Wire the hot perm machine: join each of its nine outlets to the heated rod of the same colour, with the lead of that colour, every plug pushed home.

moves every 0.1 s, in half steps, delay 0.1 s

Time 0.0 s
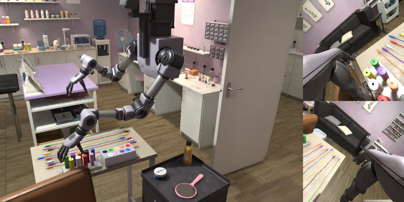C522 R375645651500600500412500452096t515488623i526605624m505606625r484606622l460602603e429634727 L395691532500600500588500548096t515512623i526395624m505394625r484394622l460398603e484647587

hold
Lm500502500
Lm500519499r501511501l500502501
Lm500544485r504542494l505524507
Lm500555462r505563467l511553495
Li500501500m500541456r503551447l512560467
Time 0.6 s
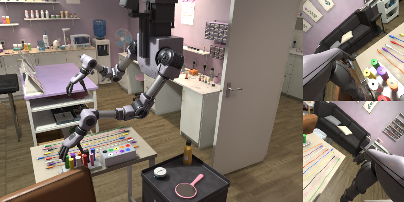C522 R375645651500600500412500452096t515488623i526605624m505606625r484606622l460602603e429634727 L395691532500600500588500548081t515512623i526395624m505438610r488437614l466425610e484647587

Lm500518469r501523457l507539453
Lr500504479l502511465
Li500499500m500501493r500501493l499499485
Lr500500495l500499494
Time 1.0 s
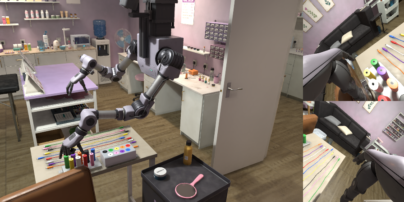C522 R375645651500600500412500452096t515488623i526605624m505606625r484606622l460602603e429634727 L395691532500600500588500548072t515512623i526395624m505456578r489461570l473463563e484647587

Rm500498500 Lr500499496
Rm500481499r501490501l500498501
Rm500456485r504458494l505476507
Rm500445462r505437467l511447495
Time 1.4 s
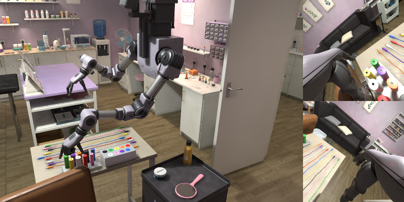C522 R375645651500600500412500452092t515488623i526605624m505584623r485591623l462596606e429634727 L395691532500600500588500548072t515512623i526395625m505457575r489460566l473463560e484647587

Ri500499500m500459456r504449447l512440467
Rm500482469r501477457l507461453
Rr500496479l502489465
Ri500501500m500499493r500499493l499501485
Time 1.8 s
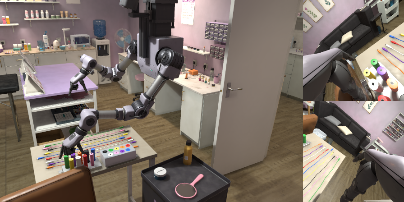C522 R375645651500600500412500452071t515488623i526604625m505544579r489540571l473536566e429634727 L395691532500600500588500548072t515512623i526395625m505457575r489460566l473463560e484647587

Ri500499501r500500495l500501494 Li500501500
R504502496496504496500t500503501i499492501 L504500496500496500500t500497501i500504501
R509506489486512488500t500507501i499488501r500501498 L512500489500492500500t500493501i499507501
R515510484478522479500t500510501i499488500 L521500481500488497500t500490501i499509501
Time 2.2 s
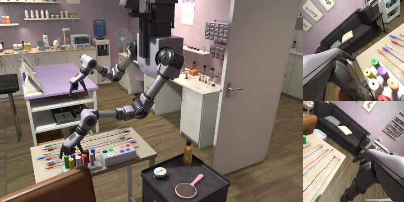C522 R376646650504600495410502456064t515491624i525597626m505544575r489540567l473537560e429635727 L396691531500600500586500550066t515509624i525399625m505457575r489460566l473463560e484647587

R521512478473530474500t500511500i499489495 L528500474500482497500t500489500i499510500
R522512477469534469500t500510498i499490491 L531500471500478497500t500490498i499510497
R522512477470534468500t500511493i499490487 L532500470500480497500t500489493i499510493
R519510479472534466500t500511489i499491489 L531498471499480499500t500489489i499510489
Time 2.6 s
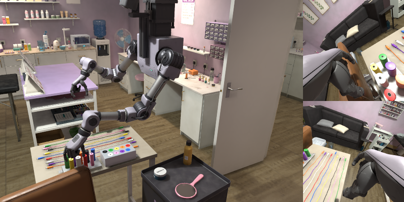C522 R381648644522593471404516477042t515505622i524581617m505543575r489540566l473537560e431636726 L403691525502600501578498562045t515495622i524414623m505457575r489460566l473463560e487649585

R518508478472534466500t500510486i499491493 L531498471499478499500t500490486i499509487
R518506481474536467500t500510490i499490497 L531498474499478499500t500490490i499509491
R518506481474536464500t500510495i499490499 L531494471499480499500t500490495i499509495
R515504484477534464500t500511499 L529494473497480500500t500489499i499510499
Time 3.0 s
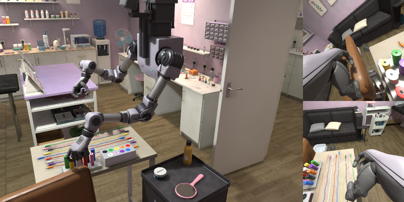C522 R386649638534577445408539498023t515518609i523569610m505543575r489540566l473537560e434638726 L410690519503600500567498574025t515481609i523426610m505457575r489460566l473463560e491651583

R513504485479536462500t500510500i499495500 L531496474497480500500t500490500i499510500
R512504486479536462500t500505500i500499500 L532496476497480500500t500497499i500502499m500500499
R512504486479536462500t501503498i500493497m500500498r500500498l500500499 L531492474497478500500t501491496i499509495m500500497r500500498l500500498
R510502488480536461500t500495500i500498500m500500499r500499500l500501500 L529492476496478501500t500504500i500503500m500500499r500501500l500499500
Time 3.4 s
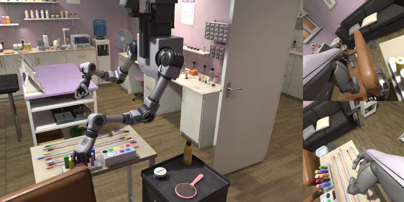C522 R389649634535556425425564513011t516528608i522564609m505544574r489540566l473537560e436639726 L417689513502600498554500584012t516472608i523434608m505457574r489460566l473463559e494652582

R509502489483536461500t500498500r500500501 L529492476496480501500t500501501i500503501m500500501r500500501
R507504490484534460500t500502501m500500501r500500501 L531492477496480501500t500501502r500500501l500500501
R506504492486534458500 L529490476496480501500
R506504495487534460500t500504500i500499500l500499500 L528490477496480501500t500497499i500503499
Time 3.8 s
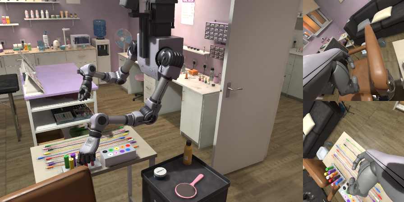C522 R390649632527536411453586521010t516528609i522563610m505543574r489540566l473538560e438641726 L423687508501600495540504592010t516472609i522437609m505457574r489460566l473462560e497653580

R506504495486534458500t501510496i499490495m500500498r500500498l500500498 L529490478494480503500t501488495i499511495m500500497r500500498l500500498
R504506496487534457500t500502500i500499500m500500499r500500499l500499500 L530490480494480503500t500498500i500500501m500500499r500499500l500500499
R504506496490534457500i500502501m500500501r500500501 L530488480494480503500m500500501r500500501l500500501
R504506496490534457500m500500501r500500501l500500501 L529486478493482504500m500500502r500500501l500500501
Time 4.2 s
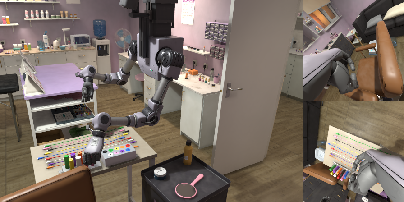C522 R391650630511521403490597520005t516532608i522560609m505543574r489540565l473537559e441642726 L430684503500600491525508596004t516467607i522440609m505457573r489460566l473462559e500654579

R504508499492532456500 L529486478493482504500m500500501
R506510500493532454500 L530486480493480504500i500499500
R506508500492532456500 L529486481493480504500
R506508500493532454500 L529486481491480505500
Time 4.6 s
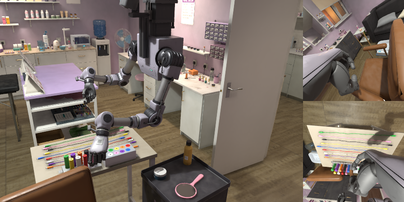C522 R391651630492515401528595512007t516531609i522562610m505544574r489540566l473538560e443644726 L436681499498599486510514598007t516469608i522438610m505457574r489460566l473462559e504655577

R506510503495530453500 L528486483491482505500
R506510503495530453500 L526482481491482505500
R507510502496528455500 L528484483491482505500
R507510502496528452500 L529484484491482505500
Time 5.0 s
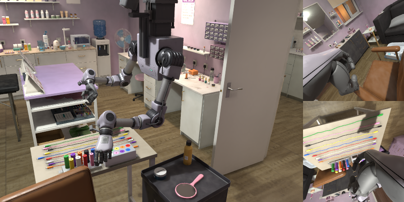C522 R392653631475518405561579499007t516531609i522562610m505544574r489540566l473538560e446645726 L442677494496598479496521598007t516469608i522438610m505457574r489460566l473462559e507656576

R508510503496528452500 L529482484491482505500
R508510503499528452500 L527480485490482507500
R510512505499526452500 L527480485490484507500
R510512505498526450500 L526482487490484507500
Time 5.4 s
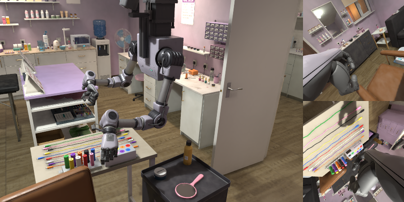C522 R393656632464528411584552482007t516531609i522562610m505544574r489540566l473538560e448646726 L449673491495596471482528594007t516469608i522438610m505457574r489460566l473462559e510657575

R510510505499526449500 L527480485490484507500
R510508505500524450500 L526480487488484508500
R511510503499524449500 L526478487488484508500
R513510505499522449500 L526480490490484510500
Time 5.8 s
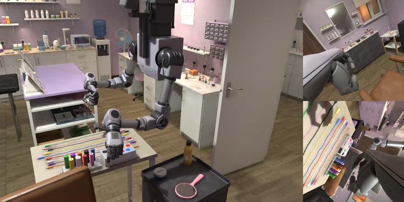C522 R395659633461543418592516465007t516531609i522562610m505544574r489540566l473538560e450647726 L455668488493592462468534589007t516469608i522438610m505457574r489460566l473462559e513657573

R513508505499522449500 L526478490488484508500
R513506505500522450500 L526478490488484508500
R513506505502520449500 L526478492488486508500
R513506505500516453500 L523480492490488507500
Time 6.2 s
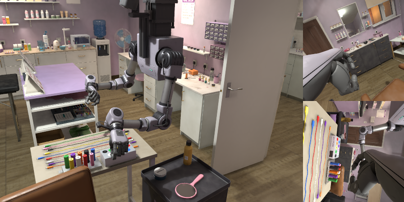C522 R398661634468558425585481450007t516531609i522562610m505544574r489540566l473538560e453647726 L460663485492588454456539581007t516469608i522438610m505457574r489460566l473462559e517657572

R508504503500514462500 L517484492491490505500
R504502502501508477500 L510490496493494504500
hold
hold
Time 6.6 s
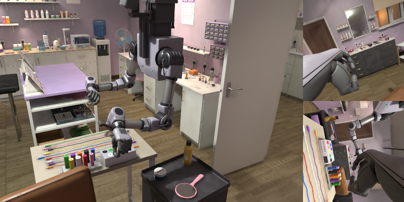C522 R400662635475563427576466445007t516531609i522562610m505544574r489540566l473538560e454648726 L463661484492585449451541577007t516469608i522438610m505457574r489460566l473462559e518657572

R500500500 L500500500
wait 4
R500498500 L500498500
R500488500e501488501 L500488500e499488499
R500474500e503474500 L500474500e499474499
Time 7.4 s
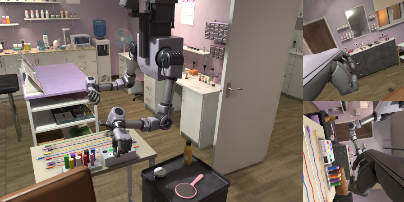C522 R400661635475563427576466445007t516531609i522562610m505544574r489540566l473538560e454647726 L463660484492586449451541577007t516469608i522438610m505457574r489460566l473462559e518656572

R500468500e503466500 L500468500e499466499
R500472500e503470500 L500472500e500470500
R500486500e501484499 L500486500e499482499
hold
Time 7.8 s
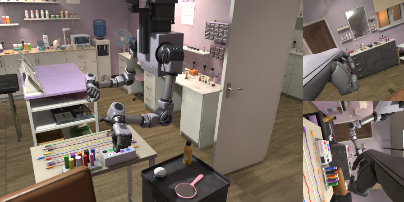C522 R400655635475563427577467445007t516531609i522562610m505544574r489540566l473538560e454641726 L463654484492586449451541577007t516469608i522438610m505457574r489460566l473462559e518650572

hold
hold
hold
B500500502
B502502509
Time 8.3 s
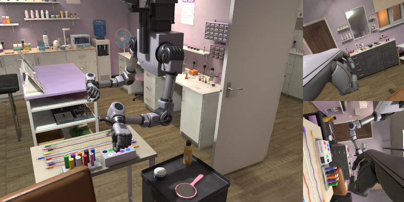C522 R400655635475563427577467445007t516531609i522562610m505544574r489540566l473538560e454641726 L463654484492586449451541577007t516469608i522438610m505457574r489460566l473462559e518651572

B504505520
B506509532
B508512544
B509514553
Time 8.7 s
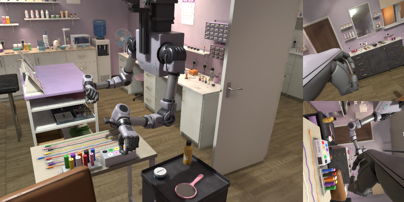C522 R401655620482563425581467452007t516531609i522562610m505544574r489540566l473538560e446641716 L478654476496586448444541572007t516469608i522438610m505457574r489460566l473462559e525651568

B511516562
B512518569
B513519572
B513519574
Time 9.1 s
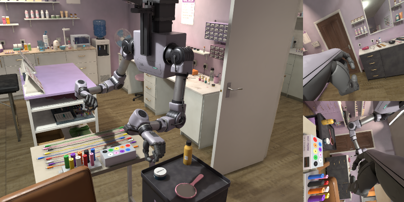C522 R407655588498563423589467470007t516531609i522562610m505544574r489540566l473538560e432641691 L512654463507586449430541559007t516469608i522438610m505457574r489460566l473462559e539651563

B513520576
B513520575
B512519570
B511517567
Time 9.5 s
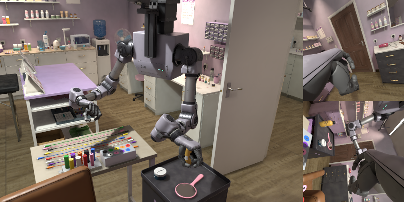C522 R422655556515563424594467491007t516531609i522562610m505544574r489540566l473538560e423641662 L553654458518586452419541542007t516469608i522438610m505457574r489460566l473462559e556651561

B510515560
L500500500500498500500 B509513549
B507510539
L499500501 B505507529
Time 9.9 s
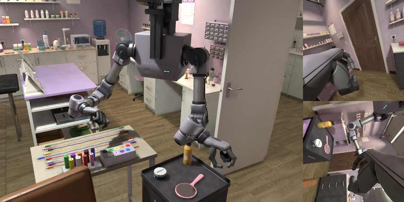C522 R437655536527563428594467506007t516531609i522562610m505544574r489540566l473538560e421641640 L581654459526586455413541528007t516469608i522438610m505457574r489460566l473462559e568651562

B503504517
hold
hold
hold
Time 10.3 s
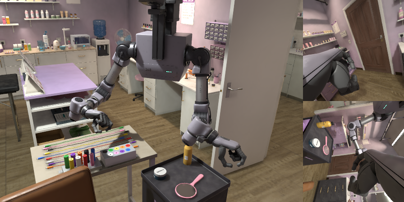C522 R440655532530563429594467509007t516531609i522562610m505544574r489540566l473538560e420641636 L587654461527586456412541525007t516469608i522438610m505457574r489460566l473462559e570651563

hold
hold
hold
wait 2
R501518513513506499500
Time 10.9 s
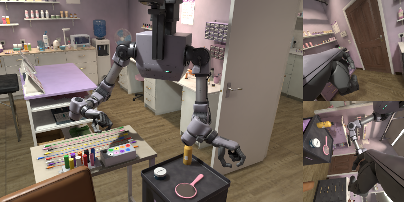C522 R440655532530563428594467509007t516531609i522562610m505544574r489540566l473538560e420641636 L586654461527586456412541525007t516469608i522438610m505457574r489460566l473462559e570651563

R503538530527514497500
R504554545537522496500
R505564555545528496500
R508566564548532496500
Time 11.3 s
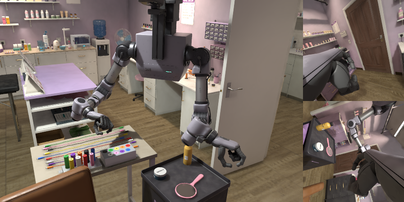C522 R440665540523577441593465489007t516531609i522562610m505544574r489540566l473538560e421639646 L586654461527586456412541525007t516469608i522438610m505457574r489460566l473462559e570651563

R509562565545532496500
R509558568544534495500
R511556574544536495500
R513552578541536494500
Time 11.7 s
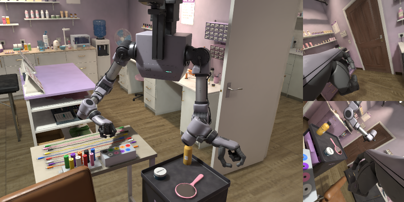C522 R441679556513593467584472455007t516531609i522562610m505544574r489540566l473538560e421633659 L586654461527586456412541525007t516469608i522438610m505457574r489460566l473462559e570651562

R515548581541538494500
R518542584541542494500
R520536586538542494500
R524532590534544493500
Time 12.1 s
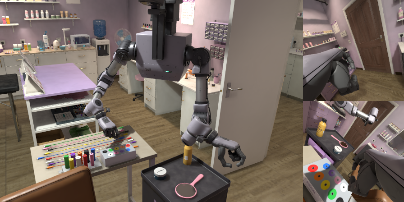C522 R445690575511599494565488425007t516531609i522562610m505544574r489540566l473538560e421624672 L586654461527586456412541525007t516469608i522438610m505457574r489460566l473462559e570651562

R528530592533546491500
R531538586527546488500
R534552583525548485500
R540570581522544485500
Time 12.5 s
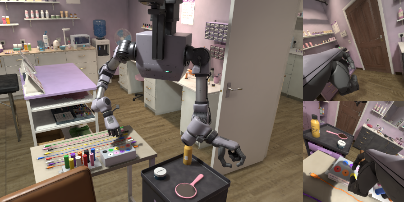C522 R451698596520597511535504406007t516531609i522562610m505544574r489540566l473538560e426615684 L586654461527586456412541525007t516469608i522438610m505457574r489460566l473462559e570651563

R541580574519540485500
R538564555515530489500
R528542539510518493500
R513518520504508499500
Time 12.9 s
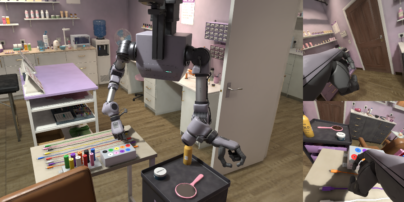C522 R460712610533593517510514402007t516531609i522562610m505544574r489540566l473538560e443617689 L587654461528586456412541525007t516469608i522438610m505457574r489460566l473462559e570651563

hold
R499500499500500500500
hold
R500500500
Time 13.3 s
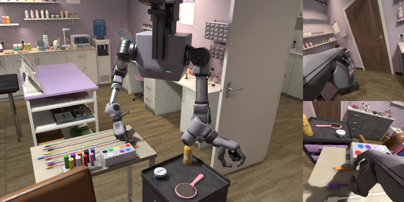C522 R461714612533593517507515401007t516531609i522562610m505544574r489540566l473538560e444617690 L586654461527586456412541525007t516469608i522438610m505457574r489460566l473462559e570651563

hold
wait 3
R510508502
R521518502
R531526504500502500500
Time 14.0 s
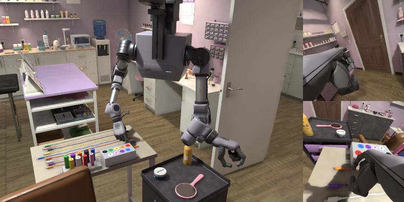C522 R462715612533593517508515401007t516531609i522562610m505544574r489540566l473538560e448619690 L586654461527586456412541525007t516469608i522438610m505457574r489460566l473462559e570651563

R534530507
R531532507500502500500
R537542504i500503501
R526536495
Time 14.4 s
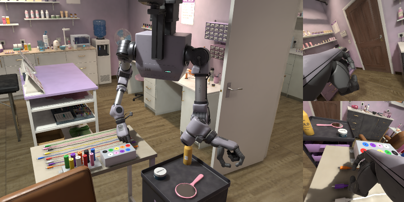C522 R469721614534593515505514401007t516531609i522562609m505544574r489540566l473538560e459622688 L586654461527586456412541525007t516469608i522438610m505457574r489460566l473462559e570651563

R503520503i500501500
R504510510
R521504513i500499500
R532500520
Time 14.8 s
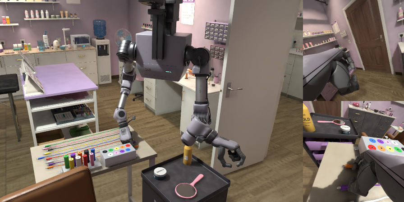C522 R472725615534593516506515401008t516530609i522563609m505544574r489540566l473538560e462623687 L586654461527586456412541525007t516469608i522438610m505457574r489460566l473462559e570651563

R537500525
R540500526
R540500526
R542500524
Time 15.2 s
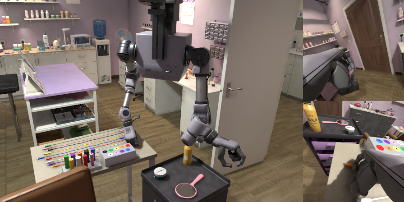C522 R480725620534593516506515401007t516530609i522562610m505544574r489540566l473538560e470620690 L586654461527586456412541525007t516469608i522438610m505457574r489460566l473462559e570651563

R540502526
R533502521
R523500516
R514488509
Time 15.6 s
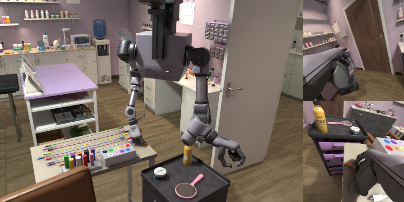C522 R487725625534593516506515401007t516530609i522562610m505544574r489540566l473538560e478617691 L586654461527586456412541525007t516469608i522438610m505457574r489460566l473462559e570651563

R503478497i500501499
R491476478
R483478461
R481480453i500500501
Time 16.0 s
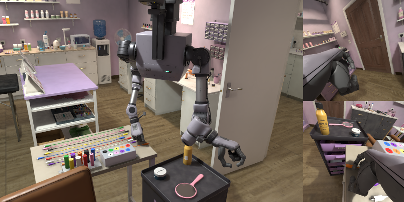C522 R488721622534593517506515401008t516531609i522563609m505544574r489540566l473538560e475616692 L586654461528586456412541525007t516469608i522438610m505457574r489460566l473462559e570651563

R482482454
R483486461
R487490471
R494494484
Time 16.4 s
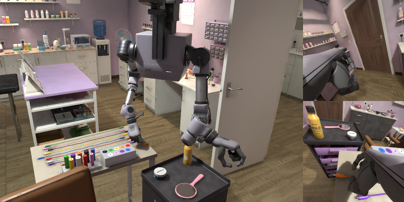C522 R484717613533593517506515401008t516531609i522563610m505544574r489540566l473538560e470620690 L586654461528586456412541525007t516469608i522438610m505457574r489460566l473462559e570651563

hold
hold
hold
hold
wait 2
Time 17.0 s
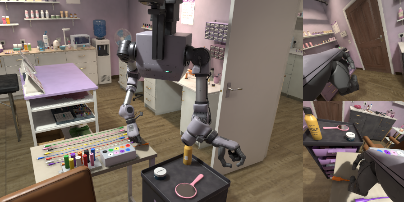C522 R483717612534593517506515401008t516531609i522563610m505544574r489540566l473538560e470620690 L586654461527586456412541525007t516469608i522438610m505457574r489460566l473462559e570651563

R512506508500510500500
R522514515500520500500
R530522521500524500500
R529526519500524500500
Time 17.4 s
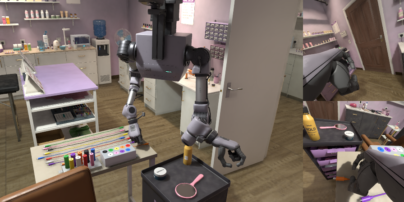C522 R487720615536593512494515401008t516531609i522563610m505544574r489540566l473538560e478618690 L586654461528586456412541525007t516469608i522438610m505457574r489460566l473462559e570651563

R519528512500516500500
R508528506
R500522500
R499514499
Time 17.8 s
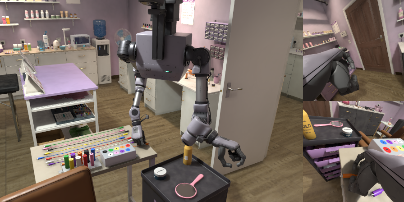C522 R490725616537593510487516402008t516531609i522563610m505544574r489540566l473538560e484619687 L586654461527586456412541525007t516469608i522438610m505457574r489460566l473462559e570651563

R500508500
hold
R500500500
hold
hold
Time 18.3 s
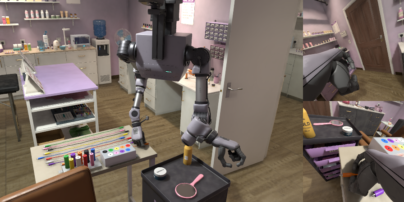C522 R490726616537593510487515402008t516531609i522563610m505544574r489540566l473538560e484620687 L586654461527586456412541525007t516469608i522438610m505457574r489460566l473462559e570651563

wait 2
R500504500
R500506500
R500506500
R500500500
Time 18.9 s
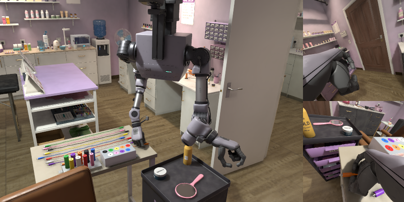C522 R490727616537593510487515402007t516531609i522562609m505544574r489540566l473538560e484620686 L586654461527586456412541525007t516469608i522438610m505457574r489460566l473462559e570651563

hold
hold
hold
hold
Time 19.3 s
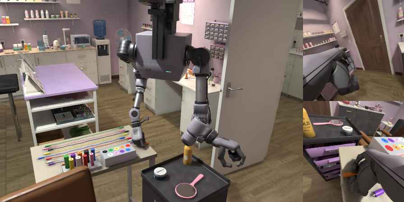C522 R490727616537593510487515402007t516531609i522562610m505544574r489540566l473538560e484620686 L586654461527586456412541525007t516469608i522438610m505457574r489460566l473462559e570651563

hold
Ri500499500
Rt500504500i500496500
Rt500505500i500495500
Ri500495500
Rt500503500i500495500
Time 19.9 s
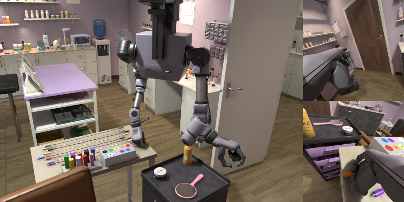C522 R490727616536593510487515402002t516534609i522558610m505544574r489540566l473538560e484620686 L586654461528586456412541525007t516469608i522438610m505457574r489460566l473462559e570651563

Rt500503500i500495500
Ri500495500
Rt500501498i500498498
Rt501505496i500495496m500500498r500500498l500500498
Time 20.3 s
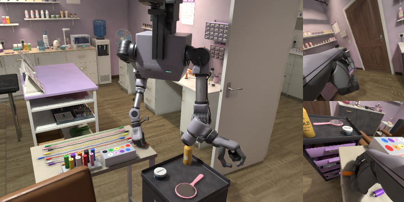C522 R490727616537593510487515402000t515536609i521554610m505544574r489540566l473538560e484620686 L586654461527586456412541525007t516469608i522438610m505457574r489460566l473462559e570651563

Rt501509494i499491493m500500497r500500497
Rt501510495m500500497r500500497l500500497
Rt502511495i499490494m500500497r500500497
R500502500m500500497r500500497l500500498
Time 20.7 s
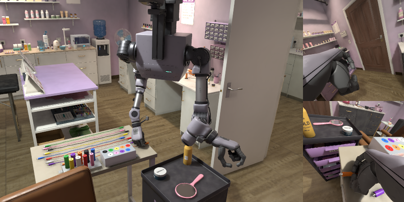C522 R490727616536593510487515402000t514538607i521552608m505544571r489540563l473538557e484620686 L586654461527586456412541525007t516469608i522438610m505457574r489460566l473462559e570651563

Rm500500497r500500497l500500498
Rm500500497r500500497l500500498
R500498500m500500497r500501497l500500498
R500492500
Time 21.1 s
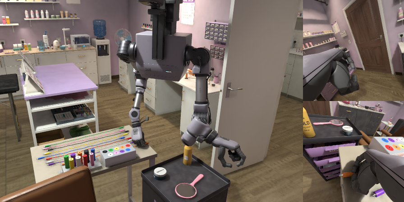C522 R490727616536593510487515402000t514538607i521552608m505544567r489540559l473538555e484620686 L586654461527586456412541525007t516469608i522438610m505457574r489460566l473462559e570651563

R499478501499500501500i499490494m500500497r500501498l500501498
R497466500497498503500
R492458494484490506500
R483456488470480512500t503511495m500501498r500501499l500501499
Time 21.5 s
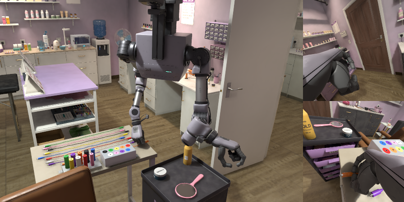C522 R489721616535594508489512401000t514538607i521551609m505544564r488541557l473539553e485616690 L586654461527586456412541525007t516469608i522438610m505457574r489460566l473462559e570651563

R479458487461474517500
R475460485457474518500
R475464485457474518500t503509496i499491495r500501500l500501499
R475464485455474520500t503506498i500494497m500500501
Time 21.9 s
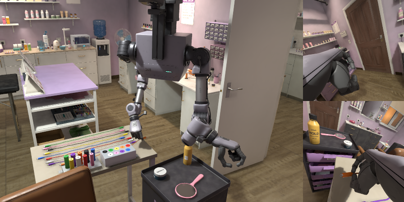C522 R484712612524596485508482402000t514538607i521552609m505545562r488542556l472539552e487612691 L587654461527586456412541525007t516469608i522438610m505457574r489460566l473462559e570651563

R475466485458474520500t503503499i500496498m500500503r500500502l500500501
R475466485458472520500m500499504r500499503l500499503
R474466483457472518500t502505498m500499504r500498504
R475466485457474518500
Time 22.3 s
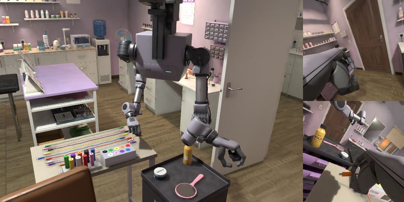C522 R478704607517589458531455416000t515537608i521552609m505544566r488542558l472539553e481613692 L586654461527586456412541525007t516469608i522438610m505457574r489460566l473462559e570651563

R475468485458474520500t502507497i500494497r500500501
R474468483458472520500
R474470483458472517500t502508496i500493495m500500499r500501499
R474470483458474517500
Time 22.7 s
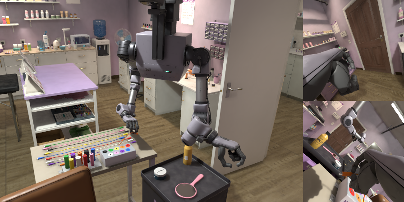C522 R473696603517574435554438443000t515537608i521552610m505544567r488542560l473539554e470617692 L586654461527586456412541525007t516469608i522438610m505457574r489460566l473462559e570651563

R472472485458474517500t502510496i499491495m500501498r500500498l500500499
R474474486460472518500
R474476486458472520500t502511495i499490494r500500498l500500498
R472478488457474518500t503512494i499489493m500500499
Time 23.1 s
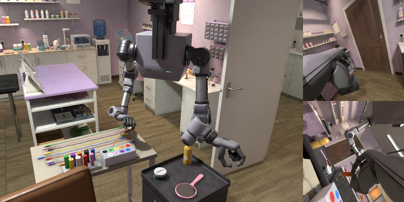C522 R467689599524553419571433477000t514538609i521551610m505545565r488542558l473539553e459622688 L586654461527586456412541525007t516469608i522438610m505457574r489460566l473462559e570651563

R472480488458474517500
R474480486460472518500t503509496i499492495m500500499r500501499
R474484478458472517500t503505498i500495497r500500501l500500501
R472488464460474516500m500500502r500499502l500500502
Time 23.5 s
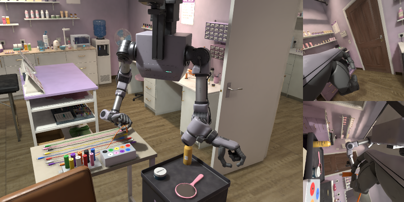C522 R461683596536528411580442514000t514538609i521551610m505545565r488542557l472539552e449629681 L586654461527586456412541525007t516469608i522438610m505457574r489460566l473462559e570651563

R476496454467478514500
R483504450477486510500m500499503r500499503l500499502
R492506461488492505500
Rt502507497i500493496r500500501
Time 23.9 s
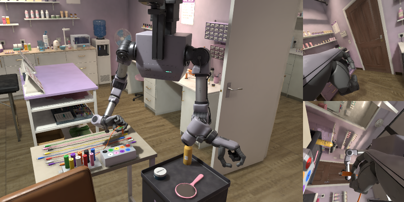C522 R457682586547512412581455537000t515538609i521552610m505544567r488541560l473539554e444637669 L586654461528586456412541525007t516469608i522438610m505457574r489460566l473462559e570651563

R499502499t502508496
Ri499492495m500500499r500501499l500501499
Rt502509495i499491494r500501498
hold
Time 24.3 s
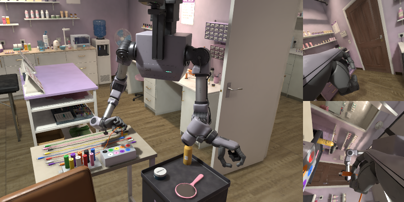C522 R457683585548512413581456538000t514538609i521551610m505544567r488542560l473539554e444637669 L586654461528586456412541525007t516469608i522438610m505457574r489460566l473462559e570651563

Rt502510495i499490494m500501498l500500499
Rt503511494i499490493r500500499l500500498
Rt503508496i500493495
Rt503505498i500495497m500500501l500500501
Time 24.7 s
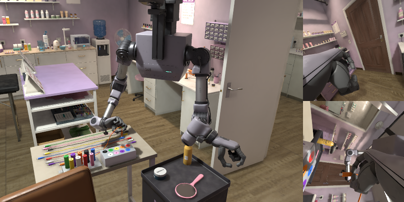C522 R457683585547512413581456538000t514538608i521551610m505545565r488542558l473539553e444637669 L586654461528586456412541525007t516469608i522438610m505457574r489460566l473462559e570651563

Rm500499502r500499502
hold
Rm500500502r500499502l500499502
hold
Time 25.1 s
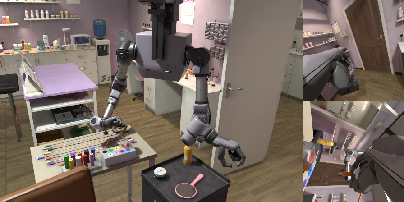C522 R457683585547512413581456538000t514538609i521551610m505544567r488541560l473539554e444637669 L586654461528586456412541525007t516469608i522438610m505457574r489460566l473462559e570651563

Rt502507497i500493496
Rt502508496i499493495l500501499
R500512500
R500528500500500497500t502509495i499491494m500500498r500501499
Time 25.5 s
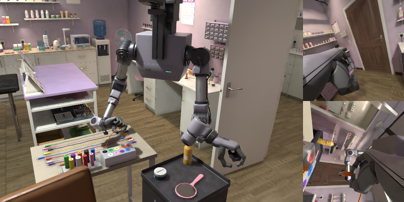C522 R457683585547512413581456538000t514538609i521551610m505544568r489541560l473539555e444638668 L586654461527586456412541525007t516469608i522438610m505457574r489460566l473462559e570651563

R500538497502500496500
R501542499502500496500t503510495i499490494m500500498r500501498l500500499
R501546499t503509496i499492495
R501546499t503505498i500495497
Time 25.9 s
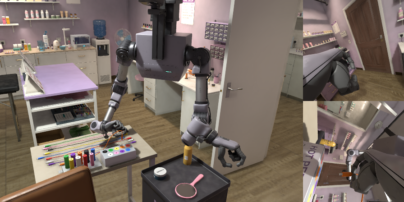C522 R457692585548511413580453538000t514538609i521551610m505544566r488542559l473539554e446642661 L586654461528586456412541525007t516469608i522438610m505457574r489460566l473462559e570651563

R500534500m500500501r500500501l500500501
R499520501503500500500
R500512500m500500503r500499502l500499502
hold
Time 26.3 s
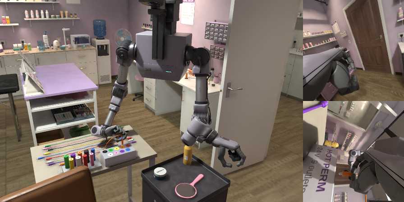C522 R457698585548512413580453537000t514538609i521551610m505544567r488542559l473539554e446645656 L586654461527586456412541525007t516469608i522438610m505457574r489460566l473462559e570651563

Rt502507497i500494496m500500501
hold
Rt502508496i499493495m500500499l500501499
Rt502505498i500495497
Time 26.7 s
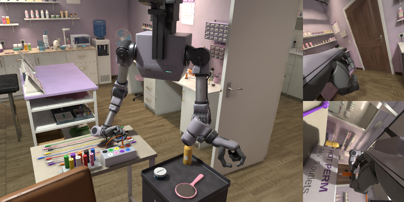C522 R457698585548512413580453537000t514538609i521551610m505544568r488541560l473538555e446645656 L586654461527586456412541525007t516469608i522438610m505457574r489460566l473462559e570651563

hold
hold
R497504500
R497508500t502506497m500500501r500500501l500499501
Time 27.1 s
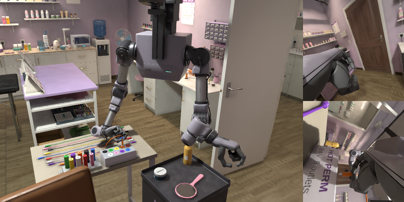C522 R457699585548512413580453537000t514538609i521551610m505544568r488541560l473539554e446645656 L586654461528586456412541525007t516469608i522438610m505457574r489460566l473462559e570651563

R499512499
R500512500
R500510500
R500508500
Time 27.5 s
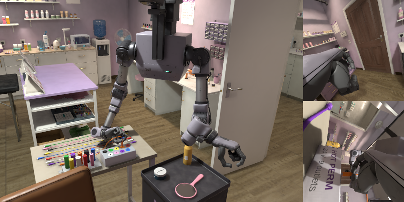C522 R457701585548512413580453537000t514538609i521551610m505544569r489541561l473538555e446646654 L586654461528586456412541525007t516469608i522438610m505457574r489460566l473462559e570651563

R499506501503500509500
R497506503508500517500
Rt503506497i500493496
R497504503504500504500
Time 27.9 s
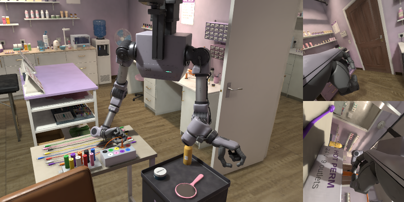C522 R457702585547518413583457536000t513539609i521553611m505544569r489541561l473538555e445644657 L586654461527586456412541525007t516469608i522438610m505457574r489460566l473462559e570651563

Rt503507496i499491494m500500499r500500499l500501499
hold
Rt503509496i499489493m500500498r500501498l500501498
hold
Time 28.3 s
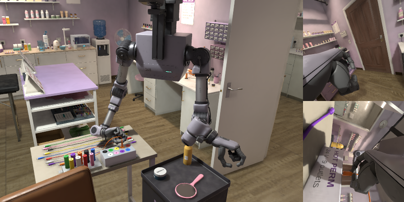C522 R457702585547519414583457536000t513539608i521553611m505544568r488541560l473539554e445644657 L586654461528586456412541525007t516469608i522438610m505457574r489460566l473462559e570651563

Rt504510495i499488492m500500498r500501498
R499506501498498507500
R499506501497496514500t504511494i499487491
R499508501498496518500i499486491
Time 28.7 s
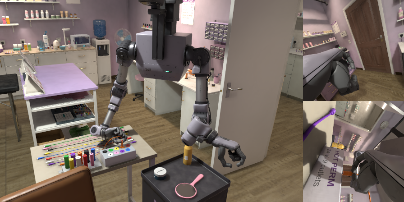C522 R457702585547520414584462538000t513539608i521553611m505544566r488542558l472539553e445643658 L587654461528586456412541525007t516469608i522438610m505457574r489460566l473462559e570651563

R499508501498496521500t504512494i499486490
R497508503498496518500
R496510501497498514500t505513493i499484489m500500499l500500499
R496514501498500510500
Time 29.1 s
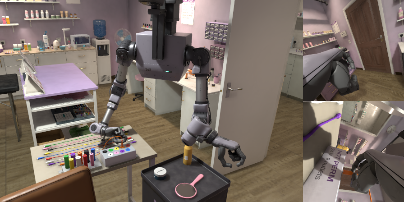C522 R457703585547523415587473541000t513540608i521554612m505544565r488542558l472539553e444642661 L587654461527586456412541525007t516469608i522438610m505457574r489460566l473462559e570651563

R496516501t505513492i499482487r500500499
hold
Rt505515491i499481486m500501499l500501499
hold
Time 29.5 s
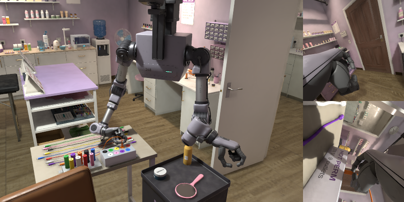C522 R457704585546524415588474540000t513541608i521554612m505545564r488542557l472540552e444642660 L587654461528586456412541525007t516469608i522438610m505457574r489460566l473462559e570651563

Rm500501498r500501499
Rm500500499
R499506501t504510493i499486489m500499501r500500501l500499501
R500502500t503500498i500497495m500499506r500499505l501498505
Rt503491500i501507497m500499510r500496508l500499506
R498502504t502490501i501508499m500499509r500498507l500499505
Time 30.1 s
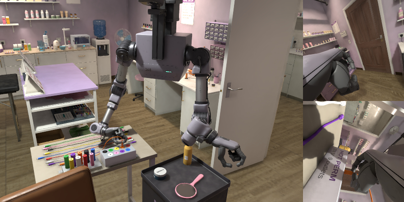C522 R457704585546524415588475540000t514539607i522555610m505544567r488542560l473539554e444642661 L587654461528586456412541525007t516469608i522438610m505457574r489460566l473462559e570651563

R494496511t501490502i501508500r500499505l500499504
R489486518i500504501m500500502
R492464515t500499500i500501500
R496442507
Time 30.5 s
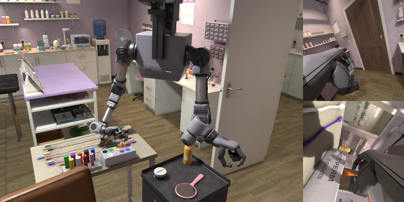C522 R455702587546524415588475540009t516529609i522563610m505543574r489540566l473538559e442639665 L586654461527586456412541525007t516469608i522438610m505457574r489460566l473462559e570651562

R492426488503498500500i500499500
R487414466508498500500
R481430430517498501500
R477452402524500502500
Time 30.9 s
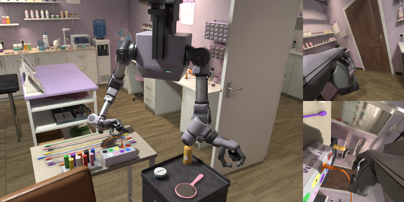C522 R453685583547530417588474540008t516530608i522562610m505543574r489540566l473537560e435634669 L586654461527586456412541525007t516469608i522438610m505457574r489460566l473462559e570651563

R473458389527504502500
R471452390525506504500
R471446396525510504500
R471438398525512504500
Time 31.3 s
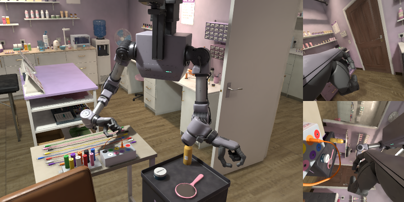C522 R447675559543547423590469532008t516530608i522562610m505543574r489540566l473537560e428639654 L586654461528586456412541525007t516469608i522438610m505457574r489460566l473462559e570651563

R474430404523516504500
R474426410520518501500
R477432426516518499500
R484444444511516500500
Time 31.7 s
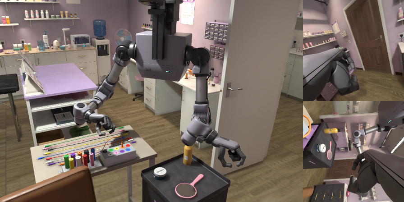C522 R441661538534560428593467516008t516530608i522562610m505543574r489540566l473537560e422641640 L586654461528586456412541525007t516469608i522438610m505457574r489460566l473462559e570651563

R491468470
R497490491501502499500
hold
hold
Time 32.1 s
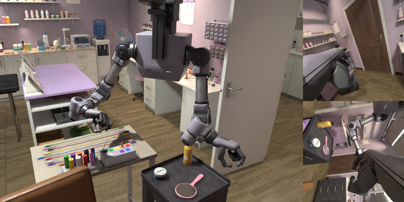C522 R440655532530563428594466509008t516530608i522562610m505543574r489540566l473537560e420641636 L586654461528586456412541525007t516469608i522438610m505457574r489460566l473462559e570651563

hold
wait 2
B500498499
B500494496
B500487491
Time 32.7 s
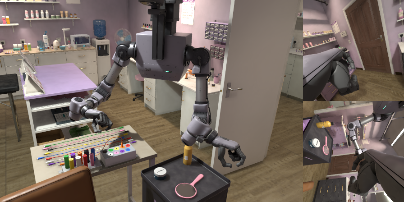C522 R439655533530563428594466509008t516530608i522562610m505543574r489540566l473537560e419641637 L586654461527586456412541525007t516469608i522438610m505457574r489460566l473462559e569651563

B500480486
B500474482
B499467478
B499461474
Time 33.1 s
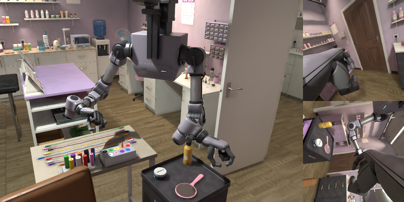C522 R427655540526563427594466505008t516530608i522562610m505543574r489540566l473537560e411641647 L570654461525586455414541529007t516469608i522438610m505457574r489460566l473462559e556651564

R499500501 B499456470
B499451466
B498446463
B498442460
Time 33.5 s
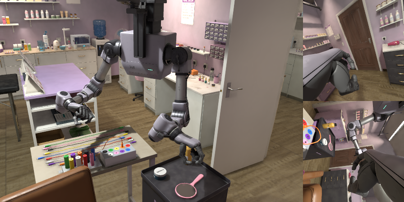C522 R401655557519563425594466495008t516530608i522562610m505543574r489540566l473537560e395641666 L536654464521586453417541537007t516469608i522438610m505457574r489460566l473462559e531651569

B498439458
B498435455
B497432454
B497431453
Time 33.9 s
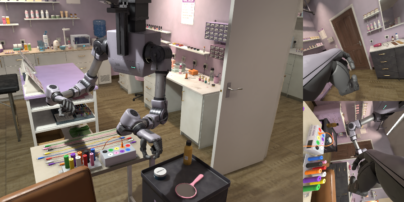C522 R369655584509563423593466483008t516530608i522562610m505543574r489540566l473537560e377641694 L490654475514586450422541548007t516469608i522438610m505457574r489460566l473462559e498651579

B497431452
B497430452
B497430452
B497431452
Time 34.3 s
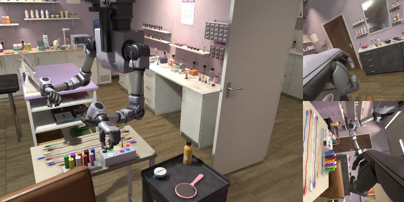C522 R338655620497563422589466469008t516530608i522562610m505543574r489540566l473537560e362641727 L441654494507586449430541559007t516469608i522438610m505457574r489460566l473462559e465651595

B498431453
B498434455
B498436456
B497438457
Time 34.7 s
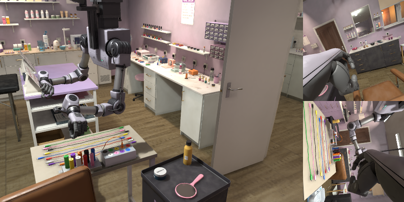C522 R314655658486563424584466457008t516530608i522562610m505543574r489540566l473537560e353641760 L398654518500586448440541568007t516469608i522438610m505457574r489460566l473462559e436651615

B498442460
B498447463
B499451466
B499456470
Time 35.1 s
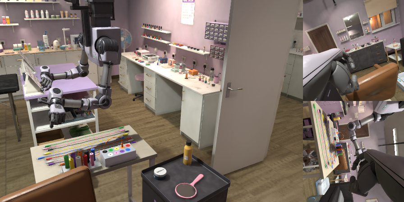C522 R298655692477563426578466447008t516530608i522562610m505543574r489540566l473537560e349641788 L364654543493586449448541575007t516469608i522438610m505457574r489460566l473462559e415651634

B499463475
B499469479
B500475483
B500481487
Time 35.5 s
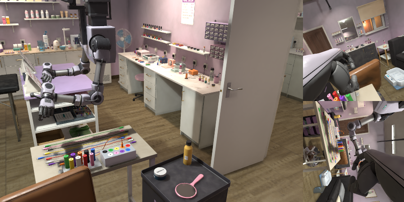C522 R290655715472563428574466441008t516530608i522562610m505543574r489540566l473537560e348641804 L345654561490586449454541579007t516469608i522438610m505457574r489460566l473462559e403651646

B500488491
B500495496
hold
hold
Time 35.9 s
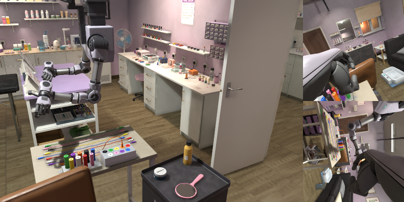C522 R288655721470563428572466440008t516530608i522562610m505543574r489540566l473537560e348641808 L340654566488586450456541580007t516469608i522438610m505457574r489460566l473462559e401651649

hold
hold
hold
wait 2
L516524494505498506500
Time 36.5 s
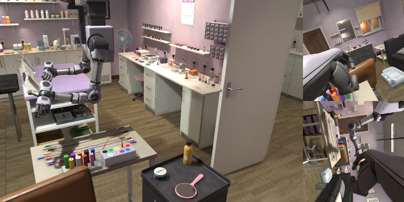C522 R288655721470563428572466440008t516530608i522562610m505543574r489540566l473537560e348641808 L340654566488586450456541580007t516469608i522438610m505457574r489460566l473462559e401651649

L533550488512494513500
L551570485519490521500
L563580485523486525500
L571584488526482522500
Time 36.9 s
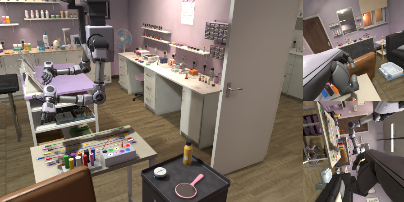C522 R288655721470563428572466440008t516530608i522562610m505543574r489540566l473537560e348641808 L350669564479589460445523580007t516469608i522438610m505457574r489460566l473462559e415650644

L575582493528480521500
L575582496526478519500
L574584500526476517500
L558592501522480512500
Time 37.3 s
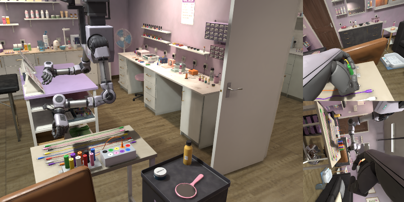C522 R288655721470563428572466440008t516530608i522562610m505543574r489540566l473537560e348641808 L366687563470592474431498572007t516469608i522438610m505457574r489460566l473462559e432647639

L545600502515484508500
L539604504513486505500
L539600507513486505500
L534578507510488505500
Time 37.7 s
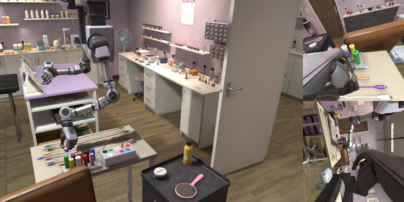C522 R288655721470563428572466440008t516530608i522562610m505543574r489540566l473537560e348641808 L375710564468593480423487563007t516469608i522438610m505457574r489460566l473462559e434646640

L524550508506492503500
L513526505
hold
hold
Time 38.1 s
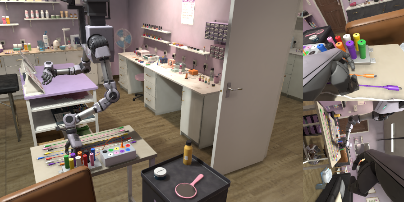C522 R288655721470563428572466440008t516530608i522562610m505543574r489540566l473537560e348641808 L379717565467593481421484560007t516469608i522438610m505457574r489460566l473462559e435647641

hold
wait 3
L483508499500502500500
L466518499500504500500
L455524501500506500500
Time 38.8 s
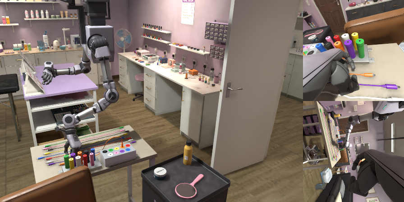C522 R288655721470563428572466440008t516530608i522562610m505543574r489540566l473537560e348641808 L375719565467593482422484561007t516469608i522438610m505457574r489460566l473462559e430648641

L456530500501506499500
L473530500
L489524500
L490512495
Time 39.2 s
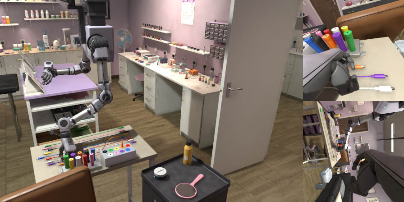C522 R288655721470563428572466440008t516530608i522562610m505543574r489540566l473537560e348641808 L369725565467593483424484563007t516469608i522438610m505457574r489460566l473462559e422649642

L478504491
L464502487
L457500486
L455500484
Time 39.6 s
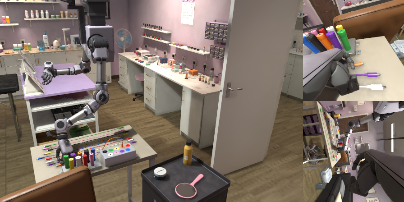C522 R288655721470563428572466440008t516530608i522562610m505543574r489540566l473537560e348641808 L362725563467593483424484563007t516469608i522438609m505457574r489460566l473462559e413649641

L454500483
L454500483
L458500484
L464500487
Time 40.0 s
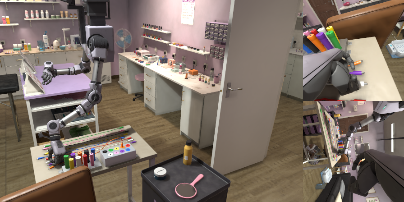C522 R288655721470563428572466440008t516530608i522562610m505543574r489540566l473537560e348641808 L352725559467593483424485563007t516469608i522438610m505457574r489460566l473462559e402647638

L471498489
L486488494
L502478496
L523476495
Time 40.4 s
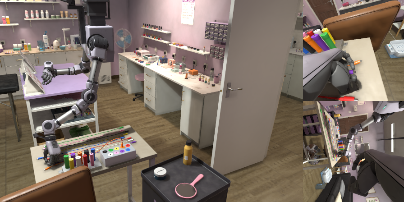C522 R288655721470563428572466440008t516530608i522562610m505543574r489540566l473537560e348641808 L349723557467593483424484563007t516469608i522438610m505457574r489460566l473462559e399646636

L539478492
L546480490
L544482489
L539486492
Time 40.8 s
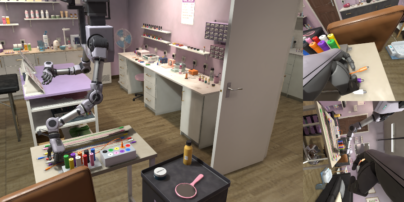C522 R288655721470563428572466440008t516530608i522562610m505543574r489540566l473537560e348641808 L358718555467593483424484563007t516469608i522438610m505457574r489460566l473462559e410647635

L530490494
L516496496
hold
hold
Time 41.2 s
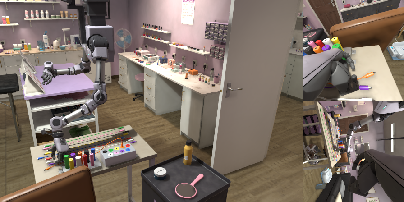C522 R288655721470563428572466440008t516530608i522562610m505543574r489540566l473537560e348641808 L362717554467593483424484563007t516469608i522438610m505457574r489460566l473462559e414647635

hold
hold
hold
hold
hold
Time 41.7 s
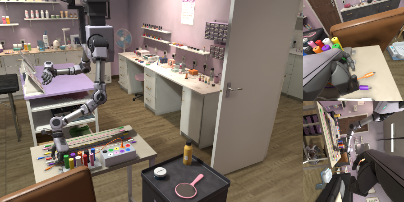C522 R288655721470563428572466440008t516530608i522562610m505543574r489540566l473537560e348641808 L362717554467593483424484563007t516469608i522438610m505457574r489460566l473462559e414647635

L492504497500488500500
L485508492499476501500
L478510491499466501500
L479512489500462500500
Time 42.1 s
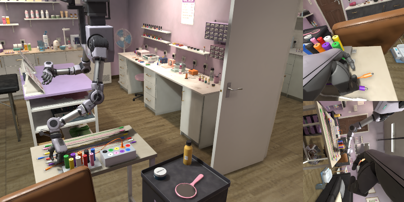C522 R288655721470563428572466440008t516530608i522562610m505543574r489540566l473537560e348641808 L359719553470593477415484550007t516469608i522438610m505457574r489460566l473462559e405646633

L476516489500462500500
L478520488500464500500
L486524494501476499500
L496524498
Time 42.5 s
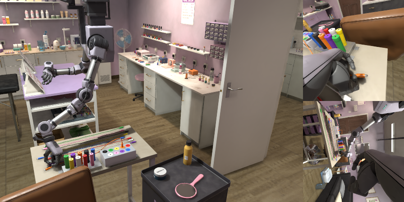C522 R288655721470563428572466440008t516530608i522562610m505543574r489540566l473537560e348641808 L355723550476593471405484527007t516469608i522438610m505457574r489460566l473462559e388641629

L501522501
L501516501
hold
hold
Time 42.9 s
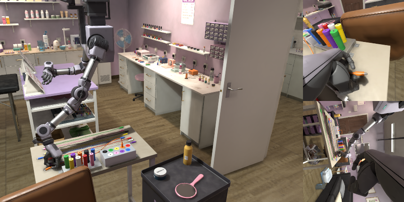C522 R288655721470563428572466440008t516530608i522562610m505543574r489540566l473537560e348641808 L355726550476593471405484527007t516469608i522438610m505457574r489460566l473462559e384639629

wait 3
L501500499
hold
L500500497
hold
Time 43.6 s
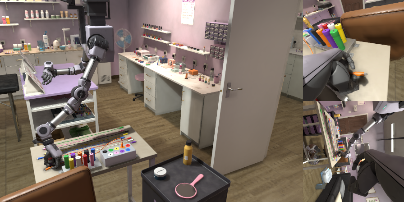C522 R288655721470563428572466440008t516530608i522562610m505543574r489540566l473537560e348641808 L355726550476593471405484527007t516469608i522438610m505457574r489460566l473462559e384638628

hold
hold
L500502500
L500504500
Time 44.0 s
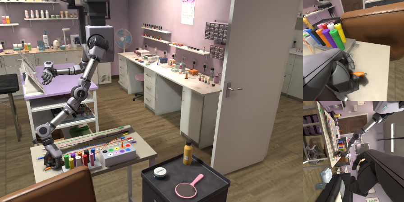C522 R288655721470563428572466440008t516530608i522562610m505543574r489540566l473537560e348641808 L355726550477593471405484527007t516469608i522438610m505457574r489460566l473462559e384638628

L499504501
L499506501
L500506500
L500500500
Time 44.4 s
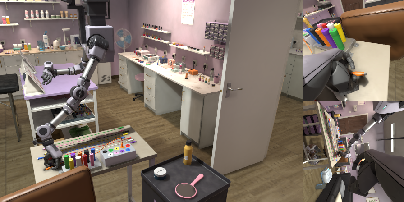C522 R288655721470563428572466440008t516530608i522562610m505543574r489540566l473537560e348641808 L355727550477593471405484527007t516469608i522438609m505457574r489460566l473462559e382637628

hold
hold
hold
Li500499501
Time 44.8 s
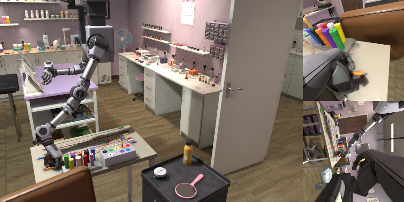C522 R288655721470563428572466440008t516530608i522562610m505543574r489540566l473537560e348641808 L355727550477593471405484527007t516469608i522438609m505457574r489460566l473462559e383638628

hold
hold
hold
hold
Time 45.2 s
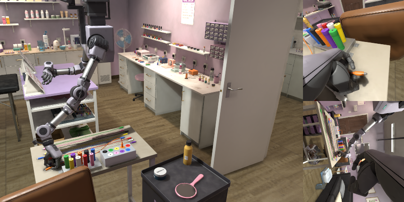C522 R288655721470563428572466440008t516530608i522562610m505543574r489540566l473537560e348641808 L355727550477593471405484527007t516469608i522438610m505457574r489460566l473462559e383638628

Li500498501
hold
hold
Lt500498500i500501500
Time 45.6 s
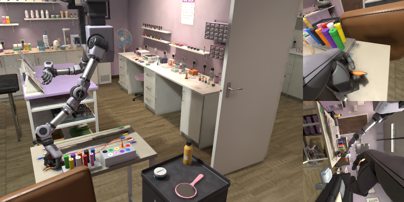C522 R288655721470563428572466440008t516530608i522562610m505543574r489540566l473537560e348641808 L355727550477593471405484527007t516469608i522438610m505457574r489460566l473462559e383638628

Lt500495500i500505500
hold
Li500505500
Lt500497500i500505500
Li500505500
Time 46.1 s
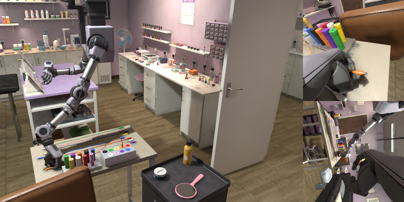C522 R288655721470563428572466440008t516530608i522562610m505543574r489540566l473537560e348641808 L355727550477593471405484527000t516465609i522443609m505457574r489460566l473462559e383638628

Lt500501500i500501500
Lt501497497i500503497m500500499r500500499l500500499
Lt501493495i499506495m500500497r500500497l500500497
Lt501491496i499508496
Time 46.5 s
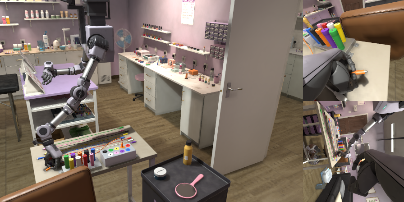C522 R288655721470563428572466440008t516530608i522562610m505543574r489540566l473537560e348641808 L355727550476593471405484527000t516464608i521446609m505457574r489460566l473462559e383638628

Lt501496499i500504499m500500497r500500497
Lt501496499m500500497r500500497l500500498
L500502500i500504498m500500497l500500498
Lm500500497r500500497l500500498
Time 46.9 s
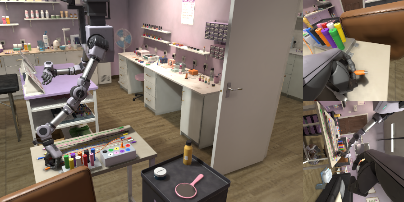C522 R288655721470563428572466440008t516530608i522562610m505543574r489540566l473537560e348641808 L355727550476593471405484527000t515463608i521447609m505456570r489460562l473462556e383638628

Lt501495498m500500497l500500498
L500494500m500500497r500499497l500499498
L500486500
L503474500497502497500m500500497r500499498l500499498
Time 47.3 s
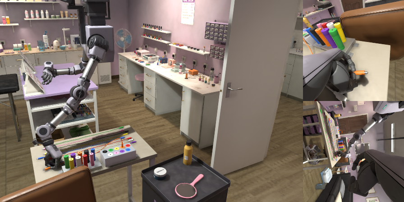C522 R288655721470563428572466440008t516530608i522562610m505543574r489540566l473537560e348641808 L355726550476593471405484527000t515463608i521447609m505456566r488459558l473462553e384639628

L507462502497506491500
L514452503498514477500i500505498m500499498r500499498l500499499
L521446505496524460500t501493497i499506497l500499499
L522448506495528453500t501492497i499507496m500499499r500499499l500499499
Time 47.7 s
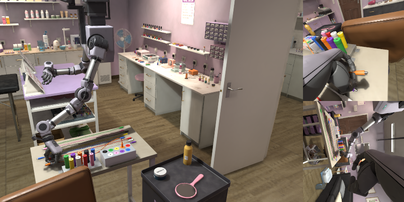C522 R288655721470563428572466440008t516530608i522562610m505543574r489540566l473537560e348641808 L358717550486595471406497535000t515463608i521448609m505456563r488458556l472461552e391642631

L524452508495530453500t502491496i500508495r500499500
L524452508495530453500t502490495i499509494
L525456509495530453500t503489495i499511494
L525456509495530453500
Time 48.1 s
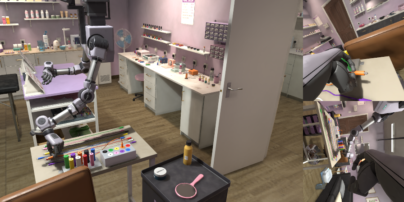C522 R288655721470563428572466440008t516530608i522562610m505543574r489540566l473537560e348641808 L364706552513594468421529554000t514462608i521448609m505455563r488457556l472460551e395645636

L525456509495530453500t502492496i499508495
L527456508493530452500t502494498i500505497m500500502r500501501l500500501
L527458508493530452500t502495498i500504498m500501503r500501503l500501503
L528460510495530453500m500501504r500501504
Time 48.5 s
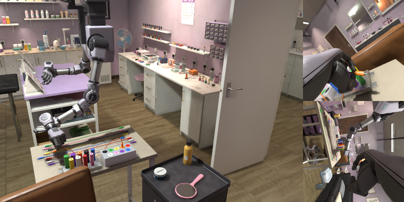C522 R288655721470563428572466440008t516530608i522562610m505543574r489540566l473537560e348641808 L371696554537583459450555567000t514462608i521448610m505455564r488458556l472460551e403648640

L528460510495530453500
L528460510495530453500t502495498m500500503r500501502l500501502
L527462508495530453500
L528464510495530453500r500501501
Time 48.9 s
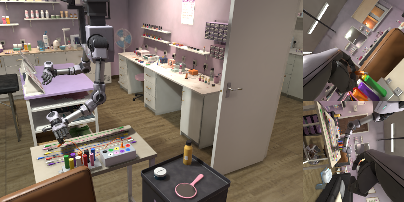C522 R288655721470563428572466440008t516530608i522562610m505543574r489540566l473537560e348641808 L377686556553566446489568572000t514462609i521448610m505456568r488459560l473462554e417650644

L528468510495530453500m500500501
L531470510493530454500
L531474510493530454500
L531474510495530453500
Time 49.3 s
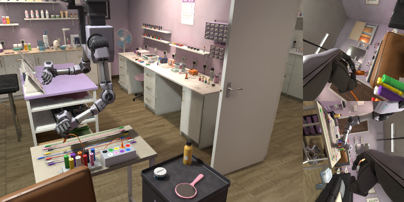C522 R288655721470563428572466440008t516530608i522562610m505543574r489540566l473537560e348641808 L384678557558543431530568567000t514462609i521448610m505456569r489459561l473462555e433648646

L531476507495528453500
L540482499495528456500
L549488488495528456500
L550496478496522466500
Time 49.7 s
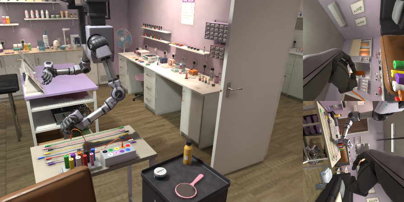C522 R288655721470563428572466440008t516530608i522562610m505543574r489540566l473537560e348641808 L391672558553520418565553555000t514462609i521448610m505456569r489459561l473462555e451641643

L543504473498514480500
L523506484499506493500
L507504493
hold
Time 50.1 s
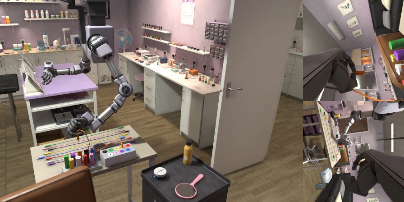C522 R288655721470563428572466440008t516530608i522562610m505543574r489540566l473537560e348641808 L399672553547512413576544547000t514462609i521448610m505456569r489459561l473462555e458636639

hold
hold
hold
hold
hold
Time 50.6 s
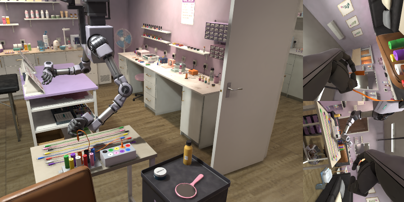C522 R288655721470563428572466440008t516530608i522562610m505543574r489540566l473537560e348641808 L399672553547512413576544548000t514462609i521448610m505456569r489459561l473462555e457636639

hold
L500500503
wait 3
L500514500501500501500
L500528500503500503500
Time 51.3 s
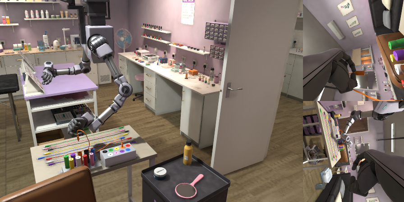C522 R288655721470563428572466440008t516530608i522562610m505543574r489540566l473537560e348641808 L399673554547512413576544548000t514462609i521448610m505456569r489459561l473462555e457637639

L500538500504500504500
L500546500504500504500
L500548500
L500546500
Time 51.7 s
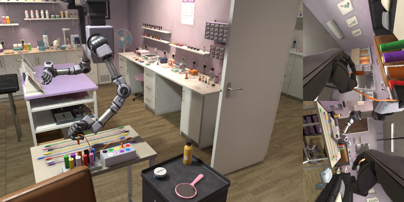C522 R288655721470563428572466440008t516530608i522562610m505543574r489540566l473537560e348641808 L399682554547516413575545549000t514462609i521448610m505456569r489459561l473462555e452640641

L500534500
L500522500
L500510500
hold
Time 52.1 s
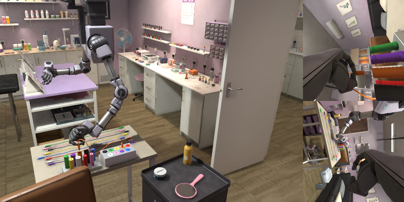C522 R288655721470563428572466440008t516530608i522562610m505543574r489540566l473537560e348641808 L399689554547516413575545549000t514462609i521448610m505456569r489459561l473462555e449642642

hold
L500504497
L500510497
L500512497
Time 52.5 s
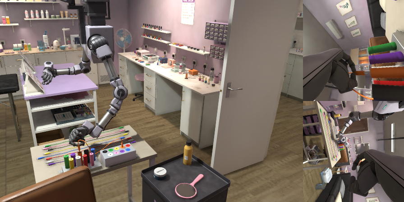C522 R288655721470563428572466440008t516530608i522562610m505543574r489540566l473537560e348641808 L399690553547516413575545549000t514462609i521448610m505456569r489459561l473462555e448642642

L500512500
L500510500
L500508500501500501500
L503508503508500500500
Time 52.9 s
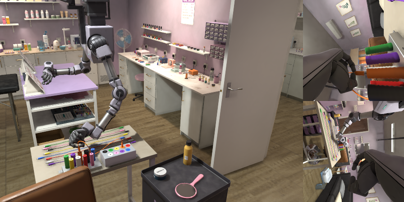C522 R288655721470563428572466440008t516530608i522562610m505543574r489540566l473537560e348641808 L399692553547516413574545549000t514462609i521448610m505456569r489459561l473462555e447643642

L505508506516502499500
L505506506513502499500
Lt503494497i500507496m500500499
hold
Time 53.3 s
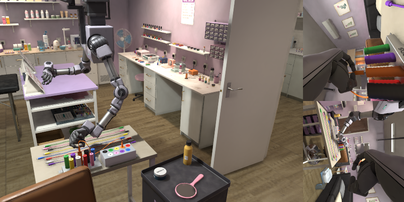C522 R288655721470563428572466440008t516530608i522562610m505543574r489540566l473537560e348641808 L399692553546523414575542551000t514461608i521447611m505456569r489459561l473462555e450642642

Lt503493497i499509495m500500498r500499499l500499499
Lt503492496i499509494
L504506504503500494500i499510494
L504508504509502489500t503491495i499510493r500500499
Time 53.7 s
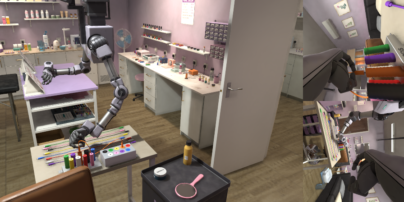C522 R288655721470563428572466440008t516530608i522562610m505543574r489540566l473537560e348641808 L399692554546522414576540551000t513461608i521447611m505456567r488458560l473461554e450642642

L506510503512504486500i499511493
L507512504510504485500t503490495i499512492
L507514504509504486500
L508516506509502489500t504489495i499513491m500500499r500500499l500500499
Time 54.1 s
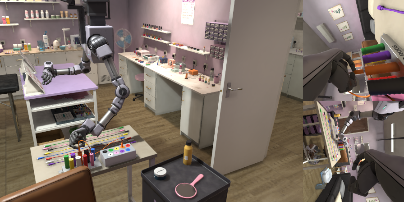C522 R288655721470563428572466440008t516530608i522562610m505543574r489540566l473537560e348641808 L399693553546524414581529551000t513460608i521446611m505456567r488459559l473461554e452640642

L512520508506502492500
L514522509t504489494i499515490m500500498r500499499l500500499
hold
Lt504488493i499517489m500499499r500499499l500499499
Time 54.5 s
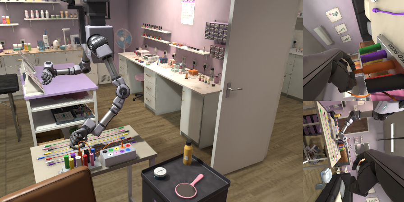C522 R288655720470563428572466440008t516530608i522562610m505543574r489540566l473537560e348641808 L399694553546524414582527551000t513459608i522445611m505456565r488458558l473461553e453640642

hold
Lt504487492i498518488m500499499r500500499
Lm500500499r500500499l500500499
L505508506t504492495i499512491m500501501r500501501l500501501
L501504504t503502499i500501496m500501506r500501505l500501504
L500504503t502510501i501494498m500501509r500500507
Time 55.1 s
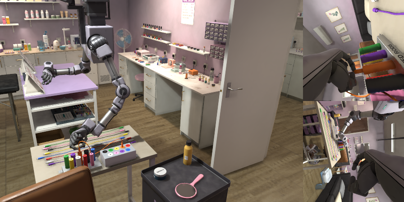C522 R288655721470563428572466440008t516530608i522562610m505543574r489540566l473537560e348641808 L399694553546524415582526551000t514460607i522445610m505456566r488458559l473461553e453640642

L498504507t502511502i501492499r500501506l500501505
L494496514t501510502i501492501m500500505r500501504l500501504
L492484518t500505501i500497501m500500502
L492462512t500500499
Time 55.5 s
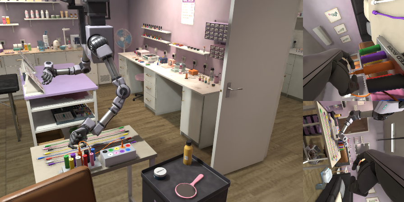C522 R288655721470563428572466440008t516530608i522562610m505543574r489540566l473537560e348641808 L398693556546525415582525551010t516471609i522436610m505457574r489459565l473462559e454640643

L493440507500498500500
L480420508501496504500r500500501
L461418511502492511500
L446450509506482524500
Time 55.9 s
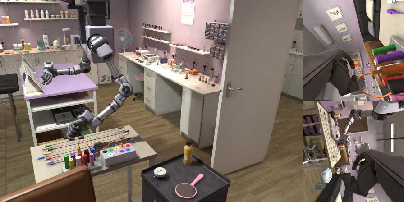C522 R288655721470563428572466440008t516530608i522562610m505543574r489540566l473537560e348641808 L394677558548528417579528554008t516470608i522437610m505457574r489460566l473462559e457637643

L438488506509474536500
L445510505510470543500
L463520504511468544500
L472522502511468544500
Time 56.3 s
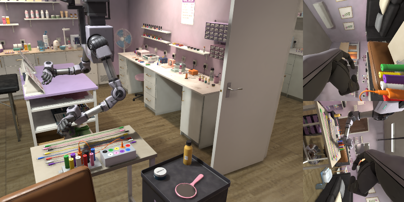C522 R288655721470563428572466440008t516530608i522562610m505543574r489540566l473537560e348641808 L383678560553549431554543572008t516470608i522437610m505457574r489460566l473462559e441646647

L472524502511468544500
L474528502512468546500
L477530502512470546500
L482532501511470544500
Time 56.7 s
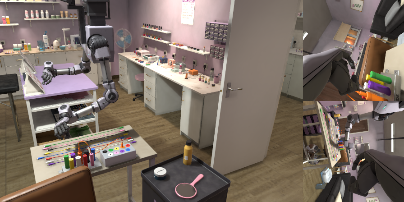C522 R288655721470563428572466440008t516530608i522562610m505543574r489540566l473537560e348641808 L377685561546572448518549585008t516470608i522437610m505457574r489460566l473462559e429650647

L482536501513470543500
L483540499513468543500
L484540501511468544500
L486538502511470544500
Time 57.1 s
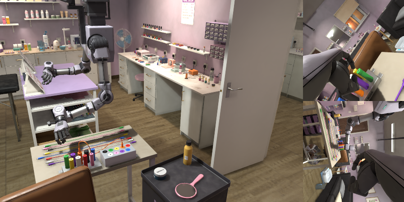C522 R288655721470563428572466440008t516530608i522562610m505543574r489540566l473537560e348641808 L372694561529589464482542589008t516470608i522437610m505457574r489460566l473462559e422650646

L486542502512468546500
L484542501512468546500
L486542502513470543500
L487542501513470543500
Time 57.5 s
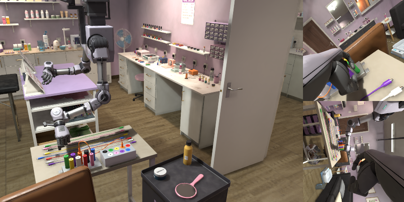C522 R288655721470563428572466440008t516530608i522562610m505543574r489540566l473537560e348641808 L368704562503597476449522583008t516470608i522437610m505457574r489460566l473462559e418650643

L487542501511468544500
L487542501513470543500
L487544504513470543500
L490534504510476534500
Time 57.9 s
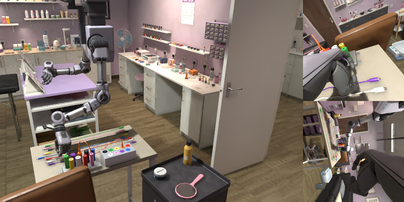C522 R288655721470563428572466440008t516530608i522562610m505543574r489540566l473537560e348641808 L364714563475595482428494569008t516470608i522437610m505457574r489460566l473462559e418649641

L494522503505484523500
L499512501502492511500
hold
hold
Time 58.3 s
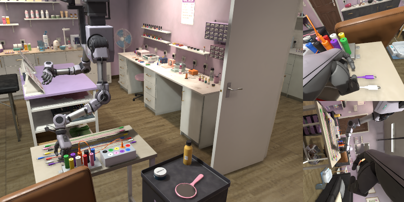C522 R288655721470563428572466440008t516530608i522562610m505543574r489540566l473537560e348641808 L363717563466592483424484563008t516470608i522437610m505457574r489460566l473462559e419649641

hold
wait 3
L489506494
L478514485
L471520483500502500500
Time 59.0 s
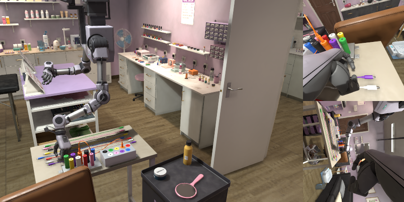C522 R288655721470563428572466440008t516530608i522562610m505543574r489540566l473537560e348641808 L361718562466593483424484563008t516470608i522437610m505457574r489460566l473462559e416649640

L471526483
L482530489
L493528496
L503520497
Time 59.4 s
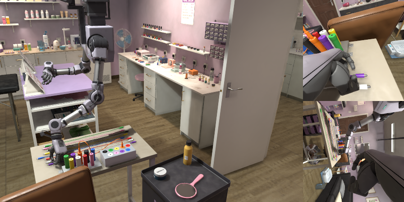C522 R288655721470563428572466440008t516530608i522562610m505543574r489540566l473537560e348641808 L357725559466593483425484564008t516470608i522437610m505457574r489460566l473462559e408648638

L506514495
L505510490
L506508489
hold
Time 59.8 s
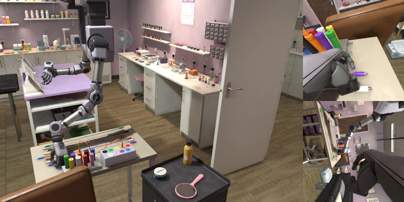C522 R288655721470563428572466440008t516530608i522562610m505543574r489540566l473537560e348641808 L358727557466593483425484564008t516470608i522438609m505457574r489460566l473462559e407648637

L503502497
hold
hold
hold
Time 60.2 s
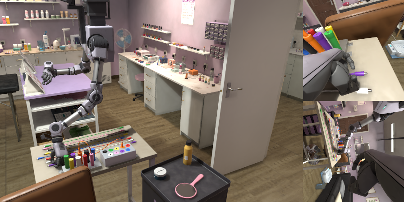C522 R288655721470563428572466440008t516530608i522562610m505543574r489540566l473537560e348641808 L358727557466593483425484564007t516470608i522438609m505457574r489460566l473462559e407648637

Li500501501
Lt500496500i500504500
Li500505500
Lt500496500i500505500
L499502501t500497500i500504500
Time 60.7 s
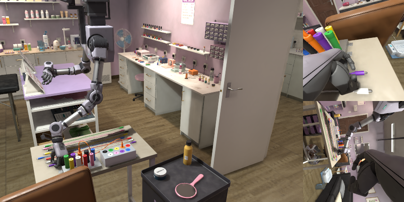C522 R288655721470563428572466440008t516530608i522562610m505543574r489540566l473537560e348641808 L358727557466593483425485564002t516467608i522442609m505457574r489460566l473462559e407648637

Lt500497500i500504500
Lt500497500i500504500
Lt500500499i500501500
Lt501495497i500504497m500500498r500500498l500500499
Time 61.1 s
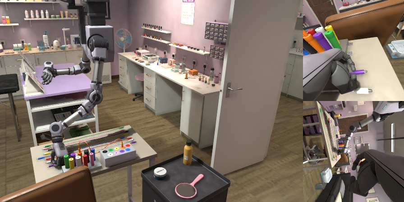C522 R288655721470563428572466440008t516530608i522562610m505543574r489540566l473537560e348641808 L358727557466593483425484564000t515465609i521446610m505457574r489460566l473462559e406648637

Lt501490495i499508495m500500497r500500497l500500497
Lt501492496i499506496m500500497
Lt502495498i500504498m500500497r500500497
Lt502497499i500504498m500500497r500500497l500500498
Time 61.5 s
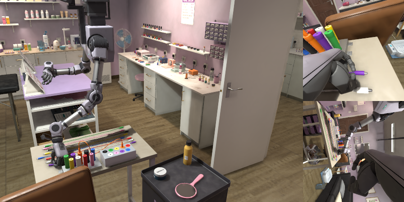C522 R288655721470563428572466440008t516530608i522562610m505543574r489540566l473537560e348641808 L358727557466593483425484564000t515463607i521447608m505457571r489459563l473462557e406648637

Lm500500497l500500498
Lt501496499m500500497r500500497l500500498
L500496500m500500497l500499498
L500488500
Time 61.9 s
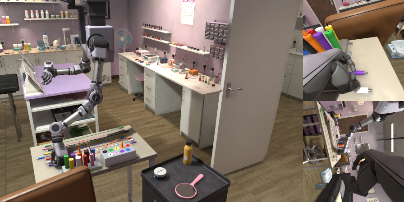C522 R288655721470563428572466440008t516530608i522562610m505543574r489540566l473537560e348641808 L358727557466593483425484564000t515463608i521447609m505456567r489459560l473462554e407648637

L501474499500502497500i499505498m500500497r500499497l500499498
L504460499499504493500
L508448500494510476500
L514442501490518460500t502495498i500505497m500499498r500499499l500499499
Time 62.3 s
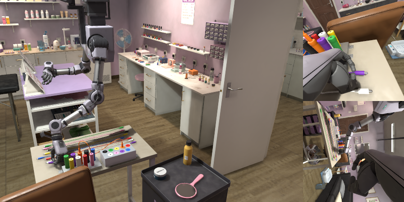C522 R288655721470563428572466440008t516530608i522562610m505543574r489540566l473537560e348641808 L359720557470594483425489566000t515463608i521447609m505456564r488459557l472461552e410648637

L515442502489524453500t502493497i500506496l500499499
L515448502489524453500t502492496i500507495m500499499r500499499
L515450502489522453500t502491496i499509495
L515448502488522451500t502490495i499510494
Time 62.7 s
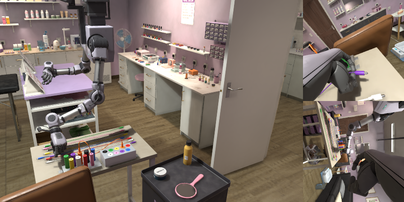C522 R288655721470563428572466440008t516530608i522562610m505543574r489540566l473537560e348641808 L364708557501597478439518577000t515462608i521448609m505455563r488457556l472460551e409649640

L518448502488524451500t503489495i499511493
L520452504488524451500
L518452502489522453500
L517454503489522453500t503489495
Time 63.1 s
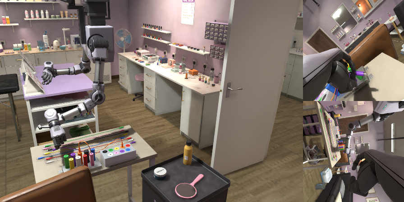C522 R288655721470563428572466440008t516530608i522562610m505543574r489540566l473537560e348641808 L369696558531589467465543583000t514462608i521449609m505455563r488457555l472460551e410650642

L518454502488524451500t503491496i499509495
L521456502489524453500t503494498i500506497m500500501r500500501
L521460502489522453500t503496499i500504498m500500503r500501503l500501502
L521460499489522453500m500501504r500501504l500501503
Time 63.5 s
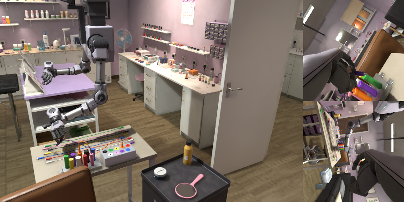C522 R288655721470563428572466440008t516530608i522562610m505543574r489540566l473537560e348641808 L374685558553571453498557582000t514462608i521449610m505455563r488457556l472460551e416650645

L523464501489524453500
L524470499488524454500m500501503r500501503l500501502
L526472498488524451500i500505497
L528474495489522453500t502494497m500500501
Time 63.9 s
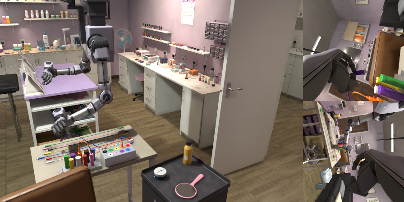C522 R288655721470563428572466440008t516530608i522562610m505543574r489540566l473537560e348641808 L379677557564544437534557575000t515463609i521448610m505457567r488459560l473461554e427650645

L536480486489522456500t502493497i500506496r500500499
L542486475489522456500i500507496m500499499l500500499
L541496465491516467500m500499498r500499498l500499498
L534506463495510483500t501494497i499506496m500500497r500499497
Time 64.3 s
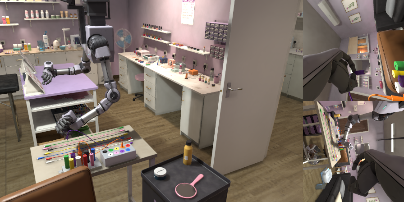C522 R288655721470563428572466440008t516530608i522562610m505543574r489540566l473537560e348641808 L387672553563517424563546563000t515463609i521448610m505456567r488459560l473462554e439645641

L518506478499504493500m500500497l500499498
Lt502495498i500505497
L500502500500500500500t502495498
L500500500
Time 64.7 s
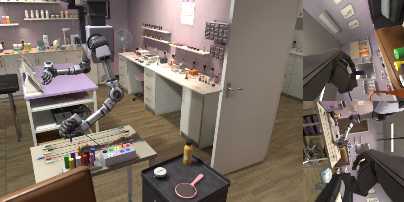C522 R288655721470563428572466440008t516530608i522562610m505543574r489540566l473537560e348641808 L391672549562512422567544560000t514463609i521448610m505456564r488458557l472460552e441644639

hold
hold
hold
Lt502494497i500506496m500499499r500499499l500499499
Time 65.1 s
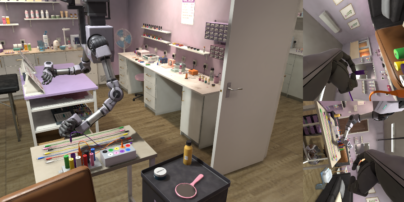C522 R288655721470563428572466440008t516530608i522562610m505543574r489540566l473537560e348641808 L391672549562512422567544560000t515463609i521448610m505455564r488458557l472460551e441644638

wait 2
L500516500499494496500
L500530500497490494500
L499540499496488496500
L500546497496490496500t502493497i500507496
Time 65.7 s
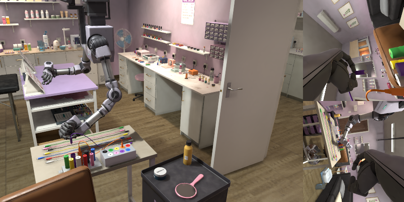C522 R288655721470563428572466440008t516530608i522562610m505543574r489540566l473537560e348641808 L391677549566509425565543563000t515463609i521448610m505455563r488457556l472460551e435646639

L500548500i500506496m500500499
L500544500t502492496i499507495
L500534500t502491496i499508495
L500520500t502490495i499509494
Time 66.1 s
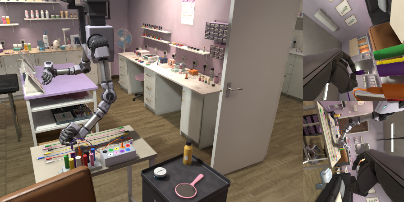C522 R288655721470563429572466440008t516530608i522562610m505543574r489540566l473537560e348641808 L391687549568507427564543564000t514462608i521448610m505455562r488457556l472460551e427648639

L500510500t502493497i499507496m500500501
Lt502496498i500505497r500500501l500501501
Lm500501502r500501501
Lm500501502
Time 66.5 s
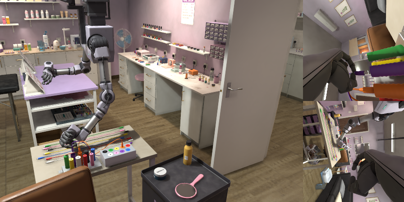C522 R288655721470563428572466440008t516530608i522562610m505543574r489540566l473537560e348641808 L391688549568507427564543564000t514462608i521448610m505455563r488457557l472460551e426648640

Lt502495498r500501501l500500501
hold
Lt502494497m500500499r500499500l500500499
hold
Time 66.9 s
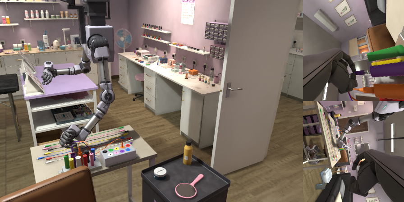C522 R288655721470563428572466440008t516530608i522562610m505543574r489540566l473537560e348641808 L391688549568507427564543564000t514463608i521448610m505456565r488458558l472460552e427648640

L500504500
L499510499m500499499r500500498l500499499
L499512499
L500512500
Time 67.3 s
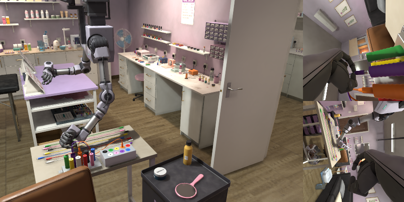C522 R288655721470563428572466440008t516530608i522562610m505543574r489540566l473537560e348641808 L391690548568507427564543564000t514463608i521448610m505455563r488457556l472460551e425648639

L503512500
L501508501
L501506504508500503500t502493497i499506496
L503508509514500506500t502492496i499508495
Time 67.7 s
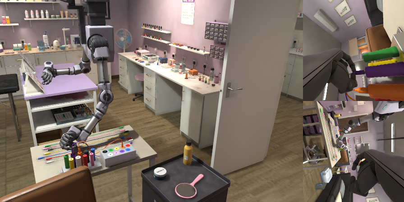C522 R288655721470563428572466440008t516530608i522562610m505543574r489540566l473537560e348641808 L391691548568508427564542565000t514462608i521448610m505455563r488457556l472459551e425648640

L504506507510500505500t503491496
Lt503490495i499510493
Lt503489495i499512493
Lt503488494i499513492
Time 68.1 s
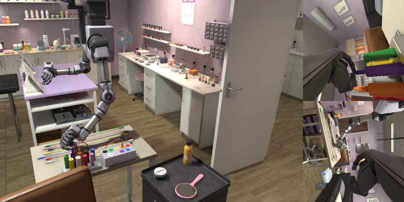C522 R288655721470563428572466440008t516530608i522562610m505543574r489540566l473537560e348641808 L391692549568514428562541567000t514461608i521447610m505455563r488457556l472459551e427648640

L501506504503500500500t503486493i499515490
L503508506509500497500t504484491i499517488
L503508506516502496500t504484490
L504510507520502495500i498518487
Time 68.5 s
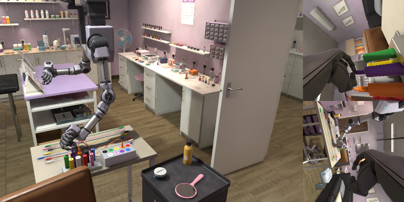C522 R288655721470563428572466440008t516530608i522562610m505543574r489540566l473537560e348641808 L391692549568516428563538568000t514460608i521447611m505455563r488457556l472459551e429648641

L505512509520502495500t504484490
L504516510517504495500
L505518512514504495500
L507516510
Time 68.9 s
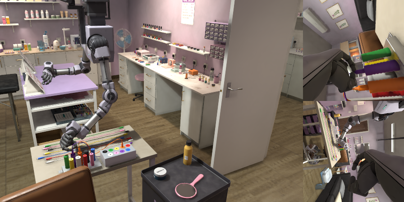C522 R288655721470563428572466440008t516530608i522562610m505543574r489540566l473537560e348641808 L391693549567522429565528570000t514460608i521446612m505455563r488457556l472459551e432647641

L508520512507500499500
L509522513
hold
hold
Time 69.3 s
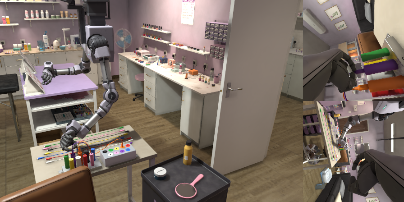C522 R288655720470563428572466440008t516530608i522562610m505543574r489540566l473537560e348641808 L391693549567523429566527570000t514460608i521446612m505455563r488457556l472459551e433647642

L504514507t504486491i499517487r500500501l500501501
L501508504t503495496i500507493m500501504r500501504l500502504
L500506503t502506499i501496497m500502508r500502508l501503507
L498504504t502510500i501491498m500500508r500500507l500501506
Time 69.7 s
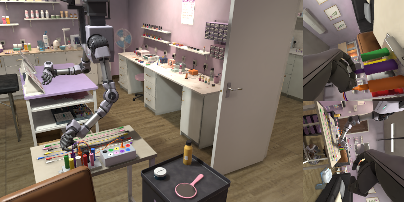C522 R288655721470563428572466440008t516530608i522562610m505543574r489540566l473537560e348641808 L391693549567524430565526571000t514461607i522445610m505456567r488459560l473462554e433647641

L492498512t502511502i501491499m500500506r500501506l500501505
L487484515t500507501m500500504r500501504
L488464511t500502501i500499501
L493444507
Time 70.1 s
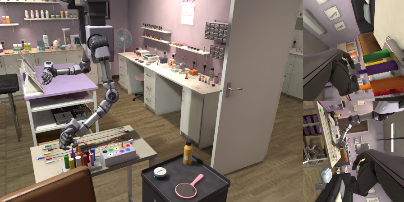C522 R288655721470563428572466440008t516530608i522562610m505543574r489540566l473537560e348641808 L389690552567525430566525571009t516471608i522437609m505456574r489460566l473463559e434648643

L488424505500498508500t500499500
L480420508499496517500
L466440510500492533500
L454466512501488545500
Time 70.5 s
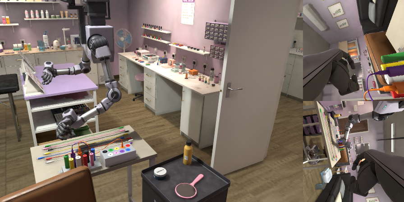C522 R288655721470563428572466440008t516530608i522562610m505543574r489540566l473537560e348641808 L384675553565534432559533573008t516470608i522438610m505456574r489460566l473463559e437647642

L449480512501486551500
L450482514501488551500
L450480514501488551500
L451478512501488551500
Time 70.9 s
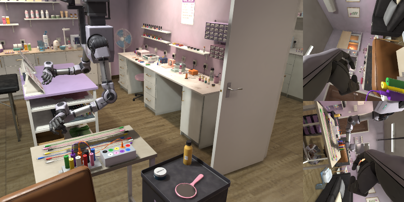C522 R288655721470563428572466440008t516530608i522562610m505543574r489540566l473537560e348641808 L373671557552559438534552578008t516470608i522438610m505456574r489460566l473463559e427649644

L449476512502488550500
L447476514504486551500
L449474515502486550500
L449470515502486550500
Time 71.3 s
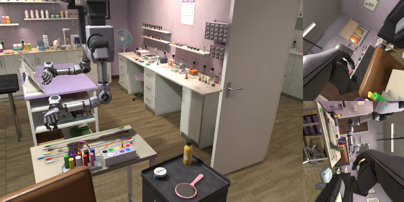C522 R288655721470563428572466440008t516530608i522562610m505543574r489540566l473537560e348641808 L360666560532576444504558581008t516470608i522438610m505456574r489460566l473463559e418651646

L449468515504486551500
L449468515504486551500
L450466517505486550500
L451464515507486548500
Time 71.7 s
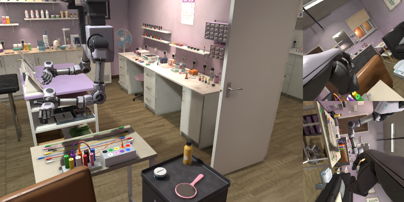C522 R288655721470563428572466440008t516530608i522562610m505543574r489540566l473537560e348641808 L348659563506585448474552581008t516470608i522438610m505456574r489460566l473463559e408651648

L457468513506488541500
L467476512505492531500
L484486506502494517500
hold
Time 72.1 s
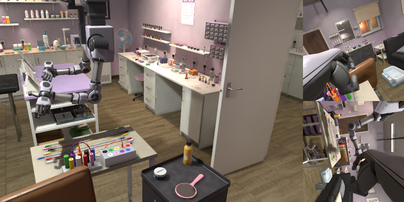C522 R288655721470563428572466440008t516530608i522562610m505543574r489540566l473537560e348641808 L340654566488586450456540580008t516470608i522438610m505456574r489460566l473463559e401650649

L500500500
hold
hold
B500504504
B500511511
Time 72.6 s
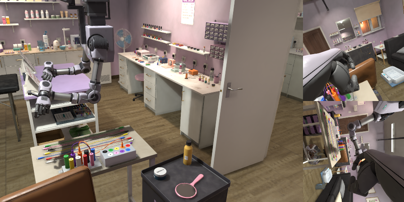C522 R288655720470563428573466440008t516530608i522562610m505543574r489540566l473537560e348641807 L341654565489586450456540580008t516470608i522438610m505456574r489460566l473463559e401650648

B499518519
B499526526
B498533534
B498540541
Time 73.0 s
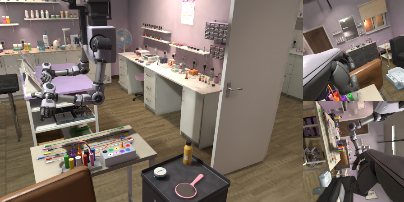C522 R293655702476563426577466446008t516530608i522562610m505543574r489540566l473537560e347641793 L358654552493586450450540576008t516470608i522438610m505456574r489460566l473463559e412650639

B497545547
B496550552
B496556558
B496561562
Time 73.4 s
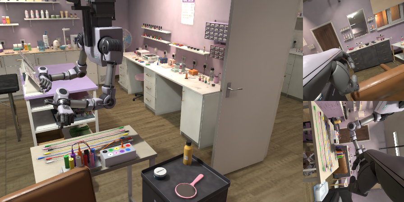C522 R309655666488563423585466459008t516530608i522562610m505543574r489540566l473537560e347641765 L397654528501586449438540568008t516470608i522438610m505456574r489460566l473463559e436650623

B495563565
L501502501500500500500 B494565568
L500502503 B494568570
B494570573
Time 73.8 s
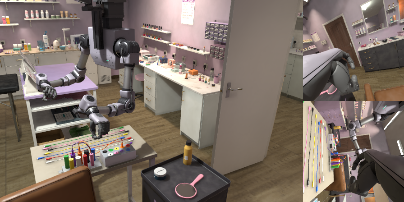C522 R338655624504563423591466477008t516530608i522562610m505543574r489540566l473537560e354641728 L452654507511586450426540553008t516470608i522438610m505456574r489460566l473463559e471650608

B493571573
B493570572
B494570572
B494567570
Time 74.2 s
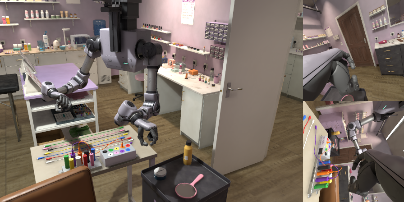C522 R378655586521563425594466498008t516530608i522562610m505543574r489540566l473537560e371641691 L516654497522586454416540535008t516470608i522438610m505456574r489460566l473463559e511650600

B495563566
B495561563
B496556558
B496551553
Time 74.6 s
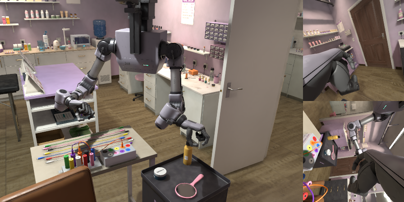C522 R419655561535563431593466517008t516530608i522562610m505543574r489540566l473537560e391641663 L571654501530586459410540518008t516470608i522438610m505456574r489460566l473463559e547650601

B497546548
B497539541
B498534535
B499527527
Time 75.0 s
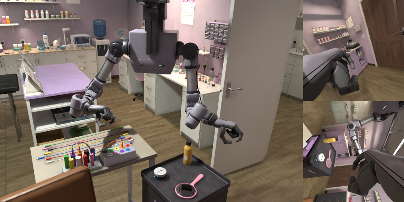C522 R448655549544563436590466528008t516530608i522562610m505543574r489540566l473537560e408641647 L607654509535586463409540507008t516470608i522438610m505456574r489460566l473463559e570650606

B499519520
B500512513
hold
hold
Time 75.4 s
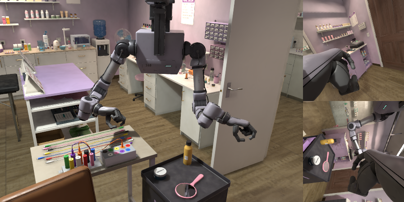C522 R458655546547563438588466532008t516530608i522562610m505543574r489540566l473537560e413641642 L619654513537586465409540503008t516470608i522438610m505456574r489460566l473463559e577650607

hold
hold
hold
hold
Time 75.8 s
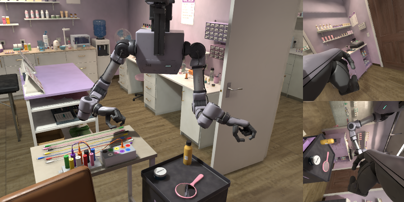C522 R458655546547563438588466532008t516530608i522562610m505543574r489540566l473537560e413641642 L618654513537586465409540503008t516470608i522438610m505456574r489460566l473463559e577650607

hold
R500516511513506502500
R498534527527514502500
R497548541537520504500
R497556549545524504500
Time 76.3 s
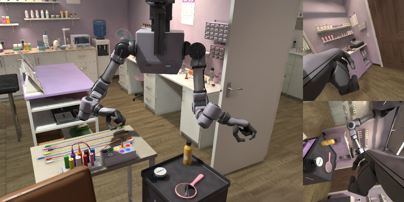C522 R457660550541572444591464521008t516530608i522562610m505543574r489540566l473537560e412640648 L618654513537586465409540503008t516470608i522438610m505456574r489460566l473463559e577650607

R497556552548526505500
R497554555545528504500
R496552561545530504500
R496550564545532504500
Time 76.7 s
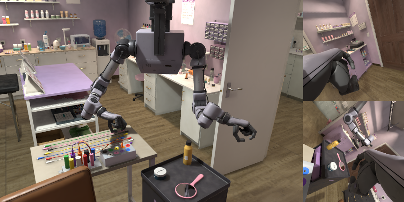C522 R456674563528589465593466489008t516530608i522562610m505543574r489540566l473537560e410637658 L618654513537586465409540503008t516470608i522438610m505456574r489460566l473463559e577650607

R496546564544534506500
R498542565542536504500
R499540566541536503500
R500538571538538503500
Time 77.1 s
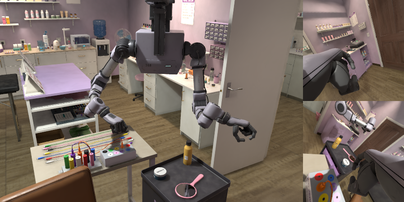C522 R455684578519598490587479455008t516530608i522562610m505543574r489540566l473537560e408631668 L618654513537586465409540503008t516470608i522438610m505456574r489460566l473463559e577650607

R500536571537540501500
R502538569535542500500
R502556567534544501500
R502576564530544500500
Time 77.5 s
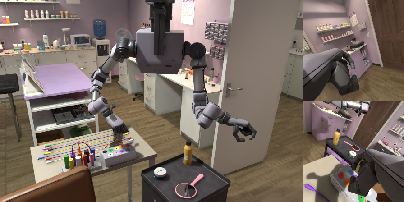C522 R455693595518598512568496427008t516530608i522562610m505543574r489540566l473537560e408625679 L618654513537586465409540503008t516470608i522438610m505456574r489460566l473463559e577650607

R505590561526542498500
R509590560524536499500
R509574551518526499500
R510548537513516499500
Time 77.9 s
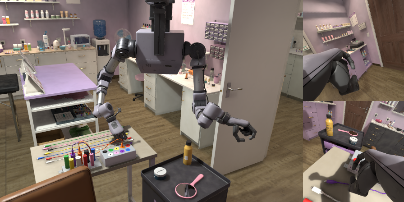C522 R456712609525594525544512411008t516530608i522562610m505543574r489540566l473537560e421628687 L618654513537586465409540503008t516470608i522438610m505456574r489460566l473463559e577650607

R504522519506508500500
hold
R500500500
hold
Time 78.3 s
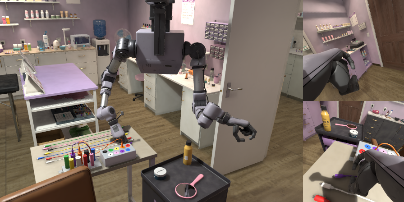C522 R457716612526593527539515409008t516530608i522562610m505543574r489540566l473537560e423629688 L618654513537586465409540503008t516470608i522438610m505456574r489460566l473463559e577650607

hold
hold
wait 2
R510508505500504500500
R519518509500508500500
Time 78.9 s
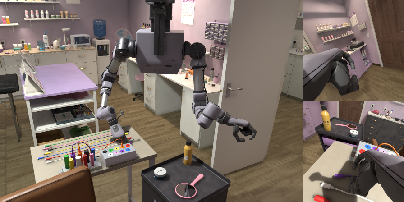C522 R457716612526593527539515409008t516530608i522562610m505543574r489540566l473537560e424629689 L618654513537586465409540503008t516470608i522438610m505456574r489460566l473463559e577650607

R528524515500508500500
R528528515501508501500
R518530511
R506528503500502500500
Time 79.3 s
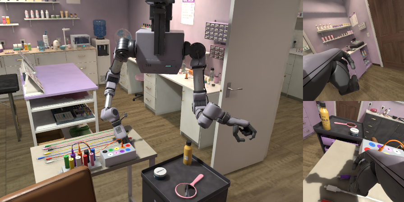C522 R463722615527593526533516407008t516530608i522562610m505543574r489540566l473537560e432631690 L618654513537586465409540503008t516470608i522438610m505456574r489460566l473463559e577650607

R497522500
R497516500
R501510499
R500508500
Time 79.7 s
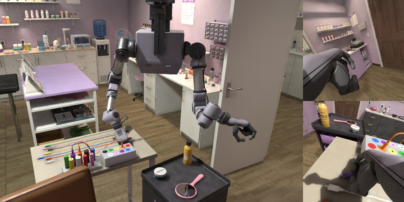C522 R463727615528593526533516407008t516530608i522562610m505543574r489540566l473537560e434633689 L618654513537586465409540503008t516470608i522438610m505456574r489460566l473463559e577650607

hold
hold
Rt500501500i500499500
Rt500504500i500495500
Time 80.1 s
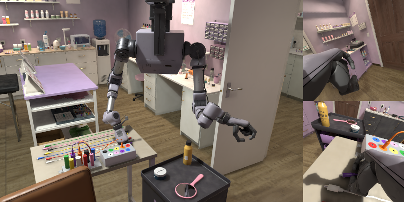C522 R463727615528593525533516407008t516530608i522562609m505543574r489540566l473537560e434633689 L618654513537586465409540503008t516470608i522438610m505456574r489460566l473463559e577650607

hold
R500502500t500504500i500496500
Rt500503500i500496500
Rt500503500i500496500
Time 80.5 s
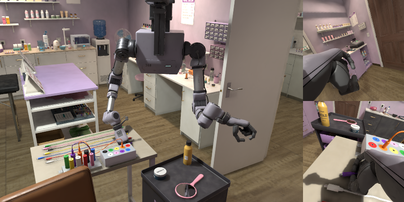C522 R463727615528593525533516407000t516535608i522556609m505543574r489540566l473537560e434633689 L618654513537586465409540503008t516470608i522438610m505456574r489460566l473463559e577650607

Rt500503500i500496501
Rt500504500i500496500
Rt500501499i500499499
Rt501505497i500496497m500500498r500500498l500500498
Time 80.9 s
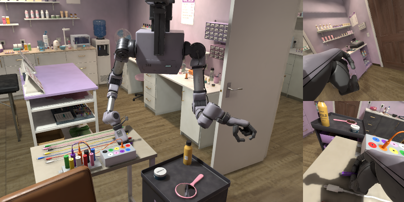C522 R463727615528593525533516407000t515536609i521553610m505543574r489540566l473537560e434633689 L618654513537586465409540503008t516470608i522438610m505456574r489460566l473463559e577650607

Rt501509495i499492494m500500497r500500497
Rt501507496i499494496m500500497l500500497
Rt501505498i500496498m500500497r500500497
Rm500500497r500500497l500500498
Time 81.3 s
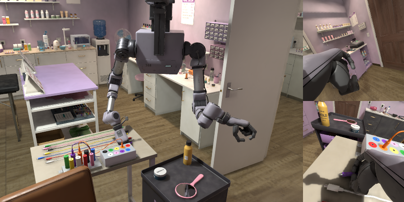C522 R463727615527593526533516407000t515537608i521552608m505544571r489540563l473538557e435633689 L618654513537586465409540503008t516470608i522438610m505456574r489460566l473463559e577650607

Rm500500497l500500498
R500502500t501503499i500497499m500500497r500500497l500500498
hold
R501496501m500501498r500501498l500501499
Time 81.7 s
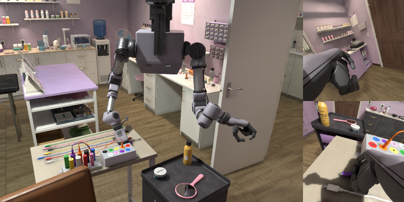C522 R463727615528593525533516407000t515537608i521552609m505544567r489540559l473538554e435633689 L618654513537586465409540503008t516470608i522438610m505456574r489460566l473463559e577650607

R501488501
R500474500497500500500t501504498i500496498r500501500l500501499
R497460497492496500500l500501499
R496452490476488503500
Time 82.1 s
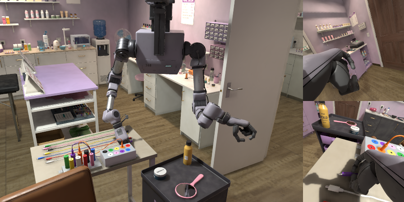C522 R463722615527593523534513407000t515537608i521552609m505545566r488541559l473539553e432631691 L618654513537586465409540503008t516470608i522438610m505456574r489460566l473463559e577650607

R494448484460482507500
R492450483453478508500
R491454484453478508500
R491456484452478507500m500499501r500500501l500500501
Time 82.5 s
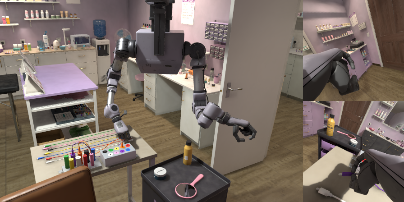C522 R461711611521598495548486414000t515537608i521552609m505545566r488541559l473539553e432624698 L618654513537586465409540503008t516470608i522438610m505456574r489460566l473463559e577650607

R489458483450478508500
R488460481450478511500m500499502l500499502
R489460483452480510500r500500501
R491460481452480507500m500500502
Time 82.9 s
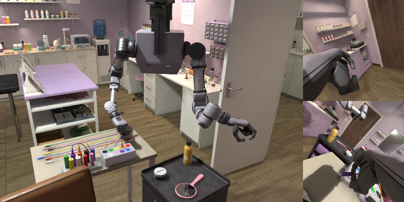C522 R458701606518591464563461433000t515537608i521552609m505543568r488541560l473538555e435622702 L618654513537586465409540503008t516470608i522438610m505456574r489460566l473463559e577650607

R489460480450478508500r500500501
R488462478452476510500t502505498i500496498
R490464477452478510500
R491466476453478508500t502506497i500494497m500500499r500500499l500500499
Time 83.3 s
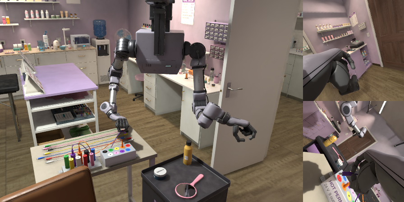C522 R456692600522573436575445463000t515537608i521552609m505544569r488541561l473538555e433623700 L618654513537586465409540503008t516470608i522438610m505456574r489460566l473463559e577650607

R491468473453478508500t501507497m500500497r500500498l500501498
R493470466452478510500t501505498i500495498r500501497
R494474462453478508500m500500497l500501498
R496476457453478508500i500496498m500501498r500501498
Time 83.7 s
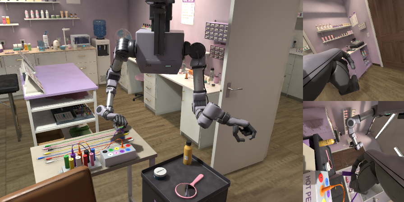C522 R455684592531548418582442497000t515537608i521552609m505544566r488542558l472539553e430628693 L618654513537586465409540503008t516470608i522438610m505456574r489460566l473463559e577650607

R496476452453478508500
R502482443453478508500
R508490435456478508500t502506497i500495497
R514498438469484505500m500500499l500501499
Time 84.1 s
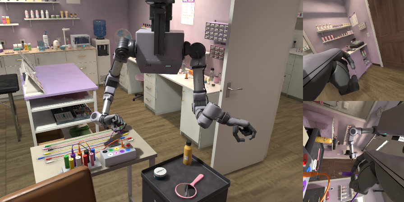C522 R456679580544519412582452531000t515537608i521552609m505545565r488543557l472539552e430639678 L618654513537586465409540503008t516470608i522438610m505456574r489460566l473463559e577650607

R516506450481490504500t501506497r500500499
R511506474
R503502492
hold
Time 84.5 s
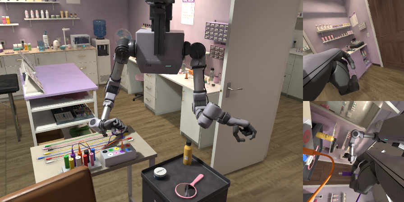C522 R458680573547512413581456538000t515537608i521552609m505544564r488543556l472540551e432644669 L618654513537586465409540503008t516470608i522438610m505456574r489460566l473463559e577650607

R500500500500500500500
hold
hold
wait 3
R499516501501500501500
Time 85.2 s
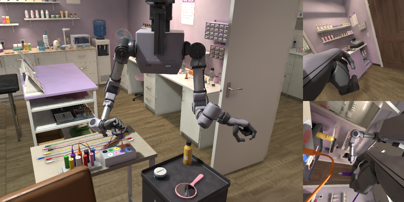C522 R458680573547512413581456538000t514537608i521552609m505544564r488543556l472540551e432644669 L618654513537586465409540503008t516470608i522438610m505456574r489460566l473463559e577650607

R499534501
R500546500503500500500
R501554499504500502500
R501556499
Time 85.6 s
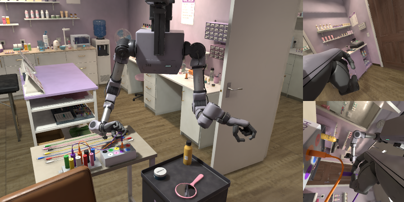C522 R458688573547514413582456537000t514537608i521552609m505544564r488543556l472540551e435646665 L618654513537586465409540503008t516470608i522438610m505456574r489460566l473463559e577650607

R500552500t502507497m500501499
R500542500t502508497i499493496
R500524500t502509496i499492495
R500510500t502508496i500493496
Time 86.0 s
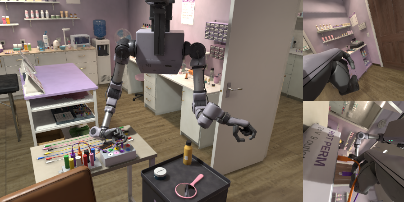C522 R458698573547514413582456537000t515538608i521552610m505545563r488543556l472540551e437648658 L618654513537586465409540503008t516470608i522438610m505456574r489460566l473463559e577650607

Rt502506497i500495497
hold
hold
R500506500
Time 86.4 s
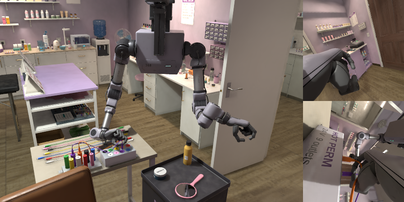C522 R458698573547515413582456537000t514538608i521552610m505545563r488543556l472540551e437648658 L618654513537586465409540503008t516470608i522438610m505456574r489460566l473463559e577650607

R499512499
R499512499
R500510500
R500510500
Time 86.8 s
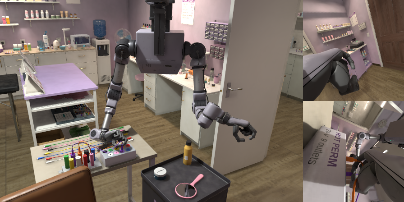C522 R458701573547515413582456537000t514538608i521552610m505545563r488543556l472540551e437649656 L618654513537586465409540503008t516470608i522438610m505456574r489460566l473463559e577650607

R500508500
R499508501505500506500i500494496
R497508503511500512500t502507497i499492496
R496506504508500509500t502508496i499491495
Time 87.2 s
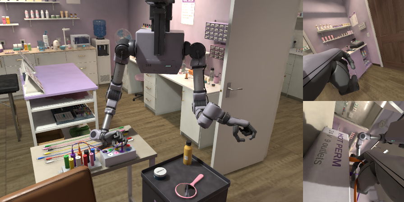C522 R458702573547518414583458536000t514538608i521553610m505546563r488543556l472540551e436648657 L618654513537586465409540503008t516470608i522438610m505456574r489460566l473463559e577650607

Rt502509495i499490493
Rt503511494i499488492
Rt503512494i499487492
R499504501500500503500t504513492i499485490
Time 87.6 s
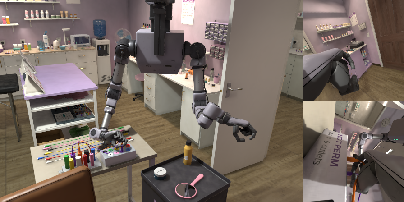C522 R458702573547521414584459535000t514539608i521553610m505546563r488543556l472540551e436648658 L618654513537586465409540503008t516470608i522438610m505456574r489460566l473463559e577650607

R499506501498498507500t504515491i499483488
R496508501497496514500t504516491
R496510501497496517500
R496512504497498517500i499482487
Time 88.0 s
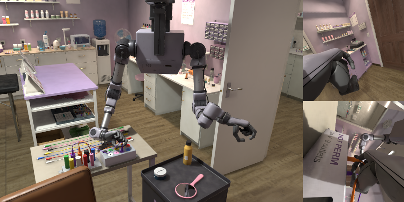C522 R458702573547522414586465538000t514540608i521554611m505546563r488543556l472540551e435648659 L618654513537586465409540503008t516470608i522438610m505456574r489460566l473463559e577650607

R494514505495498515500
R493516507497498514500
R493514504500498508500
R494516505
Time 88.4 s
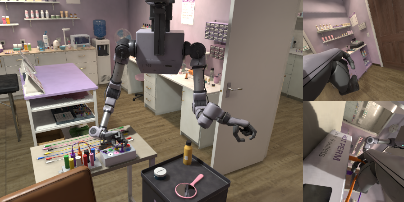C522 R458703573546523414588474540000t514540608i521554611m505545563r488543556l472540551e434647660 L618654513537586465409540503008t516470608i522438610m505456574r489460566l473463559e577650607

R494516505
hold
hold
R497510503t504513492i499483488m500499501
R500504500t502504496i499492493m500499505r500499504l500498503
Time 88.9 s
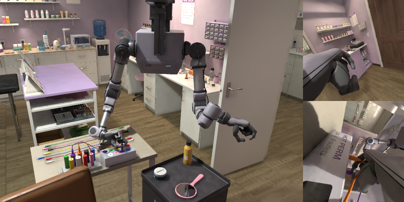C522 R458703573547523415587474541000t514541608i521554611m505545563r488543556l472540551e434647660 L618654513537586465409540503008t516470608i522438610m505456574r489460566l473463559e577650607

Rt501494500i500504497m500499508r500500507l501497506
R498502504t501490501i501508498m500501507r500498509l500499506
R494496514t501489502i501509500m500500507l500499505
R489484518t500493501m500499507l500500503
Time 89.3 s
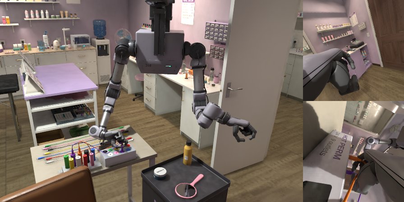C522 R458703573546525415588475540003t515534608i522559609m505545571r489541564l473538557e433647661 L618654513537586465409540503008t516470608i522438610m505456574r489460566l473463559e577651607

R492464512t500498500i500502501m500499506
R495444510i500499500m500499502
R498426521503502497500m500500498
R500416538509508495500
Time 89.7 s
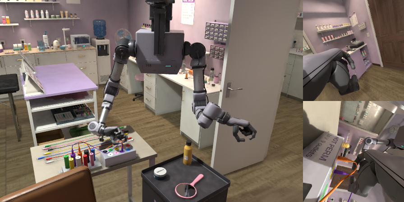C522 R456694576546525415588475540008t516530609i522563610m505543577r489540566l473538559e429642671 L618654513537586465409540503008t516470608i522438610m505456574r489460566l473463559e577650607

R503444560519516491500
R506480574530526486500
R506504571537530482500
R505514558539532480500
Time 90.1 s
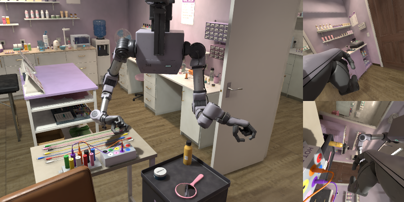C522 R456685590536538415590462521008t516530609i522562610m505544574r489540566l473538559e427630690 L618654513537586465409540503008t516470608i522438610m505456574r489460566l473463559e577650607

R504516548537532482500
R504516545539532483500
R503518541539530483500
R504520537539532483500
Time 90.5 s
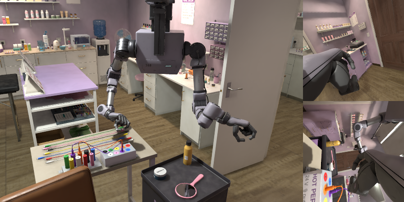C522 R456689601523559422585449486008t516530609i522562610m505544574r489540566l473538559e433622701 L618654513537586465409540503008t516470608i522438610m505456574r489460566l473463559e577650607

R504524534539532483500
R503524530539530483500
R502526526539530483500
R502526523539532483500
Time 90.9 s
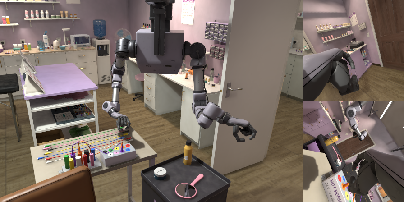C522 R457695608515578439571448452008t516530609i522562610m505544574r489540566l473538559e440617707 L618654513537586465409540503008t516470608i522438610m505456574r489460566l473463559e577650607

R502528523539532483500
R501528521539530483500
R501528518539530483500
R501528518539530483500
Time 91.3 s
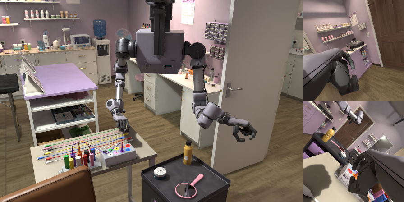C522 R457702614514591461549460423008t516530609i522562610m505544574r489540566l473538559e444616709 L618654513537586465409540503008t516470608i522438610m505456574r489460566l473463559e577650607

R499530520540532482500
R498530521540532482500
R499530520540532482500
R499530520540530482500
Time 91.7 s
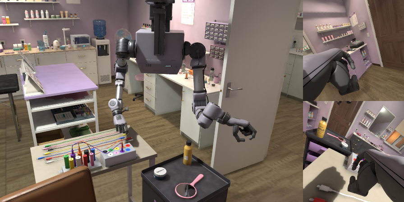C522 R457709620520597487525482405008t516530609i522562610m505544574r489540566l473538559e441616708 L618654513537586465409540503008t516470608i522438610m505456574r489460566l473463559e577650607

R499530520537530482500
R498530518536530483500
R499526517530524486500
R498518513523518490500
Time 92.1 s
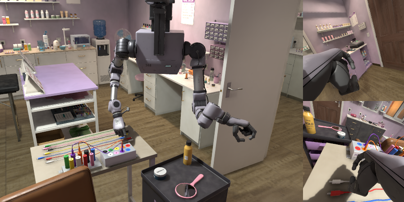C522 R457715624531595508502507400008t516530609i522562610m505544574r489540566l473538559e431617704 L618654513537586465409540503008t516470608i522438610m505456574r489460566l473463559e577650607

R500510508513510493500
hold
R500500500
hold
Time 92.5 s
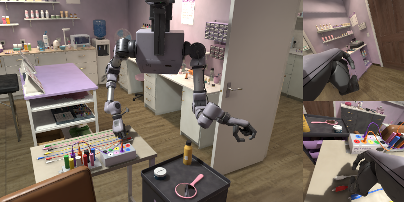C522 R457717626535593513496515401008t516530609i522562610m505544574r489540566l473538559e429617703 L618654513537586465409540503008t516470608i522438610m505456574r489460566l473463559e577650607

hold
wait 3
R511506500500492500500
R523516501500482500500
R528522501501478499500
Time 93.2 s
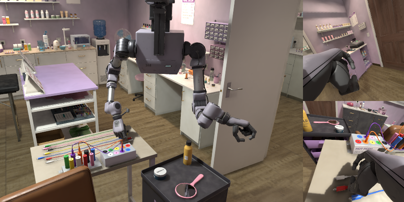C522 R460719626534593515503515401008t516530609i522562610m505544574r489540566l473538559e432619702 L618654513537586465409540503008t516470608i522438610m505456574r489460566l473463559e577650607

R525526501500478500500
R517528501500486500500
R507526499
R501520499
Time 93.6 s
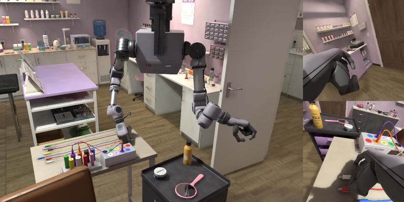C522 R464724627533593519513516402008t516530609i522562610m505544574r489540566l473538559e437624700 L618654513537586465409540503008t516470608i522438610m505456574r489460566l473463559e577650607

R503514494
R505510490
R505508487
hold
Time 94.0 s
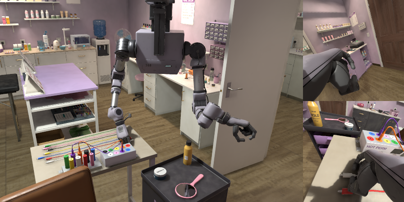C522 R464727625533593519513516402008t516530609i522562609m505544574r489540566l473538559e439627698 L618654513537586465409540503008t516470608i522438610m505456574r489460566l473463559e577650607

hold
hold
hold
Rt500501500i500499501
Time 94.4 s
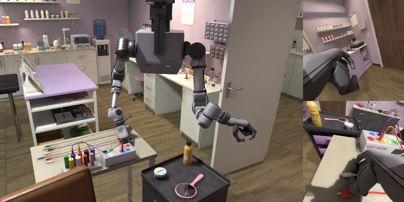C522 R464727624533593519513516402008t516530609i522562609m505544574r489540566l473538559e439627698 L618654513537586465409540503008t516470608i522438610m505456574r489460566l473463559e577650607

R500502500t500505500i500496501
Ri500495500
Ri500495500
Rt500503500i500495500
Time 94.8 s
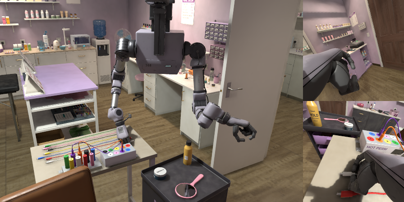C522 R464727624533593519513516402001t516534609i522557609m505544574r489540566l473538559e439627698 L618654513537586465409540503008t516470608i522438610m505456574r489460566l473463559e577650607

Rt500503499i500495500
Rt500503500i500495500
Rt500500499i500499499
Rt501504497i500496497m500500499r500500499l500500499
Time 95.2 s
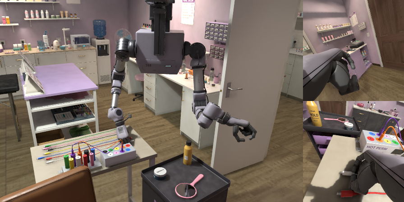C522 R464727624533593519513516402000t515535609i521553610m505544574r489540566l473538559e439627698 L618654513537586465409540503008t516470608i522438610m505456574r489460566l473463559e577650607

Rt502509495i500493495m500500497r500500497l500500497
Rt502510495i500492495
Rt501505498i500495497m500500497r500500497
Rt501504499i500495498m500500497r500500497l500500498
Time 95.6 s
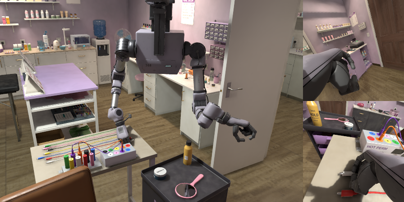C522 R464727624533593519513516402000t515538607i521553609m505544571r489540563l473538557e439627698 L618654513537586465409540503008t516470608i522438610m505456574r489460566l473463559e577650607

R500502500m500500497l500500498
Rm500500497r500500497l500500498
R501496501t501505498i499494497m500500497r500501497l500501498
R501488501t502507497m500500497l500501498
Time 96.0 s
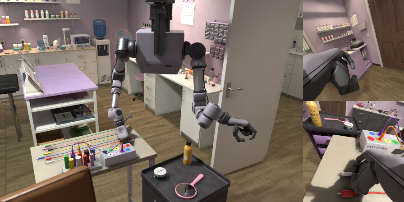C522 R465727624533593519513516402000t515537608i521552609m505544567r488541559l473538554e439627698 L618654513537586465409540503008t516470608i522438610m505456574r489460566l473463559e577650607

R499474499499498501500i500493496m500500497r500501498l500501498
R495460494491494503500m500500497r500501498l500501498
R486452485476486506500t502505498i500495497
R480450475460478510500m500501498r500501499l500501499
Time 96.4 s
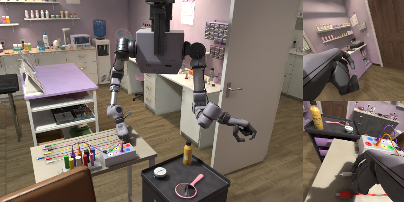C522 R463719622529595512518507402000t515537608i521552609m505544564r488542556l472539552e436623701 L618654513537586465409540503008t516470608i522438610m505456574r489460566l473463559e577650607

R477452472454476512500t502506497i500494496l500501499
R476454471451476515500t502508497i500493496
R474456469451474515500t502509496i499492495
R473458471451474515500t502510496i499490494
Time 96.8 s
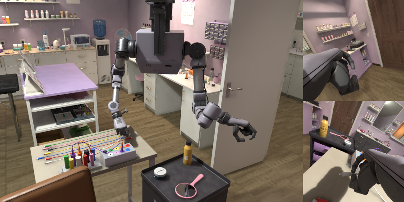C522 R458708615521596483538476410000t514538608i521552610m505545563r488543556l472540551e439619705 L618654513537586465409540503008t516470608i522438610m505456574r489460566l473463559e577650607

R473460471451476512500t502511495i499489493
R474460469451476512500t503511495i499489493
R474460469451474515500
R473460468451474515500t503507497i499493496m500500501
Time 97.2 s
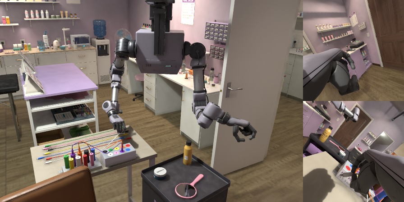C522 R452699607518586453556451433000t514538608i521551609m505545563r488543556l472540551e435619704 L618654513537586465409540503008t516470608i522438610m505456574r489460566l473463559e577650607

R472462466451474515500t503504499i500496498m500500502r500500502l500499502
R473464465453476514500m500499504r500499503l500499503
R476464459453476514500t502504498m500499504r500499503l500499503
R476468457454474512500i500495497r500499502
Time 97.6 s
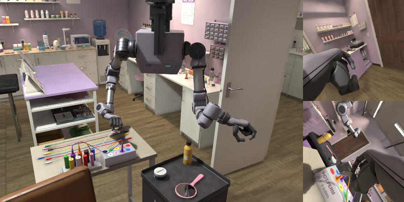C522 R446690598522566428572439466000t515537609i521552610m505544566r488542559l472539553e427622698 L618654513537586465409540503008t516470608i522438610m505456574r489460566l473463559e577650607

R478472447453474514500
R478474438453476514500m500500499
R480474434454474512500r500500499l500500499
R481478430454474512500
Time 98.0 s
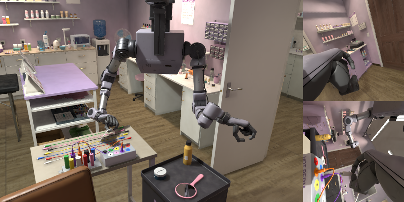C522 R442683585533540414581441504000t515537609i521552610m505544567r488541559l473539554e421630685 L618654513537586465409540503008t516470608i522438610m505456574r489460566l473463559e577650607

R486482420453474514500
R495488415456476511500
R501498425467482509500
R509506445481490506500
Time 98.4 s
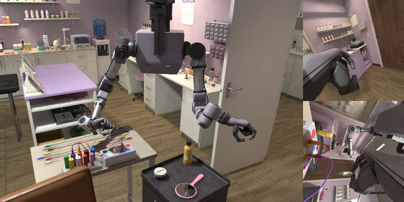C522 R440679568546514412582454535000t515537609i521552610m505544566r488541559l473539553e421642663 L618654513537586465409541503008t516470608i522438610m505456574r489460566l473463559e577650607

R508506471
hold
hold
hold
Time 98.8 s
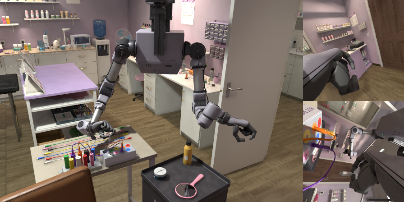C522 R442680564547512413582456538000t515537609i521552610m505544566r488541559l473539553e423644658 L618654513537586465409540503008t516470608i522438610m505456574r489460566l473463559e577650607

hold
hold
hold
R499502501
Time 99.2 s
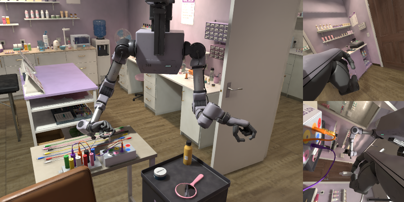C522 R442680564547513413582456538000t515537609i521552610m505544566r488541559l473539553e423644658 L618654513537586465409540503008t516470608i522438610m505456574r489460566l473463559e577650607

hold
hold
hold
R501516499
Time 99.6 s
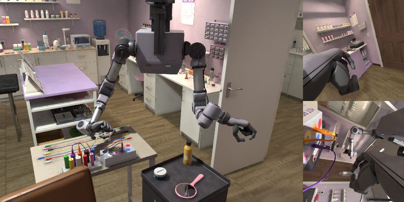C522 R441680564547513413582456538000t515537609i521552610m505544566r488541559l473539553e423644658 L618654513537586465409540503008t516470608i522438610m505456574r489460566l473463559e577650607

R502534496500500497500
R502546496
R500552497501500499500
R500556500501500499500
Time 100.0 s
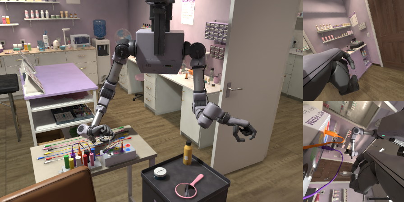C522 R442689564547512413581455537000t515537609i521552610m505544566r488541559l473539553e426647651 L618654513537586465409540503008t516470608i522438610m505456574r489460566l473463559e577650607

R501554499
R501540499
R500524500m500500501r500500501l500500501
R499512501
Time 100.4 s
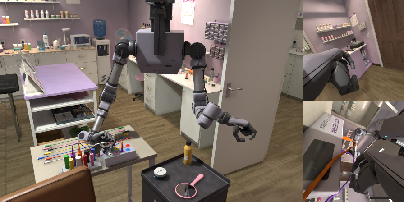C522 R442698564547511413581454537000t514537609i521552610m505544566r488541559l473539553e429648642 L618654513537586465409540503008t516470608i522438610m505456574r489460566l473463559e577650607

hold
Rm500500499
R500500500r500500499l500500499
hold
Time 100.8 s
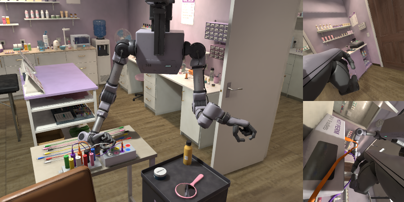C522 R442699563547512413581454537000t514537609i521552610m505544566r488541559l473539554e429648642 L618654513537586465409540503008t516470608i522438610m505456574r489460566l473463559e577650607

hold
hold
hold
R500506500
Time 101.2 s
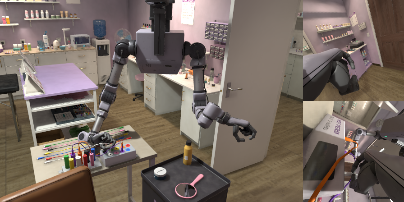C522 R442699563547512413581454537000t514537609i521552610m505544566r488541558l473539553e429648642 L618654513537586465409540503008t516470608i522438610m505456574r489460566l473463559e577650607

R499510501
R500512500
R500512500
R500510500
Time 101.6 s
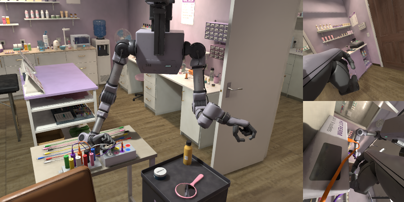C522 R442701564547512413581454537000t514537609i521552610m505544566r488541558l473539553e429648639 L618654513537586465409540503008t516470608i522438610m505456574r489460566l473463559e577650607

R499508501501500501500
R497508503507498507500t502506498i500494497m500501499r500501500
R496506504511498512500t503506497i500493496r500501499
R497504506508500509500t503506497
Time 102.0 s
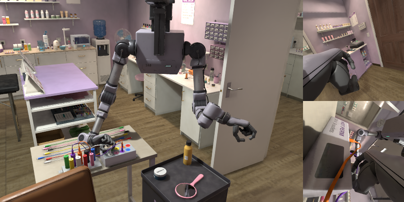C522 R441702563547517414582457537000t514538608i521553611m505544565r488542558l473539553e428648641 L618654513537586465409540503008t516470608i522438610m505456574r489460566l473463559e577650607

R500504506504500504500t503507497i499491494
R500506503i499490493
Rt503508496
Rt504508496i499489493
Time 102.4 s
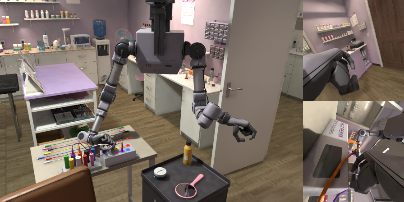C522 R441702564547519414583458536000t513538608i521553611m505545565r488542558l473539553e428648642 L618654513537586465409540503008t516470608i522438610m505456574r489460566l473463559e577650607

Rt503510495l500500499
R500504503500500503500i499488492
R500506503498498507500t504511494
R499506501497496514500i499487491
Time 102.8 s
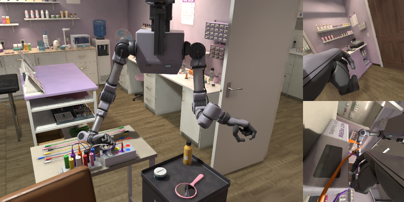C522 R441702564547519414584459537000t513539608i521553611m505545565r488542558l472539552e428648643 L618654513537586465409540503008t516470608i522438610m505456574r489460566l473463559e577650607

R496508501498496518500t504512494i499486491
R497508503498496518500t504513493i499485490
R498512504498498518500
R498514504498498515500t504514492i499483488m500500499
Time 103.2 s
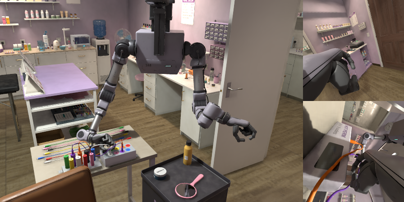C522 R441703564547523415587471540000t513540608i521554611m505545565r488542558l472539552e426647646 L618654513537586465409540503008t516470608i522438610m505456574r489460566l473463559e577650607

R496516504
R494516505
R494512503t505515491i499481486m500500499r500500499l500501499
hold
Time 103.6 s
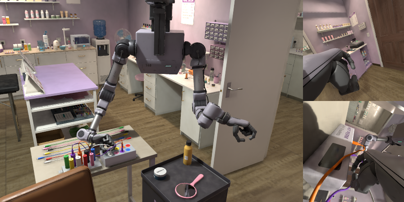C522 R441704564547523415587474541000t513540608i521554611m505545564r488542557l472539552e426647646 L618654513537586465409540503008t516470608i522438610m505456574r489460566l473463559e577650607

hold
hold
R500506503m500500499r500501499
R501502501t504509494i499487490m500500502r500500501l500499502
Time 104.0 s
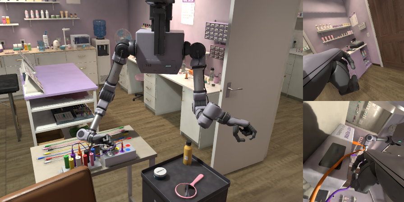C522 R441704564547524415588474541000t513540608i521554611m505545563r488542556l472540551e426647646 L618654513537586465409540503008t516470608i522438610m505456574r489460566l473463559e577650607

R500502503t502499499i500499496m500499507r500499505l501498505
R497502506t502492500i501508498m500500508r500496508l500499506
R494496514t502491501i501509499m500500506r500498508l500499505
R491486519t501491501i501509500m500500505l500499504
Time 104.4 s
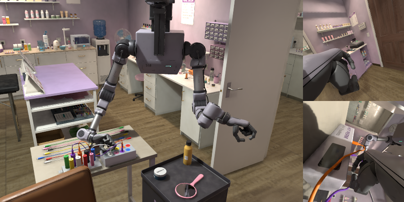C522 R441704565547524415588474541003t515534608i522560609m505544571r489539564l473538557e425647648 L618654513537586465409540503008t516470608i522438610m505456574r489460566l473463559e577650607

R491466514t500496501i500503501
R494442505t500499500
R503418497503498500500i500499500
R515400486510494499500t500501500
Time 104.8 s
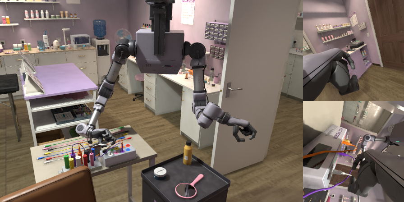C522 R440691567547526416588474541008t516530608i522563610m505544574r489540566l473537559e420642658 L618654513537586465409540503008t516470608i522438610m505456574r489460566l473463559e577650607

R530408464518490499500
R543418444527486500500
R548424437531488504500
R545426442531492507500
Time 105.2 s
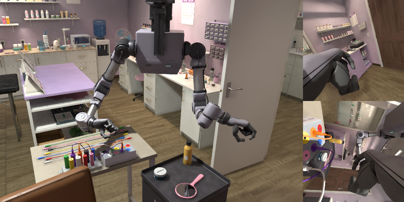C522 R449673557553542426585468542008t516530609i522563610m505544574r489540566l473537559e415641654 L618654513537586465409540503008t516470608i522438610m505456574r489460566l473463559e577650607

R540426452531498507500
R536426456529502508500
R530434464524504508500
R521450475517506506500
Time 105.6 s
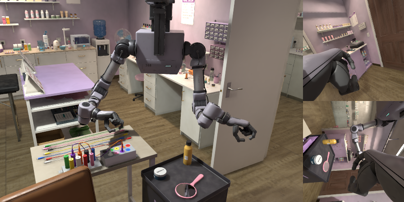C522 R457658547549560436587466535008t516530609i522563610m505544574r489540566l473537559e414641644 L618654513537586465409540503008t516470608i522438610m505456574r489460566l473463559e577650607

R510474488510504505500
R503492497
hold
hold
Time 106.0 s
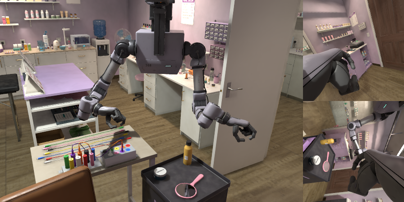C522 R458655546546564438589466532008t516530609i522563610m505544574r489540566l473537559e413641642 L618654513537586465409540503008t516470608i522438610m505456574r489460566l473463559e577650607

hold
B500496496
B500489489
B499481482
B499474475
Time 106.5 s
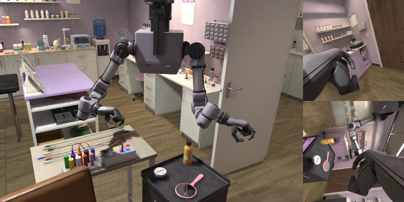C522 R453655548545563437589466530008t516530609i522563610m505544574r489540566l473537559e409641646 L613654511536586464409540505008t516470608i522438610m505456574r489460566l473463559e572650606

B498467468
R497500500 B498460461
B497454455
B497449450
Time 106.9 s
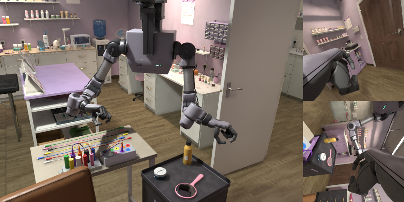C522 R428655557538563433592466520008t516530609i522563610m505544574r489540566l473537559e393641661 L583654504532586461410540514008t516470608i522438610m505456574r489460566l473463559e550650602

B496445446
B495440440
B495436437
B495434435
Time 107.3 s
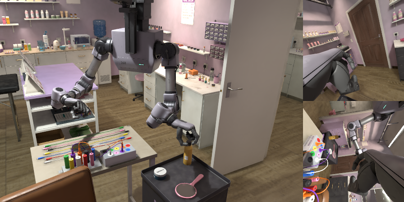C522 R389655579526563427594466504008t516530609i522563610m505544574r489540566l473537559e373641688 L532654499525586456413540530008t516470608i522438610m505456574r489460566l473463559e516650602

B494432434
B494431432
B494430430
B494431431
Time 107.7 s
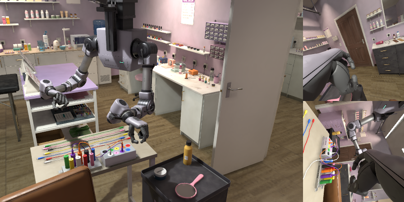C522 R349655613510563423593466484008t516530609i522563610m505544574r489540566l473537559e355641723 L472654506515586451422541547008t516470608i522438610m505456574r489460566l473463559e478650609

B494432434
B495434436
B495436436
B495440440
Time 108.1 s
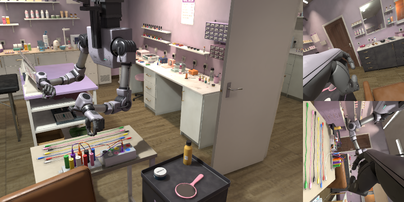C522 R317655654494563423588466466008t516530609i522563610m505544574r489540566l473537559e346641760 L415654524505586449433541562008t516470608i522438610m505456574r489460566l473463559e443650624

B496445446
B497450451
B497456456
B498462462
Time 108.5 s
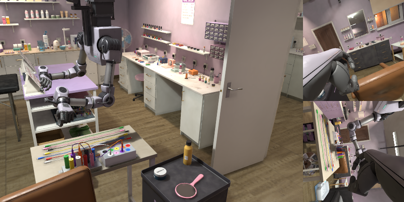C522 R298655692482563425581466452008t516530609i522563610m505544574r489540566l473537559e344641790 L374654547497586449444540572008t516470608i522438610m505456574r489460566l473463559e418650640

B498467467
B499473474
B500481482
B500489490
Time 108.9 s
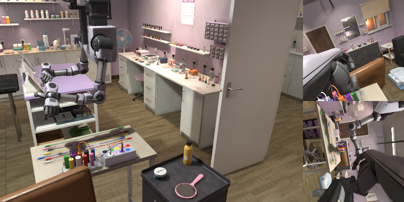C522 R290655714475564427576466444008t516530609i522563610m505544574r489540566l473537559e345641805 L352654563492586450451540577008t516470608i522438610m505456574r489460566l473463559e407650650

hold
hold
hold
hold
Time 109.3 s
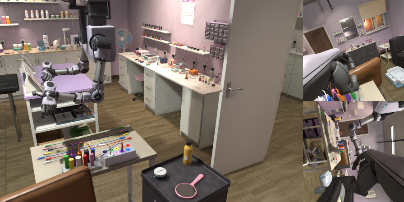C522 R289655716474563427575466444008t516530609i522563610m505544574r489540566l473537559e345641806 L350654564491586450452541578008t516470608i522438610m505456574r489460566l473463559e406650651

hold
L501528499508496509500
L504560499518490519500
L508588500526484525500
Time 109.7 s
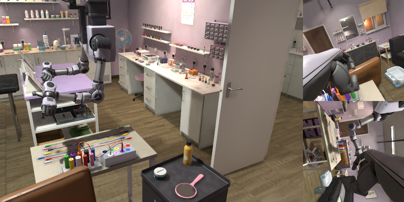C522 R289655716474563427575466444008t516530609i522563610m505544574r489540566l473537559e345641806 L350658564488588453448535578008t516470608i522438610m505456574r489460566l473463559e407650650

L511604503533480530500
L517606506532476528500
L519608509529474525500
L514612509523478519500
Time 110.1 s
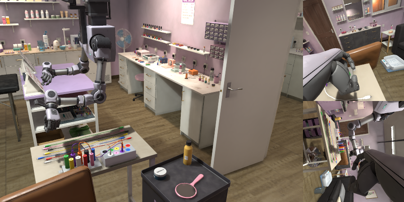C522 R289655716474563427575466444008t516530609i522563610m505544574r489540566l473537559e345641806 L352681566475592471431504573008t516470608i522438610m505456574r489460566l473463559e411650648

L508612506517484512500
L510612507514488509500
L514606509512488508500
L514584509510490505500
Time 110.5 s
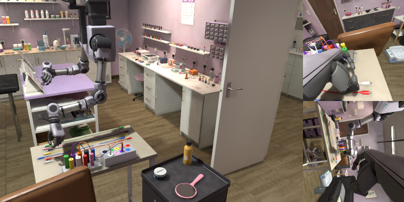C522 R289655716474564427575466444008t516530609i522563610m505544574r489540566l473537559e345641806 L354706568469593479423488563008t516470608i522438610m505456574r489460566l473463559e411650648

L511558509506492503500
L505526506
hold
L501500499
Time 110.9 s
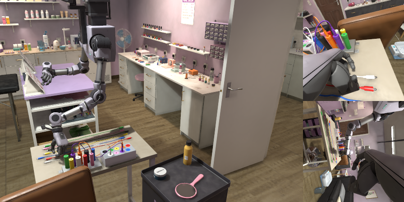C522 R289655716474564427575466444008t516530609i522563610m505544574r489540566l473537559e345641806 L356717570468593481420484559008t516470608i522438610m505456574r489460566l473463559e410650648

hold
hold
hold
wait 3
L488506492500502500500
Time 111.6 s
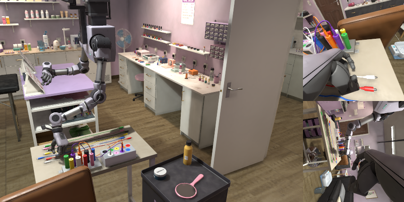C522 R289655716474563427575466444008t516530609i522563610m505544574r489540566l473537559e345641806 L356717570468593481421485559008t516470608i522438610m505456574r489460566l473463559e410650648

L478514485501504501500
L470520479501506501500
L471524481500506500500
L481526488
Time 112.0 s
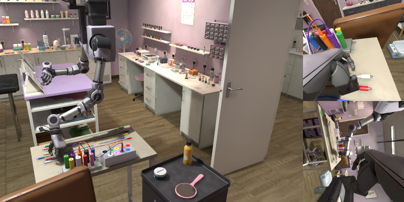C522 R289655716474563427575466444008t516530609i522563610m505544574r489540566l473537559e345641806 L352721566467593482423484561008t516470608i522438610m505456574r489460566l473463559e402648645

L493528496
L503522497
L503514494
L505510490
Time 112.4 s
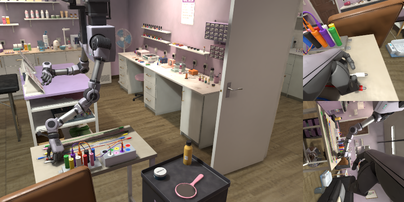C522 R289655716474564427575466444008t516530609i522563610m505544574r489540566l473537559e345641806 L350726565467593483423484562008t516470608i522438610m505456574r489460566l473463559e399647643

L506508489
L506504492
L503502497i500499500
hold
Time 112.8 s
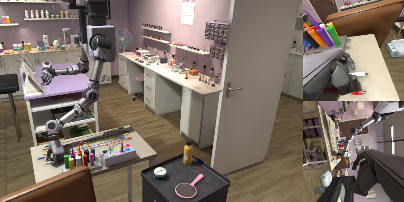C522 R289655716474563427575466444008t516530609i522563610m505544574r489540566l473537559e345641806 L351727563467593482423484562007t516470608i522439609m505456574r489460566l473463559e399647642

hold
Li500498501
hold
Lt500497500i500502501
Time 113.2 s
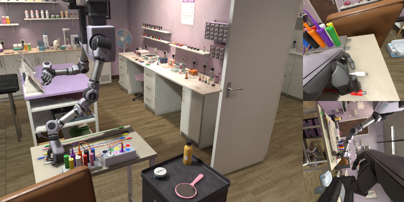C522 R289655716474563427575466444008t516530609i522563610m505544574r489540566l473537559e345641806 L351727563467593482423484562007t516470608i522438609m505456574r489460566l473463559e398647642

Lt500495500i500504501
Li500504500
Lt500496500i500505500
Li500505500
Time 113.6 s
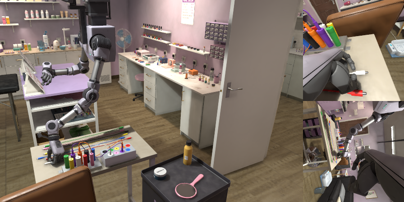C522 R289655716474563427575466444008t516530609i522563610m505544574r489540566l473537559e345641806 L351727563467593482423484562001t516465608i522442609m505456574r489460566l473463559e399647642

L500502500t500497500i500505500
Lt500497500i500505500
Lt500500499i500501499
Lt501495497i500504497m500500498r500500498l500500499
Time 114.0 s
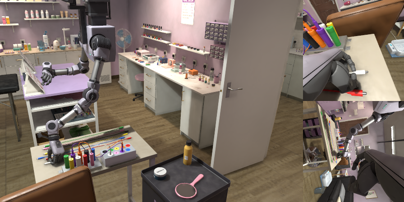C522 R289655716474563427575466444008t516530609i522563610m505544574r489540566l473537559e345641806 L351727563467593482423484562000t516463609i521447610m505456574r489460566l473463559e399647642

Lt501491494i499508494m500500497r500500497l500500497
Lt501493496i500506496m500500497
Lt501496498i500504498m500500497r500500497
L500500500m500500497r500500497l500500498
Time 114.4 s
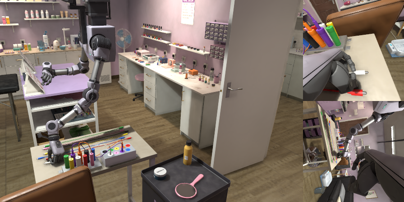C522 R289655716474563427575466444008t516530609i522563610m505544574r489540566l473537559e345641806 L351727563467593482423484562000t515463607i521448608m505456571r489460564l473463557e398647642

L500502500m500500497l500500498
L500498500t501497499i500503499m500500497r500500497l500500498
L500492500m500500497l500499498
L500482500499502499500r500499498
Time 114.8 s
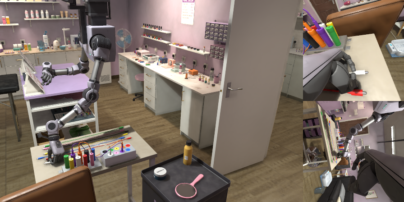C522 R289655716474563427575466444008t516530609i522563610m505544574r489540566l473537559e345641806 L351727563467593482423484562000t515463608i521448609m505456567r489460560l473463554e399647642

L503468500499504496500t501495498i500504498m500499498
L507454499493510487500m500499498r500499498l500499499
L516444496487520471500m500499498r500499498l500499498
L523444498483526461500t501494498i499505498
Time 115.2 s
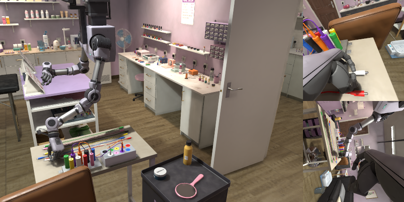C522 R289655716474563427575466444008t516530609i522563610m505544574r489540566l473537559e345641806 L353719563473594481426492567000t515463608i521448609m505455565r488459558l473461553e403648644

L524446499480528458500t501493497i499506497m500500499r500499499l500499499
L524450499480528458500t502492496i500507496r500499499l500499499
L524450499480528458500t502491495i499508495
L524450499477528458500t502490495i499509495
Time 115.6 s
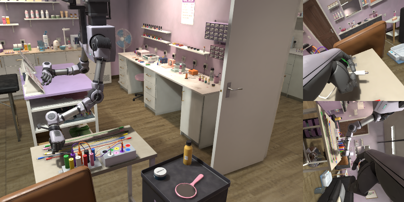C522 R289655716474564427575466444008t516530609i522563610m505544574r489540566l473537559e345641806 L359707562498596471444523580000t515463608i521448609m505455563r488457556l472460551e408650648

L524454499479528460500i499509494
L525454501480528458500t502489495i499510494
L527452500480530458500t503488494
L527454500480530458500i499510493
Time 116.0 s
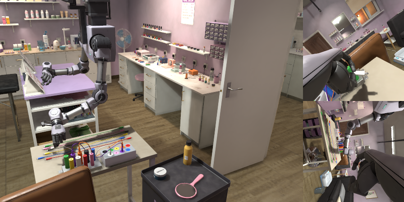C522 R289655716474563427575466444008t516530609i522563610m505544574r489540566l473537559e345641806 L365696561519587455473549583000t514462608i521449609m505455563r488457556l472460551e416651651

L528456498480528458500
L530456497480528458500
L528458495479528460500
L533460491479528460500
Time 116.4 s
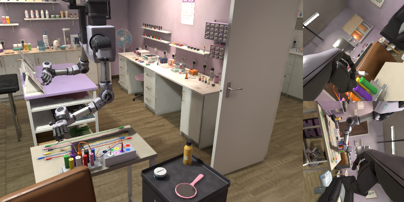C522 R289655716474563427575466444008t516530609i522563610m505544574r489540566l473537559e345641806 L372685560533571438509563577000t514462608i521449609m505455563r488457556l472460551e428651652

L537462487480528458500
L542466483482528460500
L546470479480528461500
L549472473480530458500
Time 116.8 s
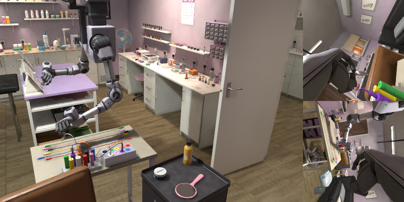C522 R289655716474563427575466444008t516530609i522563610m505544574r489540566l473537559e345641806 L380676557537550421545565562000t514462608i521449609m505455563r488457556l472460551e445646648

L551474472480528458500t503490495i499509494m500500499
L551478466480528461500t503491496i499508495
L554484458482528463500t503495498i500505497
L554492452486522467500
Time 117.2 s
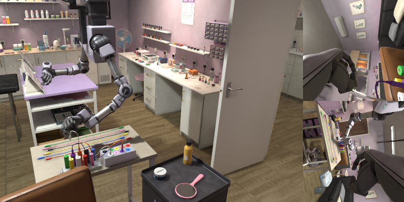C522 R289655717474564427575466444008t516530609i522563610m505544574r489540566l473537559e345641806 L392670550530526408575553539000t514462608i521449609m505455562r488457556l472460551e462633636

L544502453490516477500
L525506468493508487500
L510504488
hold
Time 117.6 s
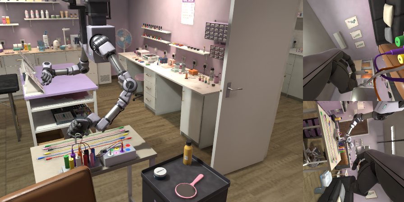C522 R289655716474563427575466444008t516530609i522563610m505544574r489540566l473537559e345641806 L399670541523515404586543528000t515462608i521448609m505455562r488457556l472460551e466626630

L500500500
hold
L500508500501500499500
L500524500503502497500
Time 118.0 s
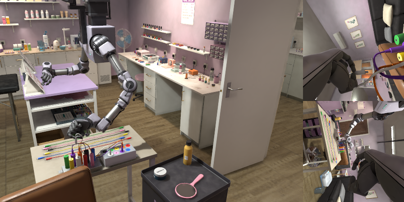C522 R289655716474563427575466444008t516530609i522563610m505544574r489540566l473537559e345641806 L399670541524515404586543528000t515462608i521448609m505455562r488457556l472460551e466627630

L500540500504502496500
L500550500504500496500
L500554500503500497500
L500556500
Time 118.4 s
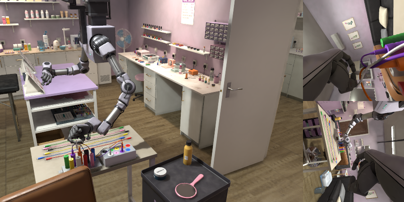C522 R289655716474564427575466444008t516530609i522563610m505544574r489540566l473537559e345641806 L399681541523517404587540528000t515462608i521448609m505455562r488457556l472460551e461632632

L500548500
L499532501t502493497
L499518501t502494497
hold
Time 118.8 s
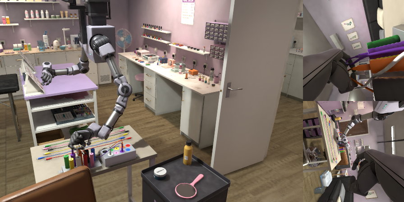C522 R289655716474564427575466444008t516530609i522563610m505544574r489540566l473537559e345641806 L399688541523517404587540528000t515462608i521448609m505455562r488457556l472460551e456636634

hold
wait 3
L501500499
hold
hold
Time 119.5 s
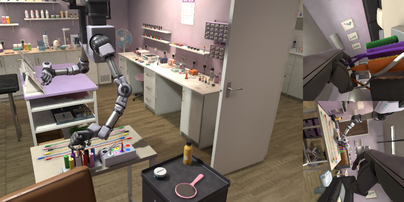C522 R289655716474563427575466444008t516530609i522563610m505544574r489540566l473537559e345641806 L399689541523517404587539528000t515462608i521448609m505455562r488457556l472460551e456636634

hold
L500504500
L500510500
L500512500
L500512500
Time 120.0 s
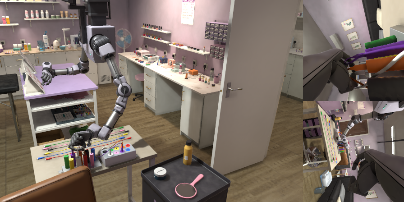C522 R289655716474563427575466444008t516530609i522563610m505544574r489540566l473537559e345641806 L400690541523517404587540528000t515462608i521448609m505455562r488457556l472460551e455636634

L500510500
L500508500
L503508503506494500500t502493497i500506496
L504510504511490500500t502492496i499508495
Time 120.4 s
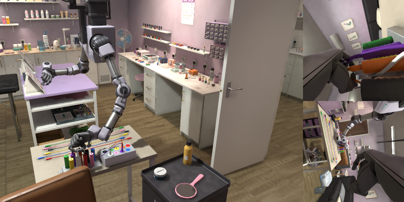C522 R289655716474563427575466444008t516530609i522563610m505544574r489540566l473537559e345641806 L400691541524518404587540529000t514462608i521448609m505455562r488457556l472460551e454637634

L504508504510494499500t502491496i499509495
Lt502490495i499510494
Lt503489494i499511493
Lt503488494i499512493
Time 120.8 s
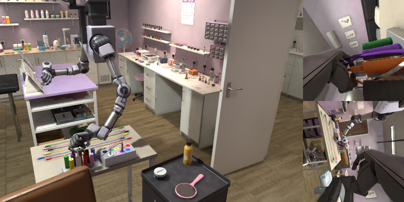C522 R289655716474563427575466444008t516530609i522563610m505544574r489540566l473537559e345641806 L400692541527522406586538534000t514461608i521447610m505455562r488457556l472460551e455637635

L504508504501498499500t503486493i499514491
L504508504506498497500t504485492i499515490
L504510504510498496500t504486492m500500501
L507512504513496496500
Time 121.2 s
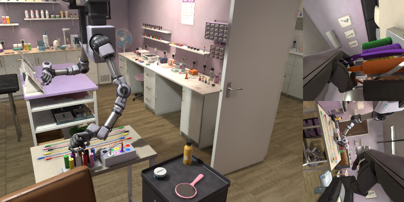C522 R289655716474563427575466444008t516530609i522563610m505544574r489540566l473537559e345641806 L400692541528524407586537536000t514460608i521447610m505455562r488457556l472460551e455637635

L507514507513496496500t504485491i499516489
L507516510513498496500
L508516509510498496500t504484490i499517488
L510518507506498497500
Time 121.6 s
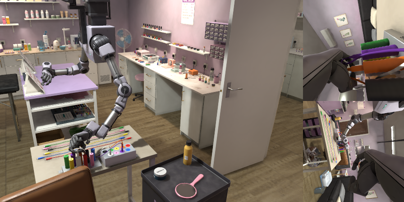C522 R289655716474563427575466444008t516530609i522563610m505544574r489540566l473537559e345641806 L400693541531531410585533540000t514460608i521447610m505455563r488457556l472460551e457636635

L511522512
hold
hold
hold
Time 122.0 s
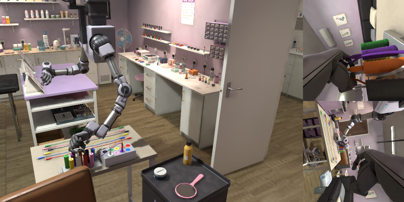C522 R289655716474563427575466444008t516530609i522563610m505544574r489540566l473537559e345641806 L400693541531532410585533541000t514460608i521447610m505455563r488457556l472460551e456636635

L507514507t504487492i499516490l500500501
L503506503t503496496i500506495m500501504r500501504l500501504
L500504503t501506500i500495498m500499507r500501505l501502506
L500504506t501510501i501491499m500501510r500503507l500501506
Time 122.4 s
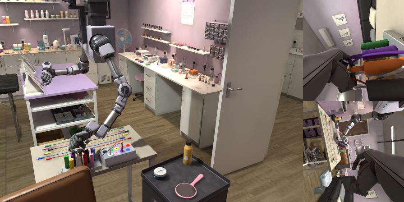C522 R289655716474563427575466444008t516530609i522563610m505544574r489540566l473537559e345641806 L400693541531532411585532542000t514461608i521447610m505456565r488458558l472461553e457636635

L497496514t501510501i501490500r500502507l500501505
L495484518t500506500l500501503
L495462515t500501500i500498501
L494440511
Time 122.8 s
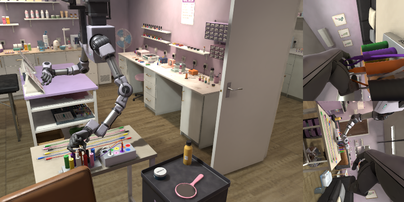C522 R289655716474563427575466444008t516530609i522563610m505544574r489540566l473537559e345641806 L399691544532533411585531542009t515470608i522436609m505457574r489460566l473462559e460635636

L484422515501496504500
L468418524504492510500i500501500
L446448539508482523500
L435490544512472533500
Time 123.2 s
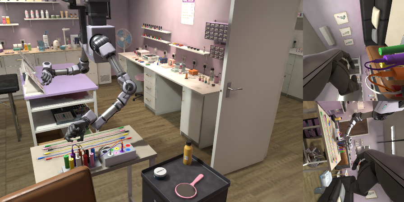C522 R289655716474563427575466444008t516530609i522563610m505544574r489540566l473537559e345641806 L394675549533537413582535546008t515470609i522437610m505457574r489460566l473463559e462634638

L432512544514466539500
L441520536514466542500
L449522531514466542500
L454524529516468540500
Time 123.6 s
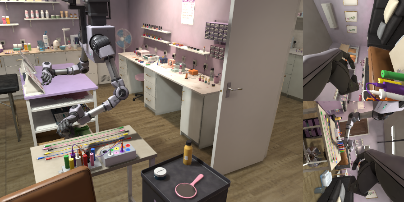C522 R289655716474563427575466444008t516530609i522563610m505544574r489540566l473537559e345641806 L381679558539557428554550568007t515469609i522438610m505457574r489460566l473463559e442647650

L458528528516468540500
L462532524517466542500
L470536520517466542500
L472538517516466540500
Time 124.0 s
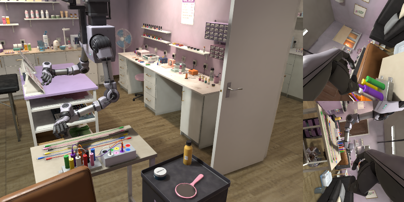C522 R289655716474563427575466444008t516530609i522563610m505544574r489540566l473537559e345641806 L372686564534577445518552584007t515469609i522438610m505457574r489460566l473463559e427652655

L477540516516466540500
L478540515516468540500
L480540513516468540500
L480542513517466542500
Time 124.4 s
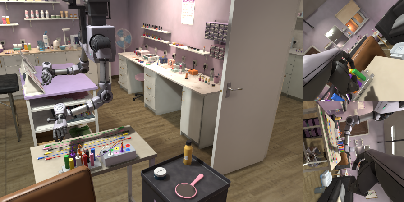C522 R289655716474563427575466444008t516530609i522563610m505544574r489540566l473537559e345641806 L366695568519590462481542589007t515469609i522438610m505457574r489460566l473463559e417652656

L480542513517466542500
L481542515516468540500
L482544516516468540500
L480544516517466542500
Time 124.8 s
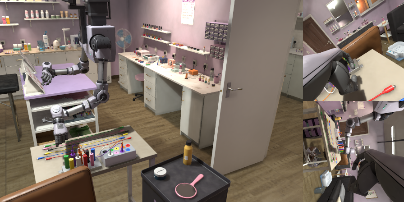C522 R289655716474563427575466444008t516530609i522563610m505544574r489540566l473537559e345641806 L361705572496597475448519583007t515469609i522438610m505457574r489460566l473463559e413652655

L481544515516466540500
L481544515514468539500
L487534512513476532500
L491522508509484522500
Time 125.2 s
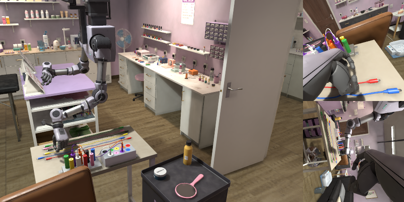C522 R289655716474563427575466444008t516530609i522563610m505544574r489540566l473537559e345641806 L355715576472594482427492568007t515469609i522438610m505457574r489460566l473463559e411652654

L496510504504492510500
hold
L500500500500500500500
hold
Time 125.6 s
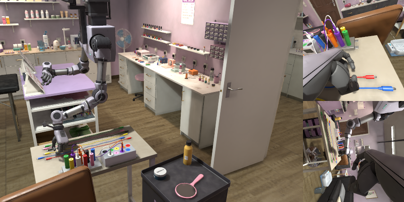C522 R289655716474563427575466444008t516530609i522563610m505544574r489540566l473537559e345641806 L354717577467593483424484564007t515469609i522438610m505457574r489460566l473463559e411652654

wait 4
L489508494500496500500
L476516489500492500500
L468520486500492500500
L469524485500492500500
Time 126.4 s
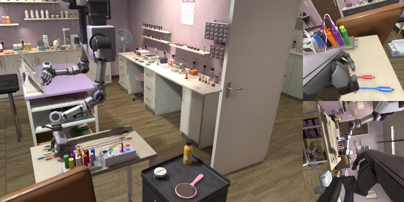C522 R289655716474563427575466444008t516530609i522563610m505544574r489540566l473537559e345641806 L351719575467593482422484561007t515469609i522438610m505457574r489460566l473463559e404650651

L482528489500494500500
L494528497
L501522501
L500516500
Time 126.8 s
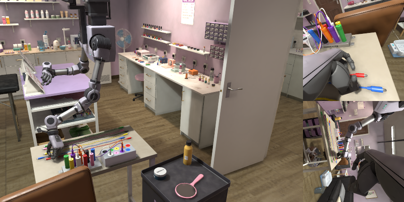C522 R289655716474563427575466444008t516530609i522563610m505544574r489540566l473537559e345641806 L348725573468593481420485558007t515469609i522438610m505457574r489460566l473463559e399649649

L497510500
L500508500
hold
L501502501
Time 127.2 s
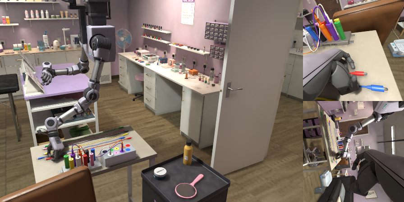C522 R289655716474563427575466444008t516530609i522563610m505544574r489540566l473537559e345641806 L347727573468593481420485558007t515469609i522438609m505457574r489460566l473463559e398648649

hold
hold
Li500499501
Lt500499500i500501501
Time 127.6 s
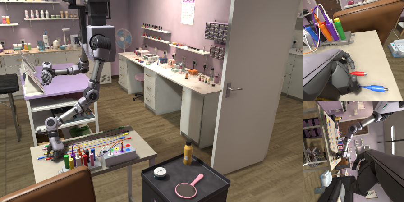C522 R289655716474563427575466444008t516530609i522563610m505544574r489540566l473537559e345641806 L347727573468593481420485558007t515469609i522438609m505457574r489460566l473463559e398648649

Lt500495500i499504501
Li499505500
Li499505500
Lt500497500i499505500
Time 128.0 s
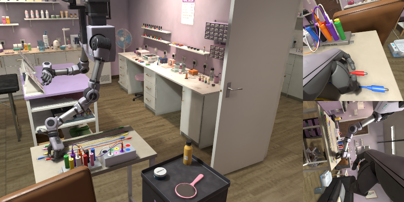C522 R289655716474563427575466444008t516530609i522563610m505544574r489540566l473537559e345641806 L348727573468593481420485558001t515465609i522442609m505457574r489460566l473463559e398648649

L500502500i499505500
Lt500497499i499505500
Lt500499499i500501499
Lt501494496i500505496m500500498r500499498l500500498
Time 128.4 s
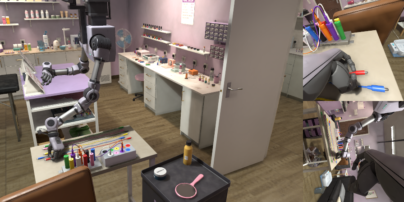C522 R289655716474563427575466444008t516530609i522563610m505544574r489540566l473537559e345641806 L348727573468593481420485558000t515464609i521447610m505457574r489460566l473463559e398648649

Lt502490495i499508494m500500497r500500497
Lt502493496i500506496m500500497l500500497
Lt501496498i500504498m500500497r500500497
Lm500500497r500500497l500500498
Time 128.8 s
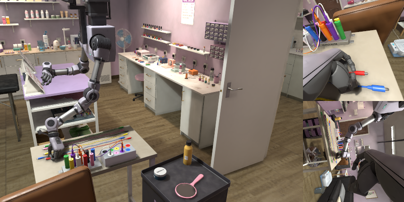C522 R289655716474563427575466444008t516530609i522563610m505544574r489540566l473537559e345641806 L348727573468593481420484558000t515462607i521448608m505457571r489460563l473463557e398648649

L500502500m500500497l500500498
L500500500m500500497r500500497l500500498
L500496500t502495498i500505498m500500497l500500498
L500488500i500504498m500500497r500499497l500499498
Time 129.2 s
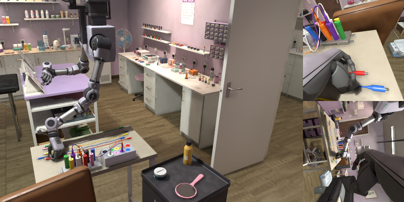C522 R289655716474563427575466444008t516530609i522563610m505544574r489540566l473537559e345641806 L348727573468593481420484558000t515463607i521448609m505456567r489460560l473463554e398648649

L501474499499502499500m500500497l500499498
L506460500497504494500t501495498r500499498l500499498
L516448499491512478500m500499498r500499499
L526444498486522464500i499505498r500499499l500499499
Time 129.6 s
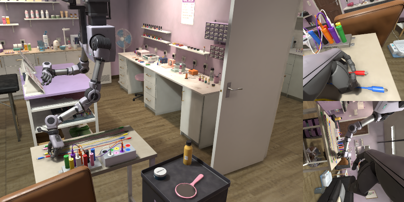C522 R289655716474563427575466444008t516530609i522563610m505544574r489540566l473537559e345641806 L349720573471594480421489561000t515463608i521448609m505456564r488459557l473461552e401650651

L530446497485526457500t502493498i500506497m500499499r500499499
L531448495483528456500t502492497i500507496r500499499l500499499
L530448497483528456500t502490496i499508495
L531450498482528457500t502489495i499510494
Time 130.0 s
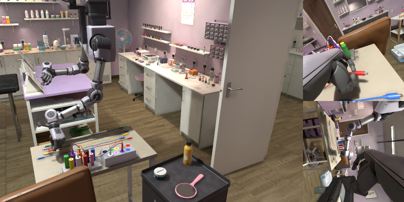C522 R289655716474563427575466444008t516530609i522563610m505544574r489540566l473537559e345641806 L356708572497596472436520575000t515462608i521448609m505455563r488457556l472460551e405651654

L531452498482528457500t502488494i499511493l500499500
L534452498482528454500t503489494
L533454497482526457500
L533454497482528457500
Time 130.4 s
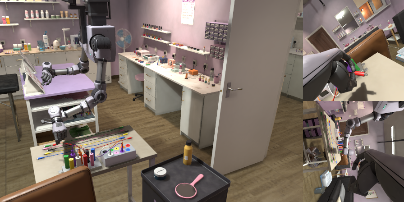C522 R289655716474563427575466444008t516530609i522563610m505544574r489540566l473537559e345641806 L364697571521589458464547581000t513461608i521448609m505455563r488457556l472459551e413652658

L533454497482528457500
L537454496483528456500
L538458494483526456500
L540458490482528457500
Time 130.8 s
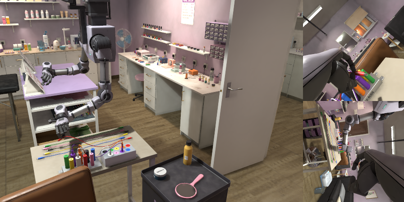C522 R289655716474564427575466444008t516530609i522563610m505544574r489540566l473537559e345641806 L373686570537573442499563578000t513461608i521448609m505455563r488457556l472459551e425652660

L543462485483528458500
L553464478482528457500
L558468471483526458500
L561472465483526458500
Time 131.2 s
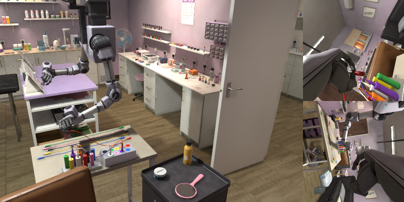C522 R289655716474563427575466444008t516530609i522563610m505544574r489540566l473537559e345641806 L383677566544550425536566566000t513461608i521448609m505455563r488457556l472459551e443648655

L564474460483528458500t503492497i499508496
L567476457483528458500t503493497i500507496
L568480450483526458500t503495498i500505497
L566486444484524460500i500506497
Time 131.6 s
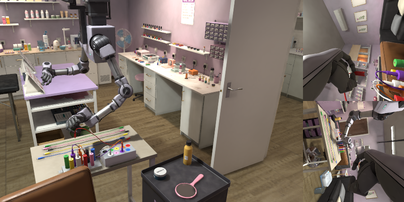C522 R289655716474563427575466444008t516530609i522563610m505544574r489540566l473537559e345641806 L398671557539526412568556547000t514462608i521448610m505455563r488457556l472459551e463635642

L556496445488518470500
L537506457492510483500t502495498i500505498m500500501r500500501
L518506478496504493500i500505497l500501501
hold
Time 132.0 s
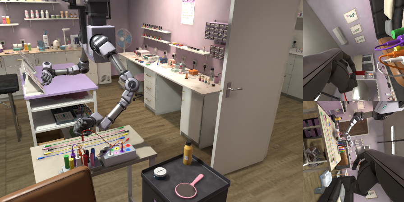C522 R289655716474563427575466444008t516530609i522563610m505544574r489540566l473537559e345641806 L408670546532512406583544534000t514462609i521448610m505455563r488457556l472459551e469626633

Lm500500502r500501502l500501502
hold
hold
hold
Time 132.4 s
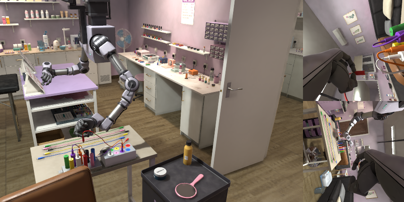C522 R289655716474563427575466444008t516530609i522563610m505544574r489540566l473537559e345641806 L408670546532512406583544534000t514462609i521448610m505455565r488458558l472461553e469626633

L500518500501500501500
L500536500
L499548501501500501500
L500552500
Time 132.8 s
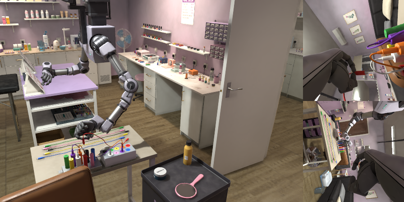C522 R289655716474564427575466444008t516530609i522563610m505544574r489540566l473537559e345641806 L408676546532513406583545534000t514462609i521448610m505455565r488458558l472461553e466630635

L500556500501500501500m500501501
L500552500
L500540500r500500501
L500526500m500500501l500501501
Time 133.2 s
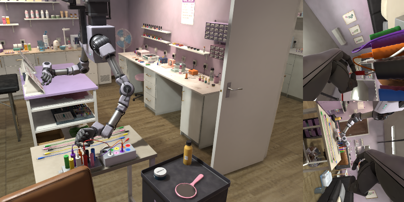C522 R289655716474564427575466444008t516530609i522563610m505544574r489540566l473537559e345641806 L408687546532513406583545534000t514462609i521448610m505456566r488458558l472461553e459636638

L500512500
hold
hold
Lm500500499
hold
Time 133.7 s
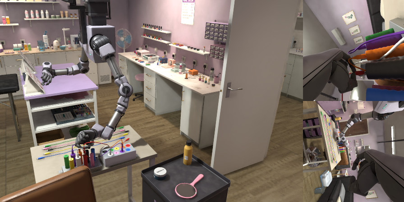C522 R289655716474563427575466444008t516530609i522563610m505544574r489540566l473537559e345641806 L408689546532513406583545534000t514462609i521448610m505456566r488458559l473461554e458637638

L500504500
L500508500
L500510500
L500510500
L501510499
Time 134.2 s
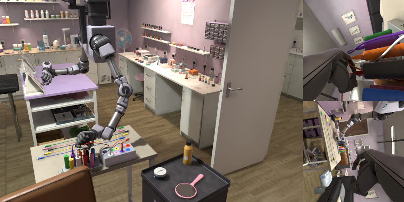C522 R289655716474563427575466444008t516530609i522563610m505544574r489540566l473537559e345641806 L408690546532513406583545534000t514462609i521448610m505456566r488458559l473461554e456638638

L500508500
L503508503510498499500
L505508506517494498500t502494497i499506496r500500499l500499499
L506506503t502493497m500500499
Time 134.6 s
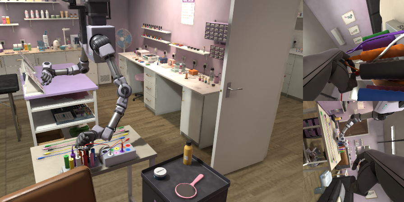C522 R289655716474563427575466444008t516530609i522563610m505544574r489540566l473537559e345641806 L408692546533517407582543537000t514462609i521447610m505456566r488458559l473461554e457637639

L503506503504498499500t502493496i499508495
Lt502492496i499509495
hold
L503506503501500499500t502491496i499510494
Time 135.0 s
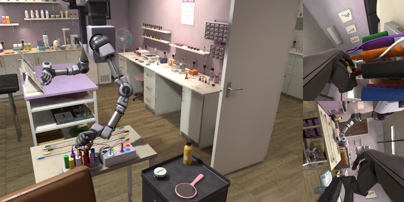C522 R289655716474563427575466444008t516530609i522563610m505544574r489540566l473537559e345641806 L408692546534520408582542540000t514461609i521447610m505456565r488458558l472461553e458637639

L504508504504500493500t502491495i499511493m500500501
L504510504509500489500t503490495
L507510504512500486500t503490494i499512492
L508512506512500483500t503489494i499513492
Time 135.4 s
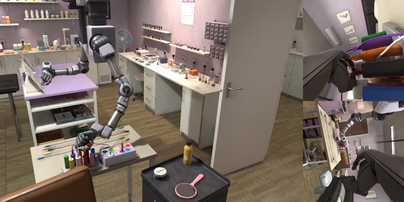C522 R289655716474563427575466444008t516530609i522563610m505544574r489540566l473537559e345641806 L408692546535522409584536541000t514461609i521447611m505456566r488458558l472461553e459636638

L507516507510500485500
L507518507509500489500t503488493i499514490m500500499
L508518509
L511520512504500496500t503487493i499516489r500500499
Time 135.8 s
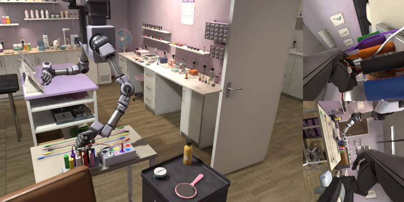C522 R289655716474563427575466444008t516530609i522563610m505544574r489540566l473537559e345641806 L409693546537524410586527543000t515460608i521446611m505456566r488458558l472461553e460635638

hold
Lt503486492i499518488m500499499r500499499l500500499
L510520510503500497500
Lt503485491i498519487m500499499r500499499
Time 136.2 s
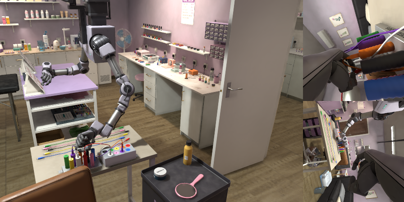C522 R289655716474563427575466444008t516530609i522563610m505544574r489540566l473537559e345641806 L409693546537523410586527542000t515460608i521445611m505455564r488457557l472461552e461635639

hold
Lm500500499l500499499
L505512506t503491494i499513490m500501501r500501502l500500501
L501506504t502501499i500502496m500502506r500501505l500501504
L501504504t501509501i501493498m500500508r500503507l501502507
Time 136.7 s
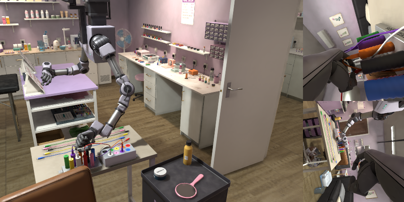C522 R289655716474563427575466444008t516530609i522563610m505544574r489540566l473537559e345641806 L409693546537524410586526543000t515460608i522445611m505456566r488458559l472461553e461635638

L500504506t501510502i501492499m500500507r500502507l500501505
L495496513t500510501i501492500m500500507r500501505l500501504
L492484518t500504500i500497500m500500506
L494466514m500500504
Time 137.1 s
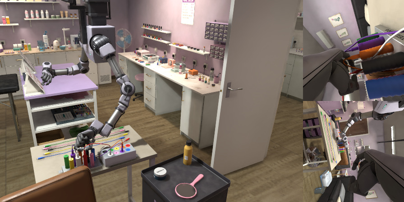C522 R289655716474563427575466444008t516530609i522563610m505544574r489540566l473537559e345641806 L408692548537525411587525543009t516470609i522437610m505456575r489460566l473462559e462635639

L497446508t500499500m500500499
L491424505500496506500
L483418505501492516500
L472438505500486530500
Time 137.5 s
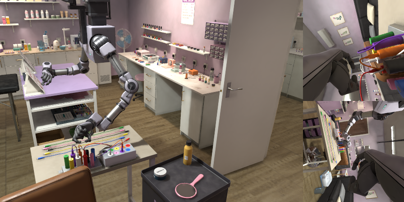C522 R289655716474563427575466444008t516530609i522563610m505544574r489540566l473537559e345641806 L406677550538527412584530546008t516470609i522437609m505456575r489460566l473462559e469629637

L462462503501480540500
L455476504501476545500
L453480505503476547500
L454482507504478545500
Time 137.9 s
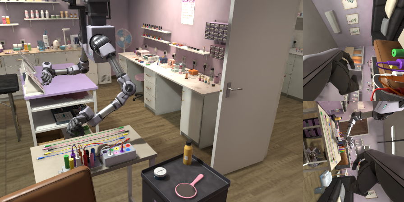C522 R289655716474563427575466444008t516530609i522563610m505544574r489540566l473537559e345641806 L397671551541542419561553559008t516470609i522437609m505456575r489460566l473462559e460636640

L454482507505478547500
L450480508505478547500
L449480509505480547500
L446480512508480547500
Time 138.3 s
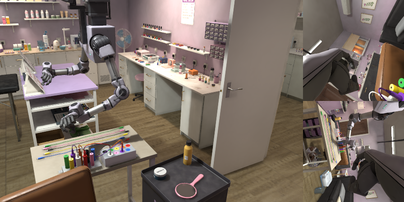C522 R289655716474563427575466444008t516530609i522563610m505544574r489540566l473537559e345641806 L386667553535559427529567568008t516470609i522437609m505456575r489460566l473462559e447644644

L444480514508480547500
L443480515508480544500
L440478518510480546500
L436474519511482547500
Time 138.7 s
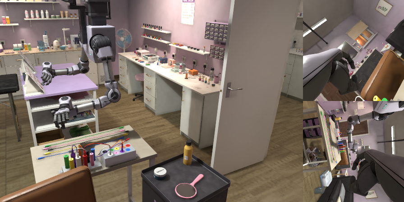C522 R289655716474563427575466444008t516530609i522563610m505544574r489540566l473537559e345641806 L372663557521574436493566575008t516470609i522437609m505456575r489460566l473462559e431649647

L434472520512482546500
L434472523514482544500
L431468526514484544500
L437470523513488540500
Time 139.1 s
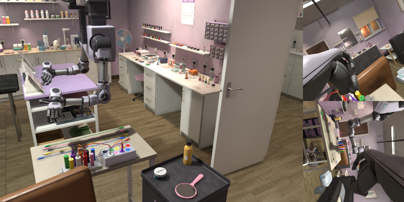C522 R289655716474563427575466444008t516530609i522563610m505544574r489540566l473537559e345641806 L357657562501584446462550577008t516470609i522437609m505456575r489460566l473462559e413651650

L451476518509490530500
L474486510506494516500
hold
hold
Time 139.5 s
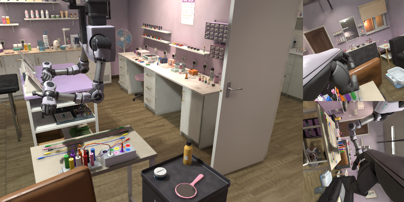C522 R289655716474563427575466444008t516530609i522563610m505544574r489540566l473537559e345641806 L349654565491586450452540578008t516470609i522437609m505456575r489460566l473462559e406650651

hold
B500501501
B499504504
B498510509
B497517516
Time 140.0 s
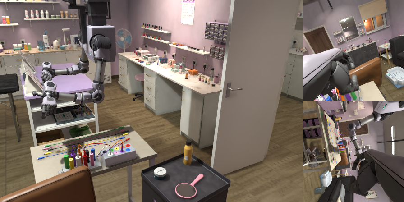C522 R290655715475564427576466444008t516530609i522563610m505544574r489540566l473537559e345641804 L352654563492586450451540577008t516470609i522437609m505456575r489460566l473462559e408650649

B496524523
B494531530
B493537535
B491544542
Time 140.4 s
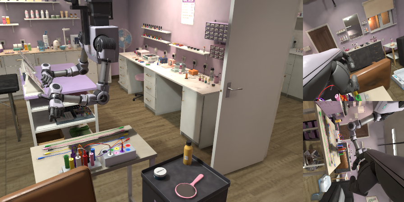C522 R298655697480564425580466450008t516530609i522563610m505544574r489540566l473537559e346641789 L371654551495586449445540573008t516470609i522437609m505456575r489460566l473462559e423650640

B490549547
B489553551
B488558556
B486562560
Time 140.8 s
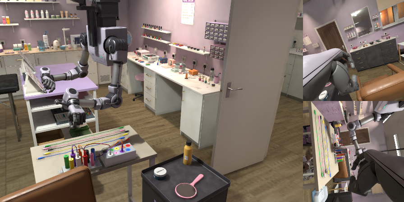C522 R318655665492564423587466463008t516530609i522563610m505544574r489540566l473537559e352641761 L412654531503586449435540565008t516470609i522437609m505456574r489460566l473462559e451650626

B486563561
L500502503500500500500 B485565563
B485567565
B484570568
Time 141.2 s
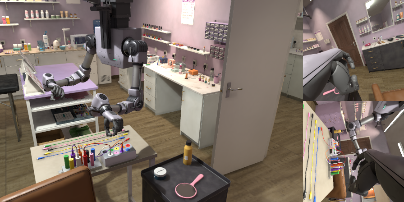C522 R350655629506564423592466480008t516530609i522563610m505544574r489540566l473537559e366641729 L468654515512586451424540551008t516470609i522437609m505456574r489460566l473462559e489650616

B484569567
B484569567
B485567565
B485565563
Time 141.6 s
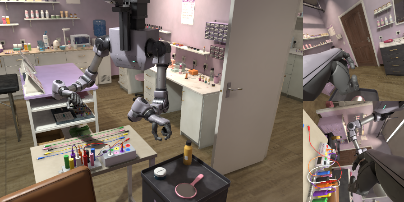C522 R393655597522564426594466499008t516530609i522563610m505544574r489540566l473537559e387641699 L532654511522586454415540534008t516470609i522437609m505456574r489460566l473462559e531650614

B486563561
B487561559
B488557555
B489552550
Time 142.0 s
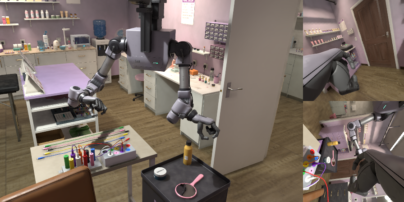C522 R435655577536564431593466517008t516530609i522563610m505544574r489540566l473537559e410641676 L587654517530586459410540518008t516470609i522437609m505456574r489460566l473462559e567650619

B490545544
B491541540
B493534533
B495528527
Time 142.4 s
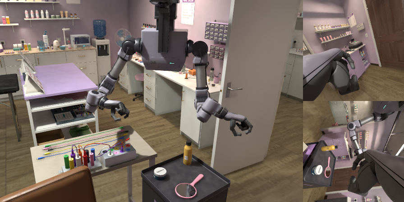C522 R468655567544564437590466529008t516530609i522563610m505544574r489540566l473537559e427641664 L626654529536586463409540506008t516470609i522437609m505456574r489460566l473462559e590650626

B497522521
B498515514
B499508507
hold
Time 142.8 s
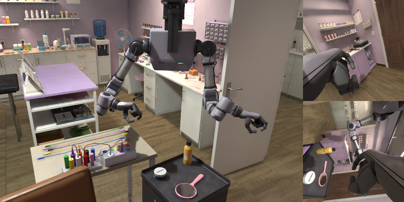C522 R482655565548563439588466534008t516530609i522563610m505544574r489540566l473537559e435641659 L643654535538586466409541501008t516470609i522437609m505456574r489460566l473462559e599650629

hold
hold
hold
hold
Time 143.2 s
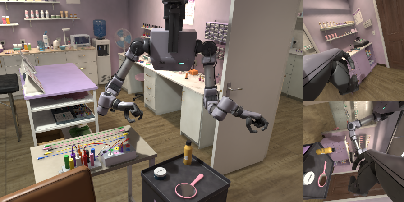C522 R481655565548563439588466534008t516530609i522563610m505544574r489540566l473537559e435641659 L642654535538586466409541500008t516470609i522437609m505456574r489460566l473462559e599650629

R493514510511506500500
R484532523524514502500
R476544536535520503500
R472552543544524503500
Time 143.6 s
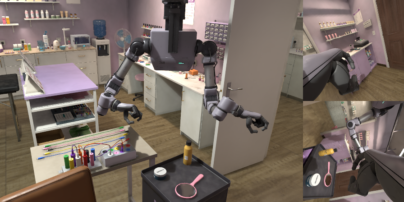C522 R478661569542574447591463520008t516530609i522563610m505544574r489540566l473537559e432639665 L642654535538586466409541500008t516470609i522437609m505456574r489460566l473462559e599650629

R470552547545526504500
R473550550544528503500
R473550553544528503500
R470548555544530503500
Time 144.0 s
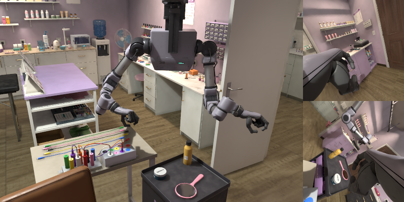C522 R471674581530590468593464487008t516530609i522563610m505544574r489540566l473537559e426633674 L642654535538586466409540500008t516470609i522437609m505456574r489460566l473462559e599650629

R470544555542530504500
R472542558541532506500
R474540560539532504500
R472538561539534504500
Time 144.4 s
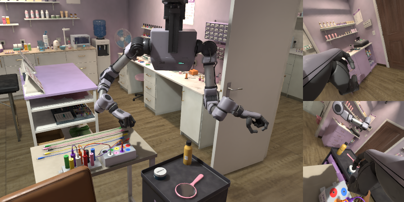C522 R464684595522597492586477455008t516530609i522563610m505544574r489540566l473537559e420625682 L642654535538586466409540500008t516470609i522437609m505456574r489460566l473462559e599650629

R471540560539534504500
R471546560538536506500
R471566557535536506500
R471584551530534505500
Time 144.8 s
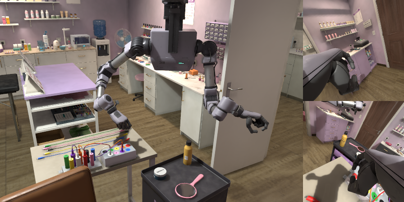C522 R457695609519597514571496430008t516530609i522563610m505544574r489540566l473537559e417619688 L642654535538586466409540500008t516470609i522437609m505456574r489460566l473462559e599650629

R478596553528532504500
R487592550525526504500
R494574544521520502500
R500548530514514501500
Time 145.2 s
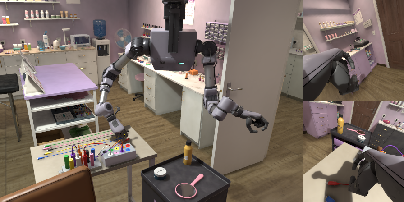C522 R454714620521593529555513418008t516530609i522563610m505544574r489540566l473537559e426626692 L643654535538586466409541500008t516470609i522437609m505456574r489460566l473462559e599650629

R499526517
hold
hold
hold
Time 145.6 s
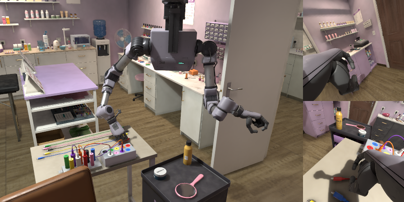C522 R454717622522593531553515416008t516530609i522563610m505544574r489540566l473537559e428627693 L642654535538586466409541500008t516470609i522437609m505456574r489460566l473462559e599650629

hold
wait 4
R505506509501504501500
R512514522501508501500
R519522529500510500500
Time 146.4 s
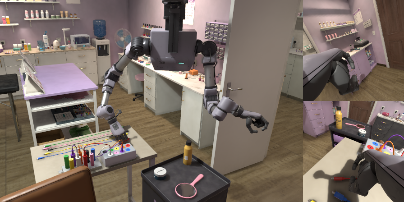C522 R455718625522593531550516415008t516530609i522563610m505544574r489540566l473537559e429627695 L642654535538586466409541500008t516470609i522437609m505456574r489460566l473462559e599650629

R517526528500510500500
R509528516500506500500
R503526506
R500520500
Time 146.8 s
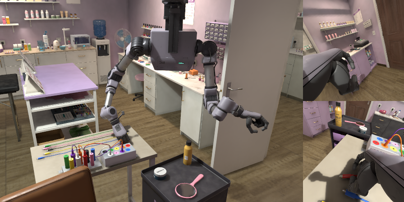C522 R458724628524593529546516413008t516530609i522563610m505544574r489540566l473537559e434629697 L642654535538586466409541500008t516470609i522437609m505456574r489460566l473462559e599650629

R500514500
R500510500
R500508500
hold
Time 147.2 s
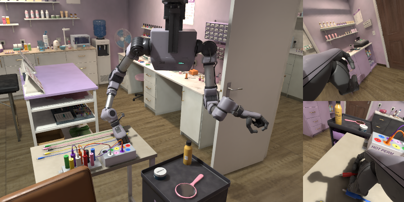C522 R458727629524593529546516413008t516530609i522563609m505544574r489540566l473537559e436631696 L642654535538586466409541500008t516470609i522437609m505456574r489460566l473462559e599650629

R500502500
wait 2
Rt500503500i500497501
Rt500504500i500496501
R500502500t500504500i500495501
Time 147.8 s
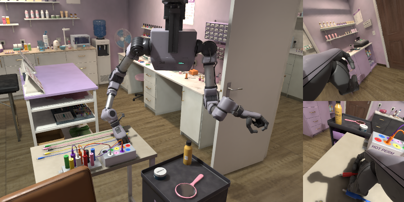C522 R458727628524593529546516413006t516532609i522561609m505544574r489540566l473537559e436631696 L642654535538586466409541500008t516470609i522437609m505456574r489460566l473462559e599650629

Rt500503500i500495500
Rt500503500i500495500
Rt500503500i500495500
Rt500504500i500495500
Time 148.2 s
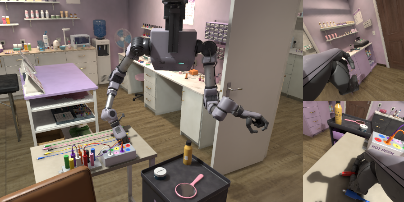C522 R458727628524593529546516413000t516536609i522555609m505544574r489540566l473537559e436631696 L642654535538586466409541500008t516470609i522437609m505456574r489460566l473462559e599650629

Rt500500499i500499500
Rt501504497i500496497m500500499r500500499l500500499
Rt501508495i499493494m500500497r500500497l500500497
Rt501511494i499490493
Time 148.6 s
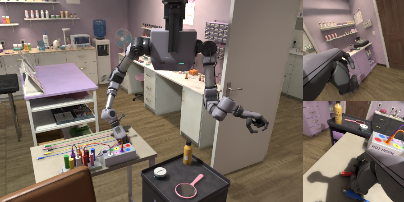C522 R458727628524593529546516413000t516536608i521553609m505544574r489540565l473537559e436631696 L642654535538586466409541500008t516470609i522437609m505456574r489460566l473462559e599650629

Rt501508496i499493496m500500497r500500497
Rt502504499i500496499m500500497r500500497l500500498
Rt502504499m500500497l500500498
Ri500497499m500500497r500500497l500500498
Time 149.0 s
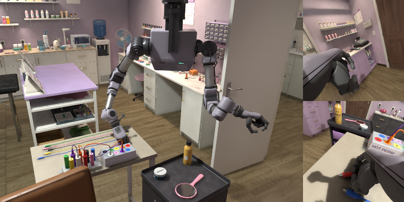C522 R458727628524593529546516413000t515537608i521552609m505544569r489540561l473537556e436631696 L642654535538586466409541500008t516470609i522437609m505456574r489460566l473462559e599650629

R500502500i500496498m500500497l500501498
R500498500
R500492500r500501499
R500482500497500500500l500501499
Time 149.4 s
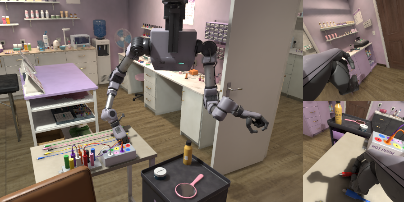C522 R458727628524593529546516413000t515537608i521552609m505544566r489540559l473538554e436631696 L642654535538586466409541500008t516470609i522437609m505456574r489460566l473462559e599650629

R499468499496500501500r500501500
R500454497484494504500r500501500
R500448489464486506500
R502450487452482507500
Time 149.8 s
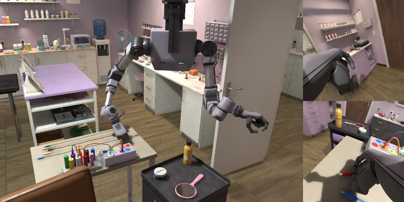C522 R458719627521596521549508413000t515537608i521552609m505544566r488542559l473539553e431624701 L642654535538586466409540500008t516470609i522437609m505456574r489460566l473462559e599650629

R501452486449482509500l500500501
R501454486447482511500m500500501r500500501
R501456486447482511500
R498458486446482509500m500500502r500499502l500500501
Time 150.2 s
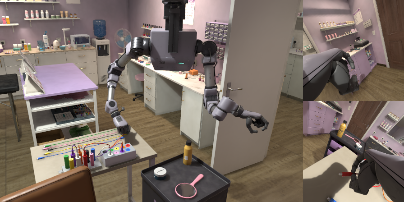C522 R458708623514598486561480423000t515537608i521552609m505544566r488542559l473539554e434618710 L642654535538586466409540500008t516470609i522437609m505456574r489460566l473462559e599650629

R498458486446482509500
R498458483446482509500l500499502
R499460482447480511500m500500501r500500501
R501462480447482511500
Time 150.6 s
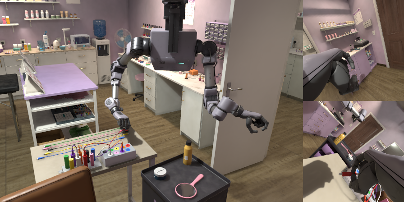C522 R457698618513586450573458446000t515537608i521552609m505544568r489541560l473538555e437617714 L642654535538586466409541500008t516470609i522437609m505456574r489460566l473462559e599650629

R501464477447482511500
R502466473447482511500
R504468466449482509500l500500499
R509472459449482509500m500500499r500500499l500501499
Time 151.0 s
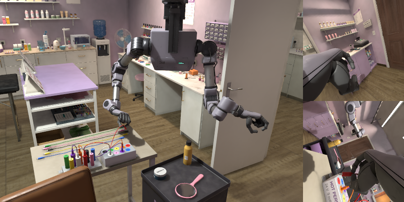C522 R458689612516561423582448476000t515537608i521552609m505544569r489541561l473538556e440622711 L642654535538586466409541500008t516470609i522437609m505456574r489460566l473462559e599650629

R510474452447480511500m500500498r500500498l500501498
R513480447449480509500
R518484437450482508500
R524492434460484507500m500500499
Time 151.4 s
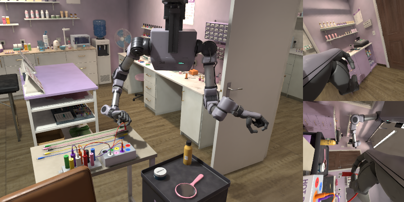C522 R461683600526528408586451509000t515537608i521552609m505544567r488541559l473539554e444634699 L642654535538586466409541500008t516470609i522437609m505456574r489460566l473462559e599650629

R523502440473490506500r500501499
R517506460486494502500
hold
R500502497
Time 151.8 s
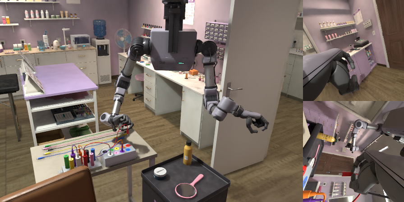C522 R466682589532511406587456524000t515537608i521552609m505544566r488542558l473539554e448641689 L643654535538586466409541500008t516470609i522437609m505456574r489460566l473462559e599650629

hold
hold
hold
R499514501506502500500
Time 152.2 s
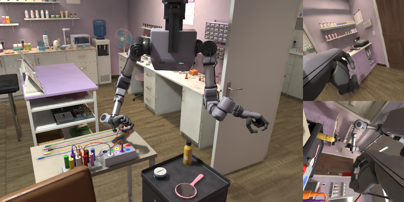C522 R466682589532512406587456524000t515537608i521552609m505544566r488542558l473539554e448641689 L642654535538586466409541500008t516470609i522437609m505456574r489460566l473462559e599650629

R499530501511502498500
R500540500511500498500
R501544499509500497500
R501546499
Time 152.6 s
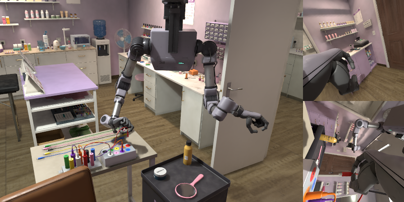C522 R465689589531518407586454520000t515537608i521552609m505544566r488542558l473539554e451643686 L642654535538586466409541500008t516470609i522437609m505456574r489460566l473462559e599650629

R501546501503500500500
R500534500
R499522499
R500510500
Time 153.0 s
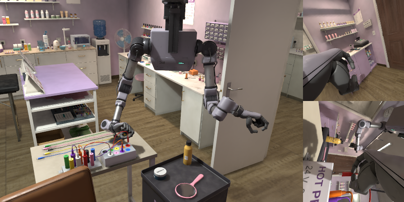C522 R466698589531519407586453519000t515537608i521552609m505544566r488542558l473539554e453646680 L642654535538586466409541500008t516470609i522437609m505456574r489460566l473462559e599650629

hold
hold
hold
R497506500
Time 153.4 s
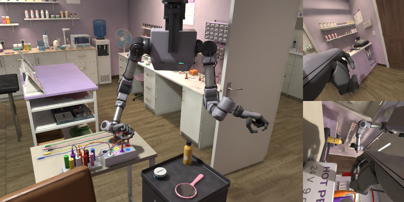C522 R466699589531519407586453519000t515537608i521552609m505544566r488542558l473539554e453646680 L642654535538586466409541500008t516470609i522437609m505456574r489460566l473462559e599650629

R496510498
R497512497
R500512500
R500510500
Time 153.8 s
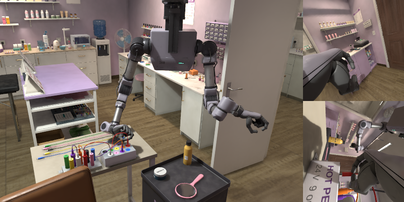C522 R465701589531519407586453519000t515537608i521552609m505544566r488542558l473539554e453647678 L642654535538586466409541500008t516470609i522437609m505456574r489460566l473462559e599650629

R500508500
R499508501503498506500l500500499
R497508503504496510500t502506498i500494497m500501499
R497506503503498509500t502506497r500500499
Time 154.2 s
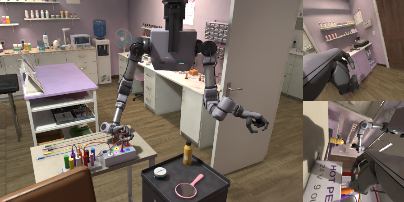C522 R465702589532521408587456520000t515538608i521553610m505544566r488542558l473539553e453647677 L642654535538586466409541500008t516470609i522437609m505456574r489460566l473462559e599650629

Rt502507497i500493496
R500504503501500501500i499492495
Rt502508496i499491494
Rt502509496i499490494
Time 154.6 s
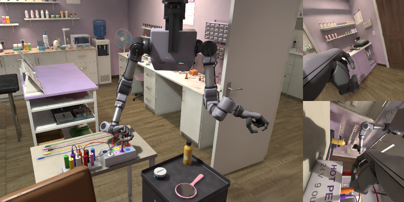C522 R465702589532522408588457520000t515538608i521553610m505545565r488542557l473539553e452646678 L642654535538586466409541500008t516470609i522437609m505456574r489460566l473462559e599650629

R499506501500498508500t502509495r500500501
R497508503498496515500t502510495i499489493
R497510503496496520500i499488493
R498510504496494520500t502511494i499487492
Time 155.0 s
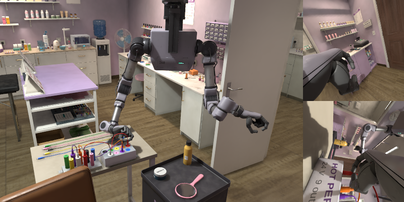C522 R465703589532523408591465523000t515539608i521553611m505545565r488542558l473539553e451646679 L642654535538586466409541500008t516470609i522437609m505456574r489460566l473462559e599650629

R498510504497494517500
R497510506498496513500t503512493i499486490r500500499
R496514507500498508500
R496518507t503513493i499484489m500500499l500501499
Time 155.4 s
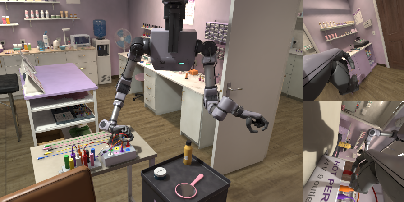C522 R465703589533523408593474527000t515539608i521554611m505545565r488542558l473539553e450645679 L642654535538586466409541500008t516470609i522437609m505456574r489460566l473462559e599650629

hold
Rt503514492i499482488r500501499
hold
Rt503515491i498481487m500500499l500500499
Ri498482487
R498510504t502509494i499487491m500499501r500499502l500499501
R500504503t501499498i500499496m500499507r500499505l501498505
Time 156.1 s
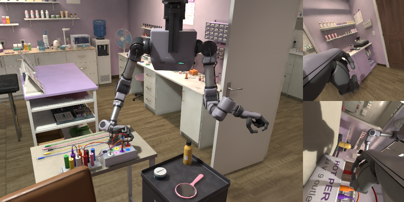C522 R465703589533523409593474527000t515540608i521554611m505545564r488543557l472540551e450645679 L642654535538586466409541500008t516470609i522437609m505456574r489460566l473462559e599650629

Rt501492500i501507498m500499509r500497507l501498506
R497502506t501491501i501509499m500499508r500498507
R494494514t501491502i501508501m500500505l500500504
R492484518t500496501i500503501l500500503
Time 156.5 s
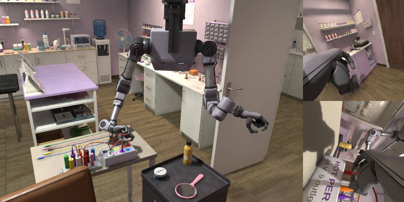C522 R465703590533524409593474526005t516532608i522561609m505543573r489540565l473538557e449644681 L642654535538586466409541500008t516470609i522437609m505456574r489460566l473462559e599651629

R495464515t500499500r500500501
R497444511
R488424519504504499500
R482418533509508495500
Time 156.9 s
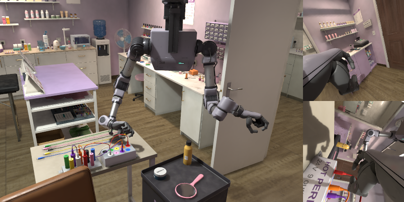C522 R463694593532525409593474526008t516530608i522563610m505543575r489540566l473538560e443638692 L643654535538586466409541500008t516470609i522437609m505456574r489460566l473462559e599650629

R473446553520514489500
R467482561532522484500
R467506555537528482500
R474514543540530482500
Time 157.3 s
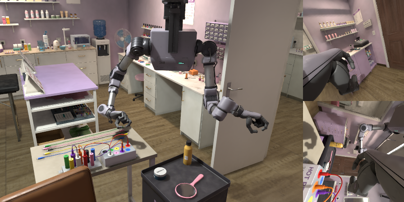C522 R456685605523540411593463508008t516530608i522563610m505543575r489540566l473538560e435623705 L642654535538586466409540500008t516470609i522437609m505456574r489460566l473462559e599650629

R479518536540530482500
R478520535540530482500
R479522530542528483500
R483522526542528483500
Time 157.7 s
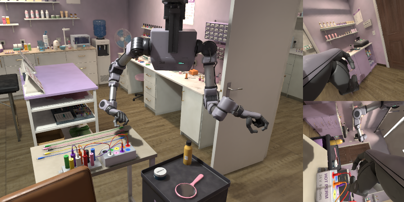C522 R451690613512565425585454474008t516530608i522563610m505543575r489540566l473538560e433615712 L642654535538586466409541500008t516470609i522437609m505456574r489460566l473462559e599650629

R485524522540530482500
R487528521540530482500
R488530517540528482500
R488532517542528483500
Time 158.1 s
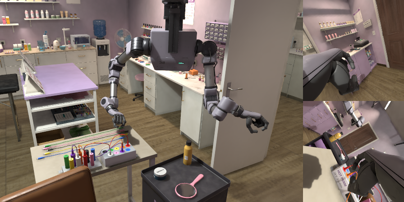C522 R447697619508584446569457442008t516530608i522563610m505543575r489540566l473538560e432612714 L642654535538586466409541500008t516470609i522437609m505456574r489460566l473462559e599650629

R488532517542528483500
R488532517542530480500
R487532515542528480500
R485532516543528482500
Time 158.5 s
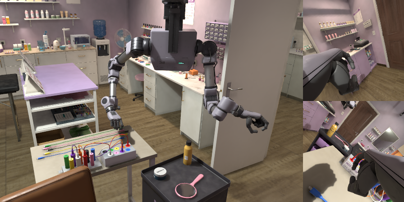C522 R445704623511596474548471417008t516530608i522563610m505543575r489540566l473538560e430612712 L642654535538586466409541500008t516470609i522437609m505456574r489460566l473462559e599650629

R484532515543530482500
R487534515542530480500
R487534515542528480500
R485534516540528482500
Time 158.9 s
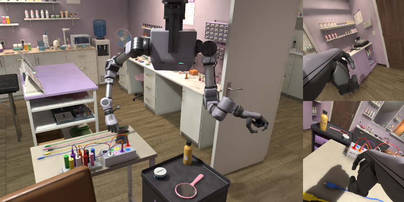C522 R442712628522598502526496404008t516530608i522563610m505543575r489540566l473538560e425613707 L642654535538586466409541500008t516470609i522437609m505456574r489460566l473462559e599650629

R487526512533524486500
R493518510523516490500
R496508504512508495500
R499502501504502499500
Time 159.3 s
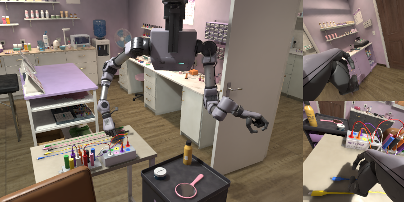C522 R440717631532593518512515402008t516530608i522563610m505543575r489540566l473538560e424615703 L642654535538586466409541500008t516470609i522437609m505456574r489460566l473462559e599650629

R500500500
hold
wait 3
R501500499
hold
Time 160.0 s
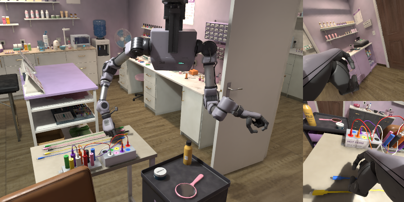C522 R440717631532593519512516402008t516530608i522563610m505543575r489540566l473538560e423615703 L642654535538586466409541500008t516470609i522437609m505456574r489460566l473462559e599650629

hold
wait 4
R511506506500504500500
R524514514500508500500
R530520518500512500500
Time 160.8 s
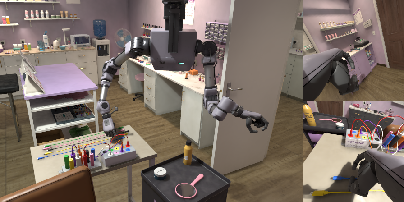C522 R442718632533593518510516402008t516530608i522563610m505543575r489540566l473538560e426616704 L642654535538586466409541500008t516470609i522437609m505456574r489460566l473462559e599650629

R529526517500512500500
R518528511
R506526503500502500500
R500520500
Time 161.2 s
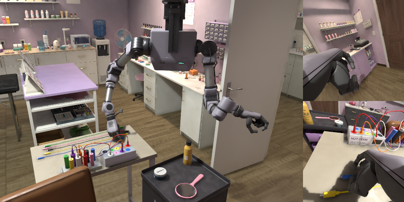C522 R447724635534593516504516401008t516530608i522563610m505543575r489540566l473538560e433621706 L643654535538586466409541500008t516470609i522437609m505456574r489460566l473462559e599650629

R500514500
R500510500
R499508499
R500506500
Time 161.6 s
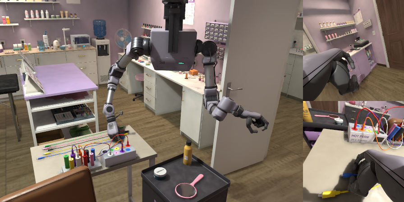C522 R447727635534593516503516401008t516530608i522563610m505543575r489540566l473538560e435623706 L642654535538586466409541500008t516470609i522437609m505456574r489460566l473462559e599650629

hold
hold
Rt500504500i500497500
Rt500505500i500496500
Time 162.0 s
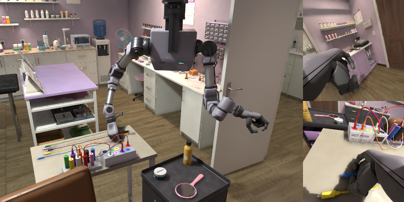C522 R447727634534593516503516401007t516531608i522562609m505543575r489540566l473538560e435623706 L642654535538586466409541500008t516470609i522437609m505456574r489460566l473462559e599650629

Ri500495500
Rt500503500i500496500
Rt500502500i500496500
Rt500503500i500496500
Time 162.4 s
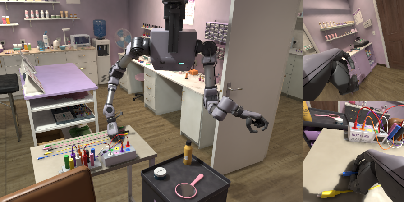C522 R447727635534593516503516401000t516535608i522556609m505543575r489540566l473538560e435623706 L642654535538586466409541500008t516470609i522437609m505456574r489460566l473462559e599650629

Rt500499500i500500501
Rt500503498i500498498m500500499r500500499l500500499
Rt501507496i500494496m500500497r500500497l500500497
Rt501512494i499489494
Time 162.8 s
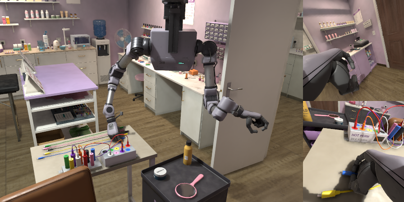C522 R447727635534593516503516401000t515536608i522554608m505543574r489540565l473538559e435623706 L642654535538586466409541500008t516470609i522437609m505456574r489460566l473462559e599650629

Rt501507497i499493497m500500497r500500497
Rt501503499i500497499m500500497r500500497l500500498
R500502500t502504499i500497499m500500497l500500498
Rm500500497r500500497l500500498
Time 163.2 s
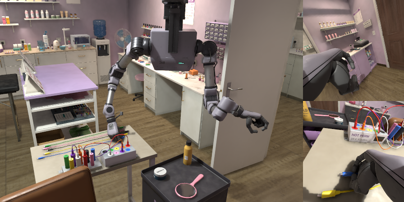C522 R447727635534593516503516401000t515538608i521553609m505544570r489540561l473538556e435623706 L642654535538586466409541500008t516470609i522437609m505456574r489460566l473462559e599650629

R500498500m500500497r500501497l500500498
R500492500t501505498i499495498m500500497l500501498
R500480500m500500497r500501498l500501498
R500468497496498501500m500500497r500501498l500501498
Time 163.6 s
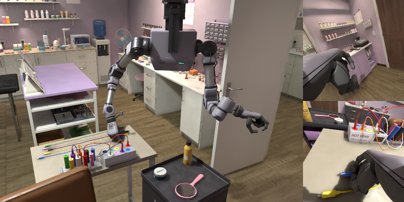C522 R447725635534593516503516401000t515538608i521553609m505544566r488541558l473538553e434622706 L642654535538586466409541500008t516470609i522437609m505456574r489460566l473462559e599650629

R502458493484492504500
R505452487469482507500m500501498r500501499l500501499
R508454485460476510500t502506498r500501499l500501499
R508458482457474513500t502507497i500494496m500501499
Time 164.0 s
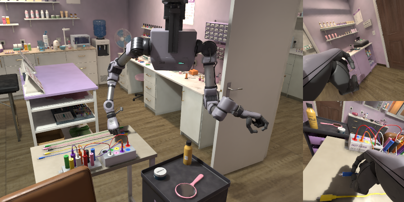C522 R447715631528596501515496401000t515538608i521552609m505544563r488542556l472539551e433616711 L642654535538586466409540500008t516470609i522437609m505456574r489460566l473462559e599650629

R506458480454474512500t502508496i499493495l500501499
R505460482454474512500t502510496i499491495
R505462482456474514500t502511495i499490494
R505462479456474514500t503512494
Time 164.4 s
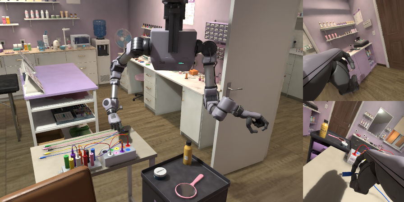C522 R448706626522594474536467413000t514539608i521552609m505545563r488543556l472540551e436615715 L642654535538586466409541500008t516470609i522437609m505456574r489460566l473462559e599650629

R505462479454474512500i499489493
R504464480454474512500
R504464480454474512500t503508496i500492495l500500501
R505466479457474513500t502504498i499495498m500500502r500500502l500499502
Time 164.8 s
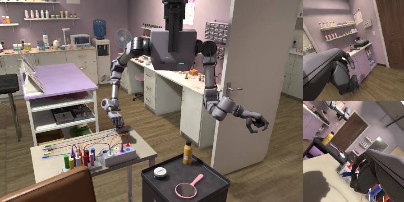C522 R449697621522582446555445438000t514539608i521552609m505545563r488543556l472540551e436616714 L642654535538586466409541500008t516470609i522437609m505456574r489460566l473462559e599650629

R507466475457474513500i500496498m500499504r500499503l500499503
R508466471456474511500
R510470466457474513500m500499504r500499503l500499502
R513472458457474513500l500499502
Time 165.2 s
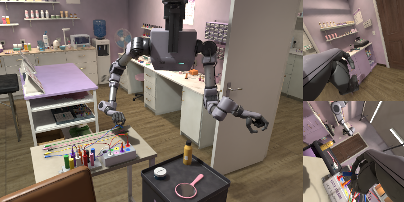C522 R451689614527563427570435471000t514538608i521552610m505544567r488542559l473539554e435620709 L642654535538586466409541500008t516470609i522437609m505456574r489460566l473462559e599650629

R519472447457474513500r500499502
R524476437457474513500
R525478430456474511500
R528478425456472511500
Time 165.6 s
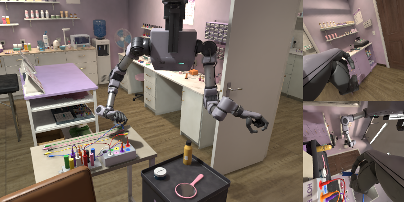C522 R457683600539538416578438508000t514538608i521552610m505543569r489541561l473539555e437632696 L642654535538586466409541500008t516470609i522437609m505456574r489460566l473462559e599650629

R531482422459474511500
R534486414458474514500
R534494419464478511500
R526502437477486508500
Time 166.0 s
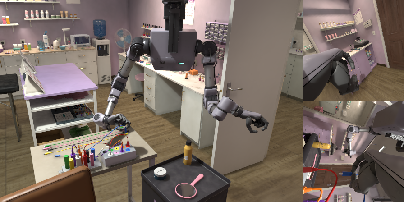C522 R465679582552516416579453540000t514538608i521552610m505543569r489541561l473539555e442643675 L642654535538586466409541500008t516470609i522437609m505456574r489460566l473462559e599650629

R518506464487492504500
R506504486
hold
hold
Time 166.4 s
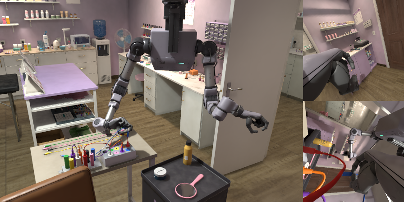C522 R467680578555512417578457545000t514538608i521552610m505543569r489541561l473539555e445645669 L642654535538586466409541500008t516470609i522437609m505456574r489460566l473462559e599650629

hold
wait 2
R499502501
hold
hold
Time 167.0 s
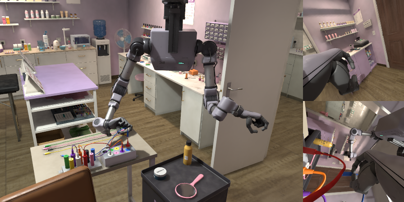C522 R467680578555512417578456545000t514538608i521552610m505543569r489541561l473539555e445645669 L642654535538586466409541500008t516470609i522437609m505456574r489460566l473462559e599650629

hold
R500516500501500499500
R500536500504500499500
R501550499
R501556499501500499500
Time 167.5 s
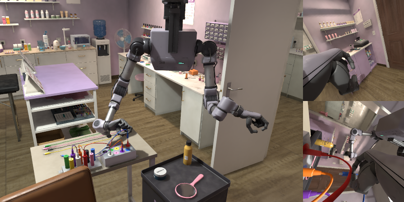C522 R467685578555513417578455545000t514538608i521552610m505543569r489541561l473539555e447647664 L642654535538586466409541500008t516470609i522437609m505456574r489460566l473462559e599650629

R499558499
R499558499
R500544500
R501528501
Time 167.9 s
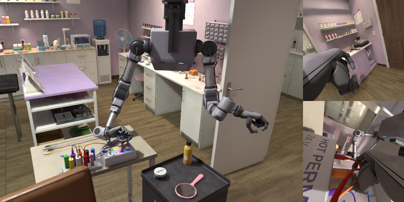C522 R466697577555512417577455545000t514538608i521552610m505543569r489541561l473539555e450648653 L642654535538586466409541500008t516470609i522437609m505456574r489460566l473462559e599650629

R503520503
R501514501
R501510501
R500508500501502501500
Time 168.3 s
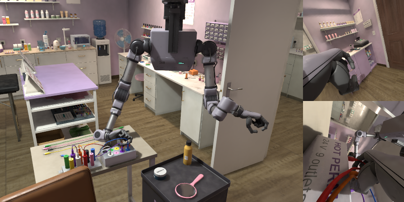C522 R467701578555513418577455544000t514538608i521552610m505543569r489541561l473539555e450648649 L642654535538586466409541500008t516470609i522437609m505456574r489460566l473462559e599650629

R499508501505502509500
R496506501508502512500t503506498i500494497
R496504501505502509500
Rt503507497i499492495m500500499r500501499l500500499
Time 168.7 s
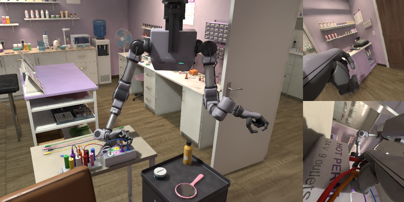C522 R466702578553519418580458542000t514539608i521553611m505543569r489541561l473539555e449648654 L642654535538586466409541500008t516470609i522437609m505456574r489460566l473462559e599650629

R501502501
Rt503508496i499490494m500501498r500501498l500501498
R501502501501500501500t503509495i499490493
R501504501500498511500i499489493
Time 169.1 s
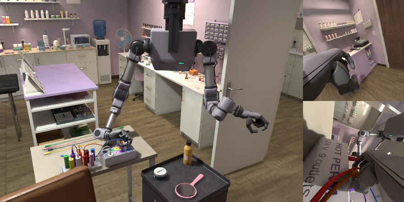C522 R466702577553520417581458542000t514539608i521553611m505544567r488542559l473539554e449648654 L642654535538586466409541500008t516470609i522437609m505456574r489460566l473462559e599650629

R500506503499496520500t503510495
R497506503499496525500t504510495i499488492
R499508501499496528500t504511495m500500499
R500508503499496525500t504511494i499486491
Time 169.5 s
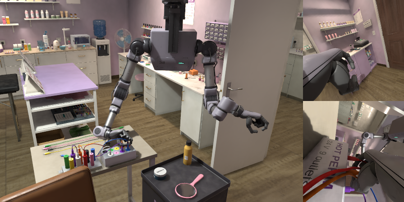C522 R466703578552527419585471545000t513540608i521554611m505544566r488542559l472539553e447647660 L642654535538586466409541500008t516470609i522437609m505456574r489460566l473462559e599650629

R497510503499498520500
R494510503499500514500t504512493i499485489m500500499r500500499l500500499
R496512504
Rt504513493i499483488m500500499
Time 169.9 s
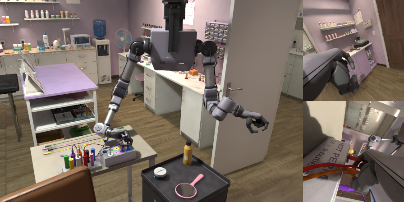C522 R467704577550532419587482546000t514540608i521555611m505544565r488542558l472539553e446646662 L643654535538586466409541500008t516470609i522437609m505456574r489460566l473462559e599650629

R497512506501500501500t504514492m500500499r500501499
Ri498482487m500500499l500501499
hold
Rt505515492m500500499r500500499
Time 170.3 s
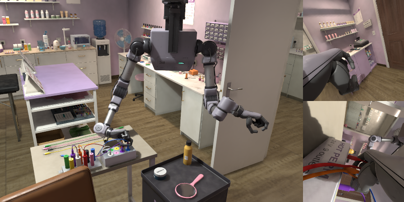C522 R467704577550532419587481546000t513540607i522555611m505544564r488543557l472540551e446647662 L642654535538586466409541500008t516470609i522437609m505456574r489460566l473462559e599650629

R497508503t504509495i499487491m500500502r500499501l500499501
R500504500t503499499i500499496m500500506r500499505l500499504
R499502501t502491501i501507498l501497506
R497502506t502490502i501508499m500500506r500499506l501498506
R494496511t501489502i501508500m500500505r500499505l500499504
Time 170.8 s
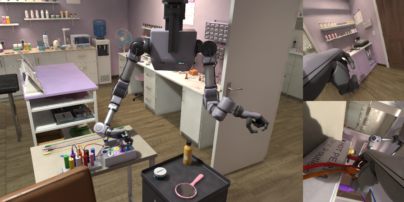C522 R466704578550533420587482546000t514537607i522558609m505544569r488542562l473538556e446647663 L642654535538586466409541500008t516470609i522437609m505456574r489460566l473462559e599651629

R490484515t502492501i500503500m500499504r500499504
R491462514t500498500r500499502l500500501
R496444507t500502499i500499500
R500420497503500500500
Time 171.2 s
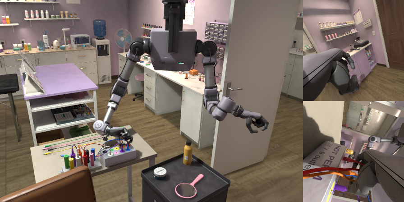C522 R465699580549533419587482546010t516528609i522563609m505543574r489540566l473537559e442644670 L642654535538586466409541500008t516470609i522437609m505456574r489460566l473462559e599650629

R507404490507498499500t500502500
R524408475516496496500
R538418456524494497500
R543424449528496498500
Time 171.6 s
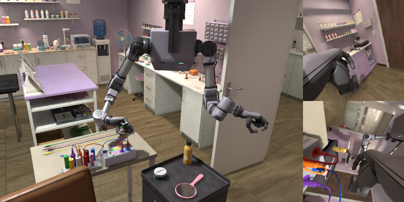C522 R468680577551540424586477546008t516530608i522563609m505543574r489540566l473537559e436640672 L642654535538586466409540500008t516470609i522437609m505456574r489460566l473462559e599650629

R540426455528498501500
R537424463528502501500
R537424466527504502500
R531434474521504502500
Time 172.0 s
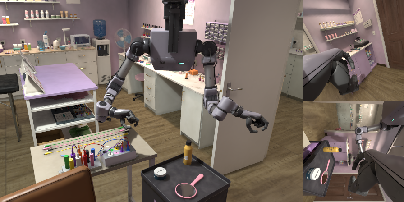C522 R477663568550557435586469540007t516531609i522563609m505543574r489540566l473537559e435641663 L642654535538586466409541500008t516470609i522437609m505456574r489460566l473462559e599650629

R522452482517506501500
R512474492
hold
hold
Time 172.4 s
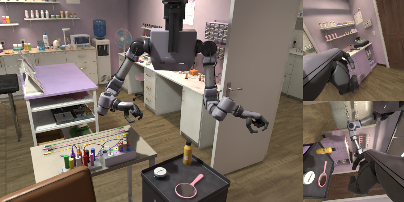C522 R481655564548564439588466534007t516531609i522563609m505543574r489540566l473537559e434641659 L642654535538586466409541500008t516470609i522437609m505456574r489460566l473462559e599650629

hold
B500498498
B501493493
B503486485
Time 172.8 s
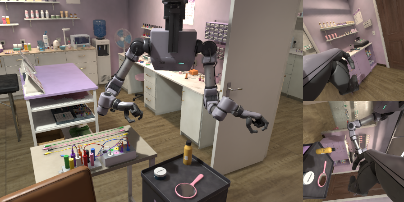C522 R481655565548563439588466533007t516531609i522563609m505543574r489540566l473537559e433641660 L642654535538586466409541501008t516470609i522437609m505456574r489460566l473462559e598650628

B504479476
B504472469
B505465461
B506459454
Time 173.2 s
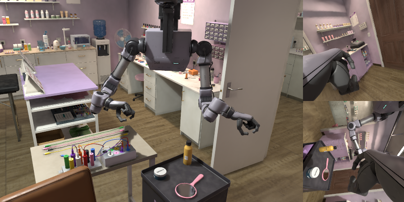C522 R463655569543563435590466526007t516531609i522563609m505543574r489540566l473537559e422641669 L621654526535586463409541508008t516470609i522437609m505456574r489460566l473462559e582650622

B507453448
B507448443
B507444438
B508439433
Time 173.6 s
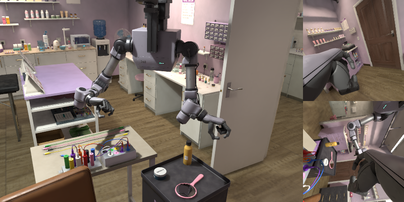C522 R426655581531563429593466511007t516531609i522563609m505543574r489540566l473537559e401641688 L575654513528586457412541523008t516470609i522437609m505456574r489460566l473462559e551650614

B508436429
B508433426
B508431425
B508430423
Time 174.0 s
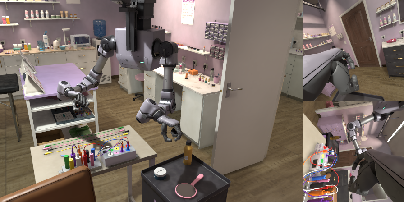C522 R381655607515563424594466490007t516531609i522563609m505543574r489540566l473537559e381641718 L511654508518586452419541542008t516470609i522437609m505456574r489460566l473462559e510650611

B508430422
B508431423
B508431424
B507434427
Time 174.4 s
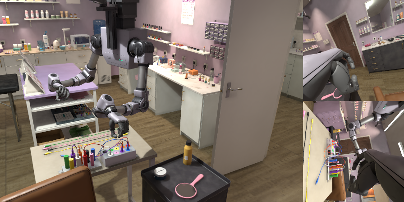C522 R341655646496563423589466468007t516531609i522563609m505543574r489540566l473537559e367641753 L444654518507586449431541560008t516470609i522437609m505456574r489460566l473462559e467650619

B507437430
B507441435
B508445439
B507449444
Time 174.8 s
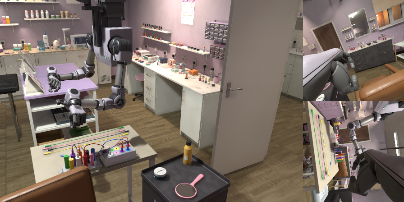C522 R314655688480563425580466450007t516531609i522563609m505543574r489540566l473537559e362641786 L388654541496586449445541573008t516470609i522437609m505456574r489460566l473462559e433650634

B506455450
B506461456
B505466462
B504472469
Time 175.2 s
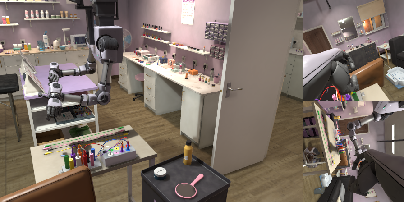C522 R301655719469563429571466439007t516531609i522563609m505543574r489540566l473537559e363641808 L352654564488586450457541581008t516470609i522437609m505456574r489460566l473462559e412650648

B503480477
B503487485
hold
hold
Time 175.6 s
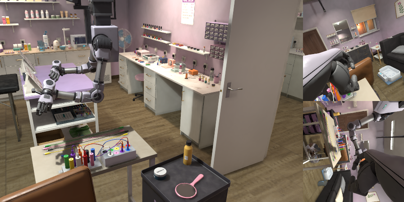C522 R297655733465563431568466434007t516531609i522563609m505543574r489540566l473537559e364641815 L338654575485586451462541583008t516470609i522437609m505456574r489460566l473462559e405650653

hold
hold
hold
hold
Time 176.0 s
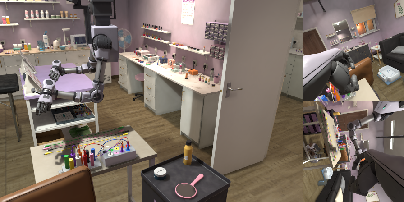C522 R297655733465563431568466435007t516531609i522563609m505543574r489540566l473537559e364641815 L338654574485586451462541583008t516470609i522437609m505456574r489460566l473462559e405650653

hold
L516524494506504503500
L533550486510506507500
L554570482514508509500
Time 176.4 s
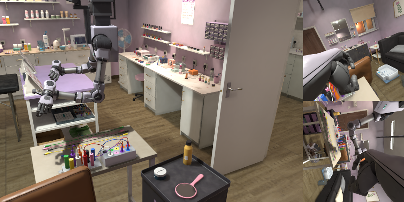C522 R297655733465563431568466435007t516531609i522563609m505543574r489540566l473537559e364641815 L342659573482587455463537585008t516470609i522437609m505456574r489460566l473462559e411651651

L564582484521510511500
L571584488525510512500
L574584497528510512500
L575584507531508512500
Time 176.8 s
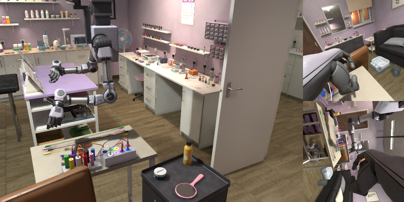C522 R297655733465563431568466435007t516531609i522563609m505543574r489540566l473537559e364641815 L356678571471592473467517593008t516470609i522437609m505456574r489460566l473462559e436647643

L572584513531506510500
L557592515528502507500
L543600514524500505500
L536602515520500504500
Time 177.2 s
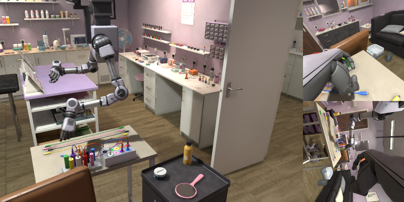C522 R297655733465563431568466435007t516531609i522563609m505543574r489540566l473537559e364641815 L369699575464593493469495595008t516470609i522437609m505456574r489460566l473462559e451642640

L538598517518500502500
L533578515513500502500
L525554512508498500500
L511526506
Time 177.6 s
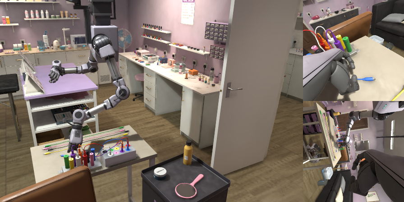C522 R297655733465563431568466435007t516531609i522563609m505543574r489540566l473537559e364641815 L376716579463593502469485594008t516470609i522437609m505456574r489460566l473462559e452642644

hold
L500498500500500500500
L500498500
hold
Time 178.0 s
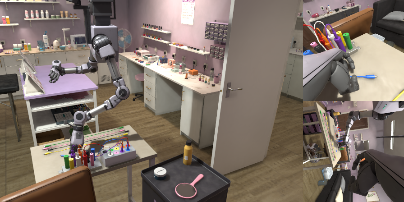C522 R297655733465563431568466435007t516531609i522563609m505543574r489540566l473537559e364641815 L376717579463593503468485594008t516470609i522437609m505456574r489460566l473462559e452643644

hold
hold
hold
L487506501500496500500
L472514502500492500500
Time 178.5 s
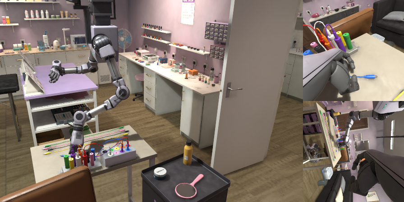C522 R297655733465563431568466435007t516531609i522563609m505543574r489540566l473537559e364641815 L375717579463593502467485593008t516470609i522437609m505456574r489460566l473462559e450643644

L462522503500490500500
L463526501500490500500
L477528502
L493528501500498500500
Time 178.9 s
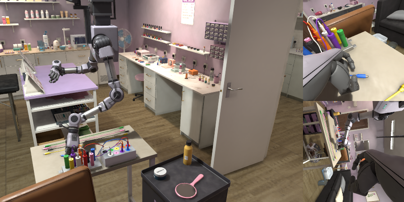C522 R297655733465563431568466434007t516531609i522563609m505543574r489540566l473537559e364641815 L368723580462593500462485591008t516470609i522437609m505456574r489460566l473462559e440648648

L501522499
L500514500
L500510500
L500508500
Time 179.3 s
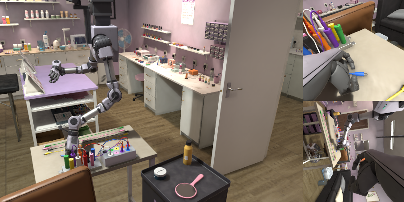C522 R297655733465563431568466435007t516531609i522563609m505543574r489540566l473537559e364641815 L368727579463593500461485591008t516470609i522437609m505456574r489460566l473462559e438648648

hold
L500502500
Li500500501
hold
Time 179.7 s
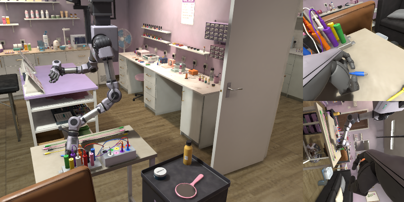C522 R297655733465563431568466435007t516531609i522563609m505543574r489540566l473537559e364641815 L368727579463593500461485591007t516470609i522438609m505456574r489460566l473462559e437649648

Lt500499500i500501501
Lt500495500i500504501
Li500505500
Li500505500
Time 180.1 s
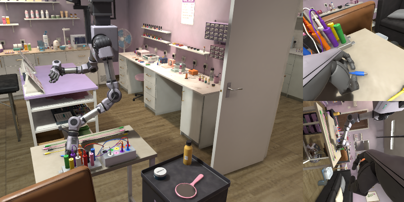C522 R297655733465563431568466435007t516531609i522563609m505543574r489540566l473537559e364641815 L368727579463593500461485591002t516466609i522441610m505456574r489460566l473462559e437649648

Lt500497500i500505500
Li500505500
Lt500497499i500505500
Lt500499499i500501499
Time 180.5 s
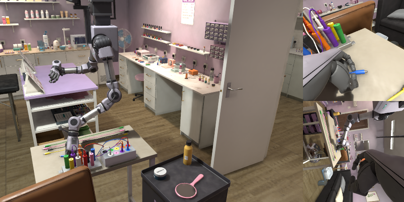C522 R297655733465563431568466435007t516531609i522563609m505543574r489540566l473537559e364641815 L368727579463593500461485591000t515464609i521446610m505456574r489460566l473462559e437649648

L501502501t501495497i500504497m500500498r500500498l500500498
Lt502491495i500508494m500500497r500500497
Lt501495497i500505497m500500497l500500497
Lt501496498i500504498m500500497r500500497
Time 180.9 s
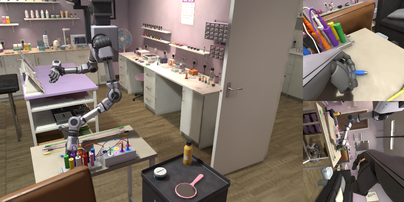C522 R297655733465563431568466435007t516531609i522563609m505543574r489540566l473537559e364641815 L368727580463593500461485591000t515462608i521447608m505456572r489460563l473462557e437649648

Lm500500497r500500497l500500498
L500502500m500500497l500500498
Lm500500497r500500497l500500498
L500496500t501495498i500505498m500500497l500500498
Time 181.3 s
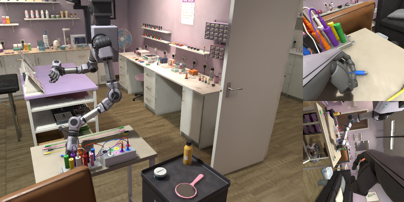C522 R297655733465563431568466435007t516531609i522563609m505543574r489540566l473537559e364641815 L368727579463593500461485591000t515463608i521447608m505456568r489460560l473462555e437649648

L500488500t501494497m500500497r500499497l500499498
L500472500499500499500t501495498i500504498m500500497l500499498
L504458499496504493500i500504498m500500497r500499498l500499498
L514444501487510477500m500499498r500499498
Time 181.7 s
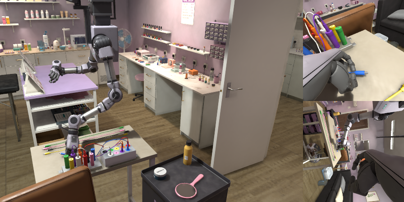C522 R297655733465563431568466435007t516531609i522563609m505543574r489540566l473537559e364641815 L369722580465594499462487591000t515463608i521448609m505456564r488459557l473461552e440648648

L524436499476516462500r500499499l500499499
L528438501472520455500t501494498i499505497m500499499r500499499
L530440502472520455500t502493497i500506496l500499499
L530442502472520455500t502492497i500507496
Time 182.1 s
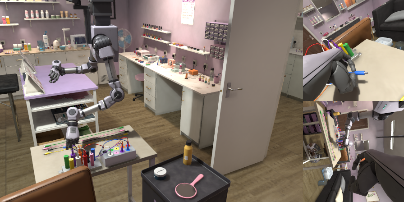C522 R297655733465563431568466435007t516531609i522563609m505543574r489540566l473537559e364641815 L376708579494598483475515596000t515462608i521448609m505455563r488457556l472460551e443648651

L530446502473520454500t502491496i499509495
L530446502472520452500t502490495i499510494
L530446502471520454500t502489494i499511493
L531448501472520455500
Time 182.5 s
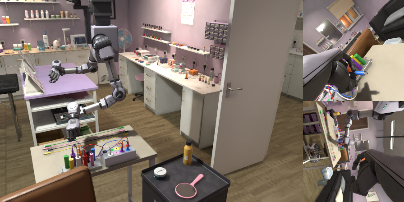C522 R297655733465563431568466435007t516531609i522563609m505543574r489540566l473537559e364641815 L384695579523590462499539592000t514462608i521448609m505455563r488457556l472460551e445648655

L533448500472522455500t503489495i499510494
L535452497471522454500t503493497i500507496m500500501r500500501l500500501
L538454494471520454500t503496499i500504498m500501502r500500502l500500502
L543458490472520455500m500501504r500501503l500501503
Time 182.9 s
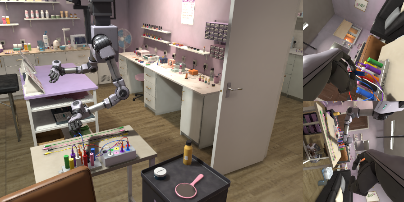C522 R297655733465563431568466435007t516531609i522563609m505543574r489540566l473537559e364641815 L392684578543568440529552580000t514462608i521448609m505455564r488457556l472460551e452646657

L547462483472520455500t502496498m500501504r500501504l500501503
L552468479472520455500
L553470475472520455500m500500502r500501502
L561476465472520455500
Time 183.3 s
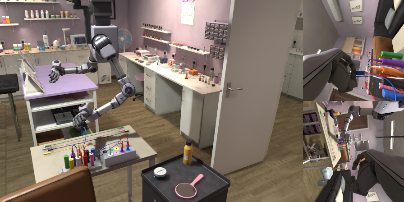C522 R297655733465563431568466435007t516531609i522563609m505543574r489540566l473537559e364641815 L403675573550536422559552562000t514462608i521448610m505456568r488459560l473461554e464638651

L562484456475518458500m500500499r500500499
L555494454481514468500l500500499
L537504460489508483500
L518506478
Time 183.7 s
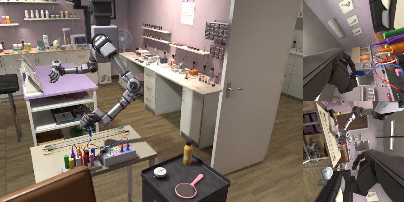C522 R297655733465563431568466435007t516531609i522563609m505543574r489540566l473537559e364641815 L415672563547513413576544548000t514462608i521448610m505456567r488459559l473461554e472628641

L504502493499500499500
hold
hold
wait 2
L499502501
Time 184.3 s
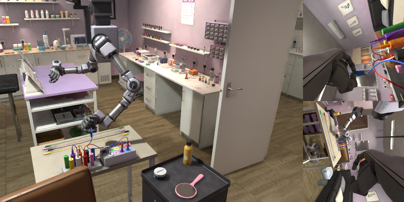C522 R297655733465563431568466435007t516531609i522563609m505543574r489540566l473537559e364641815 L415672562547512413577543547000t514462608i521448610m505456567r488459559l473461553e472628640

hold
hold
hold
L500514500501500501500
L500530500501500504500
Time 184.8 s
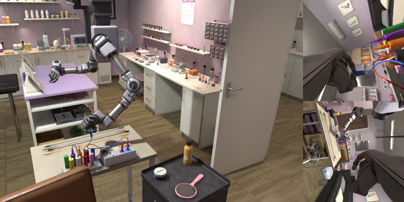C522 R297655733465563431568466435007t516531609i522563609m505543574r489540566l473537559e364641815 L415673562547512413577543547000t514462608i521448610m505456567r488459559l473461553e472629641

L500540500503500506500
L500544500
L500548500503500503500
L501546501r500500499
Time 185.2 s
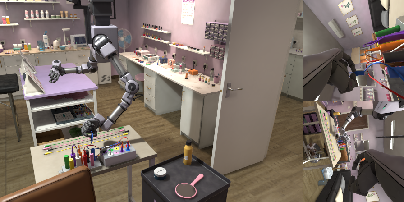C522 R297655733465563431568466435007t516531609i522563609m505543574r489540566l473537559e364641815 L415682562547514413575545548000t514462608i521448610m505456567r488459559l473461553e467634644

L500536500
L500522500
L500510500
hold
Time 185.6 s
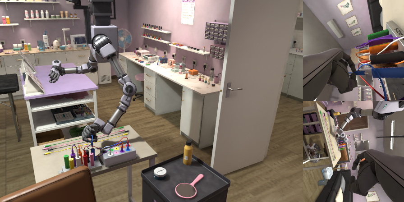C522 R297655733465563431568466435007t516531609i522563609m505543574r489540566l473537559e364641815 L415689563547515413575545548000t514462608i521448610m505456567r488459559l473461553e463637645

hold
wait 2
L501498499
hold
hold
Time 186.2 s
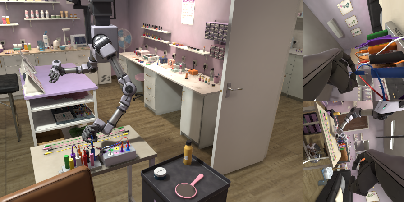C522 R297655733465563431568466435007t516531609i522563609m505543574r489540566l473537559e364641815 L415689562547515413575545548000t514462608i521448610m505456567r488459559l473461553e464637645

hold
L500504500
L500510500
L500512500
L500512500
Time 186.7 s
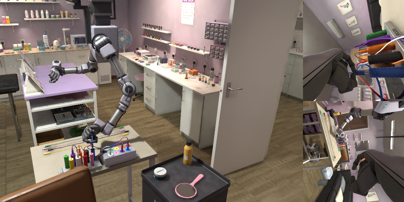C522 R297655733465563431568466435007t516531609i522563609m505543574r489540566l473537559e364641815 L415690562547515413575545548000t514462608i521448610m505456567r488459559l473461553e462637645

L500510500
L500508500501500499500
L503508503510500499500t502495498
L504508504516500499500t502494498m500499499
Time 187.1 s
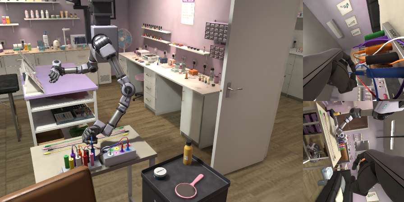C522 R297655733465563431568466435007t516531609i522563609m505543574r489540566l473537559e364641815 L415692562547518413575544550000t514462608i521447610m505456567r488459559l473461553e462638646

Lt502494497i499506496
L503504503506500500500t503494497i500508496
L503504503503500500500t503493497i499509495
Lt503493496
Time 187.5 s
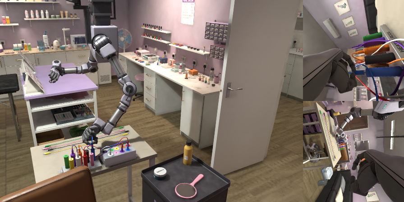C522 R297655733465563431568466435007t516531609i522563609m505543574r489540566l473537559e364641815 L416692563547522414575541551000t514461608i521447610m505455566r488459559l473461553e464636646

Lt503492496i499510494
L503506503504502493500t503491496
L504508502508504488500t503491495i499511493
L506508503510504485500t503490495i499512492
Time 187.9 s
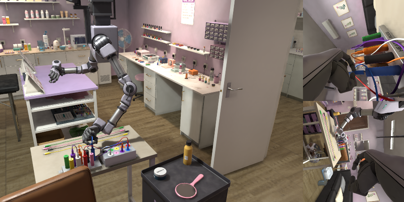C522 R297655733465563431568466435007t516531609i522563609m505543574r489540566l473537559e364641815 L416693563546522414578537551000t513460608i521446611m505455566r488459559l473461553e465636645

L504510504512502486500t504490495
L505512506510502488500
L508514506509504489500t504489495i499514491
L511518506
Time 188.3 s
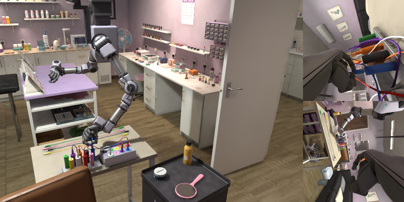C522 R297655732465563431568466435007t516531609i522563609m505543574r489540566l473537559e364641815 L415693563546523414581527551000t513460607i521446611m505455566r488459559l473461553e467634645

L512520508t504488494i499516490m500500499r500499499l500499499
hold
Lt504487492i499518488m500500498r500499499l500499499
hold
Lt504486492i498519487r500500499l500500499
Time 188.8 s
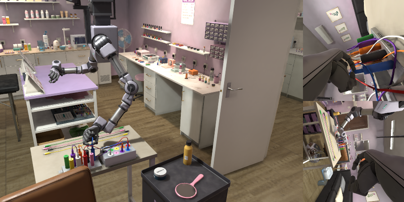C522 R297655732465563431568466435007t516531609i522563609m505543574r489540566l473537559e364641815 L416694563546524414582527551000t513459608i521445611m505455564r488458557l472460552e467634645

Lr500500499
L504508504t504491494i499513490m500500502r500501501l500501501
L501504501t503502499i500502496m500501507r500501505l500501504
L500504503t502509500i501493498m500501509r500500507l500501505
L498502507t502510501i501492499m500501508r500501506l500501505
L495496513t501510502i501492500r500501505l500501504
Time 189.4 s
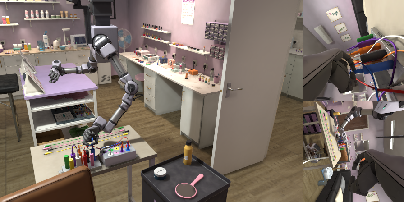C522 R297655733465563431568466435007t516531609i522563609m505543574r489540566l473537559e364641815 L416694563546524415582526552000t515464607i522442609m505457571r488458562l473461556e467634645

L491484517t500505501i500497500m500500502
L492462515t500501500
L493442510500498500500
L481422509501496504500t500499500
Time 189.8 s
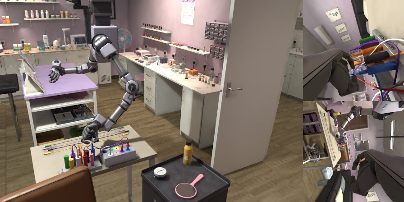C522 R297655733465563431568466435007t516531609i522563609m505543574r489540566l473537559e364641815 L414688566546524415582525552009t516471608i522437609m505457574r489460566l473462559e471631645

L461418517502492511500
L432450527505484523500
L410486532509474536500
L401510532511470541500
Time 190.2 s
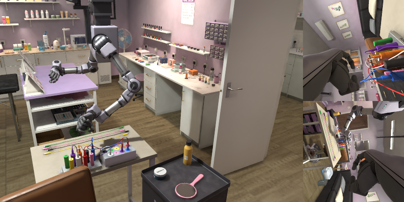C522 R297655733465563431568466435007t516531609i522563609m505543574r489540566l473537559e364641815 L404676570550534420573533560008t516470609i522437609m505457574r489460566l473462559e465637649

L407518529511470544500
L414522528512468546500
L423524525513470543500
L428528523511470544500
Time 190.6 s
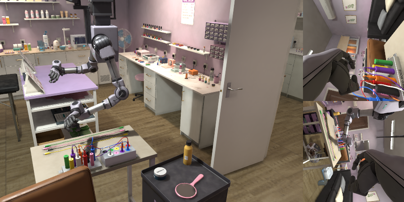C522 R297655733465563431568466434007t516531609i522563609m505543574r489540566l473537559e364641815 L384681577552558437542547578008t516470609i522437609m505457574r489460566l473462559e440650658

L441530519511470544500
L450534517512468546500
L458538514514468544500
L463540513514470544500
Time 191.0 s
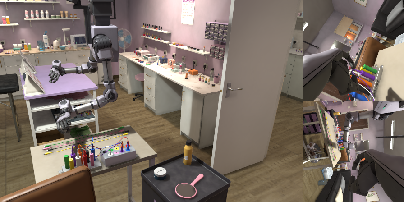C522 R297655733465563431568466434007t516531609i522563609m505543574r489540566l473537559e364641815 L370688582541579454505548588008t516470609i522437609m505457574r489460566l473462559e424653661

L464540511512470546500
L467540512511470544500
L470540512513470543500
L470542512514468544500
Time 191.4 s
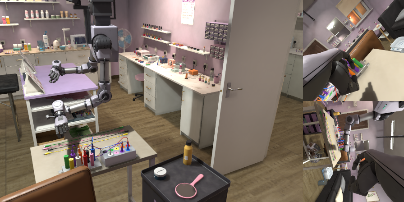C522 R297655733465563431568466435007t516531609i522563609m505543574r489540566l473537559e364641815 L362698585520593469470536588008t516470609i522437609m505457574r489460566l473462559e416653660

L468544510514468544500
L468542510511470544500
L470542512511470544500
L470544514512470546500
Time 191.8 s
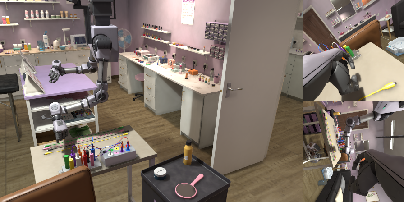C522 R297655733465563431568466435007t516531609i522563609m505543574r489540566l473537559e364641815 L354708588493598480441512580008t516470609i522437609m505457574r489460566l473462559e411652659

L471542513513470543500
L478534509510476534500
L486524505508484523500
L493512504504492510500
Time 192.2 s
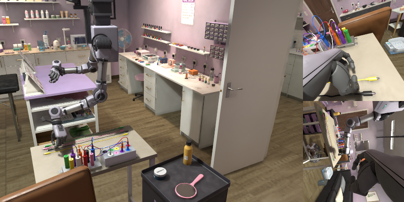C522 R297655733465563431568466435007t516531609i522563609m505543574r489540566l473537559e364641815 L347716590469594483426487566008t516470609i522437609m505457574r489460566l473462559e411652659

hold
hold
L501498499500502500500
hold
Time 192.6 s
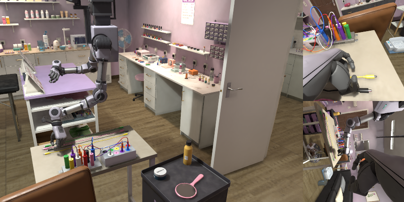C522 R297655733465563431568466435007t516531609i522563609m505543574r489540566l473537559e364641815 L347717591467593484425484564008t516470609i522437609m505457574r489460566l473462559e411652659

hold
hold
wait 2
L489508494500498500500
L476516486499494501500
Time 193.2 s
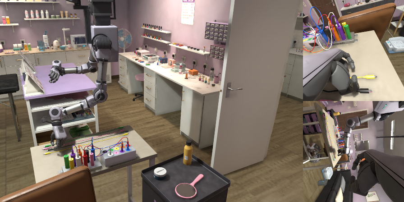C522 R297655733465563431568466435007t516531609i522563609m505543574r489540566l473537559e364641815 L346718590467593484425484564008t516470609i522437609m505457574r489460566l473462559e410652658

L468520483499492501500
L469524485500494500500
L482528489
L493528496500498500500
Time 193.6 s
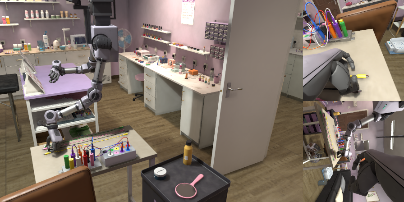C522 R297655733465563431568466435007t516531609i522563609m505543574r489540566l473537559e364641815 L340723587467593482423484561008t516470609i522437609m505457574r489460566l473462559e400650655

L501522499
L501514499
L502510496
L503508494
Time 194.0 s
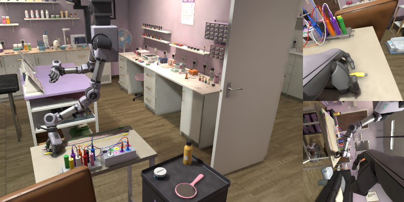C522 R297655733465563431568466435007t516531609i522563609m505543574r489540566l473537559e364641815 L340727586467593482422484561008t516470609i522437609m505457574r489460566l473462559e398649654

hold
Li500500501
hold
hold
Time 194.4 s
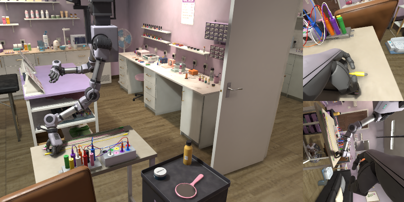C522 R297655733465563431568466435007t516531609i522563609m505543574r489540566l473537559e364641815 L340727586467593482422484561007t516470609i522438609m505457574r489460566l473462559e398649654

Li500499501
Lt500497500i500503501
Lt500495500i500504501
L500504500i500505500
Lt500496500i500505500
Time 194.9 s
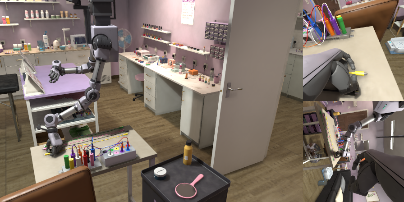C522 R297655733465563431568466435007t516531609i522563609m505543574r489540566l473537559e364641815 L341727586467593481422484561002t516466609i522442609m505457574r489460566l473462559e398649654

Lt500497500i500505500
Lt500497500i500504501
Lt500500498i500501499
L500502503t501495496i500505496m500500497r500500497l500500498
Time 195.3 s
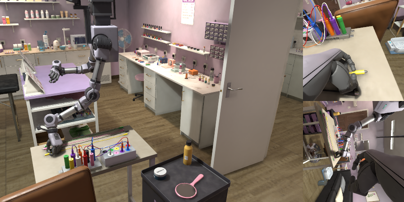C522 R297655733465563431568466435007t516531609i522563609m505543574r489540566l473537559e364641815 L341727586467593481422484561000t515464609i522446610m505457574r489460566l473462559e398649654

Lt502491494i500508494
Lt501494497i499505497m500500497r500500497l500500497
Lt501497500i500503499m500500497r500500497
Lt501497500i500504499m500500497l500500498
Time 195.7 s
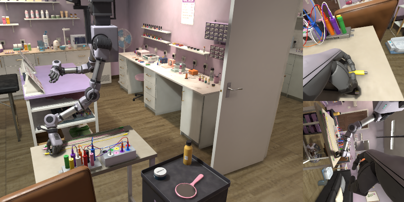C522 R297655733465563431568466435007t516531609i522563609m505543574r489540566l473537559e364641815 L341727586467593482422484561000t515463607i521447608m505457571r489459562l473462556e398649654

L500502500m500500497r500500497l500500498
Lt501496499m500500497r500500497l500500498
L499500501t501495498i500505498m500500497l500499498
L499494501t501493497i499506497m500500497r500499497l500499498
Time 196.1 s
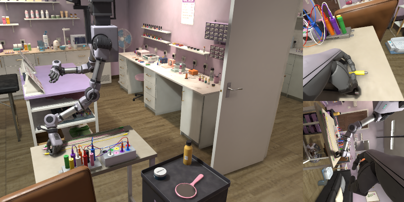C522 R297655733465563431568466435007t516531609i522563609m505543574r489540566l473537559e364641815 L341727586467593482422484561000t515463608i521447609m505456567r488459559l473462554e398649654

L500480500499502499500t501495498i499505497m500500497l500499498
L503464497499504496500r500499498l500499498
L509452492495510483500m500499498r500499499
L516442488488518467500r500499499l500499499
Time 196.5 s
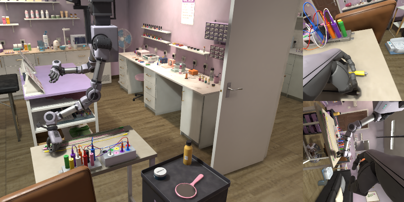C522 R297655733465563431568466435007t516531609i522563609m505543574r489540566l473537559e364641815 L342720585472594481424490564000t515463608i521447609m505456564r488458556l472461551e400650655

L520438487485524457500t502495498m500499499
L522442485482528454500t502493497i500506496
L522446485482528451500t502492497i499507496
L523446487482528451500t502491496i499508495
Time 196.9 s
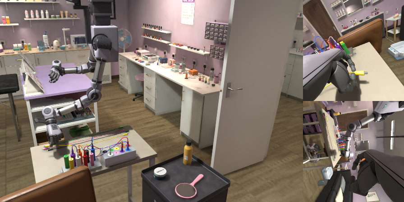C522 R297655733465563431568466435007t516531609i522563609m505543574r489540566l473537559e364641815 L348707582500596472440522577000t515462608i521447609m505455563r488457556l472460551e401650656

L525446485483528453500t502490495i499510494
L527448485483528453500t503489495i499511493
L526448484482528451500
L525450485481528453500
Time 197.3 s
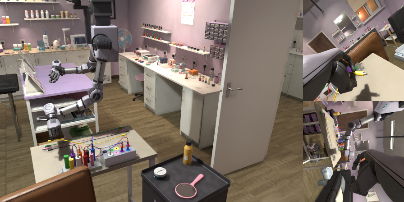C522 R297655733465563431568466435007t516531609i522563609m505543574r489540566l473537559e364641815 L354695578526587458470548582000t514461608i521448609m505455563r488457556l472460551e405651657

L528450483482528454500i499510494
L530452480483528453500t503493497i500507496m500500501
L533454474483528453500t503496499i500504498m500500502r500500502l500500501
L538458467482528454500t502496499m500501504r500501503l500501503
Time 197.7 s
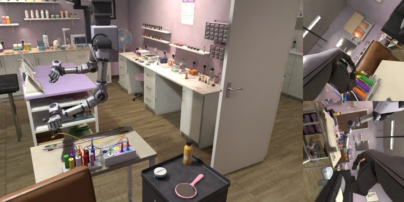C522 R297655733465563431568466435007t516531609i522563609m505543574r489540566l473537559e364641815 L361683573544567441509563577000t514462608i521448609m505455564r488457556l472460551e415652655

L546462455482528454500
L555466441482528454500m500501503r500501503l500501503
L563468430483528453500m500500502
L568470423483528453500m500500502r500501502
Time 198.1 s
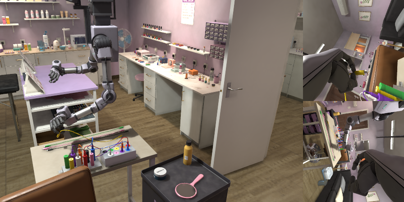C522 R297655733465563431568466435007t516531609i522563609m505543574r489540566l473537559e364641815 L374674560549541423547561563000t514462609i521448610m505456568r488459560l473461555e433649646

L567474419483528456500
L570480413483528456500
L562490420487522463500
L545502439491514476500m500500499r500499499
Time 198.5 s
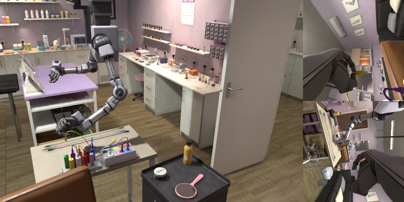C522 R297655733465563431568466435007t516531609i522563609m505543574r489540566l473537559e364641815 L388669542542516411576547545000t514462609i521448610m505456569r489459561l473461555e451637630

L525506463495508486500m500500498l500500499
L510504485r500499498
hold
hold
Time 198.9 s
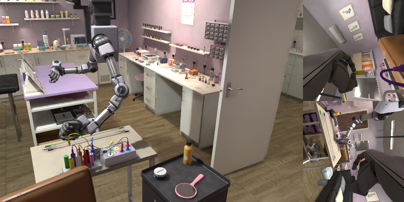C522 R297655733465563431568466435007t516531609i522563609m505543574r489540566l473537559e364641815 L392670537540512409580543541000t514462609i521448610m505456567r488458559l473461554e453634627

hold
hold
hold
L499500501
hold
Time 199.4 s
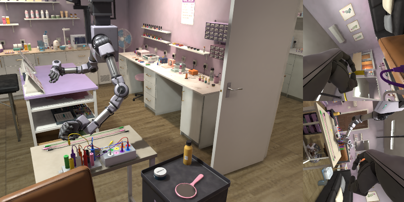C522 R297655733465563431568466435007t516531609i522563609m505543574r489540566l473537559e364641815 L391670537540512409580543541000t514462609i521448610m505456567r488458559l473461554e453634627

hold
hold
L499520499497500500500
L500538500
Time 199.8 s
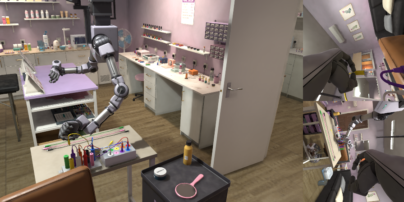C522 R297655733465563431568466435007t516531609i522563609m505543574r489540566l473537559e364641815 L391671537540511409580544541000t514462609i521448610m505456567r488458559l473461554e451635627

L500552503497500500500
L500556500496502498500m500499499l500500499
L500560500
L500556500500500500500
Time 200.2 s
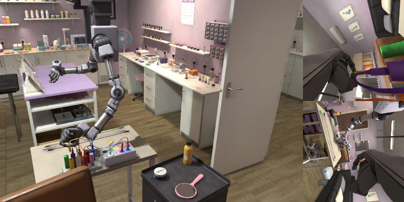C522 R297655733465563431568466435007t516531609i522563609m505543574r489540566l473537559e364641815 L391683537540508409581544539000t514462609i521448610m505456566r488458559l473461553e443640630

L500544500m500501501r500500501l500500501
L499528501
L500520500
L499514499m500500501
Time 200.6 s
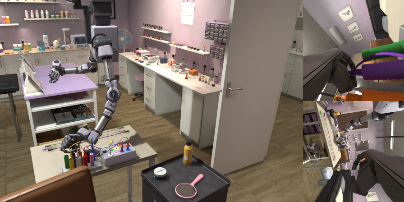C522 R297655733465563431568466435007t516531609i522563609m505543574r489540566l473537559e364641815 L391691537539509409581544539000t513462608i521448610m505456567r488458560l473461554e437642631

L499510499r500501501
L500508500501498501500m500500501l500500501
L503510503508498500500m500500501
L503510506516498499500m500500501r500500501
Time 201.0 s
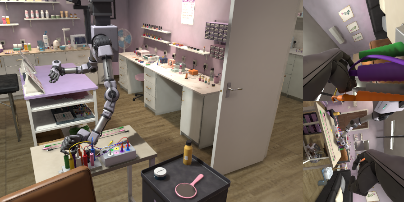C522 R297655733465563431568466435007t516531609i522563609m505543574r489540566l473537559e364641815 L391692537540511409580543540000t512461608i521447610m505456568r489459561l473461555e437642631

Lt504495498i499506497
L504508504504498499500
Lt504495497i499508495m500500499r500500499l500500499
Lt504494497i499509495
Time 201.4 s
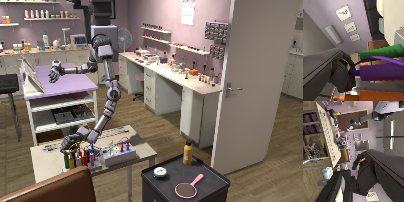C522 R297655733465563431568466435007t516531609i522563609m505543574r489540566l473537559e364641815 L391692537540515410580541543000t512460608i521447610m505456568r489459561l473461555e439642631

hold
Lt505493496i499510494m500499498r500499498l500500499
hold
L503508503t505491495i499511493m500500498r500499498l500499498
L501508501
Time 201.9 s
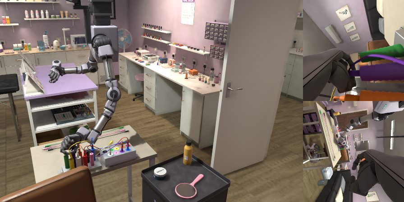C522 R297655733465563431568466435007t516531609i522563609m505543574r489540566l473537559e364641815 L391692537540515410580541543000t512460608i521447610m505456566r488458559l473461553e439642631

L506508500t505490495i499512493m500500498r500499498
L508508500i499513492l500500499
L510508505
L508508509
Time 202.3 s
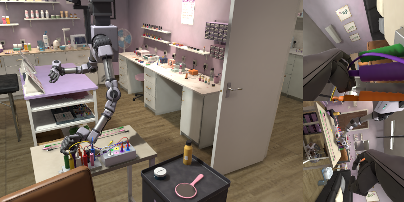C522 R297655732465563431568466435007t516531609i522563609m505543574r489540566l473537559e364641815 L391692537540515410580542543000t512460608i521447610m505456564r488457557l472460552e439642631

L505508509
L501508507t505490495m500499499r500500499l500499499
L503508503
hold
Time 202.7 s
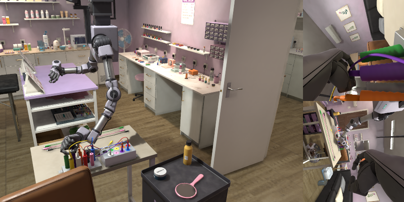C522 R297655733465563431568466435007t516531609i522563609m505543574r489540566l473537559e364641815 L391692537541515410580542543000t511459608i521446610m505455563r488457556l472460551e439642631

L506508500
hold
hold
hold
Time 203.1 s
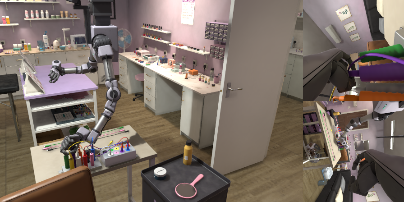C522 R297655733465563431568466435007t516531609i522563609m505543574r489540566l473537559e364641815 L391692537540515410580542543000t511459607i521446610m505455563r488457556l472459551e438642631

hold
hold
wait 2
L507508504512500495500t507487492i499517488
L508510503522502488500t507486492i499518488
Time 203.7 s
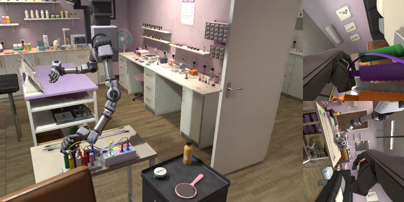C522 R297655733465563431568466435007t516531609i522563609m505543574r489540566l473537559e364641815 L391693537541518410581539544000t511459607i521448610m505455563r488457556l472459551e440641631

L508510503525504485500
L503502500523504487500t507489495i499513492m500500499
L503504503522504488500t507488493i499514490
L504506502517504489500t507489494i499513491
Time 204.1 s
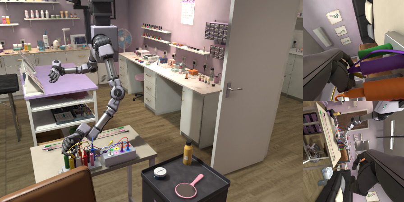C522 R297655733465563431568466435007t516531609i522563609m505543574r489540566l473537559e364641815 L392695538541530414585522548000t511459608i521449610m505455562r488457556l472459551e447639631

L506510503510502493500t507487493i499514490
L508510503
Lt506490495i499511492m500501501r500500501l500501501
Lt506494497i499509495m500501503r500501502l500501502
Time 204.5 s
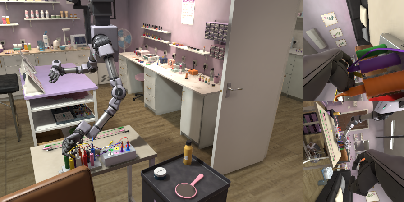C522 R297655733465563431568466435007t516531609i522563609m505543574r489540566l473537559e364641815 L392696538541533415586518548000t510458608i521449610m505455562r488457556l472460551e448638631

Lt506494497m500501504r500501503
Lt506493496i499510494l500501502
Lt506492496i499511493
Lt506491495
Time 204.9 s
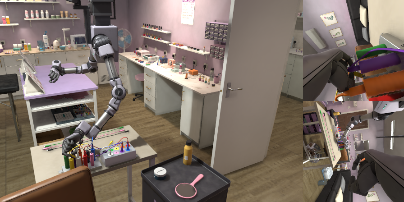C522 R297655733465563431568466435007t516531609i522563609m505543574r489540566l473537559e364641815 L392696538541533415586518548000t510458608i521449610m505456566r488458559l473461553e448638631

hold
Lt507490495i499512492
L503502503t507489494i499513491
L499500501
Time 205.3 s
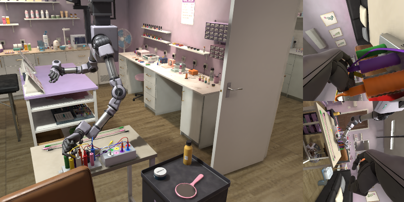C522 R297655733465563431568466435007t516531609i522563609m505543574r489540566l473537559e364641815 L392696538541533415586517548000t510458608i521449610m505456566r488458559l473461554e448638631

L499498501t507488493i499514490m500500499r500500499l500499499
L500494500
L500486500t507489494i499513491m500500498r500499498l500499498
L500482500t506493496i499509494m500499498r500499498
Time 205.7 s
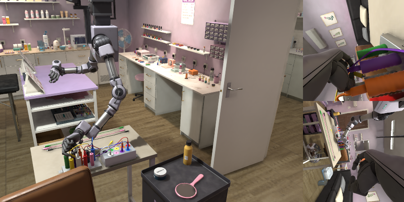C522 R297655733465563431568466435007t516531609i522563609m505543574r489540566l473537559e364641815 L392695538541533415586518548000t510458608i521449610m505456565r488458558l472460552e449638630

L500480500496500501500m500499498
L500476500490500504500
L499468499487498507500m500500499l500500499
L497462497486498508500
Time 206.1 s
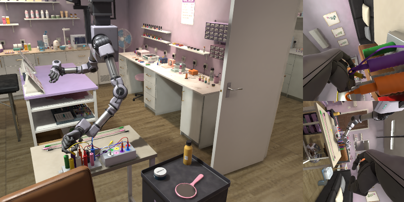C522 R297655733465563431568466435007t516531609i522563609m505543574r489540566l473537559e364641815 L392689538540529413585523547000t510459608i521449610m505455563r488457556l472460551e450637630

L497462497483500508500
L499460499481500506500
L499460499481498506500
L499462499483498508500
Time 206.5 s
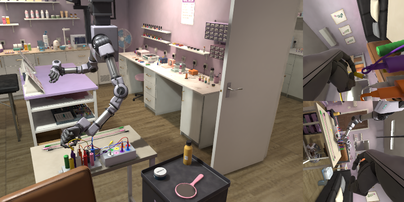C522 R297655733465563431568466435007t516531609i522563609m505543574r489540566l473537559e364641815 L392680538540519410583534544000t510459608i521449610m505455563r488457556l472460551e451636629

L499462499484498506500
L500464497484498506500
L497470497486500505500
L499478499490500504500
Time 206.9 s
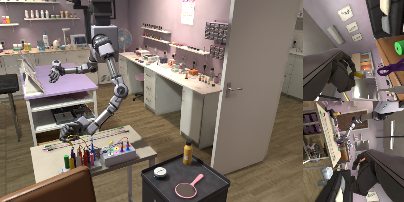C522 R297655733465563431568466435007t516531609i522563609m505543574r489540566l473537559e364641815 L391672537540510409581543540000t510459608i521449610m505455563r488457556l472460551e452635627

L500488500
hold
hold
hold
L500508500497504508500
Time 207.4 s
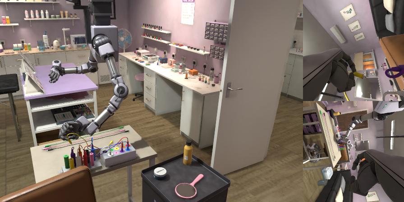C522 R297655733465563431568466435007t516531609i522563609m505543574r489540566l473537559e364641815 L391670537540509409581544540000t510459608i521449610m505455563r488457556l472460551e452634627

L501518499495510518500
L501524499493512525500
L500528497492514529500
L500538497493514528500t506491496i499510493
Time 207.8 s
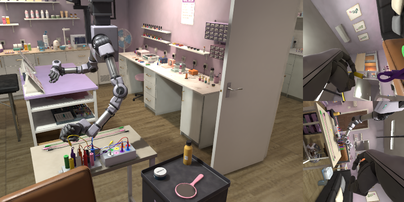C522 R297655733465563431568466435007t516531609i522563609m505543574r489540566l473537559e364641815 L391674537532510406576557532000t510459608i521449610m505455563r488457556l472460551e449636628

L501546499495512524500t506490495i499511492
L501554499497506514500t507488494i499513491
L500556500500502506500t507486493i499514490
L499544501t508485491i499515488
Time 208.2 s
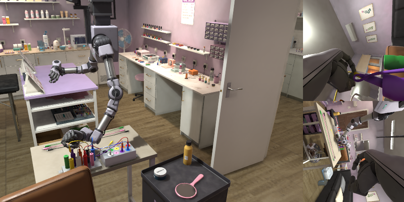C522 R297655733465563431568466434007t516531609i522563609m505543574r489540566l473537559e364641815 L391685536523510403568569524000t510459608i521450610m505455563r488457556l472460551e438641629

L500530500t507486492i499514489
L500514500t508486492i499515488
Lt507490495i499511492r500500499
Lt507493497i499509494
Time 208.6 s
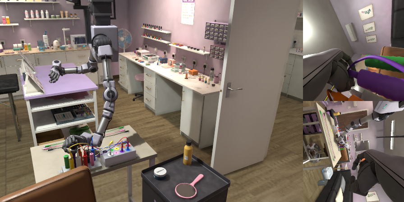C522 R297655733465563431568466435007t516531609i522563609m505543574r489540566l473537559e364641815 L391690536523511403568569524000t509458607i521450610m505455563r488457556l472460551e434642629

hold
hold
hold
hold
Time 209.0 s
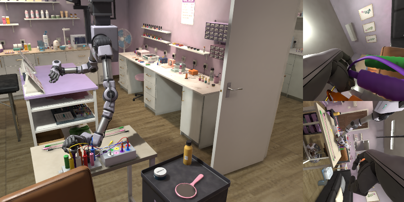C522 R297655733465563431568466435007t516531609i522563609m505543574r489540566l473537559e364641815 L391690536523511403568569524000t510459608i521450611m505455563r488457555l472460551e434642629

L501500499
hold
hold
hold
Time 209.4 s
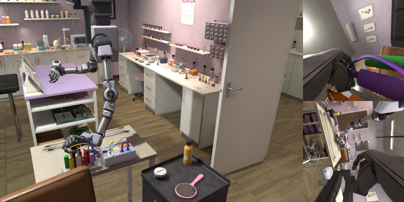C522 R297655733465563431568466435007t516531609i522563609m505543574r489540566l473537559e364641815 L391690536523511403568569524000t510459608i521450611m505455563r488457555l472460551e434641629

hold
hold
hold
hold
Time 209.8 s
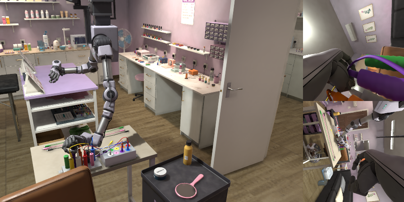C522 R297655733465563431568466435007t516531609i522563609m505543574r489540566l473537559e364641815 L391690536523511403568569524000t510459608i521450611m505455563r488457555l472460551e434641629

hold
hold
hold
hold
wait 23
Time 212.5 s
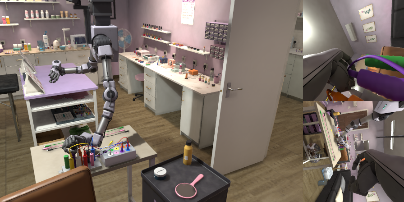C522 R297655733465563431568466435007t516531609i522563609m505543574r489540566l473537559e364641815 L391690536523511403568569524000t510459608i521450611m505455563r488457555l472460551e434641629

hold
hold
hold
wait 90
L497504500
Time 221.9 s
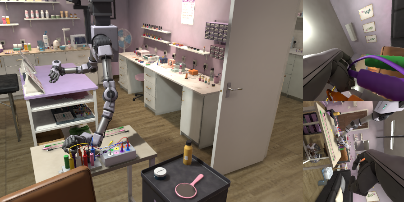C522 R297655733465563431568466435007t516531609i522563609m505543574r489540566l473537559e364641815 L391690536523511403568569524000t510459608i521450611m505455563r488457555l472460551e434641629

L494508500
L496508501
L500508500
L500508500
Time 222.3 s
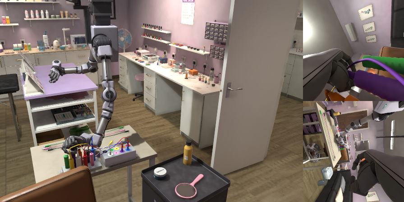C522 R297655733465563431568466435007t516531609i522563609m505543574r489540566l473537559e364641815 L391692536523511403568569524000t510458608i521450611m505455563r488457555l472460551e431642628

L500508500501498499500
L506510503508494488500t507491495i499510492
L510510507515490478500t507489494i499512491
L508510509512492483500t508488494r500500501
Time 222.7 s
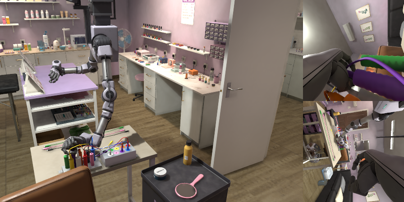C522 R297655733465563431568466435007t516531609i522563609m505543574r489540566l473537559e364641815 L391692536528514405572562531000t510458608i521449611m505455563r488457555l472460551e435642630

Lt507489494m500500501l500500501
hold
Lt507489493i499514489r500500501
L505508506503500497500t508488493i499515489m500501501l500500501
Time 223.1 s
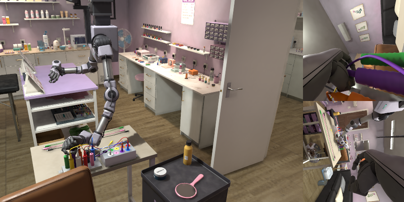C522 R297655732465563431568466435007t516531609i522563609m505543574r489540566l473537559e364641815 L391693537529515406573560532000t510458608i521448611m505455564r488457556l472460551e435642630

L504508504510498490500
L506508503516498482500t508487492i499516488
L505508506521498478500
L507510507522498477500t508485491i499518487m500499499l500500499
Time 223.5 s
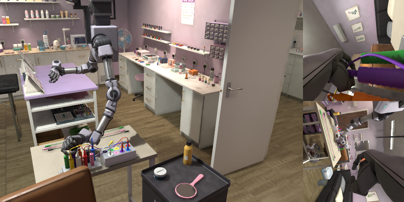C522 R297655732465563431568466435007t516531609i522563609m505543574r489540566l473537559e364641815 L391693536533521408578549539000t510458608i521448611m505456564r488457557l472460552e441641630

L507510507521500475500
L507512507521500475500t508484490i499520485r500500499
L507514507522498477500
L508516509521498481500
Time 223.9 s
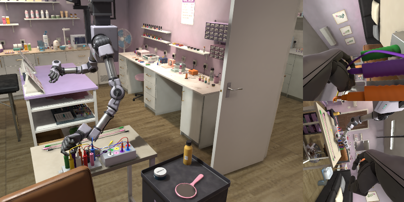C522 R297655732465563431568466435007t516531609i522563609m505543574r489540566l473537559e364641815 L391693536537528411584530545000t510458608i521447613m505455563r488457556l472460551e446639630

L511520512518500484500
L512522513513500485500
L516526515
L518530516
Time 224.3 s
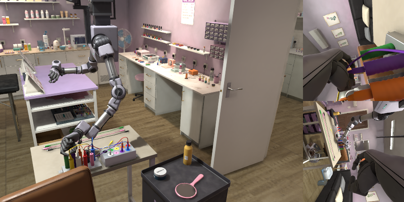C522 R297655732465563431568466435007t516531609i522563609m505543574r489540566l473537559e364641815 L391693536540531413586520547000t510457608i521445613m505455563r488457556l472460551e448638630

hold
hold
hold
L508514506t507487492i498520485r500500501
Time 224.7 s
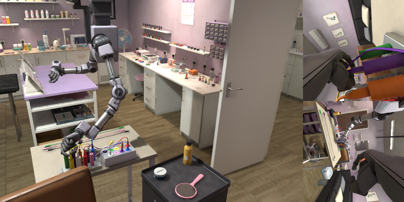C522 R297655732465563431568466435007t516531609i522563609m505543574r489540566l473537559e364641815 L391694537540531414586520547000t510457608i521445613m505455563r488457556l472460551e448638630

L503506503t506497496i499509491m500501504r500502504l500501503
L500504503t504507499i500497495m500502508r500503507l500501504
L500504506t503511501i501492497m500500508r500501506l501503506
L495498515t504512502i501492499m500500506r500501506l500502506
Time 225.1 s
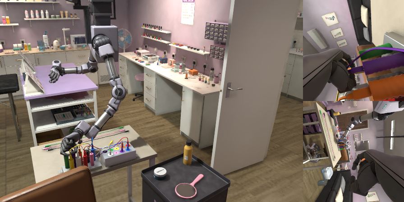C522 R297655733465563431568466435007t516531609i522563609m505543574r489540566l473537559e364641815 L391694537540532414586519547000t514463607i522442609m505456570r489460562l473462555e448638630

L492484518t502508501m500500504l500501504
L494464514t501503500i500498500
L495442510501498501500i500501500r500500501
L488424511501494510500t500499500i500501500
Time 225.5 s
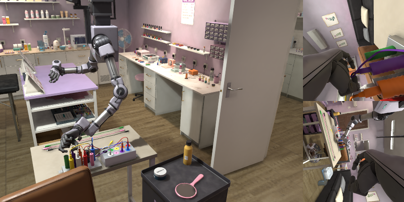C522 R297655733465563431568466435007t516531609i522563609m505543574r489540566l473537559e364641815 L390687540540533415586518548009t516471608i522437609m505457574r489460566l473463559e452636630

L477420516502492520500
L465446521505486531500t500499500
L455470528505480544500
L448482532507476548500
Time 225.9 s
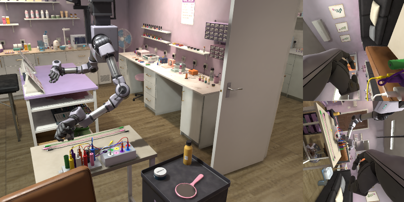C522 R297655733465563431568466435007t516531609i522563609m505543574r489540566l473537559e364641815 L383674545540545420574536557008t516470608i522438609m505457574r489460566l473463559e452636630

L446484533508476550500
L445482532507478551500
L444478533507478551500
L445476535508478550500
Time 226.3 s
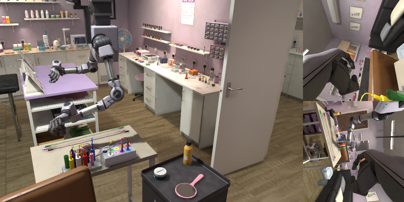C522 R297655733465563431568466434007t516531609i522563609m505543574r489540566l473537559e364641815 L370671553532564430545556570008t516470608i522438609m505457574r489460566l473463559e440644637

L445476535510478548500
L445474535510478548500
L442470538511478550500
L442468538512478549500
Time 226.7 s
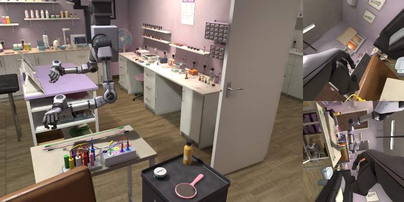C522 R297655733465563431568466434007t516531609i522563609m505543574r489540566l473537559e364641815 L357665561515578439509560579008t516470608i522438609m505457574r489460566l473463559e426649644

L443466539512478549500
L442464540512478549500
L445462540512478546500
L452466536513482540500
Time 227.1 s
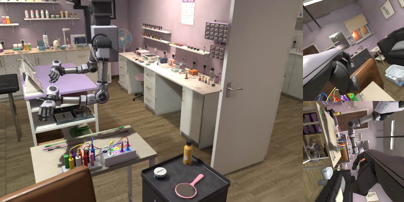C522 R297655733465563431568466434007t516531609i522563609m505543574r489540566l473537559e364641815 L343658570494585447474550583008t516470608i522438609m505457574r489460566l473463559e411651650

L464472528510486529500
L481484515506492516500
hold
hold
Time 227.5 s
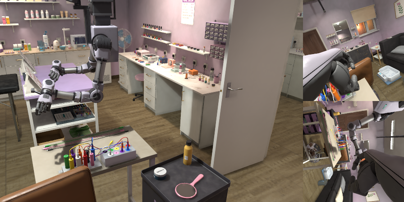C522 R297655733465563431568466435007t516531609i522563609m505543574r489540566l473537559e364641815 L338654574485586451462540583008t516470608i522438609m505457574r489460566l473463559e405650653

hold
hold
hold
B500503502
B499509509
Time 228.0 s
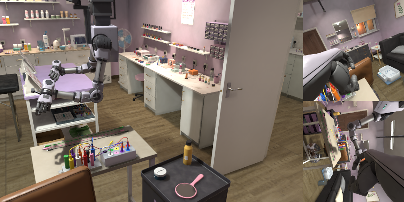C522 R297655732465563431568466435007t516531609i522563609m505543574r489540566l473537559e364641815 L338654574485586451462541583008t516470608i522438609m505457574r489460566l473463559e405650652

L501500499 B499519519
B498529529
B497538538
B496546546
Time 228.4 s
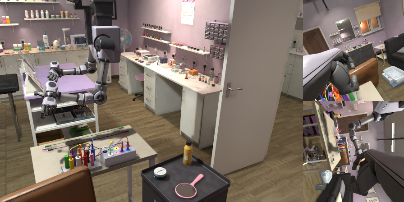C522 R302655713471563428573466441007t516531609i522563609m505543574r489540566l473537559e362641800 L356654558489586450455541580008t516470608i522438609m505457574r489460566l473463559e416650642

B495552553
B494558559
B493562563
B493566567
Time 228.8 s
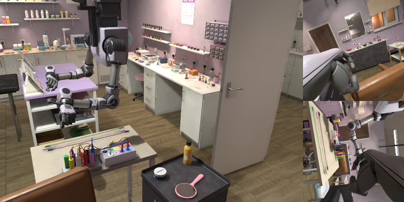C522 R318655672484563424582466454007t516531609i522563609m505543574r489540566l473537559e361641768 L398654529498586449442540570008t516470608i522438609m505457574r489460566l473463559e443650622

B493566568
B492567569
B493564565
B493563564
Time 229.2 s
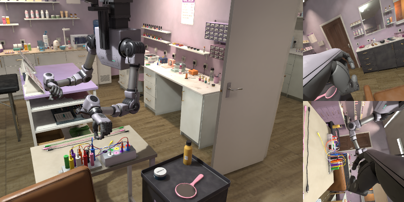C522 R345655628500563423590466472007t516531609i522563609m505543574r489540566l473537559e367641731 L454654505509586450428540557008t516470608i522438609m505457574r489460566l473463559e478650606

B494557558
B495553553
B496546547
B497537539
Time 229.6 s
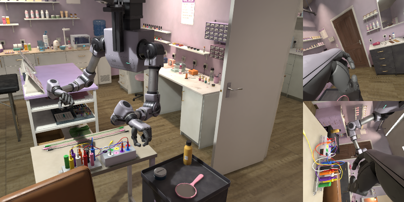C522 R374655597513563424593466488007t516531609i522563609m505543574r489540566l473537559e378641704 L501654494517586452420541544008t516470608i522438609m505457574r489460566l473463559e508650598

B497529530
B498520519
B500509509
hold
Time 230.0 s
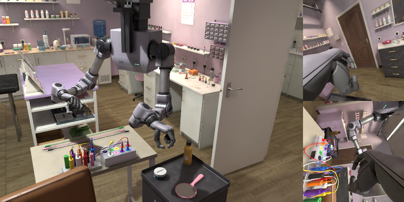C522 R387655587518563425594466494007t516531609i522563609m505543574r489540566l473537559e384641693 L520654493520586453417541539008t516470608i522438609m505457574r489460566l473463559e520650596

hold
hold
hold
hold
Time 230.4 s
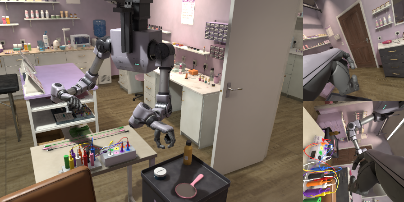C522 R386655588518563425594466494007t516531609i522563609m505543574r489540566l473537559e383641693 L519654493520586453417541539008t516470608i522438609m505457574r489460566l473463559e519650596

hold
R521520505513500499500
R543542511526498498500
R563562518537500496500
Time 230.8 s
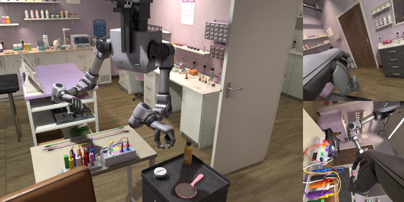C522 R390660589519570431594466491007t516531609i522563609m505543574r489540566l473537559e386643693 L519654493520586453417541539008t516470608i522438609m505457574r489460566l473463559e519650596

R571572521547502495500
R574574524554504496500
R570568525554508499500
R566562526554512499500
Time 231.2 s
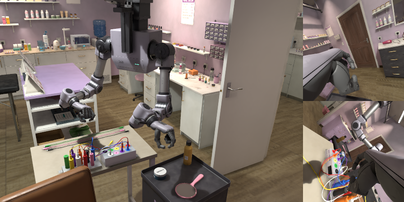C522 R406677595518590461592471475007t516531609i522563609m505543574r489540566l473537559e400648689 L519654493520586453417541539008t516470608i522438609m505457574r489460566l473463559e519650596

R563556526554514499500
R556552525552518500500
R549552523549520503500
R542566521548524505500
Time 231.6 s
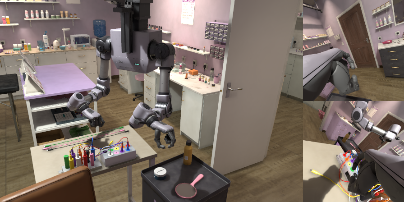C522 R418689603514599497588486454007t516531609i522563609m505543574r489540566l473537559e414652685 L519654493520586453417541539008t516470608i522438609m505457574r489460566l473463559e519650596

R538582517546526506500
R536598518544524506500
R536602521538520506500
R530580521530514505500
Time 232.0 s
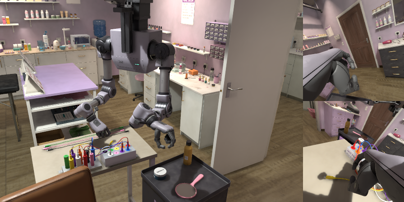C522 R427710608512595528578509438007t516531609i522563609m505543574r489540566l473537559e425653681 L519654493520586453417541539008t516470608i522438609m505457574r489460566l473463559e519650596

R522552515518510505500
R511526506508504503500
hold
R500500500
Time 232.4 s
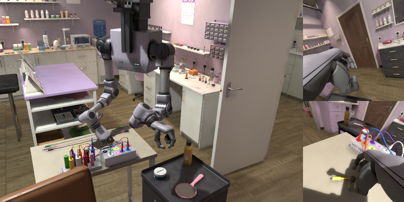C522 R430717611511593536575516436007t516531609i522563609m505543574r489540566l473537559e428653680 L519654493520586453417541539008t516470608i522438609m505457574r489460566l473463559e519650596

hold
hold
hold
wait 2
R502506511500502500500
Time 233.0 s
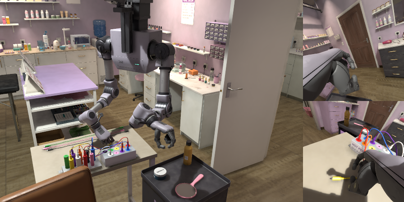C522 R430717611511593536575516436007t516531609i522563609m505543574r489540566l473537559e428653680 L519654493520586453417541539008t516470608i522438609m505457574r489460566l473463559e519650596

R506514524500504500500
R512520533500504500500
R513526534
R508528520500502500500
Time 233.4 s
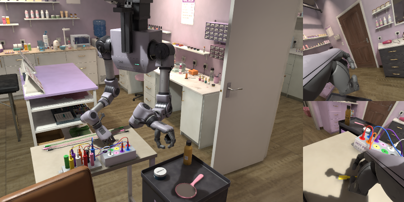C522 R432721617512593536574516434007t516531609i522563609m505543574r489540566l473537559e429652685 L519654493520586453417541539008t516470608i522438609m505457574r489460566l473463559e519650596

R503526506
R500522500
R500516500
R500510500
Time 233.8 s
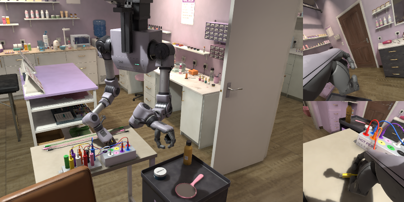C522 R432726618512593536573516434007t516531609i522563609m505543574r489540566l473537559e429652685 L519654493520586453417541539008t516470608i522438609m505457574r489460566l473463559e519650596

R500508500
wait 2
Ri500500501
hold
Ri500499501
Rt500504500i500496500
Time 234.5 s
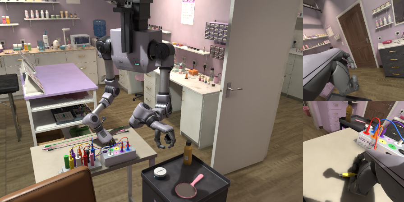C522 R432727618512593536573516434007t516531609i522562609m505543574r489540566l473537559e429652685 L519654493520586453417541539008t516470608i522438609m505457574r489460566l473463559e519650596

Rt500505500i500495500
Ri500495500
R500502500t500503500i500495500
Rt500503500i500495500
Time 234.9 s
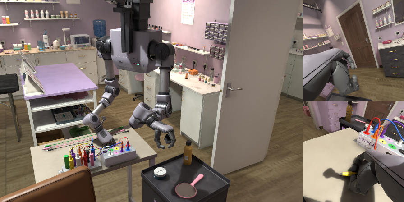C522 R432727618512593536573516434000t516535609i522557609m505543574r489540566l473537559e429652685 L519654493520586453417541539008t516470608i522438609m505457574r489460566l473463559e519650596

Ri500495500
Rt500500499i500501500
Rt500503498i500497498m500500499r500500499
Rt501508495i500493495m500500497r500500497l500500498
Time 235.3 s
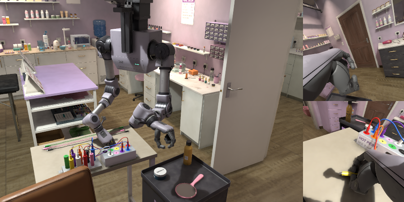C522 R432727618512593536573516434000t516536609i521554609m505543574r489540566l473537559e429652685 L519654493520586453417541539008t516470608i522438609m505457574r489460566l473463559e519650596

Rt501511494i499490494
Rt501508496i499493496m500500497r500500497l500500497
Rt501504499i499496499m500500497r500500497
Rm500500497l500500498
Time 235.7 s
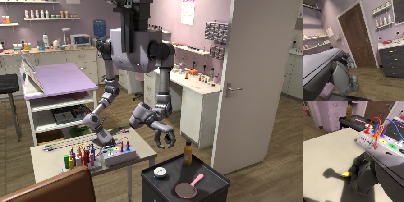C522 R432727618512593536573516434000t514538607i521552608m505543571r489540563l473537557e429652685 L519654493520586453417541539008t516470608i522438609m505457574r489460566l473463559e519650596

Rm500500497r500500497l500500498
R500496500t502505498i500495498m500500497r500500497l500500498
R500488500499500499500
R500474500496498498500t502506498m500500497r500501498l500501498
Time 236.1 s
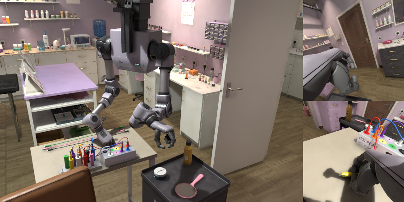C522 R432727618512593536573516434000t515537608i521552609m505543567r489540559l473537554e429652685 L519654493520586453417541539008t516470608i522438609m505457574r489460566l473463559e519650596

R501460499490496498500
R503452494475490496500
R505448490458484493500t502505498m500501499r500501499l500501499
R505450490451482491500m500501500r500501500
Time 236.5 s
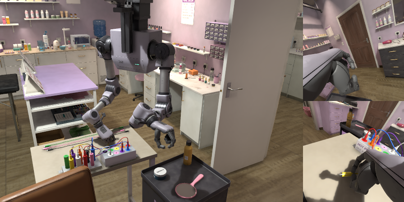C522 R433718616513597522577504436000t515537609i521552610m505544564r488541557l473538553e430651692 L519654493520586453417541539008t516470608i522438609m505457574r489460566l473463559e519650596

R506452489448482491500t501505498m500500502r500501501l500501501
R505456487448482491500m500500503r500500502
R505456487447482490500r500499502l500500502
R505458487448480491500m500500502r500499502
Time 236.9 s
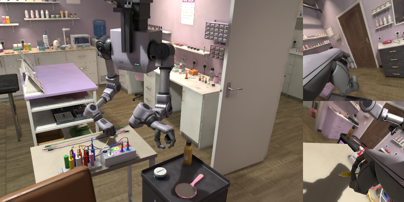C522 R434707612519597486584476452000t515537609i521552610m505544566r488542559l472539553e429649700 L519654493520586453417541539008t516470608i522438609m505457574r489460566l473463559e519650596

R505458487448480491500m500500502l500499502
R505460485447482490500r500500502
R506462483448482491500
R506462480448482491500
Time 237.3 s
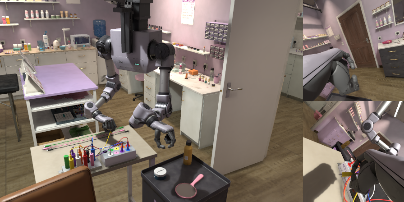C522 R436697608531583453587456478000t514537609i521552610m505544568r489541561l473538555e429648701 L519654493520586453417541539008t516470608i522438609m505457574r489460566l473463559e519650596

R508464476449482490500
R512468469448480491500
R517470462448480491500r500500499
R519472455449482492500m500500499l500500499
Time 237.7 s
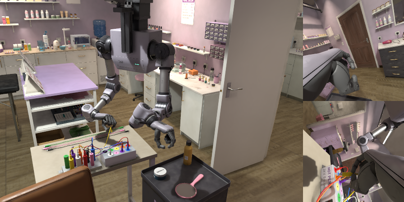C522 R439688602545557431584447511000t514537609i521552610m505544568r489541561l473538555e429650694 L519654493520586453417541539008t516470608i522438609m505457574r489460566l473463559e519650596

R522476450449482492500r500500498
R526482440449482492500m500500498l500501498
R529488432452482493500r500501499
R528498439468488495500
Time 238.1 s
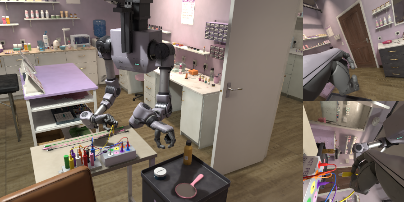C522 R445682589557524422577452542000t514537609i521552610m505544567r488541559l473539554e430653676 L519654493520586453417541539008t516470608i522438609m505457574r489460566l473463559e519650596

R524506450480492496500
R514506474492496500500
hold
hold
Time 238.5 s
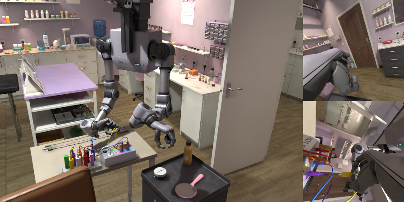C522 R449682580562512423573456552000t514537609i521552610m505544566r488542559l472539553e430653667 L519654493520586453417541539008t516470608i522438609m505457574r489460566l473463559e519650596

hold
R500514500508502500500r500500499
R500528500514502501500
R500538500514502501500
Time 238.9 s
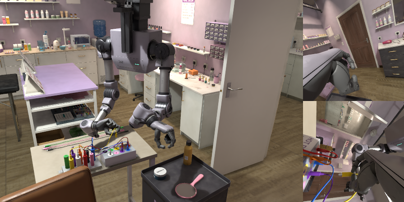C522 R449685581561515423574454550000t514537609i521552610m505544566r488542559l472539553e429653667 L519654493520586453417541539008t516470608i522438609m505457574r489460566l473463559e519650596

R500544500511502500500
R500546500
R500546500503500500500
R500534500
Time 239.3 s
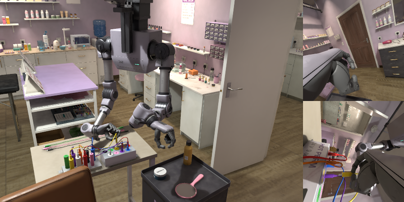C522 R449694581561520423574451546000t514537609i521552610m505544566r488542558l472539553e426653663 L519654493520586453417541539008t516470608i522438609m505457574r489460566l473463559e519650596

R500522500r500500501
R500510500
hold
hold
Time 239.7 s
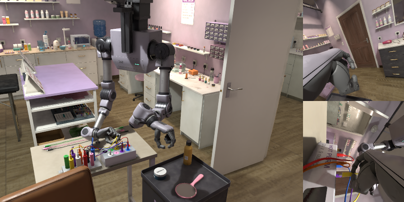C522 R449699581561521423574451546000t514537609i521552610m505544566r488542559l472539553e425652661 L519654493520586453417541539008t516470608i522438609m505457574r489460566l473463559e519650596

R500504500r500500499
R499510501
R499512501
R500512500
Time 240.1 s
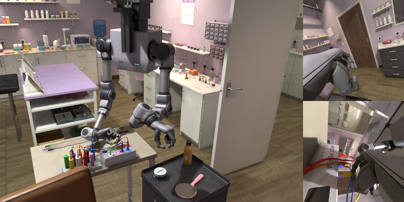C522 R449700581561521423574451546000t514537609i521552610m505544566r488542558l472539553e424652660 L519654493520586453417541539008t516470608i522438609m505457574r489460566l473463559e519650596

R499510499
R499508499
R499508501498500507500t502506497m500500499
R499508501497498514500t502506497i499494496l500500499
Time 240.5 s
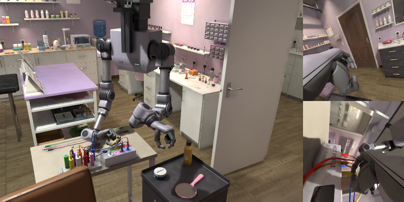C522 R449702580561521423575453546000t514538609i521553610m505544566r488542558l472539553e423652659 L519654493520586453417541539008t516470608i522438609m505457574r489460566l473463559e519650596

Rt502507497i499493496r500500499
Rt503507497i500492495m500500499
Rt503507496i499491494
Rt503508496i499490494
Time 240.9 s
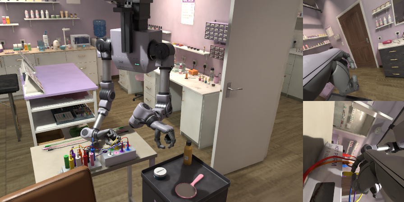C522 R449702580560523424576456547000t514539608i521553610m505544565r488542557l472539552e423652660 L519654493520586453417541539008t516470608i522438609m505457574r489460566l473463559e519650596

R500504500499500501500
R500506500496500507500t503509495i499489493m500500501r500500501
R500508503492498512500t503510495
R500508503491496517500i499488492
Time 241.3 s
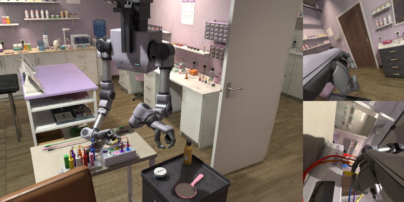C522 R449703580560523423578461549000t513540608i521553610m505544565r488542558l472539552e424652661 L519654493520586453417541539008t516470608i522438609m505457574r489460566l473463559e519650596

R499508501489496518500t504510495i499487492
R497510500491496517500
R499512501494498514500t504511494i499486490m500500499
R497516503
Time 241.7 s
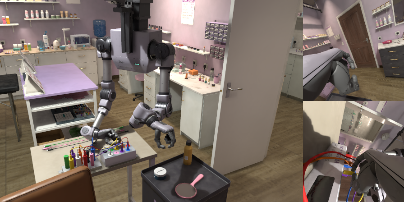C522 R449703580559524423580473554000t513540607i521554611m505544566r488542558l472539552e425653662 L519654493520586453417541539008t516470608i522438609m505457574r489460566l473463559e519650596

R497516503t504512493i499484489r500500499
R496514501500500503500
Rt505513493i499483489m500501499r500501499l500501499
R496510501t505514492i499482488r500501499
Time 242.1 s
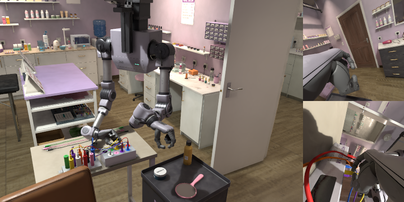C522 R449704581559524423580474554000t513541607i522555611m505544565r488542557l472540552e424653662 L519654493520586453417541539008t516470608i522438609m505457574r489460566l473463559e519650596

hold
R496508501m500500499r500500499
R499506501t504508495i499488491m500499502r500499501l500499501
R499504501t503498499i500499496m500498507r500498506l500499504
R498502504t502491502i501507499m500500508r500499507l501497506
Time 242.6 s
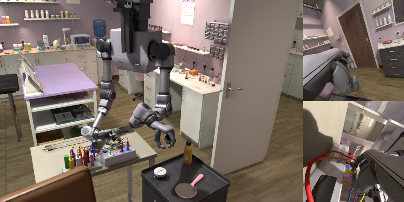C522 R449704581559525423580474554000t514540607i522555610m505544565r488542557l472540552e425653662 L519654493520586453417541539008t516470608i522438609m505457574r489460566l473463559e519650596

R497502506t502490502i501508499m500500506r500499506l501498506
R492496512t502490502i501508501m500500505r500499505l500499504
R488484517t500495500i500503500r500499503
R491464514t500499500
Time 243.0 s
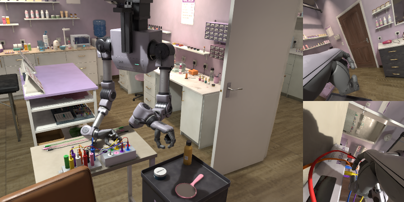C522 R448703582559525423581475554008t516530609i522563609m505543573r489540565l473537559e425653665 L519654493520586453417541539008t516470608i522438609m505457574r489460566l473463559e519650596

R495444510i500499500
R498424518503502497500t500501500
R497418535509506497500
R499444566521516494500
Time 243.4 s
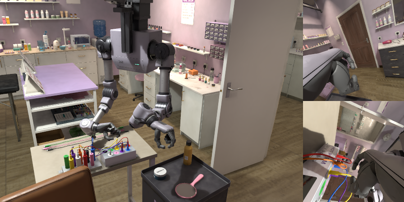C522 R447690586558526423581474552008t516530609i522563609m505543575r489540566l473538559e430653676 L519654493520586453417541539008t516470608i522438609m505457574r489460566l473463559e519650596

R504482589532526490500
R506504595537530487500
R505512588540530487500
R503516582541530489500
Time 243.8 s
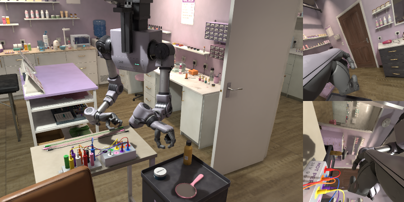C522 R447686605545543422587458527008t516530609i522562609m505543575r489540566l473538559e436647701 L519654493520586453417541539008t516470608i522438609m505457574r489460566l473463559e519650596

R503518579541532489500
R503518574541532489500
R503520562541530489500
R502522552541530489500
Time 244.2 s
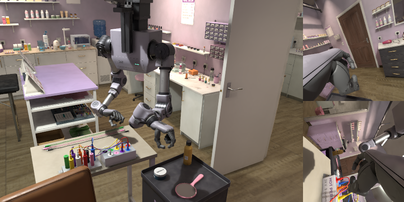C522 R446691622532564430585448491008t516530609i522562609m505543575r489540566l473538559e441637719 L519654493520586453417541539008t516470608i522438609m505457574r489460566l473463559e519650596

R503524547541532489500
R503526541540532490500
R501526537540530490500
R502526534541530489500
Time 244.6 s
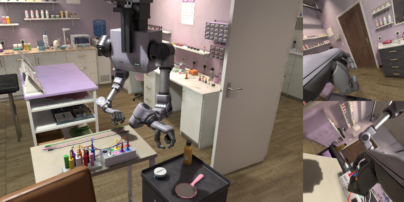C522 R446697632523582447574450455008t516530609i522562609m505543575r489540566l473538559e444630728 L519654493520586453417541539008t516470608i522438609m505457574r489460566l473463559e519650596

R502528531543530490500
R500528530543530490500
R500528530540532490500
R499530531541532489500
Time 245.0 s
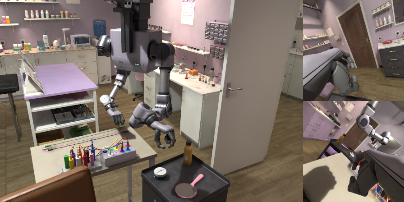C522 R446704640520593471557465426008t516530609i522562609m505543575r489540566l473538559e446625731 L519654493520586453417541539008t516470608i522438609m505457574r489460566l473463559e519650596

R502530531543530490500
R498530530543530490500
R498530530541532489500
R498530530541532489500
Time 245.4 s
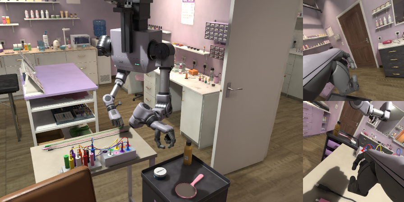C522 R446711648524597497535488407008t516530609i522562609m505543575r489540566l473538559e445624733 L519654493520586453417541539008t516470608i522438609m505457574r489460566l473463559e519650596

R499530528540530490500
R499524523531522493500
R499516517523516495500
R500508508513510496500
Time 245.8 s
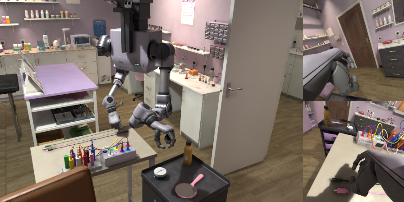C522 R446717655531593517516513402008t516530609i522562609m505543575r489540566l473538559e443625733 L519654493520586453417541539008t516470608i522438609m505457574r489460566l473463559e519650596

hold
hold
hold
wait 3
R513506505500496500500
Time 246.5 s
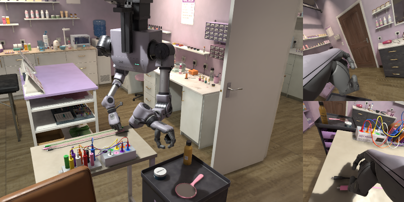C522 R446717655533592519513516402008t516530609i522562609m505543575r489540566l473538559e443625733 L519654493520586453417541539008t516470608i522438609m505457574r489460566l473463559e519650596

R524514511
R531520512500496500500
R529524514499494501500
R518526508
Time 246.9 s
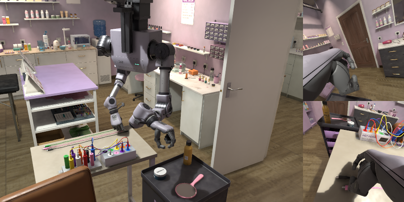C522 R451721658532593520516516403008t516530609i522562609m505543575r489540566l473538559e448625731 L519654493520586453417541539008t516470608i522438609m505457574r489460566l473463559e519650596

R507528502500498500500
R502522493
R505514490
R508510485
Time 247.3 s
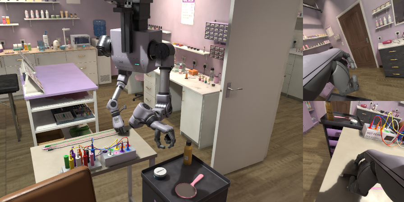C522 R453726657532593520518515403008t516530609i522562609m505543575r489540566l473538559e449627728 L519654493520586453417541539008t516470608i522438609m505457574r489460566l473463559e519650596

R509508483
R508504488
hold
hold
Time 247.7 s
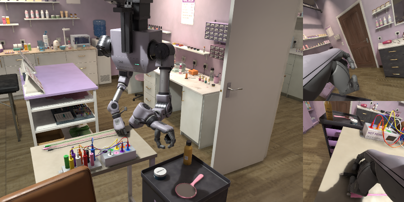C522 R455727655532593521518516403008t516530608i522562609m505543575r489540566l473538559e451629726 L519654493520586453417541539008t516470608i522438609m505457574r489460566l473463559e519650596

hold
Rt500503500i500497501
Rt500504500i500496501
R499502501t500504500i500495500
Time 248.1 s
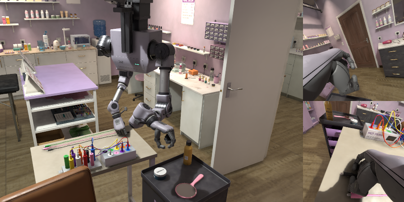C522 R455727655532593520518515403006t516531609i522561610m505543575r489540566l473538559e451629726 L519654493520586453417541539008t516470608i522438609m505457574r489460566l473463559e519650596

Rt500504500i500495500
Ri500495500
Rt500503500i500495500
Rt501502498i500497498m500500499r500500499
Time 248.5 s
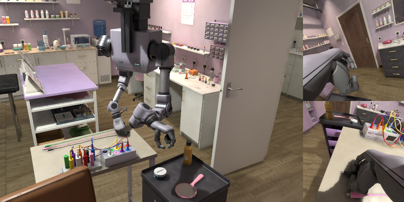C522 R455727655532593520518515403000t516535609i522555610m505543575r489540566l473538559e451629726 L519654493520586453417541539008t516470608i522438609m505457574r489460566l473463559e519650596

Rm500500497r500500498l500500498
Rt501505497i500496497r500500497
Ri500496498m500500497r500500497l500500497
Rt501506498i500495498m500500497r500500497
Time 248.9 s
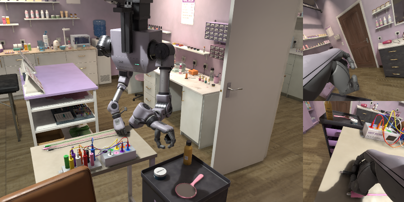C522 R455727655532593521518516403000t516535608i522554609m505543572r489540564l473538557e451629726 L519654493520586453417541539008t516470608i522438609m505457574r489460566l473463559e519650596

R501502499t501505498m500500497r500500497l500500498
R501498499m500500497r500500497l500500498
R500492500t501505498m500500497r500500497l500500498
R499482499t501504499m500500497r500501497l500501498
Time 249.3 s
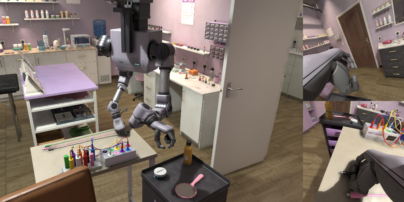C522 R455727655531593520518515403000t515537607i521553609m505544568r489540560l473538555e451628726 L519654493520586453417541539008t516470608i522438609m505457574r489460566l473463559e519650596

R497468497496498501500m500500497l500501498
R491456487484492504500m500500497r500501498l500501498
R480452472467482509500r500501498l500501498
R473452462456476511500
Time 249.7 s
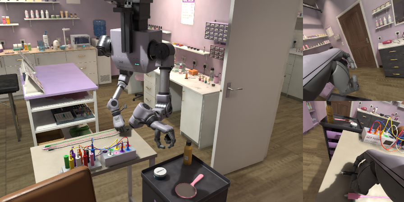C522 R453719652529595514522507403000t515537608i521553609m505544564r488541557l473539552e451625729 L519654493520586453417541539008t516470608i522438609m505457574r489460566l473463559e519650596

R472456461453476511500t501505498i499495497m500501499r500502499l500501499
R470458459451474512500t501506497i499494496r500501500
R470460459451474512500t502507497i500492496m500501499
R469460458451476512500t502508497i499492495
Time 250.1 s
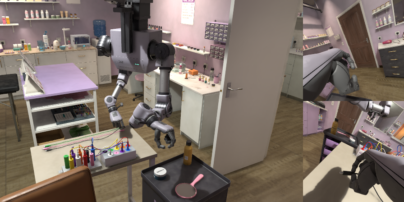C522 R447709642521597484541476412000t515537607i521553609m505544563r488543556l472540551e448626730 L519654493520586453417541539008t516470608i522438609m505457574r489460566l473463559e519650596

R469462458451476512500t502509496i499491494
R470464459451474512500t502511495i499489493
R470462456451474512500t502509496i499490494
R471464454451476512500t503510495
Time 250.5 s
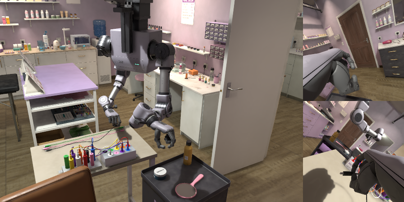C522 R440700632519586453559452435000t514539607i521552609m505545563r488543556l472540551e442630727 L519654493520586453417541539008t516470608i522438609m505457574r489460566l473463559e519650596

R469466452451476512500i499490493
R471466445451474512500
R474468437454474512500t503507497i500493496
R479472424454476512500t503506498
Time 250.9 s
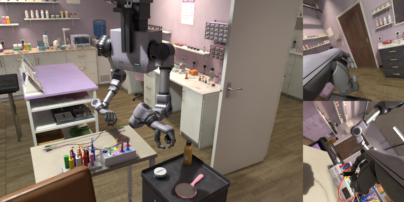C522 R434692619523566428573440468000t514539607i521552609m505545563r488543556l472540551e435639718 L519654493520586453417541539008t516470608i522438609m505457574r489460566l473463559e519650596

R482474410451476512500t503504499i500495498
R484476398453476511500
R487476389454474512500t502505498
R490480386454474512500
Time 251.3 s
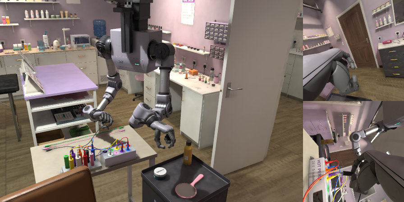C522 R430685598533539414581442505000t515538608i521552610m505545563r488543556l472540551e428650694 L519654493520586453417541539008t516470608i522438609m505457574r489460566l473463559e519650596

R494486382454476512500t501506497i499494496
R502494400466482510500t502507497i500493495
R511502424476486506500t502506497i500494496
R511508457487492504500t502507497i499493496
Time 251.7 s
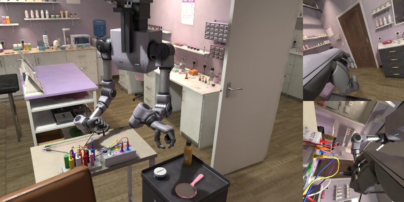C522 R431682575546515412582454535000t514538608i521552610m505545563r488543556l472540551e422653667 L519654493520586453417541539008t516470608i522438609m505457574r489460566l473463559e519650596

Rt502508496i499492495
R501502499t502507497i499493496
Rt502505498i500495497
R500500500
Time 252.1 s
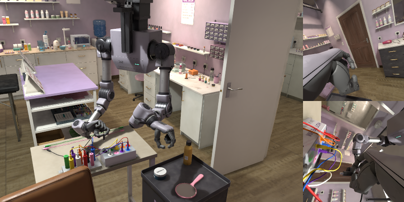C522 R432682571548512413581456538000t514538608i521552610m505545563r488543556l472540551e422653664 L519654493520586453417541539008t516470608i522438609m505457574r489460566l473463559e519650596

hold
hold
hold
hold
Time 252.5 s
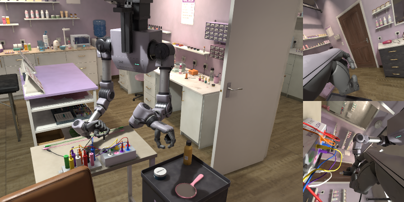C522 R432682571547512413581456538000t515538608i521552610m505545563r488543556l472540551e422653664 L519654493520586453417541539008t516470608i522438609m505457574r489460566l473463559e519650596

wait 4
R501514499
R502530496501500499500
R502540496
R502544496500500497500t502506497i500494496
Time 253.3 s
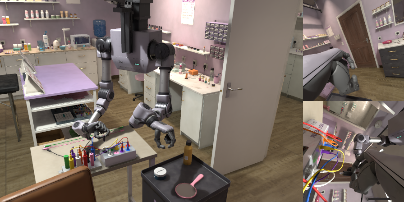C522 R432687571548512413581455538000t515538608i521552610m505545563r488543556l472540551e420652661 L519654493520586453417541539008t516470608i522438609m505457574r489460566l473463559e519650596

R501548499t502507497i500493496
R499546499t502506497i500494496
R499536499t502507497i499493496
R500522500t502508496i499492495
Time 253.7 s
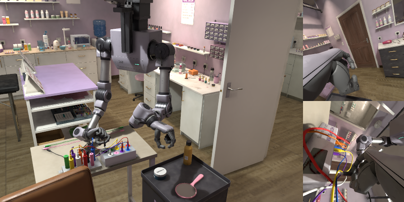C522 R432697571548511413580454538000t514538608i521552610m505545563r488543556l472540551e416651654 L519654493520586453417541539008t516470608i522438609m505457574r489460566l473463559e519650596

R501510501t502507497i499493496
Rt502505498i500495497
hold
hold
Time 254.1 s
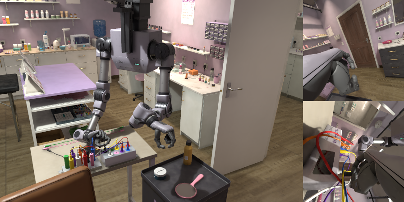C522 R433699571548512413581455538000t514538608i521552610m505545563r488543556l472540551e415651653 L519654493520586453417541539008t516470608i522438609m505457574r489460566l473463559e519650596

R500506500
R500510500
R499512499
R500512500
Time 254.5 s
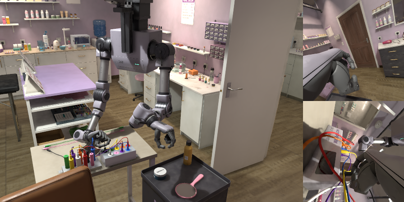C522 R433700571548512413581455538000t514538608i521552610m505545563r488543556l472540551e414650652 L519654493520586453417541539008t516470608i522438609m505457574r489460566l473463559e519650596

R500510500
R500508500501500501500
R497508503507500507500t502506497i499493496
R494508508512500513500t502507497i499492495
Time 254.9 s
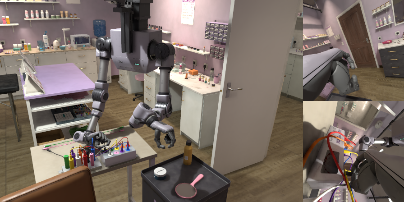C522 R432702570548513413581455538000t514538608i521553610m505545563r488543556l472540551e414650652 L519654493520586453417541539008t516470608i522438609m505457574r489460566l473463559e519650596

Rt503508496i499491494
R498506504504500504500t503509496i499489493
R499504501t503510495
Rt504511495i499487492
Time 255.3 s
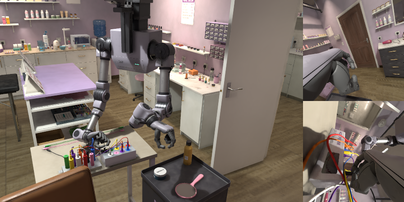C522 R432702571547520414583458536000t514539608i521553610m505545563r488543556l472540551e415651655 L519654493520586453417541539008t516470608i522438609m505457574r489460566l473463559e519650596

hold
R499504501499500501500t504513493i499485490
R499506501498498507500t504515492i499483488
R500508503497498514500
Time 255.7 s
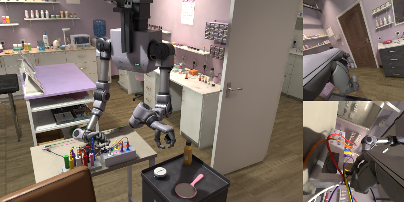C522 R432702571547519414584459536000t514540608i521553611m505545563r488543556l472540551e415651655 L519654493520586453417541539008t516470608i522438609m505457574r489460566l473463559e519650596

R498510504498498518500t505515491i499482487
R498510504498496518500
R497512503498496518500
R494514503498498515500
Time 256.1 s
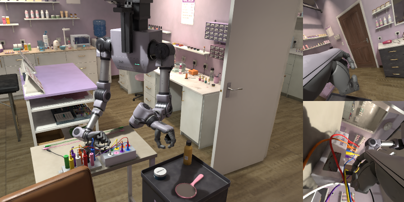C522 R432703571547523414587470539000t513540607i521554611m505545563r488543556l472540551e416652658 L520654493520586453417541539008t516470608i522438609m505457574r489460566l473463559e519650596

R494518505
R494520505
hold
R494516505
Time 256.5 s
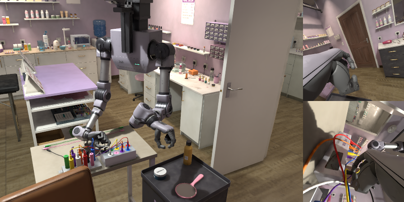C522 R432704571546524414588474540000t513541607i521554611m505545563r488543556l472540551e416652658 L520654493520586453417541539008t516470608i522438609m505457574r489460566l473463559e519650596

hold
hold
Rt506521486i498476480
R493518507t507523484i498474478
Rt507524483i498473477
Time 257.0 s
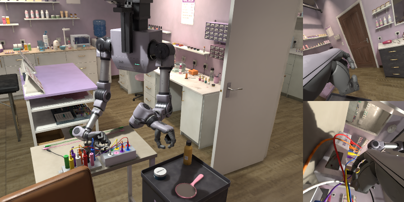C522 R432704571546524415588473540000t513541607i521555611m505545563r488543556l472540551e416652658 L520654493520586453417541539008t516470608i522438609m505457574r489460566l473463559e519650596

R491520505
hold
R491522508
hold
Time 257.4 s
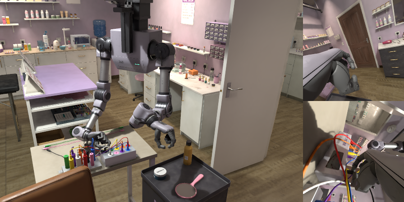C522 R432704571546523415588473540000t513543607i522556611m505545563r488543556l472540551e415652657 L520654493520586453417541539008t516470608i522438609m505457574r489460566l473463559e519650596

R491524508
hold
hold
hold
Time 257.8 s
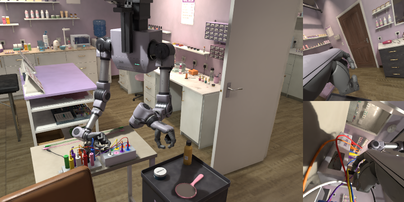C522 R432705571546524415588473540000t509544606i522557611m505545563r488543556l472540551e415652657 L520654493520586453417541539008t516470608i522438609m505457574r489460566l473463559e519650596

hold
R496508504t511520485i498472479
R499504501t509513490i498478484m500500502r500499502l500500502
R499504501t505499499i499493494m500499506r500499505l501498505
Rt503489502i501505498m500497509r500498509l501498506
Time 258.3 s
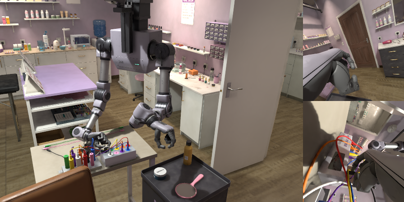C522 R432705571546524415588474540000t509543607i522556611m505545564r488542557l472540552e415652657 L519654493520586453417541539008t516470608i522438609m505457574r489460566l473463559e519651596

R497502503500500497500t504488502i501507499m500499508r500498508l500499505
R499498501500502489500t505488502i501508500m500500506l500500504
R501492499502504482500t506492501i500504501
R503488497502504482500t503498500i500500501
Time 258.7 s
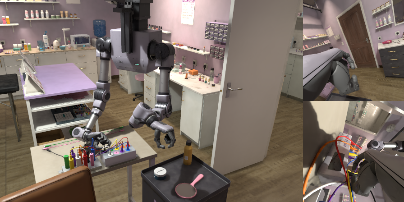C522 R432705572546522414587469539008t514530609i522563609m505543573r489540566l473538559e415651656 L519654493520586453417541539008t516470608i522438609m505457574r489460566l473463559e519650596

R503490500501504483500t501501500
R501494501502502487500i500499500
R500496500
R501498499499500499500t500501500
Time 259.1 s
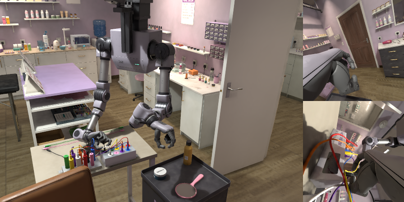C522 R432702571547519414583458536008t516530609i522562610m505543574r489540566l473538559e415651655 L519654493520586453417541539008t516470608i522438609m505457574r489460566l473463559e519650596

hold
R500500500
hold
hold
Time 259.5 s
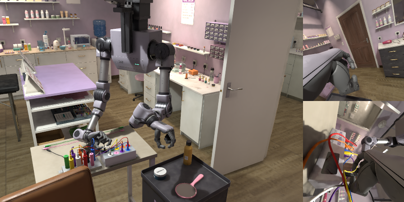C522 R432702571547518413583459537007t516530609i522562610m505543574r489540566l473538559e415651655 L519654493520586453417541539008t516470608i522438609m505457574r489460566l473463559e519650596

R500502500t500503500i500496500
R500504500t500505500i500495500
Ri500495500
Rt500503500i500495500
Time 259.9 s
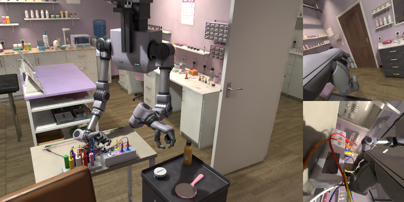C522 R432703571547518413583459537001t516534609i522558610m505543574r489540566l473538559e415651654 L519654493520586453417541539008t516470608i522438609m505457574r489460566l473463559e519650596

Rt500503500i500495500
Ri500495500
Rt500504500i500495500
Rt500501499i500499499
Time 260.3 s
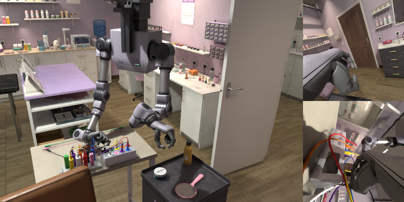C522 R432703571547518413583459537000t515536609i521552610m505543574r489540566l473538559e415651654 L519654493520586453417541539008t516470608i522438609m505457574r489460566l473463559e519650596

Rt501504497i500496497m500500498r500500498l500500498
Rt501506496i500495496m500500497r500500497
Rm500500497l500500497
R500498500t501508496i499493496m500500497r500500497
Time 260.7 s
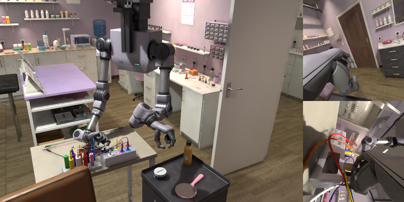C522 R432703571547518413583459537000t515536609i521552609m505543572r489540563l473538557e415651654 L519654493520586453417541539008t516470608i522438609m505457574r489460566l473463559e519650596

R500494500m500500497r500500497l500500498
R500492500t502508496m500500497l500500498
R499490499t502510495i500492495m500500497r500500497l500500498
R499490499t502511495i499492495m500500497l500501498
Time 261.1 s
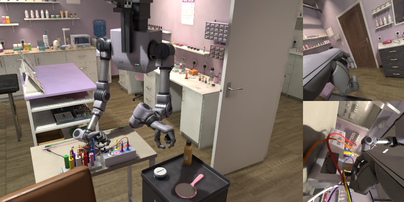C522 R432701571547518413583459537000t515537608i521551609m505543568r489540560l473538555e415651655 L519654493520586453417541539008t516470608i522438609m505456574r489460566l473463559e519650596

R499492501t502512494i499491494m500500497r500501497l500501498
R500502500t502512494i499490493m500500497l500501498
R499504499t502512494r500501498l500501498
Rm500501498r500501499
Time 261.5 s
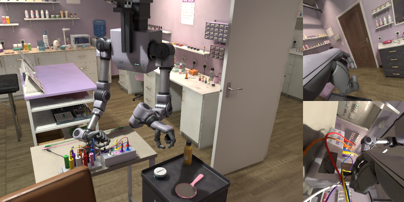C522 R432701571547517413583459537000t515538608i521550609m505543564r488541557l472539552e415651655 L519654493520586453417541539008t516470608i522438609m505457574r489460566l473463559e519650596

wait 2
Rt502512494m500501499r500501499l500501499
Rt502511495i499491494m500501500r500501500
R500502503t501504497i500499497m500499504r500500503l500499502
Rt501494500i501510500m500499508r500498508l501498506
Rt500488500i501515500m500501508r500499507l500499506
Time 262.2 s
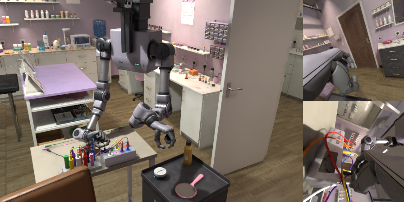C522 R432701571547518413583459537000t515538608i521552609m505544565r488542558l472540552e415651656 L519654493520586453417541539008t516470608i522438609m505457574r489460566l473463559e519650596

Rt501487501i502515501m500500506r500499506l500499505
Rt500492501i501508501m500499504r500499504l500499504
Rm500499503r500499502
hold
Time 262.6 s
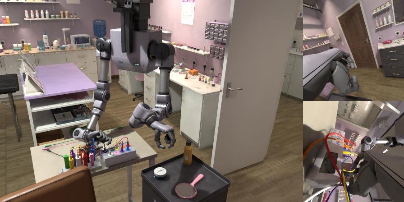C522 R432701571547518413583459537014t516526609i523567609m505543573r489540566l473538559e415651656 L519654493520586453417541539008t516470608i522438609m505457574r489460566l473463559e519650596

hold
Rt500501500
R500502500
R500508500498498507500
R500516500498498513500
R500520500495498515500
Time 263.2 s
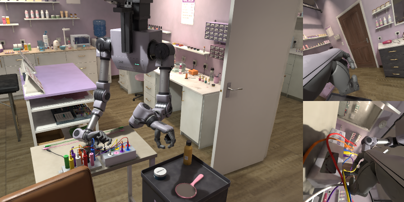C522 R432703571547519414584462538014t516527609i523567610m505544574r489540566l473538560e415651655 L519654493520586453417541539008t516470608i522438609m505457574r489460566l473463559e519650596

R501518501495496515500
R501514501498498513500
R500510500498498510500
R501506501
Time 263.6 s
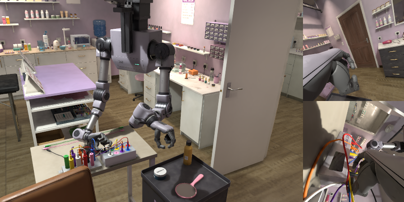C522 R432706571546521414587472540014t515527609i523567610m505544574r489540566l473538560e414651655 L519654493520586453417541539008t516470608i522438609m505457574r489460566l473463559e519650596

hold
hold
Rt500499499
hold
R501500499
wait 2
R500498497i500499500
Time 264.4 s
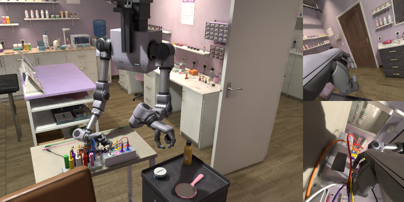C522 R432707571547521414587473541014t515526608i523567610m505544574r489540566l473538560e414651655 L519654493520586453417541539008t516470608i522438609m505457574r489460566l473463559e519650596

R500496497t500504501i500495500
hold
Rt500504500i499495500
Rt500503500i499495500
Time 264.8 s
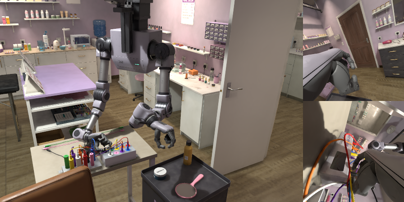C522 R432706571547521414587473541008t515529609i522562610m505544574r489540566l473538560e414651655 L519654493520586453417541539008t516470608i522438609m505457574r489460566l473463559e519650596

Ri499495500
Rt500502500i499495500
Rt500503500i499495500
Rt500504500i499495500
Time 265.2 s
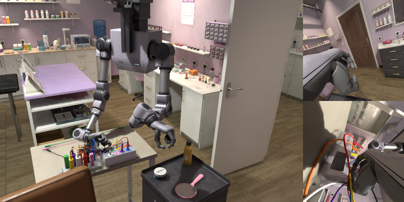C522 R432706571547521414587473541003t515532609i522556610m505544574r489540566l473538560e414651655 L519654493520586453417541539008t516470608i522438609m505457574r489460566l473463559e519650596

Rt500501500i500499500
Rt501507497i499493496m500500499r500500499l500500499
Rt502514493i499486491m500500497r500500497l500500497
Rt503519489i499482487
Rt503519490m500500497r500500497
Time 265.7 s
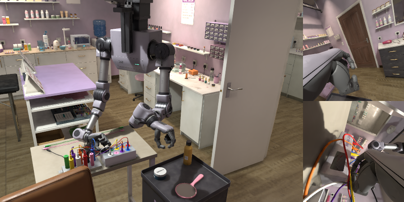C522 R433706571547521414587473541000t515534608i521553609m505544572r489540564l473538558e414651655 L519654493520586453417541539008t516470608i522438609m505457574r489460566l473463559e519650596

Rm500500497r500500497l500500498
R499498499m500500497l500500498
R499496499i499483488m500500497r500500497l500500498
R499494499m500500497r500501497l500500498
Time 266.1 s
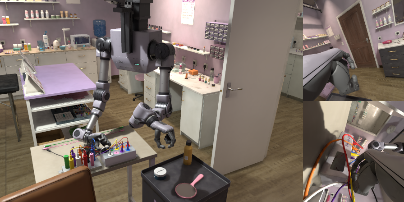C522 R433706571547521414587473541000t514535608i521553609m505544569r489540561l473538555e414651655 L519654493520586453417541539008t516470608i522438609m505457574r489460566l473463559e519650596

R499492499
R499492499m500500497r500501498l500501498
R499492499
Rm500500497r500501498l500501498
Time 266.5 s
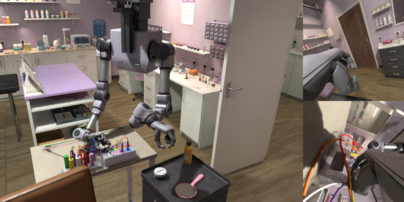C522 R433706571547521414587473541000t515535608i521553610m505544565r488541558l473538553e415651655 L519654493520586453417541539008t516470608i522438609m505457574r489460566l473463559e519650596

hold
hold
Ri499483488m500501499r500501499l500501499
hold
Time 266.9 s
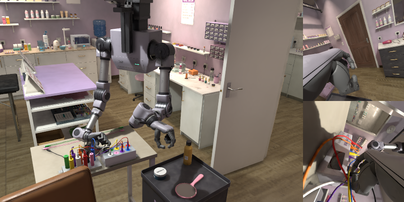C522 R432705571547521414587473541000t512536608i521553610m505544563r488542556l473539551e415651656 L519654493520586453417541539008t516470608i522438609m505457574r489460566l473463559e519650596

hold
hold
R500500497503502494500t506516492i499485489l500501500
R500498492506504489500t506514494i499486491
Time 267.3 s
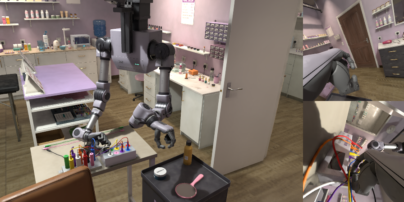C522 R432705571547521414587472540000t512536608i521553610m505545562r488543555l472540551e415651655 L519654493520586453417541539008t516470608i522438609m505456574r489460566l473463559e519650596

R500498489508504488500t505513494i499487491
R500498489508502488500i499488492
R500498492509502489500t505512495
R500498492506502492500i499488493
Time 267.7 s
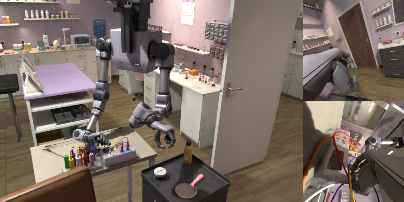C522 R432705569547522414585462536000t512535608i521553610m505545562r488543555l472541551e414650652 L519654493520586453417541539008t516470608i522438609m505457574r489460566l473463559e519650596

R502500496503502494500t505511495
hold
hold
hold
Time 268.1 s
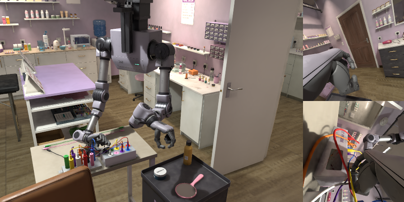C522 R433705568546523414584458534000t512535608i521553610m505545562r488543555l472541551e414650651 L519654493520586453417541539008t516470608i522438609m505457574r489460566l473463559e519650596

R500490500i499489493
R500480500
R501474501
R500468503
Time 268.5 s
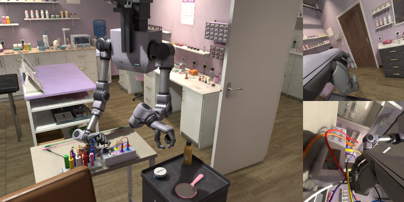C522 R433702568546523414584458534000t512535608i521553610m505545562r488543555l472541551e416651655 L519654493520586453417541539008t516470608i522438609m505457574r489460566l473463559e519650596

R498466510499500501500
R498466518497498503500
R499470523496498504500
R498472524494498503500
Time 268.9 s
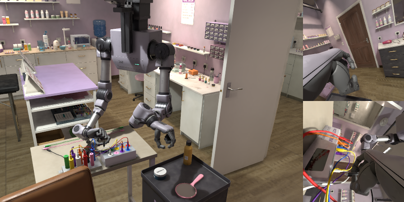C522 R432694571547523414585460536000t512535608i521553610m505545562r488543555l472541551e419653662 L519654493520586453417541539008t516470608i522438609m505457574r489460566l473463559e519650596

R498480521494500503500
R498486515497500503500
hold
hold
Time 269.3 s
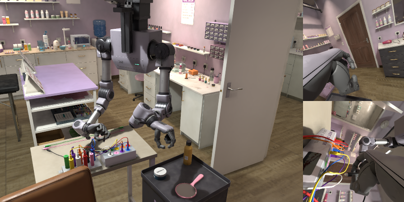C522 R432690575546521414585463537000t513535608i521553610m505545562r488543555l472541551e421653667 L519654493520586453417541539008t516470608i522438609m505457574r489460566l473463559e519650596

hold
R500498500
hold
R500500500
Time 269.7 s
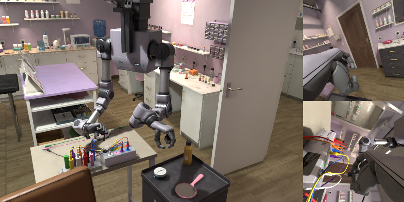C522 R432690575546521414585463537000t513535608i521553610m505545562r488543555l472541551e421653667 L519654493520586453417541539008t516470608i522438609m505457574r489460566l473463559e519650596

R500504500
R502512493497500500500
R503520486
R504530480499500501500
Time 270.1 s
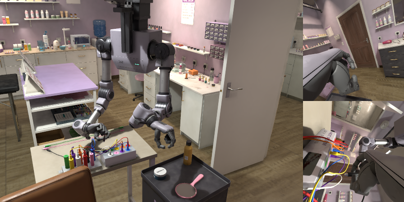C522 R432692574546520414585463537000t513535608i521553610m505545562r488543555l472541551e420653664 L519654493520586453417541539008t516470608i522438609m505457574r489460566l473463559e519650596

R505540479497500503500
R503544483
R502544490
R500532497
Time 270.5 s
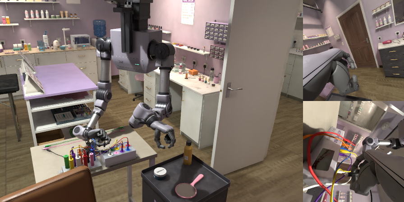C522 R433700570546519413585465538000t513535608i521553610m505545562r488543555l472541551e416651655 L519654493520586453417541539008t516470608i522438609m505457574r489460566l473463559e519650596

R500520500
R501508504
R501502507
R502500511
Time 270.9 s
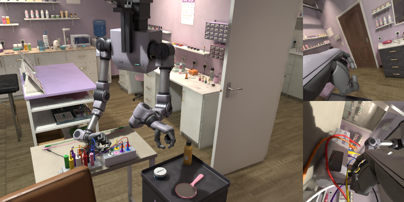C522 R433704570546519413586465538000t513535608i521553610m505545562r488543555l472541551e415651654 L519654493520586453417541539008t516470608i522438609m505457574r489460566l473463559e519650596

R504500516
R504500519
R502500517
R502500511
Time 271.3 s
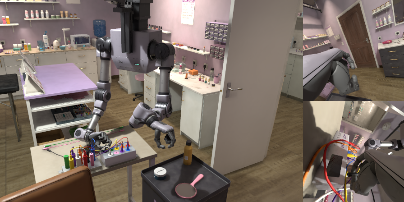C522 R434704574546519414586465538000t512535608i521553610m505545562r488543555l472541551e417652658 L519654493520586453417541539008t516470608i522438609m505457574r489460566l473463559e519650596

R501500507
R500500500
R499500493
R496500487
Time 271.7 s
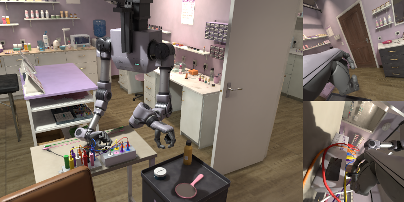C522 R434704575546519413586465538000t512535608i521553610m505545562r488543555l472541551e417652659 L519654493520586453417541539008t516470608i522438609m505457574r489460566l473463559e519650596

R496500484
R498500486
R500500492
R499500496
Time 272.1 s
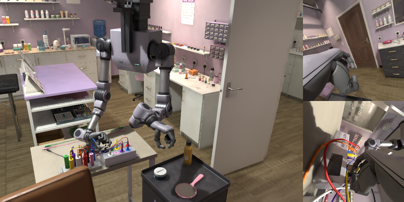C522 R433704572546519413586465538000t513535608i521553610m505545562r488543555l472541551e416651656 L519654493520586453417541539008t516470608i522438609m505457574r489460566l473463559e519650596

hold
hold
hold
R501502501
R500506500
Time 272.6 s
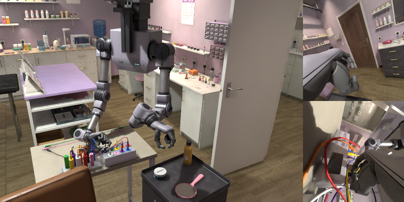C522 R433704571546519413586465538000t513535608i521553610m505545562r488543555l472541551e415651655 L519654493520586453417541539008t516470608i522438609m505457574r489460566l473463559e519650596

R500506500
R500506500
R499508501498498504500
R497506500500498508500
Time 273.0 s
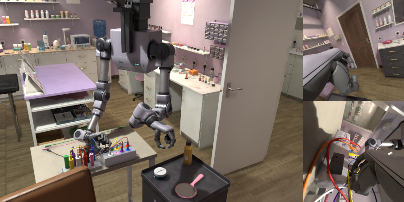C522 R433706571546519414586465538000t512535608i521553610m505545562r488543555l472541551e415651654 L519654493520586453417541539008t516470608i522438609m505457574r489460566l473463559e519650596

hold
R499504501
hold
hold
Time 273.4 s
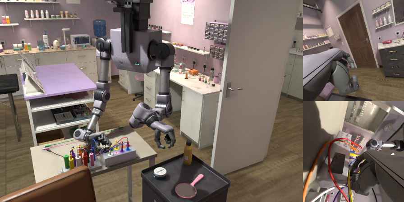C522 R433706571546521414586468539000t512535608i521553610m505545562r488543555l472541551e415651655 L519654493520586453417541539008t516470608i522438609m505457574r489460566l473463559e519650596

R497506500500498503500t506515492i499484489m500500501r500500501
R497508500498498507500t506518491i499482487
R494508500498498507500
R496510501498498507500t506518491
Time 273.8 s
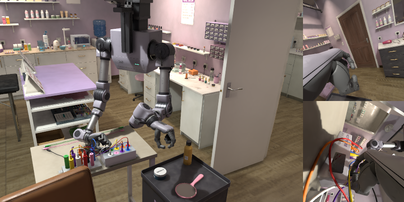C522 R433706571547521414587471540000t512536608i521553610m505545563r488543556l472541551e415651655 L519654493520586453417541539008t516470608i522438609m505457574r489460566l473463559e519650596

R494512500498498507500m500500499
R493512501500500506500
R493514501
R493514501500500503500
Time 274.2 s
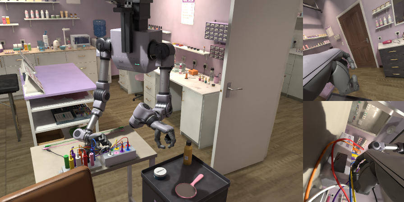C522 R433707571547522414587474541000t510538607i521554610m505545563r488543556l472541551e414651655 L520654493520586453417541539008t516470608i522438609m505457574r489460566l473463559e519650596

R493512501
Rt509516491i499480486r500500499
hold
hold
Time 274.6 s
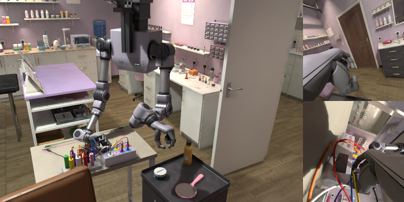C522 R433708571547522414587474541000t508539607i521554610m505545562r488543555l472541551e414651655 L520654493520586453417541539008t516470608i522438609m505457574r489460566l473463559e519650596

R496506501t509513493i499483488m500500501r500500501l500499501
R499502501t507504497i500494494m500499505r500498505l500498503
Rt505493500i501507498m500498508r500499505l501497506
R499502501t505489502i501511499m500500506r500497507l500499505
R499496501502500496500t504489503i501512500m500500506r500499507l500499505
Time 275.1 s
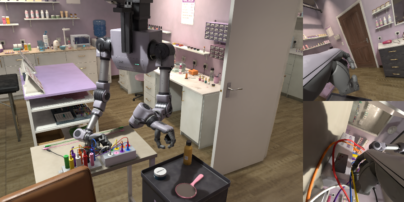C522 R433708571546523414588475541000t512535607i522557608m505543569r488541560l473538555e415651655 L519654493520586453417541539008t516470608i522438609m505457574r489460566l473463559e519651596

R499488501503502492500t503493501i501509501m500500505r500499505l500500504
R497480500505502490500t502498500i500503501
R497478500506502489500i500499500l500500501
R497482500505502490500i500498500
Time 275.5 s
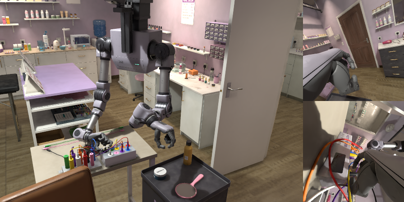C522 R433705572547523414586468539013t516527609i523567610m505543574r489540566l473538560e415651657 L519654493520586453417541539008t516470608i522438609m505457574r489460566l473463559e519650596

R499486499503502492500
R499494499
hold
hold
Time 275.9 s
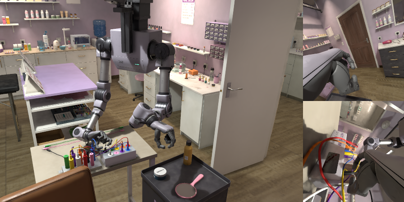C522 R432702571547522414585463537012t516527609i523566609m505543574r489540566l473538560e416652657 L519654493520586453417541539008t516470608i522438609m505457574r489460566l473463559e519650596

hold
R501498501t500503499i500497500
R503498503t500504499i500495500
Rt500504500
Ri500495500
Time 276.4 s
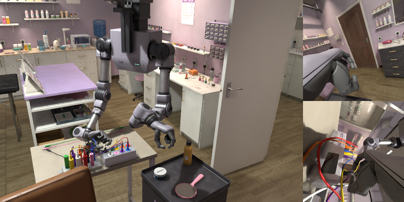C522 R433702572547522414585463537007t516530608i522561609m505543574r489540566l473538560e416652658 L519654493520586453417541539008t516470608i522438609m505457574r489460566l473463559e519650596

Rt500502500i500495500
Rt500502500i500495500
Rt500503500i500495500
R499500499t500503500i500495500
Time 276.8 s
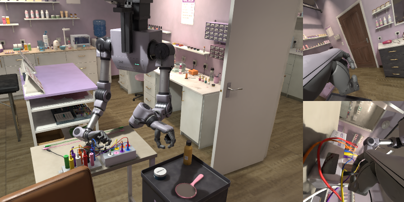C522 R433702572547522414585463537001t516533608i522556610m505543574r489540566l473538560e416652658 L519654493520586453417541539008t516470608i522438609m505457574r489460566l473463559e519650596

R497500497t500504500i500495500
Rt500501500i500499500
R497500500t501503498i500496497m500500499r500500499l500500499
Rt501506496i500494495m500500497r500500497l500500497
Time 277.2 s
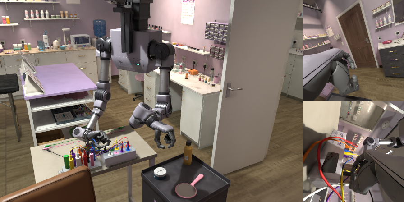C522 R432702571547522414585463537000t516535608i521553610m505543574r489540566l473538559e416652657 L519654493520586453417541539008t516470608i522438609m505457574r489460566l473463559e519650596

Rt501504498i500496497
R500502500t501505497i500495497m500500497r500500497
Rt501506497i500494497m500500497r500500497l500500498
Rt501508496i499492496m500500497l500500498
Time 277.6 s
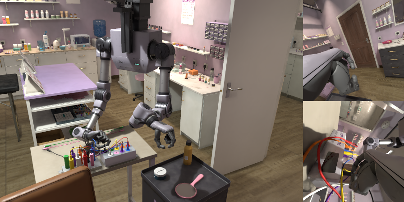C522 R432702571547522414585463537000t515536608i521552609m505543570r489540562l473538556e416652657 L519654493520586453417541539008t516470608i522438609m505457574r489460566l473463559e519650596

R500504500500500506500t502513493i499488492m500500497r500500497l500500498
R499506501498498510500t503514492i499487491m500500497r500501497l500500498
R498510504497498511500t503516491i499485490m500500497l500501498
R497510503497498514500m500500497r500501498l500501498
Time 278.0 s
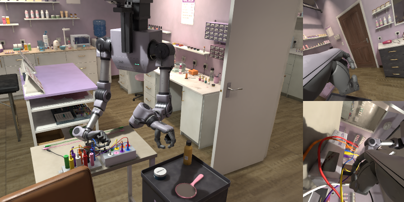C522 R432702571547523414587468539000t514537608i521552609m505543566r488541558l473538554e416652658 L519654493520586453417541539008t516470608i522438609m505457574r489460566l473463559e519650596

R497514503497498514500m500500497r500501498l500501498
R496516504498498510500t504514492i499484490m500501498l500501498
R496520507
R494522508501500504500
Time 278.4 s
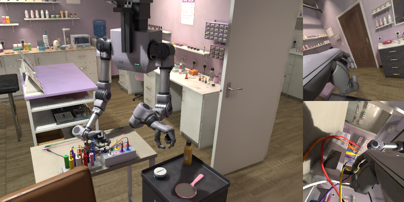C522 R432703571546524415588474540000t514538608i521553610m505544563r488542556l472539551e416652659 L519654493520586453417541539008t516470608i522438609m505457574r489460566l473463559e519650596

R496516504
hold
Rt504515492i499483489m500501499r500501499l500501500
hold
Rt504514492
R498510504t503509494i499489492m500499502r500499502l500499502
R501506501t502499499i500500497m500498507r500499505l500499504
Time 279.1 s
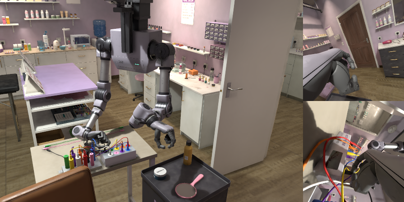C522 R432703571546524415588474540000t514539608i521553610m505545563r488543555l472540551e416652659 L519654493520586453417541539008t516470608i522438609m505457574r489460566l473463559e519650596

R500506503t501492500i501509499m500499507r500498509l501497506
R498504507t501491501i501510500m500499508r500498508l501498506
R495498515t500492501i501510501m500500506r500499505l500499504
R491484517t500497501i500504501r500500502
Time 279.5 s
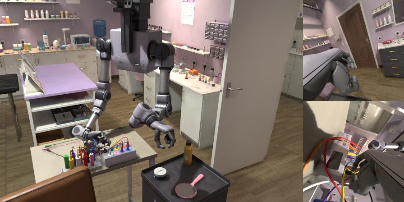C522 R432704572546525415588475540006t516532608i522561609m505543571r489540565l473537558e416652660 L519654493520586453417541539008t516470608i522438609m505457574r489460566l473463559e519651596

R492466512i500500501r500500501l500500501
R496448507
R488428508501502499500i500499500
R471416510506504500500
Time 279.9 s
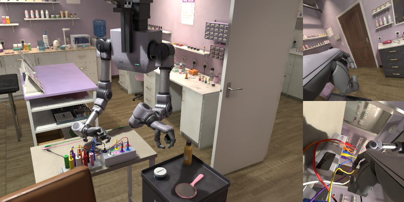C522 R430695575545525415588475540008t515530609i522563610m505543574r489540566l473537559e418653668 L519654493520586453417541539008t516470608i522438609m505457574r489460566l473463559e519650596

R441432516514510503500
R413454518521516505500
R402460520525518504500
R407456521524518502500
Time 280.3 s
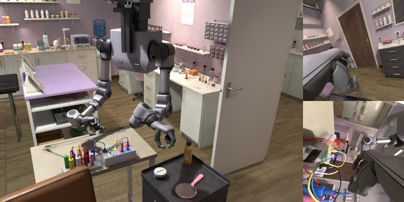C522 R415682578537538415592474528008t515530609i522563610m505543574r489540566l473537559e409652677 L519654493520586453417541539008t516470608i522438609m505457574r489460566l473463559e519650596

R413448521523520501500
R416438524524522499500
R427428524524520497500
R437422523523520495500
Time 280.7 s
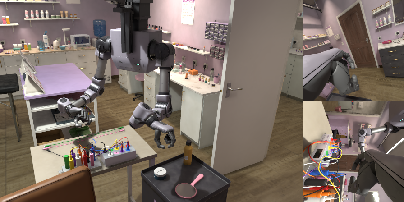C522 R396670583524554419595471509008t515530609i522563610m505543574r489540566l473537559e394647687 L519654493520586453417541539008t516470608i522438609m505457574r489460566l473463559e519650596

R453426519519518494500
R471442516513512493500
R487468509507506496500
hold
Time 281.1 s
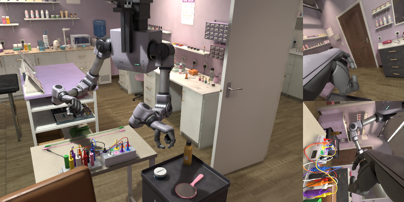C522 R386655587518564425594467494008t515530609i522563610m505543574r489540566l473537559e383641693 L519654493520586453417541539008t516470608i522438609m505457574r489460566l473463559e519650596

hold
hold
hold
hold
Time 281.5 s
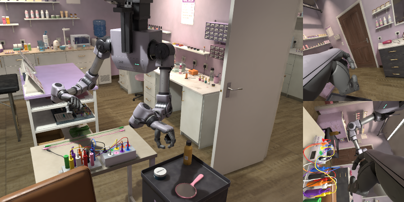C522 R386655587518564425594467494008t515530609i522563610m505543574r489540566l473537559e383641693 L519654493520586453417541539008t516470608i522438609m505457574r489460566l473463559e519650596

hold
R497502500
hold
R500500500
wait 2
B500498498
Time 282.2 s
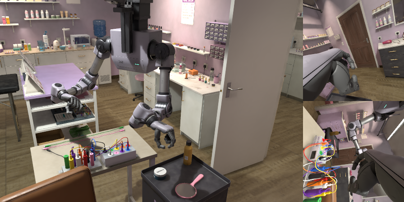C522 R386655587518564425594467494008t515530609i522563610m505543574r489540566l473537559e383641693 L519654493520586453417541539008t516470608i522438609m505457574r489460566l473463559e519650596

B499492493
B499483485
B498473476
B497464468
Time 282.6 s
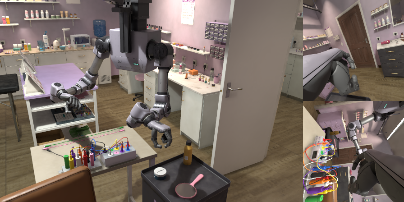C522 R380655593515564424594466491008t515530609i522563610m505543574r489540566l473537559e379641701 L510654494519586452419541541008t516470608i522438609m505456574r489460566l473463559e511650598

B496456461
B495449454
B494444449
B494439445
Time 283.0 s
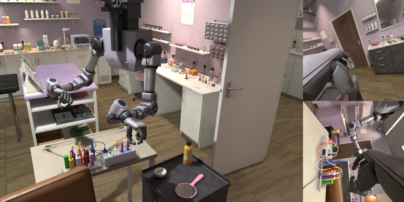C522 R356655617506564423592467479008t515530609i522563610m505543574r489540566l473537559e369641727 L473654503513586450424541551008t516470608i522438609m505457574r489460566l473463559e486650607

B494437443
B493435441
B492432439
B492431438
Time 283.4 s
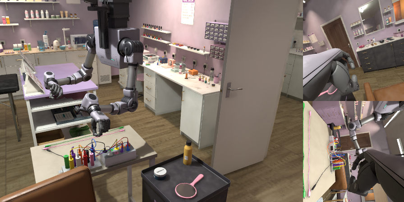C522 R329655656492563423587466463008t515530609i522563610m505543574r489540566l473537559e361641763 L424654523504586449435541564008t516470608i522438609m505456574r489460566l473463559e453650623

B493434440
B493436442
B493441446
B494445450
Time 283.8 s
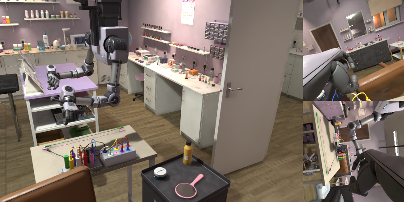C522 R309655702478564426579467448008t515530609i522563610m505543574r489540566l473537559e360641798 L378654553494586449447541575008t516470608i522438609m505457574r489460566l473463559e426650645

B495450455
B496458462
B497466469
B498474476
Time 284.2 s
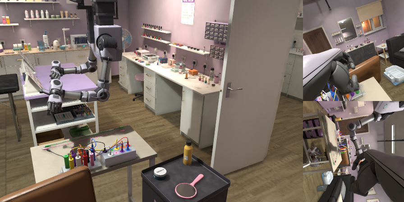C522 R300655736468564430571467438008t515530609i522563610m505543574r489540566l473537559e362641823 L349654580488586450458541581008t516470608i522438609m505457574r489460566l473463559e410650663

B499483485
B500492493
hold
hold
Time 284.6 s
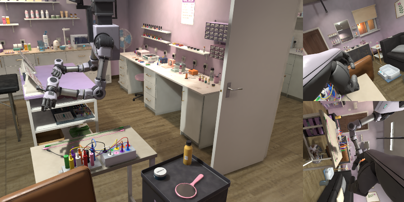C522 R298655746466564431568467435008t515530609i522563610m505543574r489540566l473537559e363641829 L340654588486586451461541583008t516470608i522438609m505457574r489460566l473463559e406650667

hold
hold
hold
hold
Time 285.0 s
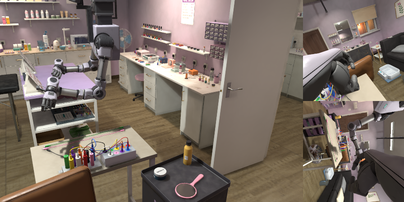C522 R298655746466564431568467435008t515530609i522563610m505543574r489540566l473537559e363641829 L341654588486586451461541583008t516470608i522438609m505457574r489460566l473463559e406650667

L499528493510510499500
L498560483520522498500
L502584479528532498500
L503600483535538500500
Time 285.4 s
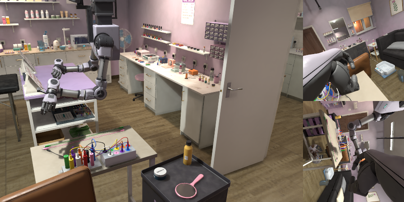C522 R298655746466564431568467435008t515530609i522563610m505543574r489540566l473537559e363641829 L340663586482591462471532590008t516470608i522438609m505457574r489460566l473463559e413650662

L507602490538540503500
L513600496539538504500
L514608501538534506500
L513614505532528508500
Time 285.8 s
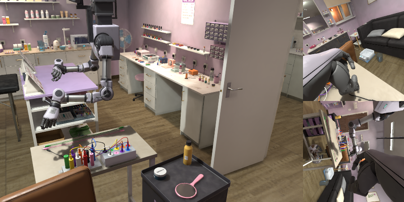C522 R298655746466564431568467435008t515530609i522563610m505543574r489540566l473537559e363641829 L342686585473596495499504600008t516470608i522438609m505457574r489460566l473463559e426647653

L512618508525520507500
L515618508520514506500
L512590508512508508500
L511564506508504506500
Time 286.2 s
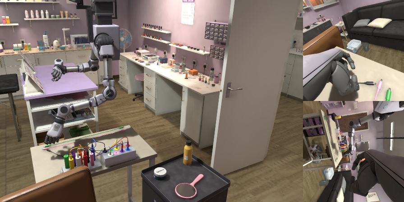C522 R298655746466564431568467435008t515530609i522563610m505543574r489540566l473537559e363641829 L344711587469594517513487598008t516470608i522438609m505457574r489460566l473463559e427647652

L506530503
L503510500
hold
hold
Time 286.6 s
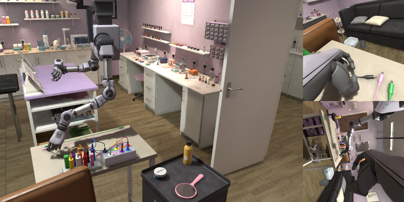C522 R298655746466564431568467435008t515530609i522563610m505543574r489540566l473537559e363641829 L345717588467593519514485598008t516470608i522438609m505457574r489460566l473463559e427647653

hold
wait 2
L488506508501496499500
L477514513501492499500
L470522517500490500500
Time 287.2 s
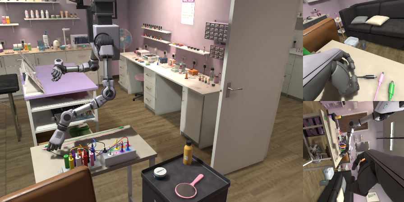C522 R298655746466564431568467435008t515530609i522563610m505543574r489540566l473537559e363641829 L344718589468593519512484598008t516470608i522438609m505457574r489460566l473463559e424648654

L470526517500490500500
L481528512500494500500
L493526504
L500522500
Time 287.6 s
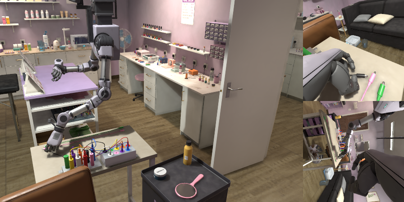C522 R298655746466564431568467435008t515530609i522563610m505543574r489540566l473537559e363641829 L339724592467593517506484599008t516470608i522438609m505457574r489460566l473463559e416649658

L501514499
L500510500
L500508500
hold
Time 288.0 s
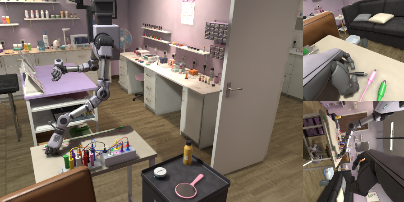C522 R298655746466564431568467435008t515530609i522563610m505543574r489540566l473537559e363641829 L339727592467593517506484599008t516470608i522438609m505457574r489460566l473463559e415649658

hold
L501502501
hold
Lt500499500i500501501
Lt500496500i500504501
hold
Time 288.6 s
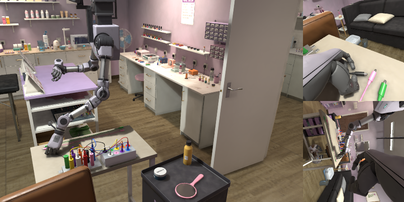C522 R298655746466564431568467435008t515530609i522563610m505543574r489540566l473537559e363641829 L339727592466593517507484599006t516469608i522439610m505457574r489460566l473463559e415649658

Lt500496500i500505500
Lt500497500i500505500
Lt500497500i500505500
Lt500497500i500505500
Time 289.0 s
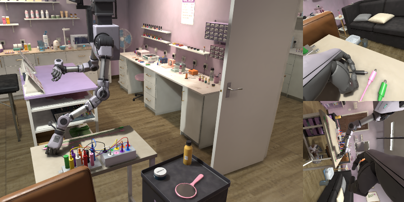C522 R298655746466564431568467435008t515530609i522563610m505543574r489540566l473537559e363641829 L339727592467593517506484599000t516465609i522446609m505457574r489460566l473463559e415649658

Lt500496500i500502500
Lt500498498i500502498
Lt501494496i500506496m500500497r500500498l500499498
Lt501490494i499510493r500500497l500500497
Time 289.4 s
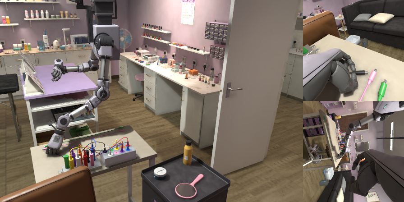C522 R298655746466564431568467435008t515530609i522563610m505543574r489540566l473537559e363641829 L339727592467593517506484599000t515463608i521447609m505456574r489460566l473462559e415649658

Lt501492496i499508496m500500497
Lt501496498i500504498m500500497r500500497l500500498
Lm500500497r500500497l500500498
L500502500t502497499i500503499m500500497l500500498
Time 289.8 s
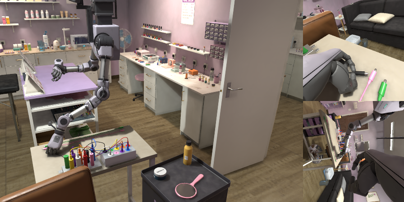C522 R298655746466564431568467435008t515530609i522563610m505543574r489540566l473537559e363641829 L339727592467593517506484599000t515463608i521448609m505456569r489460562l473462556e415649658

Lm500500497r500500497l500500498
Lm500500497r500499498l500499498
L500496500l500499499
L500488500m500499500r500499500l500499500
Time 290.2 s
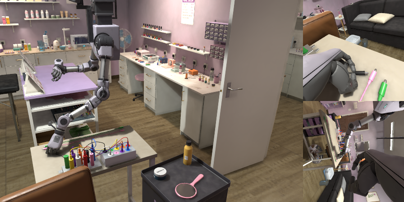C522 R298655746466564431568467435008t515530609i522563610m505543574r489540566l473537559e363641829 L339727592467593517506484599000t515464608i521448609m505456566r488459559l473462553e415649658

L501474499499500499500t501495498i500504498
L507460499493502493500t501494498i500505498m500499499r500499499l500499499
L523446498481506479500m500500498r500499498
L537436499469510469500t501494497i499506497m500500497l500499498
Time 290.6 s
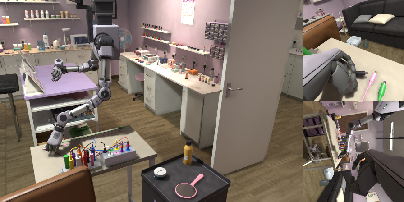C522 R298655746466564431568467435008t515530609i522563610m505543574r489540566l473537559e363641829 L341718591474596511508491599000t515463609i521448610m505455565r488458558l472461553e420649659

L544436497464512465500t502492496i500507496r500499498
L545438499462512462500t502491496i499508495
L544440497462510462500
L544444497463510463500t502490495i499509494
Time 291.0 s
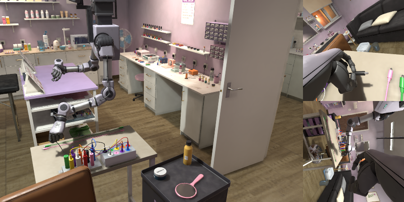C522 R298655746466564431568467435008t515530609i522563610m505543574r489540566l473537559e363641829 L352705590501599485517515597000t514463608i521449609m505455563r488457556l472460552e426651664

L547444497462512462500t502489495
L547444497462512462500t503489494i499510493
L548446496460512460500t503488494i499511493
L550450492462512462500t503492496i499508495r500500501
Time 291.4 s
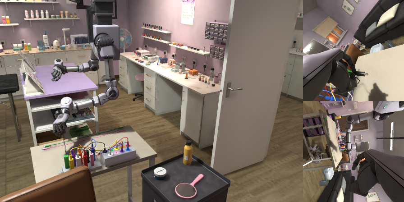C522 R298655746466564431568467435008t515530609i522563610m505543574r489540566l473537559e363641829 L364692588526586456532535588000t513462608i521449609m505455563r488457556l472460552e432651668

L554452485462512462500t503495498i500505497m500500502r500501502l500500501
L563452477462510462500t503496498m500501503r500501503l500501502
L572458463462510462500m500501504r500501503l500501503
L580464451462512462500
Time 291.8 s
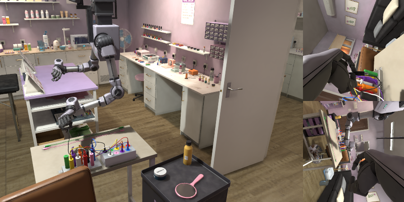C522 R298655746466564431568467435008t515530609i522563610m505543574r489540566l473537559e363641829 L378680582542561433551546573000t514463609i521449610m505456566r488458559l473461553e443648665

L587470441463512463500m500500502r500501502
L590472435464510465500t502494497r500500501
L586478431467508468500m500499499r500500499l500500499
L580486431470508471500m500500497r500499497l500499498
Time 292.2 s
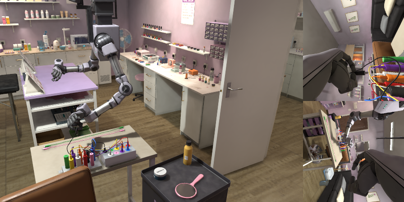C522 R298655746466564431568466435008t515530609i522563610m505543574r489540566l473537559e363641829 L397673568548528417569547556000t514463608i521449610m505456568r488459560l473461554e459637652

L563498439478506477500m500500497
L540506455486504485500m500500497r500499497l500499498
L516506477495502494500
L504502493499500499500
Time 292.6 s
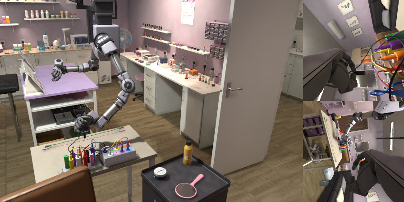C522 R298655746466564431568467435008t515530609i522563610m505543574r489540566l473537559e363641829 L407672558547512413576544547000t514463608i521449610m505456564r488458557l472460552e462632645

hold
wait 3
L499502501m500499499l500500499
hold
hold
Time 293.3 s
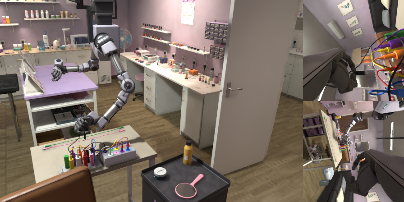C522 R298655746466564431568467435008t515530609i522563610m505543574r489540566l473537559e363641829 L407673558548512413576544548000t514463608i521449610m505455563r488457556l472460551e462632645

hold
L501508499500492500500
L503518494497482500500
L503524494497476500500
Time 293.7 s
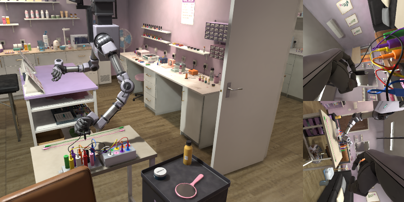C522 R298655746466564431568467435008t515530609i522563610m505543574r489540566l473537559e363641829 L408674557553511416573544552000t514463608i521449610m505455563r488457556l472460551e458635647

L504526493497474500500t502493497i500506496
L506532492497476500500t502494497i500506497
L503540494497480500500
L500546497499488499500t502493497
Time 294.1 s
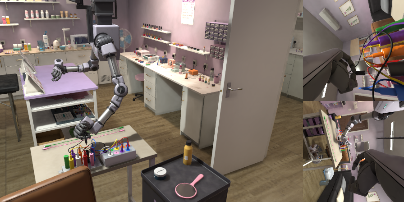C522 R298655746466564431568467435008t515530609i522563610m505543574r489540566l473537559e363641829 L409682556567509426563545563000t514463609i521449610m505455563r488457556l472460551e445642649

L500544500t502492496i499507495
L501534501t502491496i499508495
L500522500t502489495i499509494
L494512503t502493497i499506496r500499499
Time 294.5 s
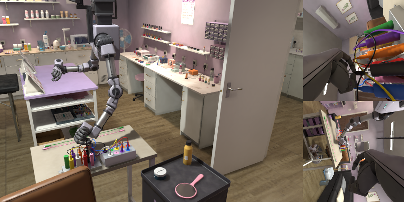C522 R298655746466564431568467435008t515530609i522563610m505543574r489540566l473537559e363641829 L409689557568508428562545564000t514462608i521449610m505455563r488457556l472460551e438644649

L491504505t502495498i499504497
L493502507m500501502r500500501l500500501
L493500507r500501502l500501502
Lm500501502
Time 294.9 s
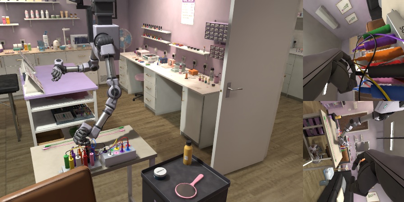C522 R298655746466564431568467435008t515530609i522563610m505543574r489540566l473537559e363641829 L408690558568509428562545564000t514462609i521449610m505456564r488457557l472460552e437645650

Lr500501502
Lm500500501
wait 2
L499502499
L497506497
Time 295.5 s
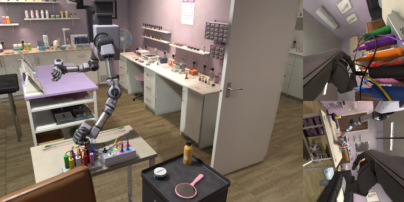C522 R298655746466564431568467435008t515530609i522563610m505543574r489540566l473537559e363641829 L407690558568509428562545564000t514462609i521449610m505456566r488458559l473461553e437645650

L499506499
L500506500
L500508500
L500508500501502501500
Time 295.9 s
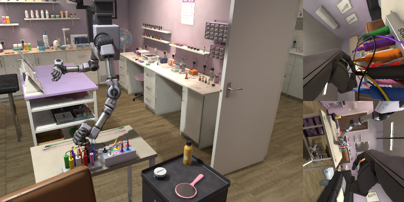C522 R298655746466564431568467435008t515530609i522563610m505543574r489540566l473537559e363641829 L407691557568508428562545564000t514462608i521448610m505456566r488458559l473461553e435645650

L505508506508512503500l500500501
L510510510515522502500m500500501r500500501
L510508510513518502500m500500502
Lt503495497i499507496
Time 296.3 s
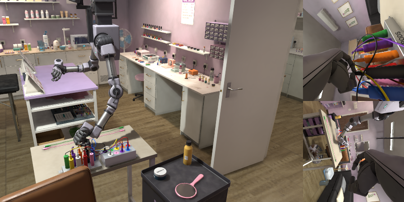C522 R298655746466564431568466435008t515530609i522563610m505543574r489540566l473537559e363641829 L408692558561515422568542560000t513462608i521447610m505456566r488458559l473461553e444643651

Lt503494497
Lt503493497i499509495
Lm500500499
L501504501501502499500t503492496i499510494
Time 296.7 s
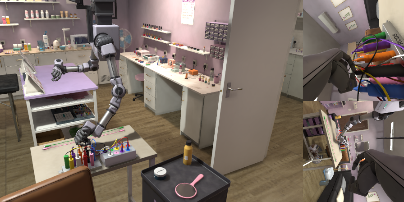C522 R298655746466564431568467435008t515530609i522563610m505543574r489540566l473537559e363641829 L408692558559516421568542560000t513462608i521447611m505456567r488458559l473461554e445643651

L503506503509508495500t503491495
L504508504516514488500i499511493
L507510504520518484500t504490495
L505510506522520482500t504490495i499512492r500500499
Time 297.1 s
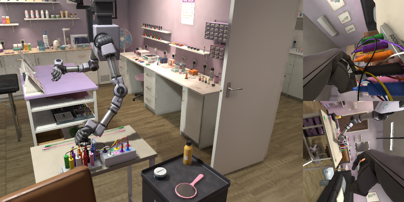C522 R298655745466564431568467435008t515530609i522563610m505543574r489540566l473537559e363641829 L407693558554518418575534557000t513461608i521447611m505456567r488458559l473461554e451640650

L507512507519518485500t504489495i499513491
L507514507515512489500
L507518507510506493500t503488494i499515490m500500499l500500499
L508520509i499516489r500500499
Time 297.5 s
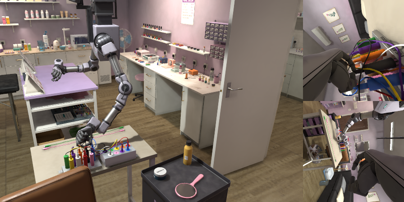C522 R298655745466564431568466435008t515530609i522563610m505543574r489540566l473537559e363641829 L407694558547523415583521552000t514460608i521446612m505456566r488458559l473461554e457637649

L508520512t504487493i499517488m500500498
hold
Lt505486492i499518487r500499499l500499499
hold
L508518512m500499499
L505512509t504491494i499513490m500500502r500501501l500501501
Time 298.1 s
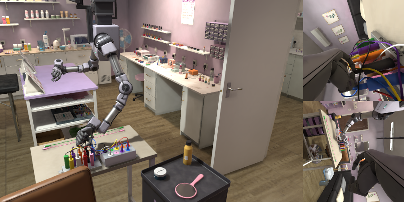C522 R298655745466563431568466435008t515530609i522563610m505543574r489540566l473537559e363641829 L407694558547524415583520551000t513460608i521446612m505456564r488457557l472460552e457637649

L501506504t503501499i500501496m500500506r500502506l501502505
L501504504t503508501i501493498m500501509r500502507l501502506
L500504508t502510501i501492499m500501508r500502507l500502506
L495496513t501510501i501492499r500501504l500500504
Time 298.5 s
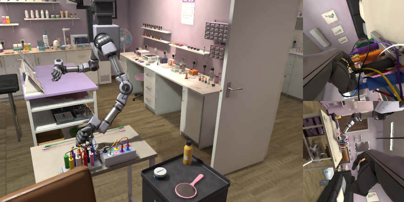C522 R298655746466564431568467435008t515530609i522563610m505543574r489540566l473537559e363641829 L407695559547525415583519552003t516466608i522440609m505457573r489460564l473463558e457637649

L491482517t500505500i500496500r500500502l500500502
L492462512t500501500i500499500
L493442510t500499500
L481422515501498504500i500501500
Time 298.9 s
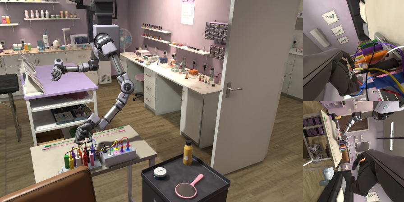C522 R298655746466564431568467435008t515530609i522563610m505543574r489540566l473537559e363641829 L406687562547525415584519552009t516471608i522437609m505457574r489460566l473462560e462634649

L462416527502492511500t500499500
L435450541506482524500
L412488555509472536500
L404512559510468543500
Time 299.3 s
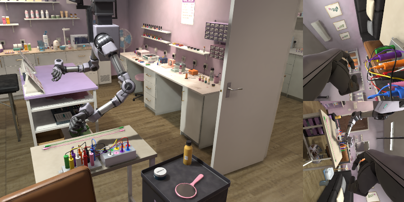C522 R298655745466564431568467435008t515530609i522563610m505543574r489540566l473537559e363641829 L393676570552537423572530563008t516470608i522437609m505457574r489460566l473462560e456639654

L409518555511468544500
L415520549511468544500
L419524548511468544500
L428528545512468546500
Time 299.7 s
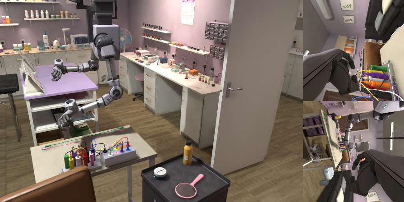C522 R298655746466564431568467435008t515530609i522563610m505543574r489540566l473537559e363641829 L373681582552561440541544580008t516470608i522437609m505457574r489460566l473462560e431651666

L441530536511468544500
L451534529511468544500
L458538525513468543500
L464540523514468544500
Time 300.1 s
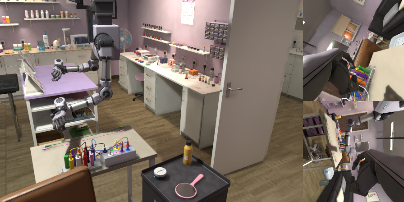C522 R298655746466564431568467435008t515530609i522563610m505543574r489540566l473537559e363641829 L361690590540581458504544590008t516470608i522437609m505457574r489460566l473462560e415652670

L465540521512468546500
L468540521511468544500
L470540520511468544500
L470542520511468544500
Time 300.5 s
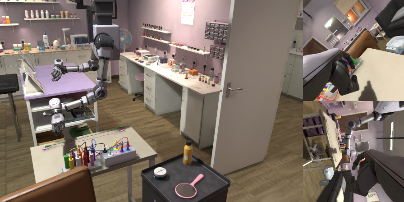C522 R298655746466564431568467435008t515530609i522563610m505543574r489540566l473537559e363641829 L353699595517595473468531589008t516470608i522437609m505457574r489460566l473462560e407651671

L470542520511470544500
L470544520512468546500
L471544522512468546500
L471544522514470544500
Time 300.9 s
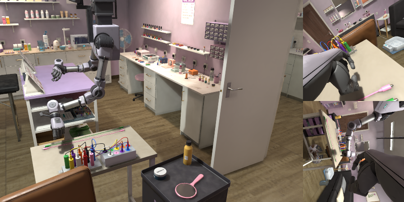C522 R298655746466564431568467435008t515530609i522563610m505543574r489540566l473537559e363641829 L345709600489598482440508580008t516470608i522437609m505457574r489460566l473462560e404651672

L472542523513470543500
L478534518510474534500
L484524512506482524500
L491510505
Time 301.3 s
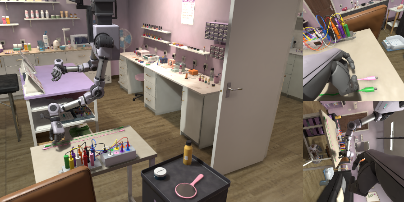C522 R298655746466564431568467435008t515530609i522563610m505543574r489540566l473537559e363641829 L339717604467593484427485567008t516470608i522437609m505457574r489460566l473462560e403651673

L499502501
L500500500500500500500
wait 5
L490506493
L479514487500498500500
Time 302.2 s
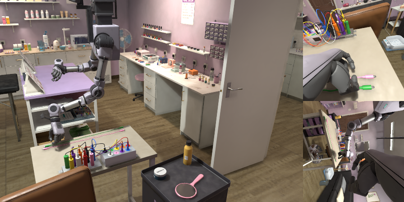C522 R298655746466564431568467435008t515530609i522563610m505543574r489540566l473537559e363641829 L338717604466593484427484566008t516470608i522437609m505457574r489460566l473462560e402650672

L474522483
L472526485500498500500
L483528491
L494526497
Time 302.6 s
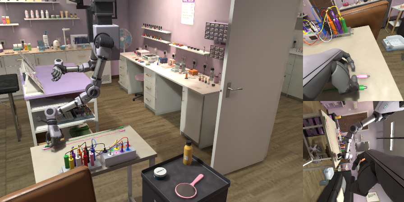C522 R298655746466564431568467435008t515530609i522563610m505543574r489540566l473537559e363641829 L333722601466593484426484565008t516470608i522437609m505457574r489460566l473462560e393647669

L504522496
L506514489
L509508483
L509508483
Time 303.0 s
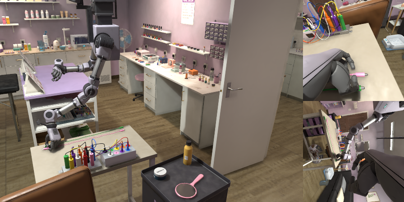C522 R298655746466564431568467435008t515530609i522563610m505543574r489540566l473537559e363641829 L333727599466593484426484565008t516470608i522437609m505457574r489460566l473462560e392647667

L506506489
hold
hold
Li500498502
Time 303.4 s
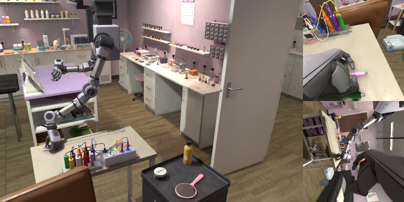C522 R298655746466564431568467435008t515530609i522563610m505543574r489540566l473537559e363641829 L334727597466593484426484565007t516470608i522439608m505457574r489460566l473462560e392646666

Lt500499500i500500502
Lt500496500i500503501
Lt500495500i500504501
Li500504500
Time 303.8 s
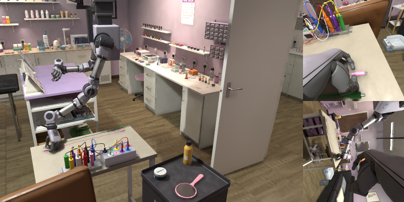C522 R298655746466564431568467435008t515530609i522563610m505543574r489540566l473537559e363641829 L335727597466593483426484565004t516468608i522441609m505457574r489460566l473462560e392646666

Lt500497500i500504500
Lt500497500i500504500
Lt500497500i500504501
Lt500501499i500499500
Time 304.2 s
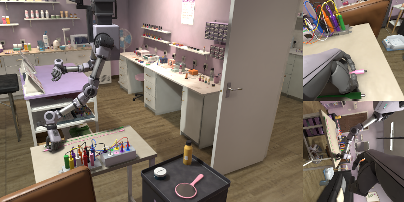C522 R298655746466564431568467435008t515530609i522563610m505543574r489540566l473537559e363641829 L335727597466593484426484565000t516464609i522445609m505457574r489460566l473462560e392646666

Lt501496498i500503498m500500499r500500499l500500499
Lt501492495i499507495m500500497r500500497l500500497
Lt501489494i499510494
Lt502490495m500500497r500500497l500500497
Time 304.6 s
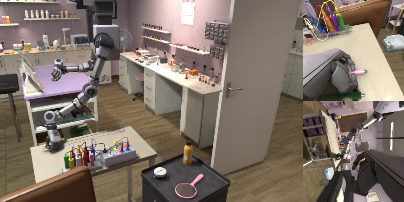C522 R298655746466564431568467435008t515530609i522563610m505543574r489540566l473537559e363641829 L335727597466593484426484565000t515463607i521447608m505457573r489460564l473462558e392646666

L500502500t502494498i500506497m500500497r500500497l500500498
Lt502497500i500503499m500500497l500500498
Lt502496499i500504498m500500497r500500497l500500498
L500496500t502494498i500505497m500500497l500500498
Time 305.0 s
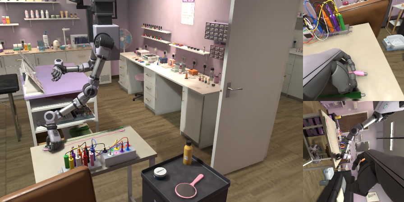C522 R298655746466564431568467435008t515530609i522563610m505543574r489540566l473537559e363641829 L335727597466593484426484565000t514462607i521447608m505457569r489460561l473462555e392646666

L500488500t502493497i499507496m500500497r500499497l500499498
L503474500499502499500t502495498i500505497m500500497l500499498
L510460499496506493500t502496499i500504498m500500497r500499498l500499498
L523448495490514477500m500499498r500499498
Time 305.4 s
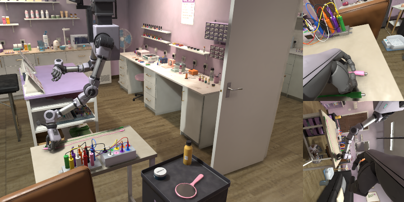C522 R298655746466564431568467435008t515530609i522563610m505543574r489540566l473537559e363641829 L335723597467593483426486566000t514462607i521447609m505457565r488459558l473462553e395648667

L536442491483522464500t502495498i500505497m500499498l500499499
L541444492479528460500t502494497i500506496m500499499r500499499
L544448492480528458500t502492497i500508496m500499499l500499499
L544448492479528457500t502491496i499509495r500499500
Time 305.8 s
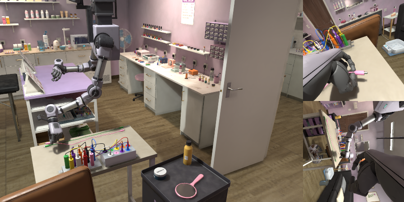C522 R298655746466564431568467435008t515530609i522563610m505543574r489540566l473537559e363641829 L344711595488596476439512578000t515462608i521447609m505456563r488458556l472461551e402650670

L544448492476530457500t502490495
L546450493477530458500t503489494i499511493
L546450493479528457500
L546452490479528457500
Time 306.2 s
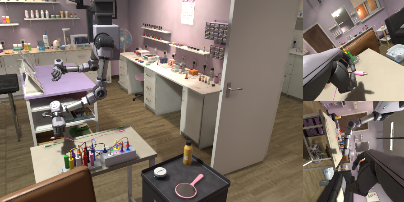C522 R298655746466564431568467435008t515530609i522563610m505543574r489540566l473537559e363641829 L354699593512591461466541585000t514461608i521448609m505455563r488457556l472460551e412652673

L546452490477528458500t503491496i499509495
L550452489476530457500t503494498i500506497m500500501r500500501l500500501
L551454488479530457500t503497499i500504498m500501503r500501502l500501502
L556458481480528458500m500501504r500502504l500501503
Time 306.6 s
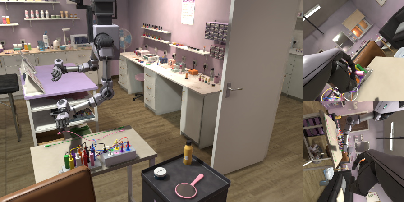C522 R298655746466564431568467435008t515530609i522563610m505543574r489540566l473537559e363641829 L365688591529577443501560580000t514462608i521448610m505455563r488457556l472460551e426652673

L560458474477528458500
L569462460477528458500t501495498m500500503r500501503l500501503
L580466448477528458500i500505497
L584470438480528461500t501494497l500500501
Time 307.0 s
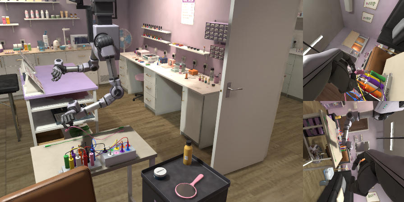C522 R298655746466564431569467435008t515530609i522563610m505543574r489540566l473537559e363641829 L380678583536555425537565566000t515462608i521448610m505456567r488459560l473462555e448646664

L589472431482526463500t502493497i500506496r500500499
L588476427482524463500m500500498r500499498l500499498
L589478425482524463500t502494498i500505497m500500497r500499497
L586482425481524465500l500499498
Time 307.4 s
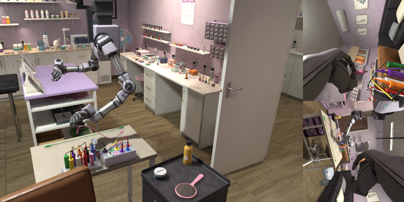C522 R298655746466564431569466435008t515530609i522563610m505543574r489540566l473537559e363641829 L400672567533533412567558547000t515462608i521448610m505456567r488458559l473461554e468628646

L582488424483522467500m500500497r500499498l500499498
L560498436488516476500t502494497r500499498l500499498
L537506455494510484500
L519508477497504491500m500499499
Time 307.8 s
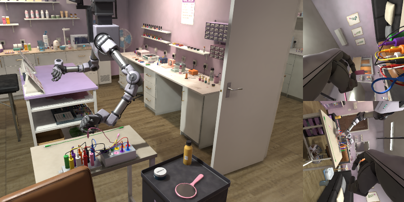C522 R298655745466564431568466435008t515530609i522563610m505543574r489540566l473537559e363641829 L415669552524517404584545529000t515462609i521448610m505456564r488457557l472460552e473614634

hold
L500500500500500500500
hold
hold
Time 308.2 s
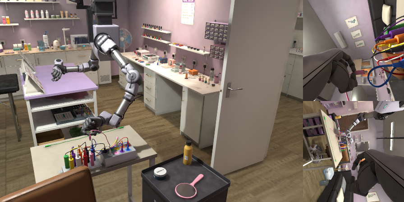C522 R298655746466564431568467435008t515530609i522563610m505543574r489540566l473537559e363641829 L416670550523516404586543528000t515462609i521448610m505455563r488457556l472460551e473614634

L499514493493500498500
L501528486489500497500
L502540487490500495500
L502544490493500496500
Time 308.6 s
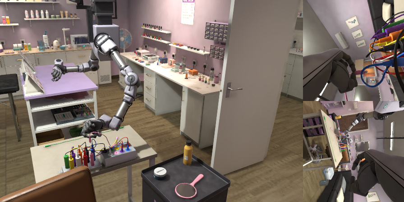C522 R298655746466564431568467435008t515530609i522563610m505543574r489540566l473537559e363641829 L417675548524509403587543525000t515462608i521448610m505455563r488457556l472460551e468621637

L502544496i500506496
L500544500i500506497
L498542507500500500500
L498538513
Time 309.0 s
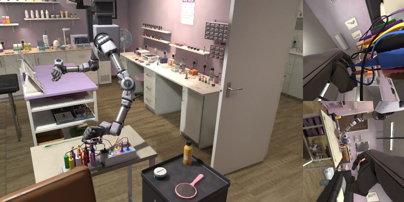C522 R298655746466564431568467435008t515530609i522563610m505543574r489540566l473537559e363641829 L417684548524507403587543524000t515462609i521448610m505455563r488457556l472460551e461629640

L498528513
L498518510
Lt502495498i500505497m500501501r500500501
L500504506m500501502r500501502l500501501
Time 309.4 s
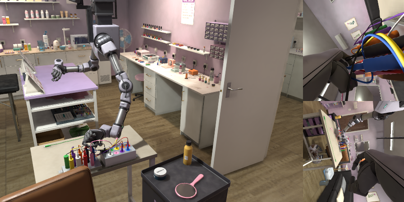C522 R298655745466564431568467435008t515530609i522563610m505543574r489540566l473537559e363641829 L416688550524507403587543525000t515462609i521448610m505455563r488457556l472460551e458632642

Lm500501503l500501502
Lm500501503r500501502
Lt501494497r500501502l500501502
Lt501495497
Lm500500501r500500502l500501502
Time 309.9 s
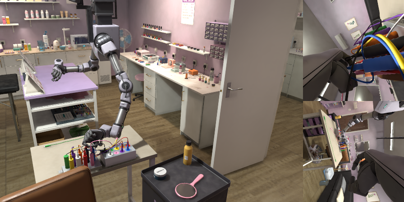C522 R298655746466564431568467435008t515530609i522563610m505543574r489540566l473537559e363641829 L416689550524507403587543525000t514462609i521448610m505456567r488459559l473461554e459632642

L500506503t502495498
L498510504m500500501r500500501
L498514504
L500514503
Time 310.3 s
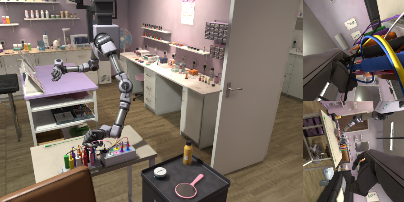C522 R298655745466564431568467435008t515530609i522563610m505543574r489540566l473537559e363641829 L416690550524507403587543525000t514462609i521448610m505456569r488459561l473462555e457633642

L500512503
L498510504501500499500t502494497i500506497
L501510507507494496500
L503510509514488495500t502493497i499507496m500500498r500500499l500499499
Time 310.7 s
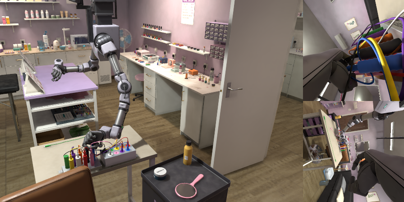C522 R298655745466564431568467435008t515530609i522563610m505543574r489540566l473537559e363641829 L416691550524509403587542526000t514462609i521448610m505456569r488459561l473462555e457633642

L503510509510490496500t502492496i499508495
hold
Lt503491495i499510493m500500498r500499498l500500499
hold
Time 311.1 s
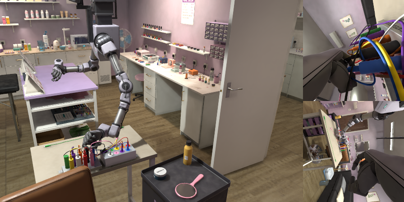C522 R298655745466564431568466435008t515530609i522563610m505543574r489540566l473537559e363641829 L416692550530514406586539533000t513461608i521447611m505455568r488459560l473461554e458633643

Lt503490495i499511493m500500497r500499498l500499498
L503506506501500499500t503489495i499512492
L503508506506498495500t504489494
L504510507510498490500t504488494i499513491
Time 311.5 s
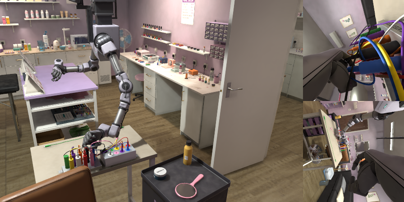C522 R298655745466564431568467435008t515530609i522563610m505543574r489540566l473537559e363641829 L417692550530515406586538533000t513461608i521447611m505455566r488458558l472460552e459632643

L504510507513498491500t504487493i499514490
L507512507515498489500i499515490
L505514509515498489500
L507518510512498492500t505486492i499517488m500500499
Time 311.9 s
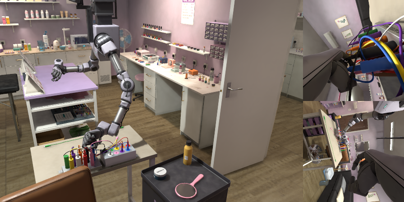C522 R298655745466564431568466435008t515530609i522563610m505543574r489540566l473537559e363641829 L417693550532521408588530538000t513460608i521446611m505455565r488458558l472460552e463629642

L509520513507498493500
L511522515t505485492i499518487m500500498r500500499l500500499
L511518512
Lt505485491i499519486
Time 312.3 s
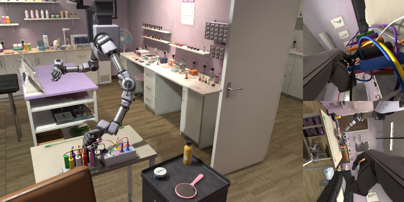C522 R298655745466563431568466435008t515530609i522563610m505543574r489540566l473537559e363641829 L417694550533524409588526539000t513459608i521445612m505455564r488458557l472460552e463629642

hold
hold
L504510507t504487492i499517487
L500504503t503496496i499508493m500501504r500501503l500501503
L498504504t502507500i500496497m500500506r500503507l501502507
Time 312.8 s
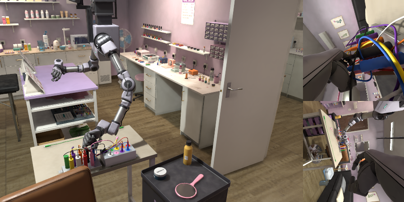C522 R298655745466564431568466435008t515530609i522563610m505543574r489540566l473537559e363641829 L417694550534525409588526540000t514459608i521445612m505455564r488458557l472460551e463629642

L498504507t502510501i501492498m500502508r500502507l500501506
L497498517t501510502i501491499m500501509r500501506l500501505
L495486521t501507501i501493501m500501507
L497466517t500502500i500495500m500500506r500500502
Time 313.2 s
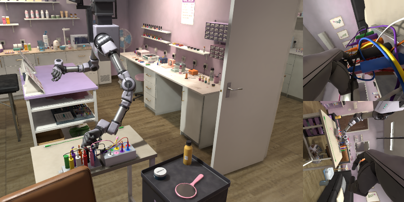C522 R298655745466564431568467435008t515530609i522563610m505543574r489540566l473537559e363641829 L416693552534525409588525540007t516469609i522438609m505456574r489460565l473462559e465628643

L495446510497500500500i500498500
L490426507498496507500i500501500m500500499
L480420511501492516500t500499500i500503501m500500497
L463442518502486528500
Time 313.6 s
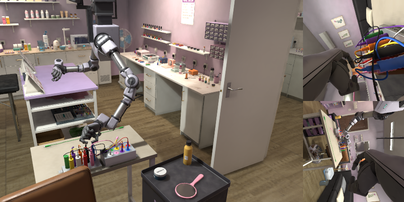C522 R298655746466564431568467435008t515530609i522563610m505543574r489540566l473537559e363641829 L414680555535526410586528541009t516470609i522436609m505456577r489460566l473462559e472619639

L450474522501480540500i500501500
L440490526504478545500
L438490525505478547500
L437488526507478548500
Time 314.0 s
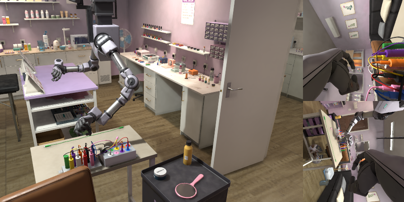C522 R298655746466564431568467435008t515530609i522563610m505543574r489540566l473537559e363641829 L403675560537540416568550554008t516469609i522437610m505456575r489460566l473462559e465629644

L434488529507480548500
L431488529508480547500
L430484527510480546500
L424480530510480546500
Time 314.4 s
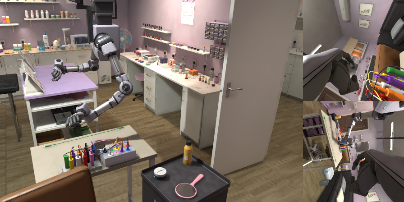C522 R298655746466564431568467435008t515530609i522563610m505543574r489540566l473537559e363641829 L388672566532557425536566566008t516469609i522437610m505456575r489460566l473462559e452640651

L422478534511482547500
L422476534512484546500
L420472534515484546500
L415468538515484546500
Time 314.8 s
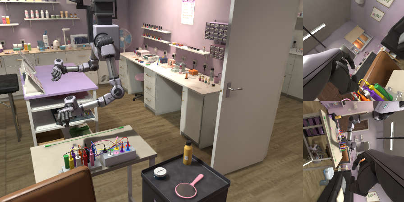C522 R298655746466564431568467435008t515530609i522563610m505543574r489540566l473537559e363641829 L371668574519573434502567575008t516469609i522437610m505456575r489460566l473462559e434648658

L414462542515484546500
L414458542517486544500
L415454541518488543500
L429460536517492536500
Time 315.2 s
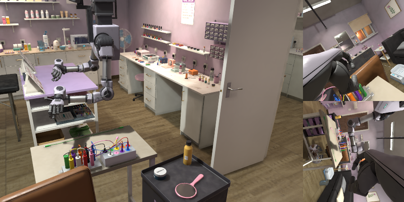C522 R298655746466564431568467435008t515530609i522563610m505543574r489540566l473537559e363641829 L351660583498583445472552580008t516469609i522437610m505456575r489460566l473462559e414651665

L447466528512494527500
L473482515505496514500
hold
hold
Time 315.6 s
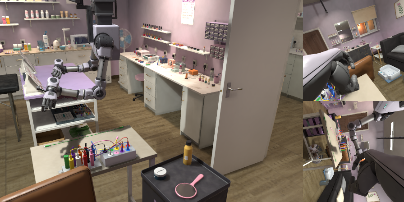C522 R298655746466564431568467435008t515530609i522563610m505543574r489540566l473537559e363641829 L340654588486586451461541582008t516469609i522437610m505456575r489460566l473462559e406650667

hold
L500500500
hold
B500502502
B500508507
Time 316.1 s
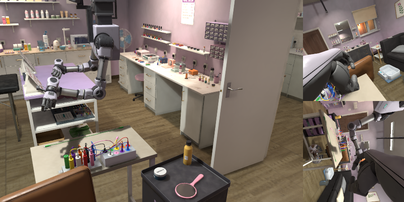C522 R298655746466564431568467435008t515530609i522563610m505543574r489540566l473537559e363641828 L341654588486586451461541582008t516469609i522437610m505456575r489460566l473462559e407650667

B499516515
B498524523
B497533532
B497540539
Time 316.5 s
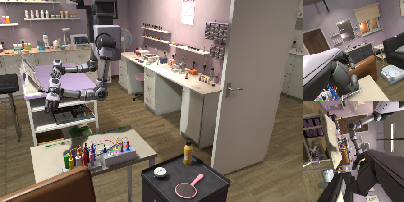C522 R301655732470564429572467439008t515530609i522563610m505543574r489540566l473537559e362641816 L352654577489586450456541580008t516469609i522437610m505456575r489460566l473462559e416651658

B496546544
B495551550
B494557555
L503498497500500500500 B494561559
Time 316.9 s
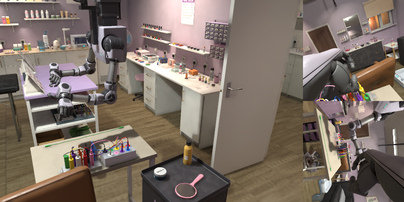C522 R313655698480564425580467450008t515530609i522563610m505543574r489540566l473537559e361641788 L387654552496586449445541573008t516469609i522437610m505456575r489460566l473462559e439650640

L500500500 B494564562
B493566565
B492568566
B492569567
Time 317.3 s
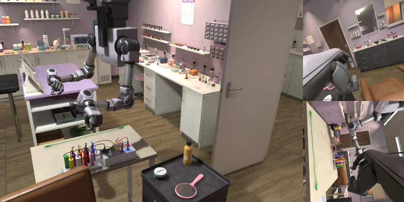C522 R337655654495564423588467467008t515530609i522563610m505543574r489540566l473537559e367641752 L437654525505586449432541561008t516469609i522437610m505456575r489460566l473462559e472650622

B492569567
B493566564
L498502504 B493564562
B494560559
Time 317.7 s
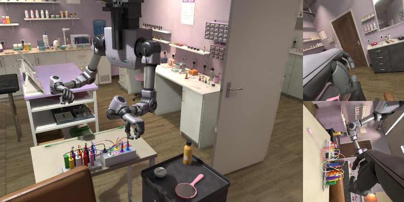C522 R371655615511564424593467485008t515530609i522563610m505543574r489540566l473537559e380641717 L495654509516586451421541546008t516469609i522437610m505456575r489460566l473462559e509650611

B495556555
B495550549
B496544543
B497537536
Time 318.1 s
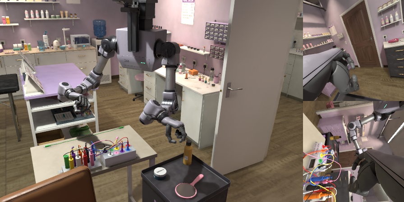C522 R404655589523564426594467500008t515530609i522563610m505543574r489540566l473537559e395641693 L544654505523586454415541533008t516469609i522437610m505456575r489460566l473462559e539650608

B498531530
B498524523
B499515514
B500506506
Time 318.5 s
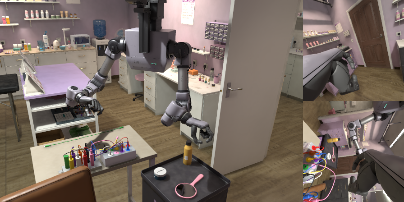C522 R422655578529564429594467508008t515530609i522563610m505543574r489540566l473537559e403641682 L569654506527586456412541526008t516469609i522437610m505456575r489460566l473462559e553651608

hold
hold
hold
hold
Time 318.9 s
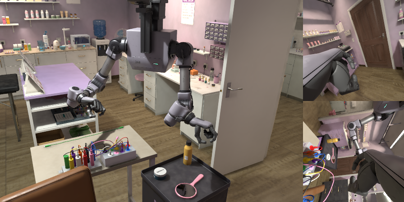C522 R422655578529564429594467509008t515530609i522563610m505543574r489540566l473537559e403641682 L569654506528586457412541525008t516469609i522437610m505456575r489460566l473462559e553650608

R512520513514500501500
R524540529530502500500
R534556545544504500500
R536562554551506502500
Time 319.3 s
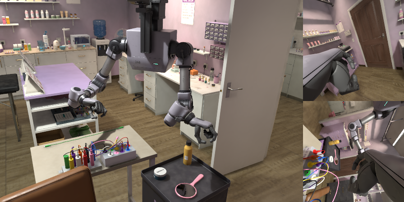C522 R426662582529574439594466503008t515530609i522563610m505543574r489540566l473537559e406642684 L569654506528586457412541525008t516469609i522437610m505456575r489460566l473462559e553650608

R535564558554508502500
R532562561555510503500
R529558560555512506500
R525556559553516508500
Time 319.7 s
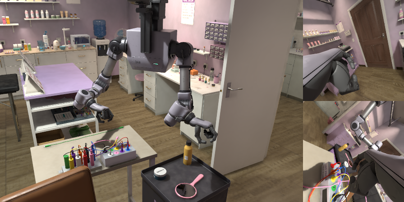C522 R433676597523593472594472483008t515530609i522563610m505543574r489540566l473537559e411644688 L569654506528586457412541525008t516469609i522437610m505456575r489460566l473462559e553650608

R522554559552518509500
R518558557551520510500
R512576551546524512500
R507594543542524513500
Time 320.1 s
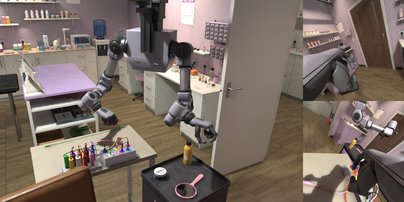C522 R437690611514599506592490461008t515530609i522563610m505543574r489540566l473537559e418645691 L569654506528586457412541525008t516469609i522437610m505456575r489460566l473462559e553650608

R510606543539522513500
R511602541532518511500
R511582539525512509500
R509554530517508506500
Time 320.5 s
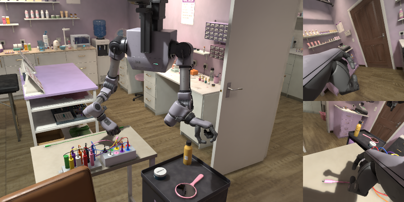C522 R439712621508594532584511447008t515530609i522563610m505543574r489540566l473537559e427648691 L570654506528586457412541525008t516469609i522437610m505456575r489460566l473462559e553650608

R505526514508502503500
hold
R500498497499500501500
hold
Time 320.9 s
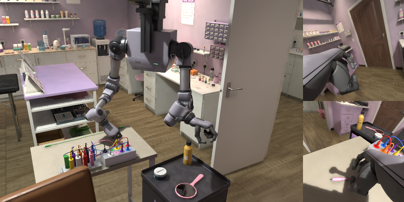C522 R440717624507593537583516447008t515530609i522563610m505543574r489540566l473537559e428648691 L569654506528586457412541525008t516469609i522437610m505456575r489460566l473462559e553650608

hold
R500500500
hold
hold
R501506513
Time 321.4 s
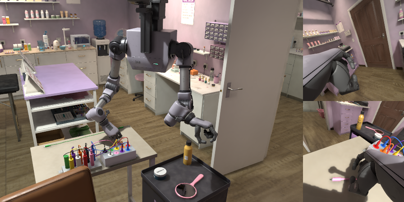C522 R440717624506593537583516446008t515530609i522563610m505543574r489540566l473537559e428648691 L569654506528586457412541525008t516469609i522437610m505456575r489460566l473462559e553650608

R502514526
R504522534500502500500
R504526534
R502528523
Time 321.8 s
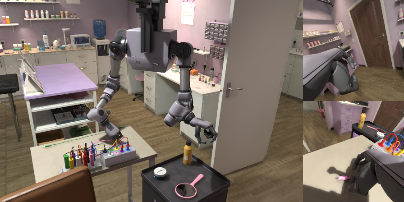C522 R441721631507593537582516446008t515530609i522563610m505543574r489540566l473537559e429647696 L569654506528586457412541525008t516469609i522437610m505456575r489460566l473462559e553650608

R500526508
R500520500
R500516497
R500512500
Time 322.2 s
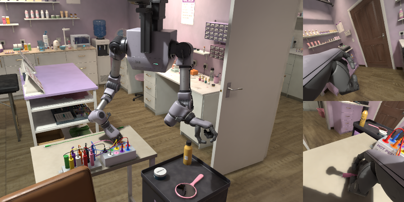C522 R441726632507593537582516446008t515530609i522563610m505543574r489540566l473537559e430647695 L569654506528586457412541525008t516469609i522437610m505456575r489460566l473462559e553650608

R500508500
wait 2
Rt500501500i500499501
R500502500t500505499i500496500
Ri500495500
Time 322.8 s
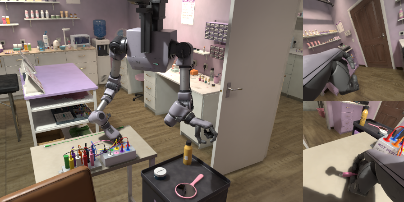C522 R441727632507593537583515446006t515531609i522561609m505543574r489540566l473537559e430647695 L570654506528586457412541525008t516469609i522437610m505456575r489460566l473462559e553650608

Rt500504500i500495500
Rt500502500i500496500
Rt500502500i500496500
Rt500503500i500496500
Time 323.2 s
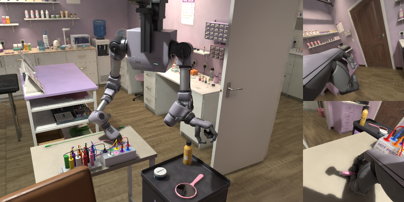C522 R441727632507593537583516446000t516536608i522555609m505543574r489540566l473537559e430647695 L569654506528586457412541525008t516469609i522437610m505456575r489460566l473462559e553651608

Rt500503500i500496500
Rt500500499i500500501
Rt501504497i500497497m500500499r500500499l500500499
Rt501508496i499493495m500500497r500500497l500500497
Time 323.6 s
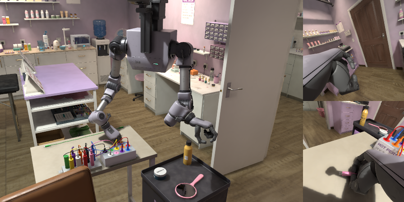C522 R441727632507593537582516446000t515536608i521553609m505543574r489540566l473537559e430647695 L569654506528586457412541525008t516469609i522437610m505456575r489460566l473462559e553650608

Rt502511495i499490493
Rt501507497i499493497m500500497r500500497
Rt502504499i500496499m500500497r500500497l500500498
Rm500500497l500500498
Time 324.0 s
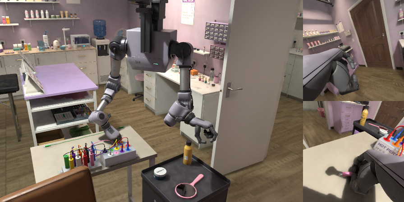C522 R441727632507593537582516446000t515538608i521552609m505544570r489540562l473537556e430647695 L569654506528586457412541525008t516469609i522437610m505456575r489460566l473462559e553650608

R500502500t502504499m500500497r500500497l500500498
Rt501504498m500500497r500501497l500501498
R500496500m500500497r500501498
R500488500m500501499r500501499l500501499
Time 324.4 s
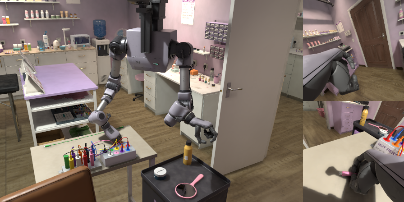C522 R441727632507593537582516446000t515537608i521552609m505544566r488541558l473538554e430647695 L569654506528586457412541525008t516469609i522437610m505456575r489460566l473462559e553650608

R500474500499500499500l500501500
R499460496492498497500
R498450486475494496500
R495444477456490494500
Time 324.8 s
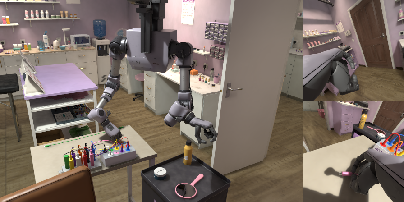C522 R440719630508596528584509446000t515537608i521552609m505544566r488541558l473539554e428645699 L569654506528586457412541525008t516469609i522437610m505456575r489460566l473462559e553650608

R495444474449488492500t501505498
R494448473448488491500i500495498m500500499r500501500l500500499
R494452470448486491500t502506497i500495497
R493454471448486491500t502507497i500494496
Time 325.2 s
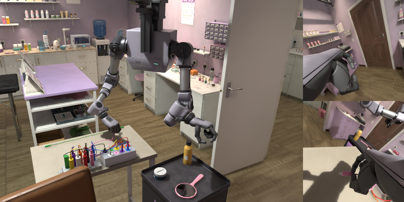C522 R440707623513599491588484456000t515537608i521552609m505544566r488542558l473539553e423640708 L569654506528586457412541525008t516469609i522437610m505456575r489460566l473462559e553650608

R493454471447488492500t502508497i500493496
R494454470447488492500t502509496
R495456469448488491500i499492495
R496458466448488491500t502510495i499491494
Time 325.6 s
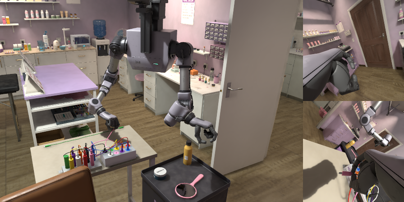C522 R439696615522587456590464475000t515538608i521552609m505544565r488542558l473539553e422638711 L569654506528586457412541525008t516469609i522437610m505456575r489460566l473462559e553650608

R499460460449488492500m500500499r500500499
R502462452449488492500
R508464435447488492500t502508496i499492495m500500498r500500498l500501499
R514468424449488492500t502505498i499495497r500501498
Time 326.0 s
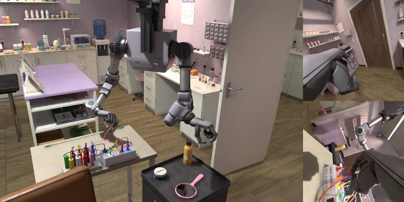C522 R440687603533562429588453500000t514538608i521552609m505544564r488542557l472539552e425643704 L569654506528586457412541525008t516469609i522437610m505456575r489460566l473462559e553651608

R520470410448488494500l500501499
R522474403449488492500t502504498i500496498r500500501
R526480396449488492500t502505498i500495497m500500501
R528488398455488493500
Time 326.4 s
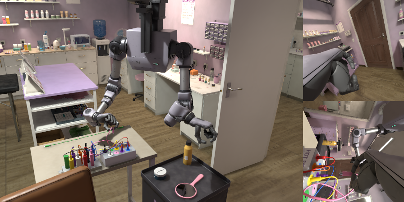C522 R445680581543528414584453527000t514538608i521552610m505544563r488543557l472540551e433651681 L569654506528586457412541525008t516469609i522437610m505456575r489460566l473462559e553651608

R526498419469492496500
R520506446482496498500t502506497i499494496m500500499r500500499
R512506475i500494497
Rl500500499
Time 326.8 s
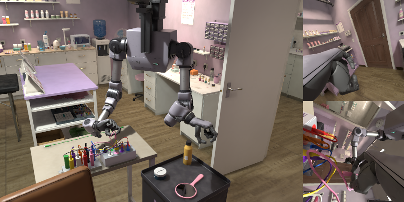C522 R450679568547512413581456538000t514538608i521552610m505544563r488543556l472540551e436653665 L570654506528586457412541525008t516469609i522437610m505456575r489460566l473462559e553651608

R500502500
hold
R500500500
hold
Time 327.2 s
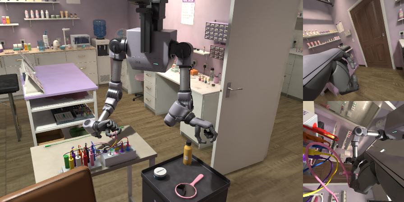C522 R450680568547512413582456538000t514538608i521552610m505544563r488542556l472540551e436653665 L569654506528586457412541525008t516469609i522437610m505456575r489460566l473462559e553650608

hold
hold
hold
R503514500503506500500
R504528502504512499500
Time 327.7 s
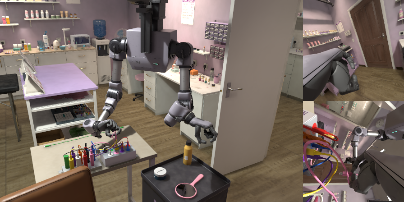C522 R450681568546513412582456536000t514538608i521552610m505544563r488542556l472540551e436653665 L569654506528586457412541525008t516469609i522437610m505456575r489460566l473462559e553650608

R506536503506512497500
R504540502507510499500
R501540499
R499540499
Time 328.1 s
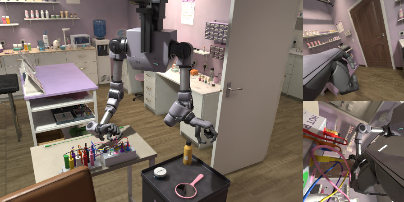C522 R451690569540516410584454529000t514538608i521552610m505544563r488542556l472540551e438653665 L570654506528586457412541525008t516469609i522437610m505456575r489460566l473462559e553650608

R497540497
R497540497
R499530499
R499518499
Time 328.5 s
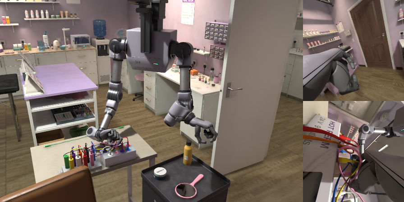C522 R450697568540516410584454529000t514538608i521552610m505544563r488542556l472540551e436652659 L569654506528586457412541525008t516469609i522437610m505456575r489460566l473462559e553650608

hold
hold
hold
R497506500
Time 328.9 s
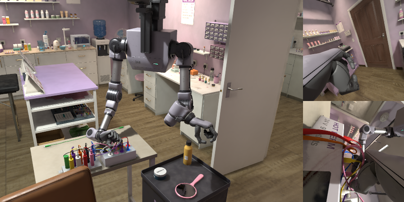C522 R450699568540516410584454529000t514538608i521552610m505544563r488542556l472540551e436652658 L569654506528586457412541525008t516469609i522437610m505456575r489460566l473462559e553650608

R496510498
R499512499
R500512500
R500510500
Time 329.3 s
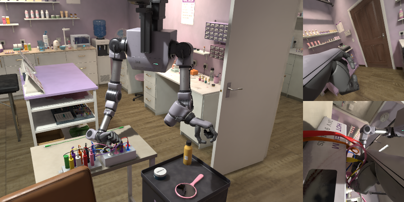C522 R450701568540516410584454529000t514538608i521552610m505544563r488542556l472540551e435652656 L569654506528586457412541525008t516469609i522437610m505456575r489460566l473462559e553650608

R499508501
R498508504504494507500
R497506506509490513500t502508496i499493495
R497506506508492512500t503509496i500491495
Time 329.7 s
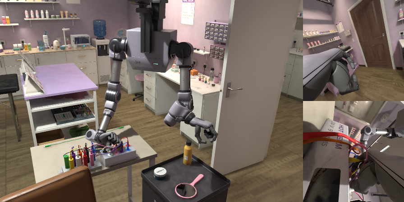C522 R450702568542521412585457530000t514538608i521552610m505544563r488542556l472540551e434652656 L570654506528586457412541525008t516469609i522437610m505456575r489460566l473462559e553650608

R497506506t503510495i499490493
Rt503511495i499489493
Rt503512494i499487492
Rt504514492i499485490
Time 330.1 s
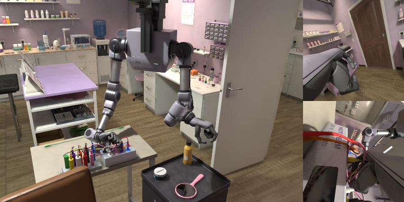C522 R450702568543522412585458531000t514539609i521553611m505544563r488542556l472540551e434652656 L570654506528586457412541525008t516469609i522437610m505456575r489460566l473462559e553650608

R498506504497496508500t504516490i499483488m500501500
R498508504492492518500
R496510504492490524500t504516490
R494512505491490525500i499482487
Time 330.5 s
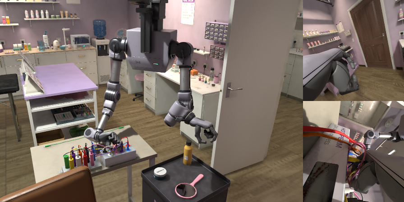C522 R450703568545523413587469537000t514540608i521553610m505545563r488542556l472540551e433652656 L570654506528586457412541525008t516469609i522437610m505456575r489460566l473462559e553650608

R494510505492490521500
R494512505495492518500
R494516505
R494518508
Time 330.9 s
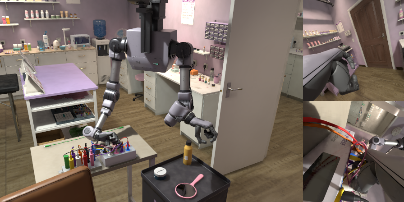C522 R450703568547523415588480543000t514540608i521553611m505545563r488542556l472540551e432651657 L570654506528586457412541525008t516469609i522437610m505456575r489460566l473462559e553650608

R494520508
hold
hold
R498512504
R501506504t503510493i499488491m500499502r500500502l500499502
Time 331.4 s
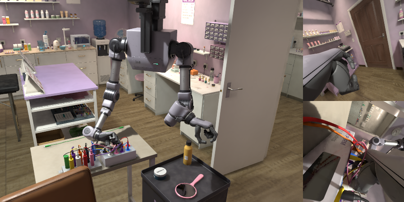C522 R450703568547523415588480543000t514540608i521553611m505545563r488542556l472540551e432652657 L570654506528586457412541525008t516469609i522437610m505456575r489460566l473462559e553650608

Rt502499498i500500496m500498507r500498506l500499504
R498504507t501492500i501508499m500500508r500498508l501497506
R494498514t501490501i501510500m500500507l501498506
R491488519t500491501i501510501m500500507r500499505l500499505
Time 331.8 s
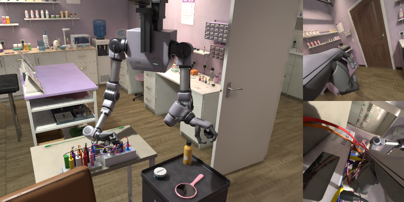C522 R449703569546525415588481543000t515536608i522557609m505544570r489540563l473538556e432652658 L569654506528586457412541525008t516469609i522437610m505456575r489460566l473462559e553651608

R492466518t500496501i501507501m500499506
R495444515
R495424524501502499500t500501500i500502500m500500501
R494416538507506496500i500498500m500500498
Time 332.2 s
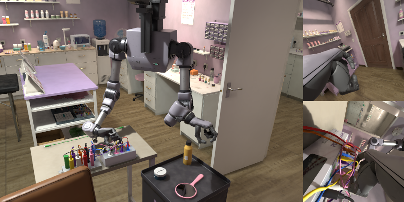C522 R448694573546525415589481542010t515530609i523566610m505543577r489540566l473538559e432652669 L569654506528586457412541525008t516469609i522437610m505456575r489460566l473462559e553651608

R492446570519514494500i500497500
R489480600529522490500m500500498
R489502617533526486500
R487510616535526484500
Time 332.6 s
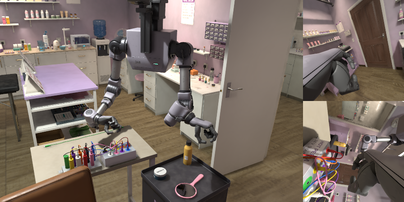C522 R445685590537538415592471527008t515531608i522563610m505544575r489540566l473538559e431648695 L569654506528586457412541525008t516469609i522437610m505456575r489460566l473462559e553650608

R489514611536528486500
R489516614537528487500
R490518607537528487500
R489520600539530486500
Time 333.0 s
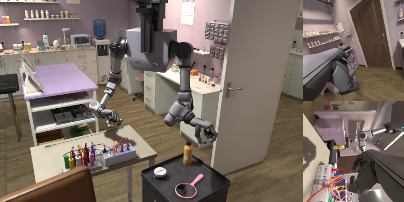C522 R442688615525558422591458497008t515531608i522563610m505544574r489540566l473538559e429634720 L570654506528586457412541525008t516469609i522437610m505456575r489460566l473462559e553650608

R491522587540530484500
R492524576542530486500
R492526562540530487500
R495528554540530487500
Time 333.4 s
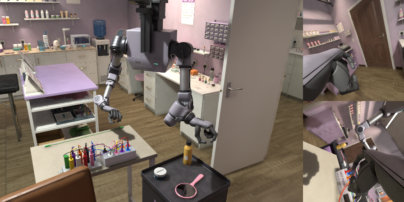C522 R439694634516578439581455463008t515531608i522563610m505544574r489540566l473538559e429621732 L569654506528586457412541525008t516469609i522437610m505456575r489460566l473462559e553650608

R495530551542530486500
R494530549542532486500
R493530545542532486500
R494530544542530486500
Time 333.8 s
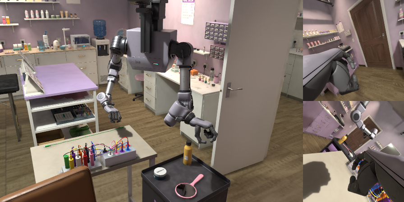C522 R438701646513592463564464432008t515531608i522563610m505544574r489540566l473538559e429615737 L569654506528586457412541525008t516469609i522437610m505456575r489460566l473462559e553650608

R494530544542530486500
R493532545542530486500
R491532544542530486500
R491532544542530486500
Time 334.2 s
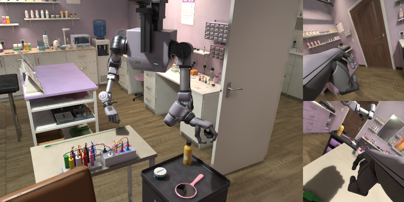C522 R436709657518598490543483411008t515531608i522563610m505544574r489540566l473538559e426613738 L570654506528586457412541525008t516469609i522437610m505456575r489460566l473462559e553650608

R491532544542530486500
R493532542542530486500
R493526534532524490500
R495516521520516492500
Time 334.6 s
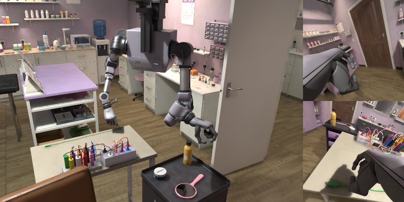C522 R435715667528595515522509403008t515531608i522563610m505544574r489540566l473538559e422612737 L569654506528586457412541525008t516469609i522437610m505456575r489460566l473462559e553650608

R498508513512508495500
hold
hold
hold
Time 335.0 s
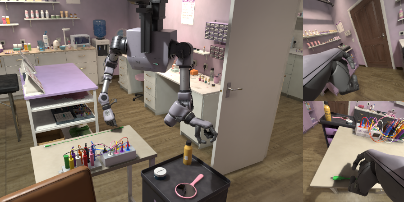C522 R435717670532593520517515403008t515531608i522563610m505544574r489540566l473538559e421612737 L569654506528586457412541525008t516469609i522437610m505456575r489460566l473462559e553650608

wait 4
R511508506500504500500
R521516513500508500500
R528522518500512500500
R528526518500512500500
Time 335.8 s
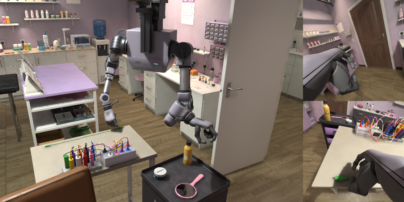C522 R438719672532593519513515402008t515531608i522563610m505544574r489540566l473538559e427613738 L570654506528586457412541525008t516469609i522437610m505456575r489460566l473462559e553650608

R518528511
R506526503
R499520499
R499514499
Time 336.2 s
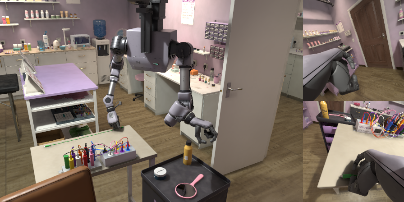C522 R441725674533593517509515402008t515531608i522563610m505544574r489540566l473538559e433617737 L569654506528586457412541525008t516469609i522437610m505456575r489460566l473462559e553650608

R500512500
R500508500
hold
hold
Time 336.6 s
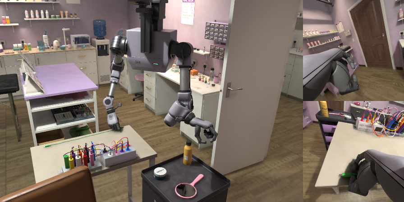C522 R441727673533593517509515402007t515531608i522562610m505544574r489540566l473538559e434618736 L569654506528586457412541525008t516469609i522437610m505456575r489460566l473462559e553650608

Rt500502500i500497500
Rt500503500i500495500
Rt500504500
R500502500i500495500
R500502500t500503500i500495500
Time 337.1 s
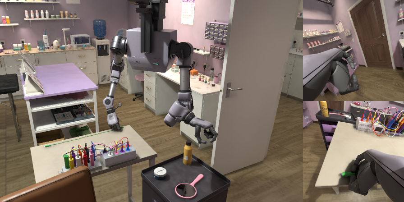C522 R441727673533593517509515402001t515534608i522557609m505544574r489540566l473538559e434618736 L569654506528586457412541525008t516469609i522437610m505456575r489460566l473462559e553650608

Rt500503500i500495500
Rt500503500i500495500
Rt500501500i500501500
Rt501503498i500497498m500500499r500500499
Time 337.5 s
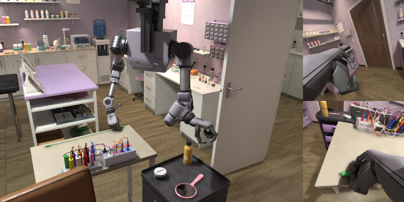C522 R441727673533593517509515402000t515536609i521553610m505544574r489540566l473538559e434618736 L569654506528586457412541525008t516469609i522437610m505456575r489460566l473462559e553650608

Rt501508495i499493495m500500497r500500497l500500498
R500502500500502500500t501511494i499489493
R500500500t501508497i499492496m500500497r500500497l500500497
Rt502504498i500496498m500500497r500500497
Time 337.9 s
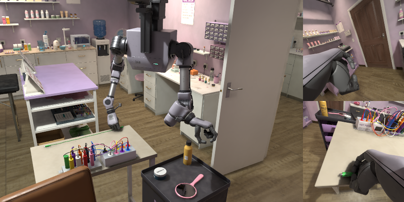C522 R441727674533593517508515402000t514537607i521552608m505544571r489540563l473538557e434618736 L569654506528586457412541525008t516469609i522437610m505456575r489460566l473462559e553650608

Rm500500497r500500497l500500498
R500502500t502504499i500497499m500500497r500500497l500500498
Rm500500497r500500497l500500498
R500498500m500500497r500501498l500501498
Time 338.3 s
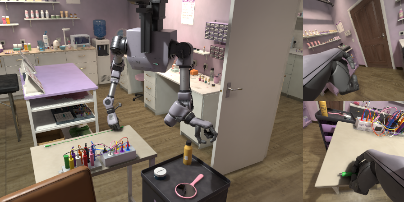C522 R441727673533593517508515402000t515537608i521552609m505544567r489540560l473538555e434618736 L569654506528586457412541525008t516469609i522437610m505456575r489460566l473462559e553650608

R500494500i500496498
R501482499500498500500r500502500
R499466496496496501500t501505497i499495497r500501500l500501499
R495456486486492505500t501506497m500501499r500501499
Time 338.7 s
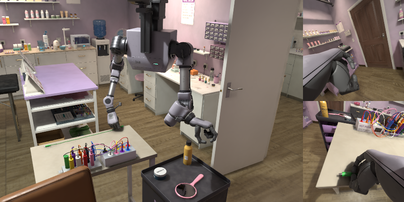C522 R441723673533593517509514401000t515537609i521552609m505544566r488542559l473539553e432615738 L570654506528586457412541525008t516469609i522437610m505456575r489460566l473462559e553651608

R490452471468484510500m500501498r500501498l500501498
R487454460457476513500t502506497i500494497
R486458458453474514500t502507496i499493496r500501498l500501499
R485460457453474514500t502509496i499492495m500500499
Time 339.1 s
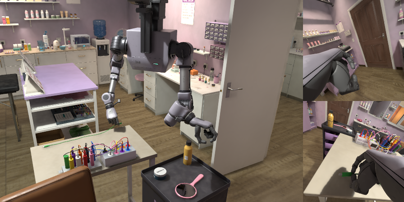C522 R438713664524597493525487404000t514537608i521552609m505545564r488543557l472540551e433612740 L569654506528586457412541525008t516469609i522437610m505456575r489460566l473462559e553650608

R485462457454476515500
R485462457454474515500t502510495i499491494
R485462457453474514500t503511495i499490494
R483464456453474514500
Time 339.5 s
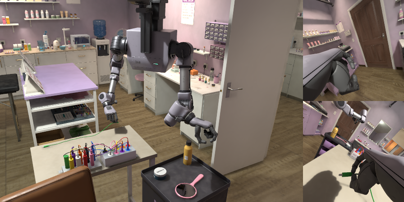C522 R434704654518591464545460421000t514538608i521551609m505545563r488543556l472540551e432613739 L569654506528586457412541525008t516469609i522437610m505456575r489460566l473462559e553650608

R485466454456474514500t503512494i499489493
R486466453456476514500
R485464451453474514500
R488468446456474514500t503509496i499491495
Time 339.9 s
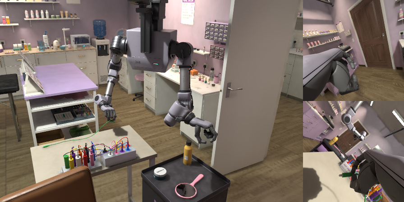C522 R431696642519575437564442449000t513538608i521551609m505545563r488543556l472540551e427619734 L570654506528586457412541525008t516469609i522437610m505456575r489460566l473462559e553650608

R493470433456476514500t503506498i500494497m500500501r500499501
R497470418454474512500t503504498i500495497m500499503r500499503l500499502
R504474404457474513500
R508478394460478513500t502506497m500499504r500499504l500499503
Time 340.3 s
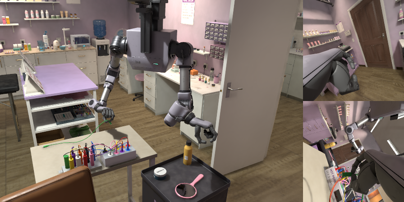C522 R431688624527553420576437484000t514537609i521551610m505544565r488542558l472539553e426632721 L569654506528586457412541525008t516469609i522437610m505456575r489460566l473462559e553651608

R513480387461478511500i500494497r500499502
R517482386464478511500t502507497i500494496m500501500r500500501l500500501
R516482385464480511500t502508497m500501498r500501498l500500498
R517486386464480511500m500500497
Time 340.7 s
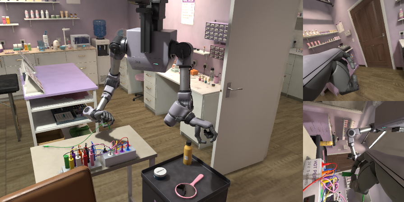C522 R434683599536531412582444514000t514537609i521551610m505544567r488542560l473539554e428646697 L569654506528586457412541525008t516469609i522437610m505456575r489460566l473462559e553651608

R520492386464480511500m500500497r500501497l500501498
R521498402471484510500l500501498
R520504430481488506500t502508496i499492495
R514506462490492504500t502509495i499491494m500501499r500500499
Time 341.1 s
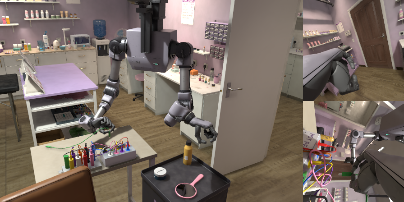C522 R440682578546514412582455536000t514538609i521551610m505544564r488543557l472540551e429652672 L569654506528586457412541525008t516469609i522437610m505456575r489460566l473462559e553650608

R508504485t502508496i499492495
Rt502507497i499493496
R499500501t502506497i499494496
hold
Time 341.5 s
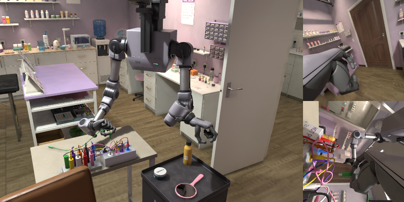C522 R441682576547512413581456538000t514538609i521551610m505545563r488543556l472540551e429652669 L569654506528586457412541525008t516469609i522437610m505456575r489460566l473462559e553650608

hold
hold
R499500501
hold
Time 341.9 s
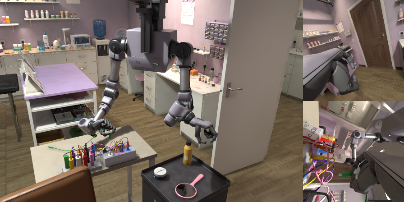C522 R440682576547513413582456538000t514538609i521551610m505545563r488543556l472540551e429652669 L569654506528586457412541525008t516469609i522437610m505456575r489460566l473462559e553650608

hold
hold
hold
hold
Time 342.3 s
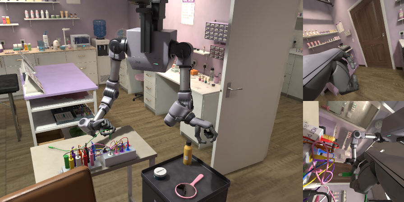C522 R440682576547513413582456538000t514538609i521551610m505545563r488543556l472540551e429652669 L569654506528586457412541525008t516469609i522437610m505456575r489460566l473462559e553650608

hold
R496510501506506497500
R491522503509512495500
R490530504510514493500
R491534503509512495500
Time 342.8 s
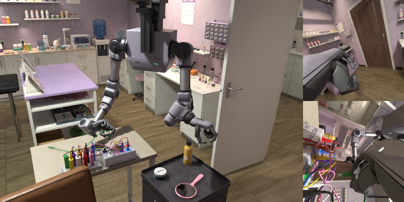C522 R439686576543515411582453531000t514538609i521551610m505545563r488543556l472540551e430652670 L569654506528586457412541525008t516469609i522437610m505456575r489460566l473462559e553650608

R494536500506506497500
R499536499
R506536497
R513534499
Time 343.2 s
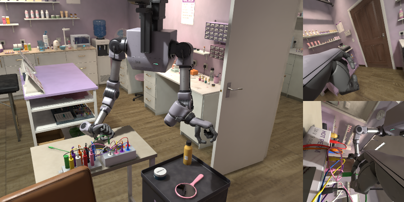C522 R438694576539518410582450526000t514538609i521551610m505545563r488543556l472540551e430652666 L569654506528586457412541525008t516469609i522437610m505456575r489460566l473462559e553650608

R513524499
R509514497
R504506499
hold
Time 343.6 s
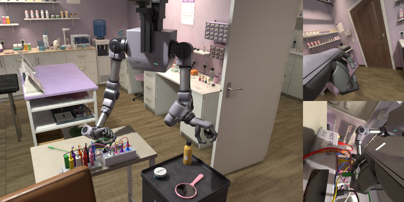C522 R440698576539518410583450526000t514538609i521551610m505545563r488543556l472540551e431652663 L569654506528586457412541525008t516469609i522437610m505456575r489460566l473462559e553650608

hold
hold
R499506499
R500512497
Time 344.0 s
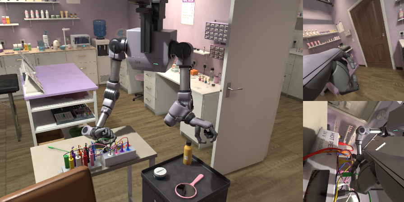C522 R440699576539518410583450526000t514538609i521551610m505545563r488543556l472540551e431652663 L569654506528586457412541525008t516469609i522437610m505456575r489460566l473462559e553650608

R500508492
R501504486
R499502487
R500500492
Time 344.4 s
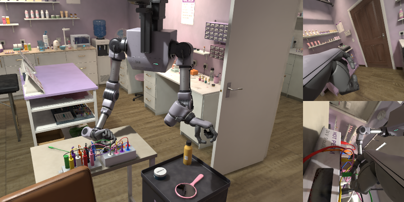C522 R440700574539518410583450526000t514538609i521551610m505545563r488543556l472540551e430652660 L569654506528586457412541525008t516469609i522437610m505456575r489460566l473462559e553650608

R500500500t503507497
R500498506t503508496i500492495
R500498511t502507497i499493496
R500500511t502506497i499494496
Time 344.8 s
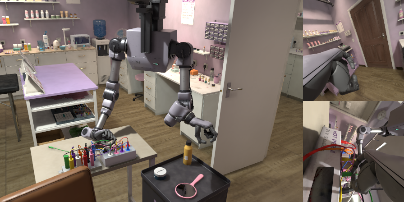C522 R440700574539518410583450526000t514538609i521551610m505545563r488543556l472540551e430652661 L569654506528586457412541525008t516469609i522437610m505456575r489460566l473462559e553650608

R500500506
hold
hold
R501502501
R501504501
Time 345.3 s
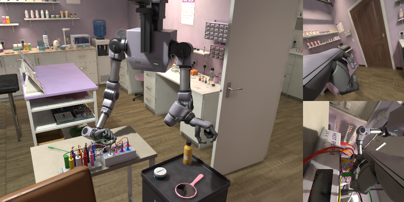C522 R440700576539518410583450526000t514538609i521551610m505545563r488543556l472540551e430652662 L569654506528586457412541525008t516469609i522437610m505456575r489460566l473462559e553650608

R500506500
hold
R500506500
R500508500501500501500
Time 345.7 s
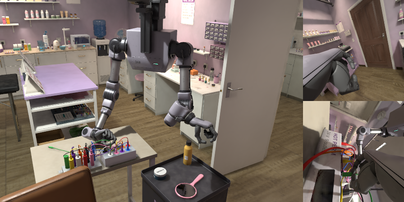C522 R440701576539518410583450526000t514538609i521551610m505545563r488543556l472540551e430652661 L569654506528586457412541525008t516469609i522437610m505456575r489460566l473462559e553650608

R499508501503494509500t503507497
R496508504504490516500t503508496i499492495
R494508503504492513500t503509495i499490494
Rt503510495i499489493
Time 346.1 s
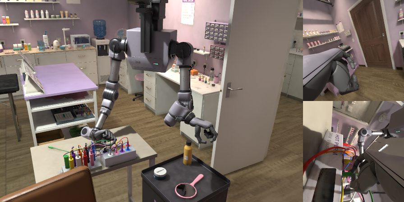C522 R440702576542522412585455529000t514539609i521553611m505545563r488543556l472540551e429651661 L569654506528586457412541525008t516469609i522437610m505456575r489460566l473462559e553650608

Rt503511494i499487492
Rt503512494i499486491
R498504504500498503500t504513492i499485489
R498506504495496510500t504516491i498483488
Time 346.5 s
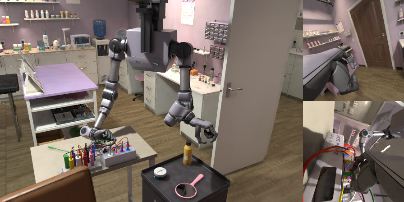C522 R440702576543523412585456530000t514539608i521553611m505545563r488543556l472540551e428651661 L570654506528586457412541525008t516469609i522437610m505456575r489460566l473462559e553650608

R498508504492492518500i499482487
R497510503491490525500t504516490
R496512504490490528500
R494514505492490524500
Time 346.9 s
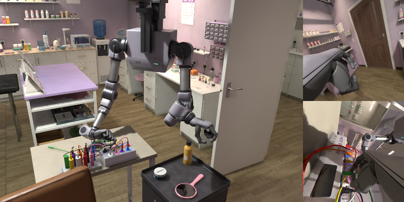C522 R441703576545523414588470538000t513541608i521553611m505545563r488543556l472540551e427651662 L570654506528586457412541525008t516469609i522437610m505456575r489460566l473462559e553650608

R494512505494492520500
R496516504
R494518505
hold
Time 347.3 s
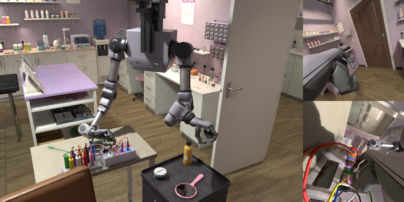C522 R441704576546523415588480543000t512541607i521554612m505545563r488543556l472540551e426651662 L570654506528586457412541525008t516469609i522437610m505456575r489460566l473462559e553650608

hold
hold
R497508503t505512493i498482487m500500501
R500504500t504504497i499492493m500499505r500499504l500499503
Rt503493501i500504497m500499508r500499505l500499506
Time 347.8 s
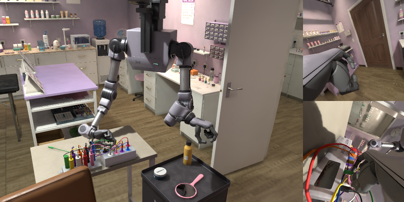C522 R441704576546524415588480542000t512541607i521554612m505545564r488543556l472540551e427651662 L570654506528586457412541525008t516469609i522437610m505456575r489460566l473462559e553651608

R497502506t503490502i501509498m500500506r500497507l501498508
R492496512t502489502i501509499m500500506r500498507
R491484517t501492501m500499504r500499505
R494468514t500498500i500501501
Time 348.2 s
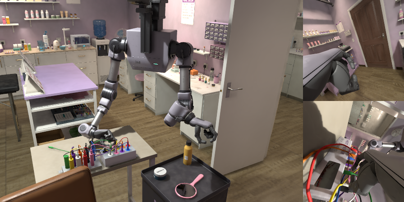C522 R440703578546524415589481542008t515531609i522563609m505544572r489539565l473538559e426651665 L569654506528586457412541525008t516469609i522437610m505456575r489460566l473462559e553651608

R494448508i500499500
R490424504503500500500
R483408502507502502500
R466412496518506502500
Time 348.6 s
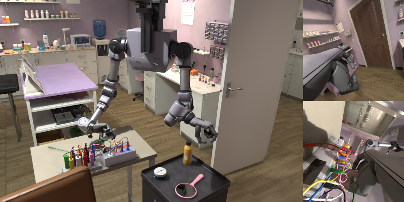C522 R438689579546527415589481542008t515530609i522562609m505543574r489540566l473538559e424650675 L570654506528586457412541525008t516469609i522437610m505456575r489460566l473462559e553650608

R452422490531510501500
R448426488535514500500
R456426491533516500500
R469422496531518498500
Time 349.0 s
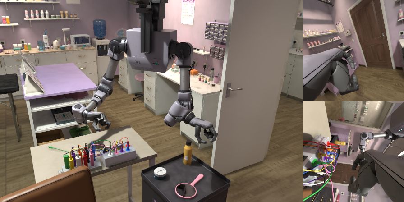C522 R428673578538546420592474529008t515530609i522562609m505543574r489540566l473538559e413646679 L569654506528586457412541525008t516469609i522437610m505456575r489460566l473462559e553650608

R477420496530518494500
R486432499524514494500
R494446503517510495500
R499472501510506496500
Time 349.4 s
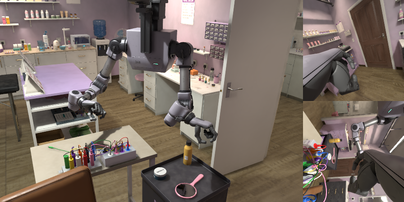C522 R423657577530562427594468512008t515530609i522562609m505543574r489540566l473538559e404641682 L569654506528586457412541525008t516469609i522437610m505456575r489460566l473462559e553650608

hold
hold
hold
hold
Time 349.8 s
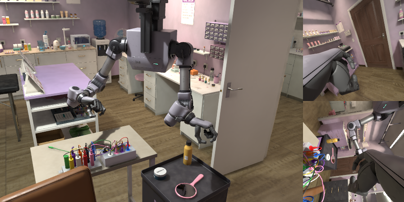C522 R423655578530564429594466509008t515530609i522562609m505543574r489540566l473538559e403641682 L570654506528586457412541525008t516469609i522437610m505456575r489460566l473462559e553650608

B501496496
B503489488
B505480479
B506473472
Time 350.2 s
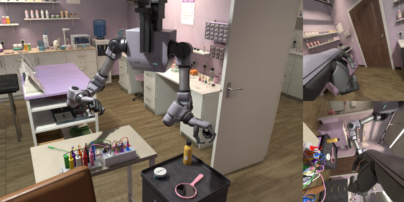C522 R418655580528563428594466507008t515530609i522562609m505543574r489540566l473538559e399641685 L563654505527586456413541527008t516469609i522437610m505456575r489460566l473462559e547650606

R499500501 B507466464
B509459457
B510452450
B511447444
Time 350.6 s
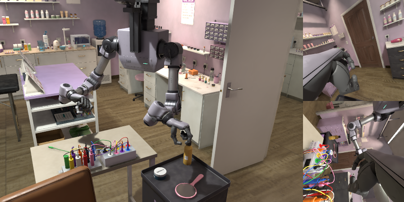C522 R393655593519563425594466495008t515530609i522562609m505543574r489540566l473538559e386641701 L528654501521586453417541537008t516469609i522437610m505456575r489460566l473462559e522650604

B511443440
B512439436
B513436433
B513434430
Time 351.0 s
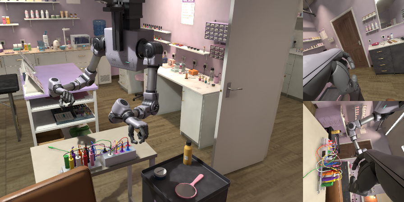C522 R356655620505563423591466478008t515530609i522562609m505543574r489540566l473538559e370641728 L471654504512586450425541552008t516469609i522437610m505456575r489460566l473462559e484650606

B513431427
B512433429
B512433429
B513435431
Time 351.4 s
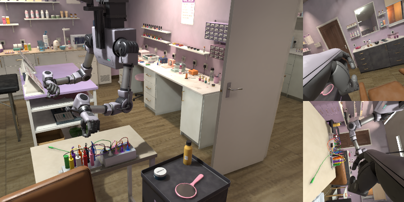C522 R321655659488563424584466458008t515530609i522562609m505543574r489540566l473538559e359641762 L408654521501586449439541567008t516469609i522437610m505456575r489460566l473462559e443650618

B513436432
B512438435
B511443441
B510450447
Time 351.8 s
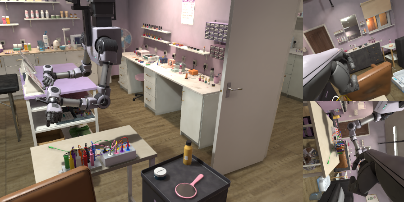C522 R297655701472563428574466442008t515530609i522562609m505543574r489540566l473538559e355641793 L354654548490586450454541579008t516469609i522437610m505456575r489460566l473462559e409650635

B509456452
B509461458
B508467466
B506475474
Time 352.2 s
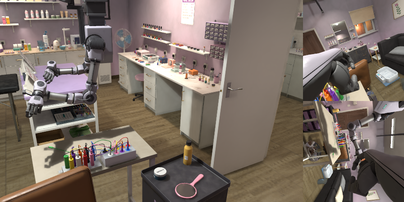C522 R287655733462563432565466432008t515530609i522562609m505543574r489540566l473538559e356641814 L321654573483586451465541584008t516469609i522437610m505456575r489460566l473462559e389650650

B504483482
B502491490
hold
hold
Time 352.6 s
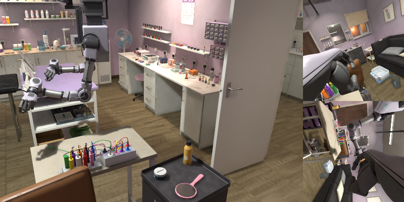C522 R284655744459563434562466429008t515530609i522562609m505543574r489540566l473538559e357641820 L311654583481586452469541586008t516469609i522437610m505456575r489460566l473462559e384650655

hold
hold
hold
L516524499506504503500
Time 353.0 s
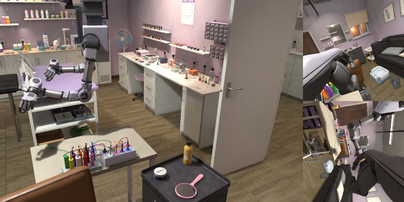C522 R284655743459563434562466429008t515530609i522562609m505543574r489540566l473538559e357641820 L311654582481586452469541586008t516469609i522437610m505456575r489460566l473462559e384650655

L533552500513508505500
L551574502518512505500
L561586506522516506500
L567588517528516507500
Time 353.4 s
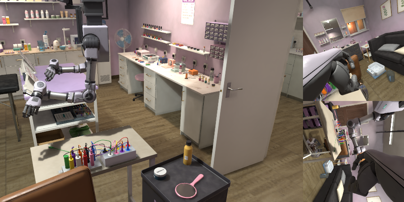C522 R284655743459563434562466429008t515530609i522562609m505543574r489540566l473538559e357641820 L319667583475589463474531592008t516469609i522437610m505456575r489460566l473462559e402651652

L571584524531514507500
L568582529531512507500
L565582535532510505500
L553590533528508504500
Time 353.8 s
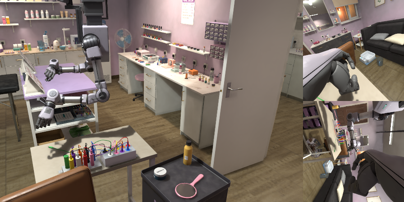C522 R284655743459563434562466429008t515530609i522562609m505543574r489540566l473538559e357641820 L334686590467594487483507598008t516469609i522437610m505456575r489460566l473462559e425647649

L540598526523506504500
L537604525520504504500
L539598527517504501500
L532574522514502501500
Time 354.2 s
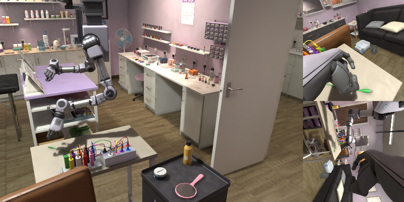C522 R284655743459564434562466429008t515530609i522562609m505543574r489540566l473538559e357641820 L343708597464593505487490599008t516469609i522437610m505456575r489460566l473462559e432645652

L523550516510500502500
L512524508
hold
hold
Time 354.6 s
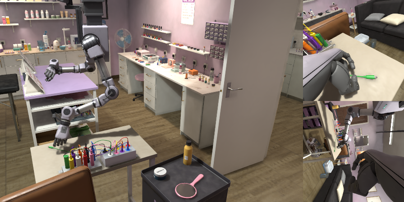C522 R284655743459564434562466429008t515530609i522562609m505543574r489540566l473538559e357641820 L347717600464593510488484598008t516469609i522437610m505456575r489460566l473462559e433645654

hold
hold
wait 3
L486506502
L473514506500498500500
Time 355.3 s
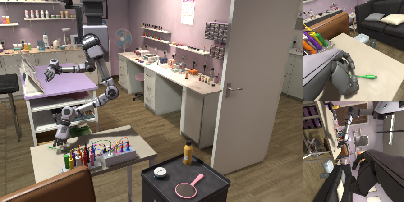C522 R284655743459563434562466429008t515530609i522562609m505543574r489540566l473538559e357641820 L346718600464593510488484598008t516469609i522437610m505456575r489460566l473462559e432645654

L464522509500496500500
L466526510500494500500
L479528506
L491528503
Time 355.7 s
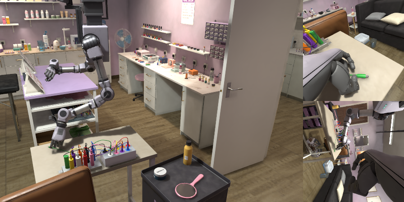C522 R284655743459563434562466429008t515530609i522562609m505543574r489540566l473538559e357641820 L339723602463593509485484598008t516469609i522437610m505456575r489460566l473462559e423649658

L500522500
L500514500
L500510500
L500508500
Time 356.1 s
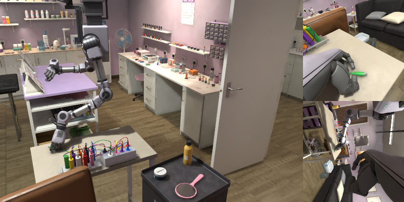C522 R284655743459563434562466429008t515530609i522562609m505543574r489540566l473538559e357641820 L339727602463593509485484598008t516469609i522437610m505456575r489460566l473462559e421650658

L500504500
hold
hold
Lt500498500i500503501
Lt500496500i500504501
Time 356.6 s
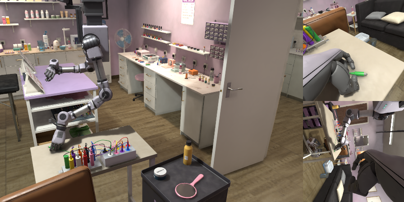C522 R284655743459563434562466429008t515530609i522562609m505543574r489540566l473538559e357641820 L339727602463593509485485598007t516469609i522438609m505456575r489460566l473462559e421650658

Li500504501
L501504501t500496500i500505500
Lt500497500i500505500
Lt500497500i500505500
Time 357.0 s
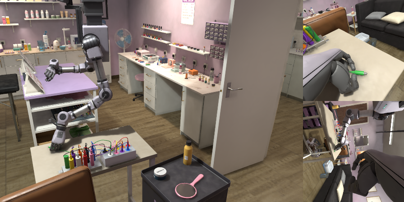C522 R284655743459563434562466429008t515530609i522562609m505543574r489540566l473538559e357641820 L339727602463593509485485598000t516465609i522443609m505456575r489460566l473462559e421650658

Lt500500498i500501499
Lt501496497i500504497m500500497r500500498l500500498
Lt501491495i499508495r500500497
Lt501493497i500505497m500500497l500500497
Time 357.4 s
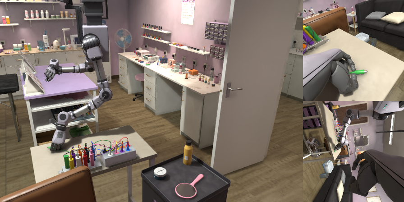C522 R284655743459563434562466429008t515530609i522562609m505543574r489540566l473538559e357641820 L339727602463593509485484598000t516464608i522446608m505456573r489460565l473462558e421650658

Lt501496499i500503499m500500497r500500497
Li500504498m500500497r500500497l500500498
Lm500500497l500500498
L500502500i500504498m500500497r500500497l500500498
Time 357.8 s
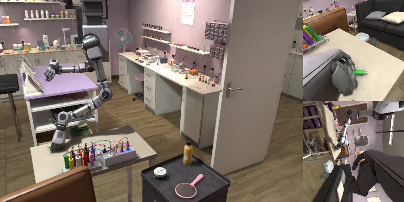C522 R284655743459563434562466429008t515530609i522562609m505543574r489540566l473538559e357641820 L339727602463593509485484598000t515463607i521447608m505456569r489460561l473462556e421650658

L500500500
L500494500t501495498i500505498m500500497r500499497l500499498
L500480500499500499500t501496498i500504498m500500497l500499498
L501464499499502496500m500500497r500499498l500499498
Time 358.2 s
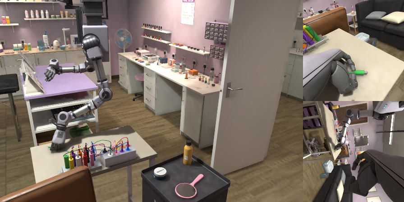C522 R284655743459563434562466429008t515530609i522562609m505543574r489540566l473538559e357641820 L340726602463593509484484598000t515463607i521447609m505456566r488459558l473462553e421650658

L506452492491504484500i500505498m500499498r500499499l500499498
L512438483479508468500r500499499
L515434481473512459500t501495498m500499499r500499499l500499499
L518436478470512456500t501493497i499506496r500499499
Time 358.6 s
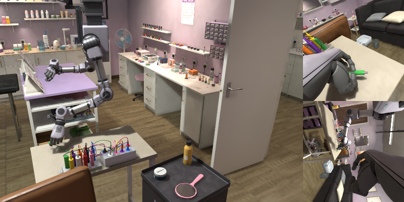C522 R284655743459563434562466429008t515530609i522562609m505543574r489540566l473538559e357641820 L342715599479598500487497599000t515463607i521447609m505455563r488458556l472461551e421650658

L519438477469512455500t502492497i500507496
L516442479469512455500t502491496i499508495
L518442478469514452500t502490496i499509494
L519442477471514454500t502489495i499511493
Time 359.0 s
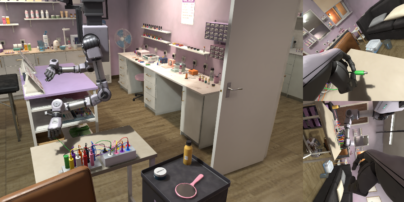C522 R284655743459563434562466429008t515530609i522562609m505543574r489540566l473538559e357641820 L348701594512597478500522598000t514462607i521448609m505455563r488457556l472460551e417651660

L521444475469512455500t503489495
L522448474469512455500t503491496i499509495
L527448467469512455500t503495498i500506497m500500501r500500501l500500501
L533452456470512456500t503497499i500504498m500501503r500501503l500501502
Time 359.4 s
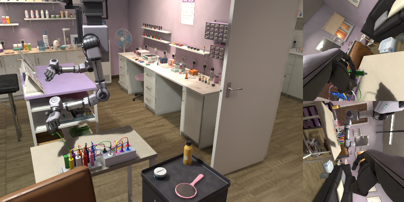C522 R284655743459563434562466429008t515530609i522562609m505543574r489540566l473538559e357641820 L353688587540580456520539590000t514461608i521448609m505455563r488457556l472460551e416651659

L543456441469512455500t502496499m500501504r500501504l500501503
L551462428470512456500
L555468416472512458500r500500501
L558472410473512459500
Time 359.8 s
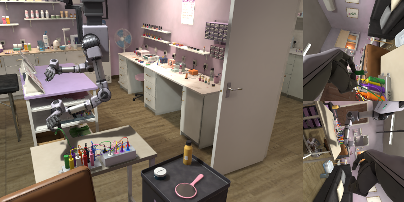C522 R284655743459563434562466429008t515530609i522562609m505543574r489540566l473538559e357641820 L364678573558551436543547577000t515462609i521448610m505456567r488458560l473461554e423646646

L562476405473512462500m500500499r500500499
L563482403474510464500l500500499
L553492416481508471500
L538502438487506480500
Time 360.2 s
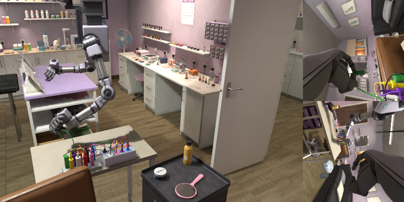C522 R284655743459563434562466429008t515530609i522562609m505543574r489540566l473538559e357641820 L378672551563520424562545564000t515462609i521448610m505456566r488458559l473461553e431637632

L523508463493504490500
L508504485
L500500497500500500500
hold
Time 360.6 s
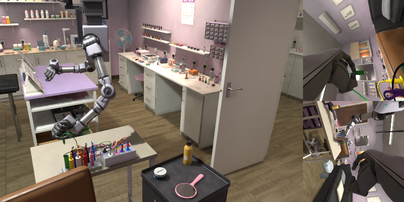C522 R284655743459563434562466429008t515530609i522562609m505543574r489540566l473538559e357641820 L382672544562512422567544560000t515462609i521448610m505456566r488458559l473461553e431636629

hold
hold
hold
hold
L504516496497494497500
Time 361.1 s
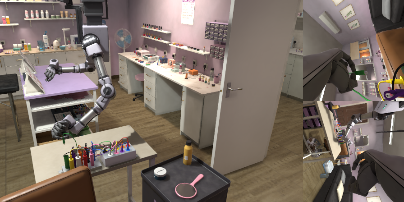C522 R284655743459563434562466429008t515530609i522562609m505543574r489540566l473538559e357641820 L382672544562512422567544560000t515462609i521448610m505456566r488458559l473461553e431636629

L507532490494490497500
L508544488494488497500
L507550490497490497500
L504552496499494499500m500500501r500500501l500500501
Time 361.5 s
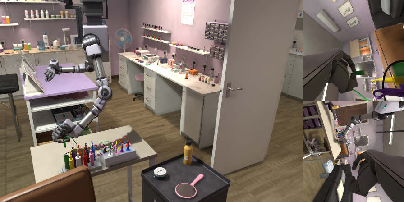C522 R284655743459563434562466429008t515530609i522562609m505543574r489540566l473538559e357641820 L384680542568508427564544563000t515462609i521448610m505456566r488458559l473461553e421641631

L501552499
L500538500500500500500m500500502
L500524500r500501501l500500501
L497512503
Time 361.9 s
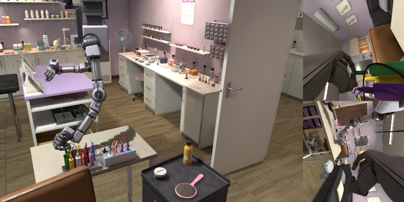C522 R284655743459563434562466429008t515530609i522562609m505543574r489540566l473538559e357641820 L384689542569507428563544564000t515462609i521448610m505456567r488458560l473461554e413644633

L494504505
L494500508m500500499
L494500508r500499499l500500499
L494502508
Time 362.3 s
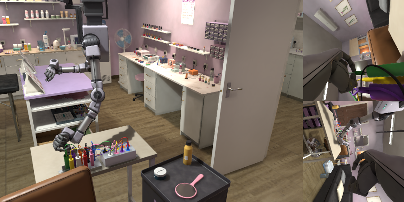C522 R284655743459563434562466429008t515530609i522562609m505543574r489540566l473538559e357641820 L383690543569507428563544564000t515462609i521448610m505456567r489459560l473461555e413644634

L494500505m500500499
hold
L500500500
hold
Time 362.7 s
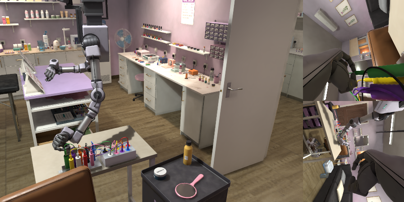C522 R284655743459563434562466429008t515530609i522562609m505543574r489540566l473538559e357641820 L382690544569507428563544564000t515462609i521448610m505456566r488458559l473461554e412644634

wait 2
L501502499
L501504499
L500504500
L499506501
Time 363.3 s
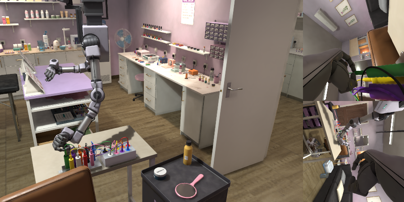C522 R284655743459563434562466429008t515530609i522562609m505543574r489540566l473538559e357641820 L382691544569507428563544564000t514462609i521448610m505456566r488458559l473461554e412644634

L499508501
L501508504508500503500t502495498i500505497r500500499
L504508507515500505500t502495497i499506496m500500499l500500499
L505508506511502503500t503494497
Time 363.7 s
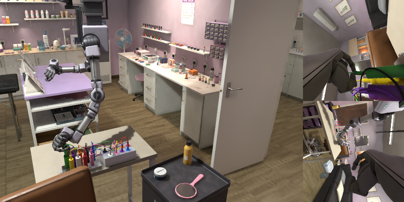C522 R284655743459563434562466429008t515530609i522562609m505543574r489540566l473538559e357641820 L382692545568512428562542566000t513461608i521447610m505456566r488458559l473461553e414644635

Li499508496
Lt503493497i499509495
hold
L503506503503500500500t503492496i499510494
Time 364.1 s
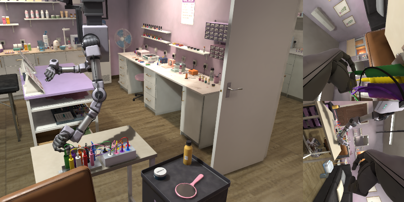C522 R284655743459563434562466429008t515530609i522562609m505543574r489540566l473538559e357641820 L382692545568514428562542566000t513461608i521446610m505456565r488458558l473461553e415644635

L506506503509500497500t503491495i499511493
L506508503514502495500
L504510504519502494500t504490495i499512492
L505512506521502494500t504490495i499513492
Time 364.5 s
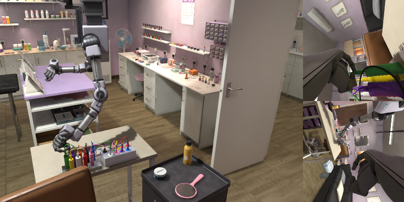C522 R284655743459563434562466429008t515530609i522562609m505543574r489540566l473538559e357641820 L382693544567518429564534569000t513461608i521446611m505456565r488458558l473461553e419643634

L507514507520504495500
L508516509516502496500t504489494i499514491
L510518510t504488494i499515490
L511522512
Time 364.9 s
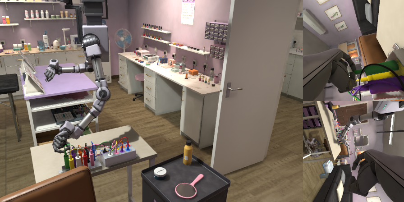C522 R284655743459563434562466429008t515530609i522562609m505543574r489540566l473538559e357641820 L382693544567524429565527571000t513460608i521446611m505456565r488458558l473461553e422642634

L511522512503500497500t505487493i499516489m500499499r500499499l500499499
Lt505487492i499517488
hold
Lt505485491i499519487m500500499r500500499
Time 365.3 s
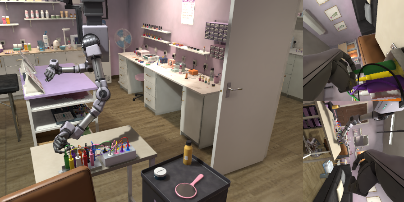C522 R284655743459563434562466429008t515530609i522562609m505543574r489540566l473538559e357641820 L383694545567524429566526571000t513460608i522445611m505455564r488457557l472460552e422642634

Li499518487
L505508506t504491495i499513491m500501501r500501501l500501501
L503504503t503502499i500501496m500500506r500501505l500501504
L500504503t502509501i501493498m500500506l500501505
L500504506t501510502i501492499m500500506r500501506l500501505
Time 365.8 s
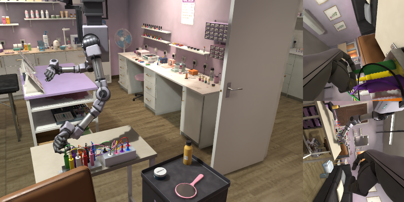C522 R284655743459563434562466429008t515530609i522562609m505543574r489540566l473538559e357641820 L383694545567524430565526571000t515462607i522444609m505456569r488459561l473461555e422642634

L492498512t501510502i501492501m500500505r500501505l500501504
L487484515i500497501m500501504r500501504l500501503
L490464510t500501499
L494446505i500501500
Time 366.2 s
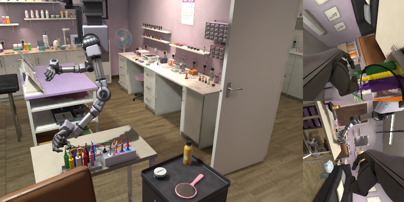C522 R284655743459563434562466429008t515530609i522562609m505543574r489540566l473538559e357641820 L381690547567524430566525571010t516471609i522437610m505457574r489460566l473462559e424642634

L487428509501500507500
L470424517502498517500t500499500
L451450527502494531500
L434480537504492545500
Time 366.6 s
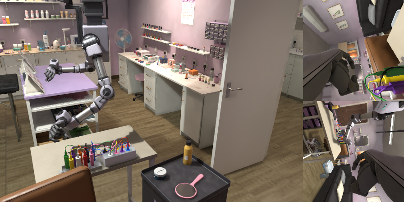C522 R284655743459563434562466429008t515530609i522562609m505543574r489540566l473538559e357641820 L374677551564534431561533573008t515470608i522437610m505457574r489460566l473462560e428639632

L423494541505492550500
L422492540505492553500
L422488537505490553500
L424484538507490551500
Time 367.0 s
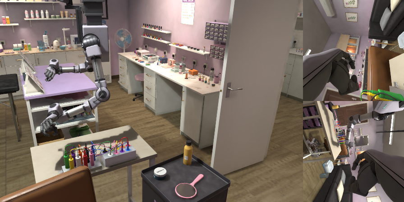C522 R284655743459563434562466429008t515530609i522562609m505543574r489540566l473538559e357641820 L357676560550560437539550578008t515470608i522437610m505457574r489460566l473462560e417645638

L424480538507492548500
L422474540507492551500
L425470537505490550500
L425466537508490550500
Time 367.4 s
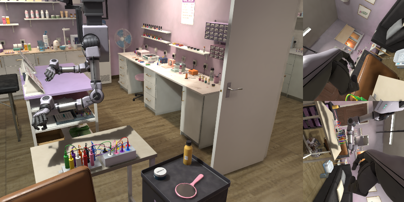C522 R284655743459563434562466429008t515530609i522562609m505543574r489540566l473538559e357641820 L339671568527577443512556582008t515470608i522437610m505457574r489460566l473462560e406649644

L424460538508490550500
L428458537508490550500
L429452538509490551500
L434452537508490547500
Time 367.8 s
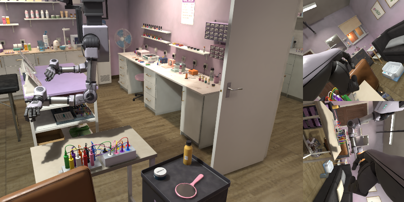C522 R284655743459563434562466429008t515530609i522562609m505543574r489540566l473538559e357641820 L321662577499586449484550585008t515470608i522437610m505457574r489460566l473462560e393651651

L444456530507492540500
L458464523507494531500
L478480512505496517500
L493494504
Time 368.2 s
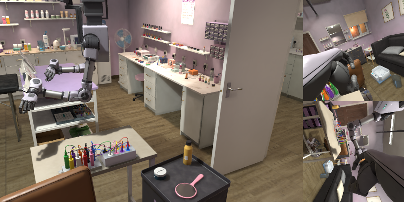C522 R284655743459563434562466429008t515530609i522562609m505543574r489540566l473538559e357641820 L311654582481586453469541586008t515470608i522437610m505457574r489460566l473462560e384650655

hold
hold
hold
hold
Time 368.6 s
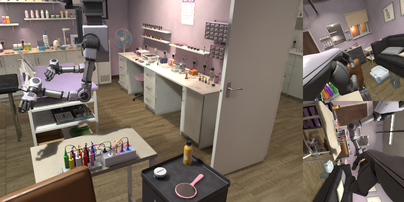C522 R284655743459563434562466429008t515530609i522562609m505543574r489540566l473538559e357641820 L311654582481586453469540586008t515470608i522437610m505457574r489460566l473462560e384650655

hold
hold
hold
hold
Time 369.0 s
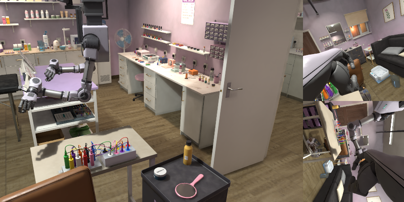C522 R284655743459563434562466429008t515530609i522562609m505543574r489540566l473538559e357641820 L311654582481586453469540586008t515470608i522437610m505457574r489460566l473462560e384650655

done
